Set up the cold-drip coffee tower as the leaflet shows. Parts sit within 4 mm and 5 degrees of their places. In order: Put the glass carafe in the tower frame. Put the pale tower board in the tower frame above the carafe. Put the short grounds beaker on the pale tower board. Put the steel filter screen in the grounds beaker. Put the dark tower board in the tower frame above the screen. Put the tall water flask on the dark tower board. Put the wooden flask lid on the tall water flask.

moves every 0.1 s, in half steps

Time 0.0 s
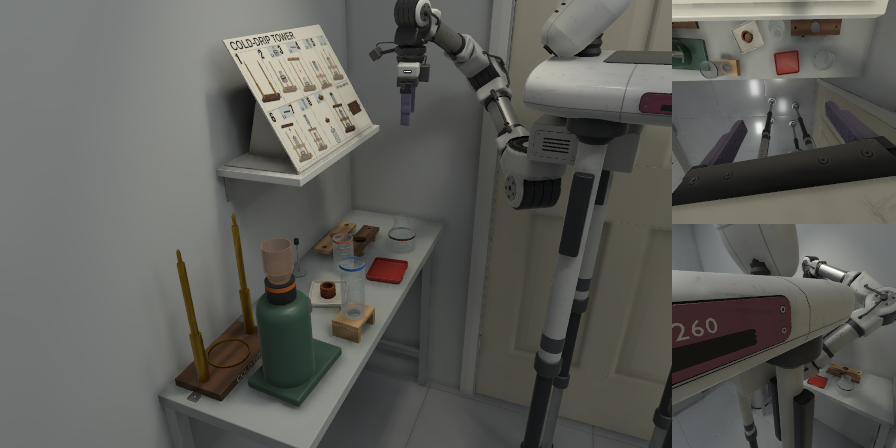C525 R540567540498600503522498597110e599552593

hold
B499503500
B497510500
B494519500
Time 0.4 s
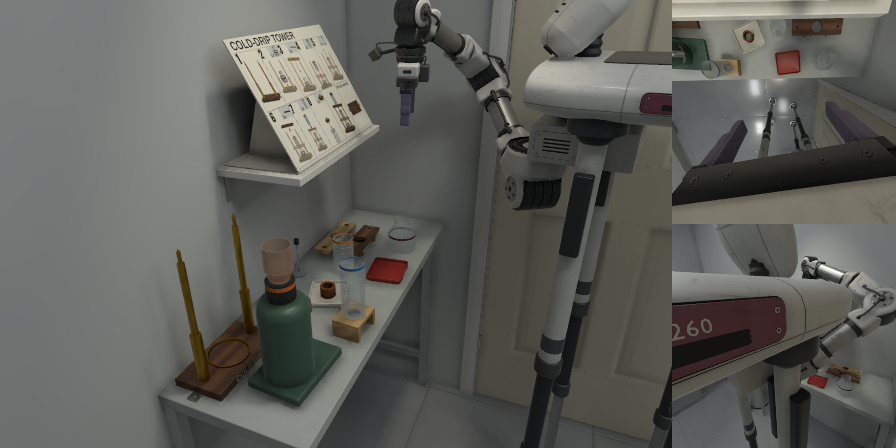C525 R539567538498600503522498597110e599552591

B491528500
B489534500
B488536500
B489535500
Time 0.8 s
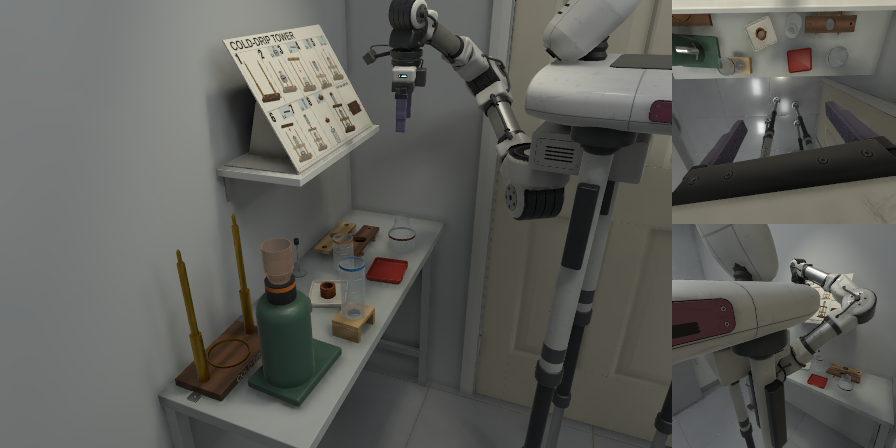C525 R535567524498600503522498597110e595552578

B491530500
B493523500
B495514500
hold
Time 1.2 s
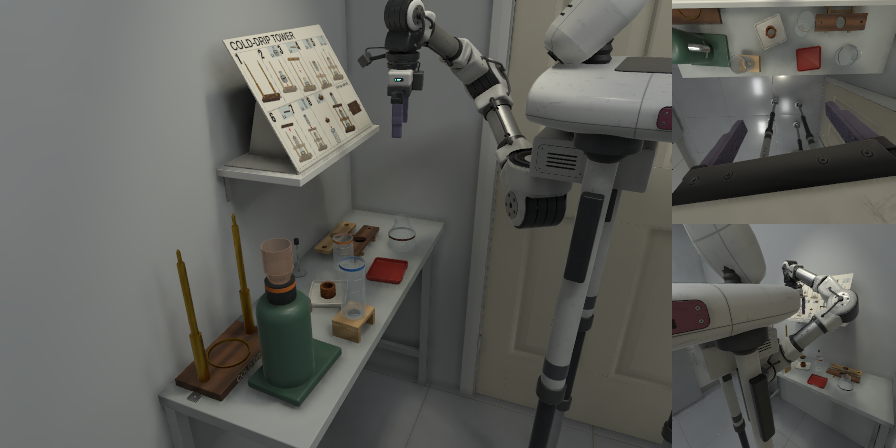C525 R532567515498600503522497597110e592552568

hold
hold
hold
hold
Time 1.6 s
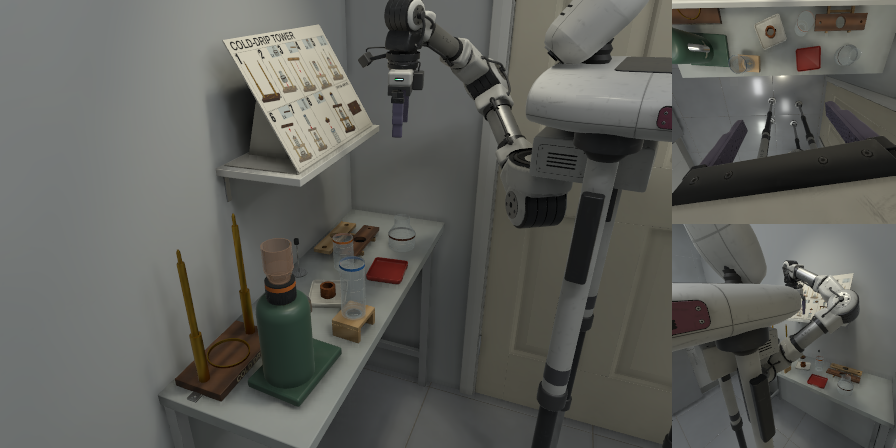C525 R532567515498600503522498597110e592552568

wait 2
R500498500
R500488500e500488500
R500474500e500472500
R500458500e500458500
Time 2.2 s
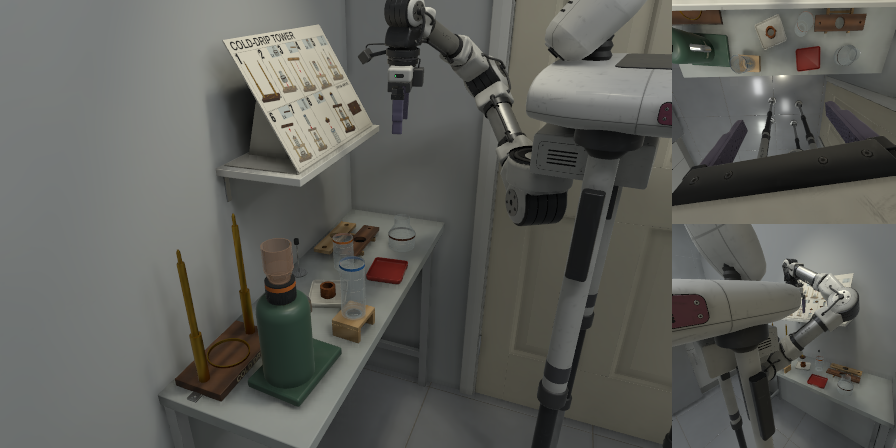C525 R532565515498600503522498597110e592549568

R500448500e499452497
R500446500e498452496
R500452500e499456497
R500458500e500458500
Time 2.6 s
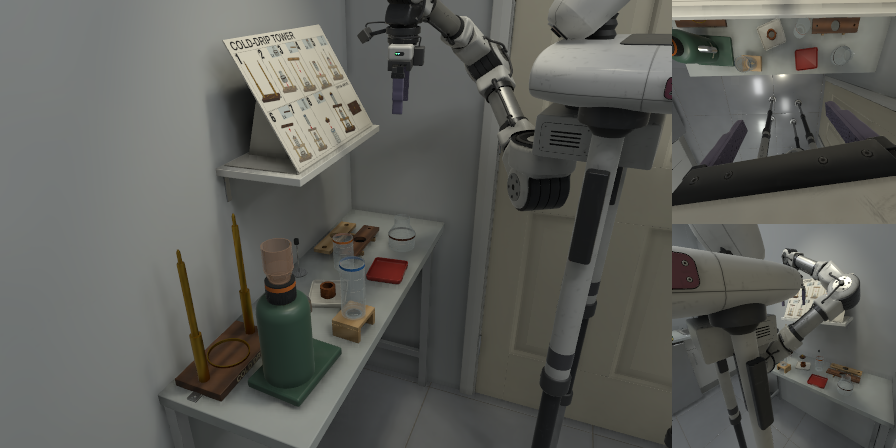C525 R532554515498600503522498597110e592540567

R500458500e500456500
R500456500e500456500
R500458500e500458500
R500462500e500460500
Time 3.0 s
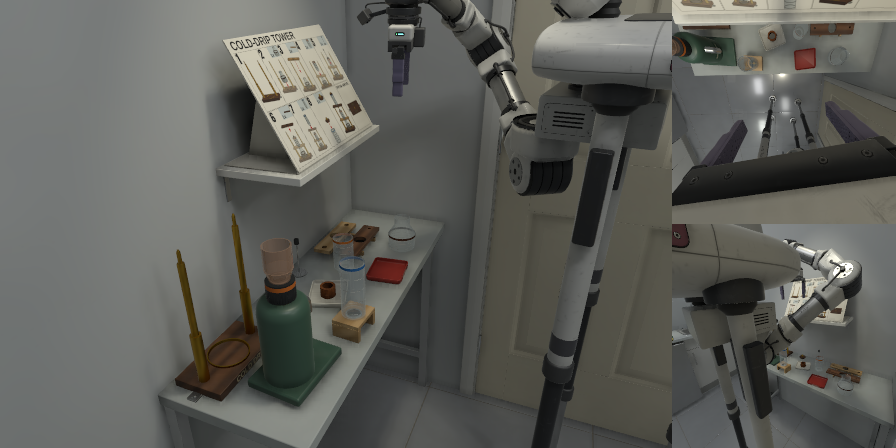C525 R532545515498600503522498597110e592531567

R500464500e501460503
R500470500e501462506
R500484500
hold
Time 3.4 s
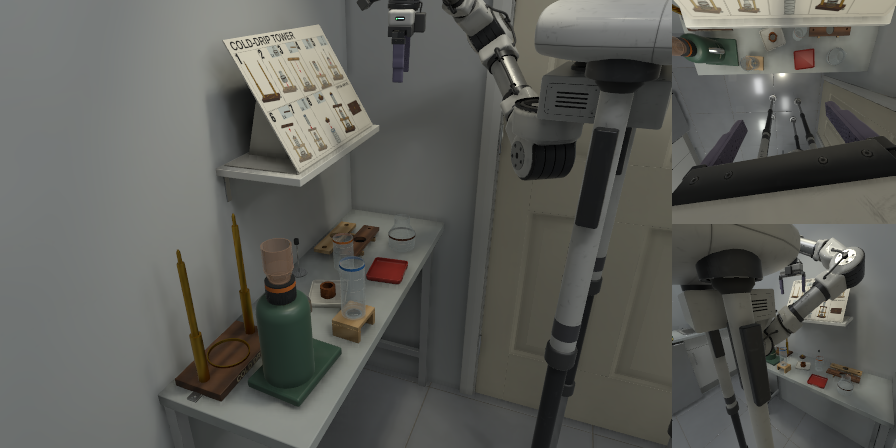C525 R532539515498600503522498597110e592524568

hold
hold
hold
R510494499487490501500
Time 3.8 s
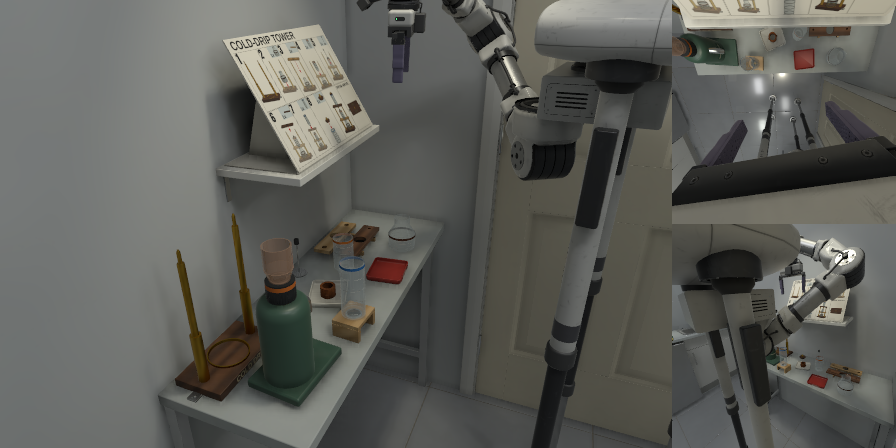C525 R532539515498600503522498597110e592524568

R518488497475478503500
R530482497465466504500
R538478496456458506500
R543476496454454509500
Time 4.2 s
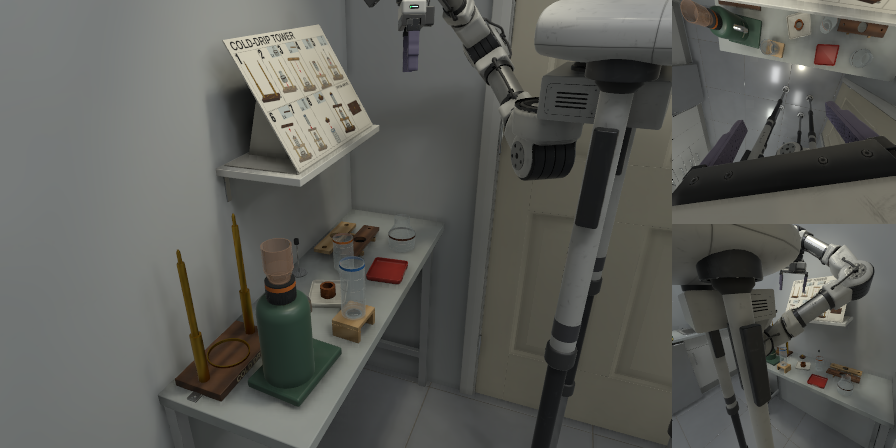C525 R538536514497598479501521598110e592535575

R546476498456452510500e512564533
R549474500457452513500
R553472502457452516500e483578527
R553474505459452517500
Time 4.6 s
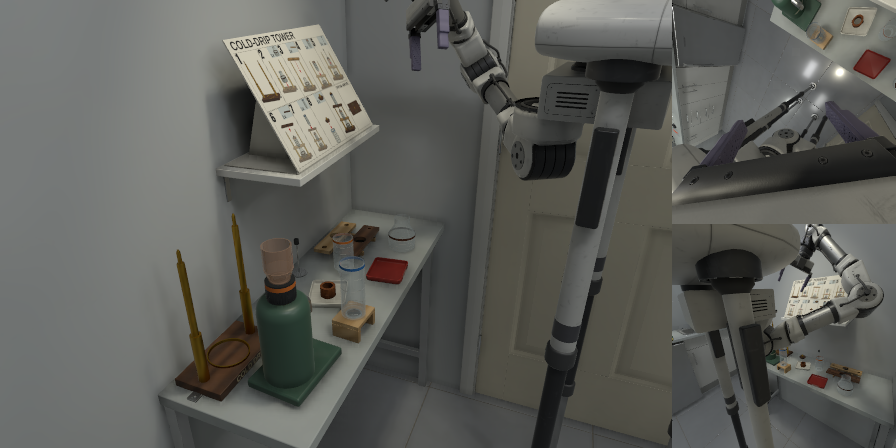C525 R548530514501586449466548581110e591550582

R554478508459450517500
R557478510460450520500
R561478512460452522500
R563478513462452523500
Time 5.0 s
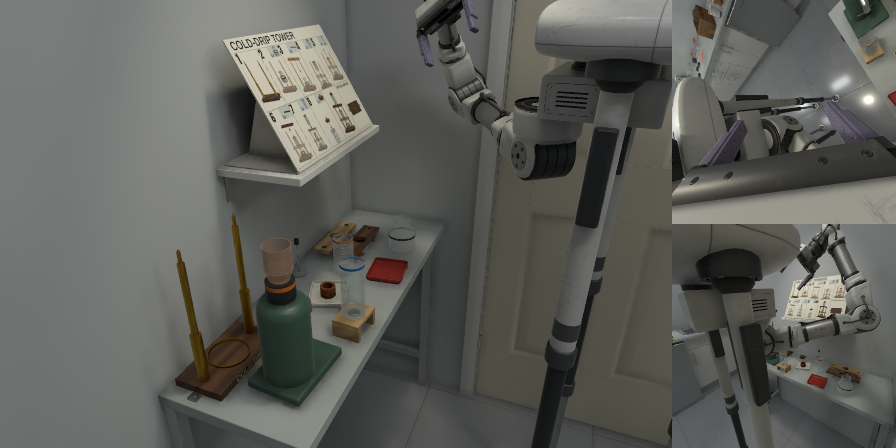C525 R560525517511569428435560547110e585566585

R565480517464452524500
R566484520462452526500
R568488523464452527500
R568490526464452527500
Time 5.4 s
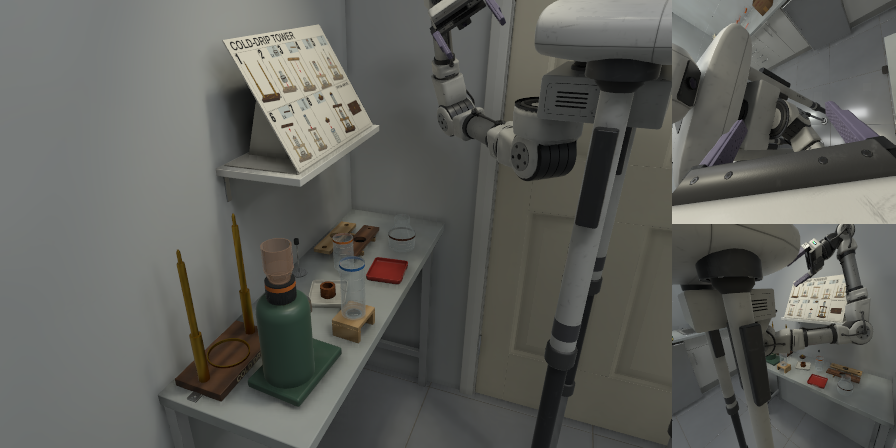C525 R574521521526551418415552505110e579579584

R570494527466452528500
R573498531466450528500
R572502536466450528500
R570508539466450528500
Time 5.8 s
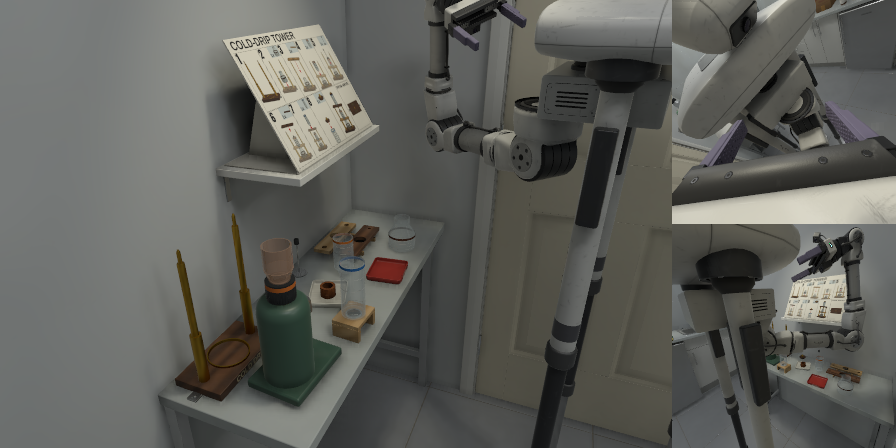C525 R589521528546538420412530464110e571589580

R569512541468450529500
R569518545468450529500
R566522548470448529500
R563530551470448529500
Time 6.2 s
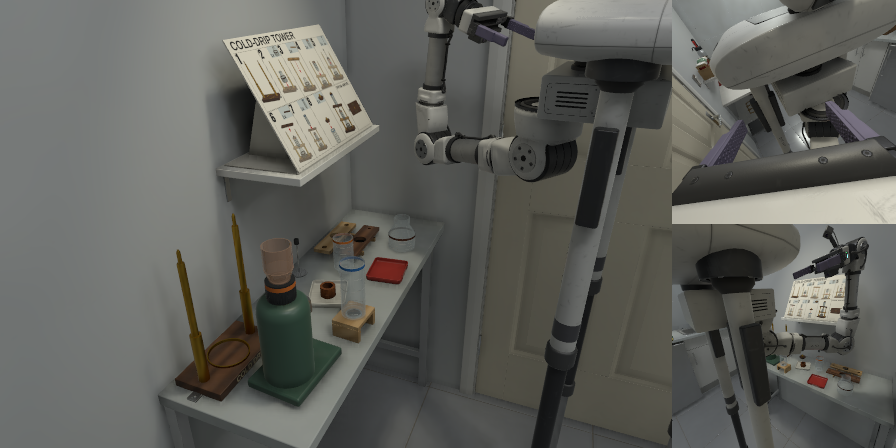C525 R603524537565532431428500431110e562597575

R559536553472448530500e463524472
R555544555472448530500
R551548558473446528500
R545556561475444529500
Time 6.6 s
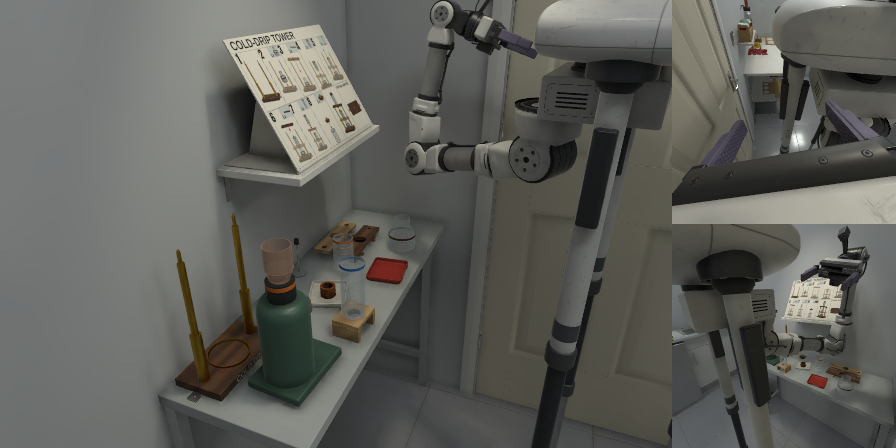C525 R615533549580535452460471413110e554602568

R536564563476444530468
R527572562476446530500
R520578562479446529500e468522461
R510582563479444529500e465520457
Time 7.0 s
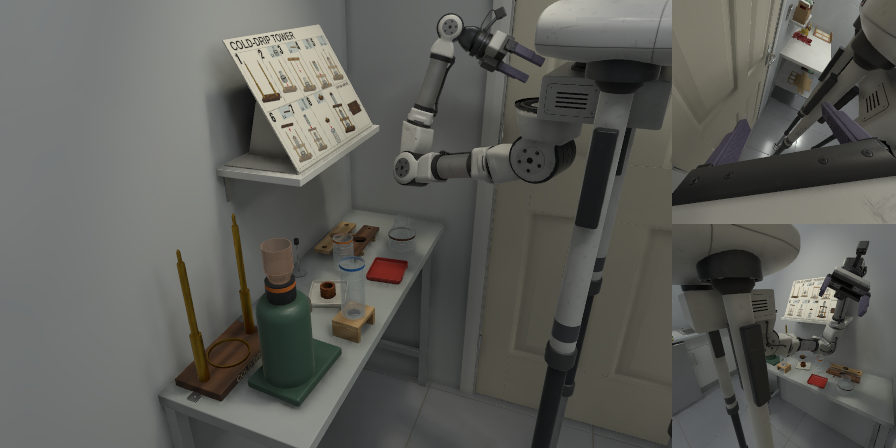C525 R621548563586546477503452413093e547607560

R501586562479442529500e447508441
R491590560479442529500e442504433
R482592559481444531500e451504439
R473592559480444528500e450494433
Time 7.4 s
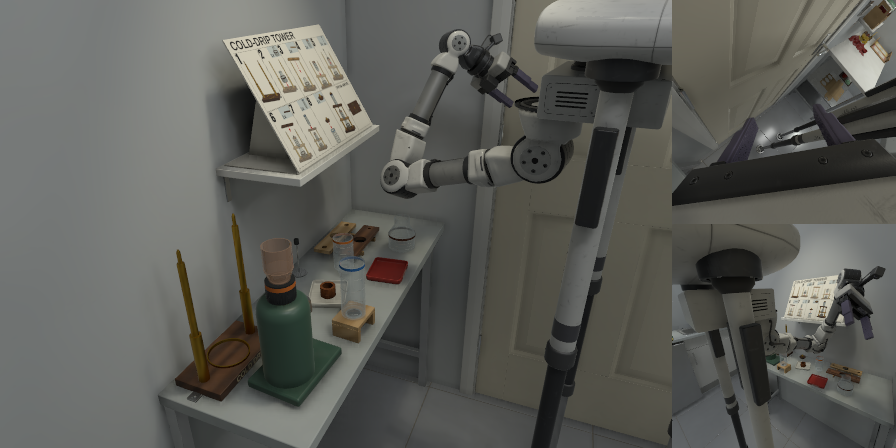C525 R620566576579562503546444431078e537609548

R465592556481442526500e452494433
R454590551480440525500
R447588547481440523500
R440586543479440522500e462484436
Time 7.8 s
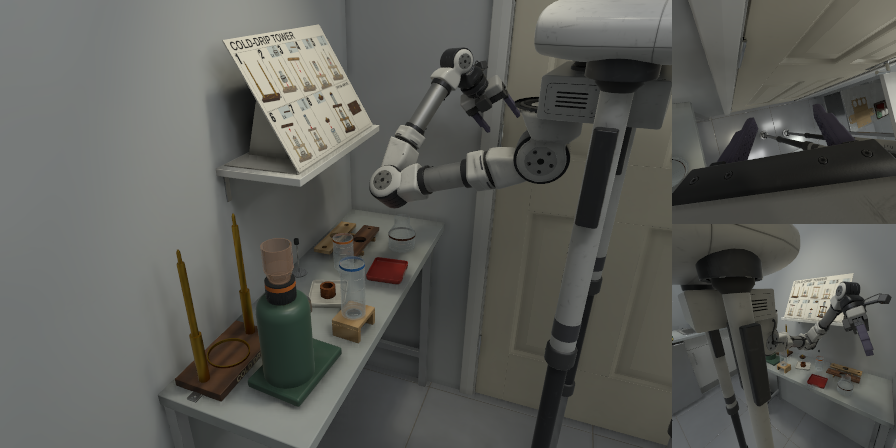C525 R611585587561576523578447466078e529609536

R434586541480440521500e464478437
R428584535478440520500
R424580531479440518500
R419578527479440515500e480484452
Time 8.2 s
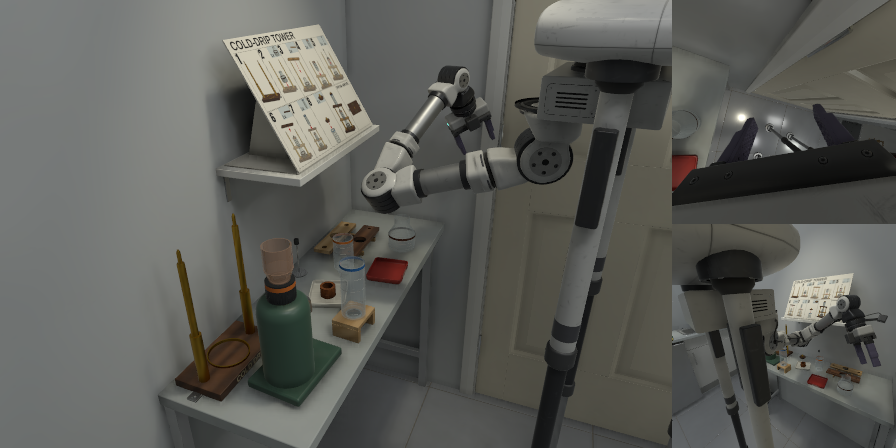C525 R596603594539587532589456510078e523607524

R416576521479440515500e477472450
R413576514478438512500e483480456
R413574512478438512500
R411574506479438511500
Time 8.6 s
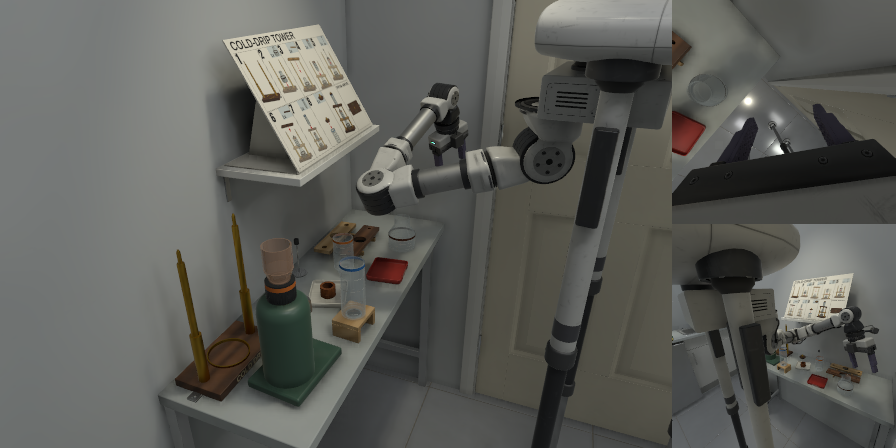C525 R578619598517594530578468554078e520604515

R411572499479438511500e487472468
R410574489478438510500e487470468
R409572483478440510500
R412574478478440510500e493486477
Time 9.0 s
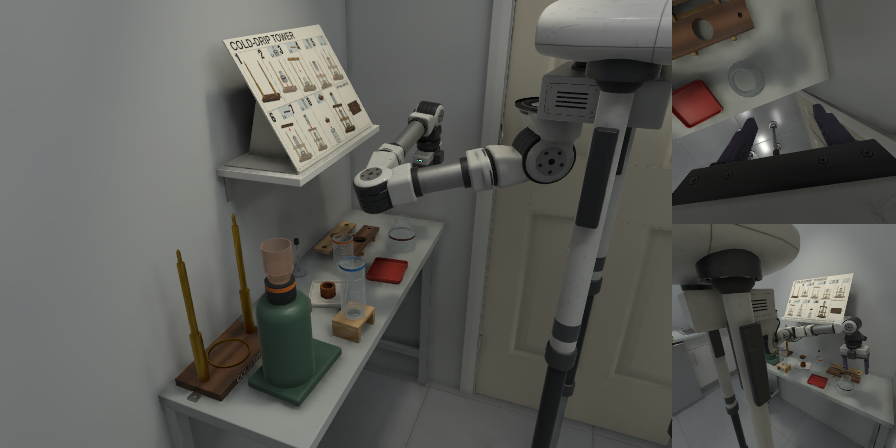C525 R559634596500598518548484586078e518600509

R415572473478440510500e491474480
R432558474481452507500e493480484
R450542478487466506500e499498490
R474522489492482505500
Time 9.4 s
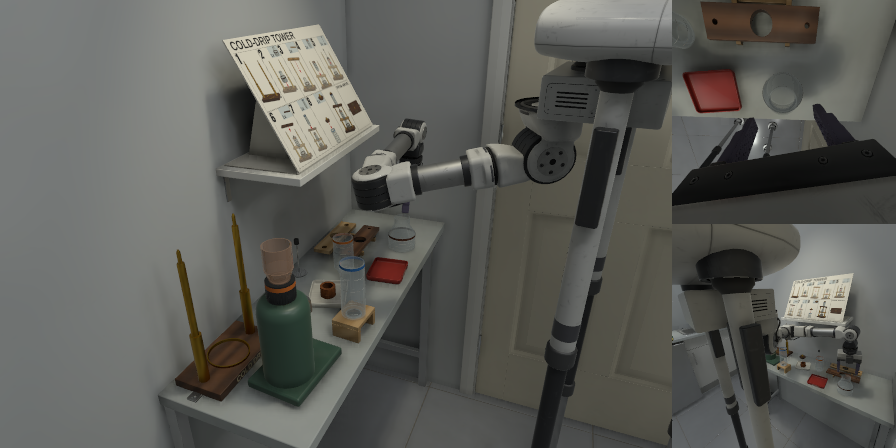C525 R545647591492600504515497599078e517597506

R490508496
R500500500500500500500
hold
hold
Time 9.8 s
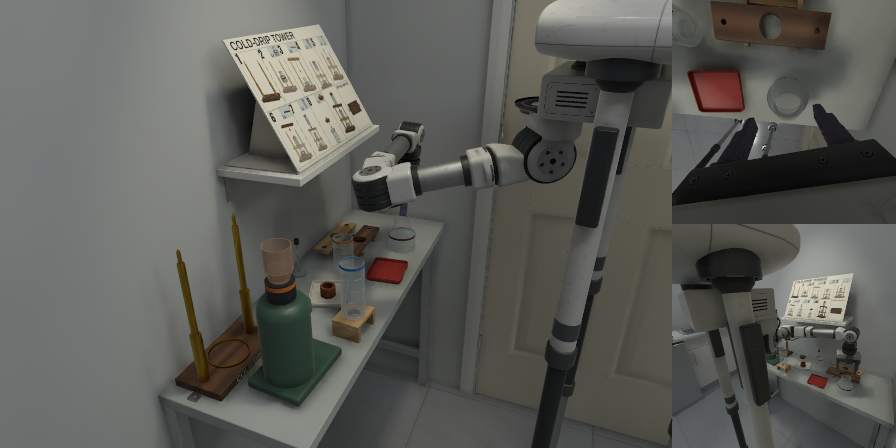C525 R543648591491600502512499599078e517598505

R502500501500500500500
hold
hold
R499516506503500499500
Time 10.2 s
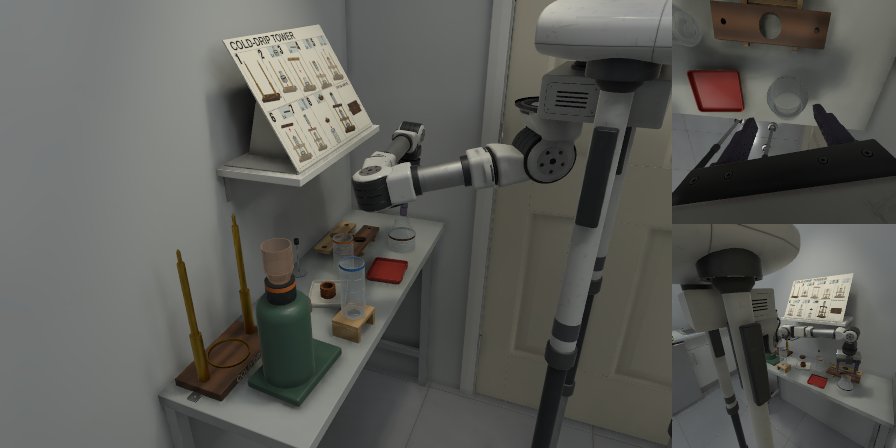C525 R544648591491600502512499599078e517598506

R497532512
R496546510502500501500
R497552505
R496544502
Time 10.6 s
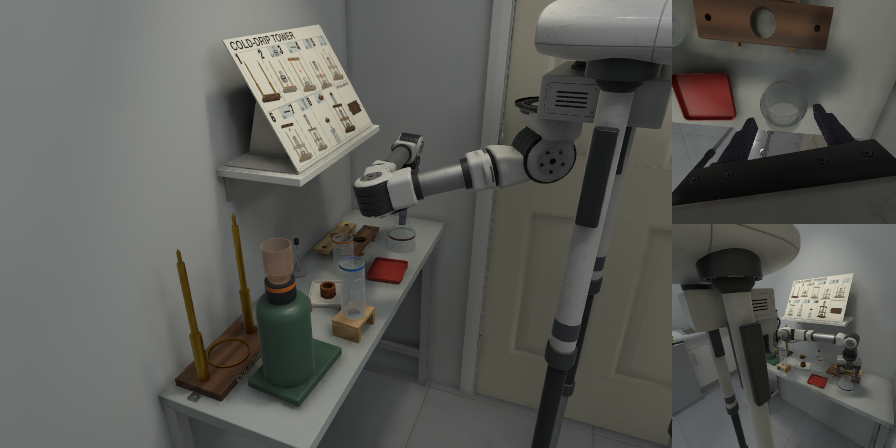C525 R543657593491600504512498599078e518601506

R497530501
R498514499
R498506499
hold
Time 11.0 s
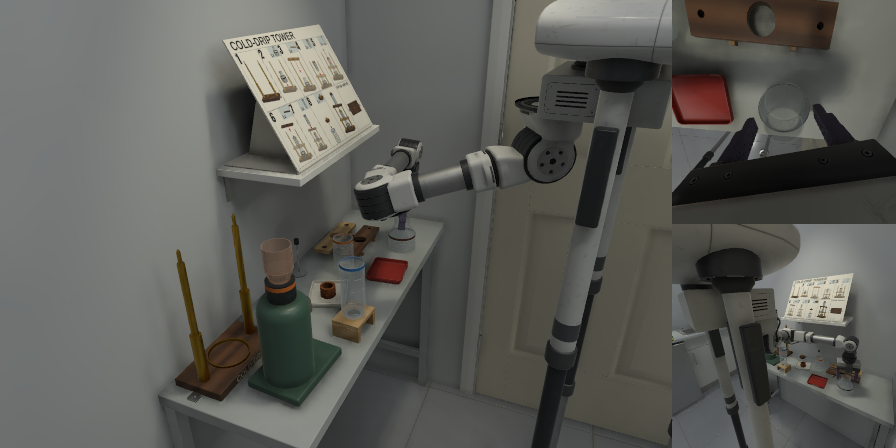C525 R542660593491599504512497599078e518603505

R500500500500500500460
R500498500500500500460
R500498500500500500460
R500500500500500500464
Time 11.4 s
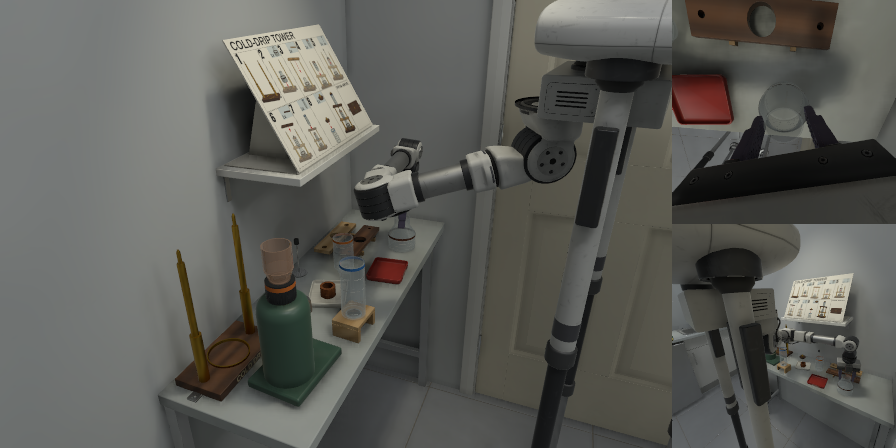C525 R542660593491599504512497599049e518603505

hold
hold
R500498500
R500482500
R500464500
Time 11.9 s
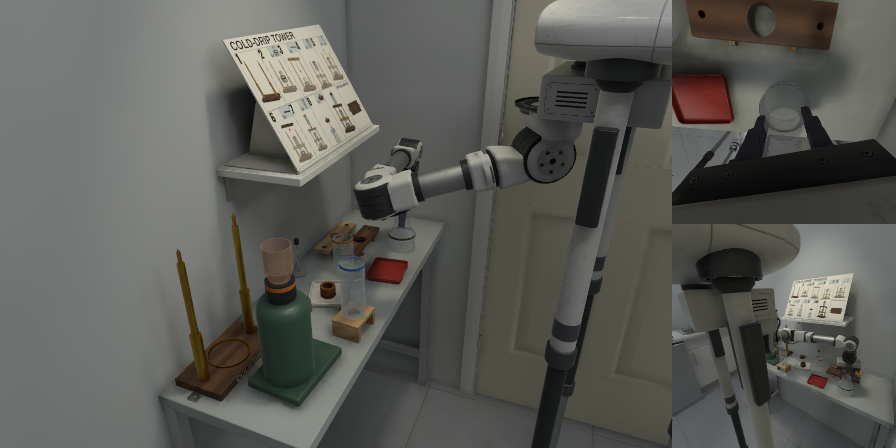C525 R542659593491599504512497599047e518603506

R500456500
R500460500
R502476501
hold
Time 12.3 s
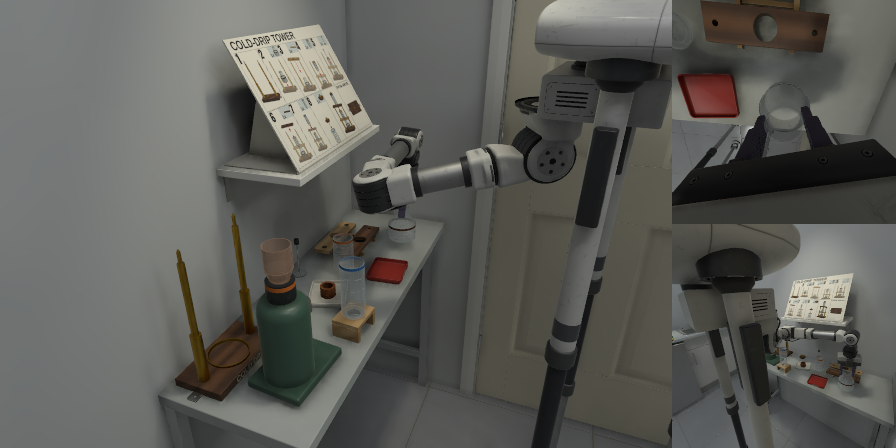C525 R542652593491599504512497599047e517599506

R500498500
hold
R499498497
R502492482500498500500
R502482463
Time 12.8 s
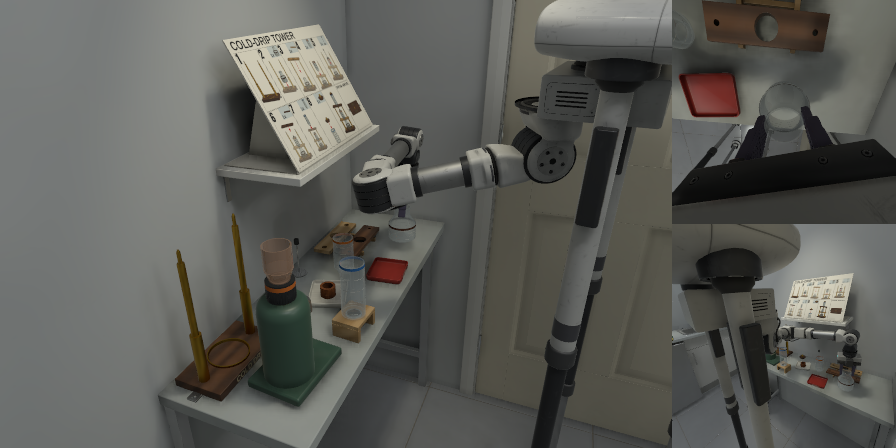C525 R543651591491599504512498599047e517599505

R503466438500496500500
R503456419500494500500e493472425
R503450405500492500500e494450411
R503448401500490500500e500450406
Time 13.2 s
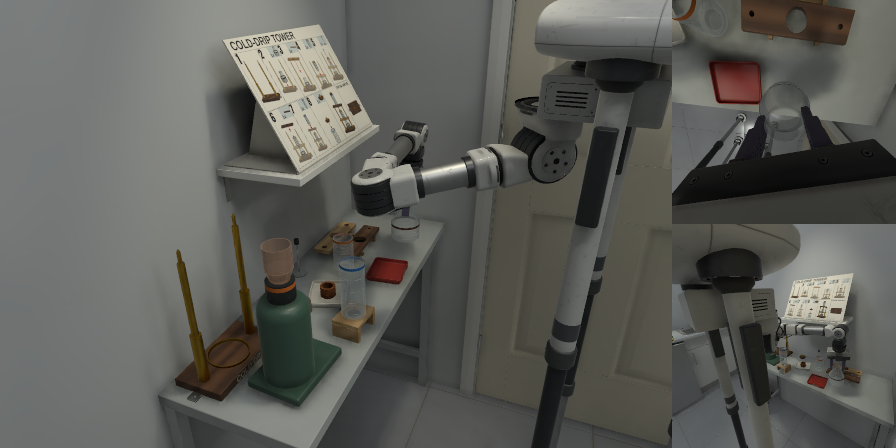C525 R543643576490599504508497600047e516593490

R499444400500490500500e509458402
R495442402498490499500e515436401
R487440404497488501500e524432397
R481438406497488501500
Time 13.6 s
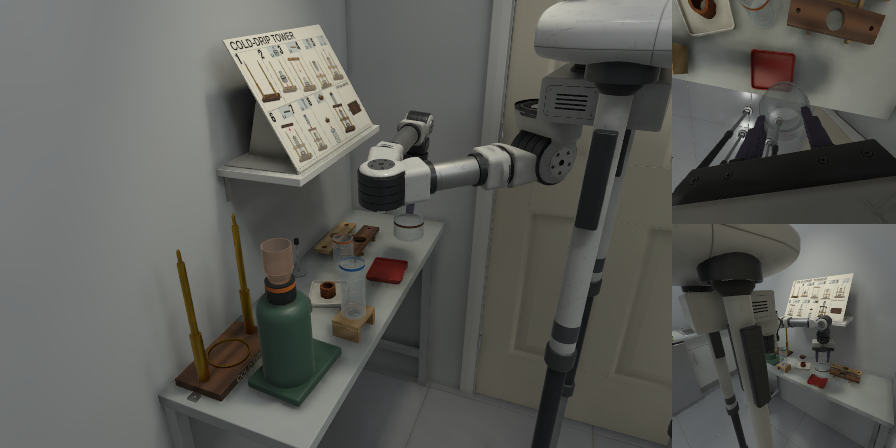C525 R543632556490599503500497600047e519582470

R472434412500488500500e544440395
R466436415500488500500e553436396
R458432420499486502500e557444406
R454432422500486500500e560462419
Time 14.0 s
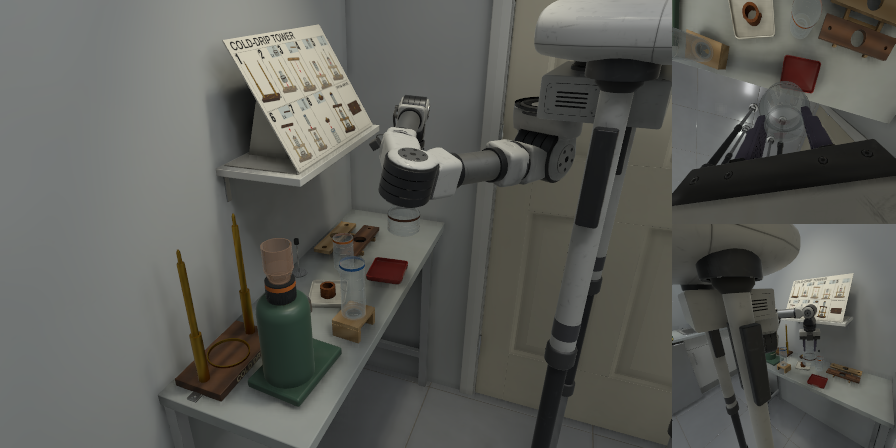C525 R536618538489599502491497600047e529570448

R451432424498486499500e565448423
R448432425497486501500e566444433
R445434426499486502500e569442442
R444436427500486500500e571444447
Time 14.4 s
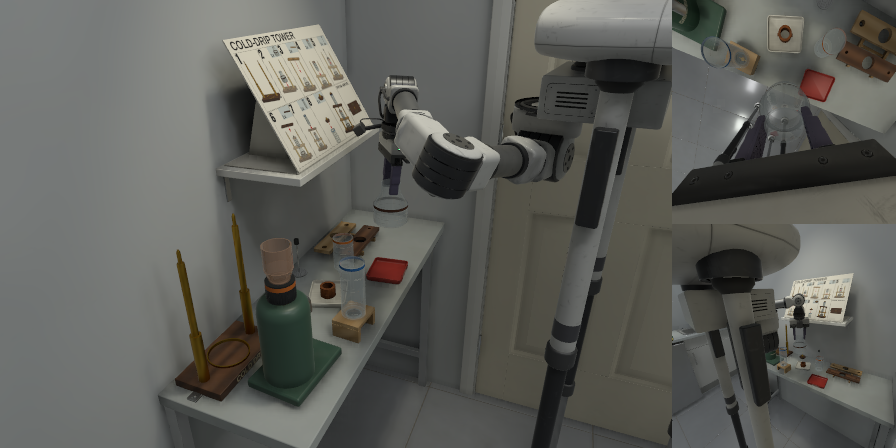C525 R525604522489599500482498598047e543560434

R445436426500484500500
R446438424499486502500
R447442422499486502500e560462469
R448444418499486502500e558460475
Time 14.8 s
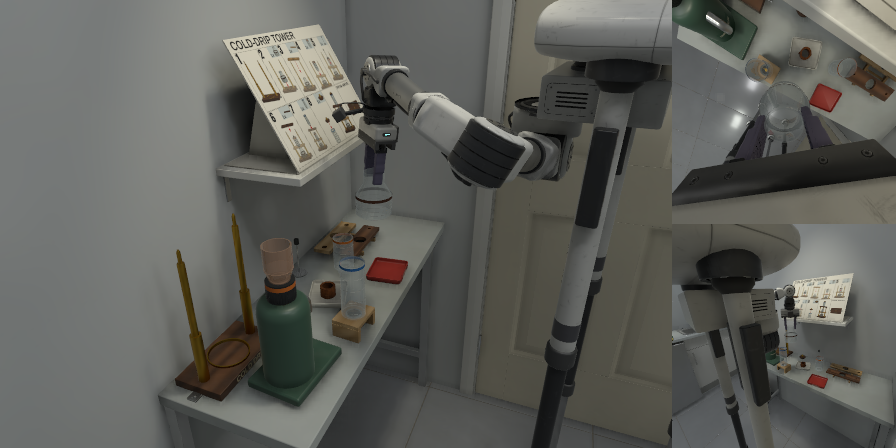C525 R514591506489599498472498596047e555552426

R450444414500486500500e549474479
R450446414500486500500
R450450414499486502500
R447454415499486502500
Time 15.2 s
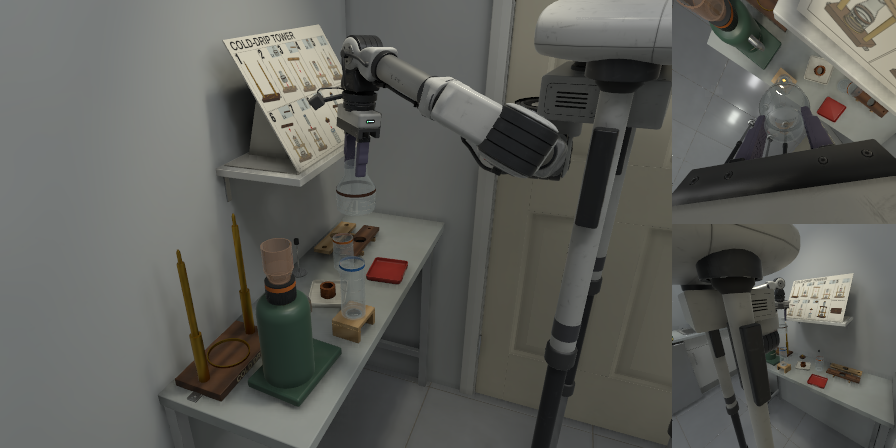C525 R504580489489599497462498592047e564548422

R442456415499486502500
R436458418500488500500
R426464426500488500500
R415470435499488502500
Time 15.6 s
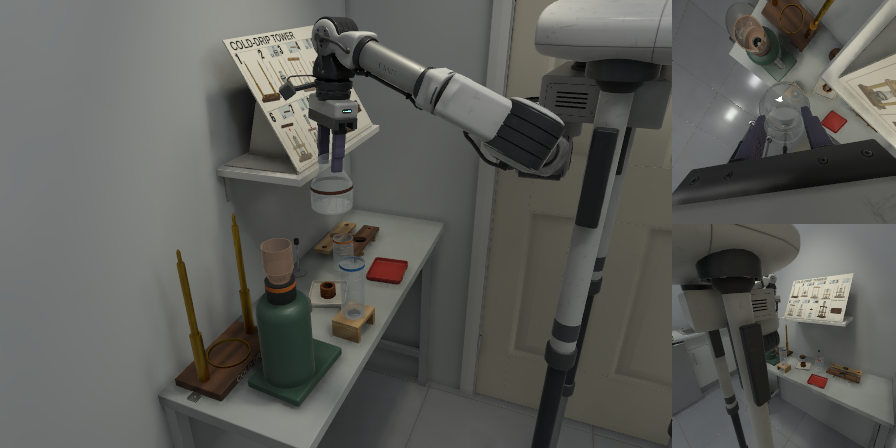C525 R490571471489599496453498588047e564546423

R405478452497488501500
R395486468499488502500
R390500483499488502500
R388514494499490502500
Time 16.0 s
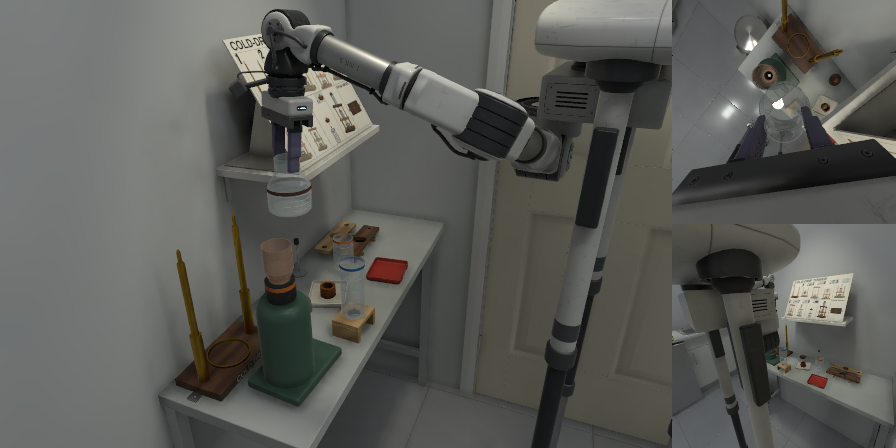C525 R470568463490599495446498584047e552544432

R392532503499490502500
R398550509499490502500
R409568509499490502500
R420582507499490502500
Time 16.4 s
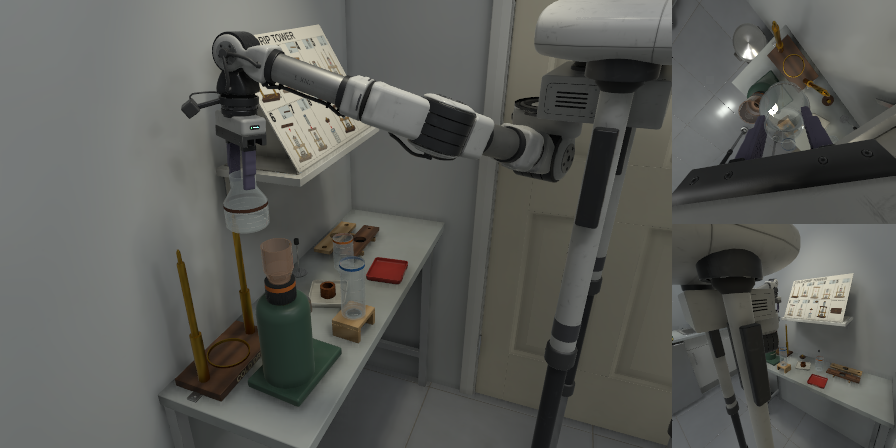C525 R449577463490599494440498580047e538548444

R437594503499492502500
R448602500500492500500
R458608500500492500500
R467610500502492501500
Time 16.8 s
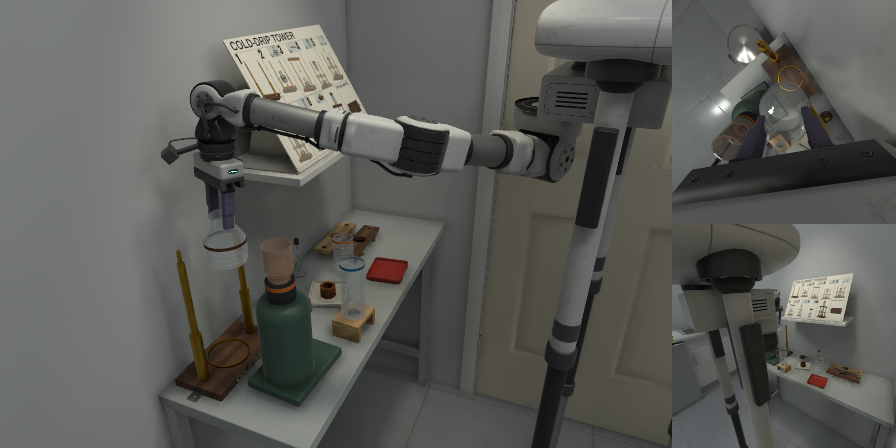C525 R438597463490599494435498576047e530558450

R473610497501492503500
R478610498499492502500
R479610499500492500500
R483606501500492500500
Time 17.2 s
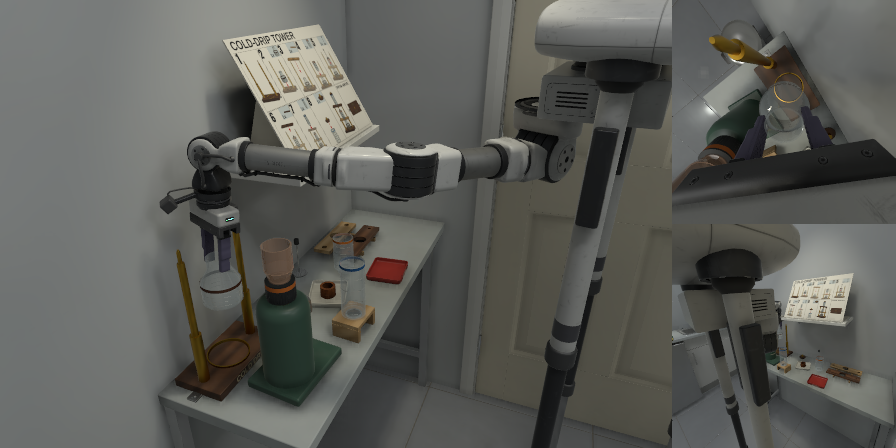C525 R433620462490599494431498572047e527570452

R483596504500494500500
R486584508500494500500
R490564508
R493542507
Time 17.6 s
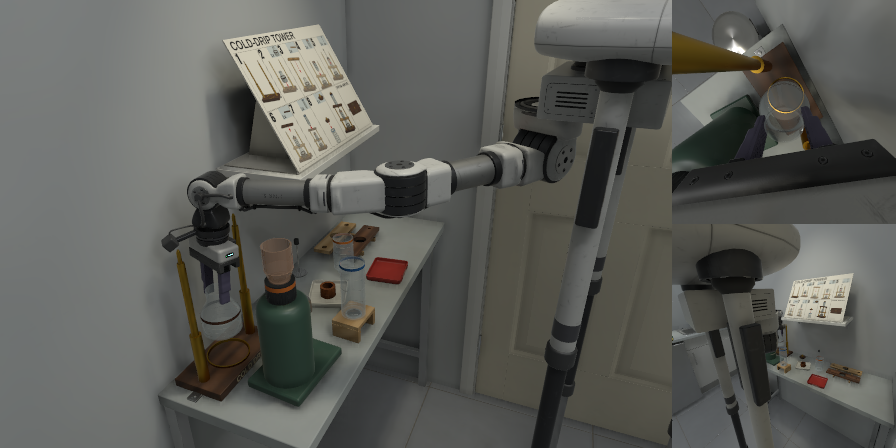C525 R430638463491599493428498569047e525579455

R496520502
R499506502
hold
hold
R500498500500498500500
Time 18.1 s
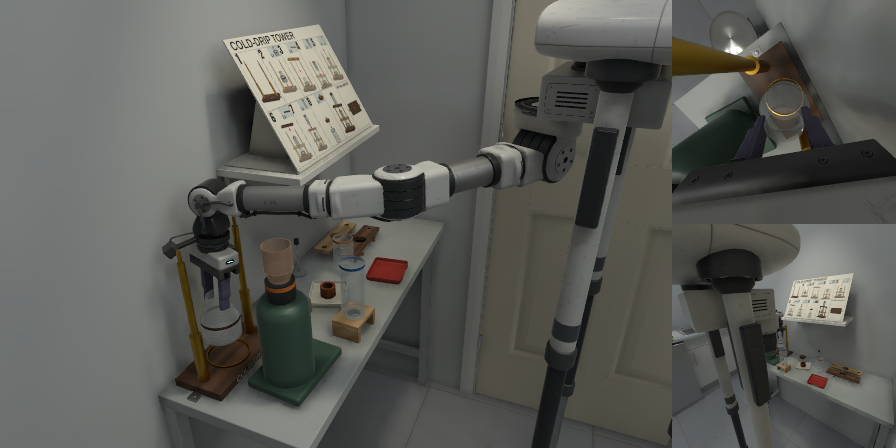C525 R429641463490599493428498569047e524580456

hold
hold
hold
Re500488496
Re499474497
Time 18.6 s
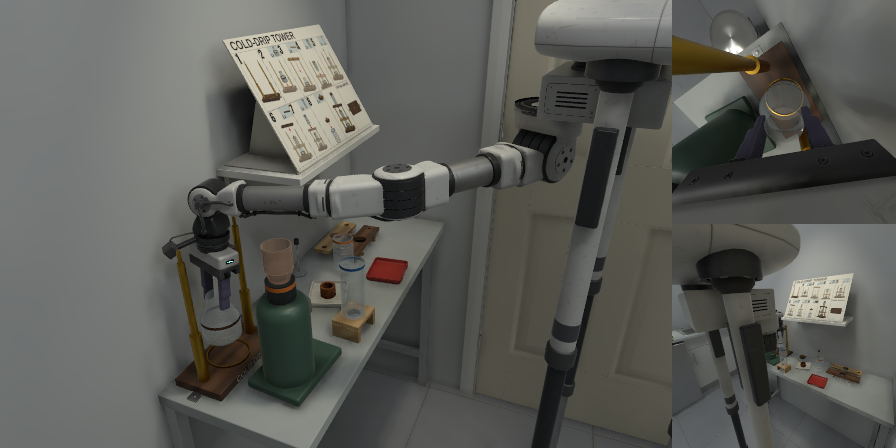C525 R429641463491599493427498569047e524580456

hold
Re500456507
Re497440512
R499494497499500502500e498448511
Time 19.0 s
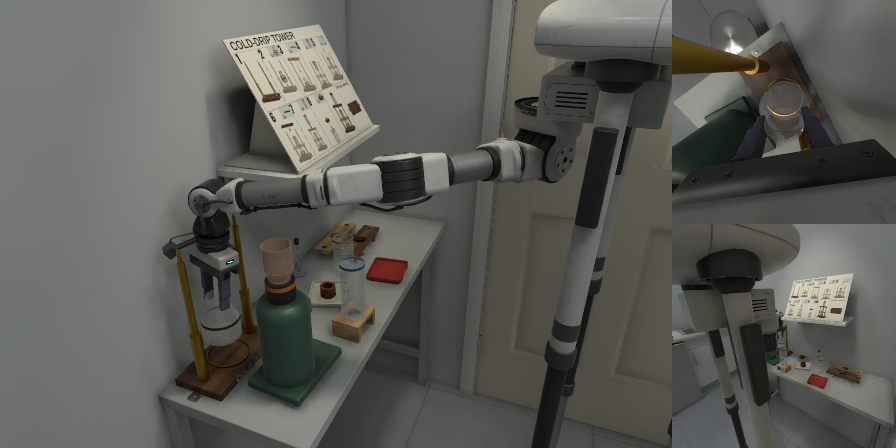C525 R429641464490599493427498569047e524573458

Re498466511
hold
hold
hold
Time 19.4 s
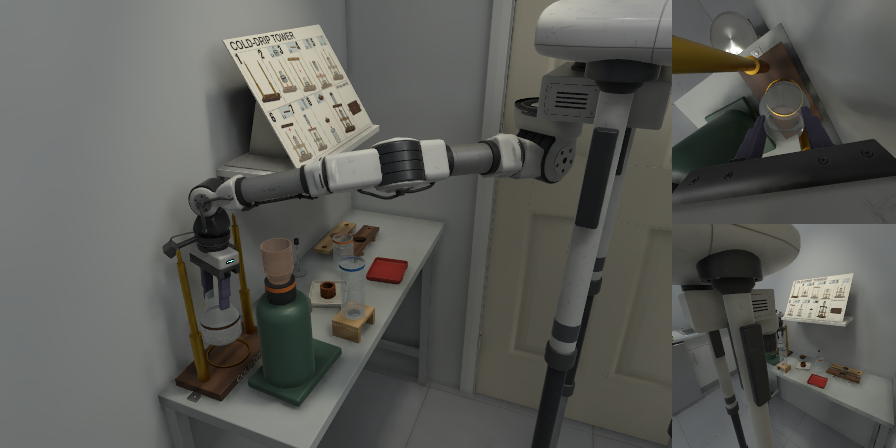C525 R429641464490599493428498569047e523569459

R501508498
R503518499
R503524499
R503524499e499504502
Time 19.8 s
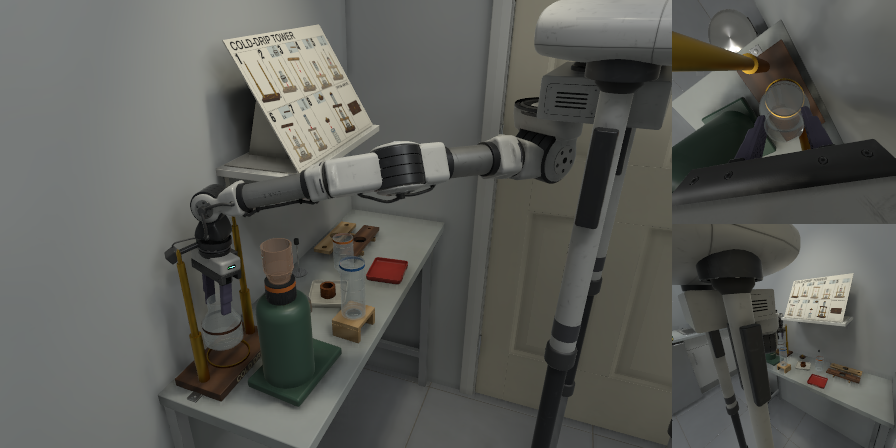C525 R429645464490599493428498569047e523570459

R503524499
R503522499
R503524499
R503526499
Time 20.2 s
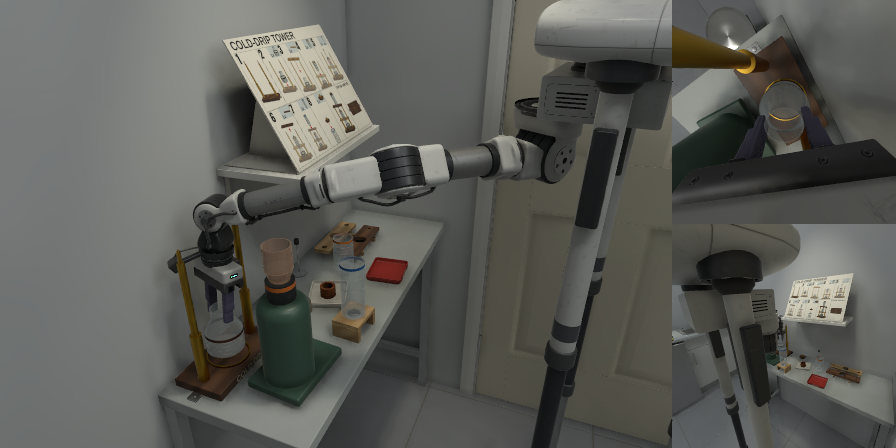C525 R430650463490599493428497569047e523572459

R502526501
R500522500
R500518500
R500514500
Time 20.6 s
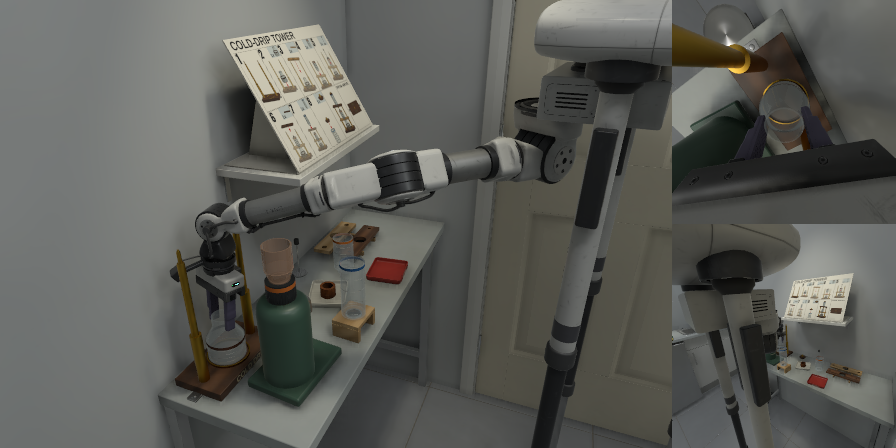C525 R430655463490599493428498569048e523574459

R500508500
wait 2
R500504500500500500519
R500502500
R500500500
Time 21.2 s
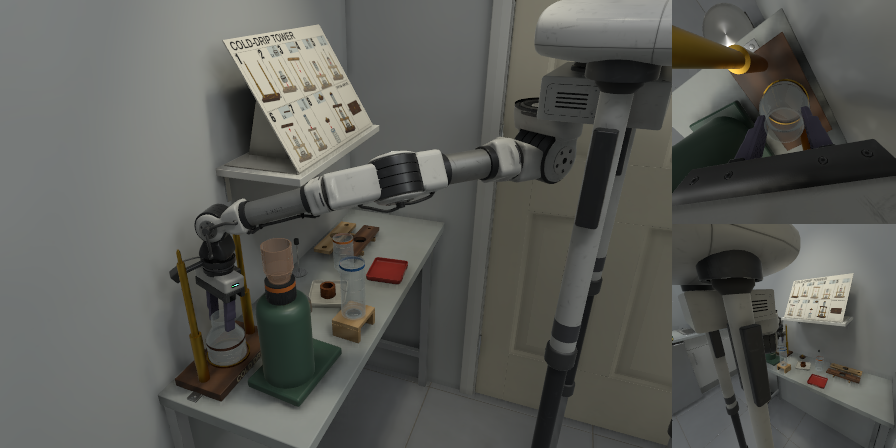C525 R430655463490599494428497569047e523575459

hold
hold
hold
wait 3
R501500503e500516493
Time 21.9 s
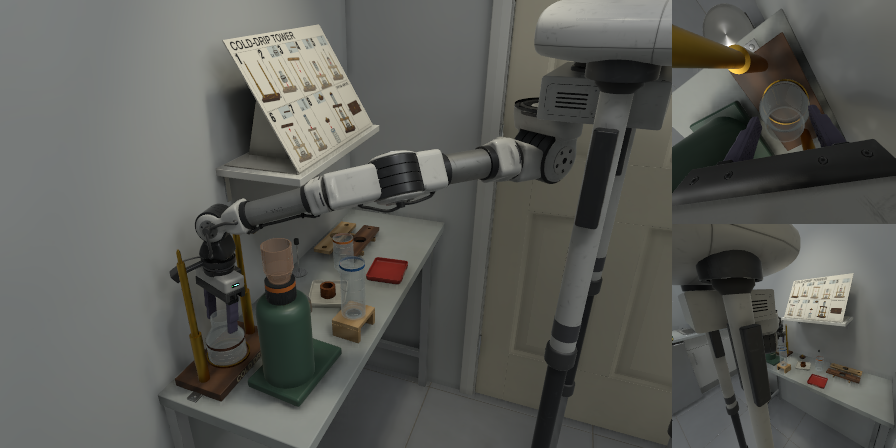C525 R430655463490599493428497569066e523575459

Re502528489
Re505534489
Re506540490
Re507546488
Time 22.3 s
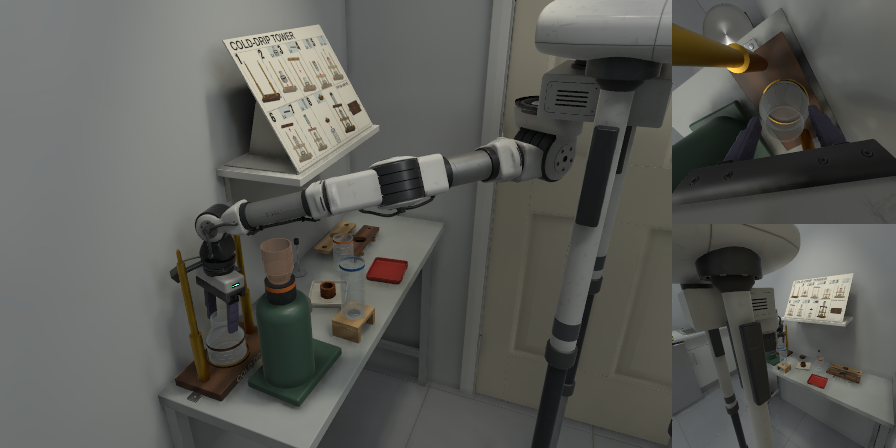C525 R430655464490599493428497569066e523577458

R500490500
R500472500
R499448497
R500428496
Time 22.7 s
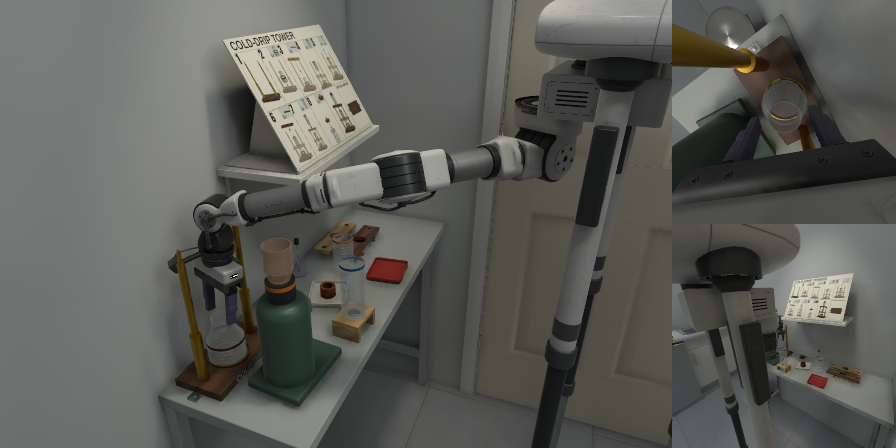C525 R430647463490599493428497569066e524574457

R501416494498500499500e512520477
R504412493498498499500e516518475
R510406485500494500500
R512392484499494502500
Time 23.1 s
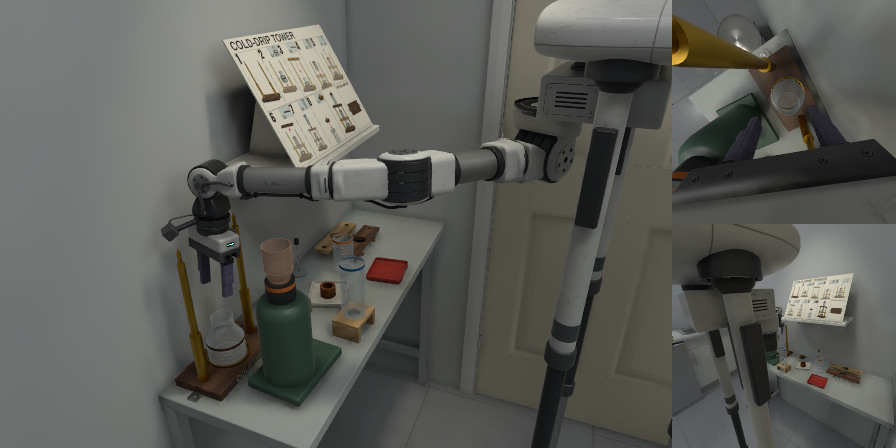C525 R431628462490599493426498568066e526572453

R521396489497496501500
R525394490497496501500
R536396492500494500500
R547398492500494500500
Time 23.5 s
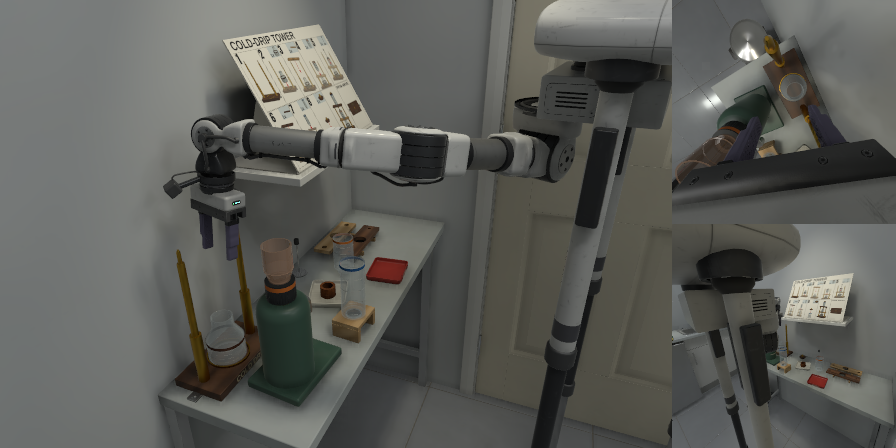C525 R438606460489599491424498565066e531560448

R561406496497494501500
R575418500497494501500
R588432503498492499500
R598446505500492500500
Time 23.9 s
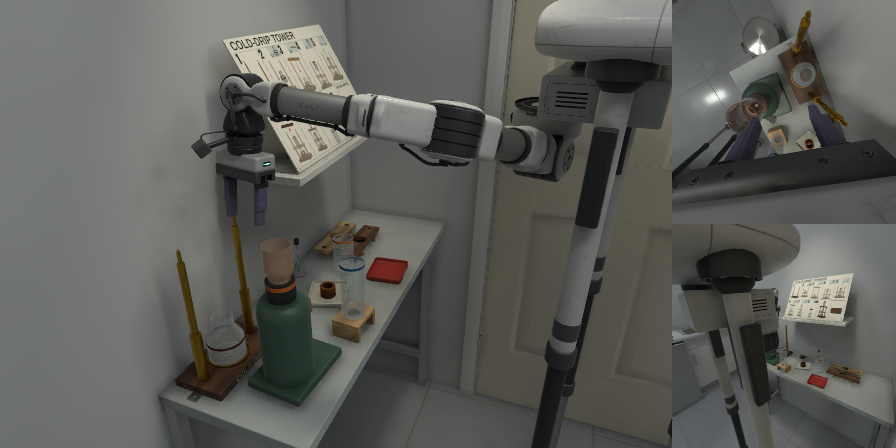C525 R454590460489599489421498561066e543549439

R605466509500492500506
R610486509498492499500
R610508512498494499500e571510443
R608528516500494500500e565528444
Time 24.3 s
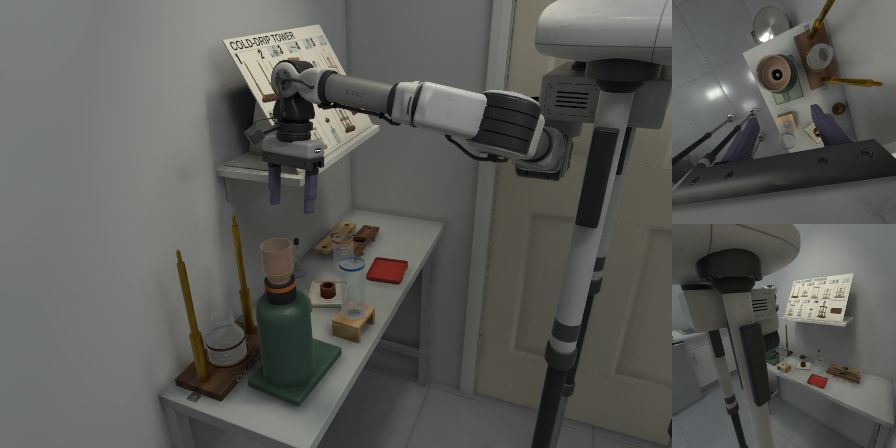C525 R477589462488598487418498557072e559544427

R599546522500494500500e557528453
R589558532500494500500
R577568546500494500500
R567574556500494500500
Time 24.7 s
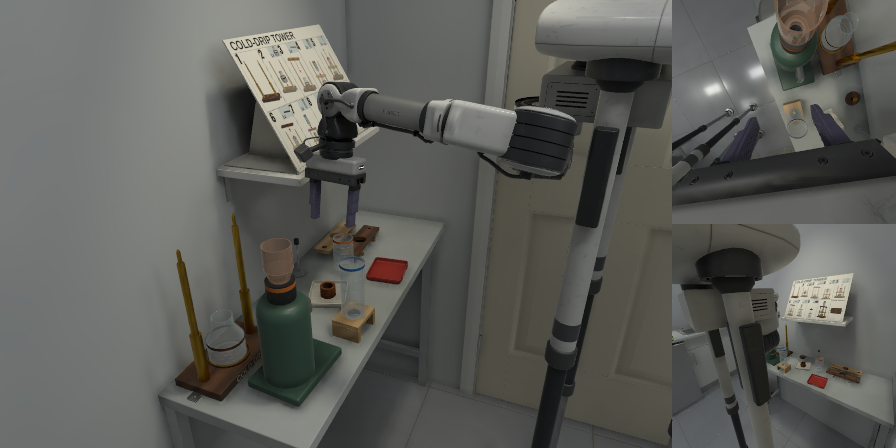C525 R494601470488598486416498554072e569548420

R555574567498494499500
R548570575
R542566583500496500500
R536564586500496500500
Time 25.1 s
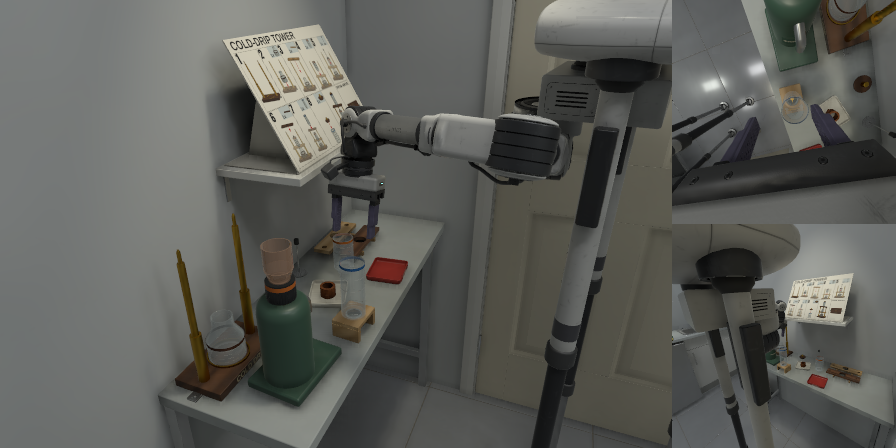C525 R504615486488598485414498551072e565551421

R533564587500496500500e438518532
R532564588e432524538
R532564588500498500500e428526544
R531562590500498500500e423528551
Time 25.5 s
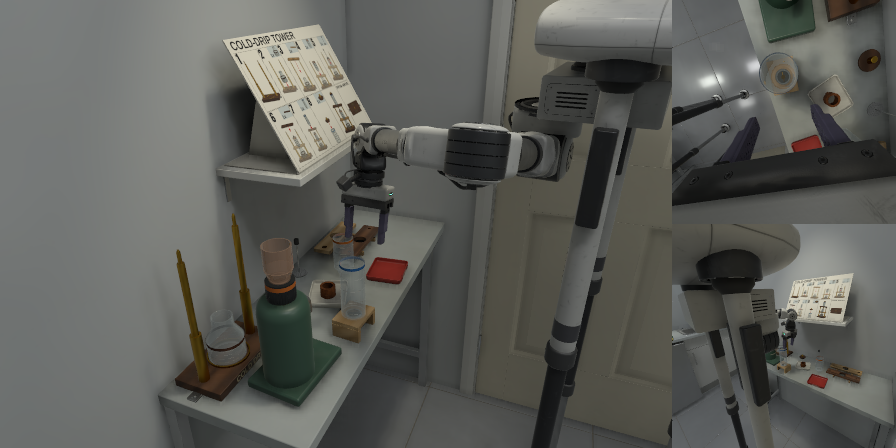C525 R510629504489598484413498549072e550555429

R533564587
R534566585
R535568583
R538568583
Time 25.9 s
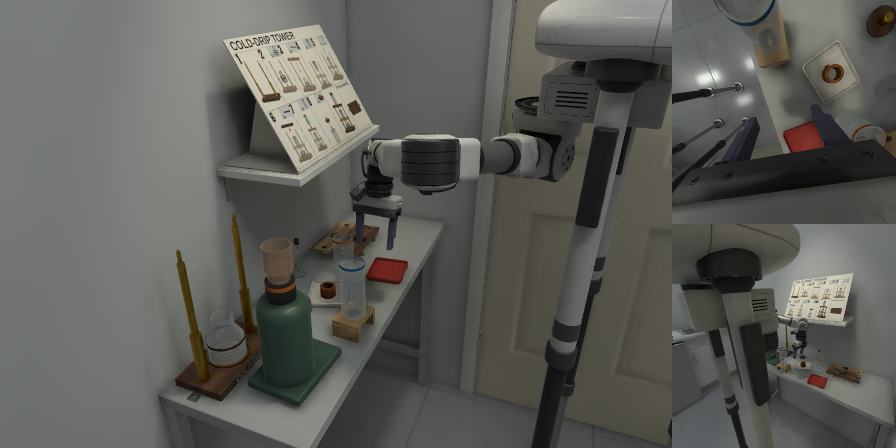C525 R518643522489598485413498549072e535562442

R537564580
R533560575
R526548564
R519534545
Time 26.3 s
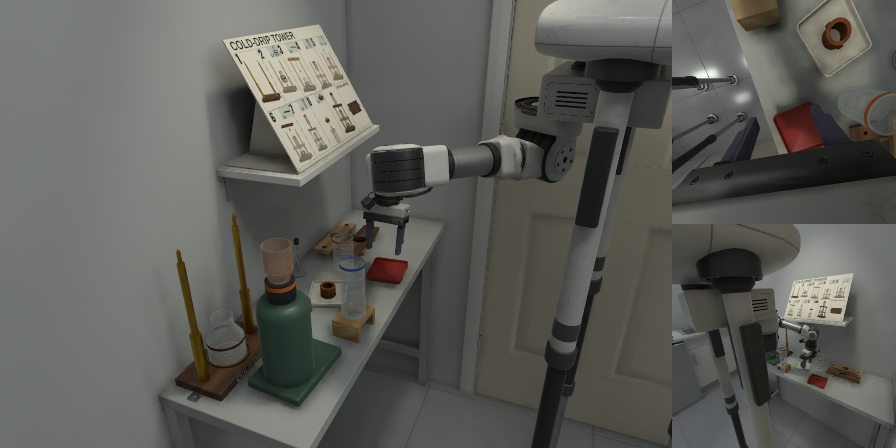C525 R524654536489598485413498549072e524570458

R510520525
R504508509
hold
hold
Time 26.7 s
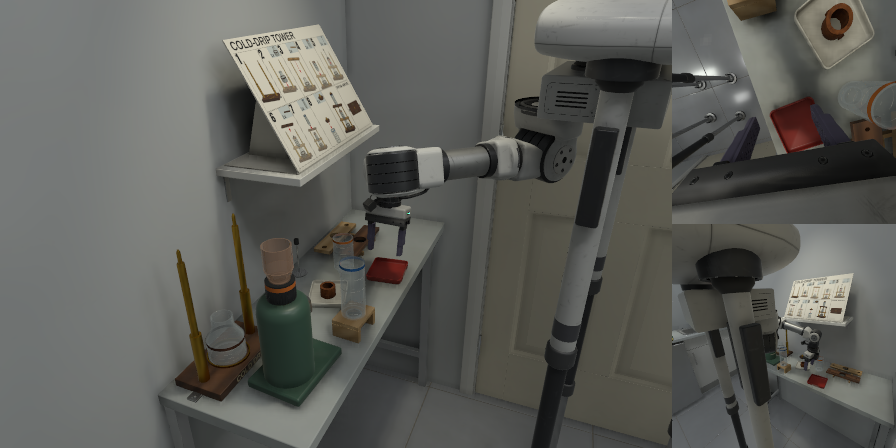C525 R525656538489598485413498549072e522572462

Re503524492
Re505554484
R502500501e509580482
Re511584486
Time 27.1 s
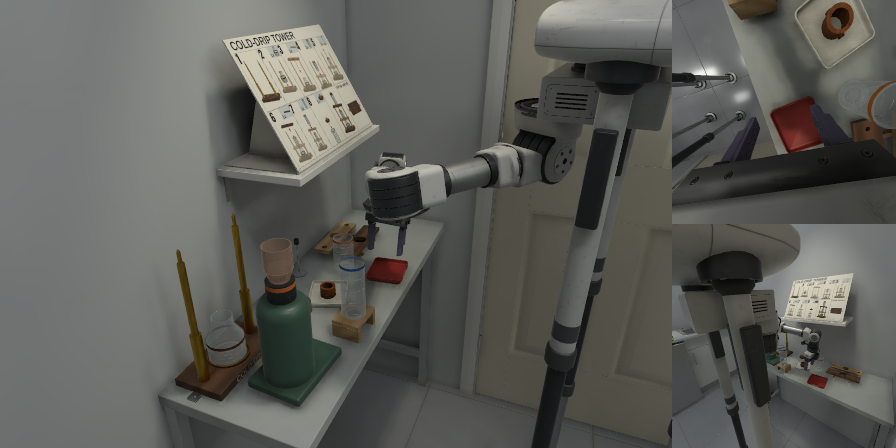C525 R525656539489598485413498548072e523582459

Re515584488
R500502500500500500500e518586490
Re521586497
Re523584500
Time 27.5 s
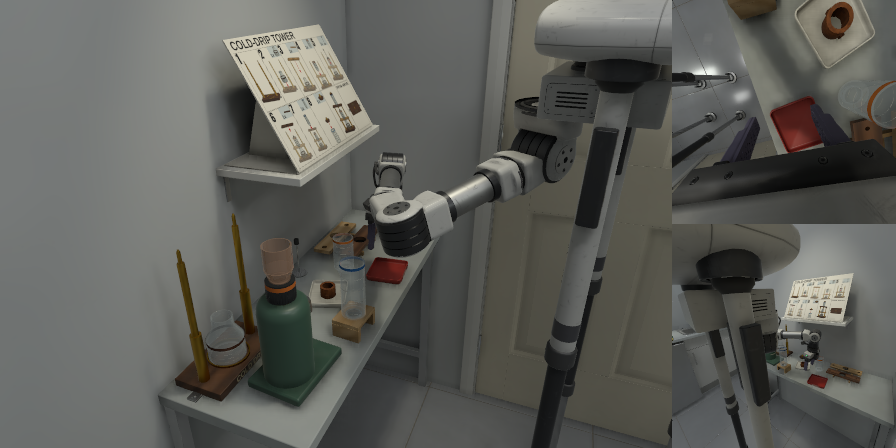C525 R525656538489598485412498548072e527600457

Re525582506
Re527578510
Re521556508
R499500502500500500500
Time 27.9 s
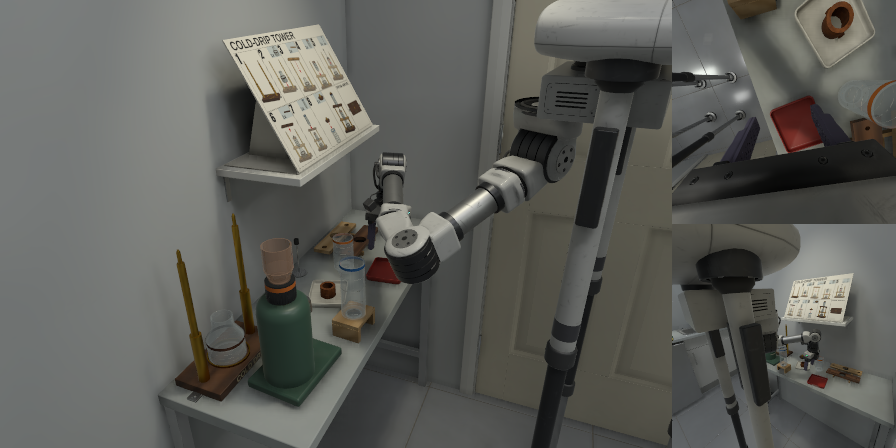C525 R525656538489598485412498548072e532615458

hold
hold
R501502503
R500508519e487488513
R497518538500498500500e471470531
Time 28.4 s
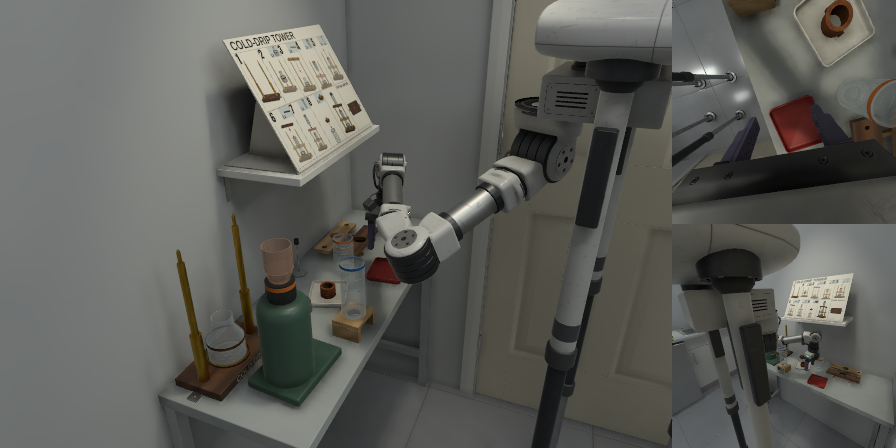C525 R525656540489598486412498548072e531614460

R496528563500494500500e456456555
R492534585501490498500e459476578
R482534600504486498500
R475530605504484498500
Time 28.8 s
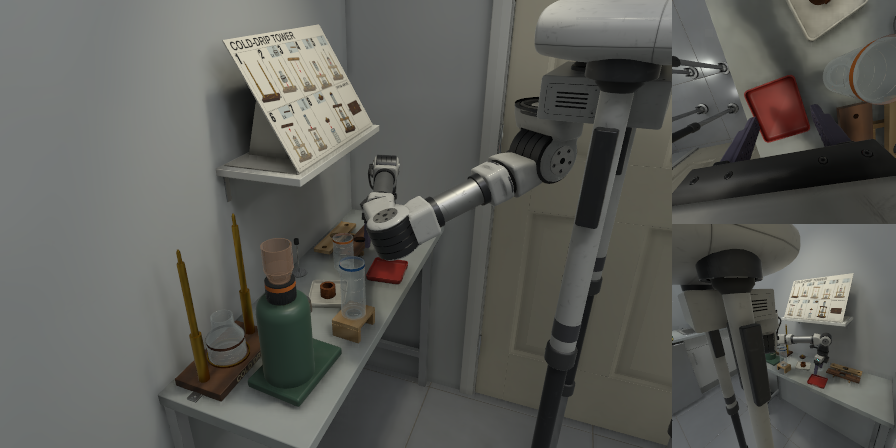C525 R523663556492599486409498542072e523610475

R465522605503486499500
R456514605502488501500
R450506603502494501500
R445500600502502501500
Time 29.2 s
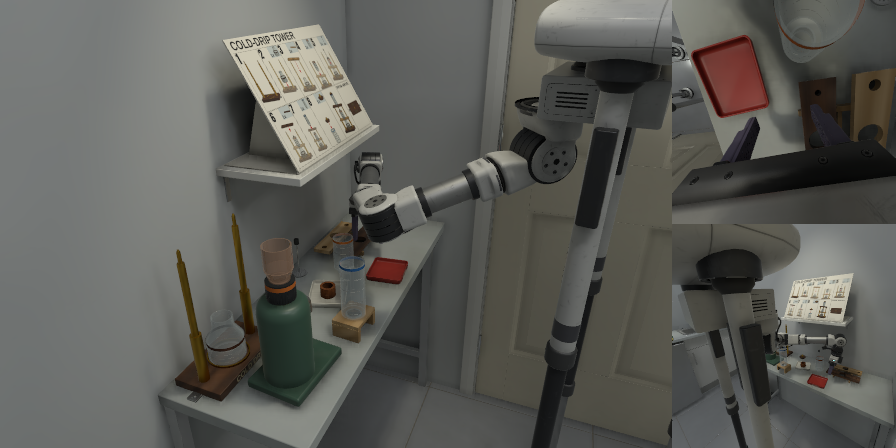C525 R514666578493599486406499535072e520610496

R437498597502508501500
R433498592502510501500
R431500584502510501500
R435502570501508503500
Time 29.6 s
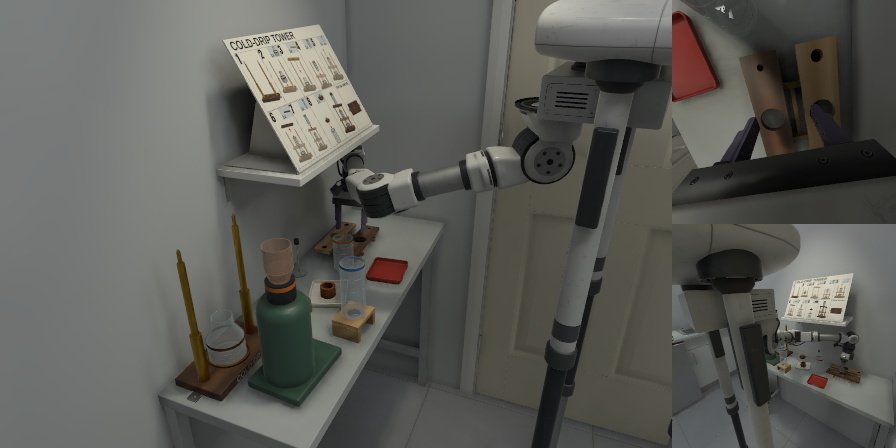C525 R501666597493599486408499540072e520605516

R447504552501506503500
R465504533
R482502514
R492500505
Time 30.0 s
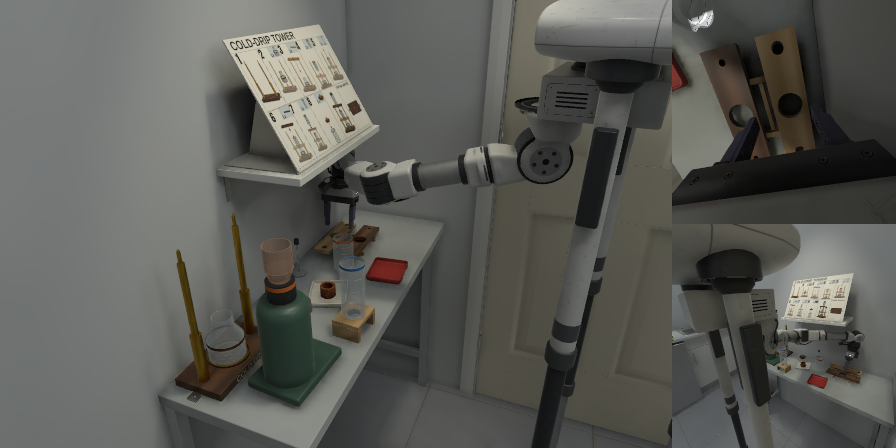C525 R493666605492599486409498542072e523602526

hold
hold
hold
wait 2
R493516500
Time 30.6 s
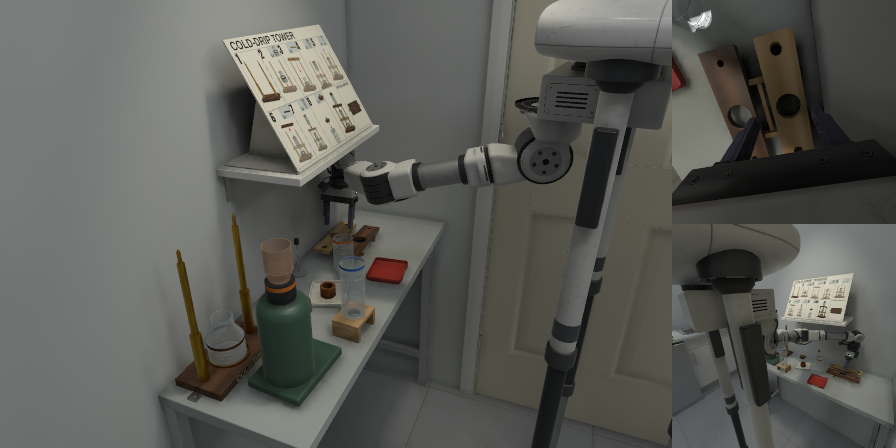C525 R493667605491599487409498542072e523602526

R488532500
R490546496
R494548494
R496540495
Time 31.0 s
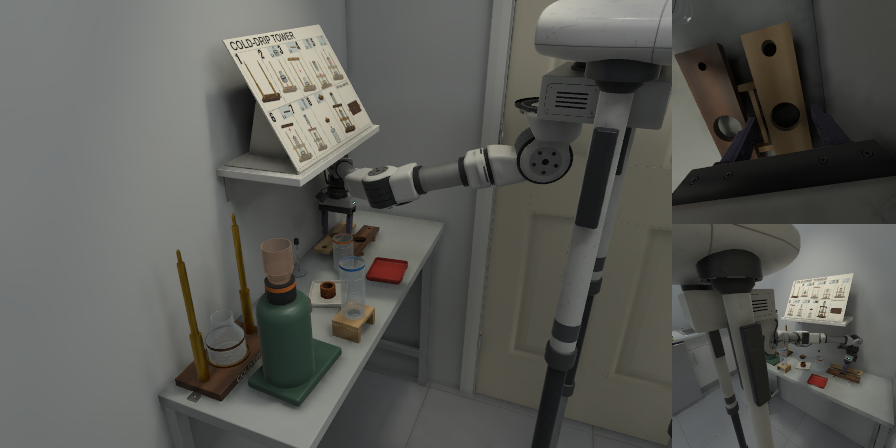C525 R491676604491599487409498542072e524605527

R498528496
R499516497
hold
hold
R500498500500500500470
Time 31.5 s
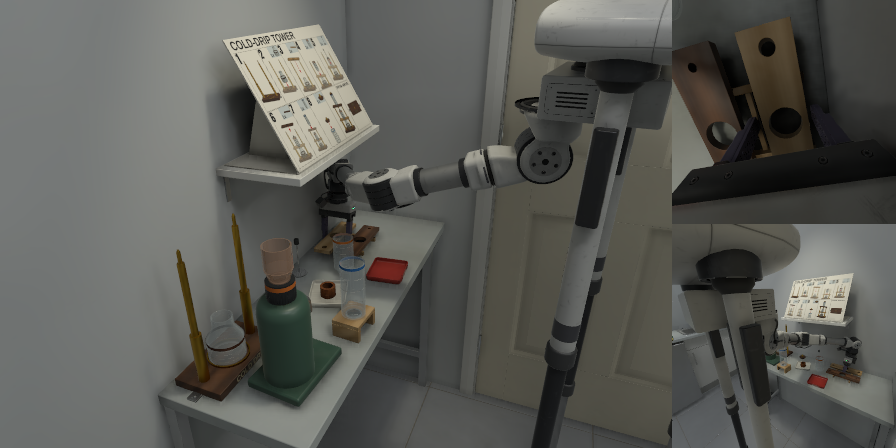C525 R491678604491599487410498542072e524607527

hold
hold
hold
hold
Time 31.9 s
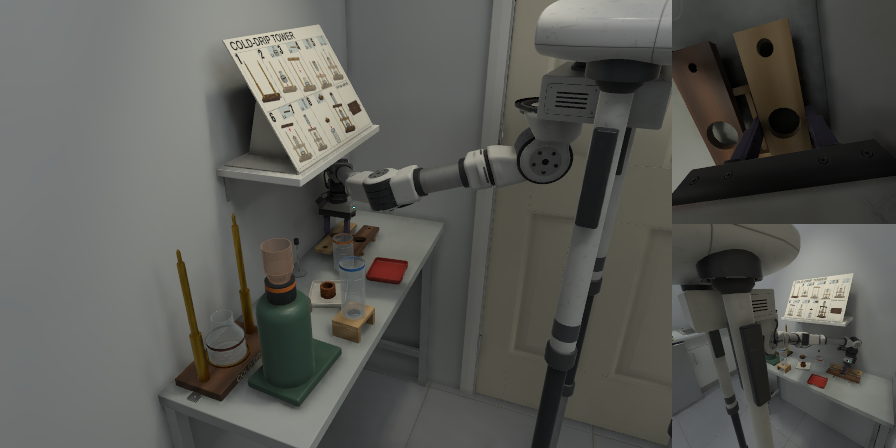C525 R491678604491599487410498542055e524607527

hold
R500498500
R500482500
R500462500
R500454500
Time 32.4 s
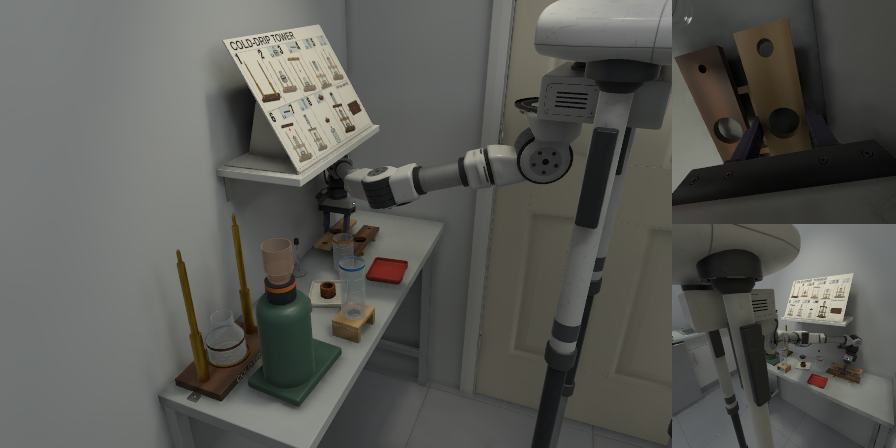C525 R491673604491599487410497542055e524606526

R500462500
R500478500
hold
hold
hold
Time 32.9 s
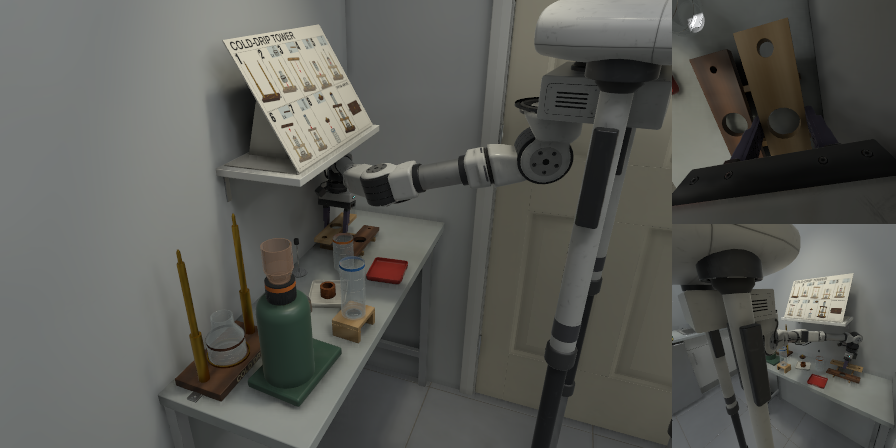C525 R491670604491599487410498542055e523603526

R512494496
R525490490
R543486484
R558486479
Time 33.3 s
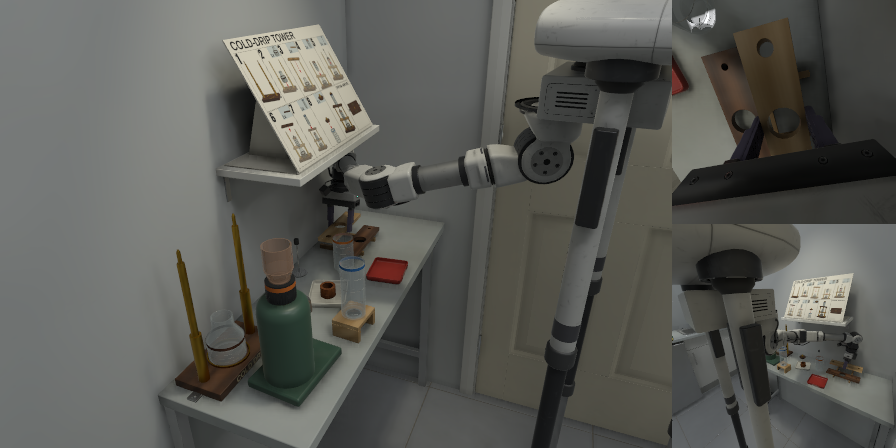C525 R496668602491599487409497542055e522604522

R577488470498502499500
R594492459
R602494450498504499500e498528442
R597492443
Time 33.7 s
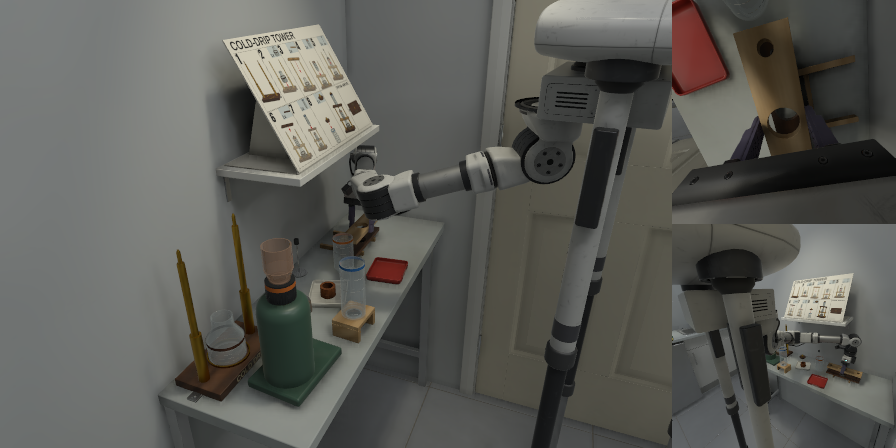C525 R514666594491599487410497544055e520607512

R585488428499504497500
R569482416498506499500
R549472403498506499500
R530464399498506499500e494476404
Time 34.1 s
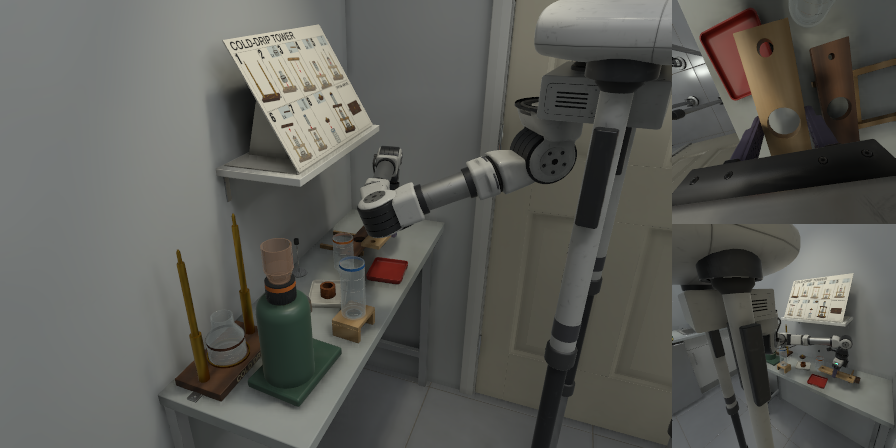C525 R528663578490599487412497547055e520610496

R512458394e492452399
R500452394498504499500e494430397
R492450396498506499500e500422394
R486446397498506499500
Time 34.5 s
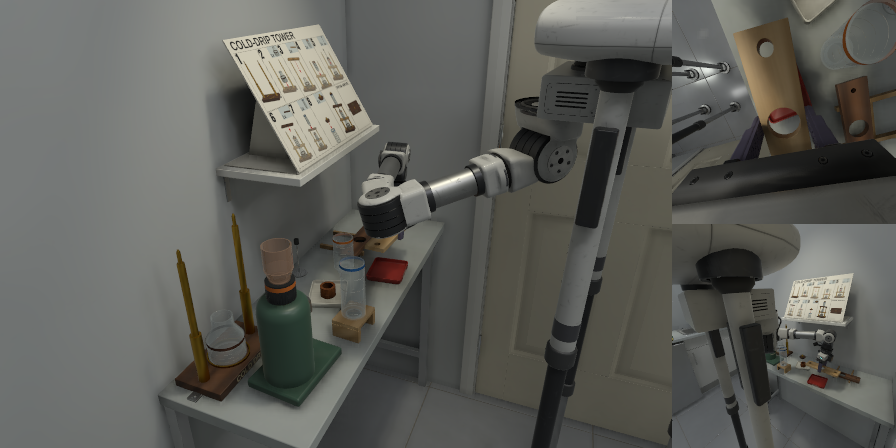C525 R530653556490599487414497550055e519598475

R480444400498504499500e522428396
R476442403500504500500e532418395
R474438406500504500500
R473436408498504499500
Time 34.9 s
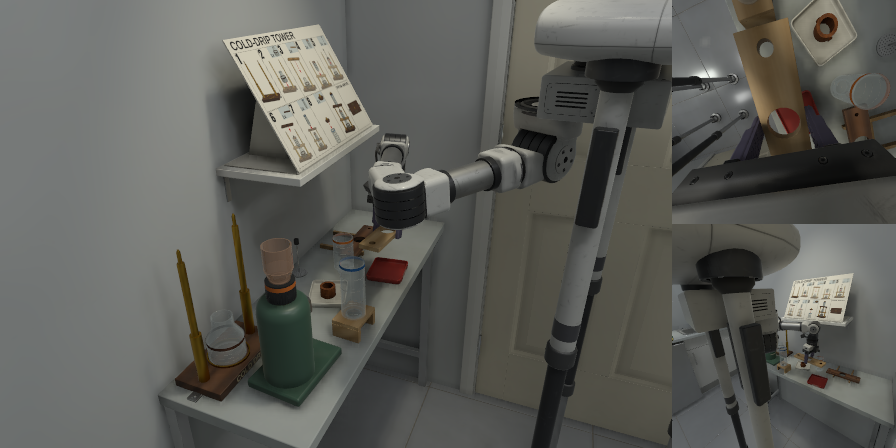C525 R526642536489599488415497553055e526583453

R471434411e556418415
R469432414
R467428416
R465430417e570446433
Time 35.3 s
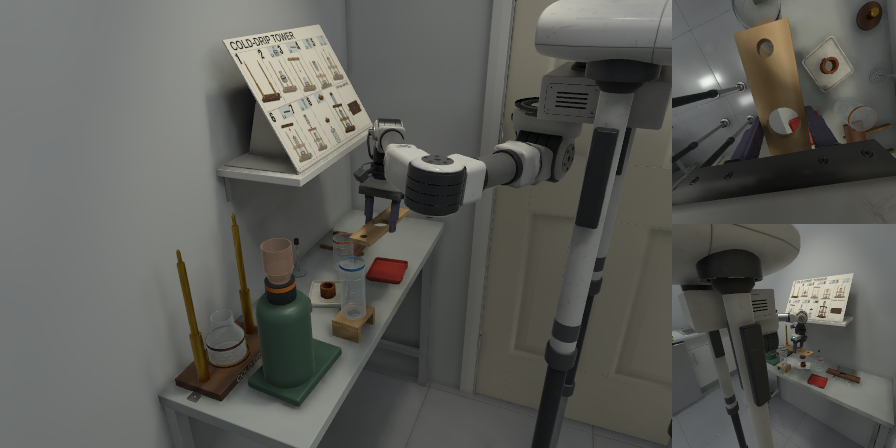C525 R519628518489599487416498554055e539570436

R462430417e573430444
R460430421499498502500
R457432421
R454434419500496500500
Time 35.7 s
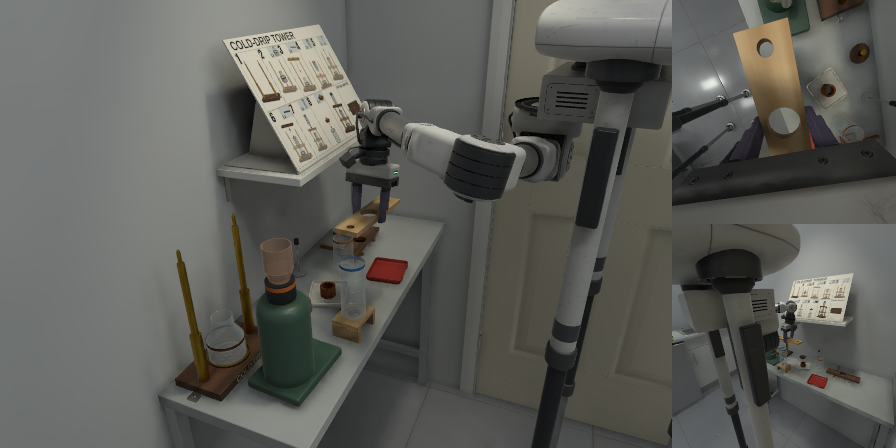C525 R511613501488598486416498554055e553559426

R450438417500494500500e554464475
R450440417e554450482
R448444418499496502500
R444448416499494502500
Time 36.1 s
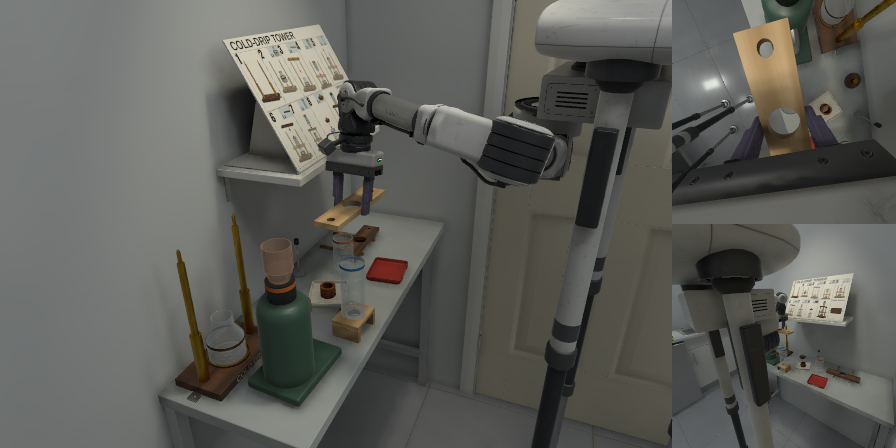C525 R501600483489598486414498551055e563552421

R440454415498494499500
R438456414500494500500
R438460414499494502500
R436464413499494502500
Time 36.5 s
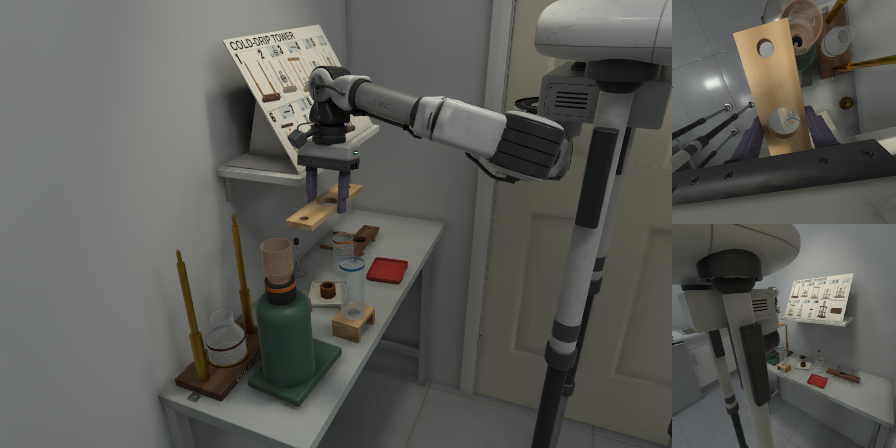C525 R488591465490598485412498547055e565550421

R430474416
R421484422499496502500
R409496441499496502500
R399508461499496502500
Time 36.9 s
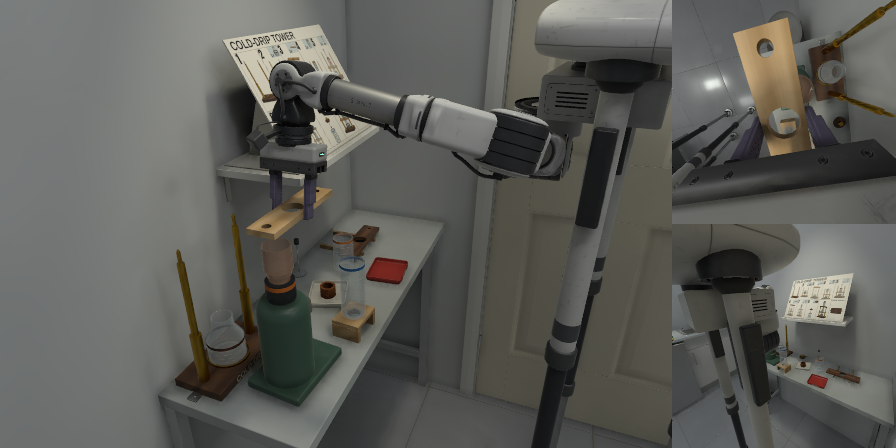C525 R473587449490598485410498544055e559550424

R398518486
R405522502
R427518511
R453512511
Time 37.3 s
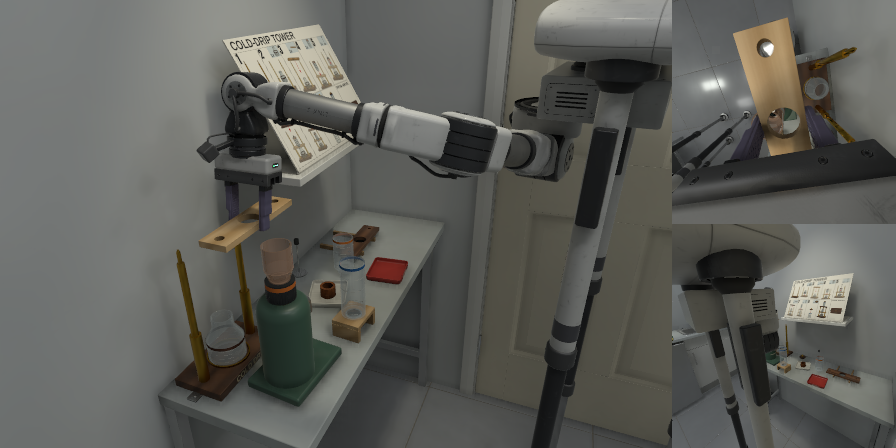C525 R454590448490598485410498543055e545552435

R476506509
hold
hold
R500502500
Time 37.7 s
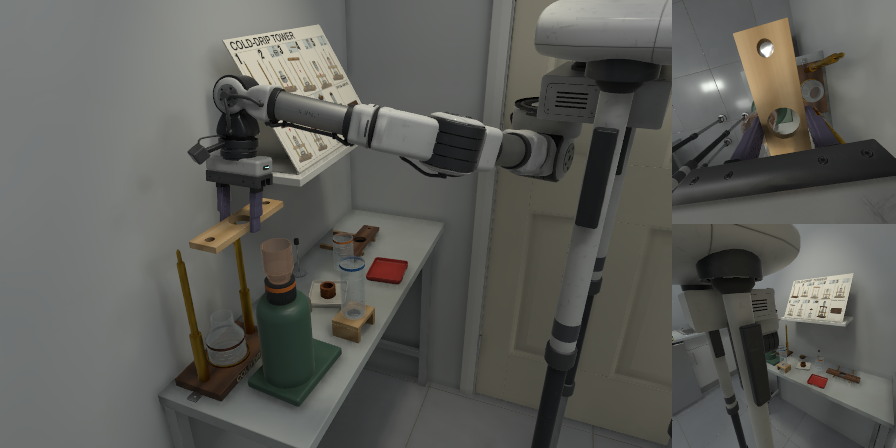C525 R451591449490598484410497544055e542553437

hold
hold
hold
R485502512
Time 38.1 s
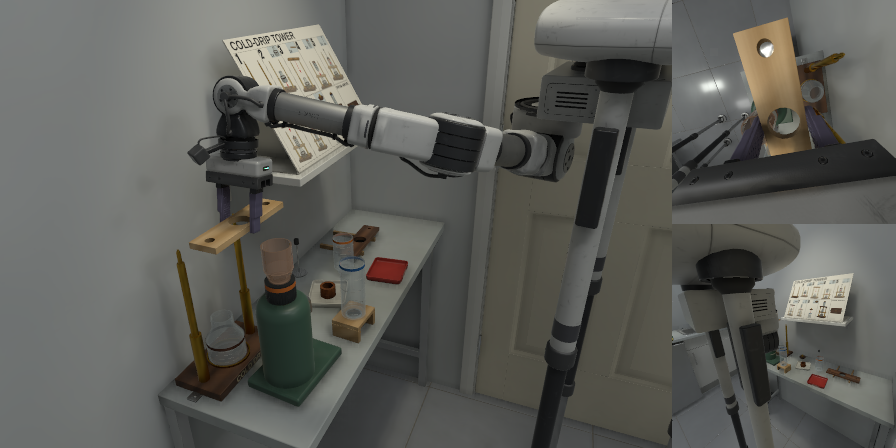C525 R451591449490598484410497543055e542553437

R468506525
R453512537
R447514540
R444514541
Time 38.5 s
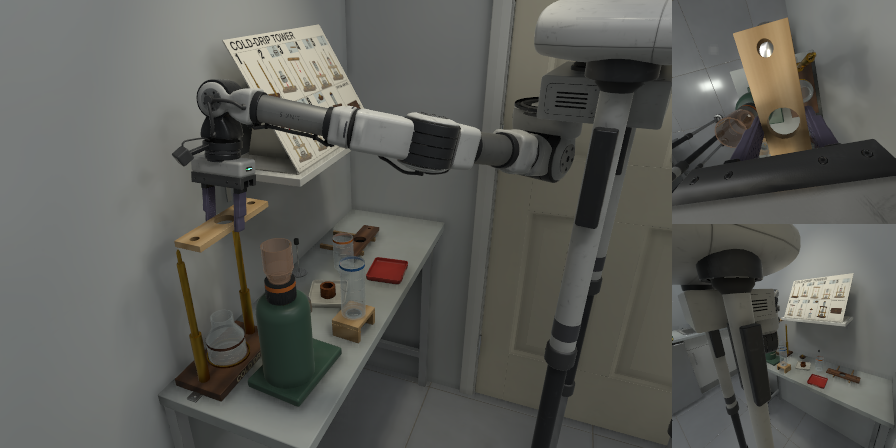C525 R441593456490598485410498544055e534555446

R444514541
R448516538500500500500
R454520535
R472526522
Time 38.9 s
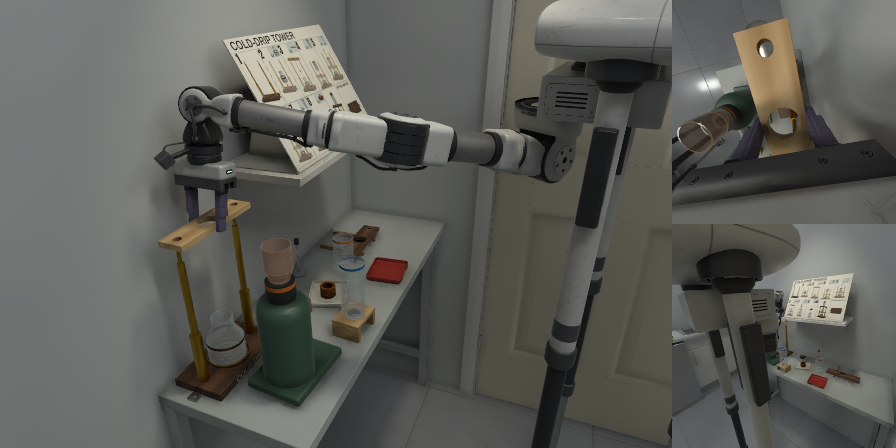C525 R431597464491598485410498543055e525557460

R487530509
R498534499
R501536498
R500534500
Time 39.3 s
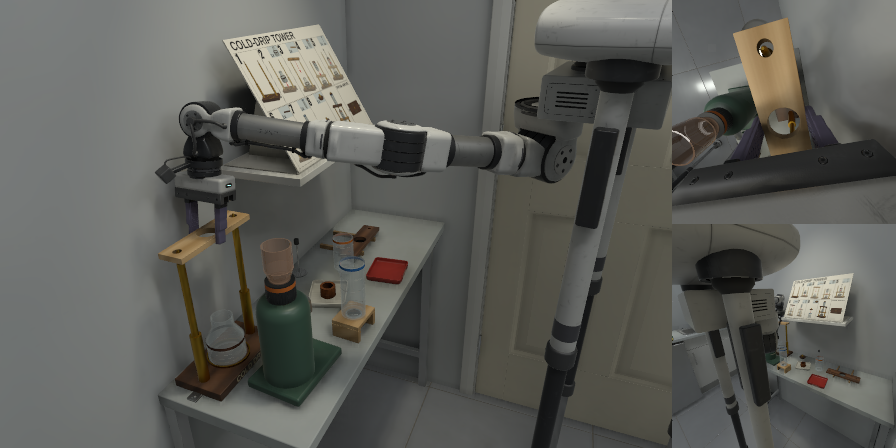C525 R430605464490598485410498544055e524561461

R500528500
R502524501
R500518500
R500514500
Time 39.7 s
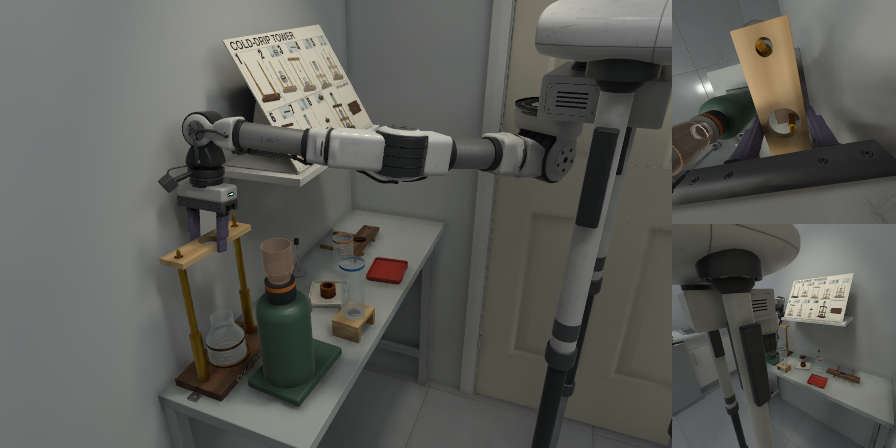C525 R430608464490598484410498544055e524563459

R500508500
hold
hold
hold
R500502500
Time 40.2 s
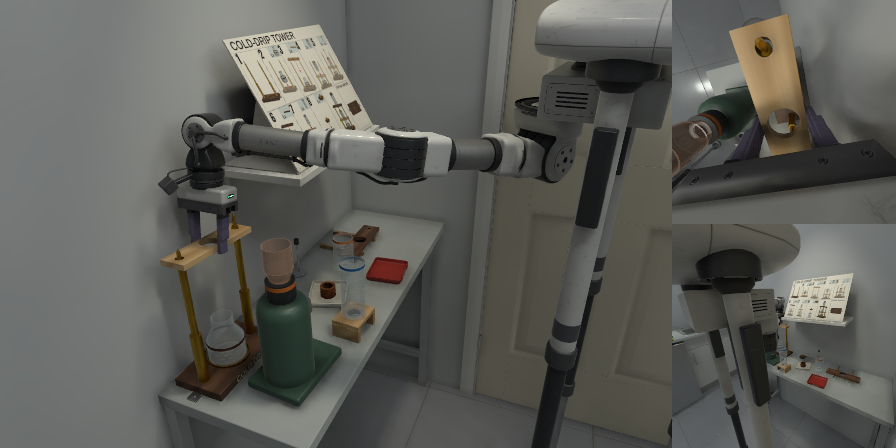C525 R430609464490598485410498543055e524563459

R497498501500500500500
R496496502
R496498500
hold
R497498498
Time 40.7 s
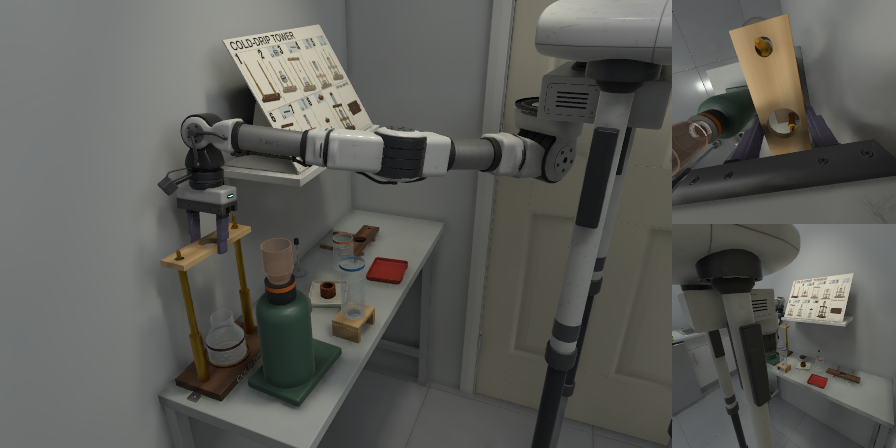C525 R430609464491598484410498543055e524563460

R498498496
hold
R500498496
R502498497
R504498498
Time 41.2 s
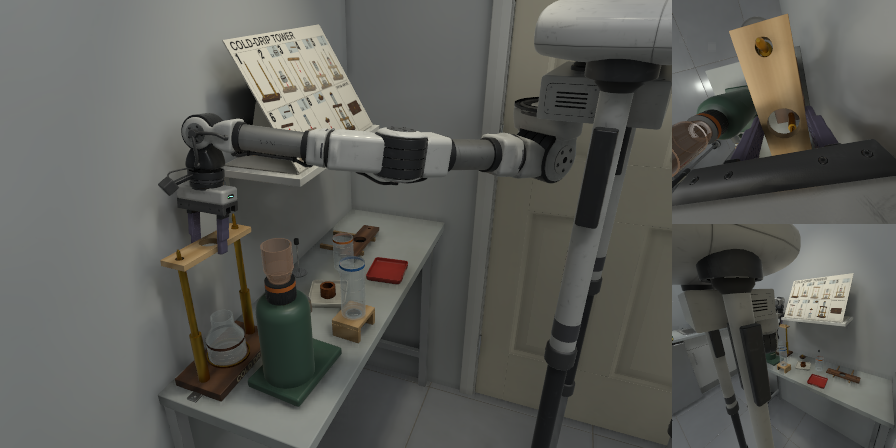C525 R430609464490598485410498543055e524563459

R503498499
R502498501
R501498503
R498498503
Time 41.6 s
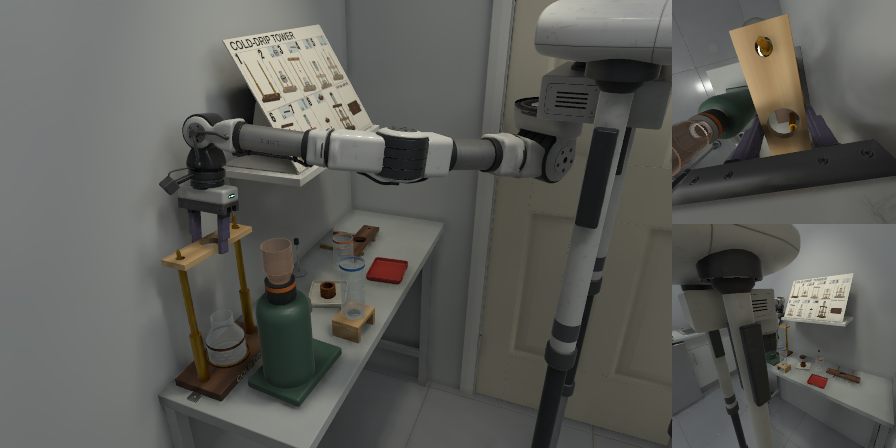C525 R431609464490598484410498543055e525563458

hold
R496500502
R497500501
R496500500
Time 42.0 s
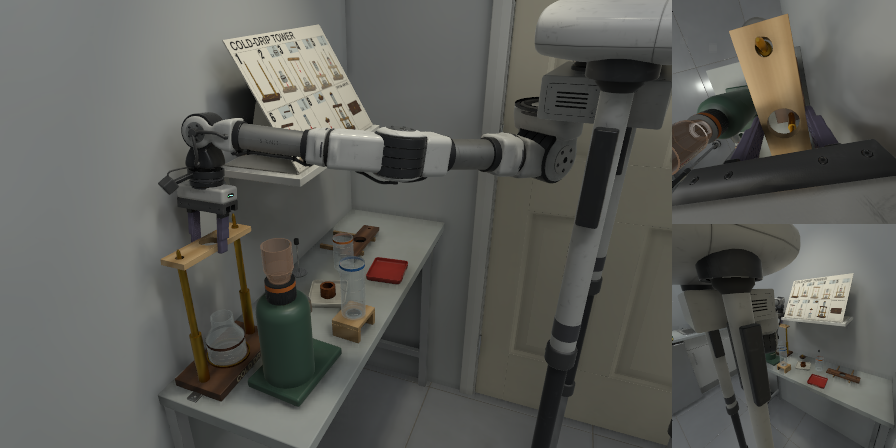C525 R430609464490598484410498543055e524563459

R498500499
R498502499
R500504500
R500506500
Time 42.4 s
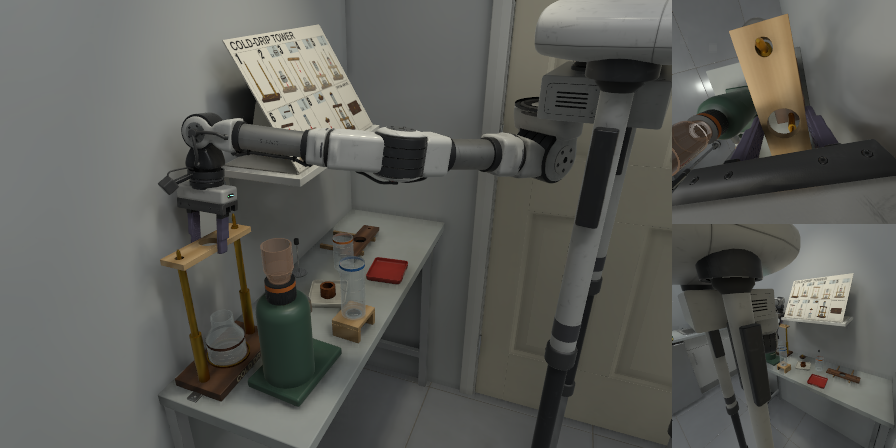C525 R430609464490598484410498543055e524563459

R500504500
R500498500
hold
hold
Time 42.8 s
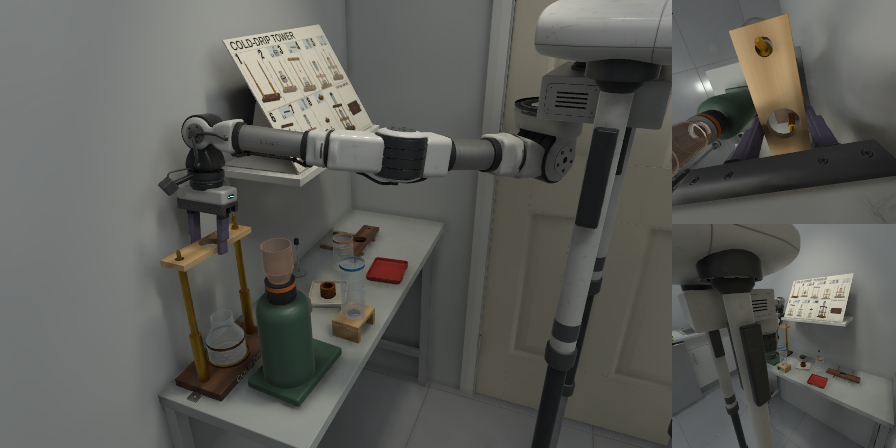C525 R430609464490598484410498543055e524563459

hold
R500514500
R500534500
R498558499
R498570499
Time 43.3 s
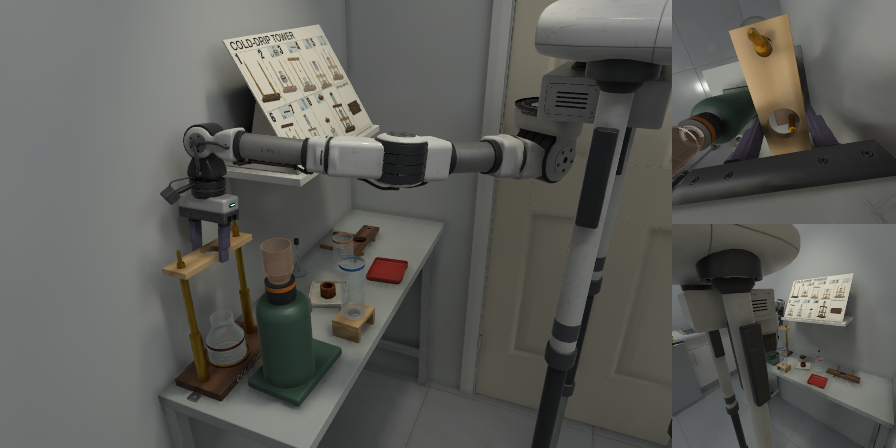C525 R430616464490598484410498543055e524566458

R500578500
R500582500
R500582500
R500578500
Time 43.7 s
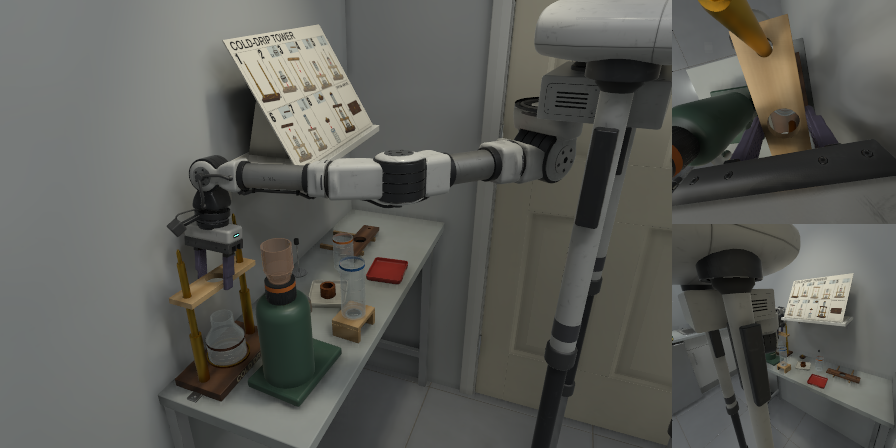C525 R430632464490598484410498543055e524574456

R500574500
R500564500
R500548500
R500532500
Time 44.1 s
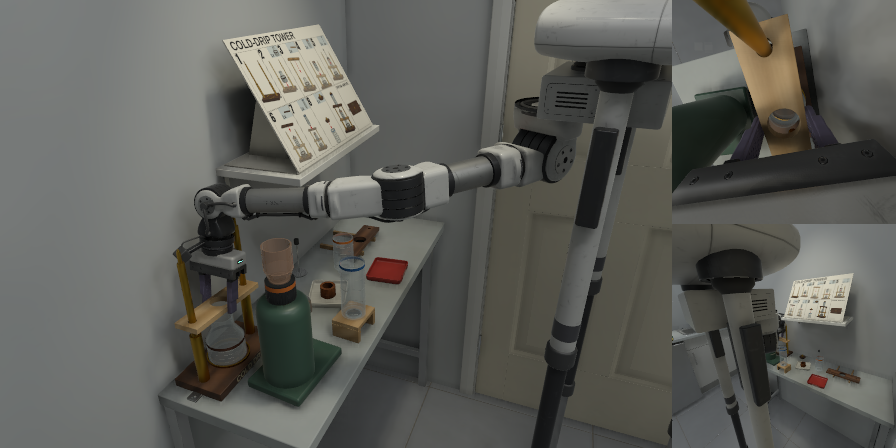C525 R430646464490598484410498543055e524581457

R500520500
R500518500
R500514500
hold
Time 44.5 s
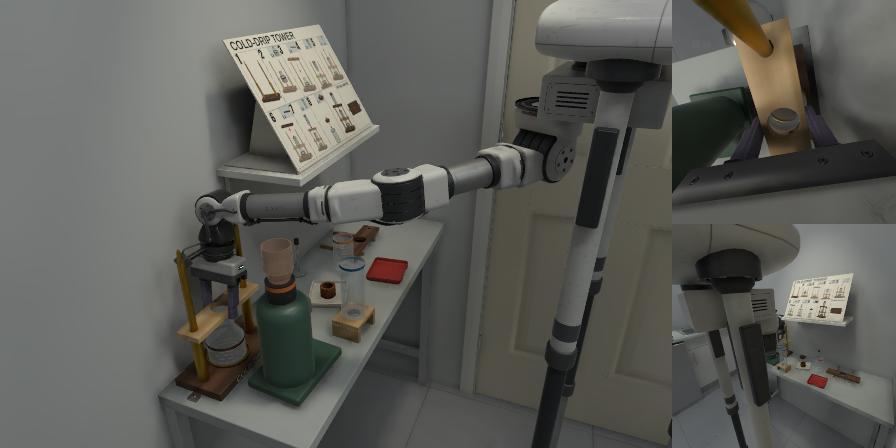C525 R430648464490598485410498543055e524582457

hold
R499504502500500500519
R499500502
hold
hold
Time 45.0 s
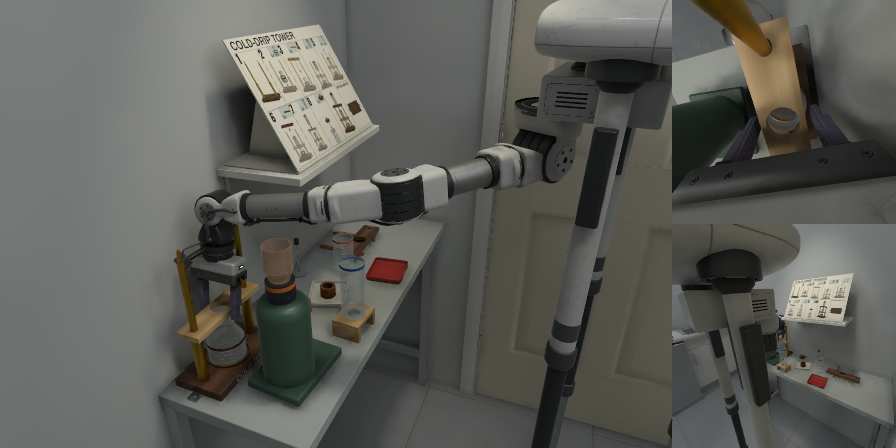C525 R430648464490598485410498543074e524582457

hold
hold
hold
R500480500
R501460498
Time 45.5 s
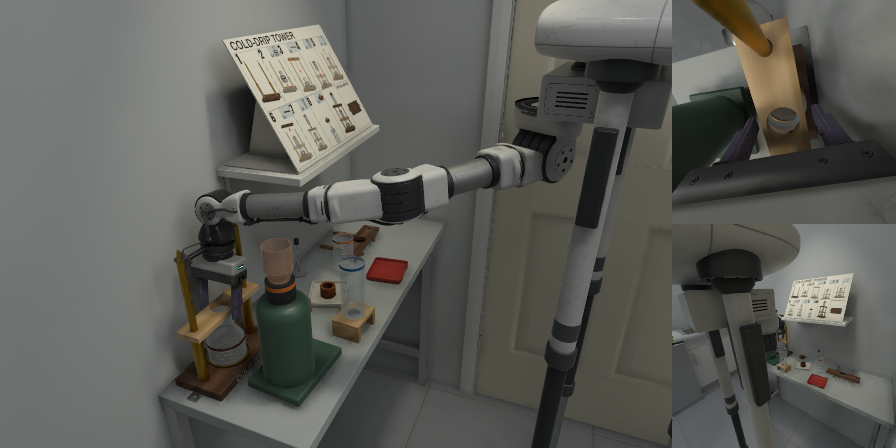C525 R430647464490598485410498543074e524582457

R501446498
R501444498
R503444499
R504442498
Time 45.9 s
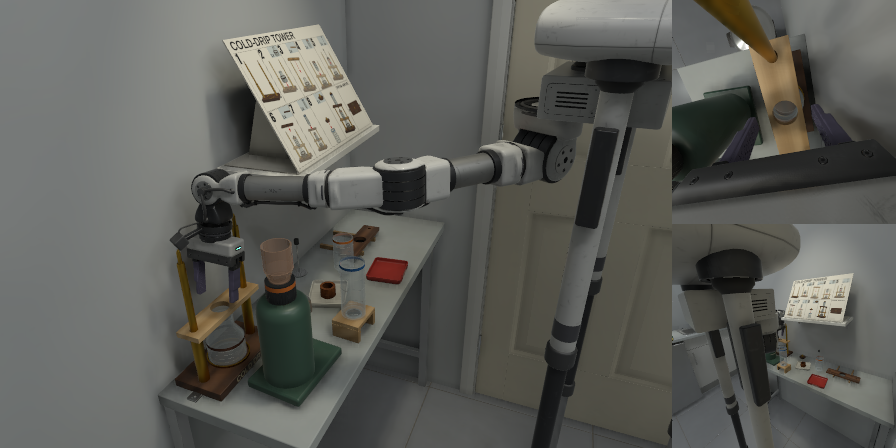C525 R430635463490598485410498543074e524576456

R507440497
R510434495
R516428493500502500500
R520422494
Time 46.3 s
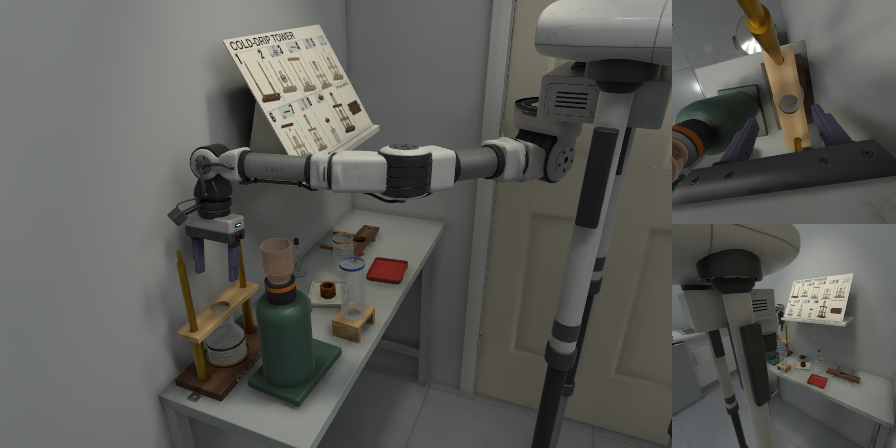C525 R432622463490598485410498543074e526569453

R529412495501502498500
R540406497501502498500e525458471
R551404501504502498500
R562408503504504498500
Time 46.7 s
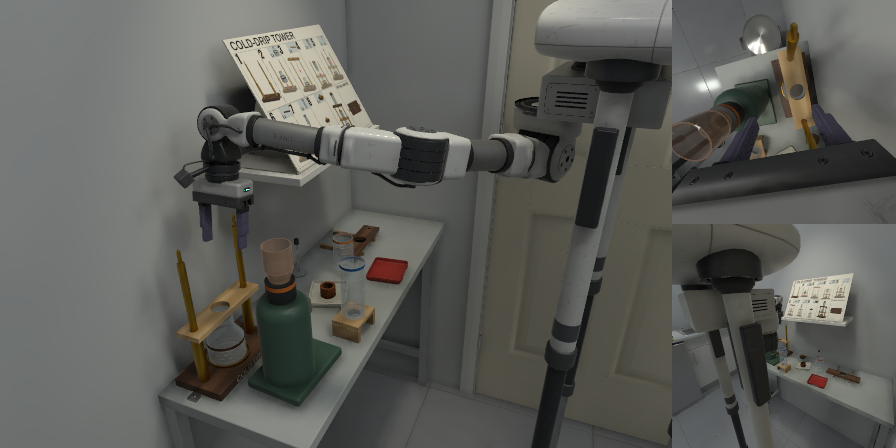C525 R440603462490599486411498545074e532560447

R570414508
R577420513501504498500
R584428517
R589434520502502497512
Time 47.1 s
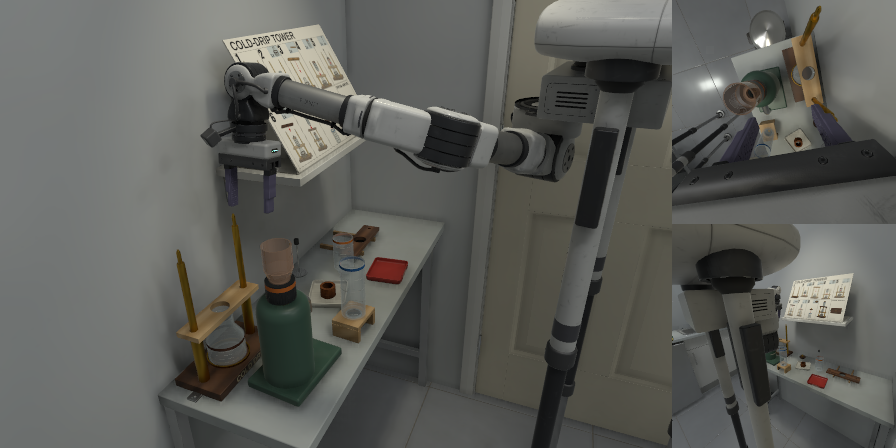C525 R456586465490599487412498547074e542550438

R594442523504502498500
R596450527504504498500
R600460532
R602472537502502497500
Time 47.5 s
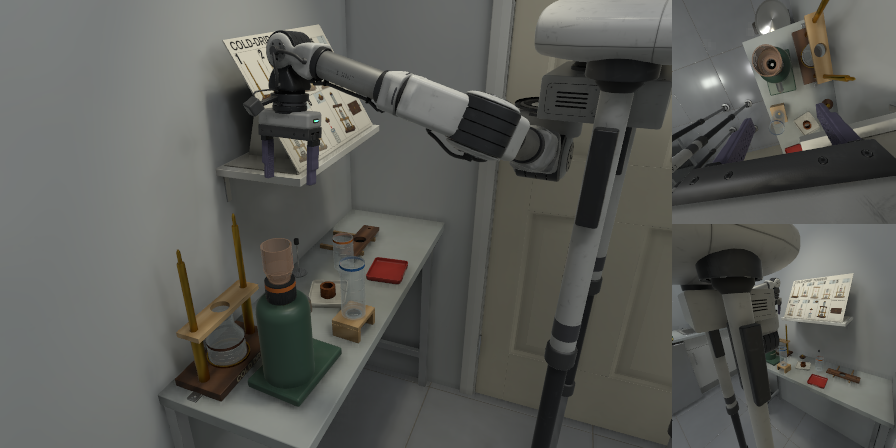C525 R476576470491599489413497549086e554544431

R601490542e543494473
R600506548502502497500
R592530553501506498500
R582550554498512499500
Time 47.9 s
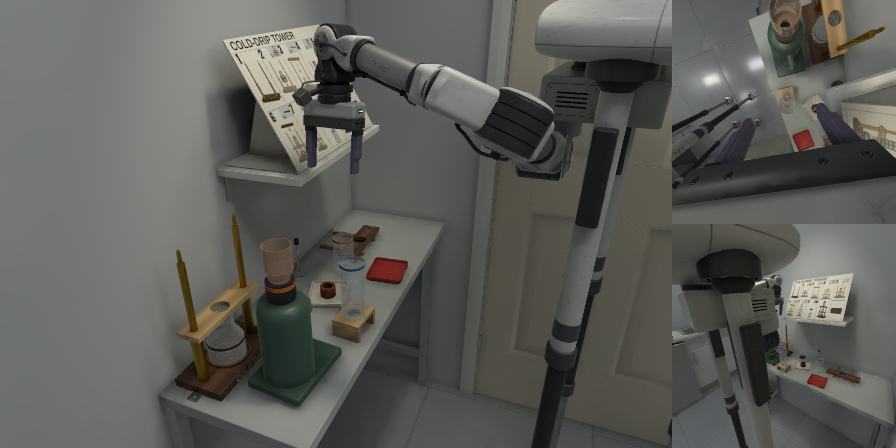C525 R496577480491599489414498551086e563544425

R566570553497520501500
R554582550496526502500
R541590547495532504500
R532594543494536506500
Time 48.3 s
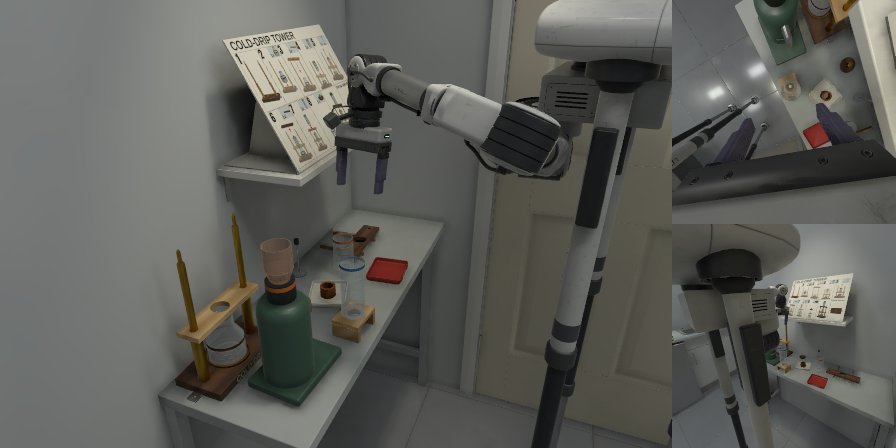C525 R508593490487598487424498565086e564549422

R522594540493538507500e479544496
R517590537493538507500
R511586535495536508500
R507584538495536508500
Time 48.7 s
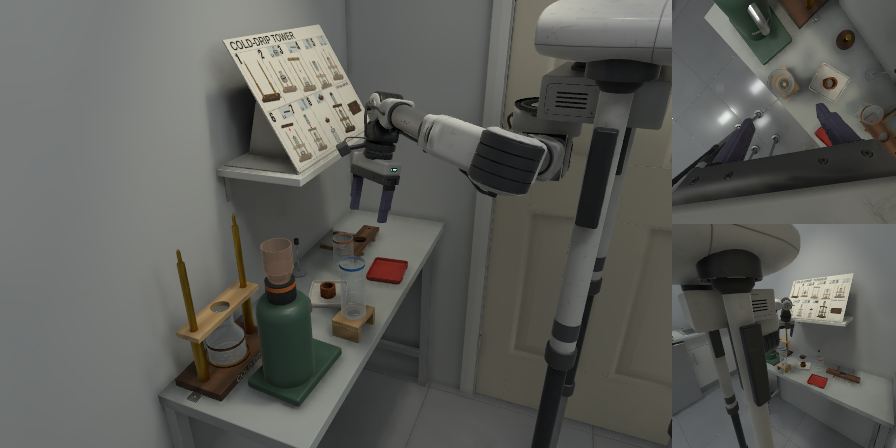C525 R512612498478597487444499583086e559557422

R503582540495536508500
R501578543496538510500
R500574549498538511500
R497568557498536511500
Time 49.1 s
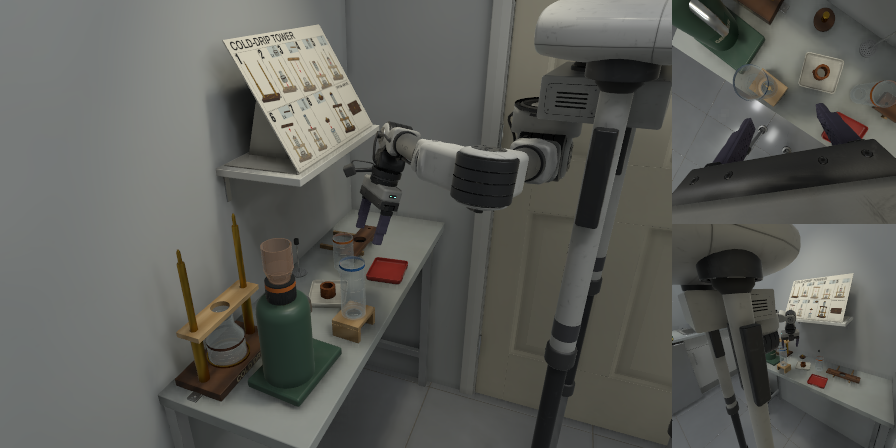C525 R512628507468594491469499595086e552564425

R493560568498536511500
R489552578498536511500
R485540588500536512500
R482530597500538512500
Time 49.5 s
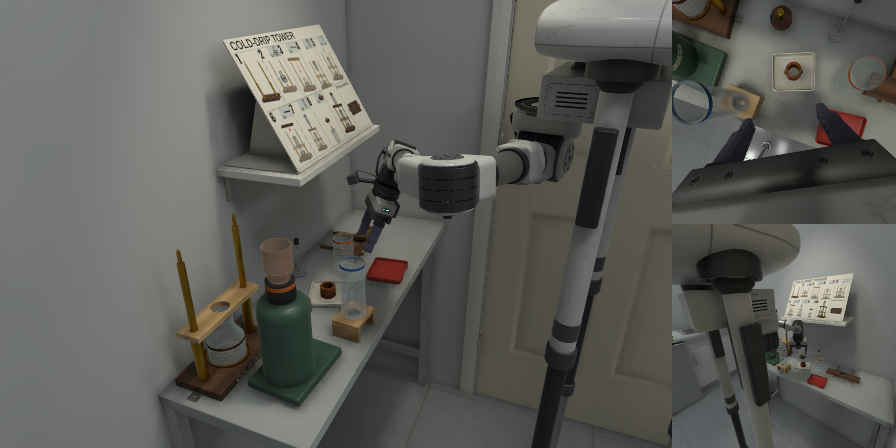C525 R510639523460592499494499600086e540570435

R480524603500536512500
R478522607501534510500
R478522604502530508500
R480522593503526507500
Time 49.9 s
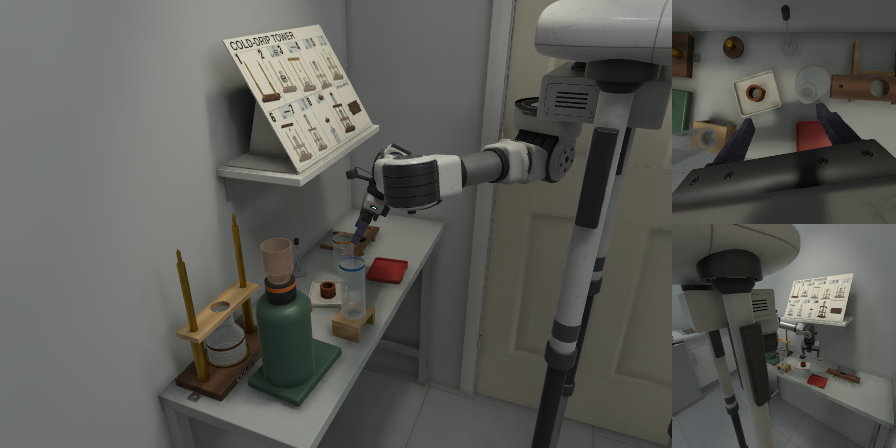C525 R505644545454589509519500598086e527574451

R485516569502518504500
R490510543501512503500
R495506520
R499502506502502501500
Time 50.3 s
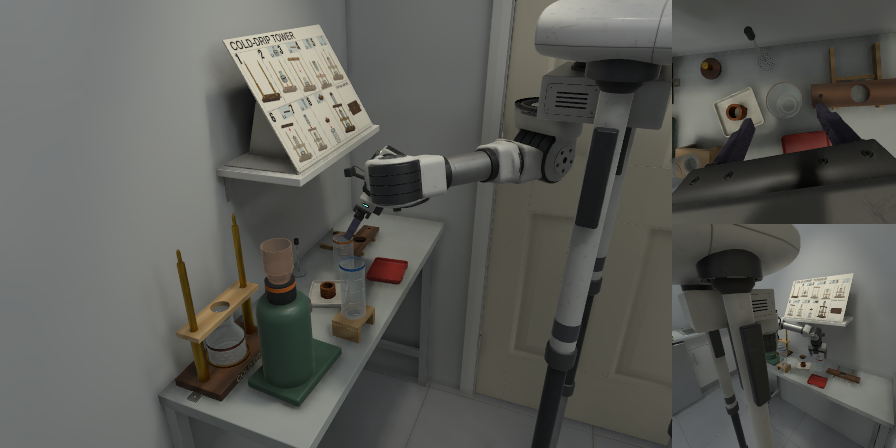C525 R503647555453587514529500596086e523576459

R500500500
hold
hold
R491514504
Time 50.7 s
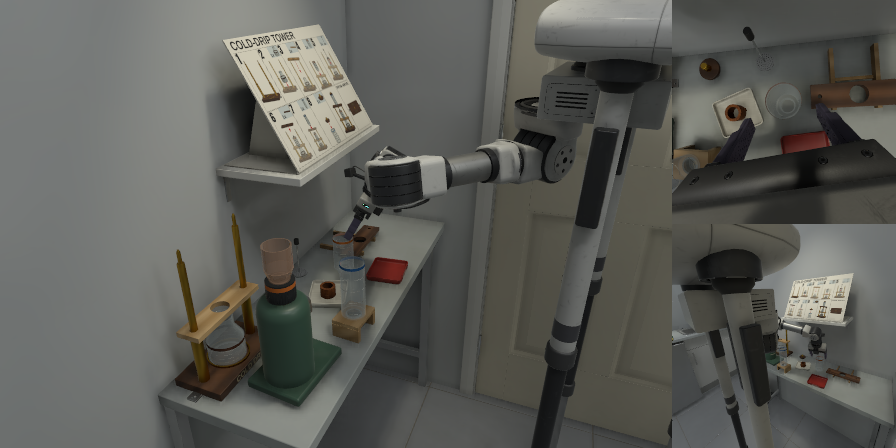C525 R503647555453587515529499596086e523577459

R482530506
R476546509
R473552509
R473552509
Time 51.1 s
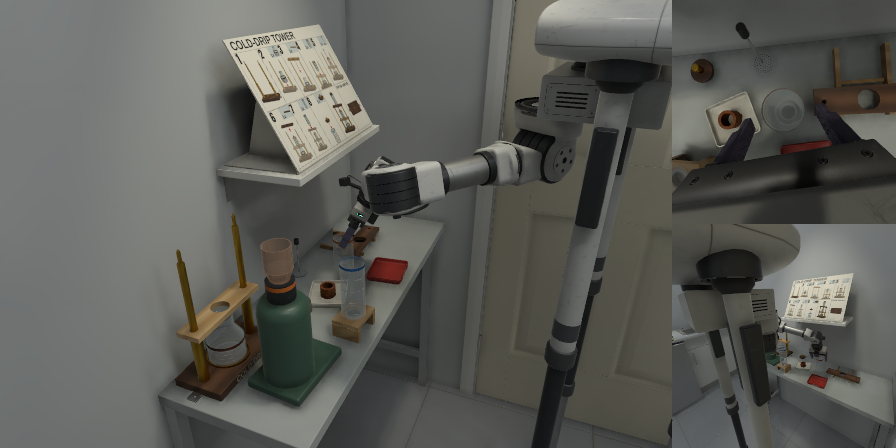C525 R498655557453587515528499596086e522581461

R475546510
R480536506
R486526503
R494512501
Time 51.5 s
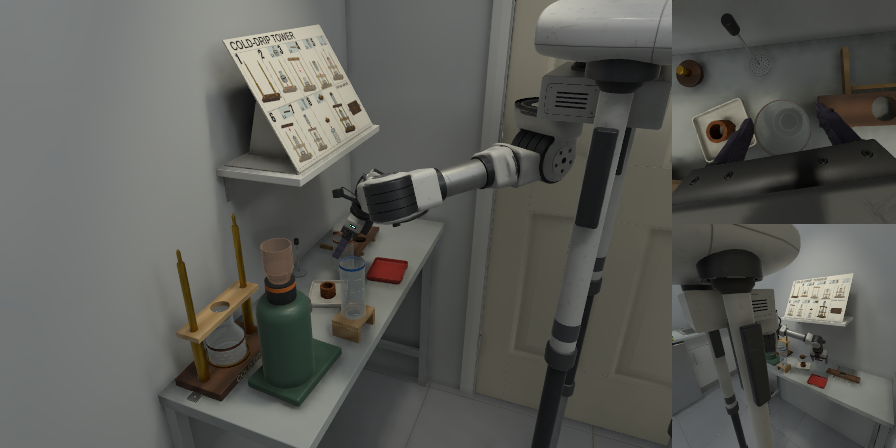C525 R494663558453587515528499596086e521586463

R499504502
hold
R500500500500500500460
R500500500500500500460
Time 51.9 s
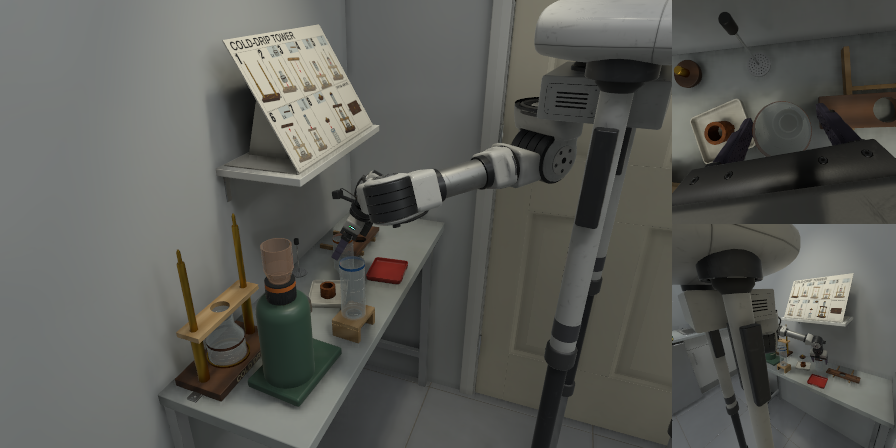C525 R494663558453587515529499596086e521587463

R500500500500500500460
R500500500500500500464
hold
hold
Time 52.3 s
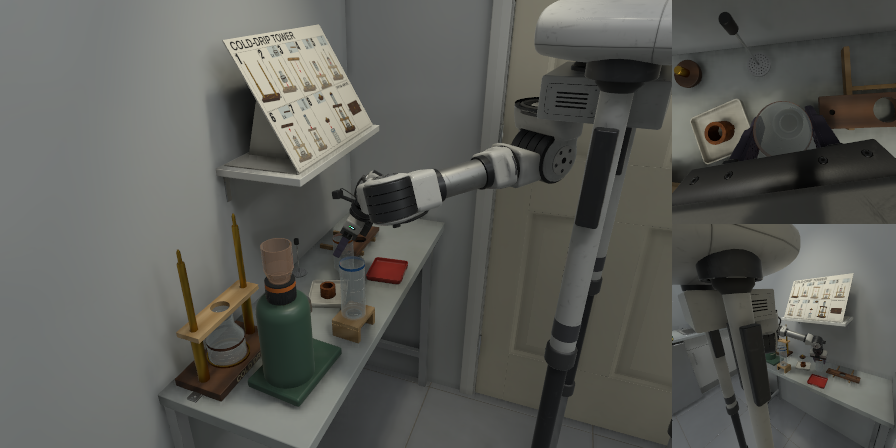C525 R494663558453587515529499596058e521587463

R500490500
R500470500
R500458500
R500456500
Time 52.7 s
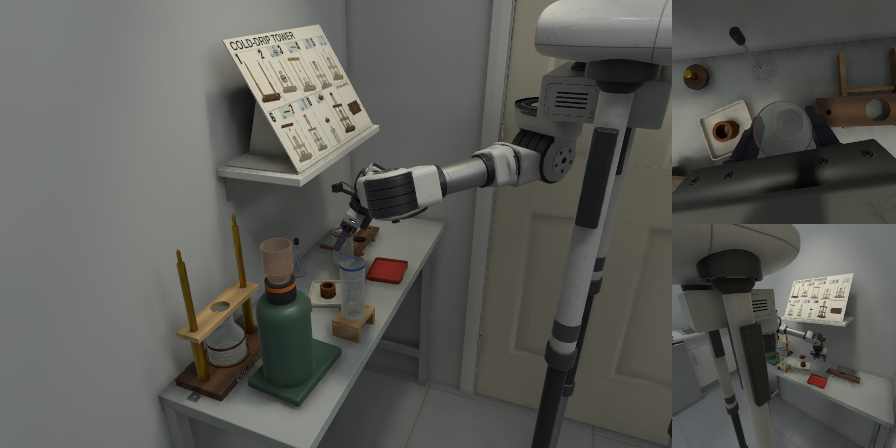C525 R494657558453587515529499596058e521584463

R500470500
hold
R500496500
hold
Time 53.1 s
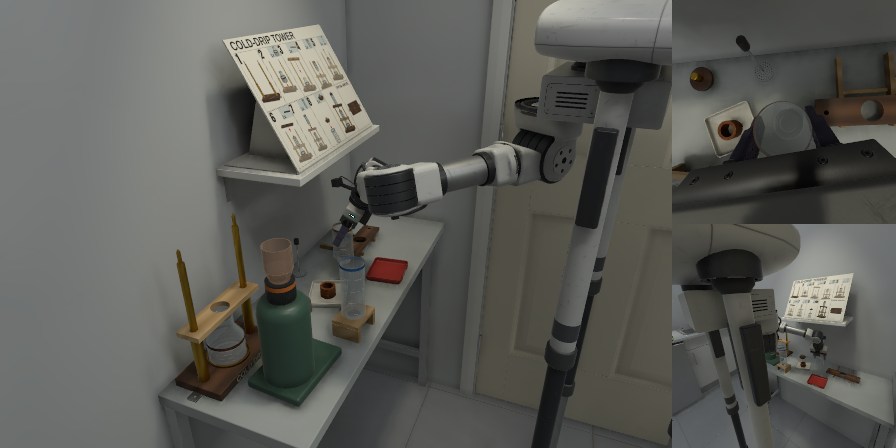C525 R494654558453587515529499596058e521582462

hold
R517494499e500494500
R540486499e500490500
R566474501500498500500e498486503
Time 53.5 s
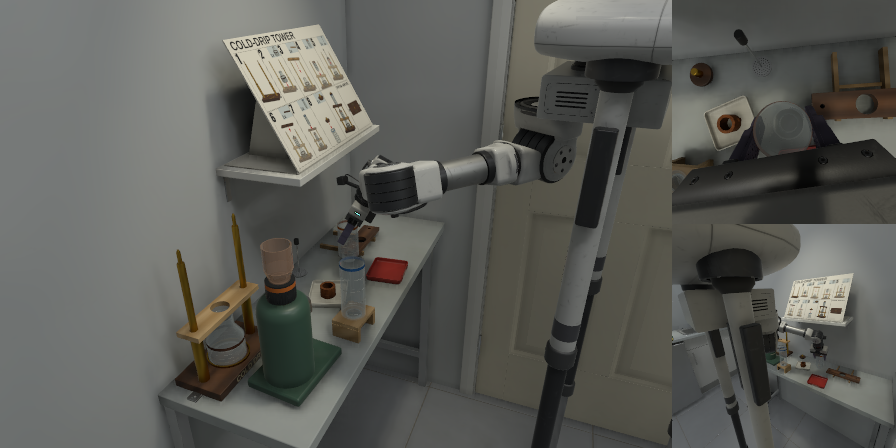C525 R499652558453587515528499596058e521581462

R583464502e496484507
R595454503500496500500
R595444503500496500500
R588434503500494500500
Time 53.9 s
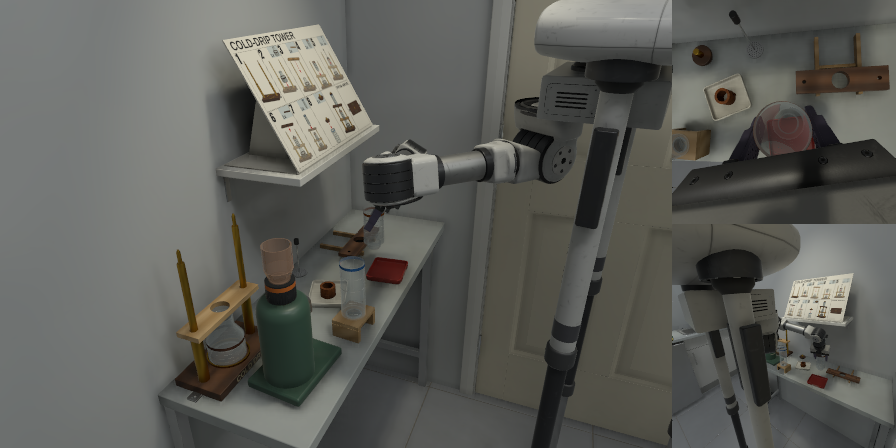C525 R518642559453587514526499597058e520577465

R577424501500494500500
R552410492498494499500
R525400483498494499500
R496398469500492500500
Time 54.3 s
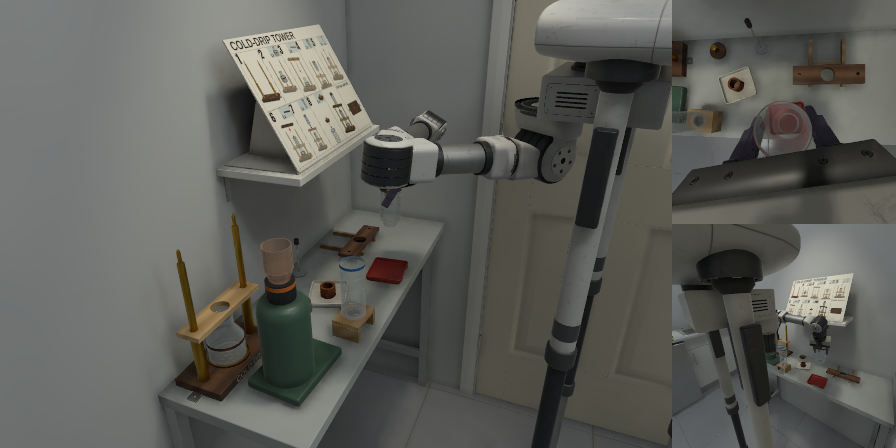C525 R528624557453587512522499598058e520569468

R476402455500492500500
R464410440500492500500
R461418431500492500500
R458424427500492500500
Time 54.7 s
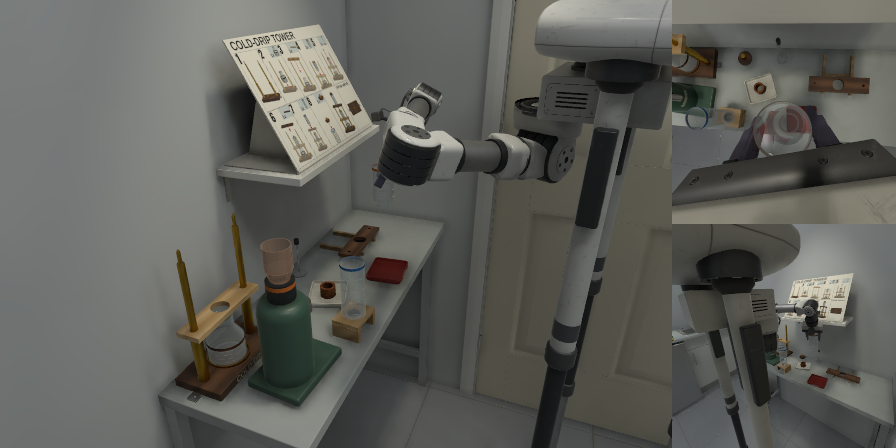C525 R521606544452587509516499599058e528562453

R458428424500492500500
R458432420499492502500
R460436416499492502500e574466426
R460436416500494500500e578466431
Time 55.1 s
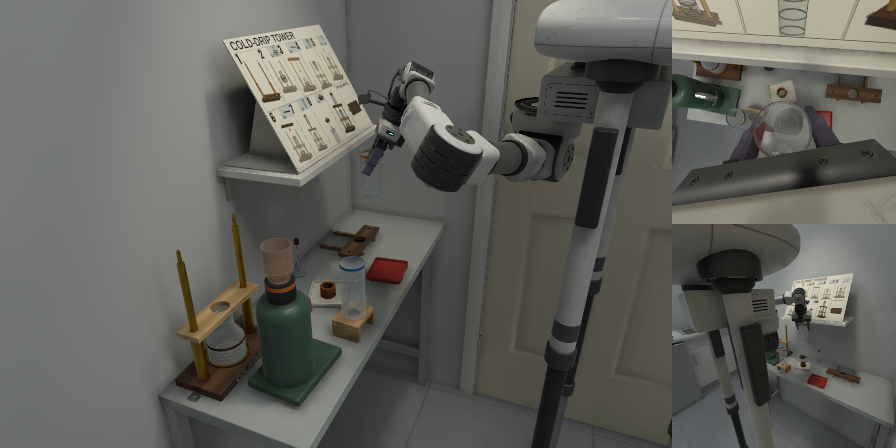C525 R512592527451587506510499599058e541559437

R460436416500494500500
R459438415
R459440415499496502500
R459440415499496502500
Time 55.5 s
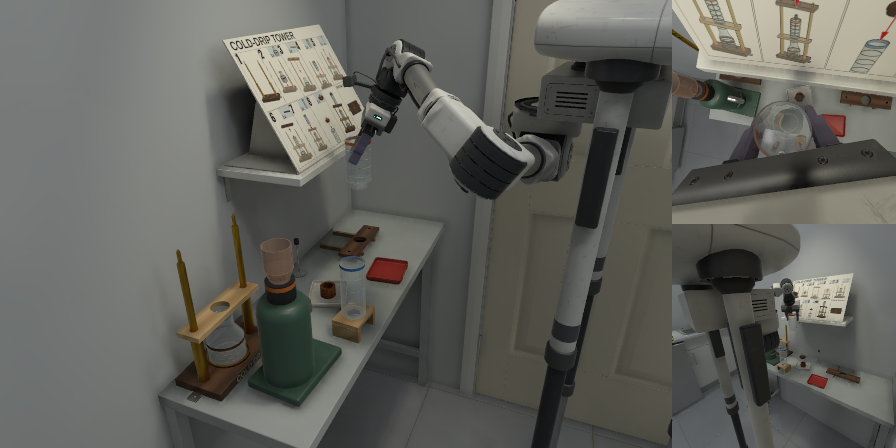C525 R504579509451587504508499600058e554558425

R460442414e563478466
R455444413500498500500e560476472
R452444414e544488478
R447450415
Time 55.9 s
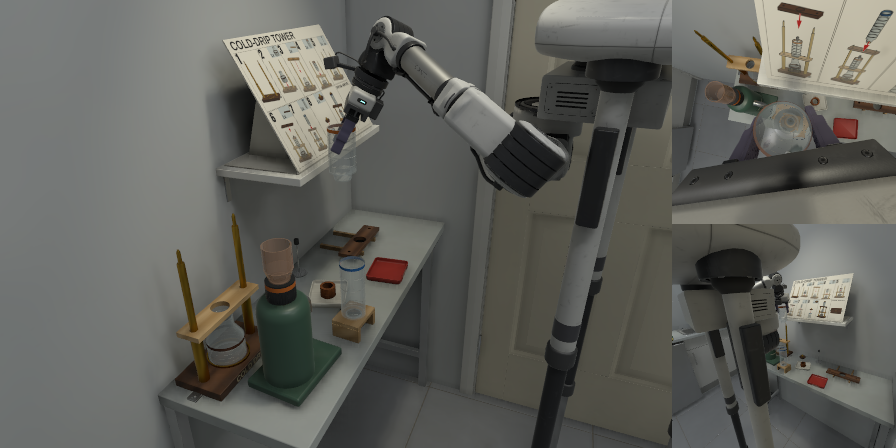C525 R495567491451587504506500600058e565555419

R442460415
R434474417499502502500
R426490423
R415514435499502502500
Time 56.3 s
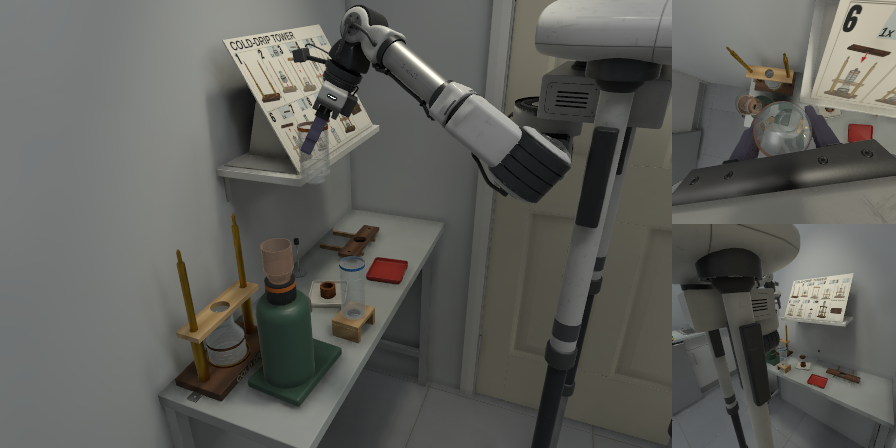C525 R480562474450587504507500600058e566557418

R411538449500502500500
R413558465499504502500
R417568474501504503500
R421578484501504503500
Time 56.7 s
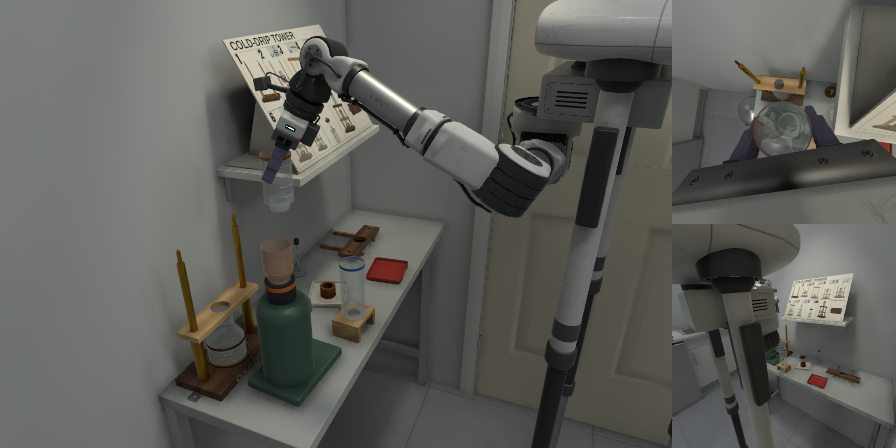C525 R463574466450587505510500600058e561563420

R423582487500504500500
R425586491
R429588493499502502500
R430590494501504503500
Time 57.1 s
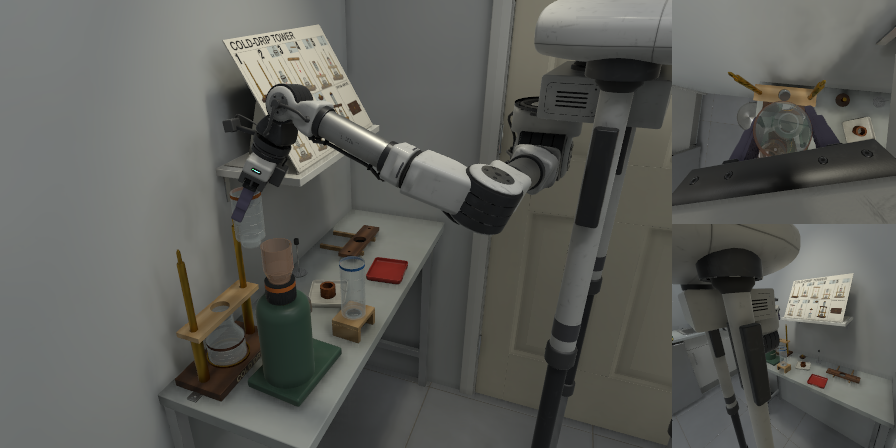C525 R447591464450587506512500599058e554571423

R432590495
R434592499500502500500
R437592503
R444590507
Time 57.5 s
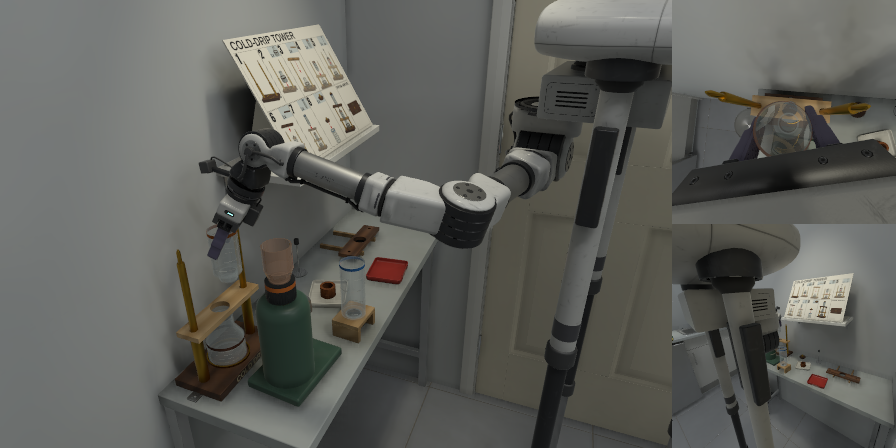C525 R434610462451587507514500599058e546580428

R451582510
R465562511
R476540511
R489520507
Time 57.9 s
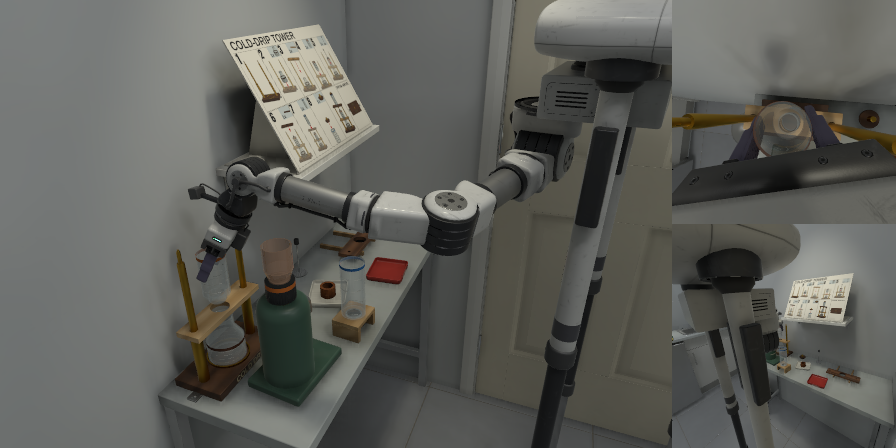C525 R427621464450586507514500599058e541586433

hold
hold
hold
R502498501500502500500
hold
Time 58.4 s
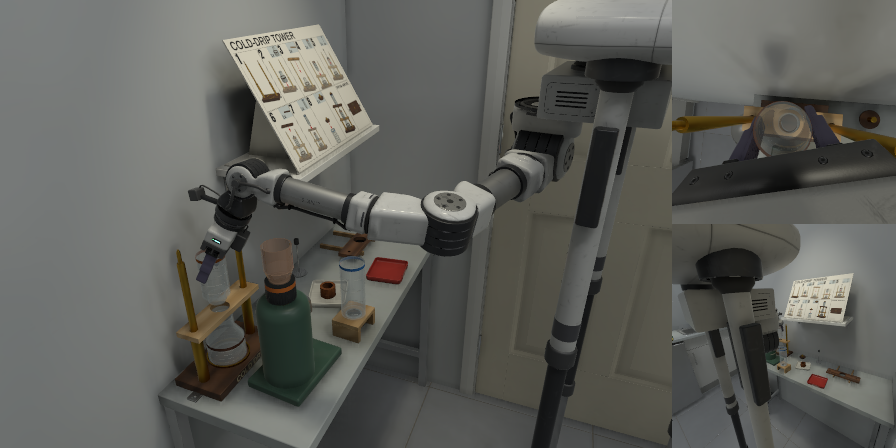C525 R427622464450586507515500599058e541586433

R500500500
hold
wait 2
R502508501
R502518504
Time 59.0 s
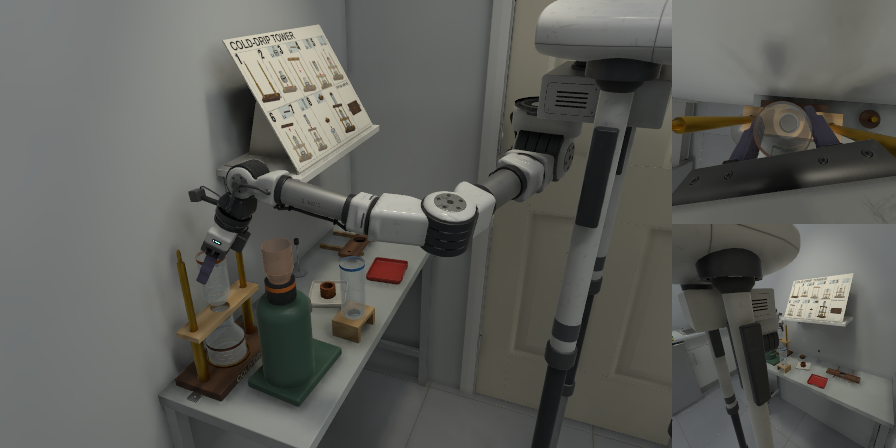C525 R427623464450586507515500599058e541586433

R502522504
R501520503
R502516501
R502516501
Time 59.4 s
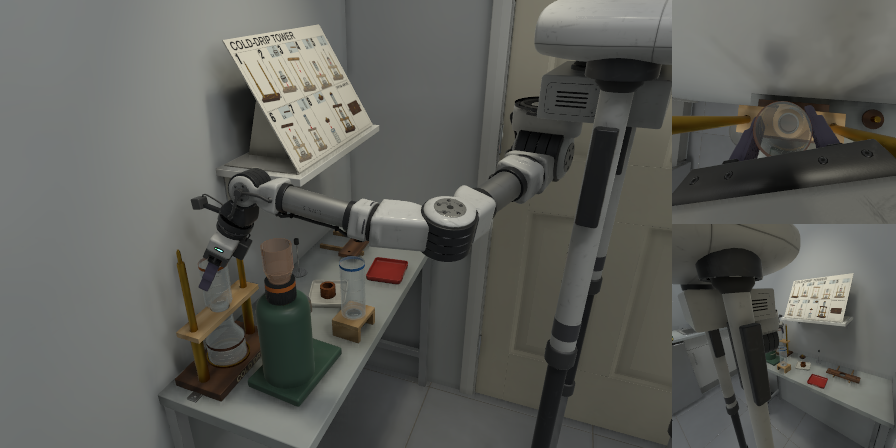C525 R427627465450586507515500599058e542589433

R503516499
R501516498
R500514500
R500512500
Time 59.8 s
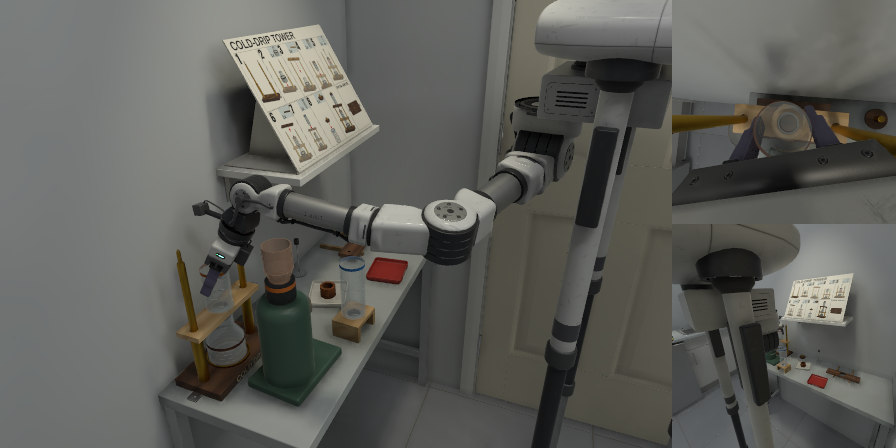C525 R427630465450586507515500599058e542590433

R500508500
hold
hold
R500504500501500498519
R500502500
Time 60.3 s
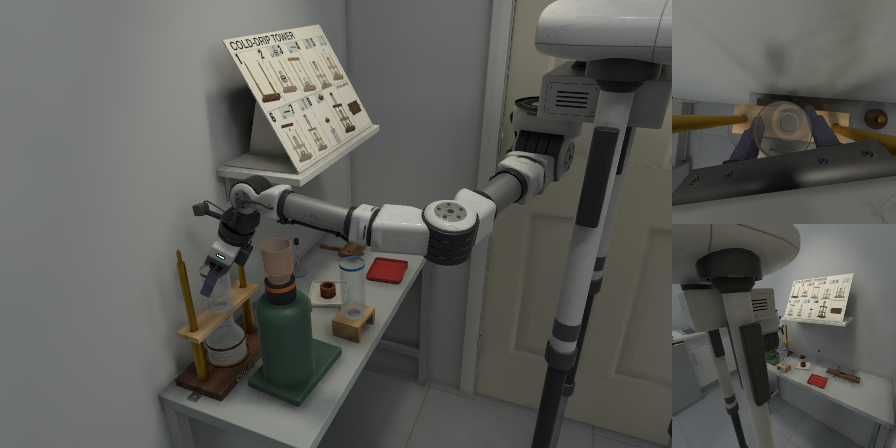C525 R427630465450586507515500599058e542590433

R500500500
hold
hold
hold
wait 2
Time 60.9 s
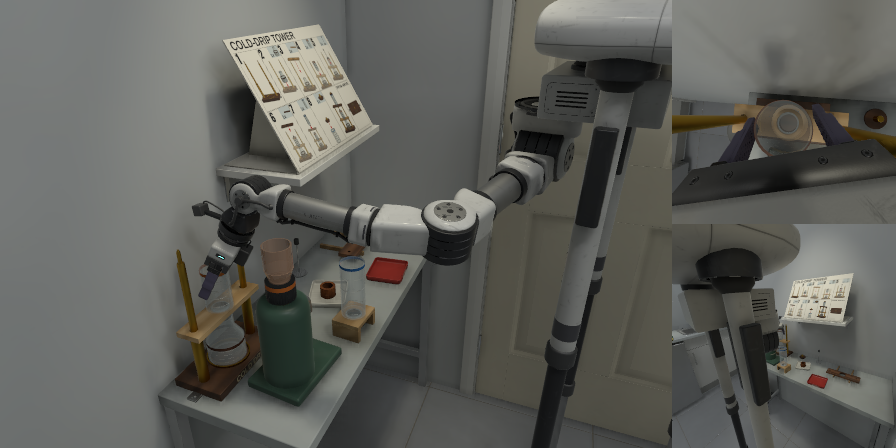C525 R427630465451587508515500599077e542590433

R510484499
R521466497
R529446495
R535436493
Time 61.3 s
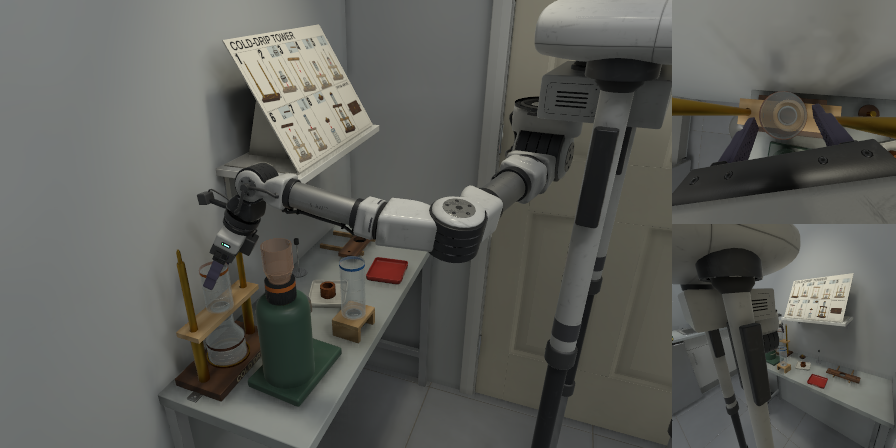C525 R432622464450586508515500599077e544588431

R539430494e521476478
R543426491
R550422491498502499500
R556418490
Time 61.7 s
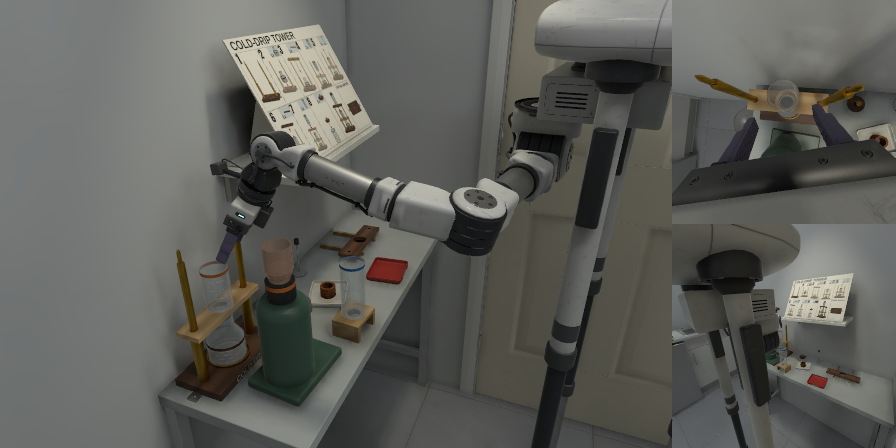C525 R442607463450587507515501599077e550582425

R567420487499504497500
R575424486500506496500
R585436485500506496500
R596450487500506496500
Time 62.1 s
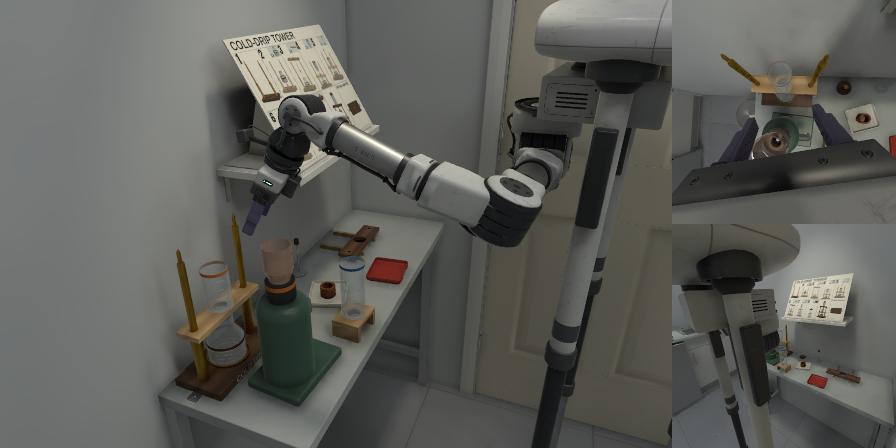C525 R458592460452588508518501598077e560575419

R603478501500508496500
R603502520499510497472
R591522547499512497500
R575532568500512500500
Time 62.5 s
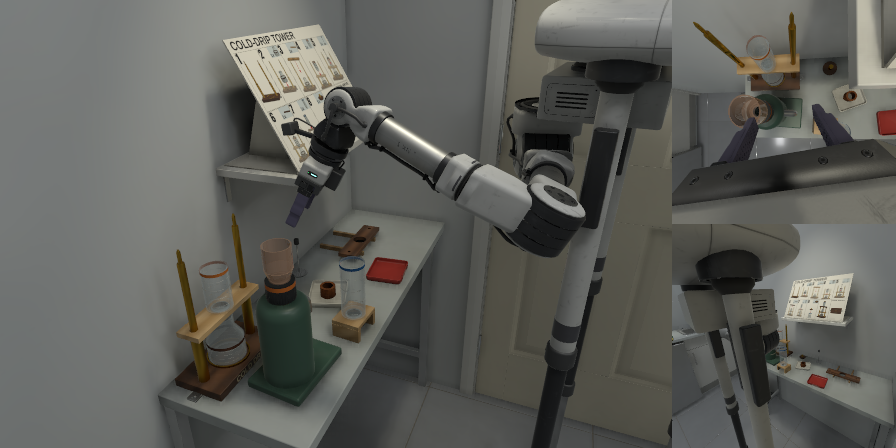C525 R478593466454588511525501597075e573576413

R560540585500512500500
R553546589502510501500e499532502
R548554589502510501500
R546560585502510504500
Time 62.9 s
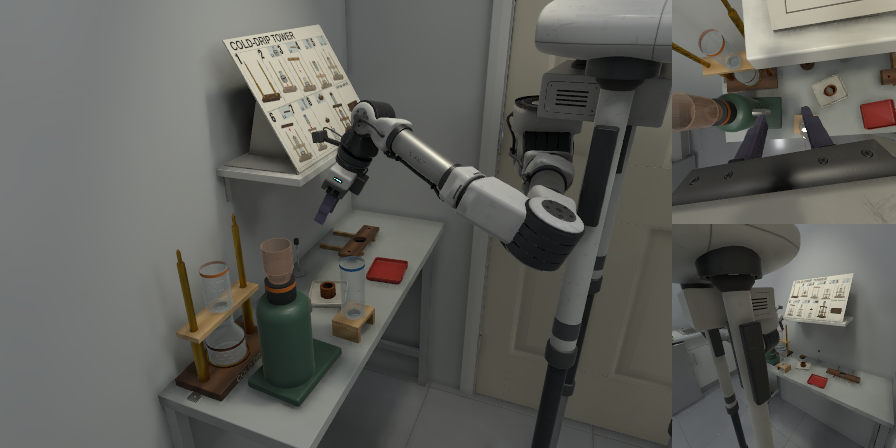C525 R489603484454588515532501595049e573582412

R545566580502508504500
R542568576504508505500
R540572572503506507500
R536574574504506509500
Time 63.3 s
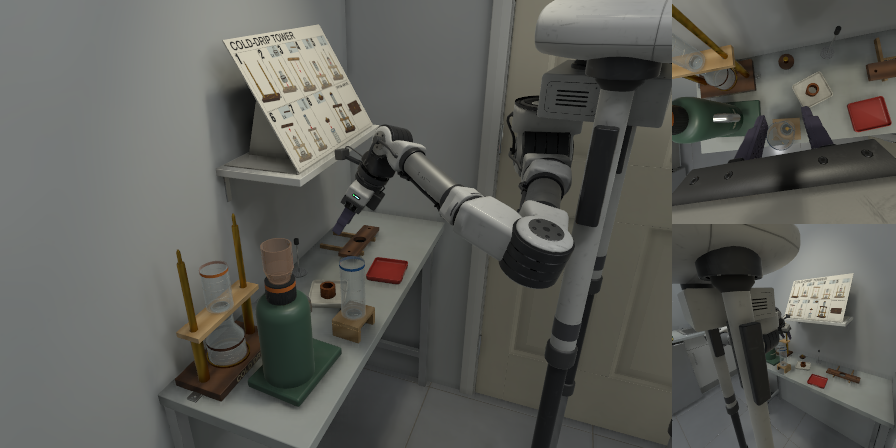C525 R497618499451585519537501593049e572590414

R529576575504504509500
R518576577505502508500
R504572580505502508500
R490568584504502509500
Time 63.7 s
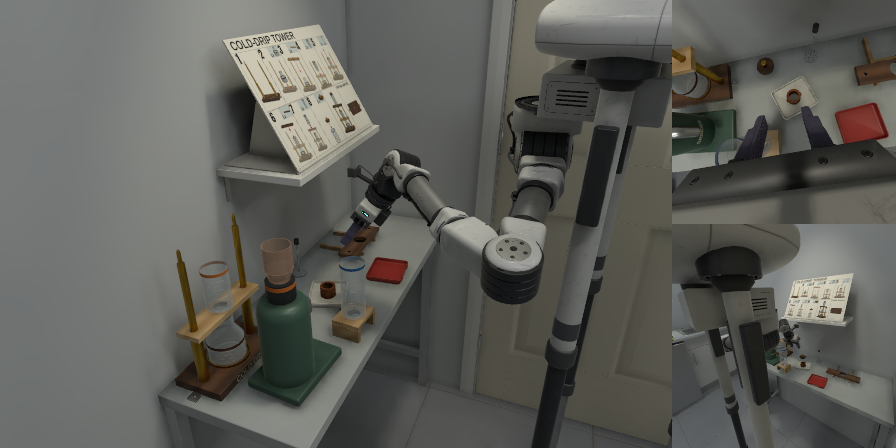C525 R500633516446581523539500592049e566601419

R471560584504500509500
R456552586504500509500
R441540583504500509500
R432532583504498509500
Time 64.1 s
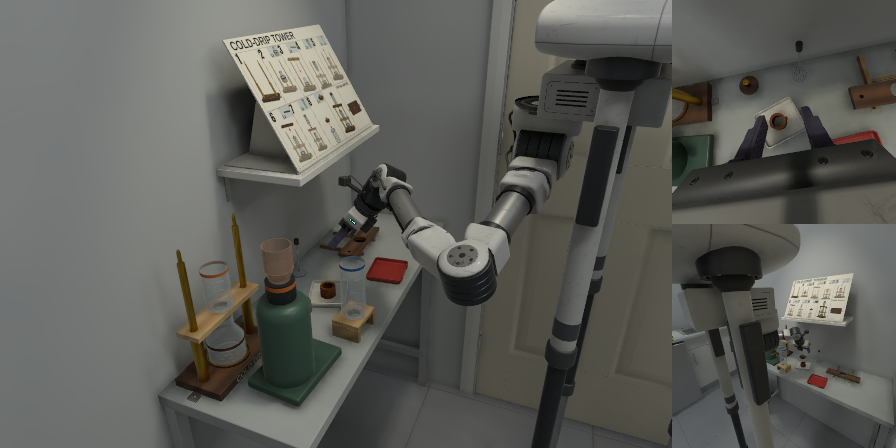C525 R490643533441577525539500592049e551610432

R424524580505498508500
R422518576503500507500
R423512570
R432508564502500504500
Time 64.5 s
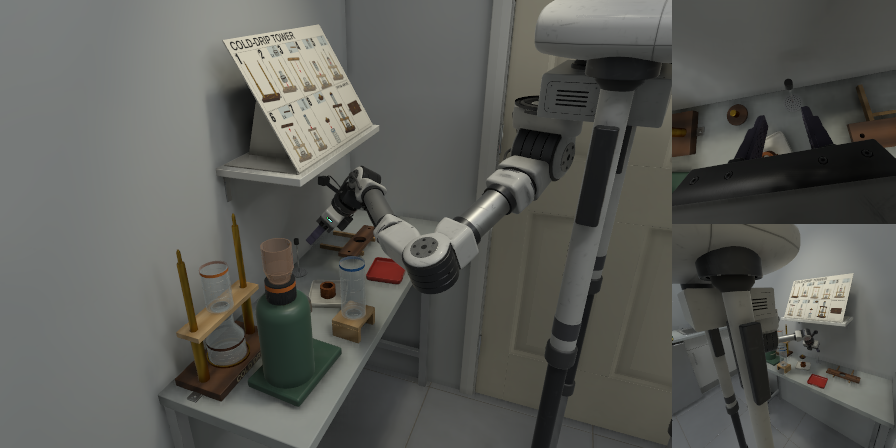C525 R475647549438574526539500592049e539613447

R449502548
R467500531
R483496515
R492498505
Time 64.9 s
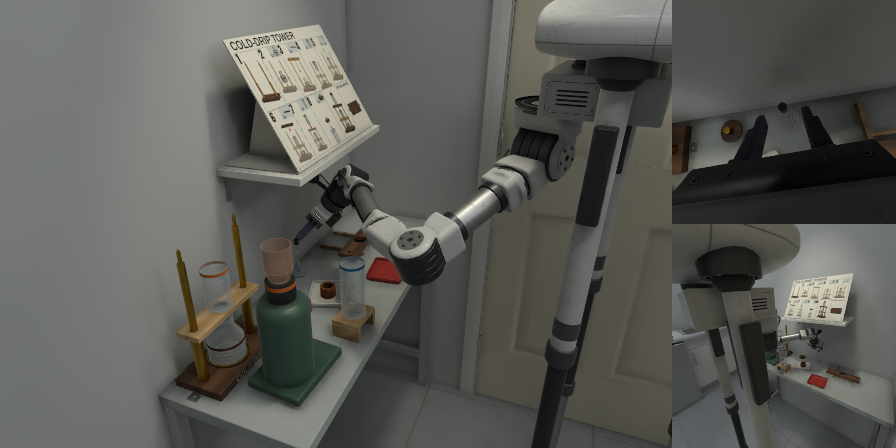C525 R469647555437573526538500592049e533613455

hold
hold
hold
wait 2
R493512503
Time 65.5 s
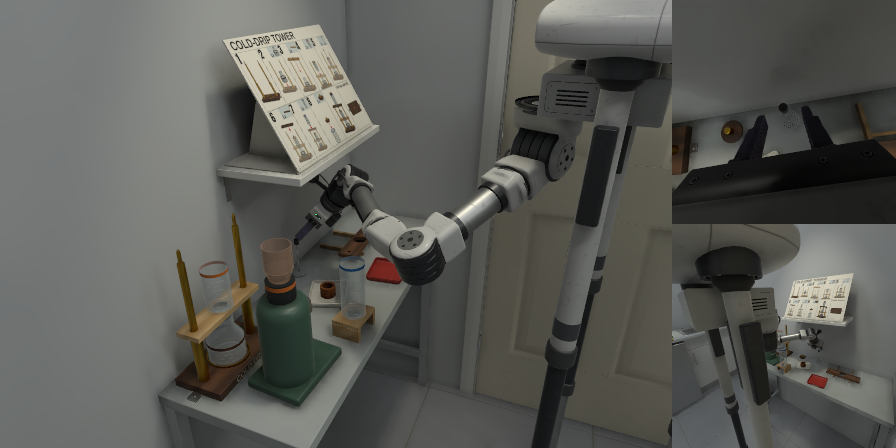C525 R468647555437573526538500592049e533613455

R484524507
R478532510
R475532510
R479526508
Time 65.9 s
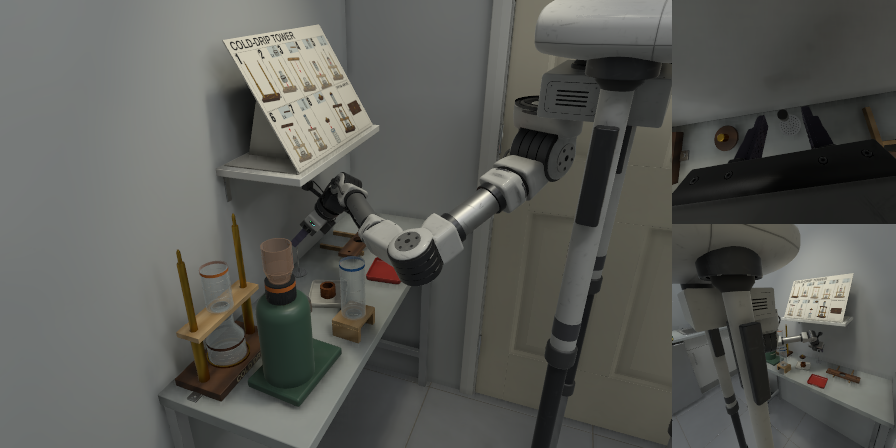C525 R464653557437574526538500592049e533615457

R484518507
R491510504
hold
hold
R502500501500500500460
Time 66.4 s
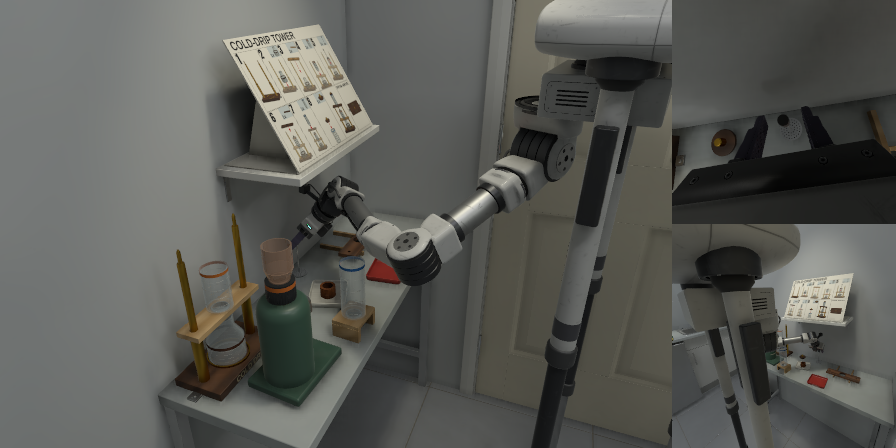C525 R462655558437573526538500592049e533616459

R500500500500500500460
R500500500500500500460
R500500500500500500460
R500500500500500500470
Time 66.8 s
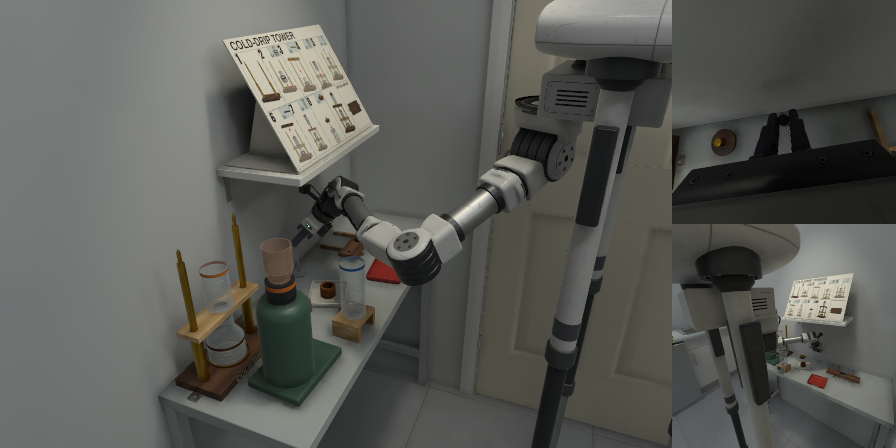C525 R462655558437573526538500592014e533616459

hold
R500496500
R500484500
R500468500
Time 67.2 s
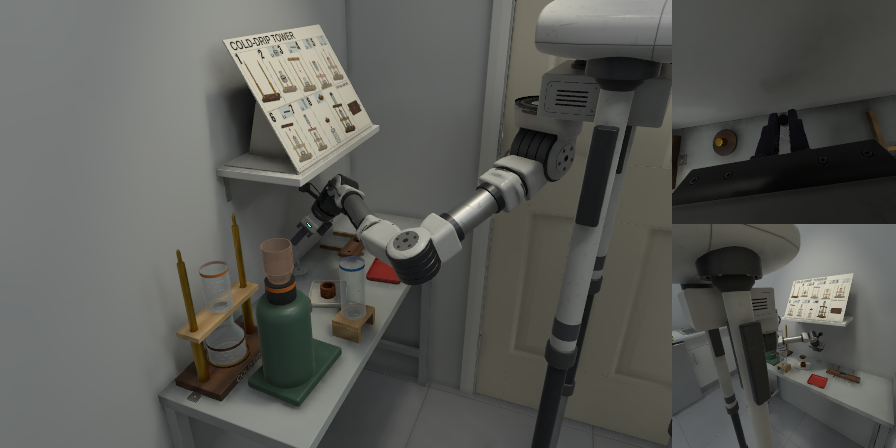C525 R462653558437573526538500592014e532616459

R500462500
R501468498
R500482500
hold
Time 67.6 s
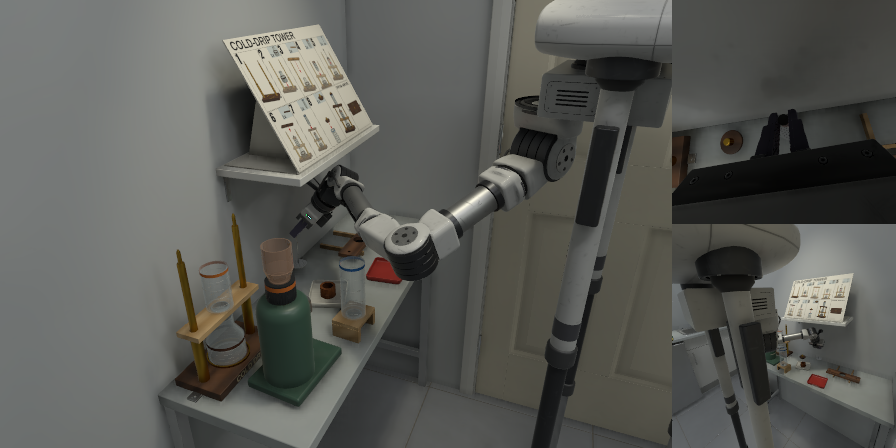C525 R462648558437573526539500592014e531613458

hold
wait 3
R520500503
R543498506e501502494
R570496508
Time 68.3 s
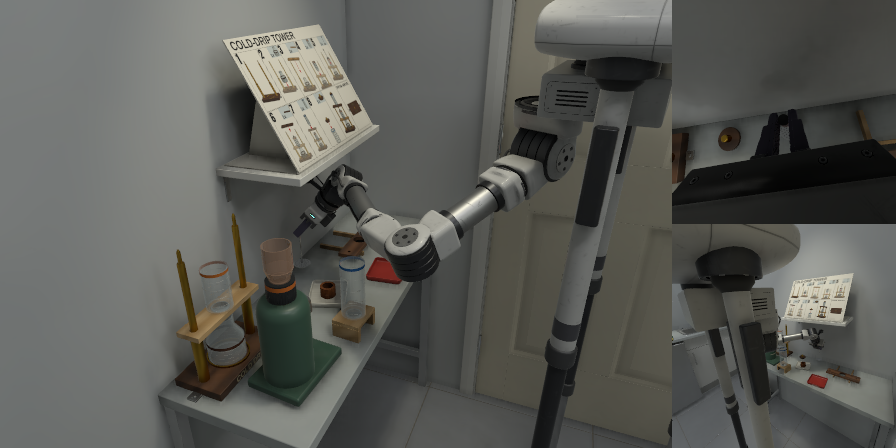C525 R466648558437573526538500592014e532613458

R588494506
R602486495500502500500
R604478480
R596470459
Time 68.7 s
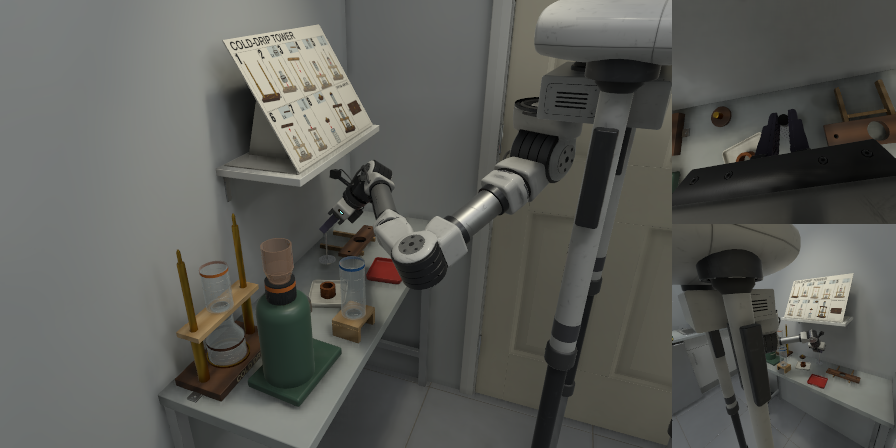C525 R486645557437573527539500592014e535616453

R582464440
R561464420
R540468405498502499500
R516472395e582468403
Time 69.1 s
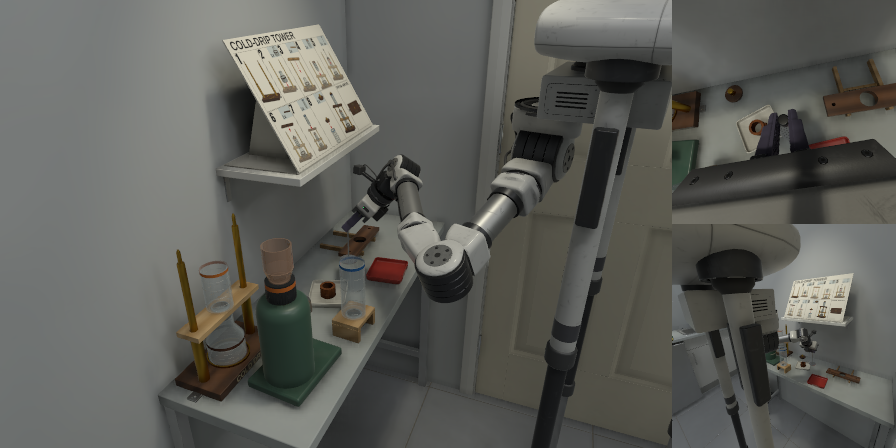C525 R500638542437573527540500592014e546614438

R496472394e589462407
R481462398
R478446406
R482426423500498500500
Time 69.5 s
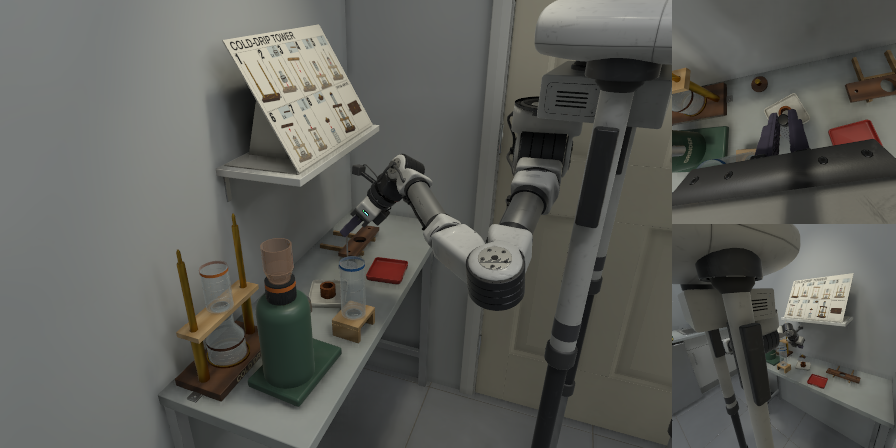C525 R498630521438574527540500592014e563605422

R489410439
R494400454500496500500
R497396463500496500500
R498394468500496500500
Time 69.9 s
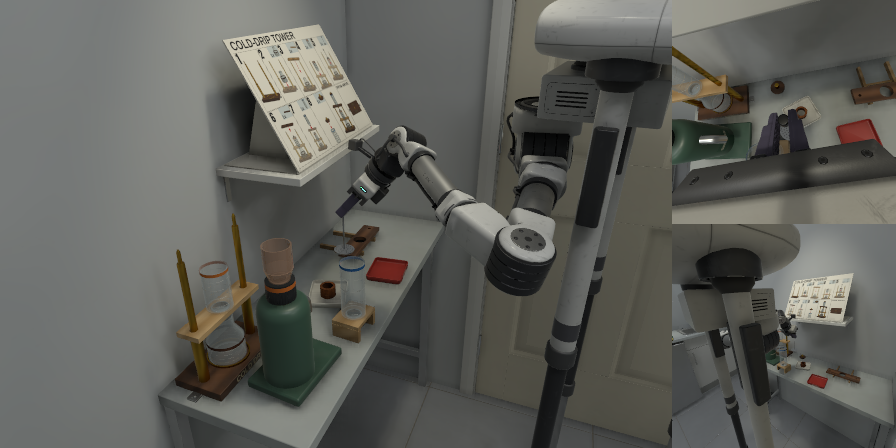C525 R497610511437574526538500593014e567594416

R500392467500494500500
R499394464500492500500
R497396460500492500500
R489402450499492502500
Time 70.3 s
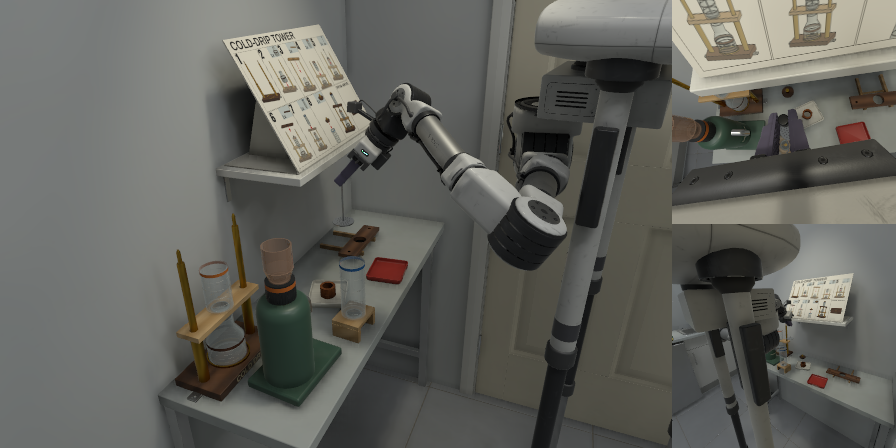C525 R497588503436574522533500594014e568581415

R479410440501490503500
R467428425502488501500
R456446416500488500500
R442468412500490500500
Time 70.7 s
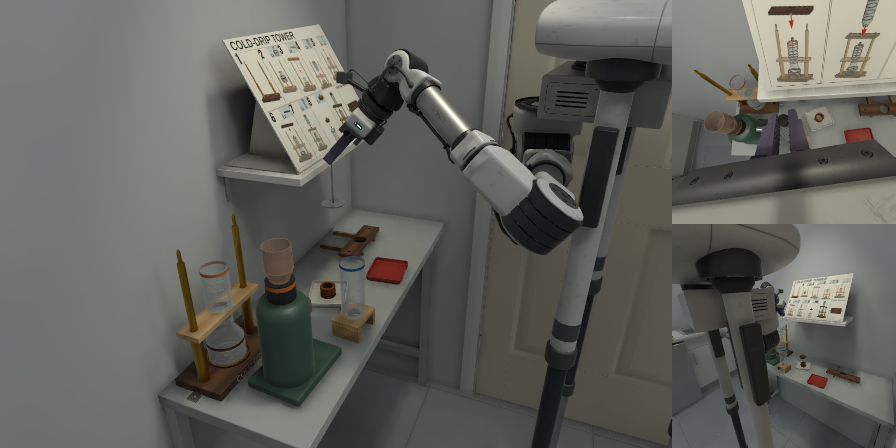C525 R491572489435573518526500596014e572575413

R428486415500488500500
R415502428500488500500
R406514443499488502500
R399522461499488502500
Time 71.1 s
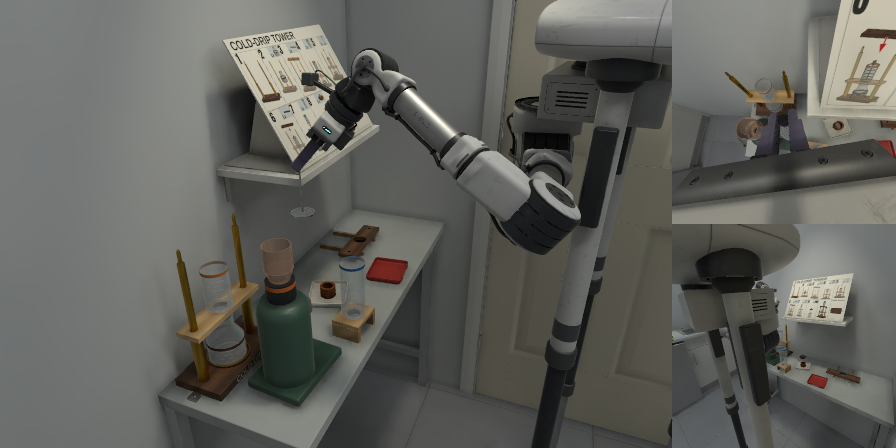C525 R474571473433574513519500598014e570575414

R393528476499488502500
R392534484499490502500
R393540487499492502500
R396544485501492503500
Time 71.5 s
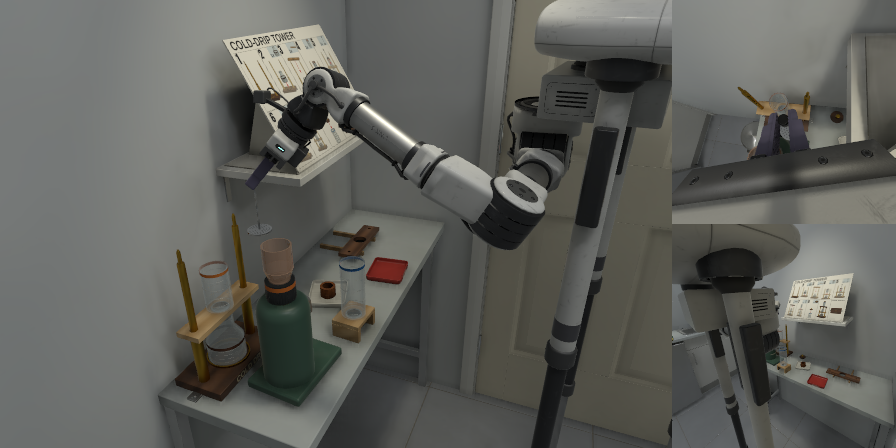C525 R452578468433573508512500599014e559576419

R402546479501492503500
R412548471
R423548468500498500500
R444538472500498500500
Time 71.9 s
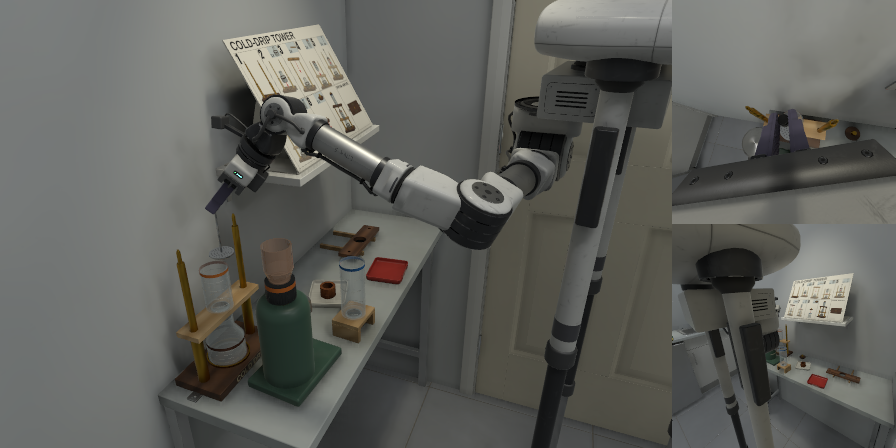C525 R434587462432573506508500600014e550579425

R465524481
R484510492
R494504499
hold
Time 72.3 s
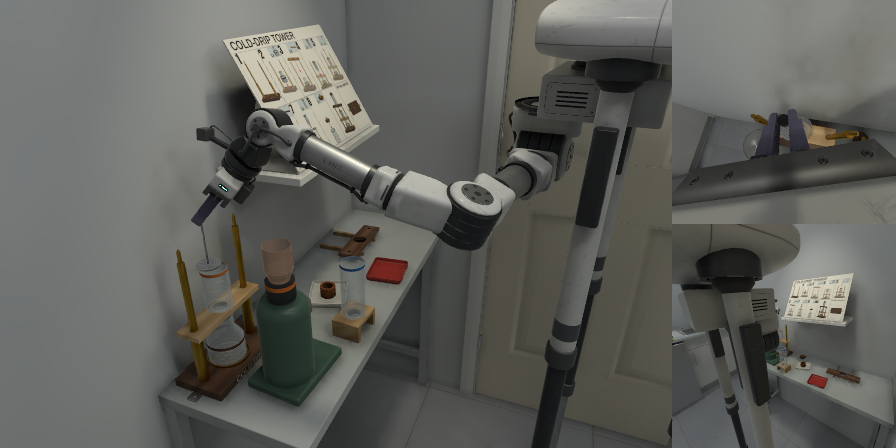C525 R429590459432573505507500600014e548580427

hold
hold
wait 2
R503504518
R507508535
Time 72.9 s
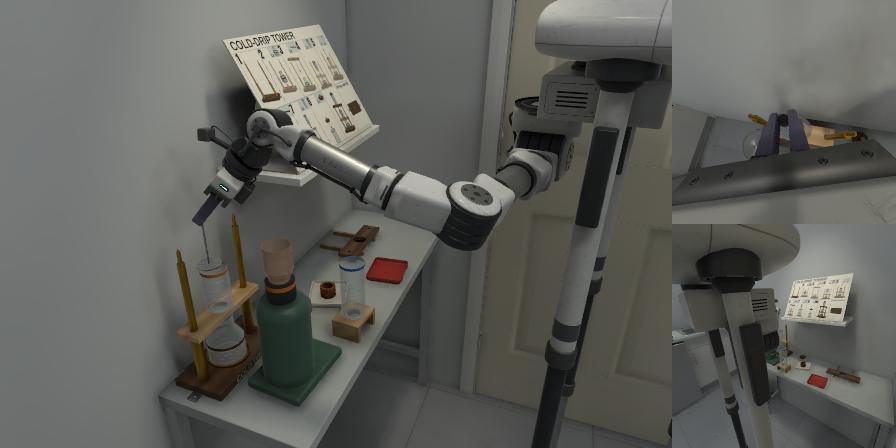C525 R429591462432573505507500600014e548580427

R505516534
R503522518
R501524506
R500524500
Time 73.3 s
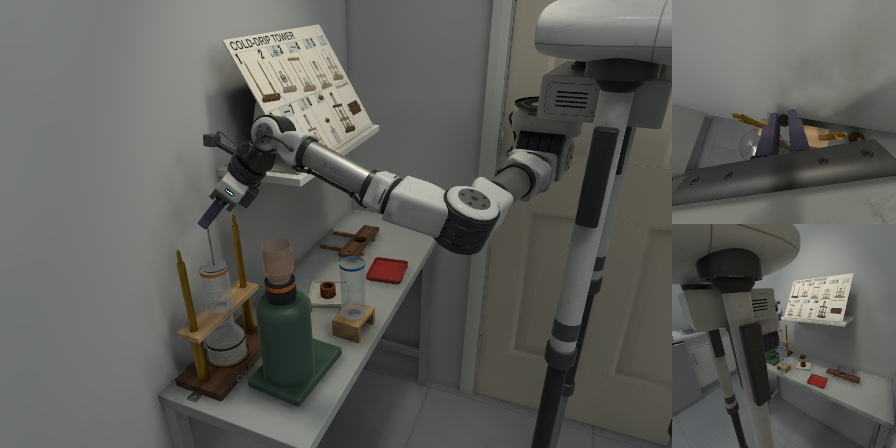C525 R430594465432573505507500600014e547582427

R501530498
R500548500498500499500
R498570499
R497562501
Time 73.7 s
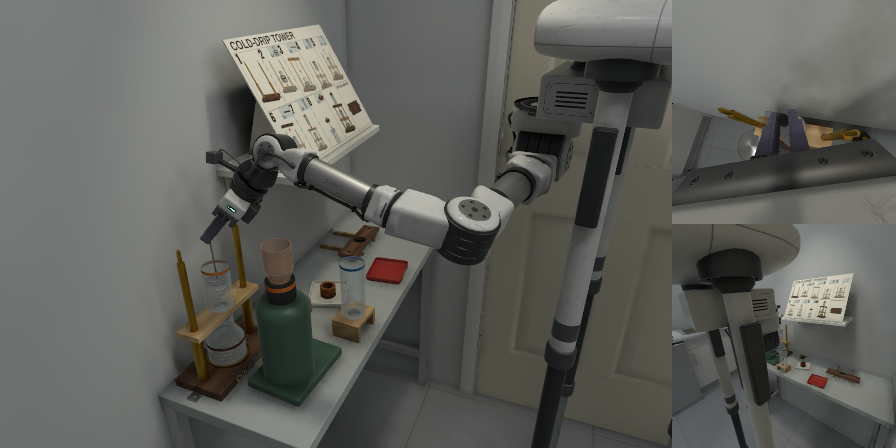C525 R429604465432573505507500600014e548587427

R501556498
R503556499
R500548500
R500536500
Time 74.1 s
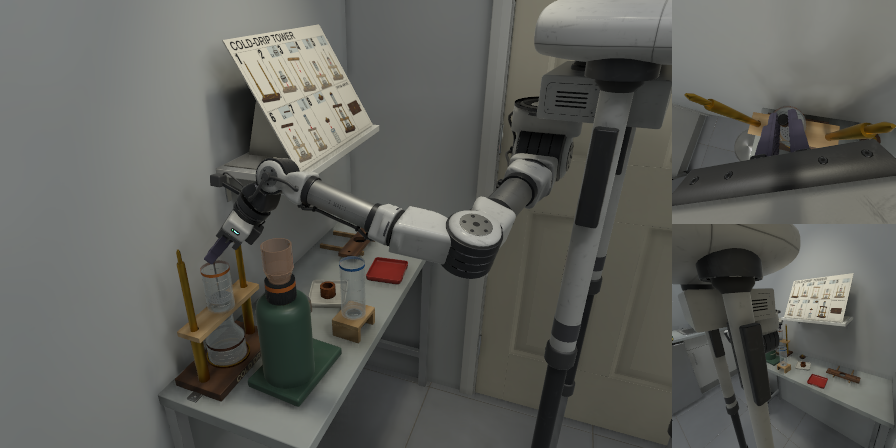C525 R430615465432573505507500600014e550593427

R500522500
R502518501
R500510500
hold
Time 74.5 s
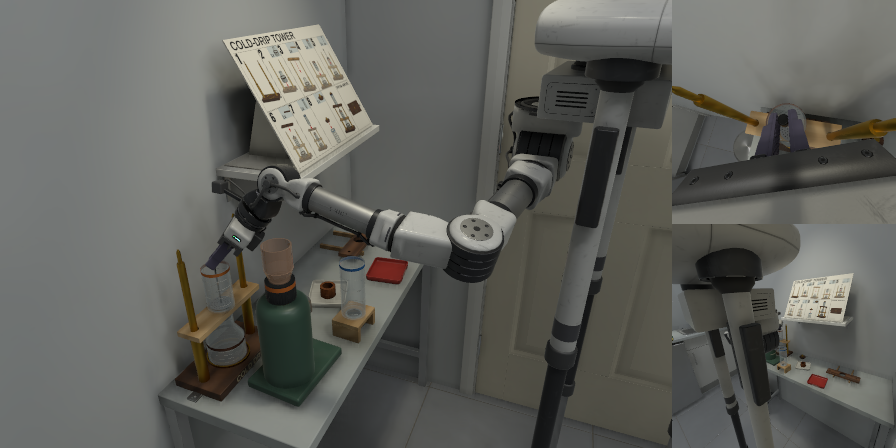C525 R430617465431573505508500600014e551595427

hold
R498500499
R497498498
R497500498
R498502499
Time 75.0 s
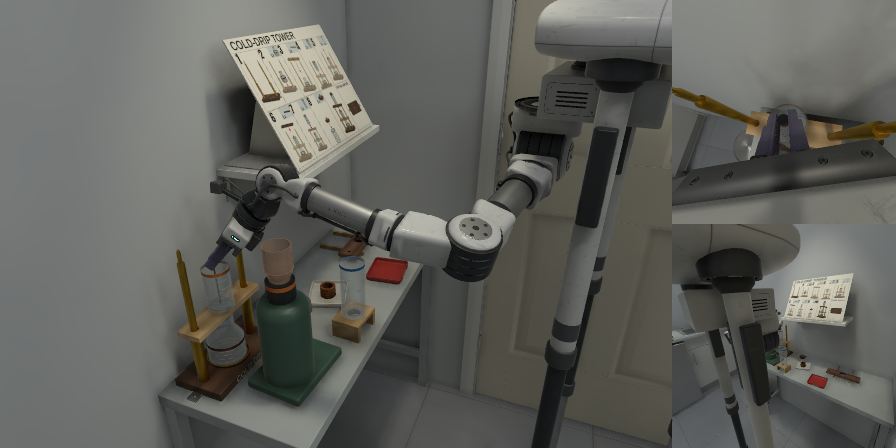C525 R429617465432573505508500600014e550595427

R500504500
hold
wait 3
R500504500500500500519
hold
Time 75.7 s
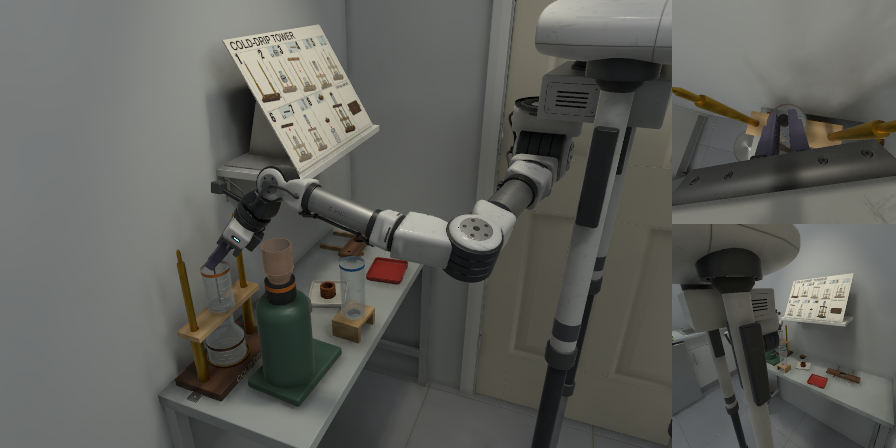C525 R429617465431572505508500600014e550595427

hold
hold
hold
hold
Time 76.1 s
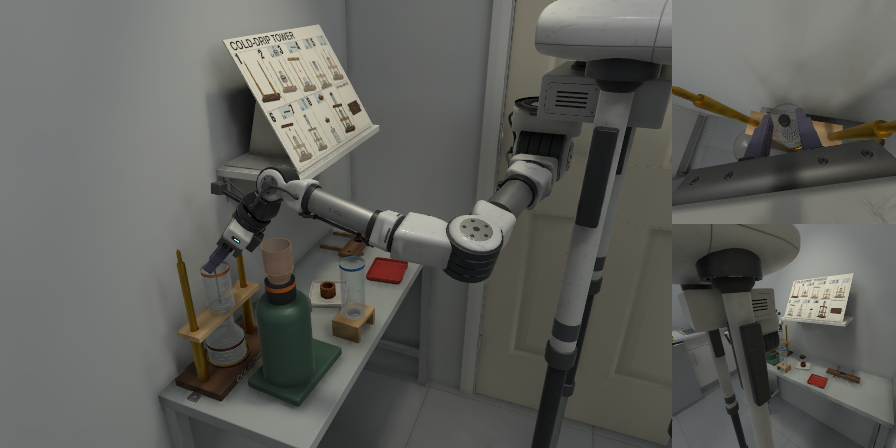C525 R429618465431573505508500600033e550595427

hold
hold
R507480497
R517458496
R534434495499496497500
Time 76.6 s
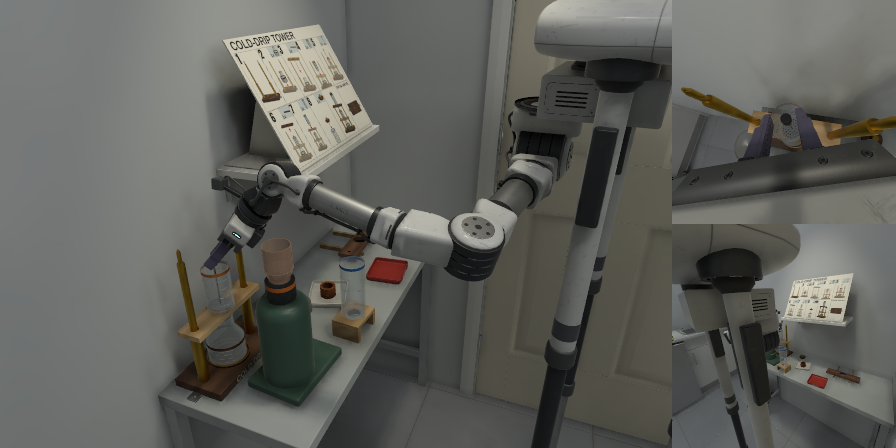C525 R431614464431573505507500600033e551593426

R549424493500494496500
R566420489500492493500
R581426487500490493500
R595436491499488490500
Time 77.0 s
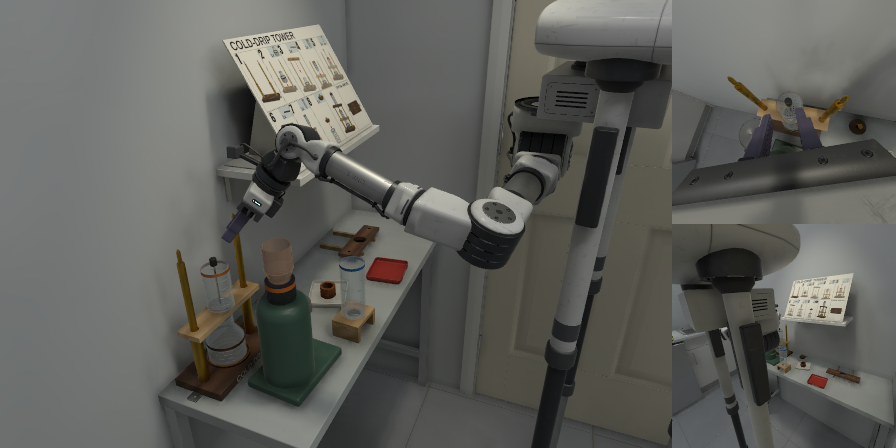C525 R444599462434575501502500600033e557585421

R605450495500488488500
R610470505500488488500
R613488516500488488500
R610508531501488487500
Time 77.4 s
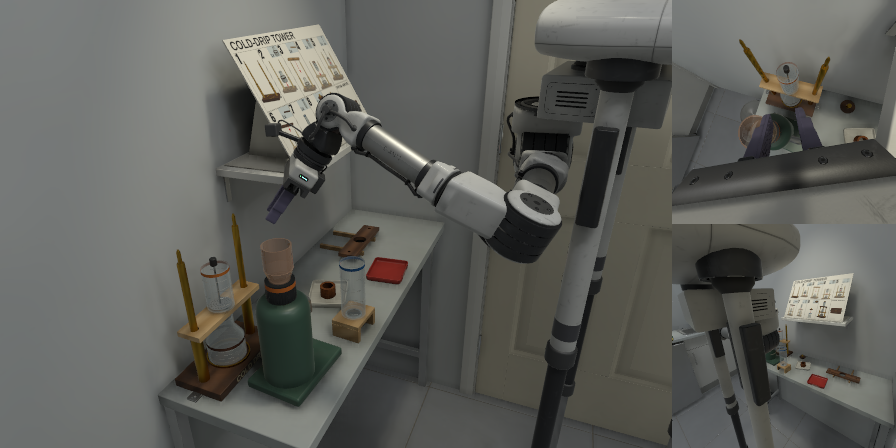C525 R466591463440580496493500600033e567580415

R607524541502486485500
R600542551502486485500
R593554555502486485540
R586562558502484485540
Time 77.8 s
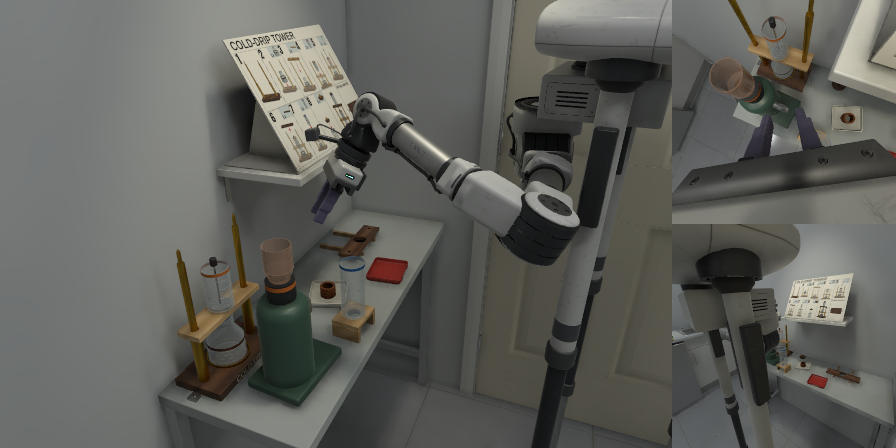C525 R487599473448585491483500599033e572580413

R581566560502482485540
R574574558504482486540e488488504
R570580553505482484530e487484506
R565584550504482486500
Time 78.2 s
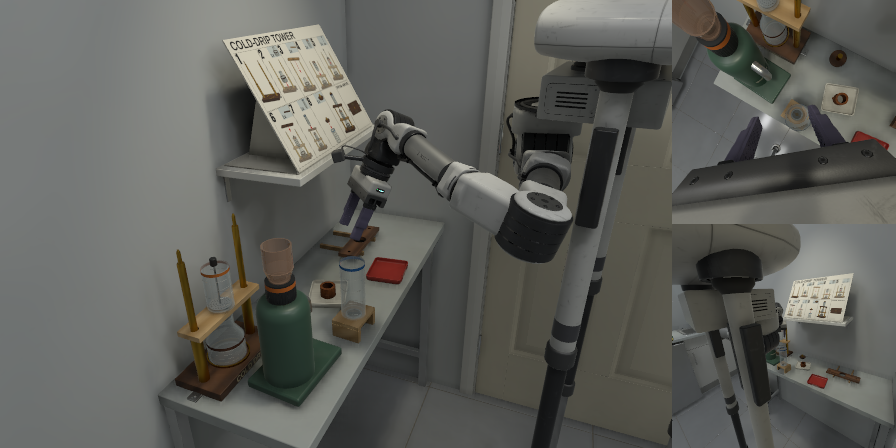C525 R502614485458590488471499596073e569579414

R561588550506480487500e470508514
R550594548505478489500
R538596549505478489500e451518526
R524594560506478490500
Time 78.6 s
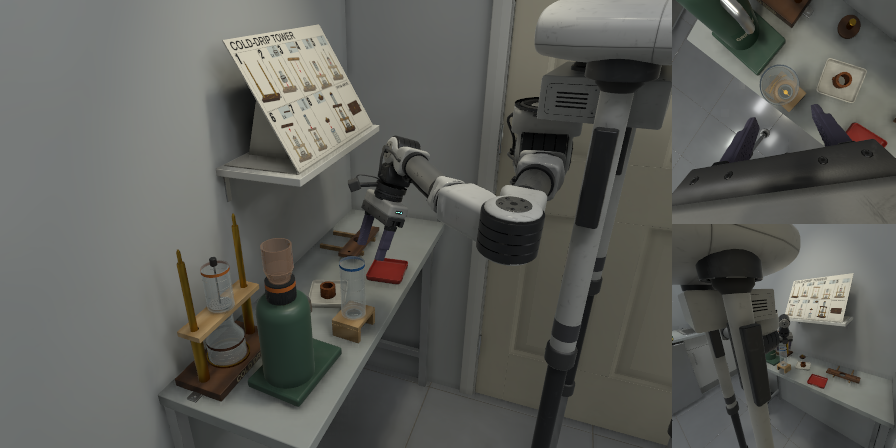C525 R513633495468594486457499590074e561583418

R512590568506476490500
R501582581505476492500
R492572589504474493500
R487562596504474493500e414536588
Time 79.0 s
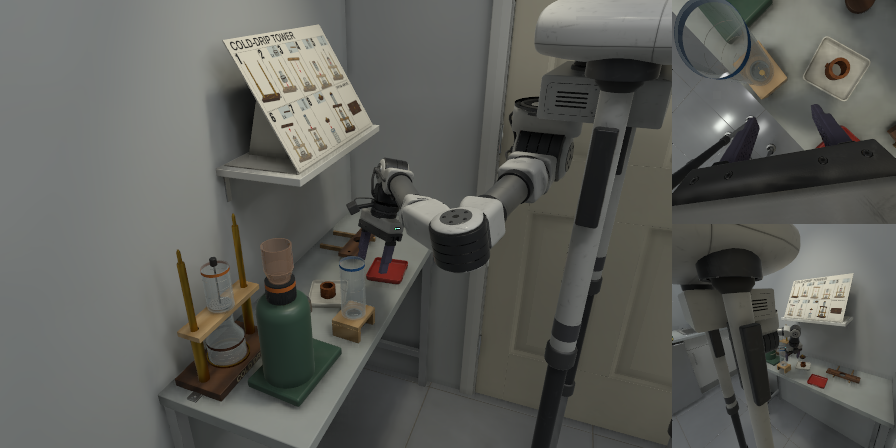C525 R513651511476596485441498581074e544594432

R487554600506474494500e420516591
R488546603505474496500
R490540607505476496500
R493534609505476496500
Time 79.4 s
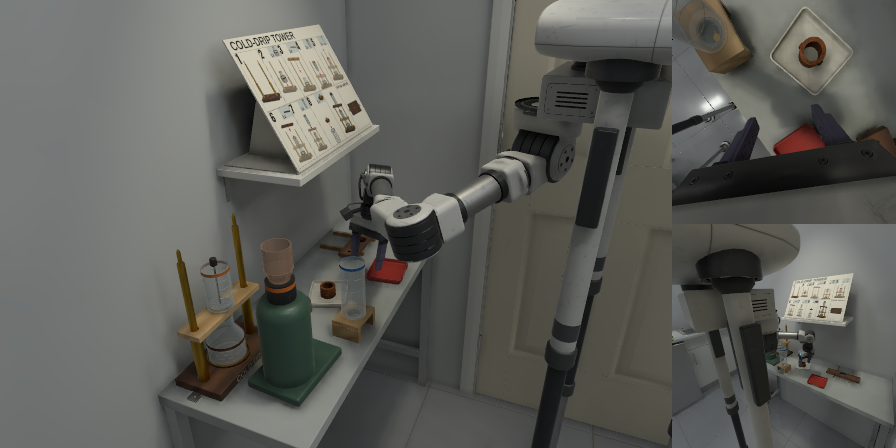C525 R511661533483597485427498569074e529599452

R494526612504476498500
R497520614504476498500
R502514614504478498500
R503508615506480499500
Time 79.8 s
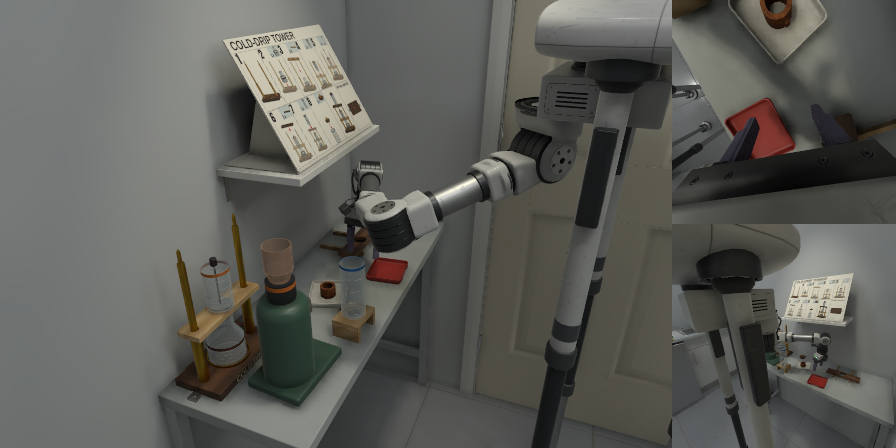C525 R510665556488598485416499555074e521606475

R505502616506482499500
R503498615503484499500
R502494614503486499500
R501492609
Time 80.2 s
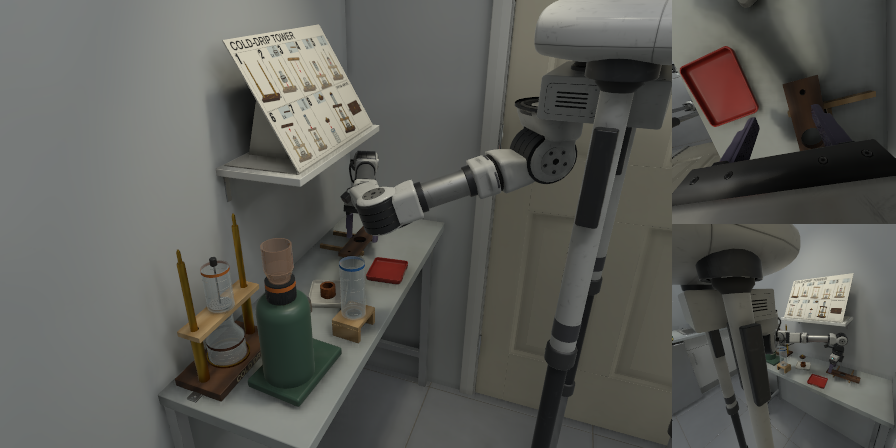C525 R511665580491599486410499544074e519607499

R498490598502496501500
R497490573
R496494547
R498496522
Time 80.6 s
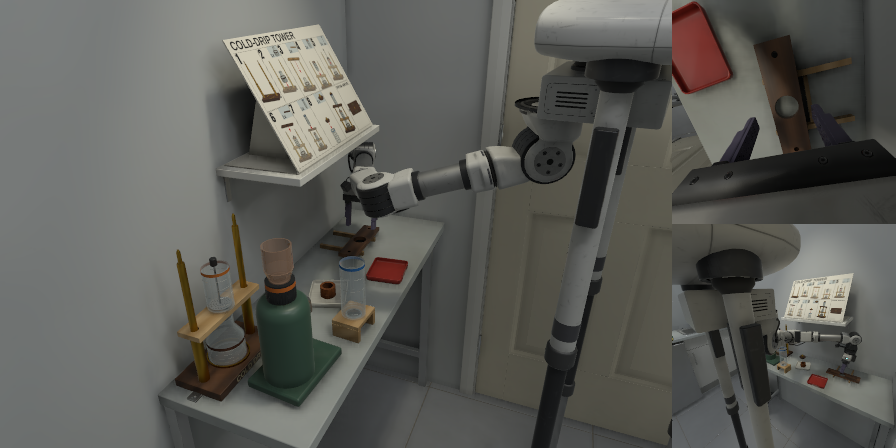C525 R511664596492599486410498543074e520605515

R499498509
hold
hold
hold
R499514497
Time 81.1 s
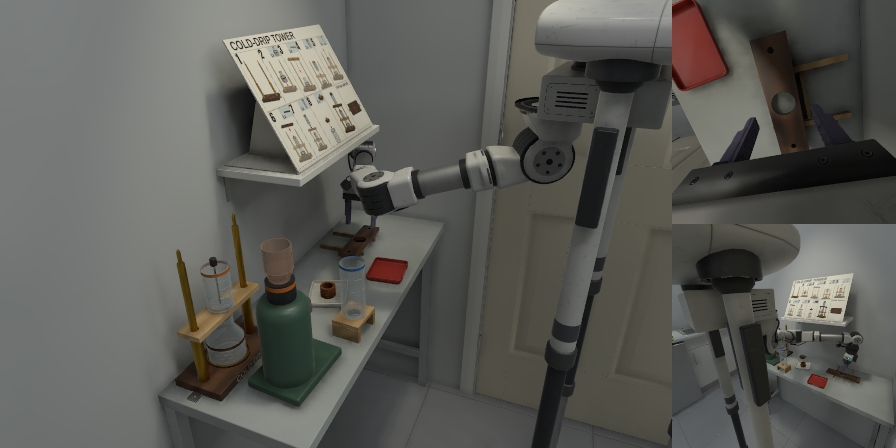C525 R510663598491599487410498543074e520605516

R498528496
R497542493
R495548492
R495548492
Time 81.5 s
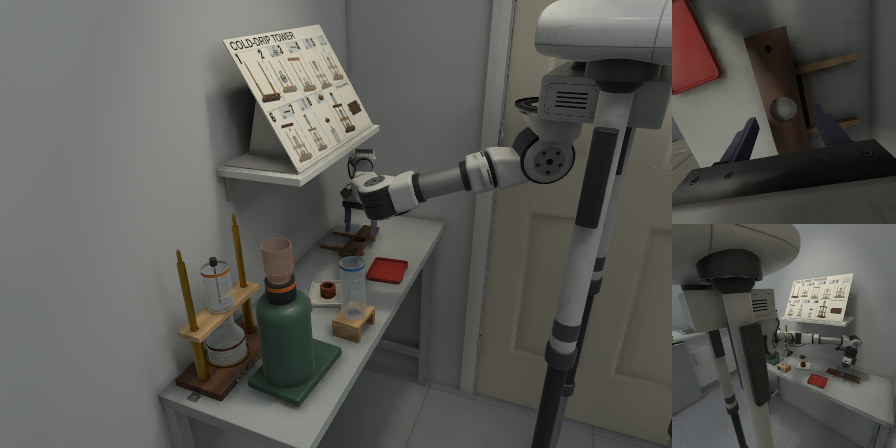C525 R510671597491599487410498543074e521608515

R497542493
R498532496
R498524496
hold
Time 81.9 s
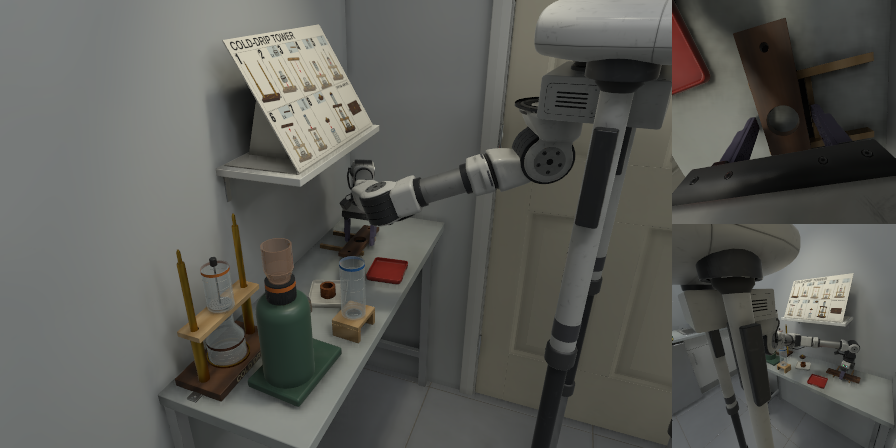C525 R509678596491599486410498543074e522611514

R500504500
hold
R500500500500500500468
hold
hold
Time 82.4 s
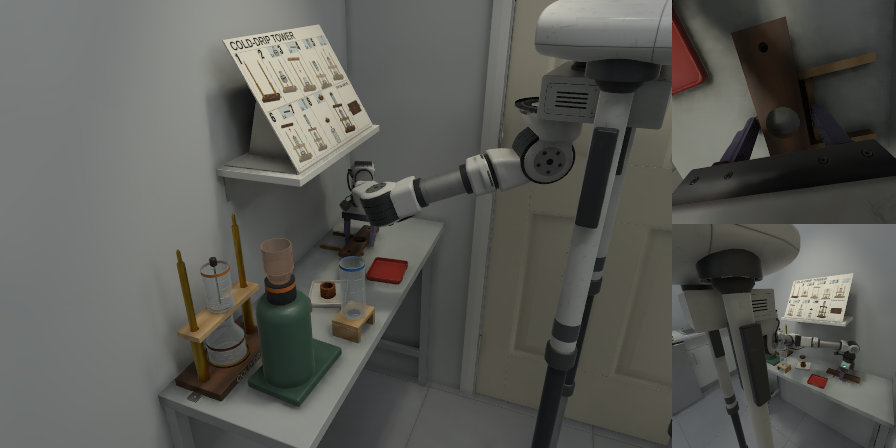C525 R509679595491599486410498543068e522611514

hold
hold
hold
R500488500
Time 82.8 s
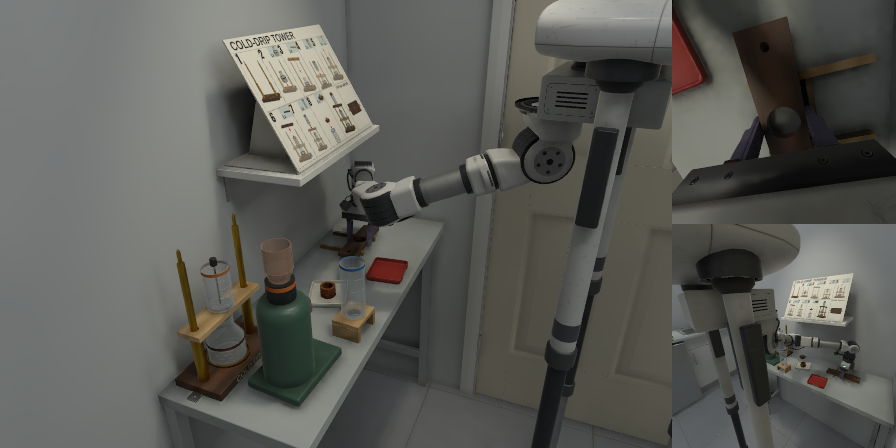C525 R509679595491599486410498543055e522611514

R500470500
R500458500
R500458500
R500470500
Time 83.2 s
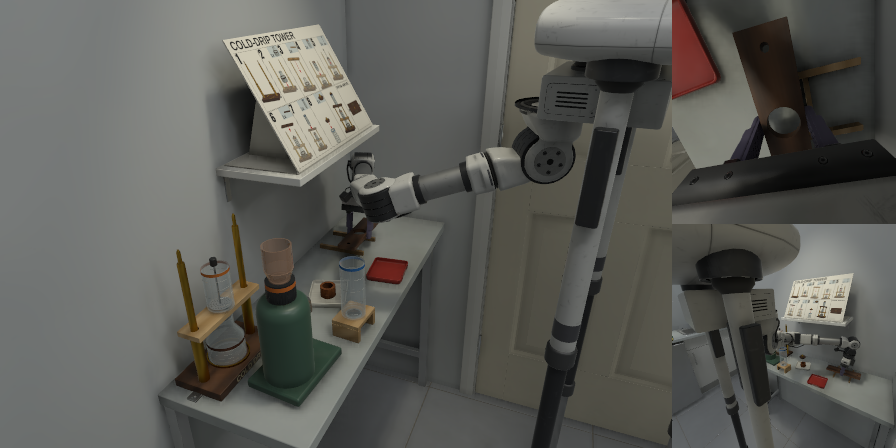C525 R509671595491599487410498543055e521608514

R500484500
R500496500
hold
hold
R502498482
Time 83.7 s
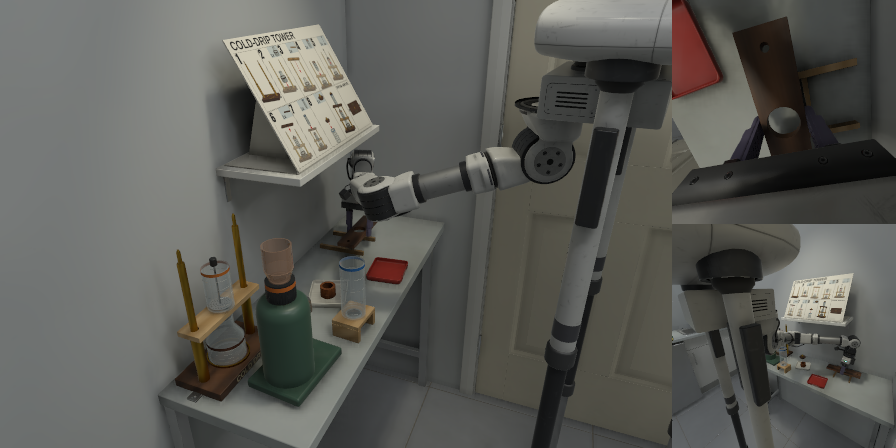C525 R509670595491599487410498543055e521607514

R504498460500502500500
R507494432500506500500e495512429
R513492411500508500500
R520488399500508500500
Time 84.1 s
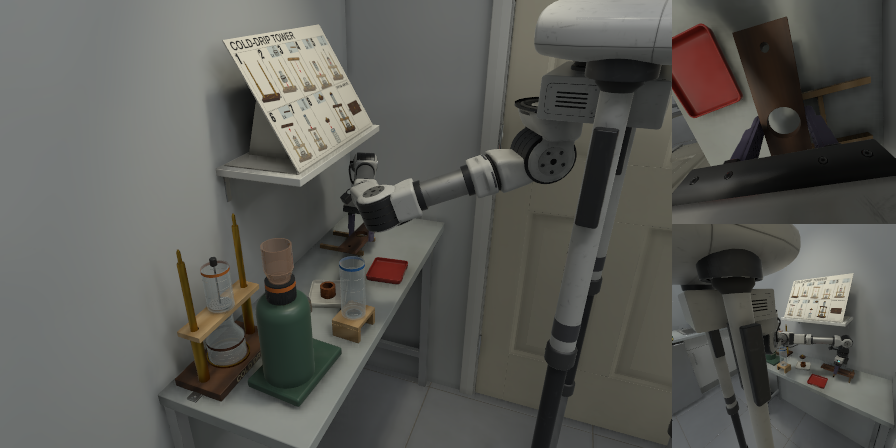C525 R511669583490599487411497546055e520609500

R530486396498508499500
R536480397498506499500
R539476399498506499500
R540466402
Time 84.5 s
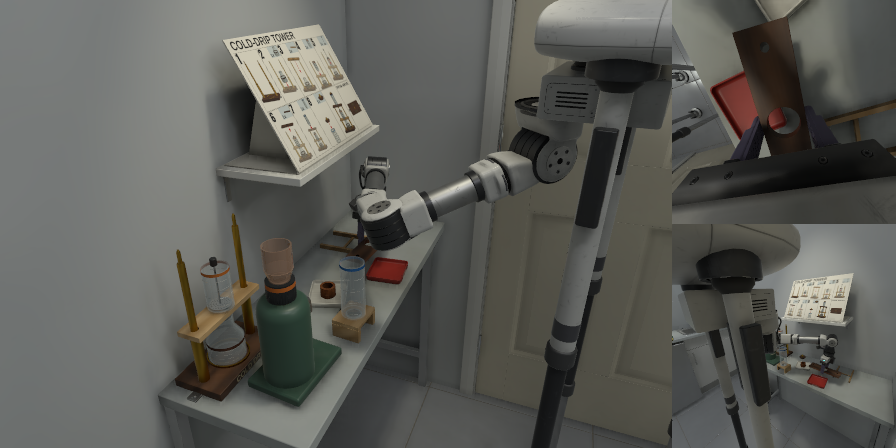C525 R518665562489599488414497550055e522609479

R536456405498504499500
R527442408e513444411
R516432413e508408415
R508424420e512396420
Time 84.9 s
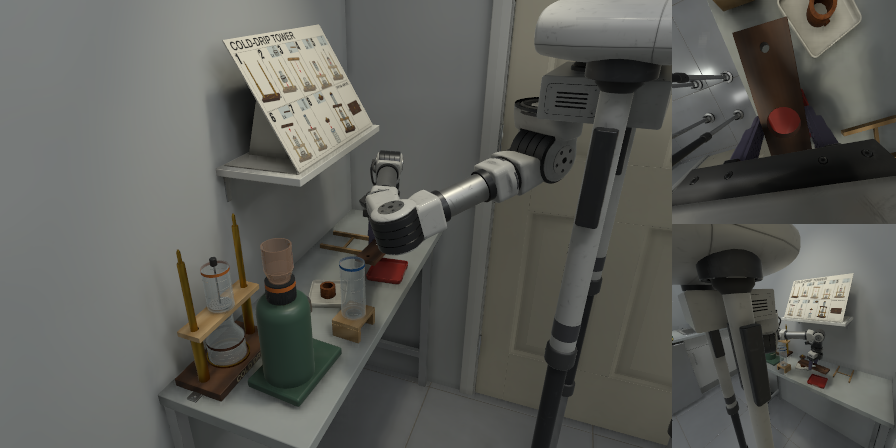C525 R524654543489599487415497552055e525598460

R499418426e522410427
R488414429e531406427
R480416431e537414433
R473418429e546408437
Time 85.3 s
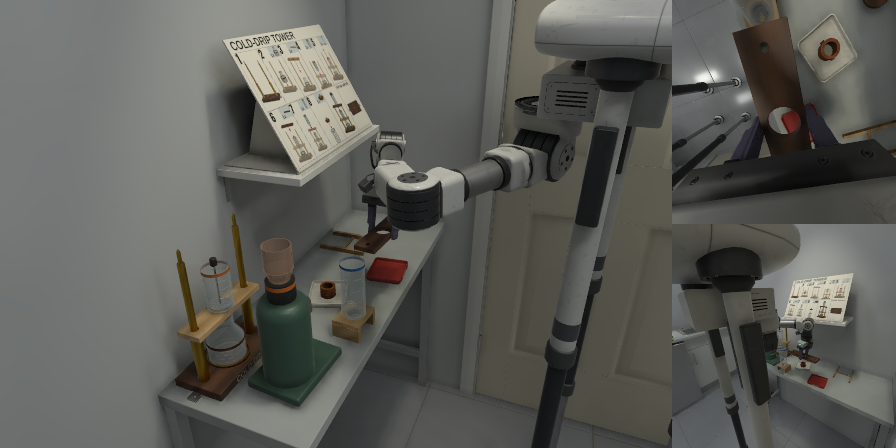C525 R522637527489599487415498552055e531579445

R472422428498498499500e554416437
R468426423e560432441
R467430421500496500500
R464436418e569452446
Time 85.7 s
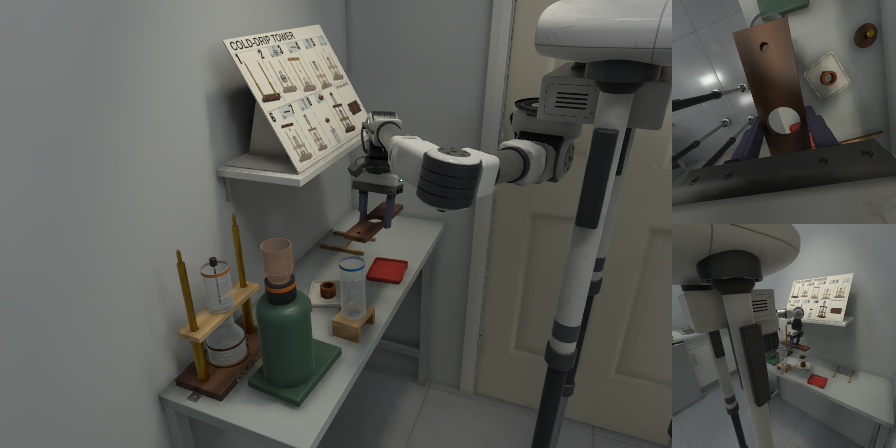C525 R516622512490598486414498551055e543566432

R460438416500496500500e571440455
R458440417
R458442417499496502500
R455446418499496502500
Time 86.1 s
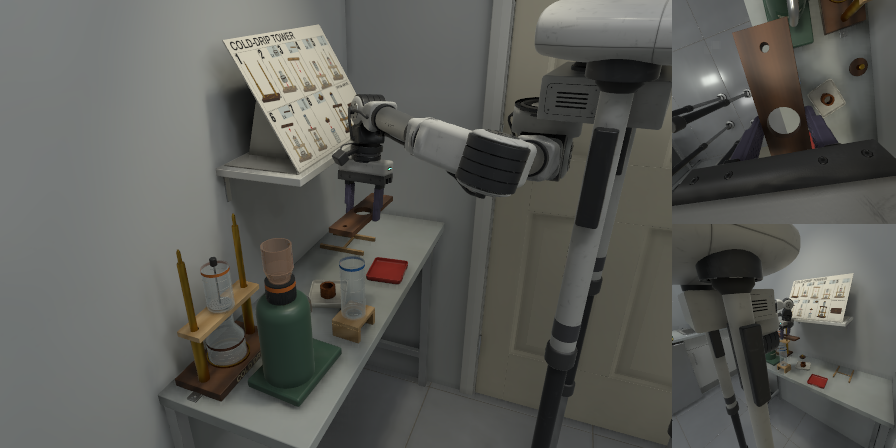C525 R508609494490598486413498549055e557557424

R450446417498496499500
R448446418498496499500
R445448418
R442450419499496502500
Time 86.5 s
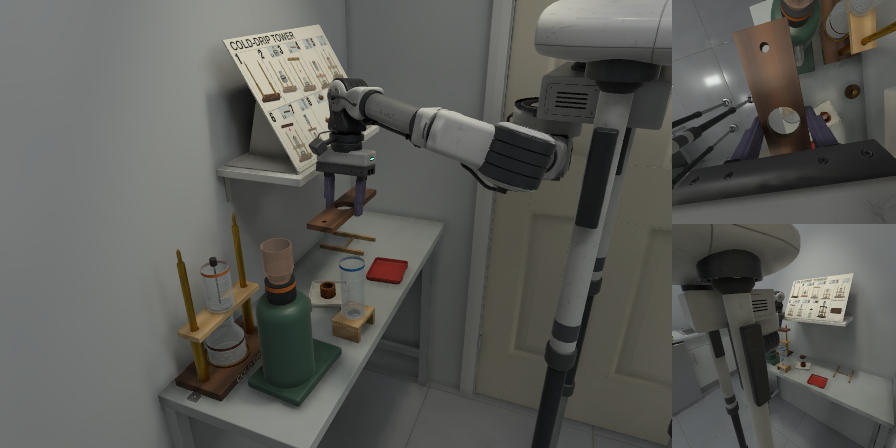C525 R497598477491598485411499547055e563554421

R441454421
R438460419499496502500
R435466419
R429474421500498500500
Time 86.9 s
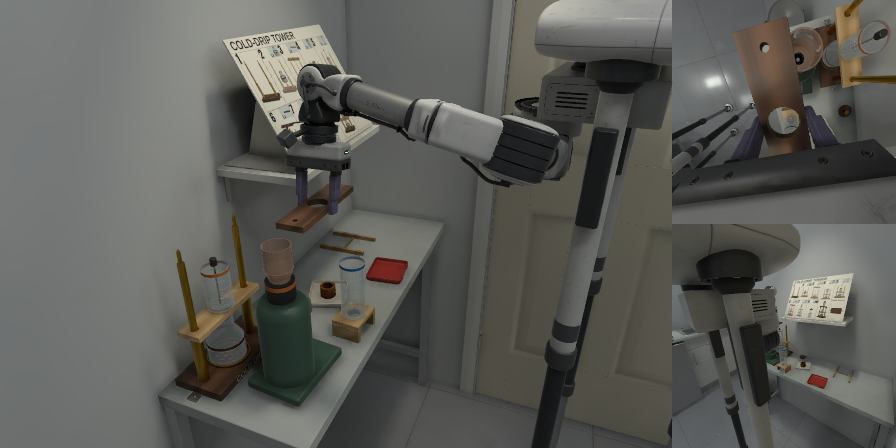C525 R484589460491598484410499544055e563552421

R422484428500498500500
R409500446
R400510468
R399518491
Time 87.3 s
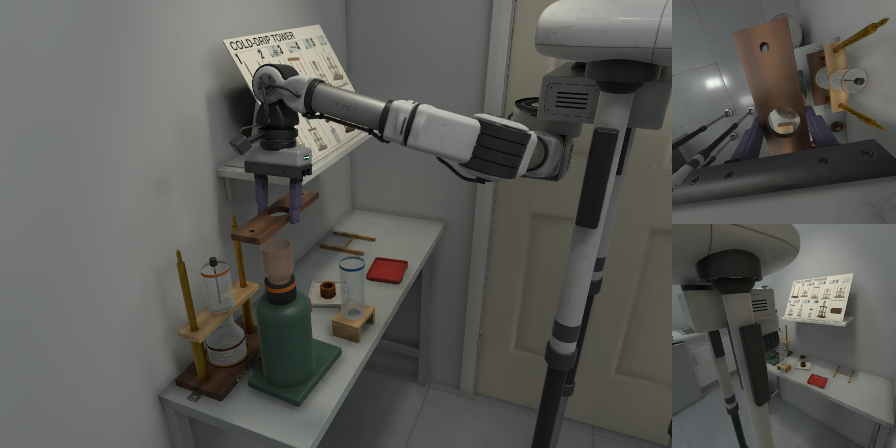C525 R466588448492598485410499543055e554552427

R409520507
R432518514
R457512513
R479506508
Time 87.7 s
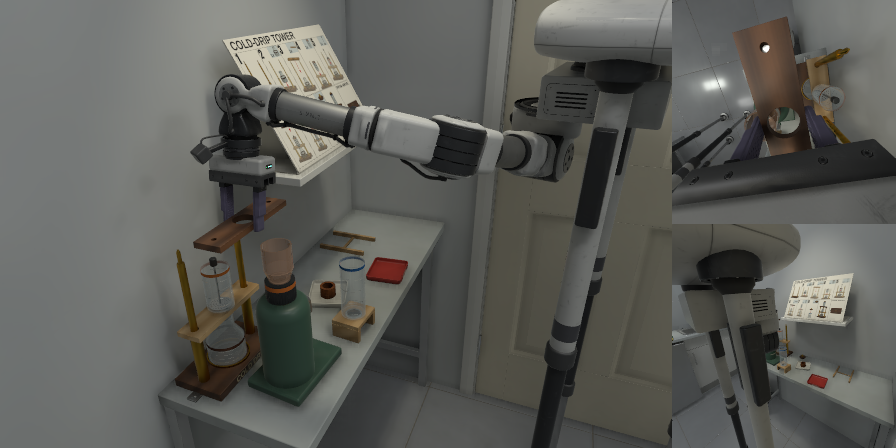C525 R452591449491598484410499544055e542554437

R491502504
hold
hold
hold
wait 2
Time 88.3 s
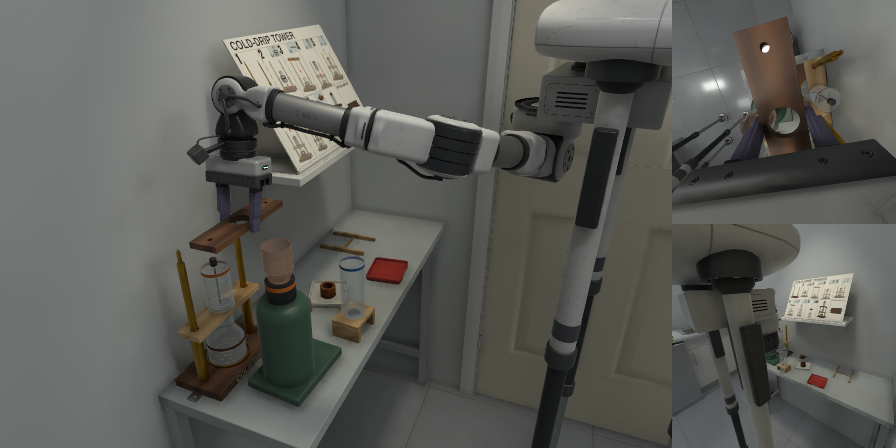C525 R451591450491598484410499544055e541554438

R485502512
R469506523
R454512535
R448514538
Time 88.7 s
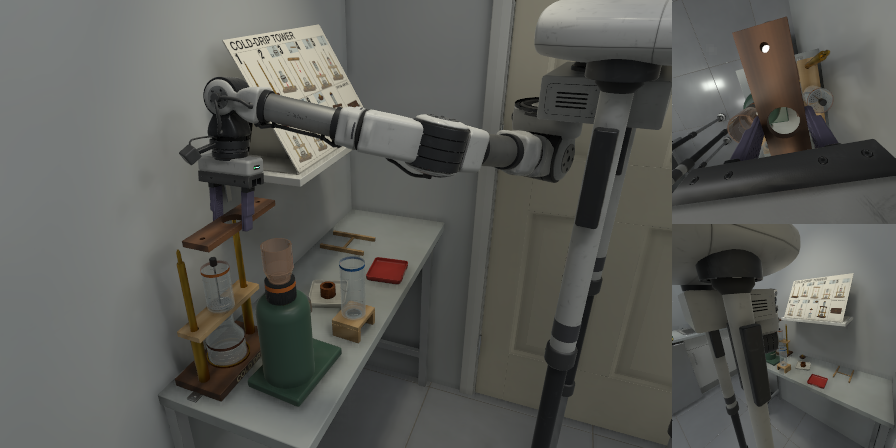C525 R445592454491598484410499543055e536555443

R445512539
R445512539
R448516538
R454520532
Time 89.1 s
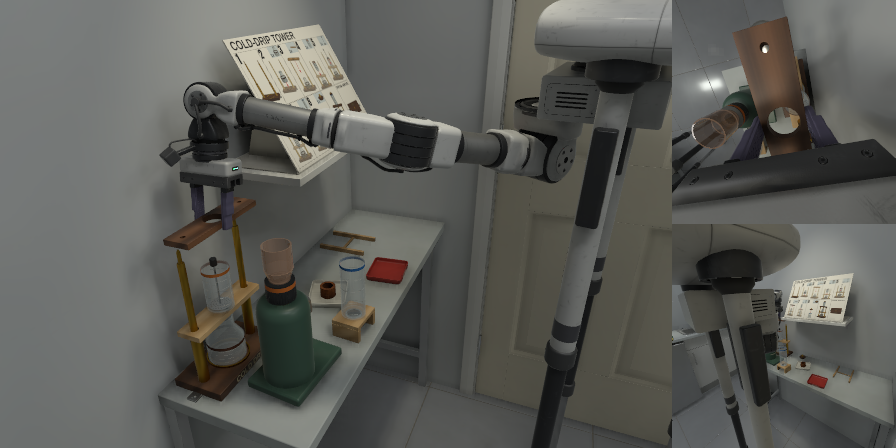C525 R434595462491598484410499544055e526557458

R471522520
R490524508
R500520500
R501518498
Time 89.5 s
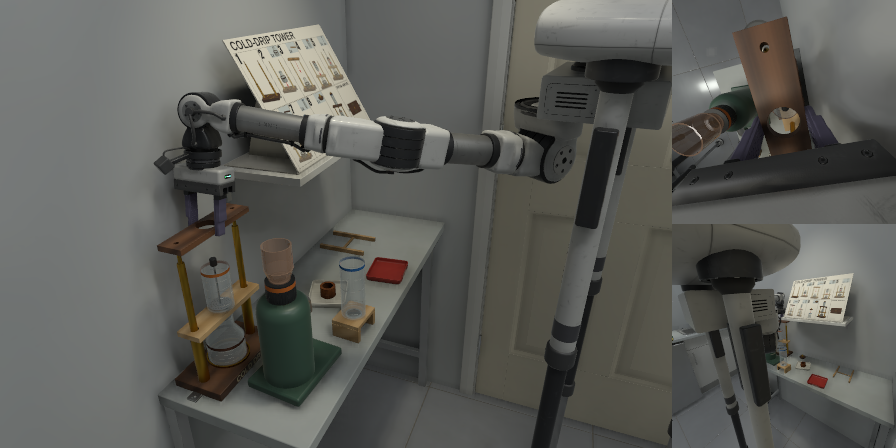C525 R430600464491598484410499543055e524560462

R500516500
R500516500
R500514500
R500516500
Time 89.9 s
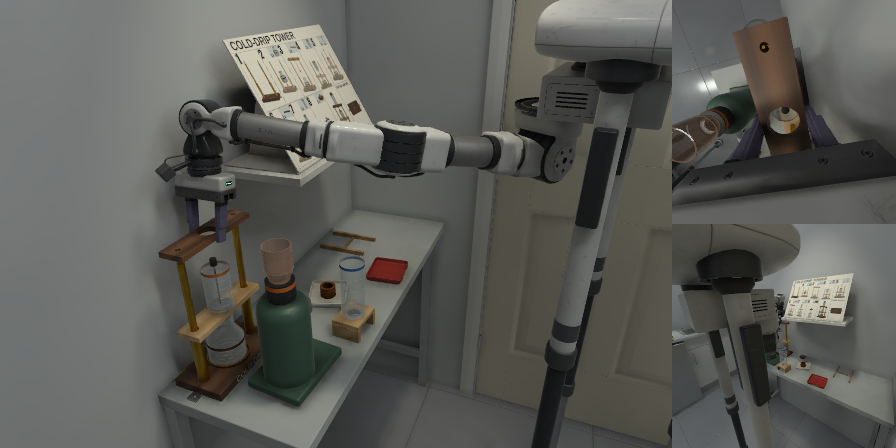C525 R430603464491598484410499543055e524561461

R500516500
R500516500
R500514500
R500512500
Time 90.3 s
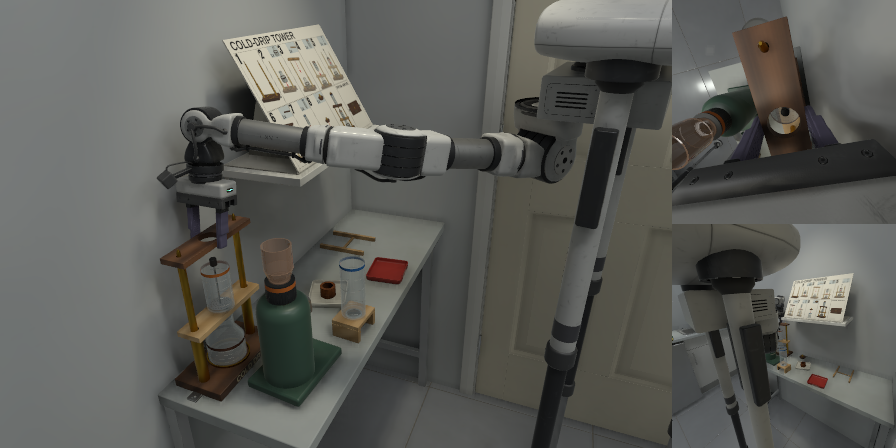C525 R430607464491598484410499543055e524563460

R500508500
R500508500500500500500
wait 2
R500504500500500500519
R500502500
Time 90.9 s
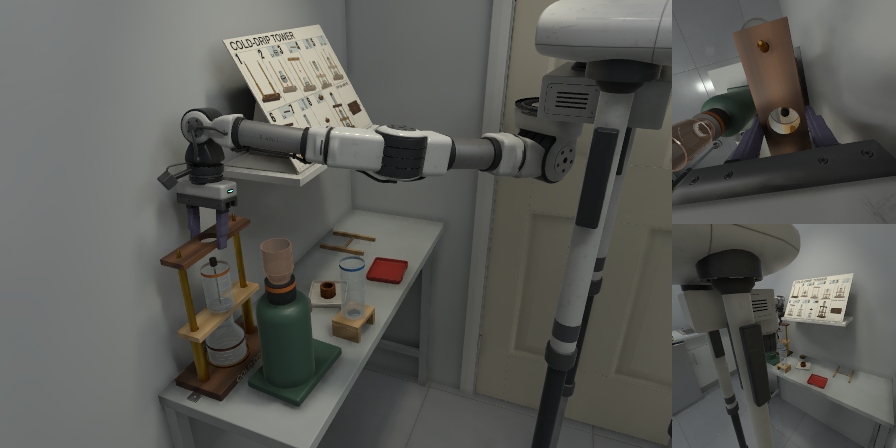C525 R430607464490598484410498543056e524563460

hold
R500500500
hold
hold
hold
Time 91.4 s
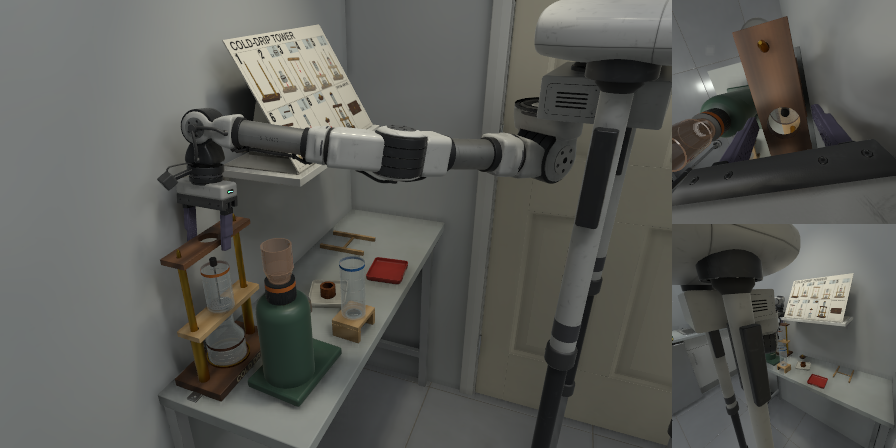C525 R430607464490598484410498543074e524563459

hold
R502482504
R507464504
R527448498
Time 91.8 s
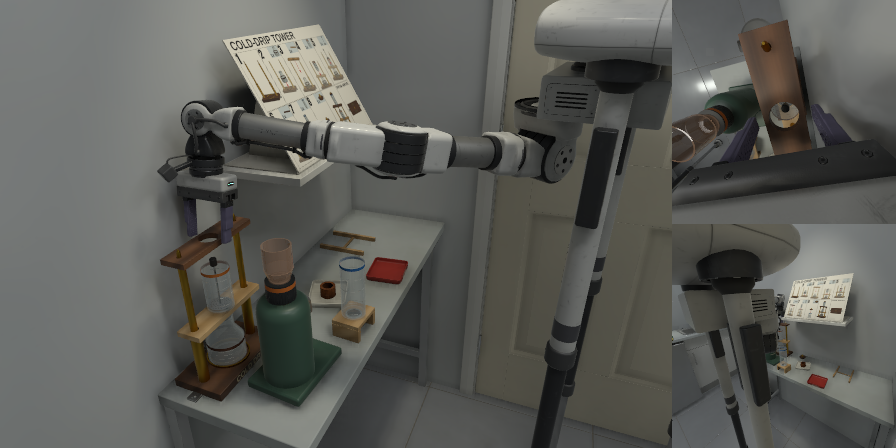C525 R431602465490598484410498543074e524561460

R552446488
R576448477501502498500
R591460472e566484409
R599470470504504498500
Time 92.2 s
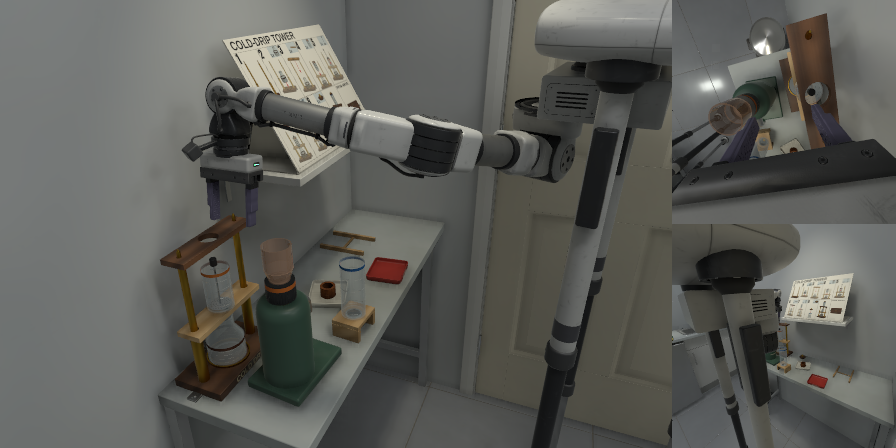C525 R447593460490598485411498545074e535555445

R601480474504506498512
R605492478502510497500
R606508486501514498500
R602526495497522501500
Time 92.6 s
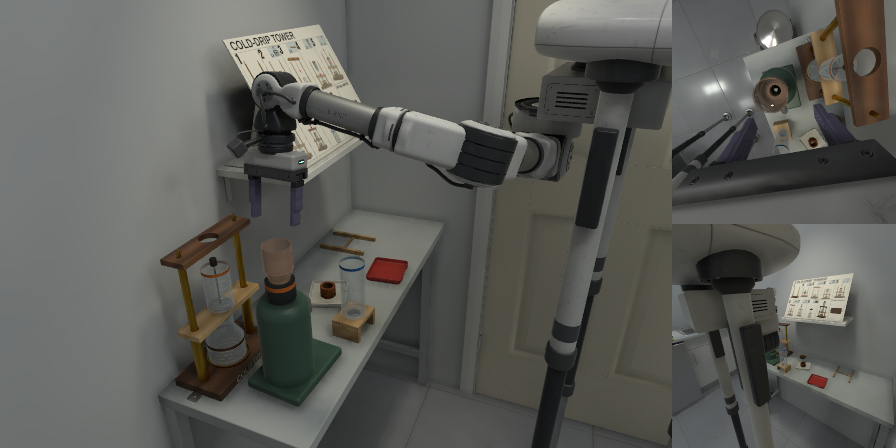C525 R469592456489598486415498552086e552555428

R598540505496528502500
R588552517493532503500
R576562529492534505500
R564566545491534506500
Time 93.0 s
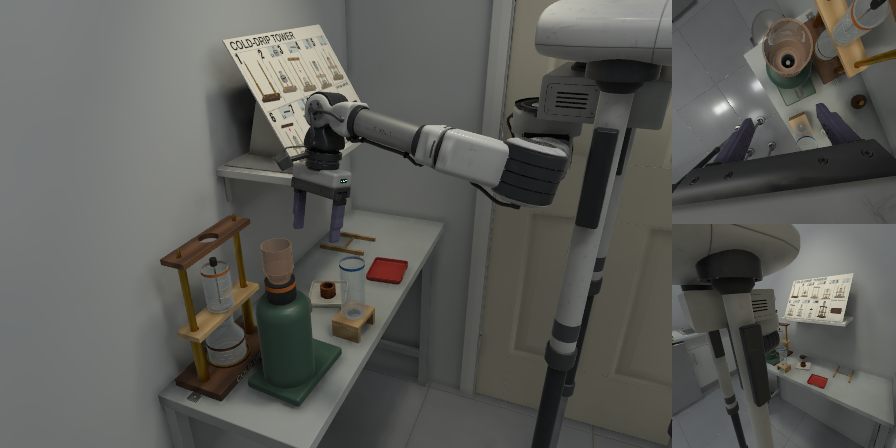C525 R486603461482597483429499570086e566559418

R554566557492534509500e523536482
R546562566491534511500
R543560571493532512500
R545558575493530512500
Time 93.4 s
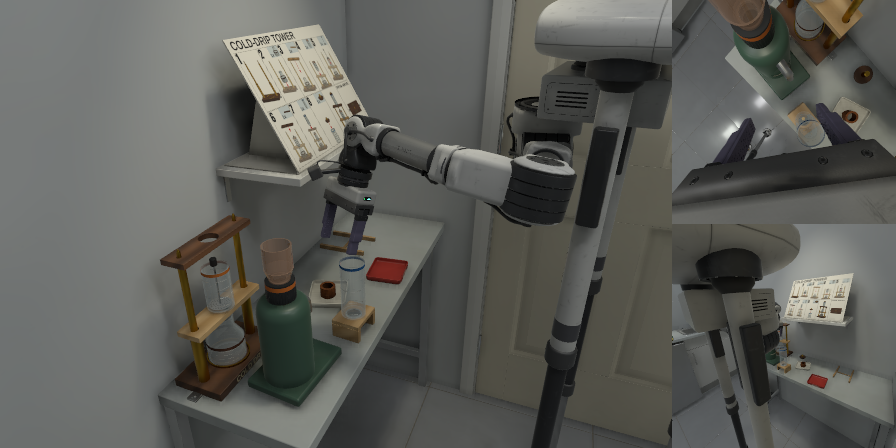C525 R496616475470594483447499585086e570565415

R548556575494528510500
R546552569496526510500
R543546560497520508500
R531534545500514504500
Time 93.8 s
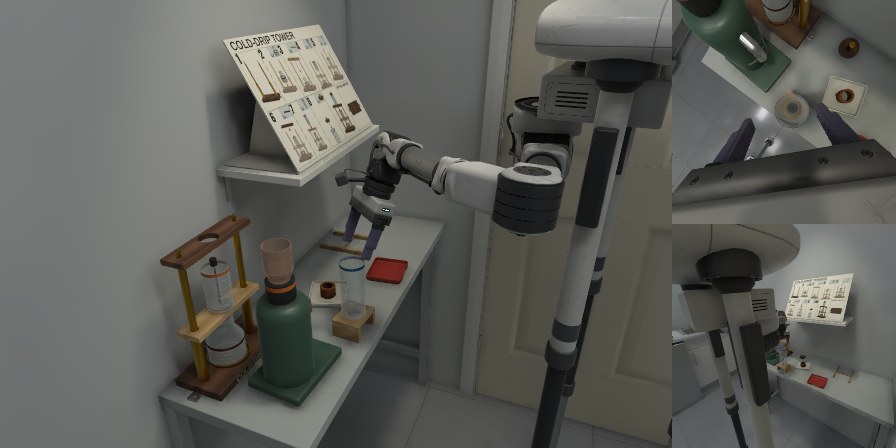C525 R505626489462591485463499593086e567569416

R520522529499508502500
R510510514500504500500
R504504505
hold
hold
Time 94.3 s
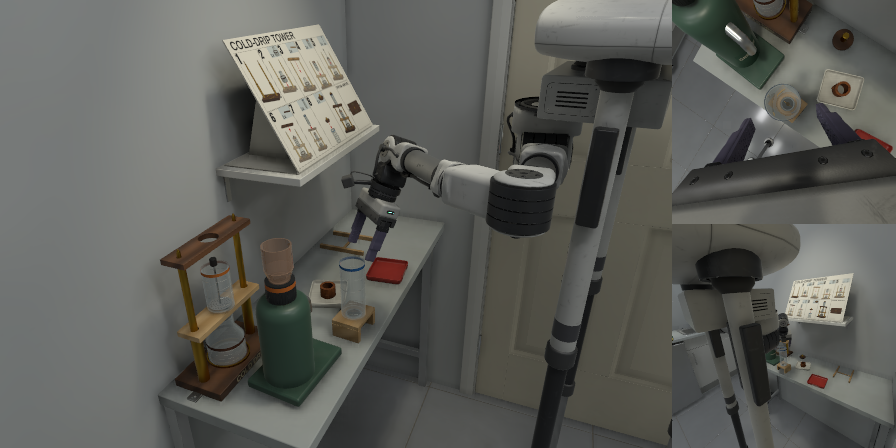C525 R507629491461591486465499594086e565571416

hold
R494514499
R487530494
R481546493
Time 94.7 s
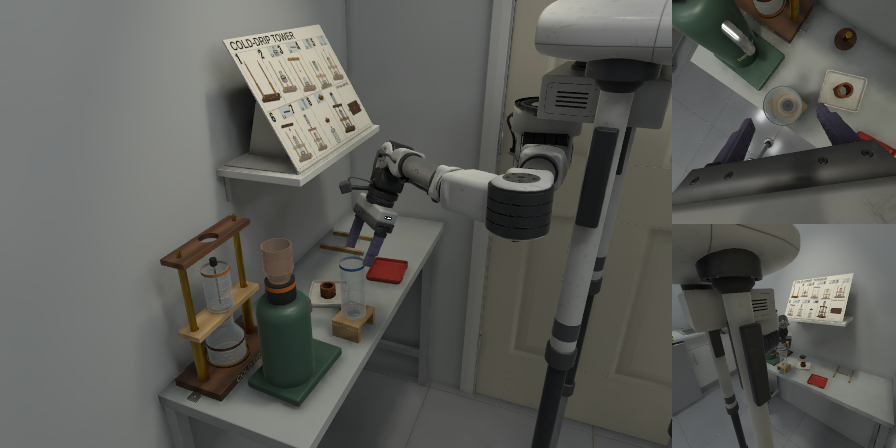C525 R505632491461591486465499594086e564572416

R478552493
R478552493
R478548493
R484538495
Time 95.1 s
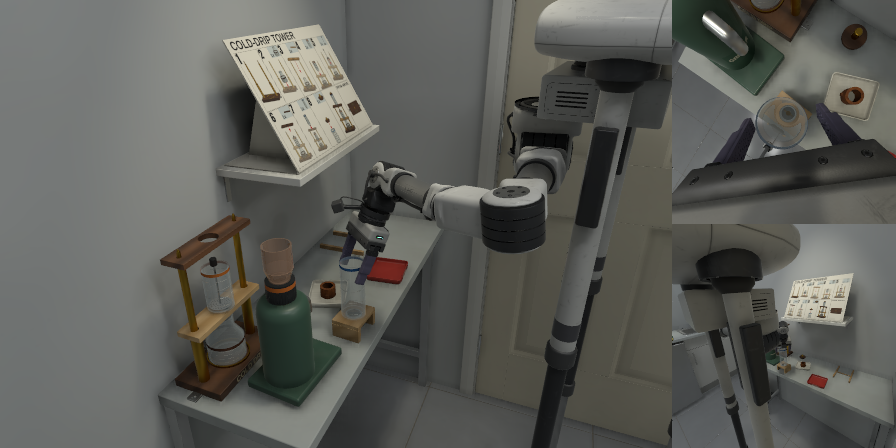C525 R500643489461591486465499594086e563578417

R490526496
R495512497
hold
R500500500
R500500500500500500460
R500500500500500500460
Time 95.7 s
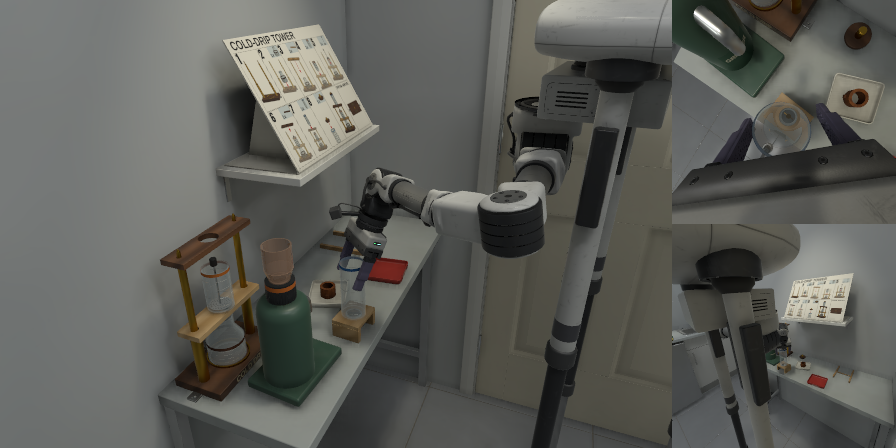C525 R499645489461591486465499594086e563579417

R500500500500500500460
hold
R500500500500500500471
hold
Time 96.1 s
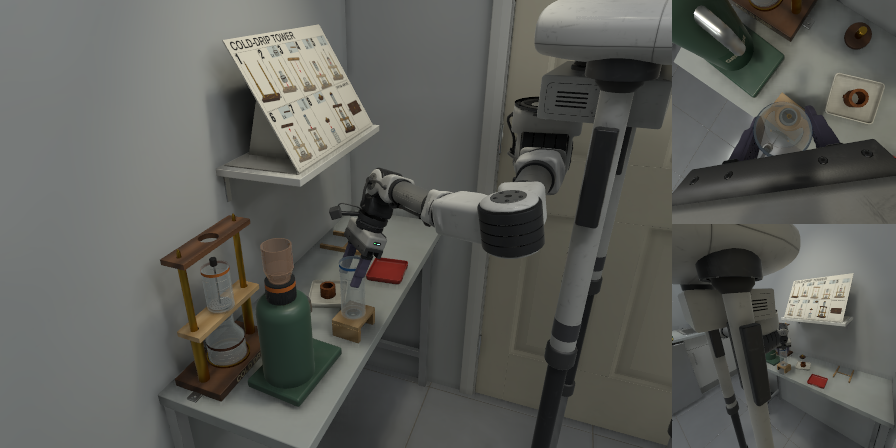C525 R499645489461591486465499594058e563579417

R500496500
R500482500
R500464500
R500448500
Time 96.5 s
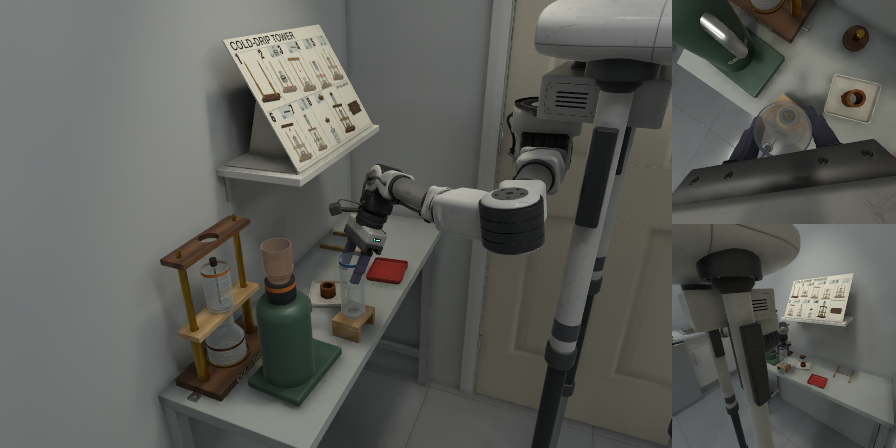C525 R499642489461591486465499594058e563578417

R500442500
R500448500
R500462500
R500480500
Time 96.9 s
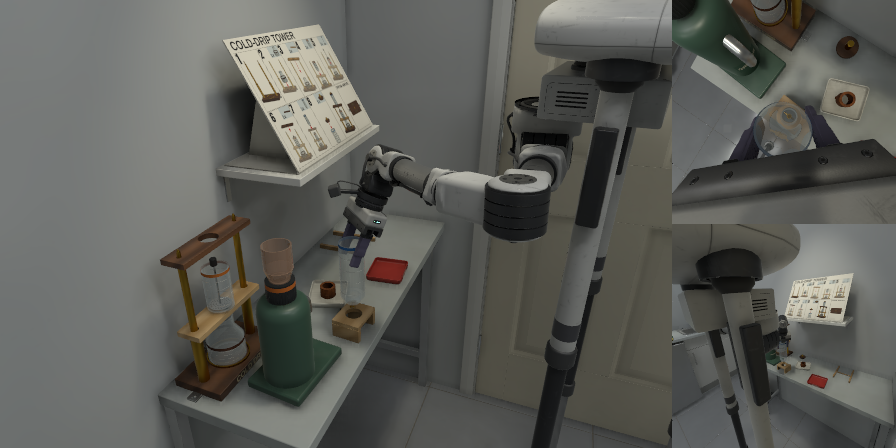C525 R499632489461591486465499594058e564572417

hold
R500498500
hold
R500496500
R502482497
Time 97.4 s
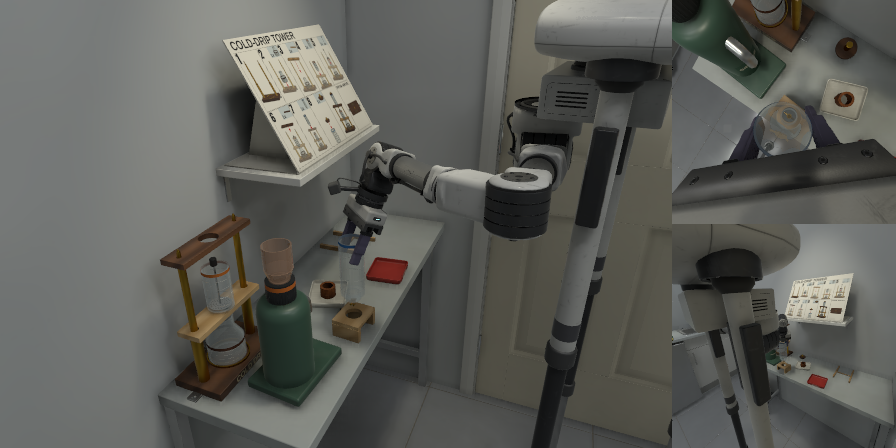C525 R499631489461591486465499594058e564572417

R504462490
R503436488
R498416485500498500500
R492402483
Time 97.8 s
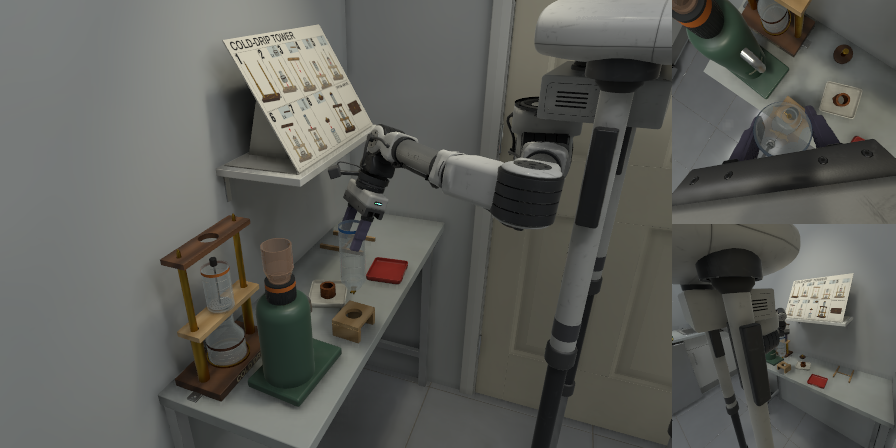C525 R500619487461591486465499594058e567566416

R485398483500498500500
R480396483500498500500
R476396478500496500500
R476398471
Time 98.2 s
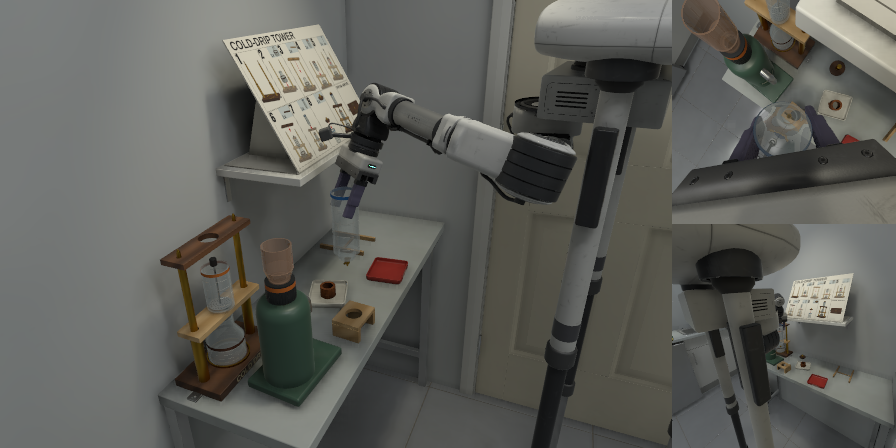C525 R496597483462591485463499593058e569556417

R475402465499500502500
R467406458499502502500
R458410457499504502500
R447418457500506500500
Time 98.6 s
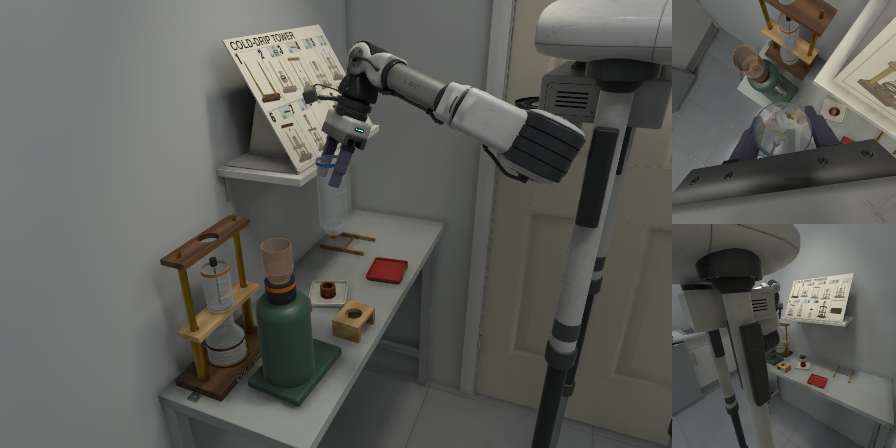C525 R490578475461591485464500593058e571549419

R435428457500508500500
R424438460500510500500
R415448463499512502500
R406462470499514502500
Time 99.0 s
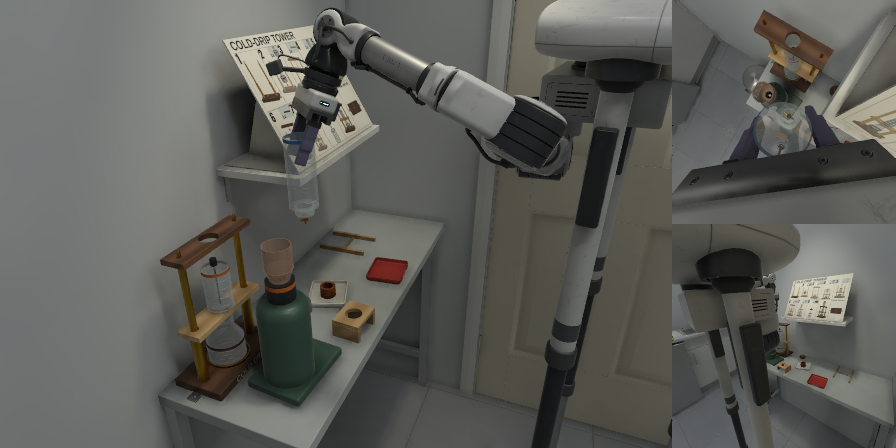C525 R475564466461591488471500596058e564546423

R399474477499514502500
R393490483499512502500
R394502485499512502500
R400510490499510502500
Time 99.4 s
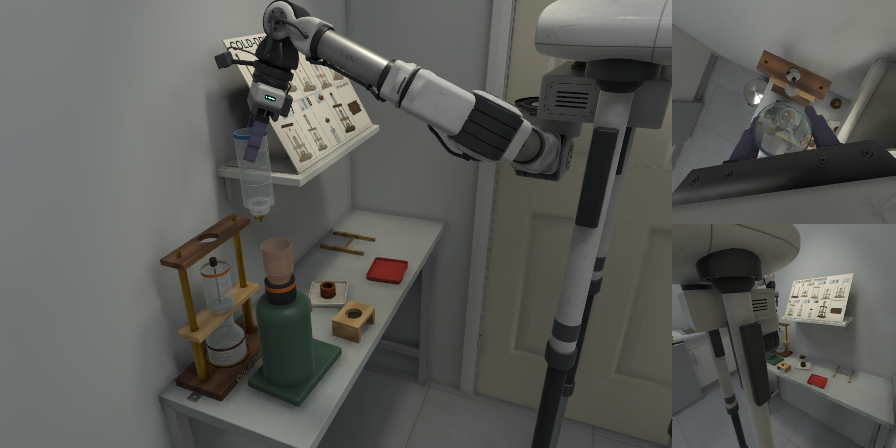C525 R453561462460591492480500598058e551545432

R411514492499506502500
R432512495501504503500
R455508496
R479504496
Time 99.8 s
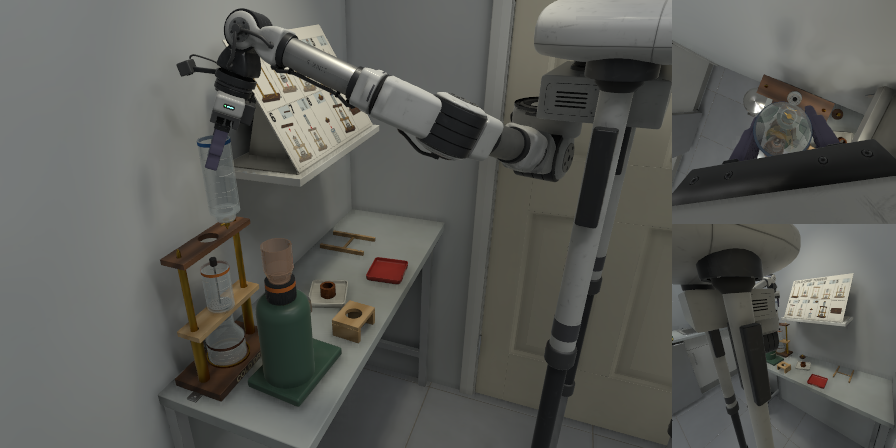C525 R439563460459591493483500599058e542547440

hold
R499500502
hold
hold
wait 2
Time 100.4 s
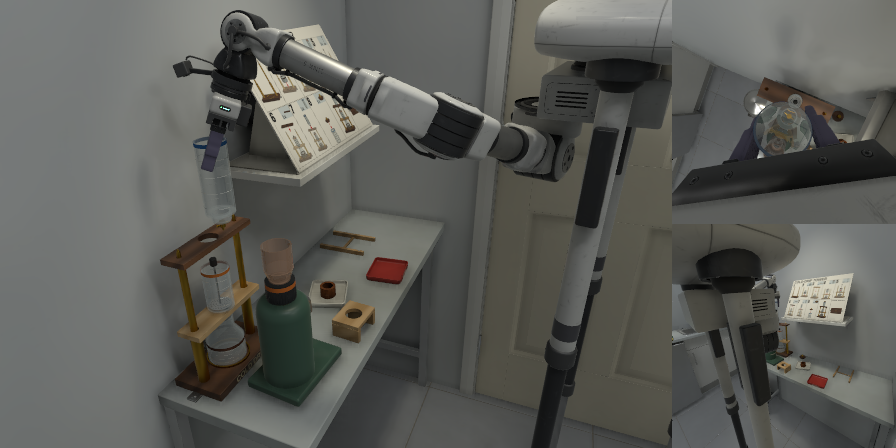C525 R438563460458591493483500599058e541547441

R486500508
R470504514
R457510520
R454516521
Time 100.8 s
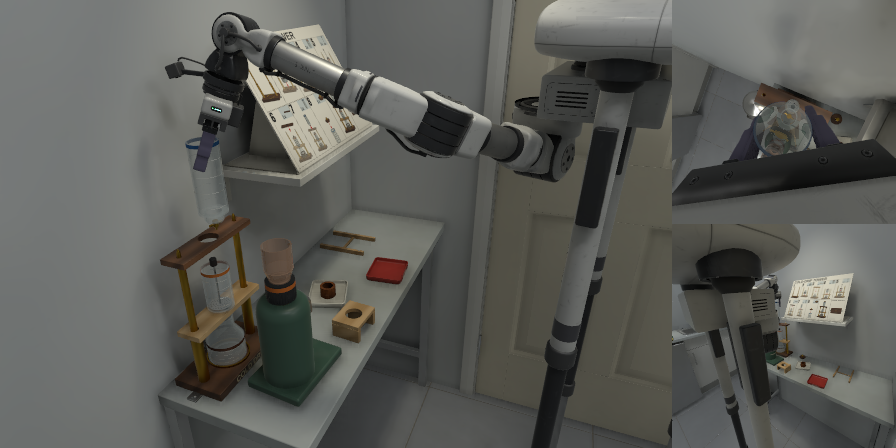C525 R433564463459591493483500599058e537547446

R468520513
R487526506
R497528501
R500530500
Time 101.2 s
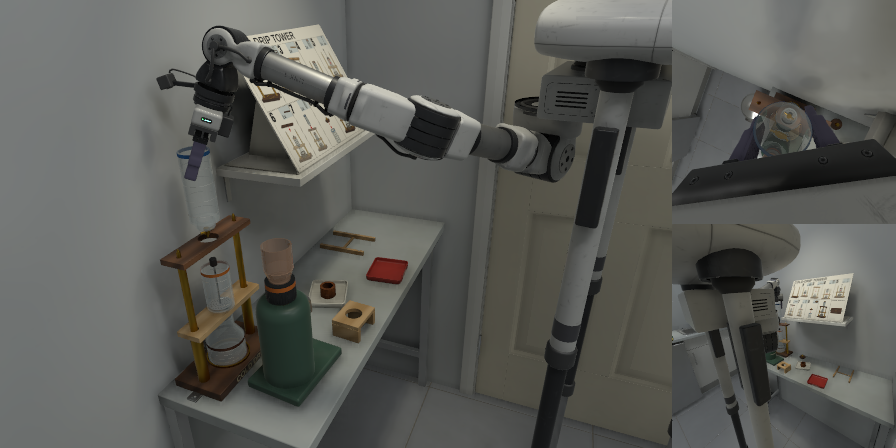C525 R428569464458591493483500599058e534550448

R502526501
R501522498
R501518498
R500518500
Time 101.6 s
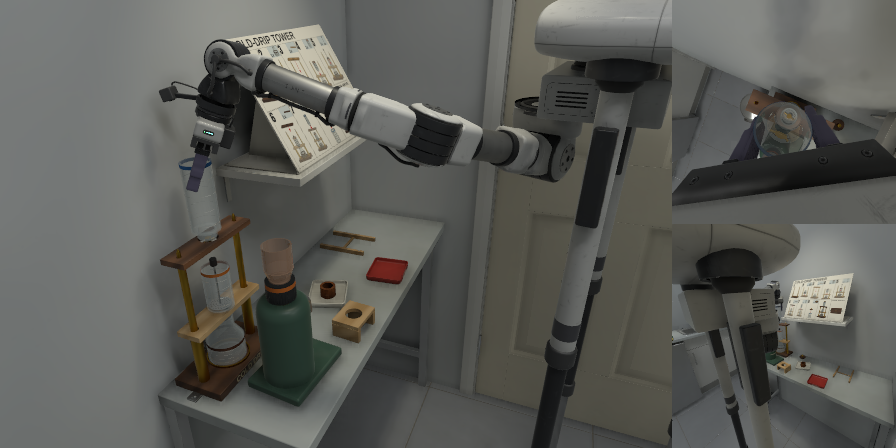C525 R428574464458591493483500599058e535552446

R502516501
R503514502
R503514499
R501514498
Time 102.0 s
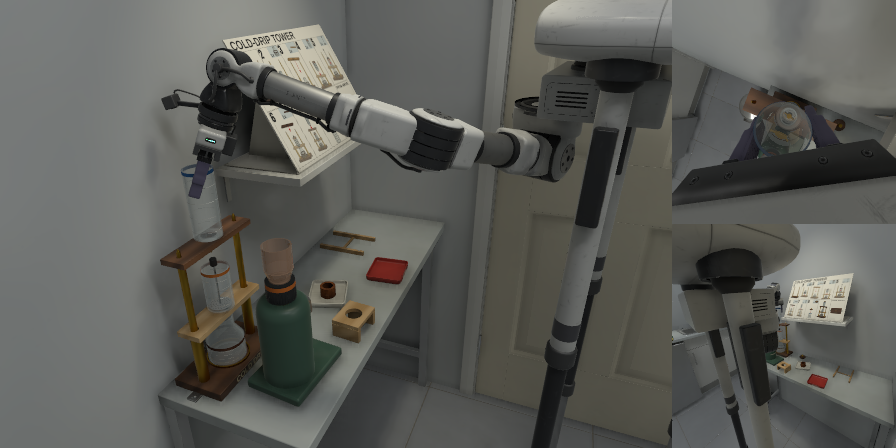C525 R429577464458591493483500599058e535554445

R500508500
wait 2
R500504500500500500519
R500502500
hold
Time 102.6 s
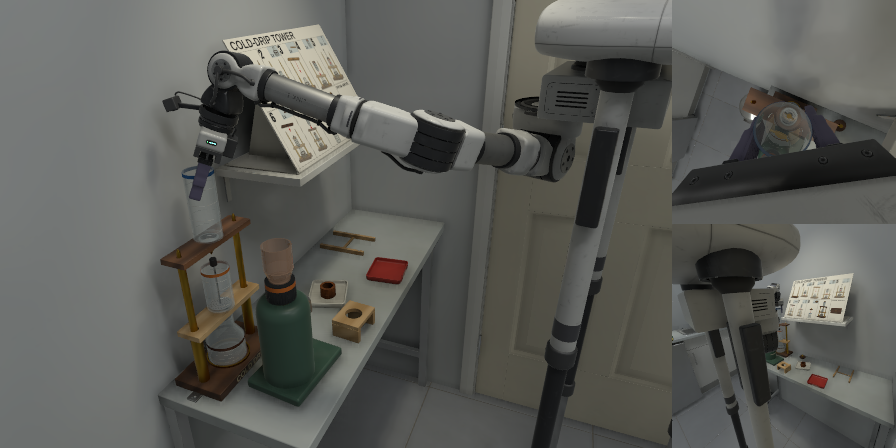C525 R429578464458590493483500599062e535554444

hold
hold
R500498500
hold
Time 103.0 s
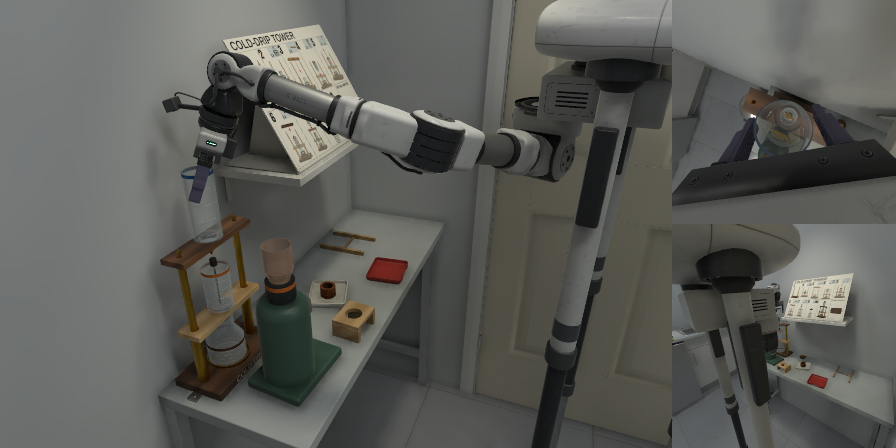C525 R429578464458590493483500599077e535554444

hold
hold
hold
hold
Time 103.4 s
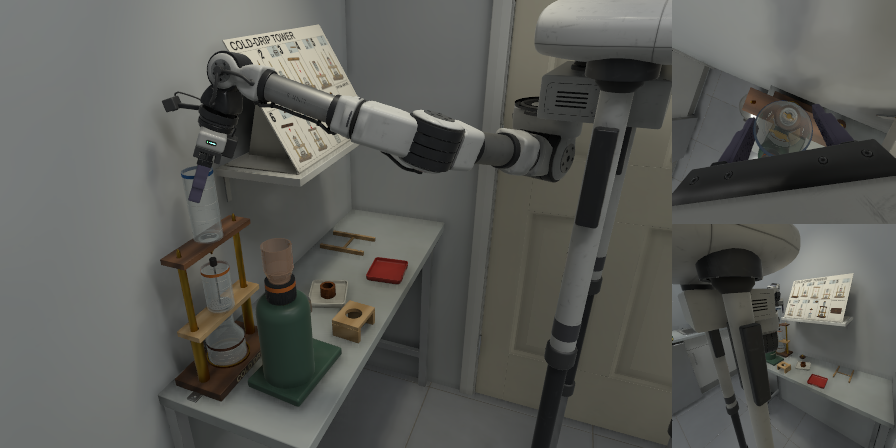C525 R429578464458591493483500599077e535554445

hold
R509482501
R517462503
R526440504
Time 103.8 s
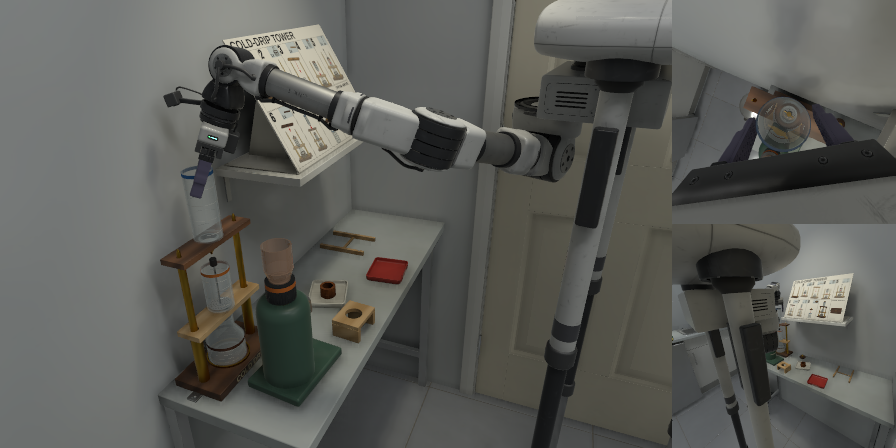C525 R430575465458591493483500599077e536552444

R536436503
R559464492e538488462
R581500480500498500500e558508433
R595532472500496500500e572524418
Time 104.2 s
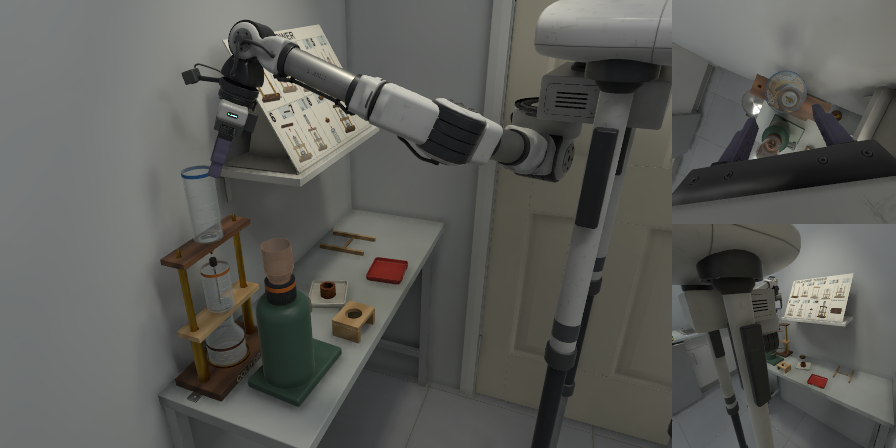C525 R442567463458590493483500598077e544549437

R599550474501494498500
R598562479501492498500
R595568484501490498500
R594572493501490498500
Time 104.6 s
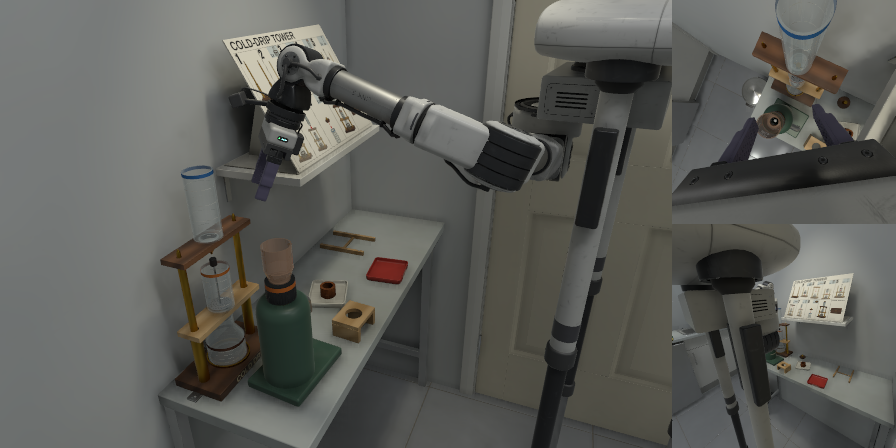C525 R462579459458590490477500597077e560556422

R591574502501490498500
R585578518499490497500
R580582531499490497474
R571582544501490498500
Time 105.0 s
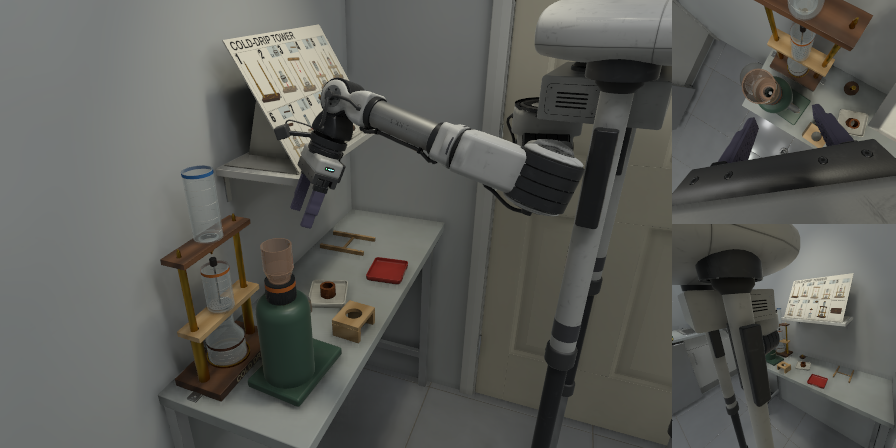C525 R479595462459590487471500596077e572562415

R563582551501492498500
R557582557501498498500
R551584558500504500500
R545590556500510500500
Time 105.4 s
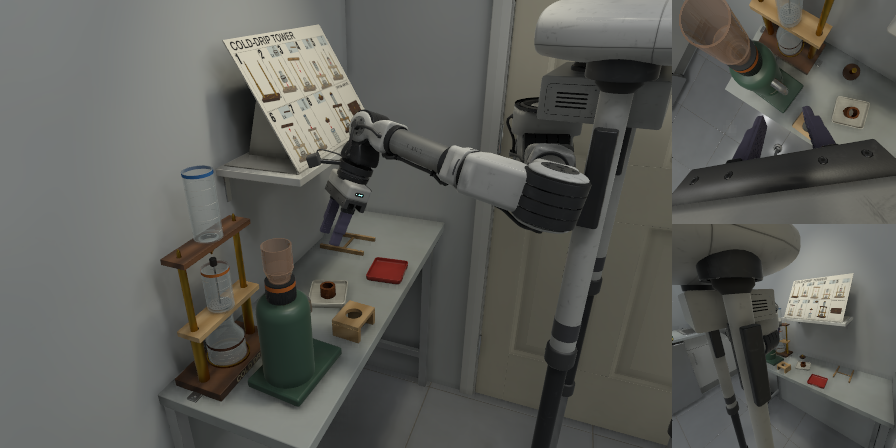C525 R491612473460591487468500595051e574568413

R539594555499514502500
R522598551501520503500
R502598553501524503500
R477592556501526503500
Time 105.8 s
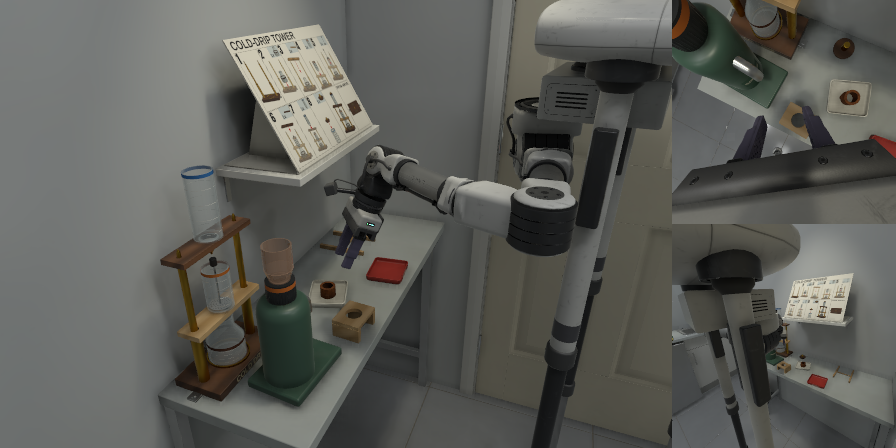C525 R496632484457590492481499598051e571578413

R455584561501528503500
R439574563501530503500
R431566565501532503500
R424558566500530504500
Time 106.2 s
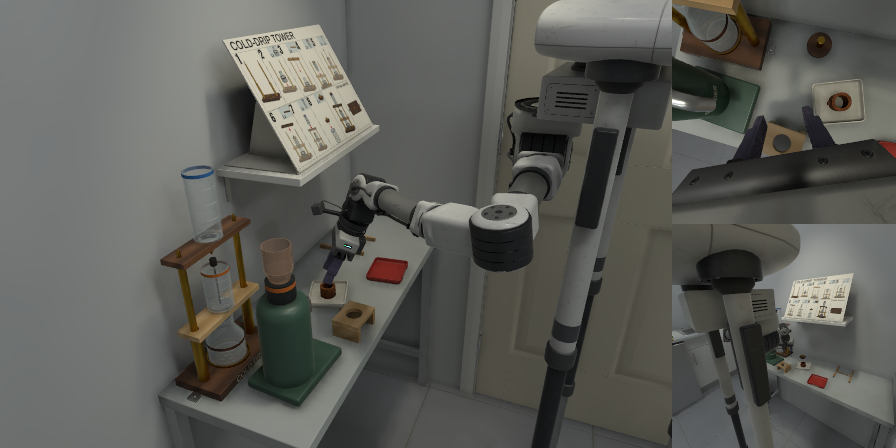C525 R485648497455589502502499600051e558587420

R420554568500530504500
R415550567500528504500
R415546565501524503500
R419538562502520504500
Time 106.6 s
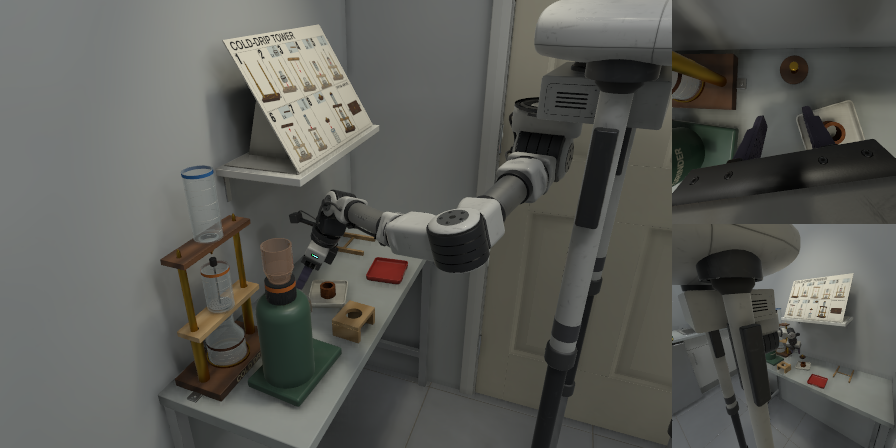C525 R468659511454588510522500598051e544593431

R425530557502516504500
R440518543501510503500
R459508528
R478502512502502501500
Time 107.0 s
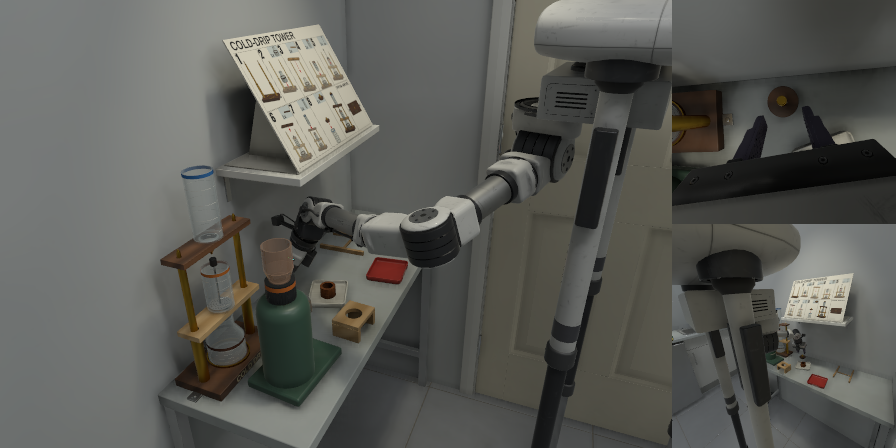C525 R456664521454587514530500596051e536596441

hold
hold
hold
hold
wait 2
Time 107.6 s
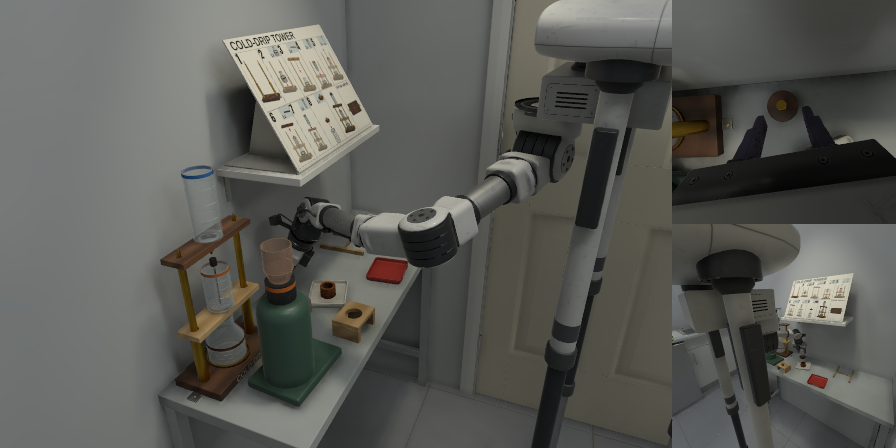C525 R455664521453587515530500595051e536597442

R490514501
R481530500
R477544502
R478546505
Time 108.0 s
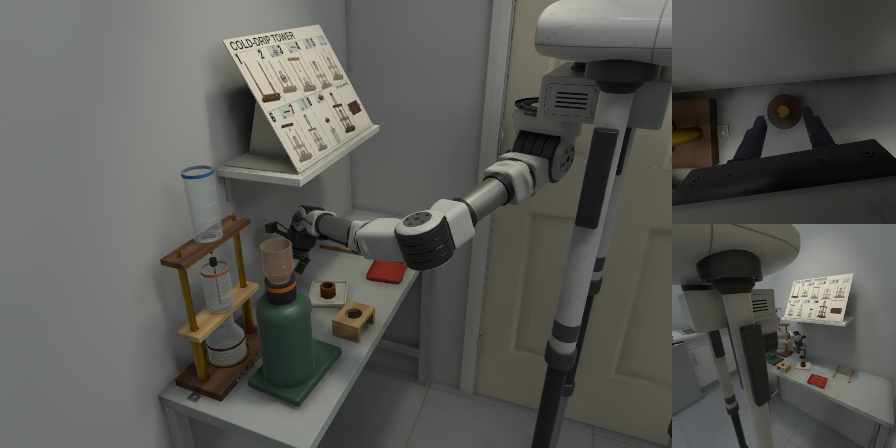C525 R451670521454587515530499595051e535599444

R480538506
R486528503
R493514503
hold
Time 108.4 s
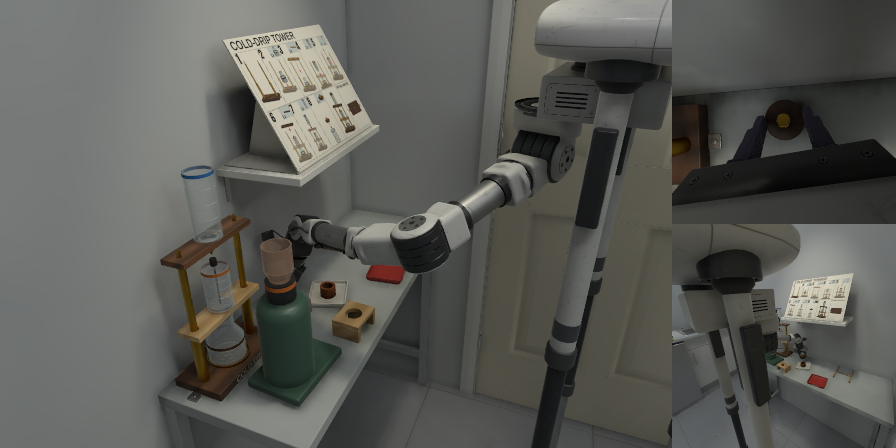C525 R448675522454587515530500595051e533603447

hold
R500498500500500500460
R498500499500500500460
R500500500500500500460
hold
R500500500500500500469
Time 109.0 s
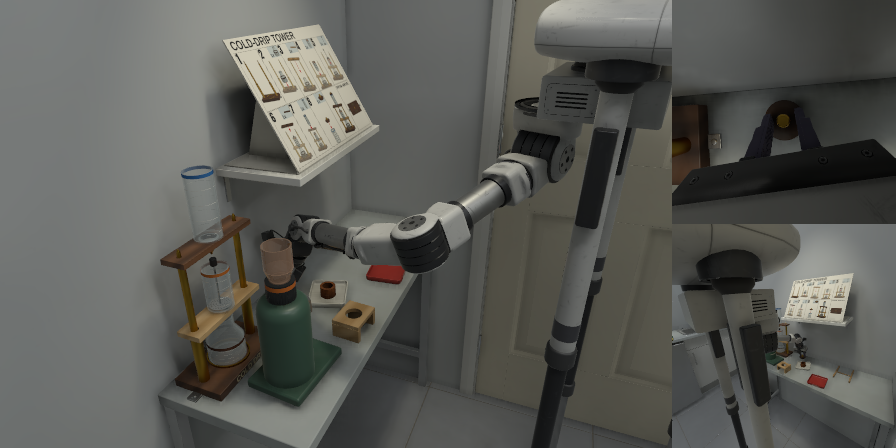C525 R448675522453587515530500595024e533603447

hold
hold
hold
R500496500
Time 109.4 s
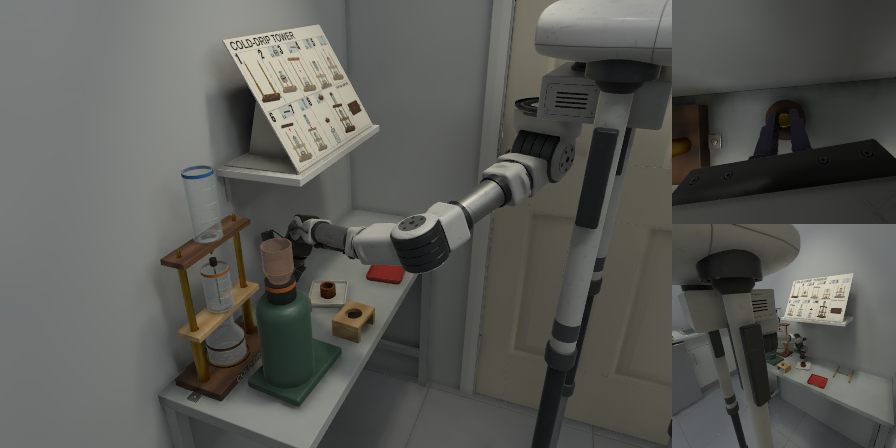C525 R448675522453587515530500595016e533603447

R500480500
R500464500
R500458500
R500462500
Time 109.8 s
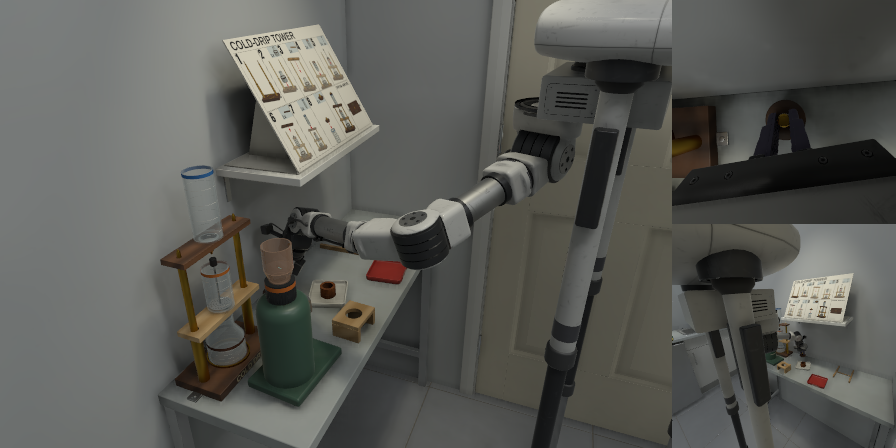C525 R448669522453587515530500595016e533600446

R500476500
hold
hold
hold
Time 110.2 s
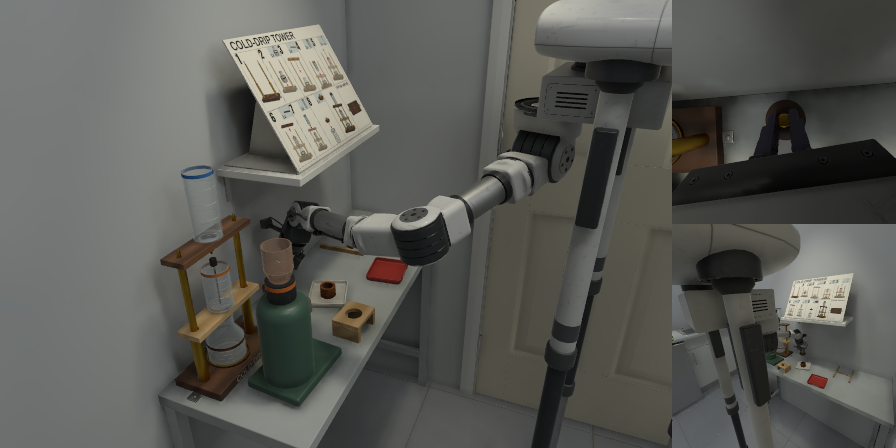C525 R448666522453587515530500595016e533598446

R511494486500498500500
R525484468500496500500
R545472450500492500500
R564466443500490500500
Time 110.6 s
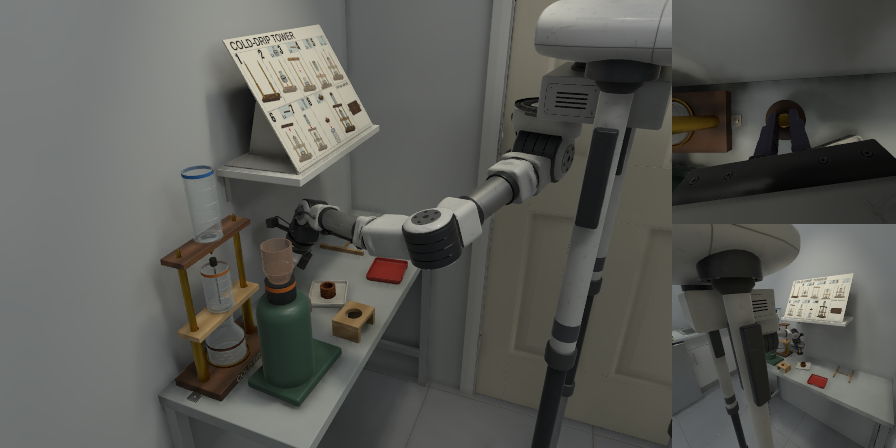C525 R455662515453587513526500596016e537596440

R580464444498486499500
R588462446498484499500
R593462452498482499500
R597460457501480498500
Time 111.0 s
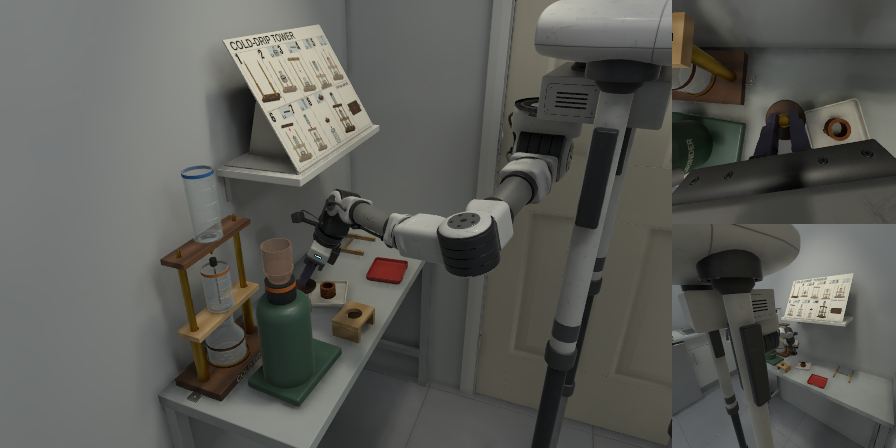C525 R474655504451587507515500599016e550593427

R598454464501478498500
R596446470499476497500
R589436475498476499500
R579426479498476499500
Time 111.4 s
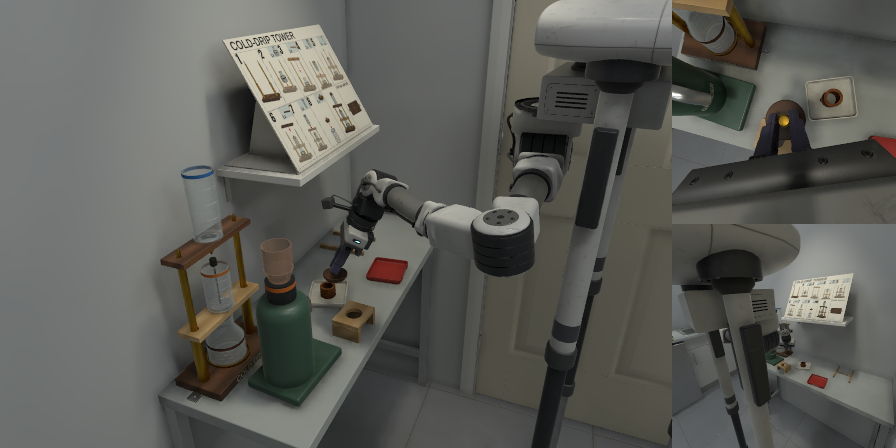C525 R493643498451587500499500600016e561588419

R565414482500478500500
R549402481500478500500
R531394481499480497500
R517390480499482497500e504432500
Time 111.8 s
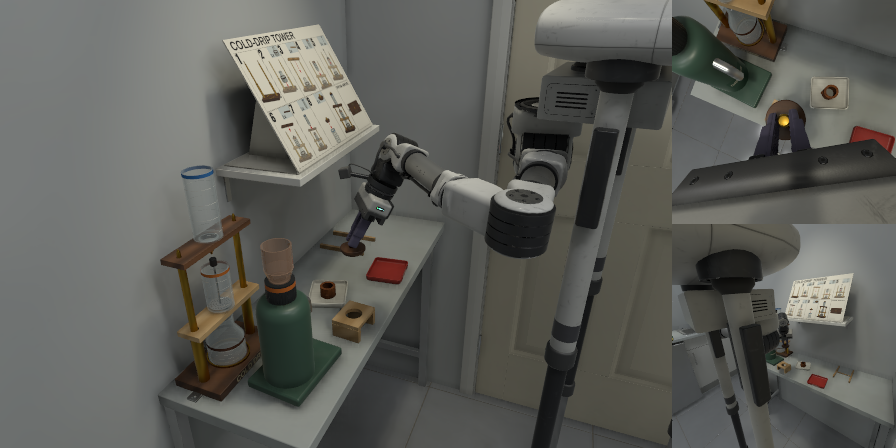C525 R502623495452588493484500599016e565579416

R504390479500484500500e505432503
R495388478500484500500e502440504
R487388480500488500500
R480392478500492500500
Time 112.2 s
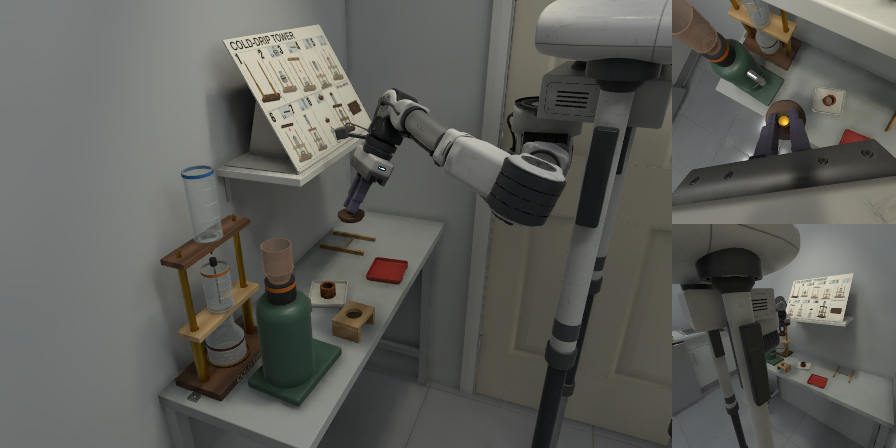C525 R501600490453588488475499597016e566566416

R474396477
R466396474500500500500
R459400472500504500500
R450404471500506500500
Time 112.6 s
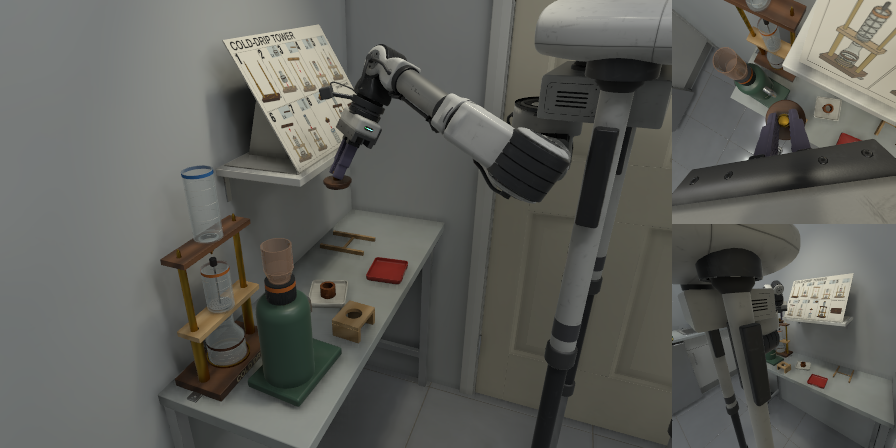C525 R494578485454588489475499597016e566557418

R439414469499508502500
R427422469499508502500
R415436466499506502500
R406448465499506502500
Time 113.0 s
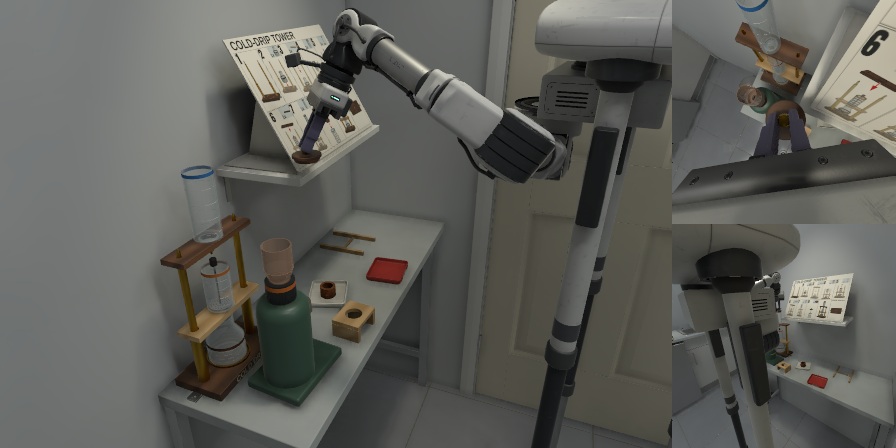C525 R478563478453588490480500598016e562551422

R401460466499506502500
R397470469499506502500
R392478468499506502500
R392486468
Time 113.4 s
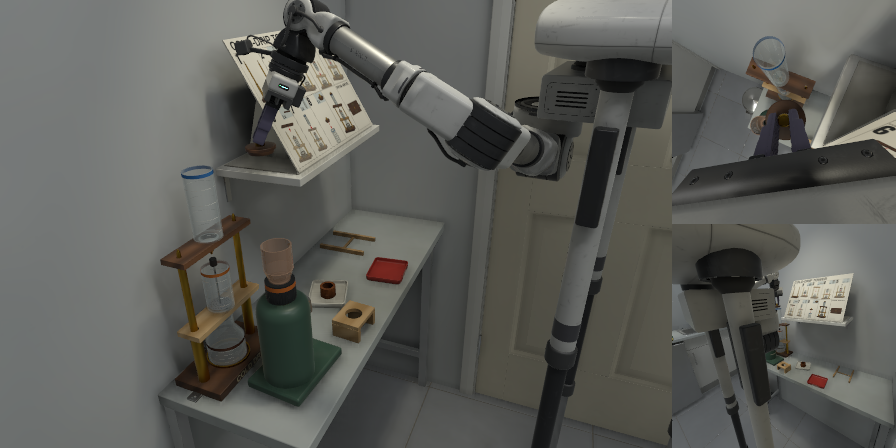C525 R457556471453588492484500599016e552548430

R398492471499502502500
R406500477
R429504482
R454506488
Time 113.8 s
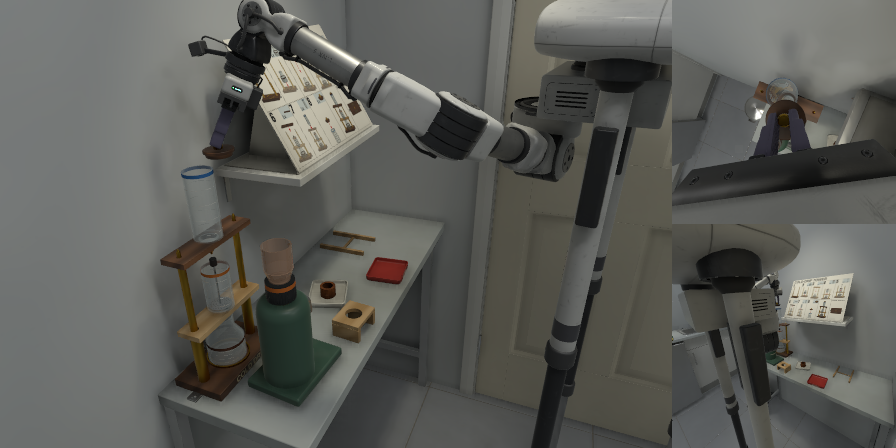C525 R440556466452588492485500599016e542547440

R477504495
hold
hold
R500500500
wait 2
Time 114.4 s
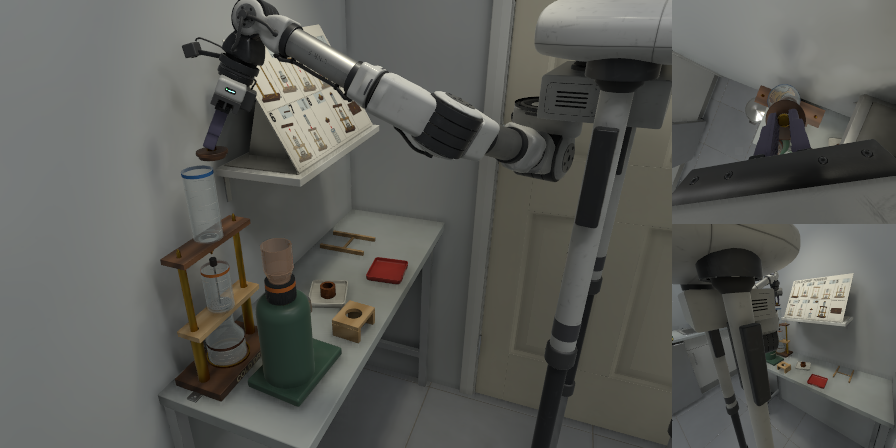C525 R438556466452587492485501599016e541547441

R500500500
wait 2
R483502497
R466506493
R459514493500502500500
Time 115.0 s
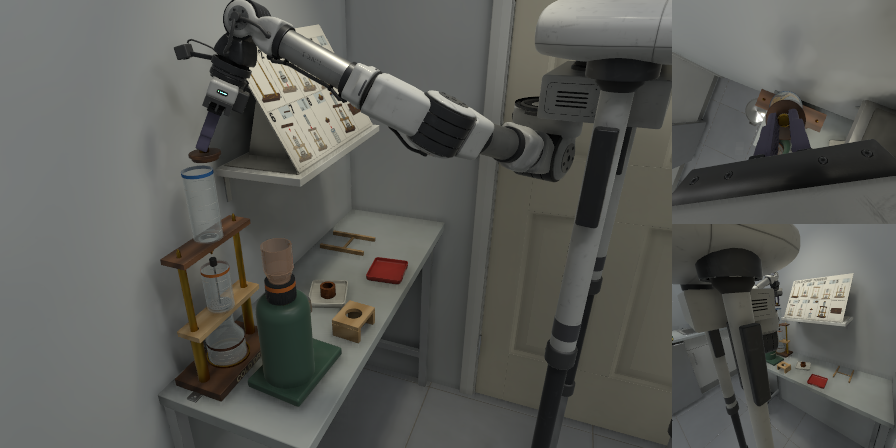C525 R434557465452587492485501599016e539547444

R463520496
R479520496
R492520497
R500518500
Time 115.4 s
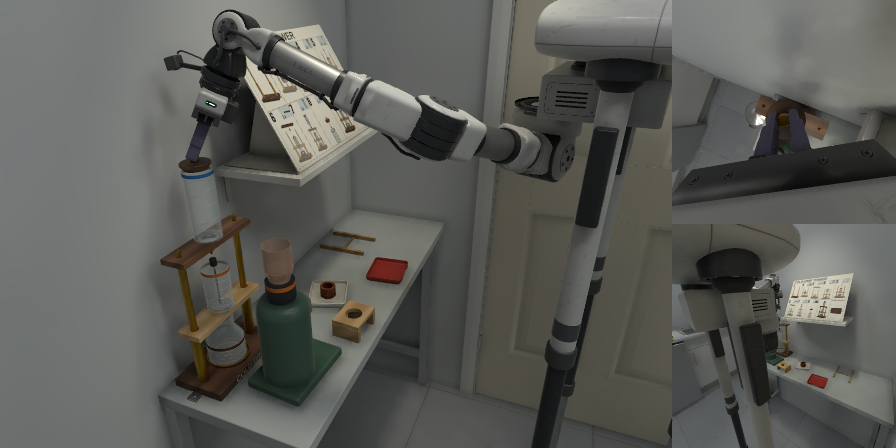C525 R430561464452587492486501599016e536549446

R500516500
R501514498
R501512498
R500508500
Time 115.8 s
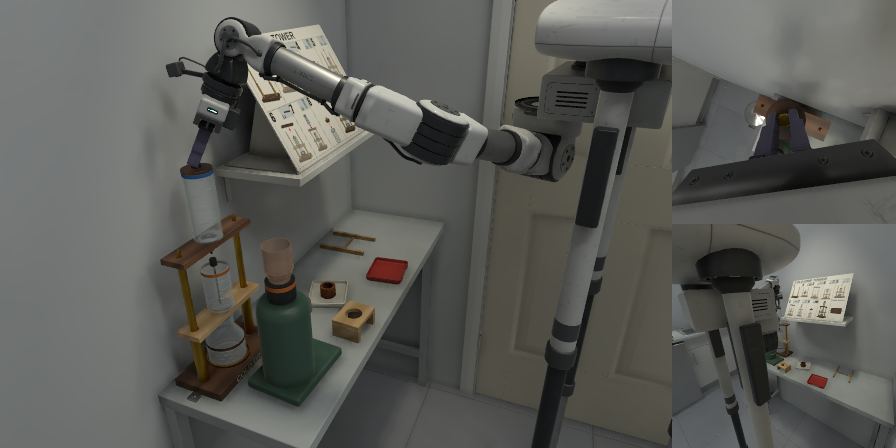C525 R430564465452587493486500599016e537550445

hold
hold
R498504499500500500521
hold
hold
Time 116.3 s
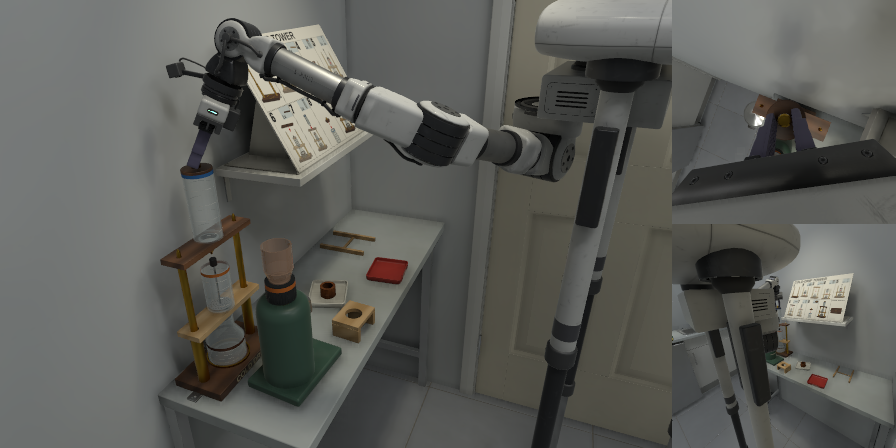C525 R430564464452587493486500599030e537551444

hold
hold
hold
R506490501
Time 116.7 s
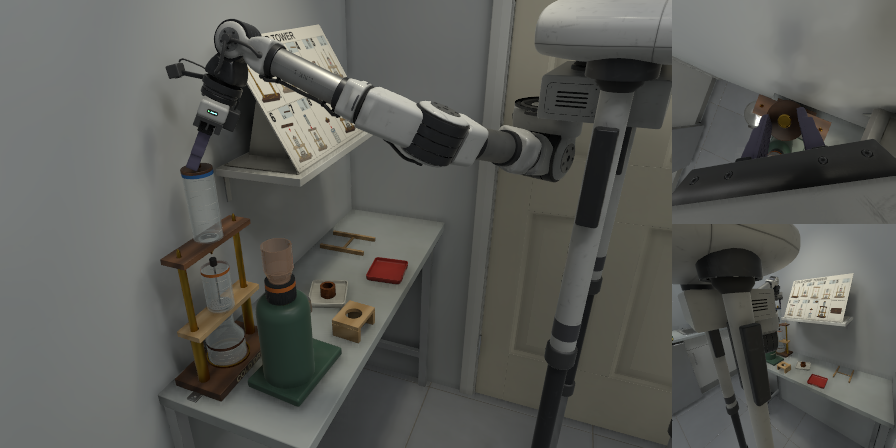C525 R430564464452587493486500599037e537551444

R513474501
R533460497
R560454488
R581456475500500500540
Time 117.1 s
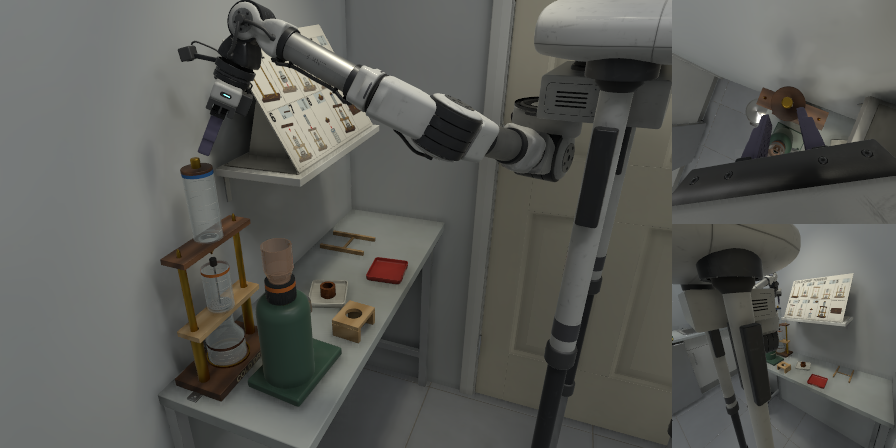C525 R439556463451587493486500599037e541548441

R594462467500500500540e563494440
R595468465500500500540e565498441
R591472467501500498540e565498449
R576478472501500498540e556498459
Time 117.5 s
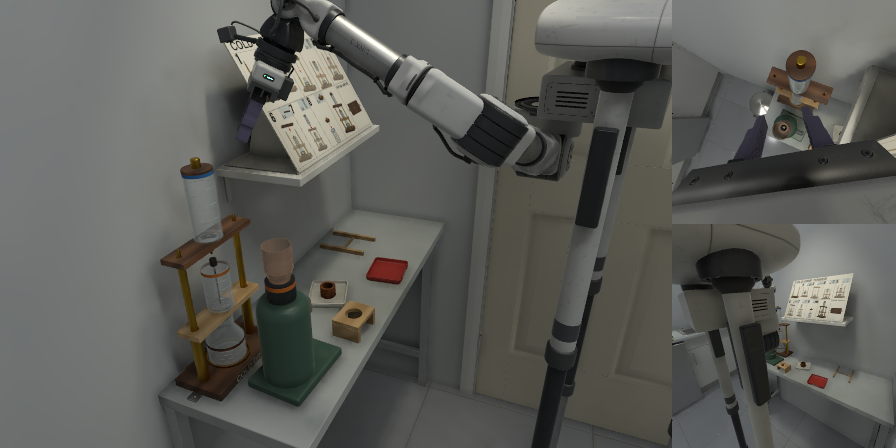C525 R458550456451587493486500599057e554546429

R555486480501500498531e538500474
R531492489
R512498496
hold
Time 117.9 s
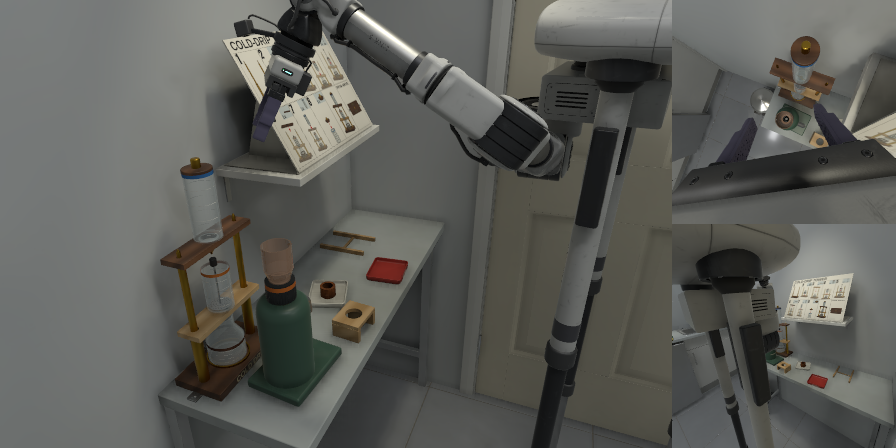C525 R463548454451587493486500599080e560546425

hold
hold
hold
hold
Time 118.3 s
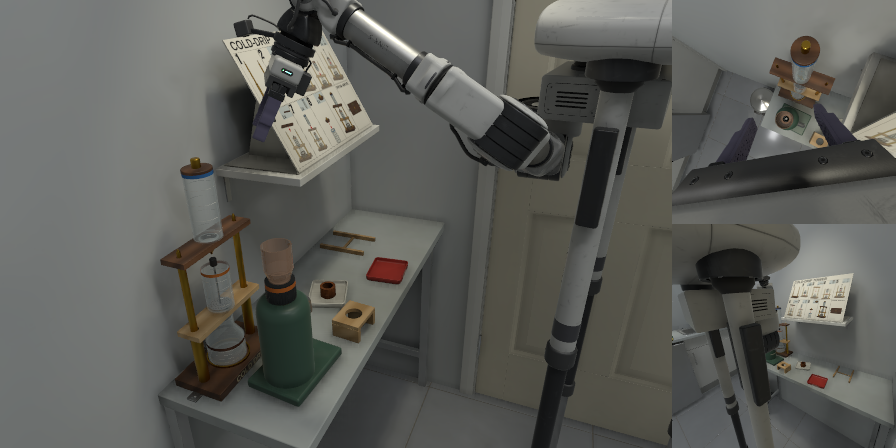C525 R463548454452587493486500599080e560546425

hold
hold
hold
hold
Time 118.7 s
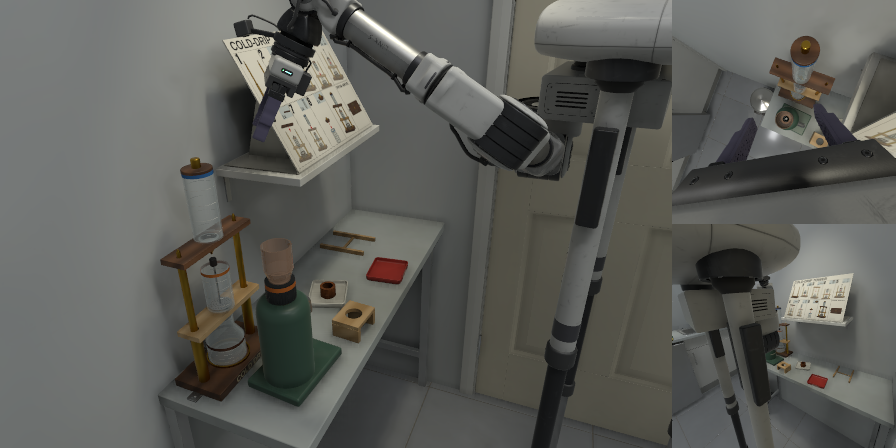C525 R463548454452587493486500599080e560546425

done
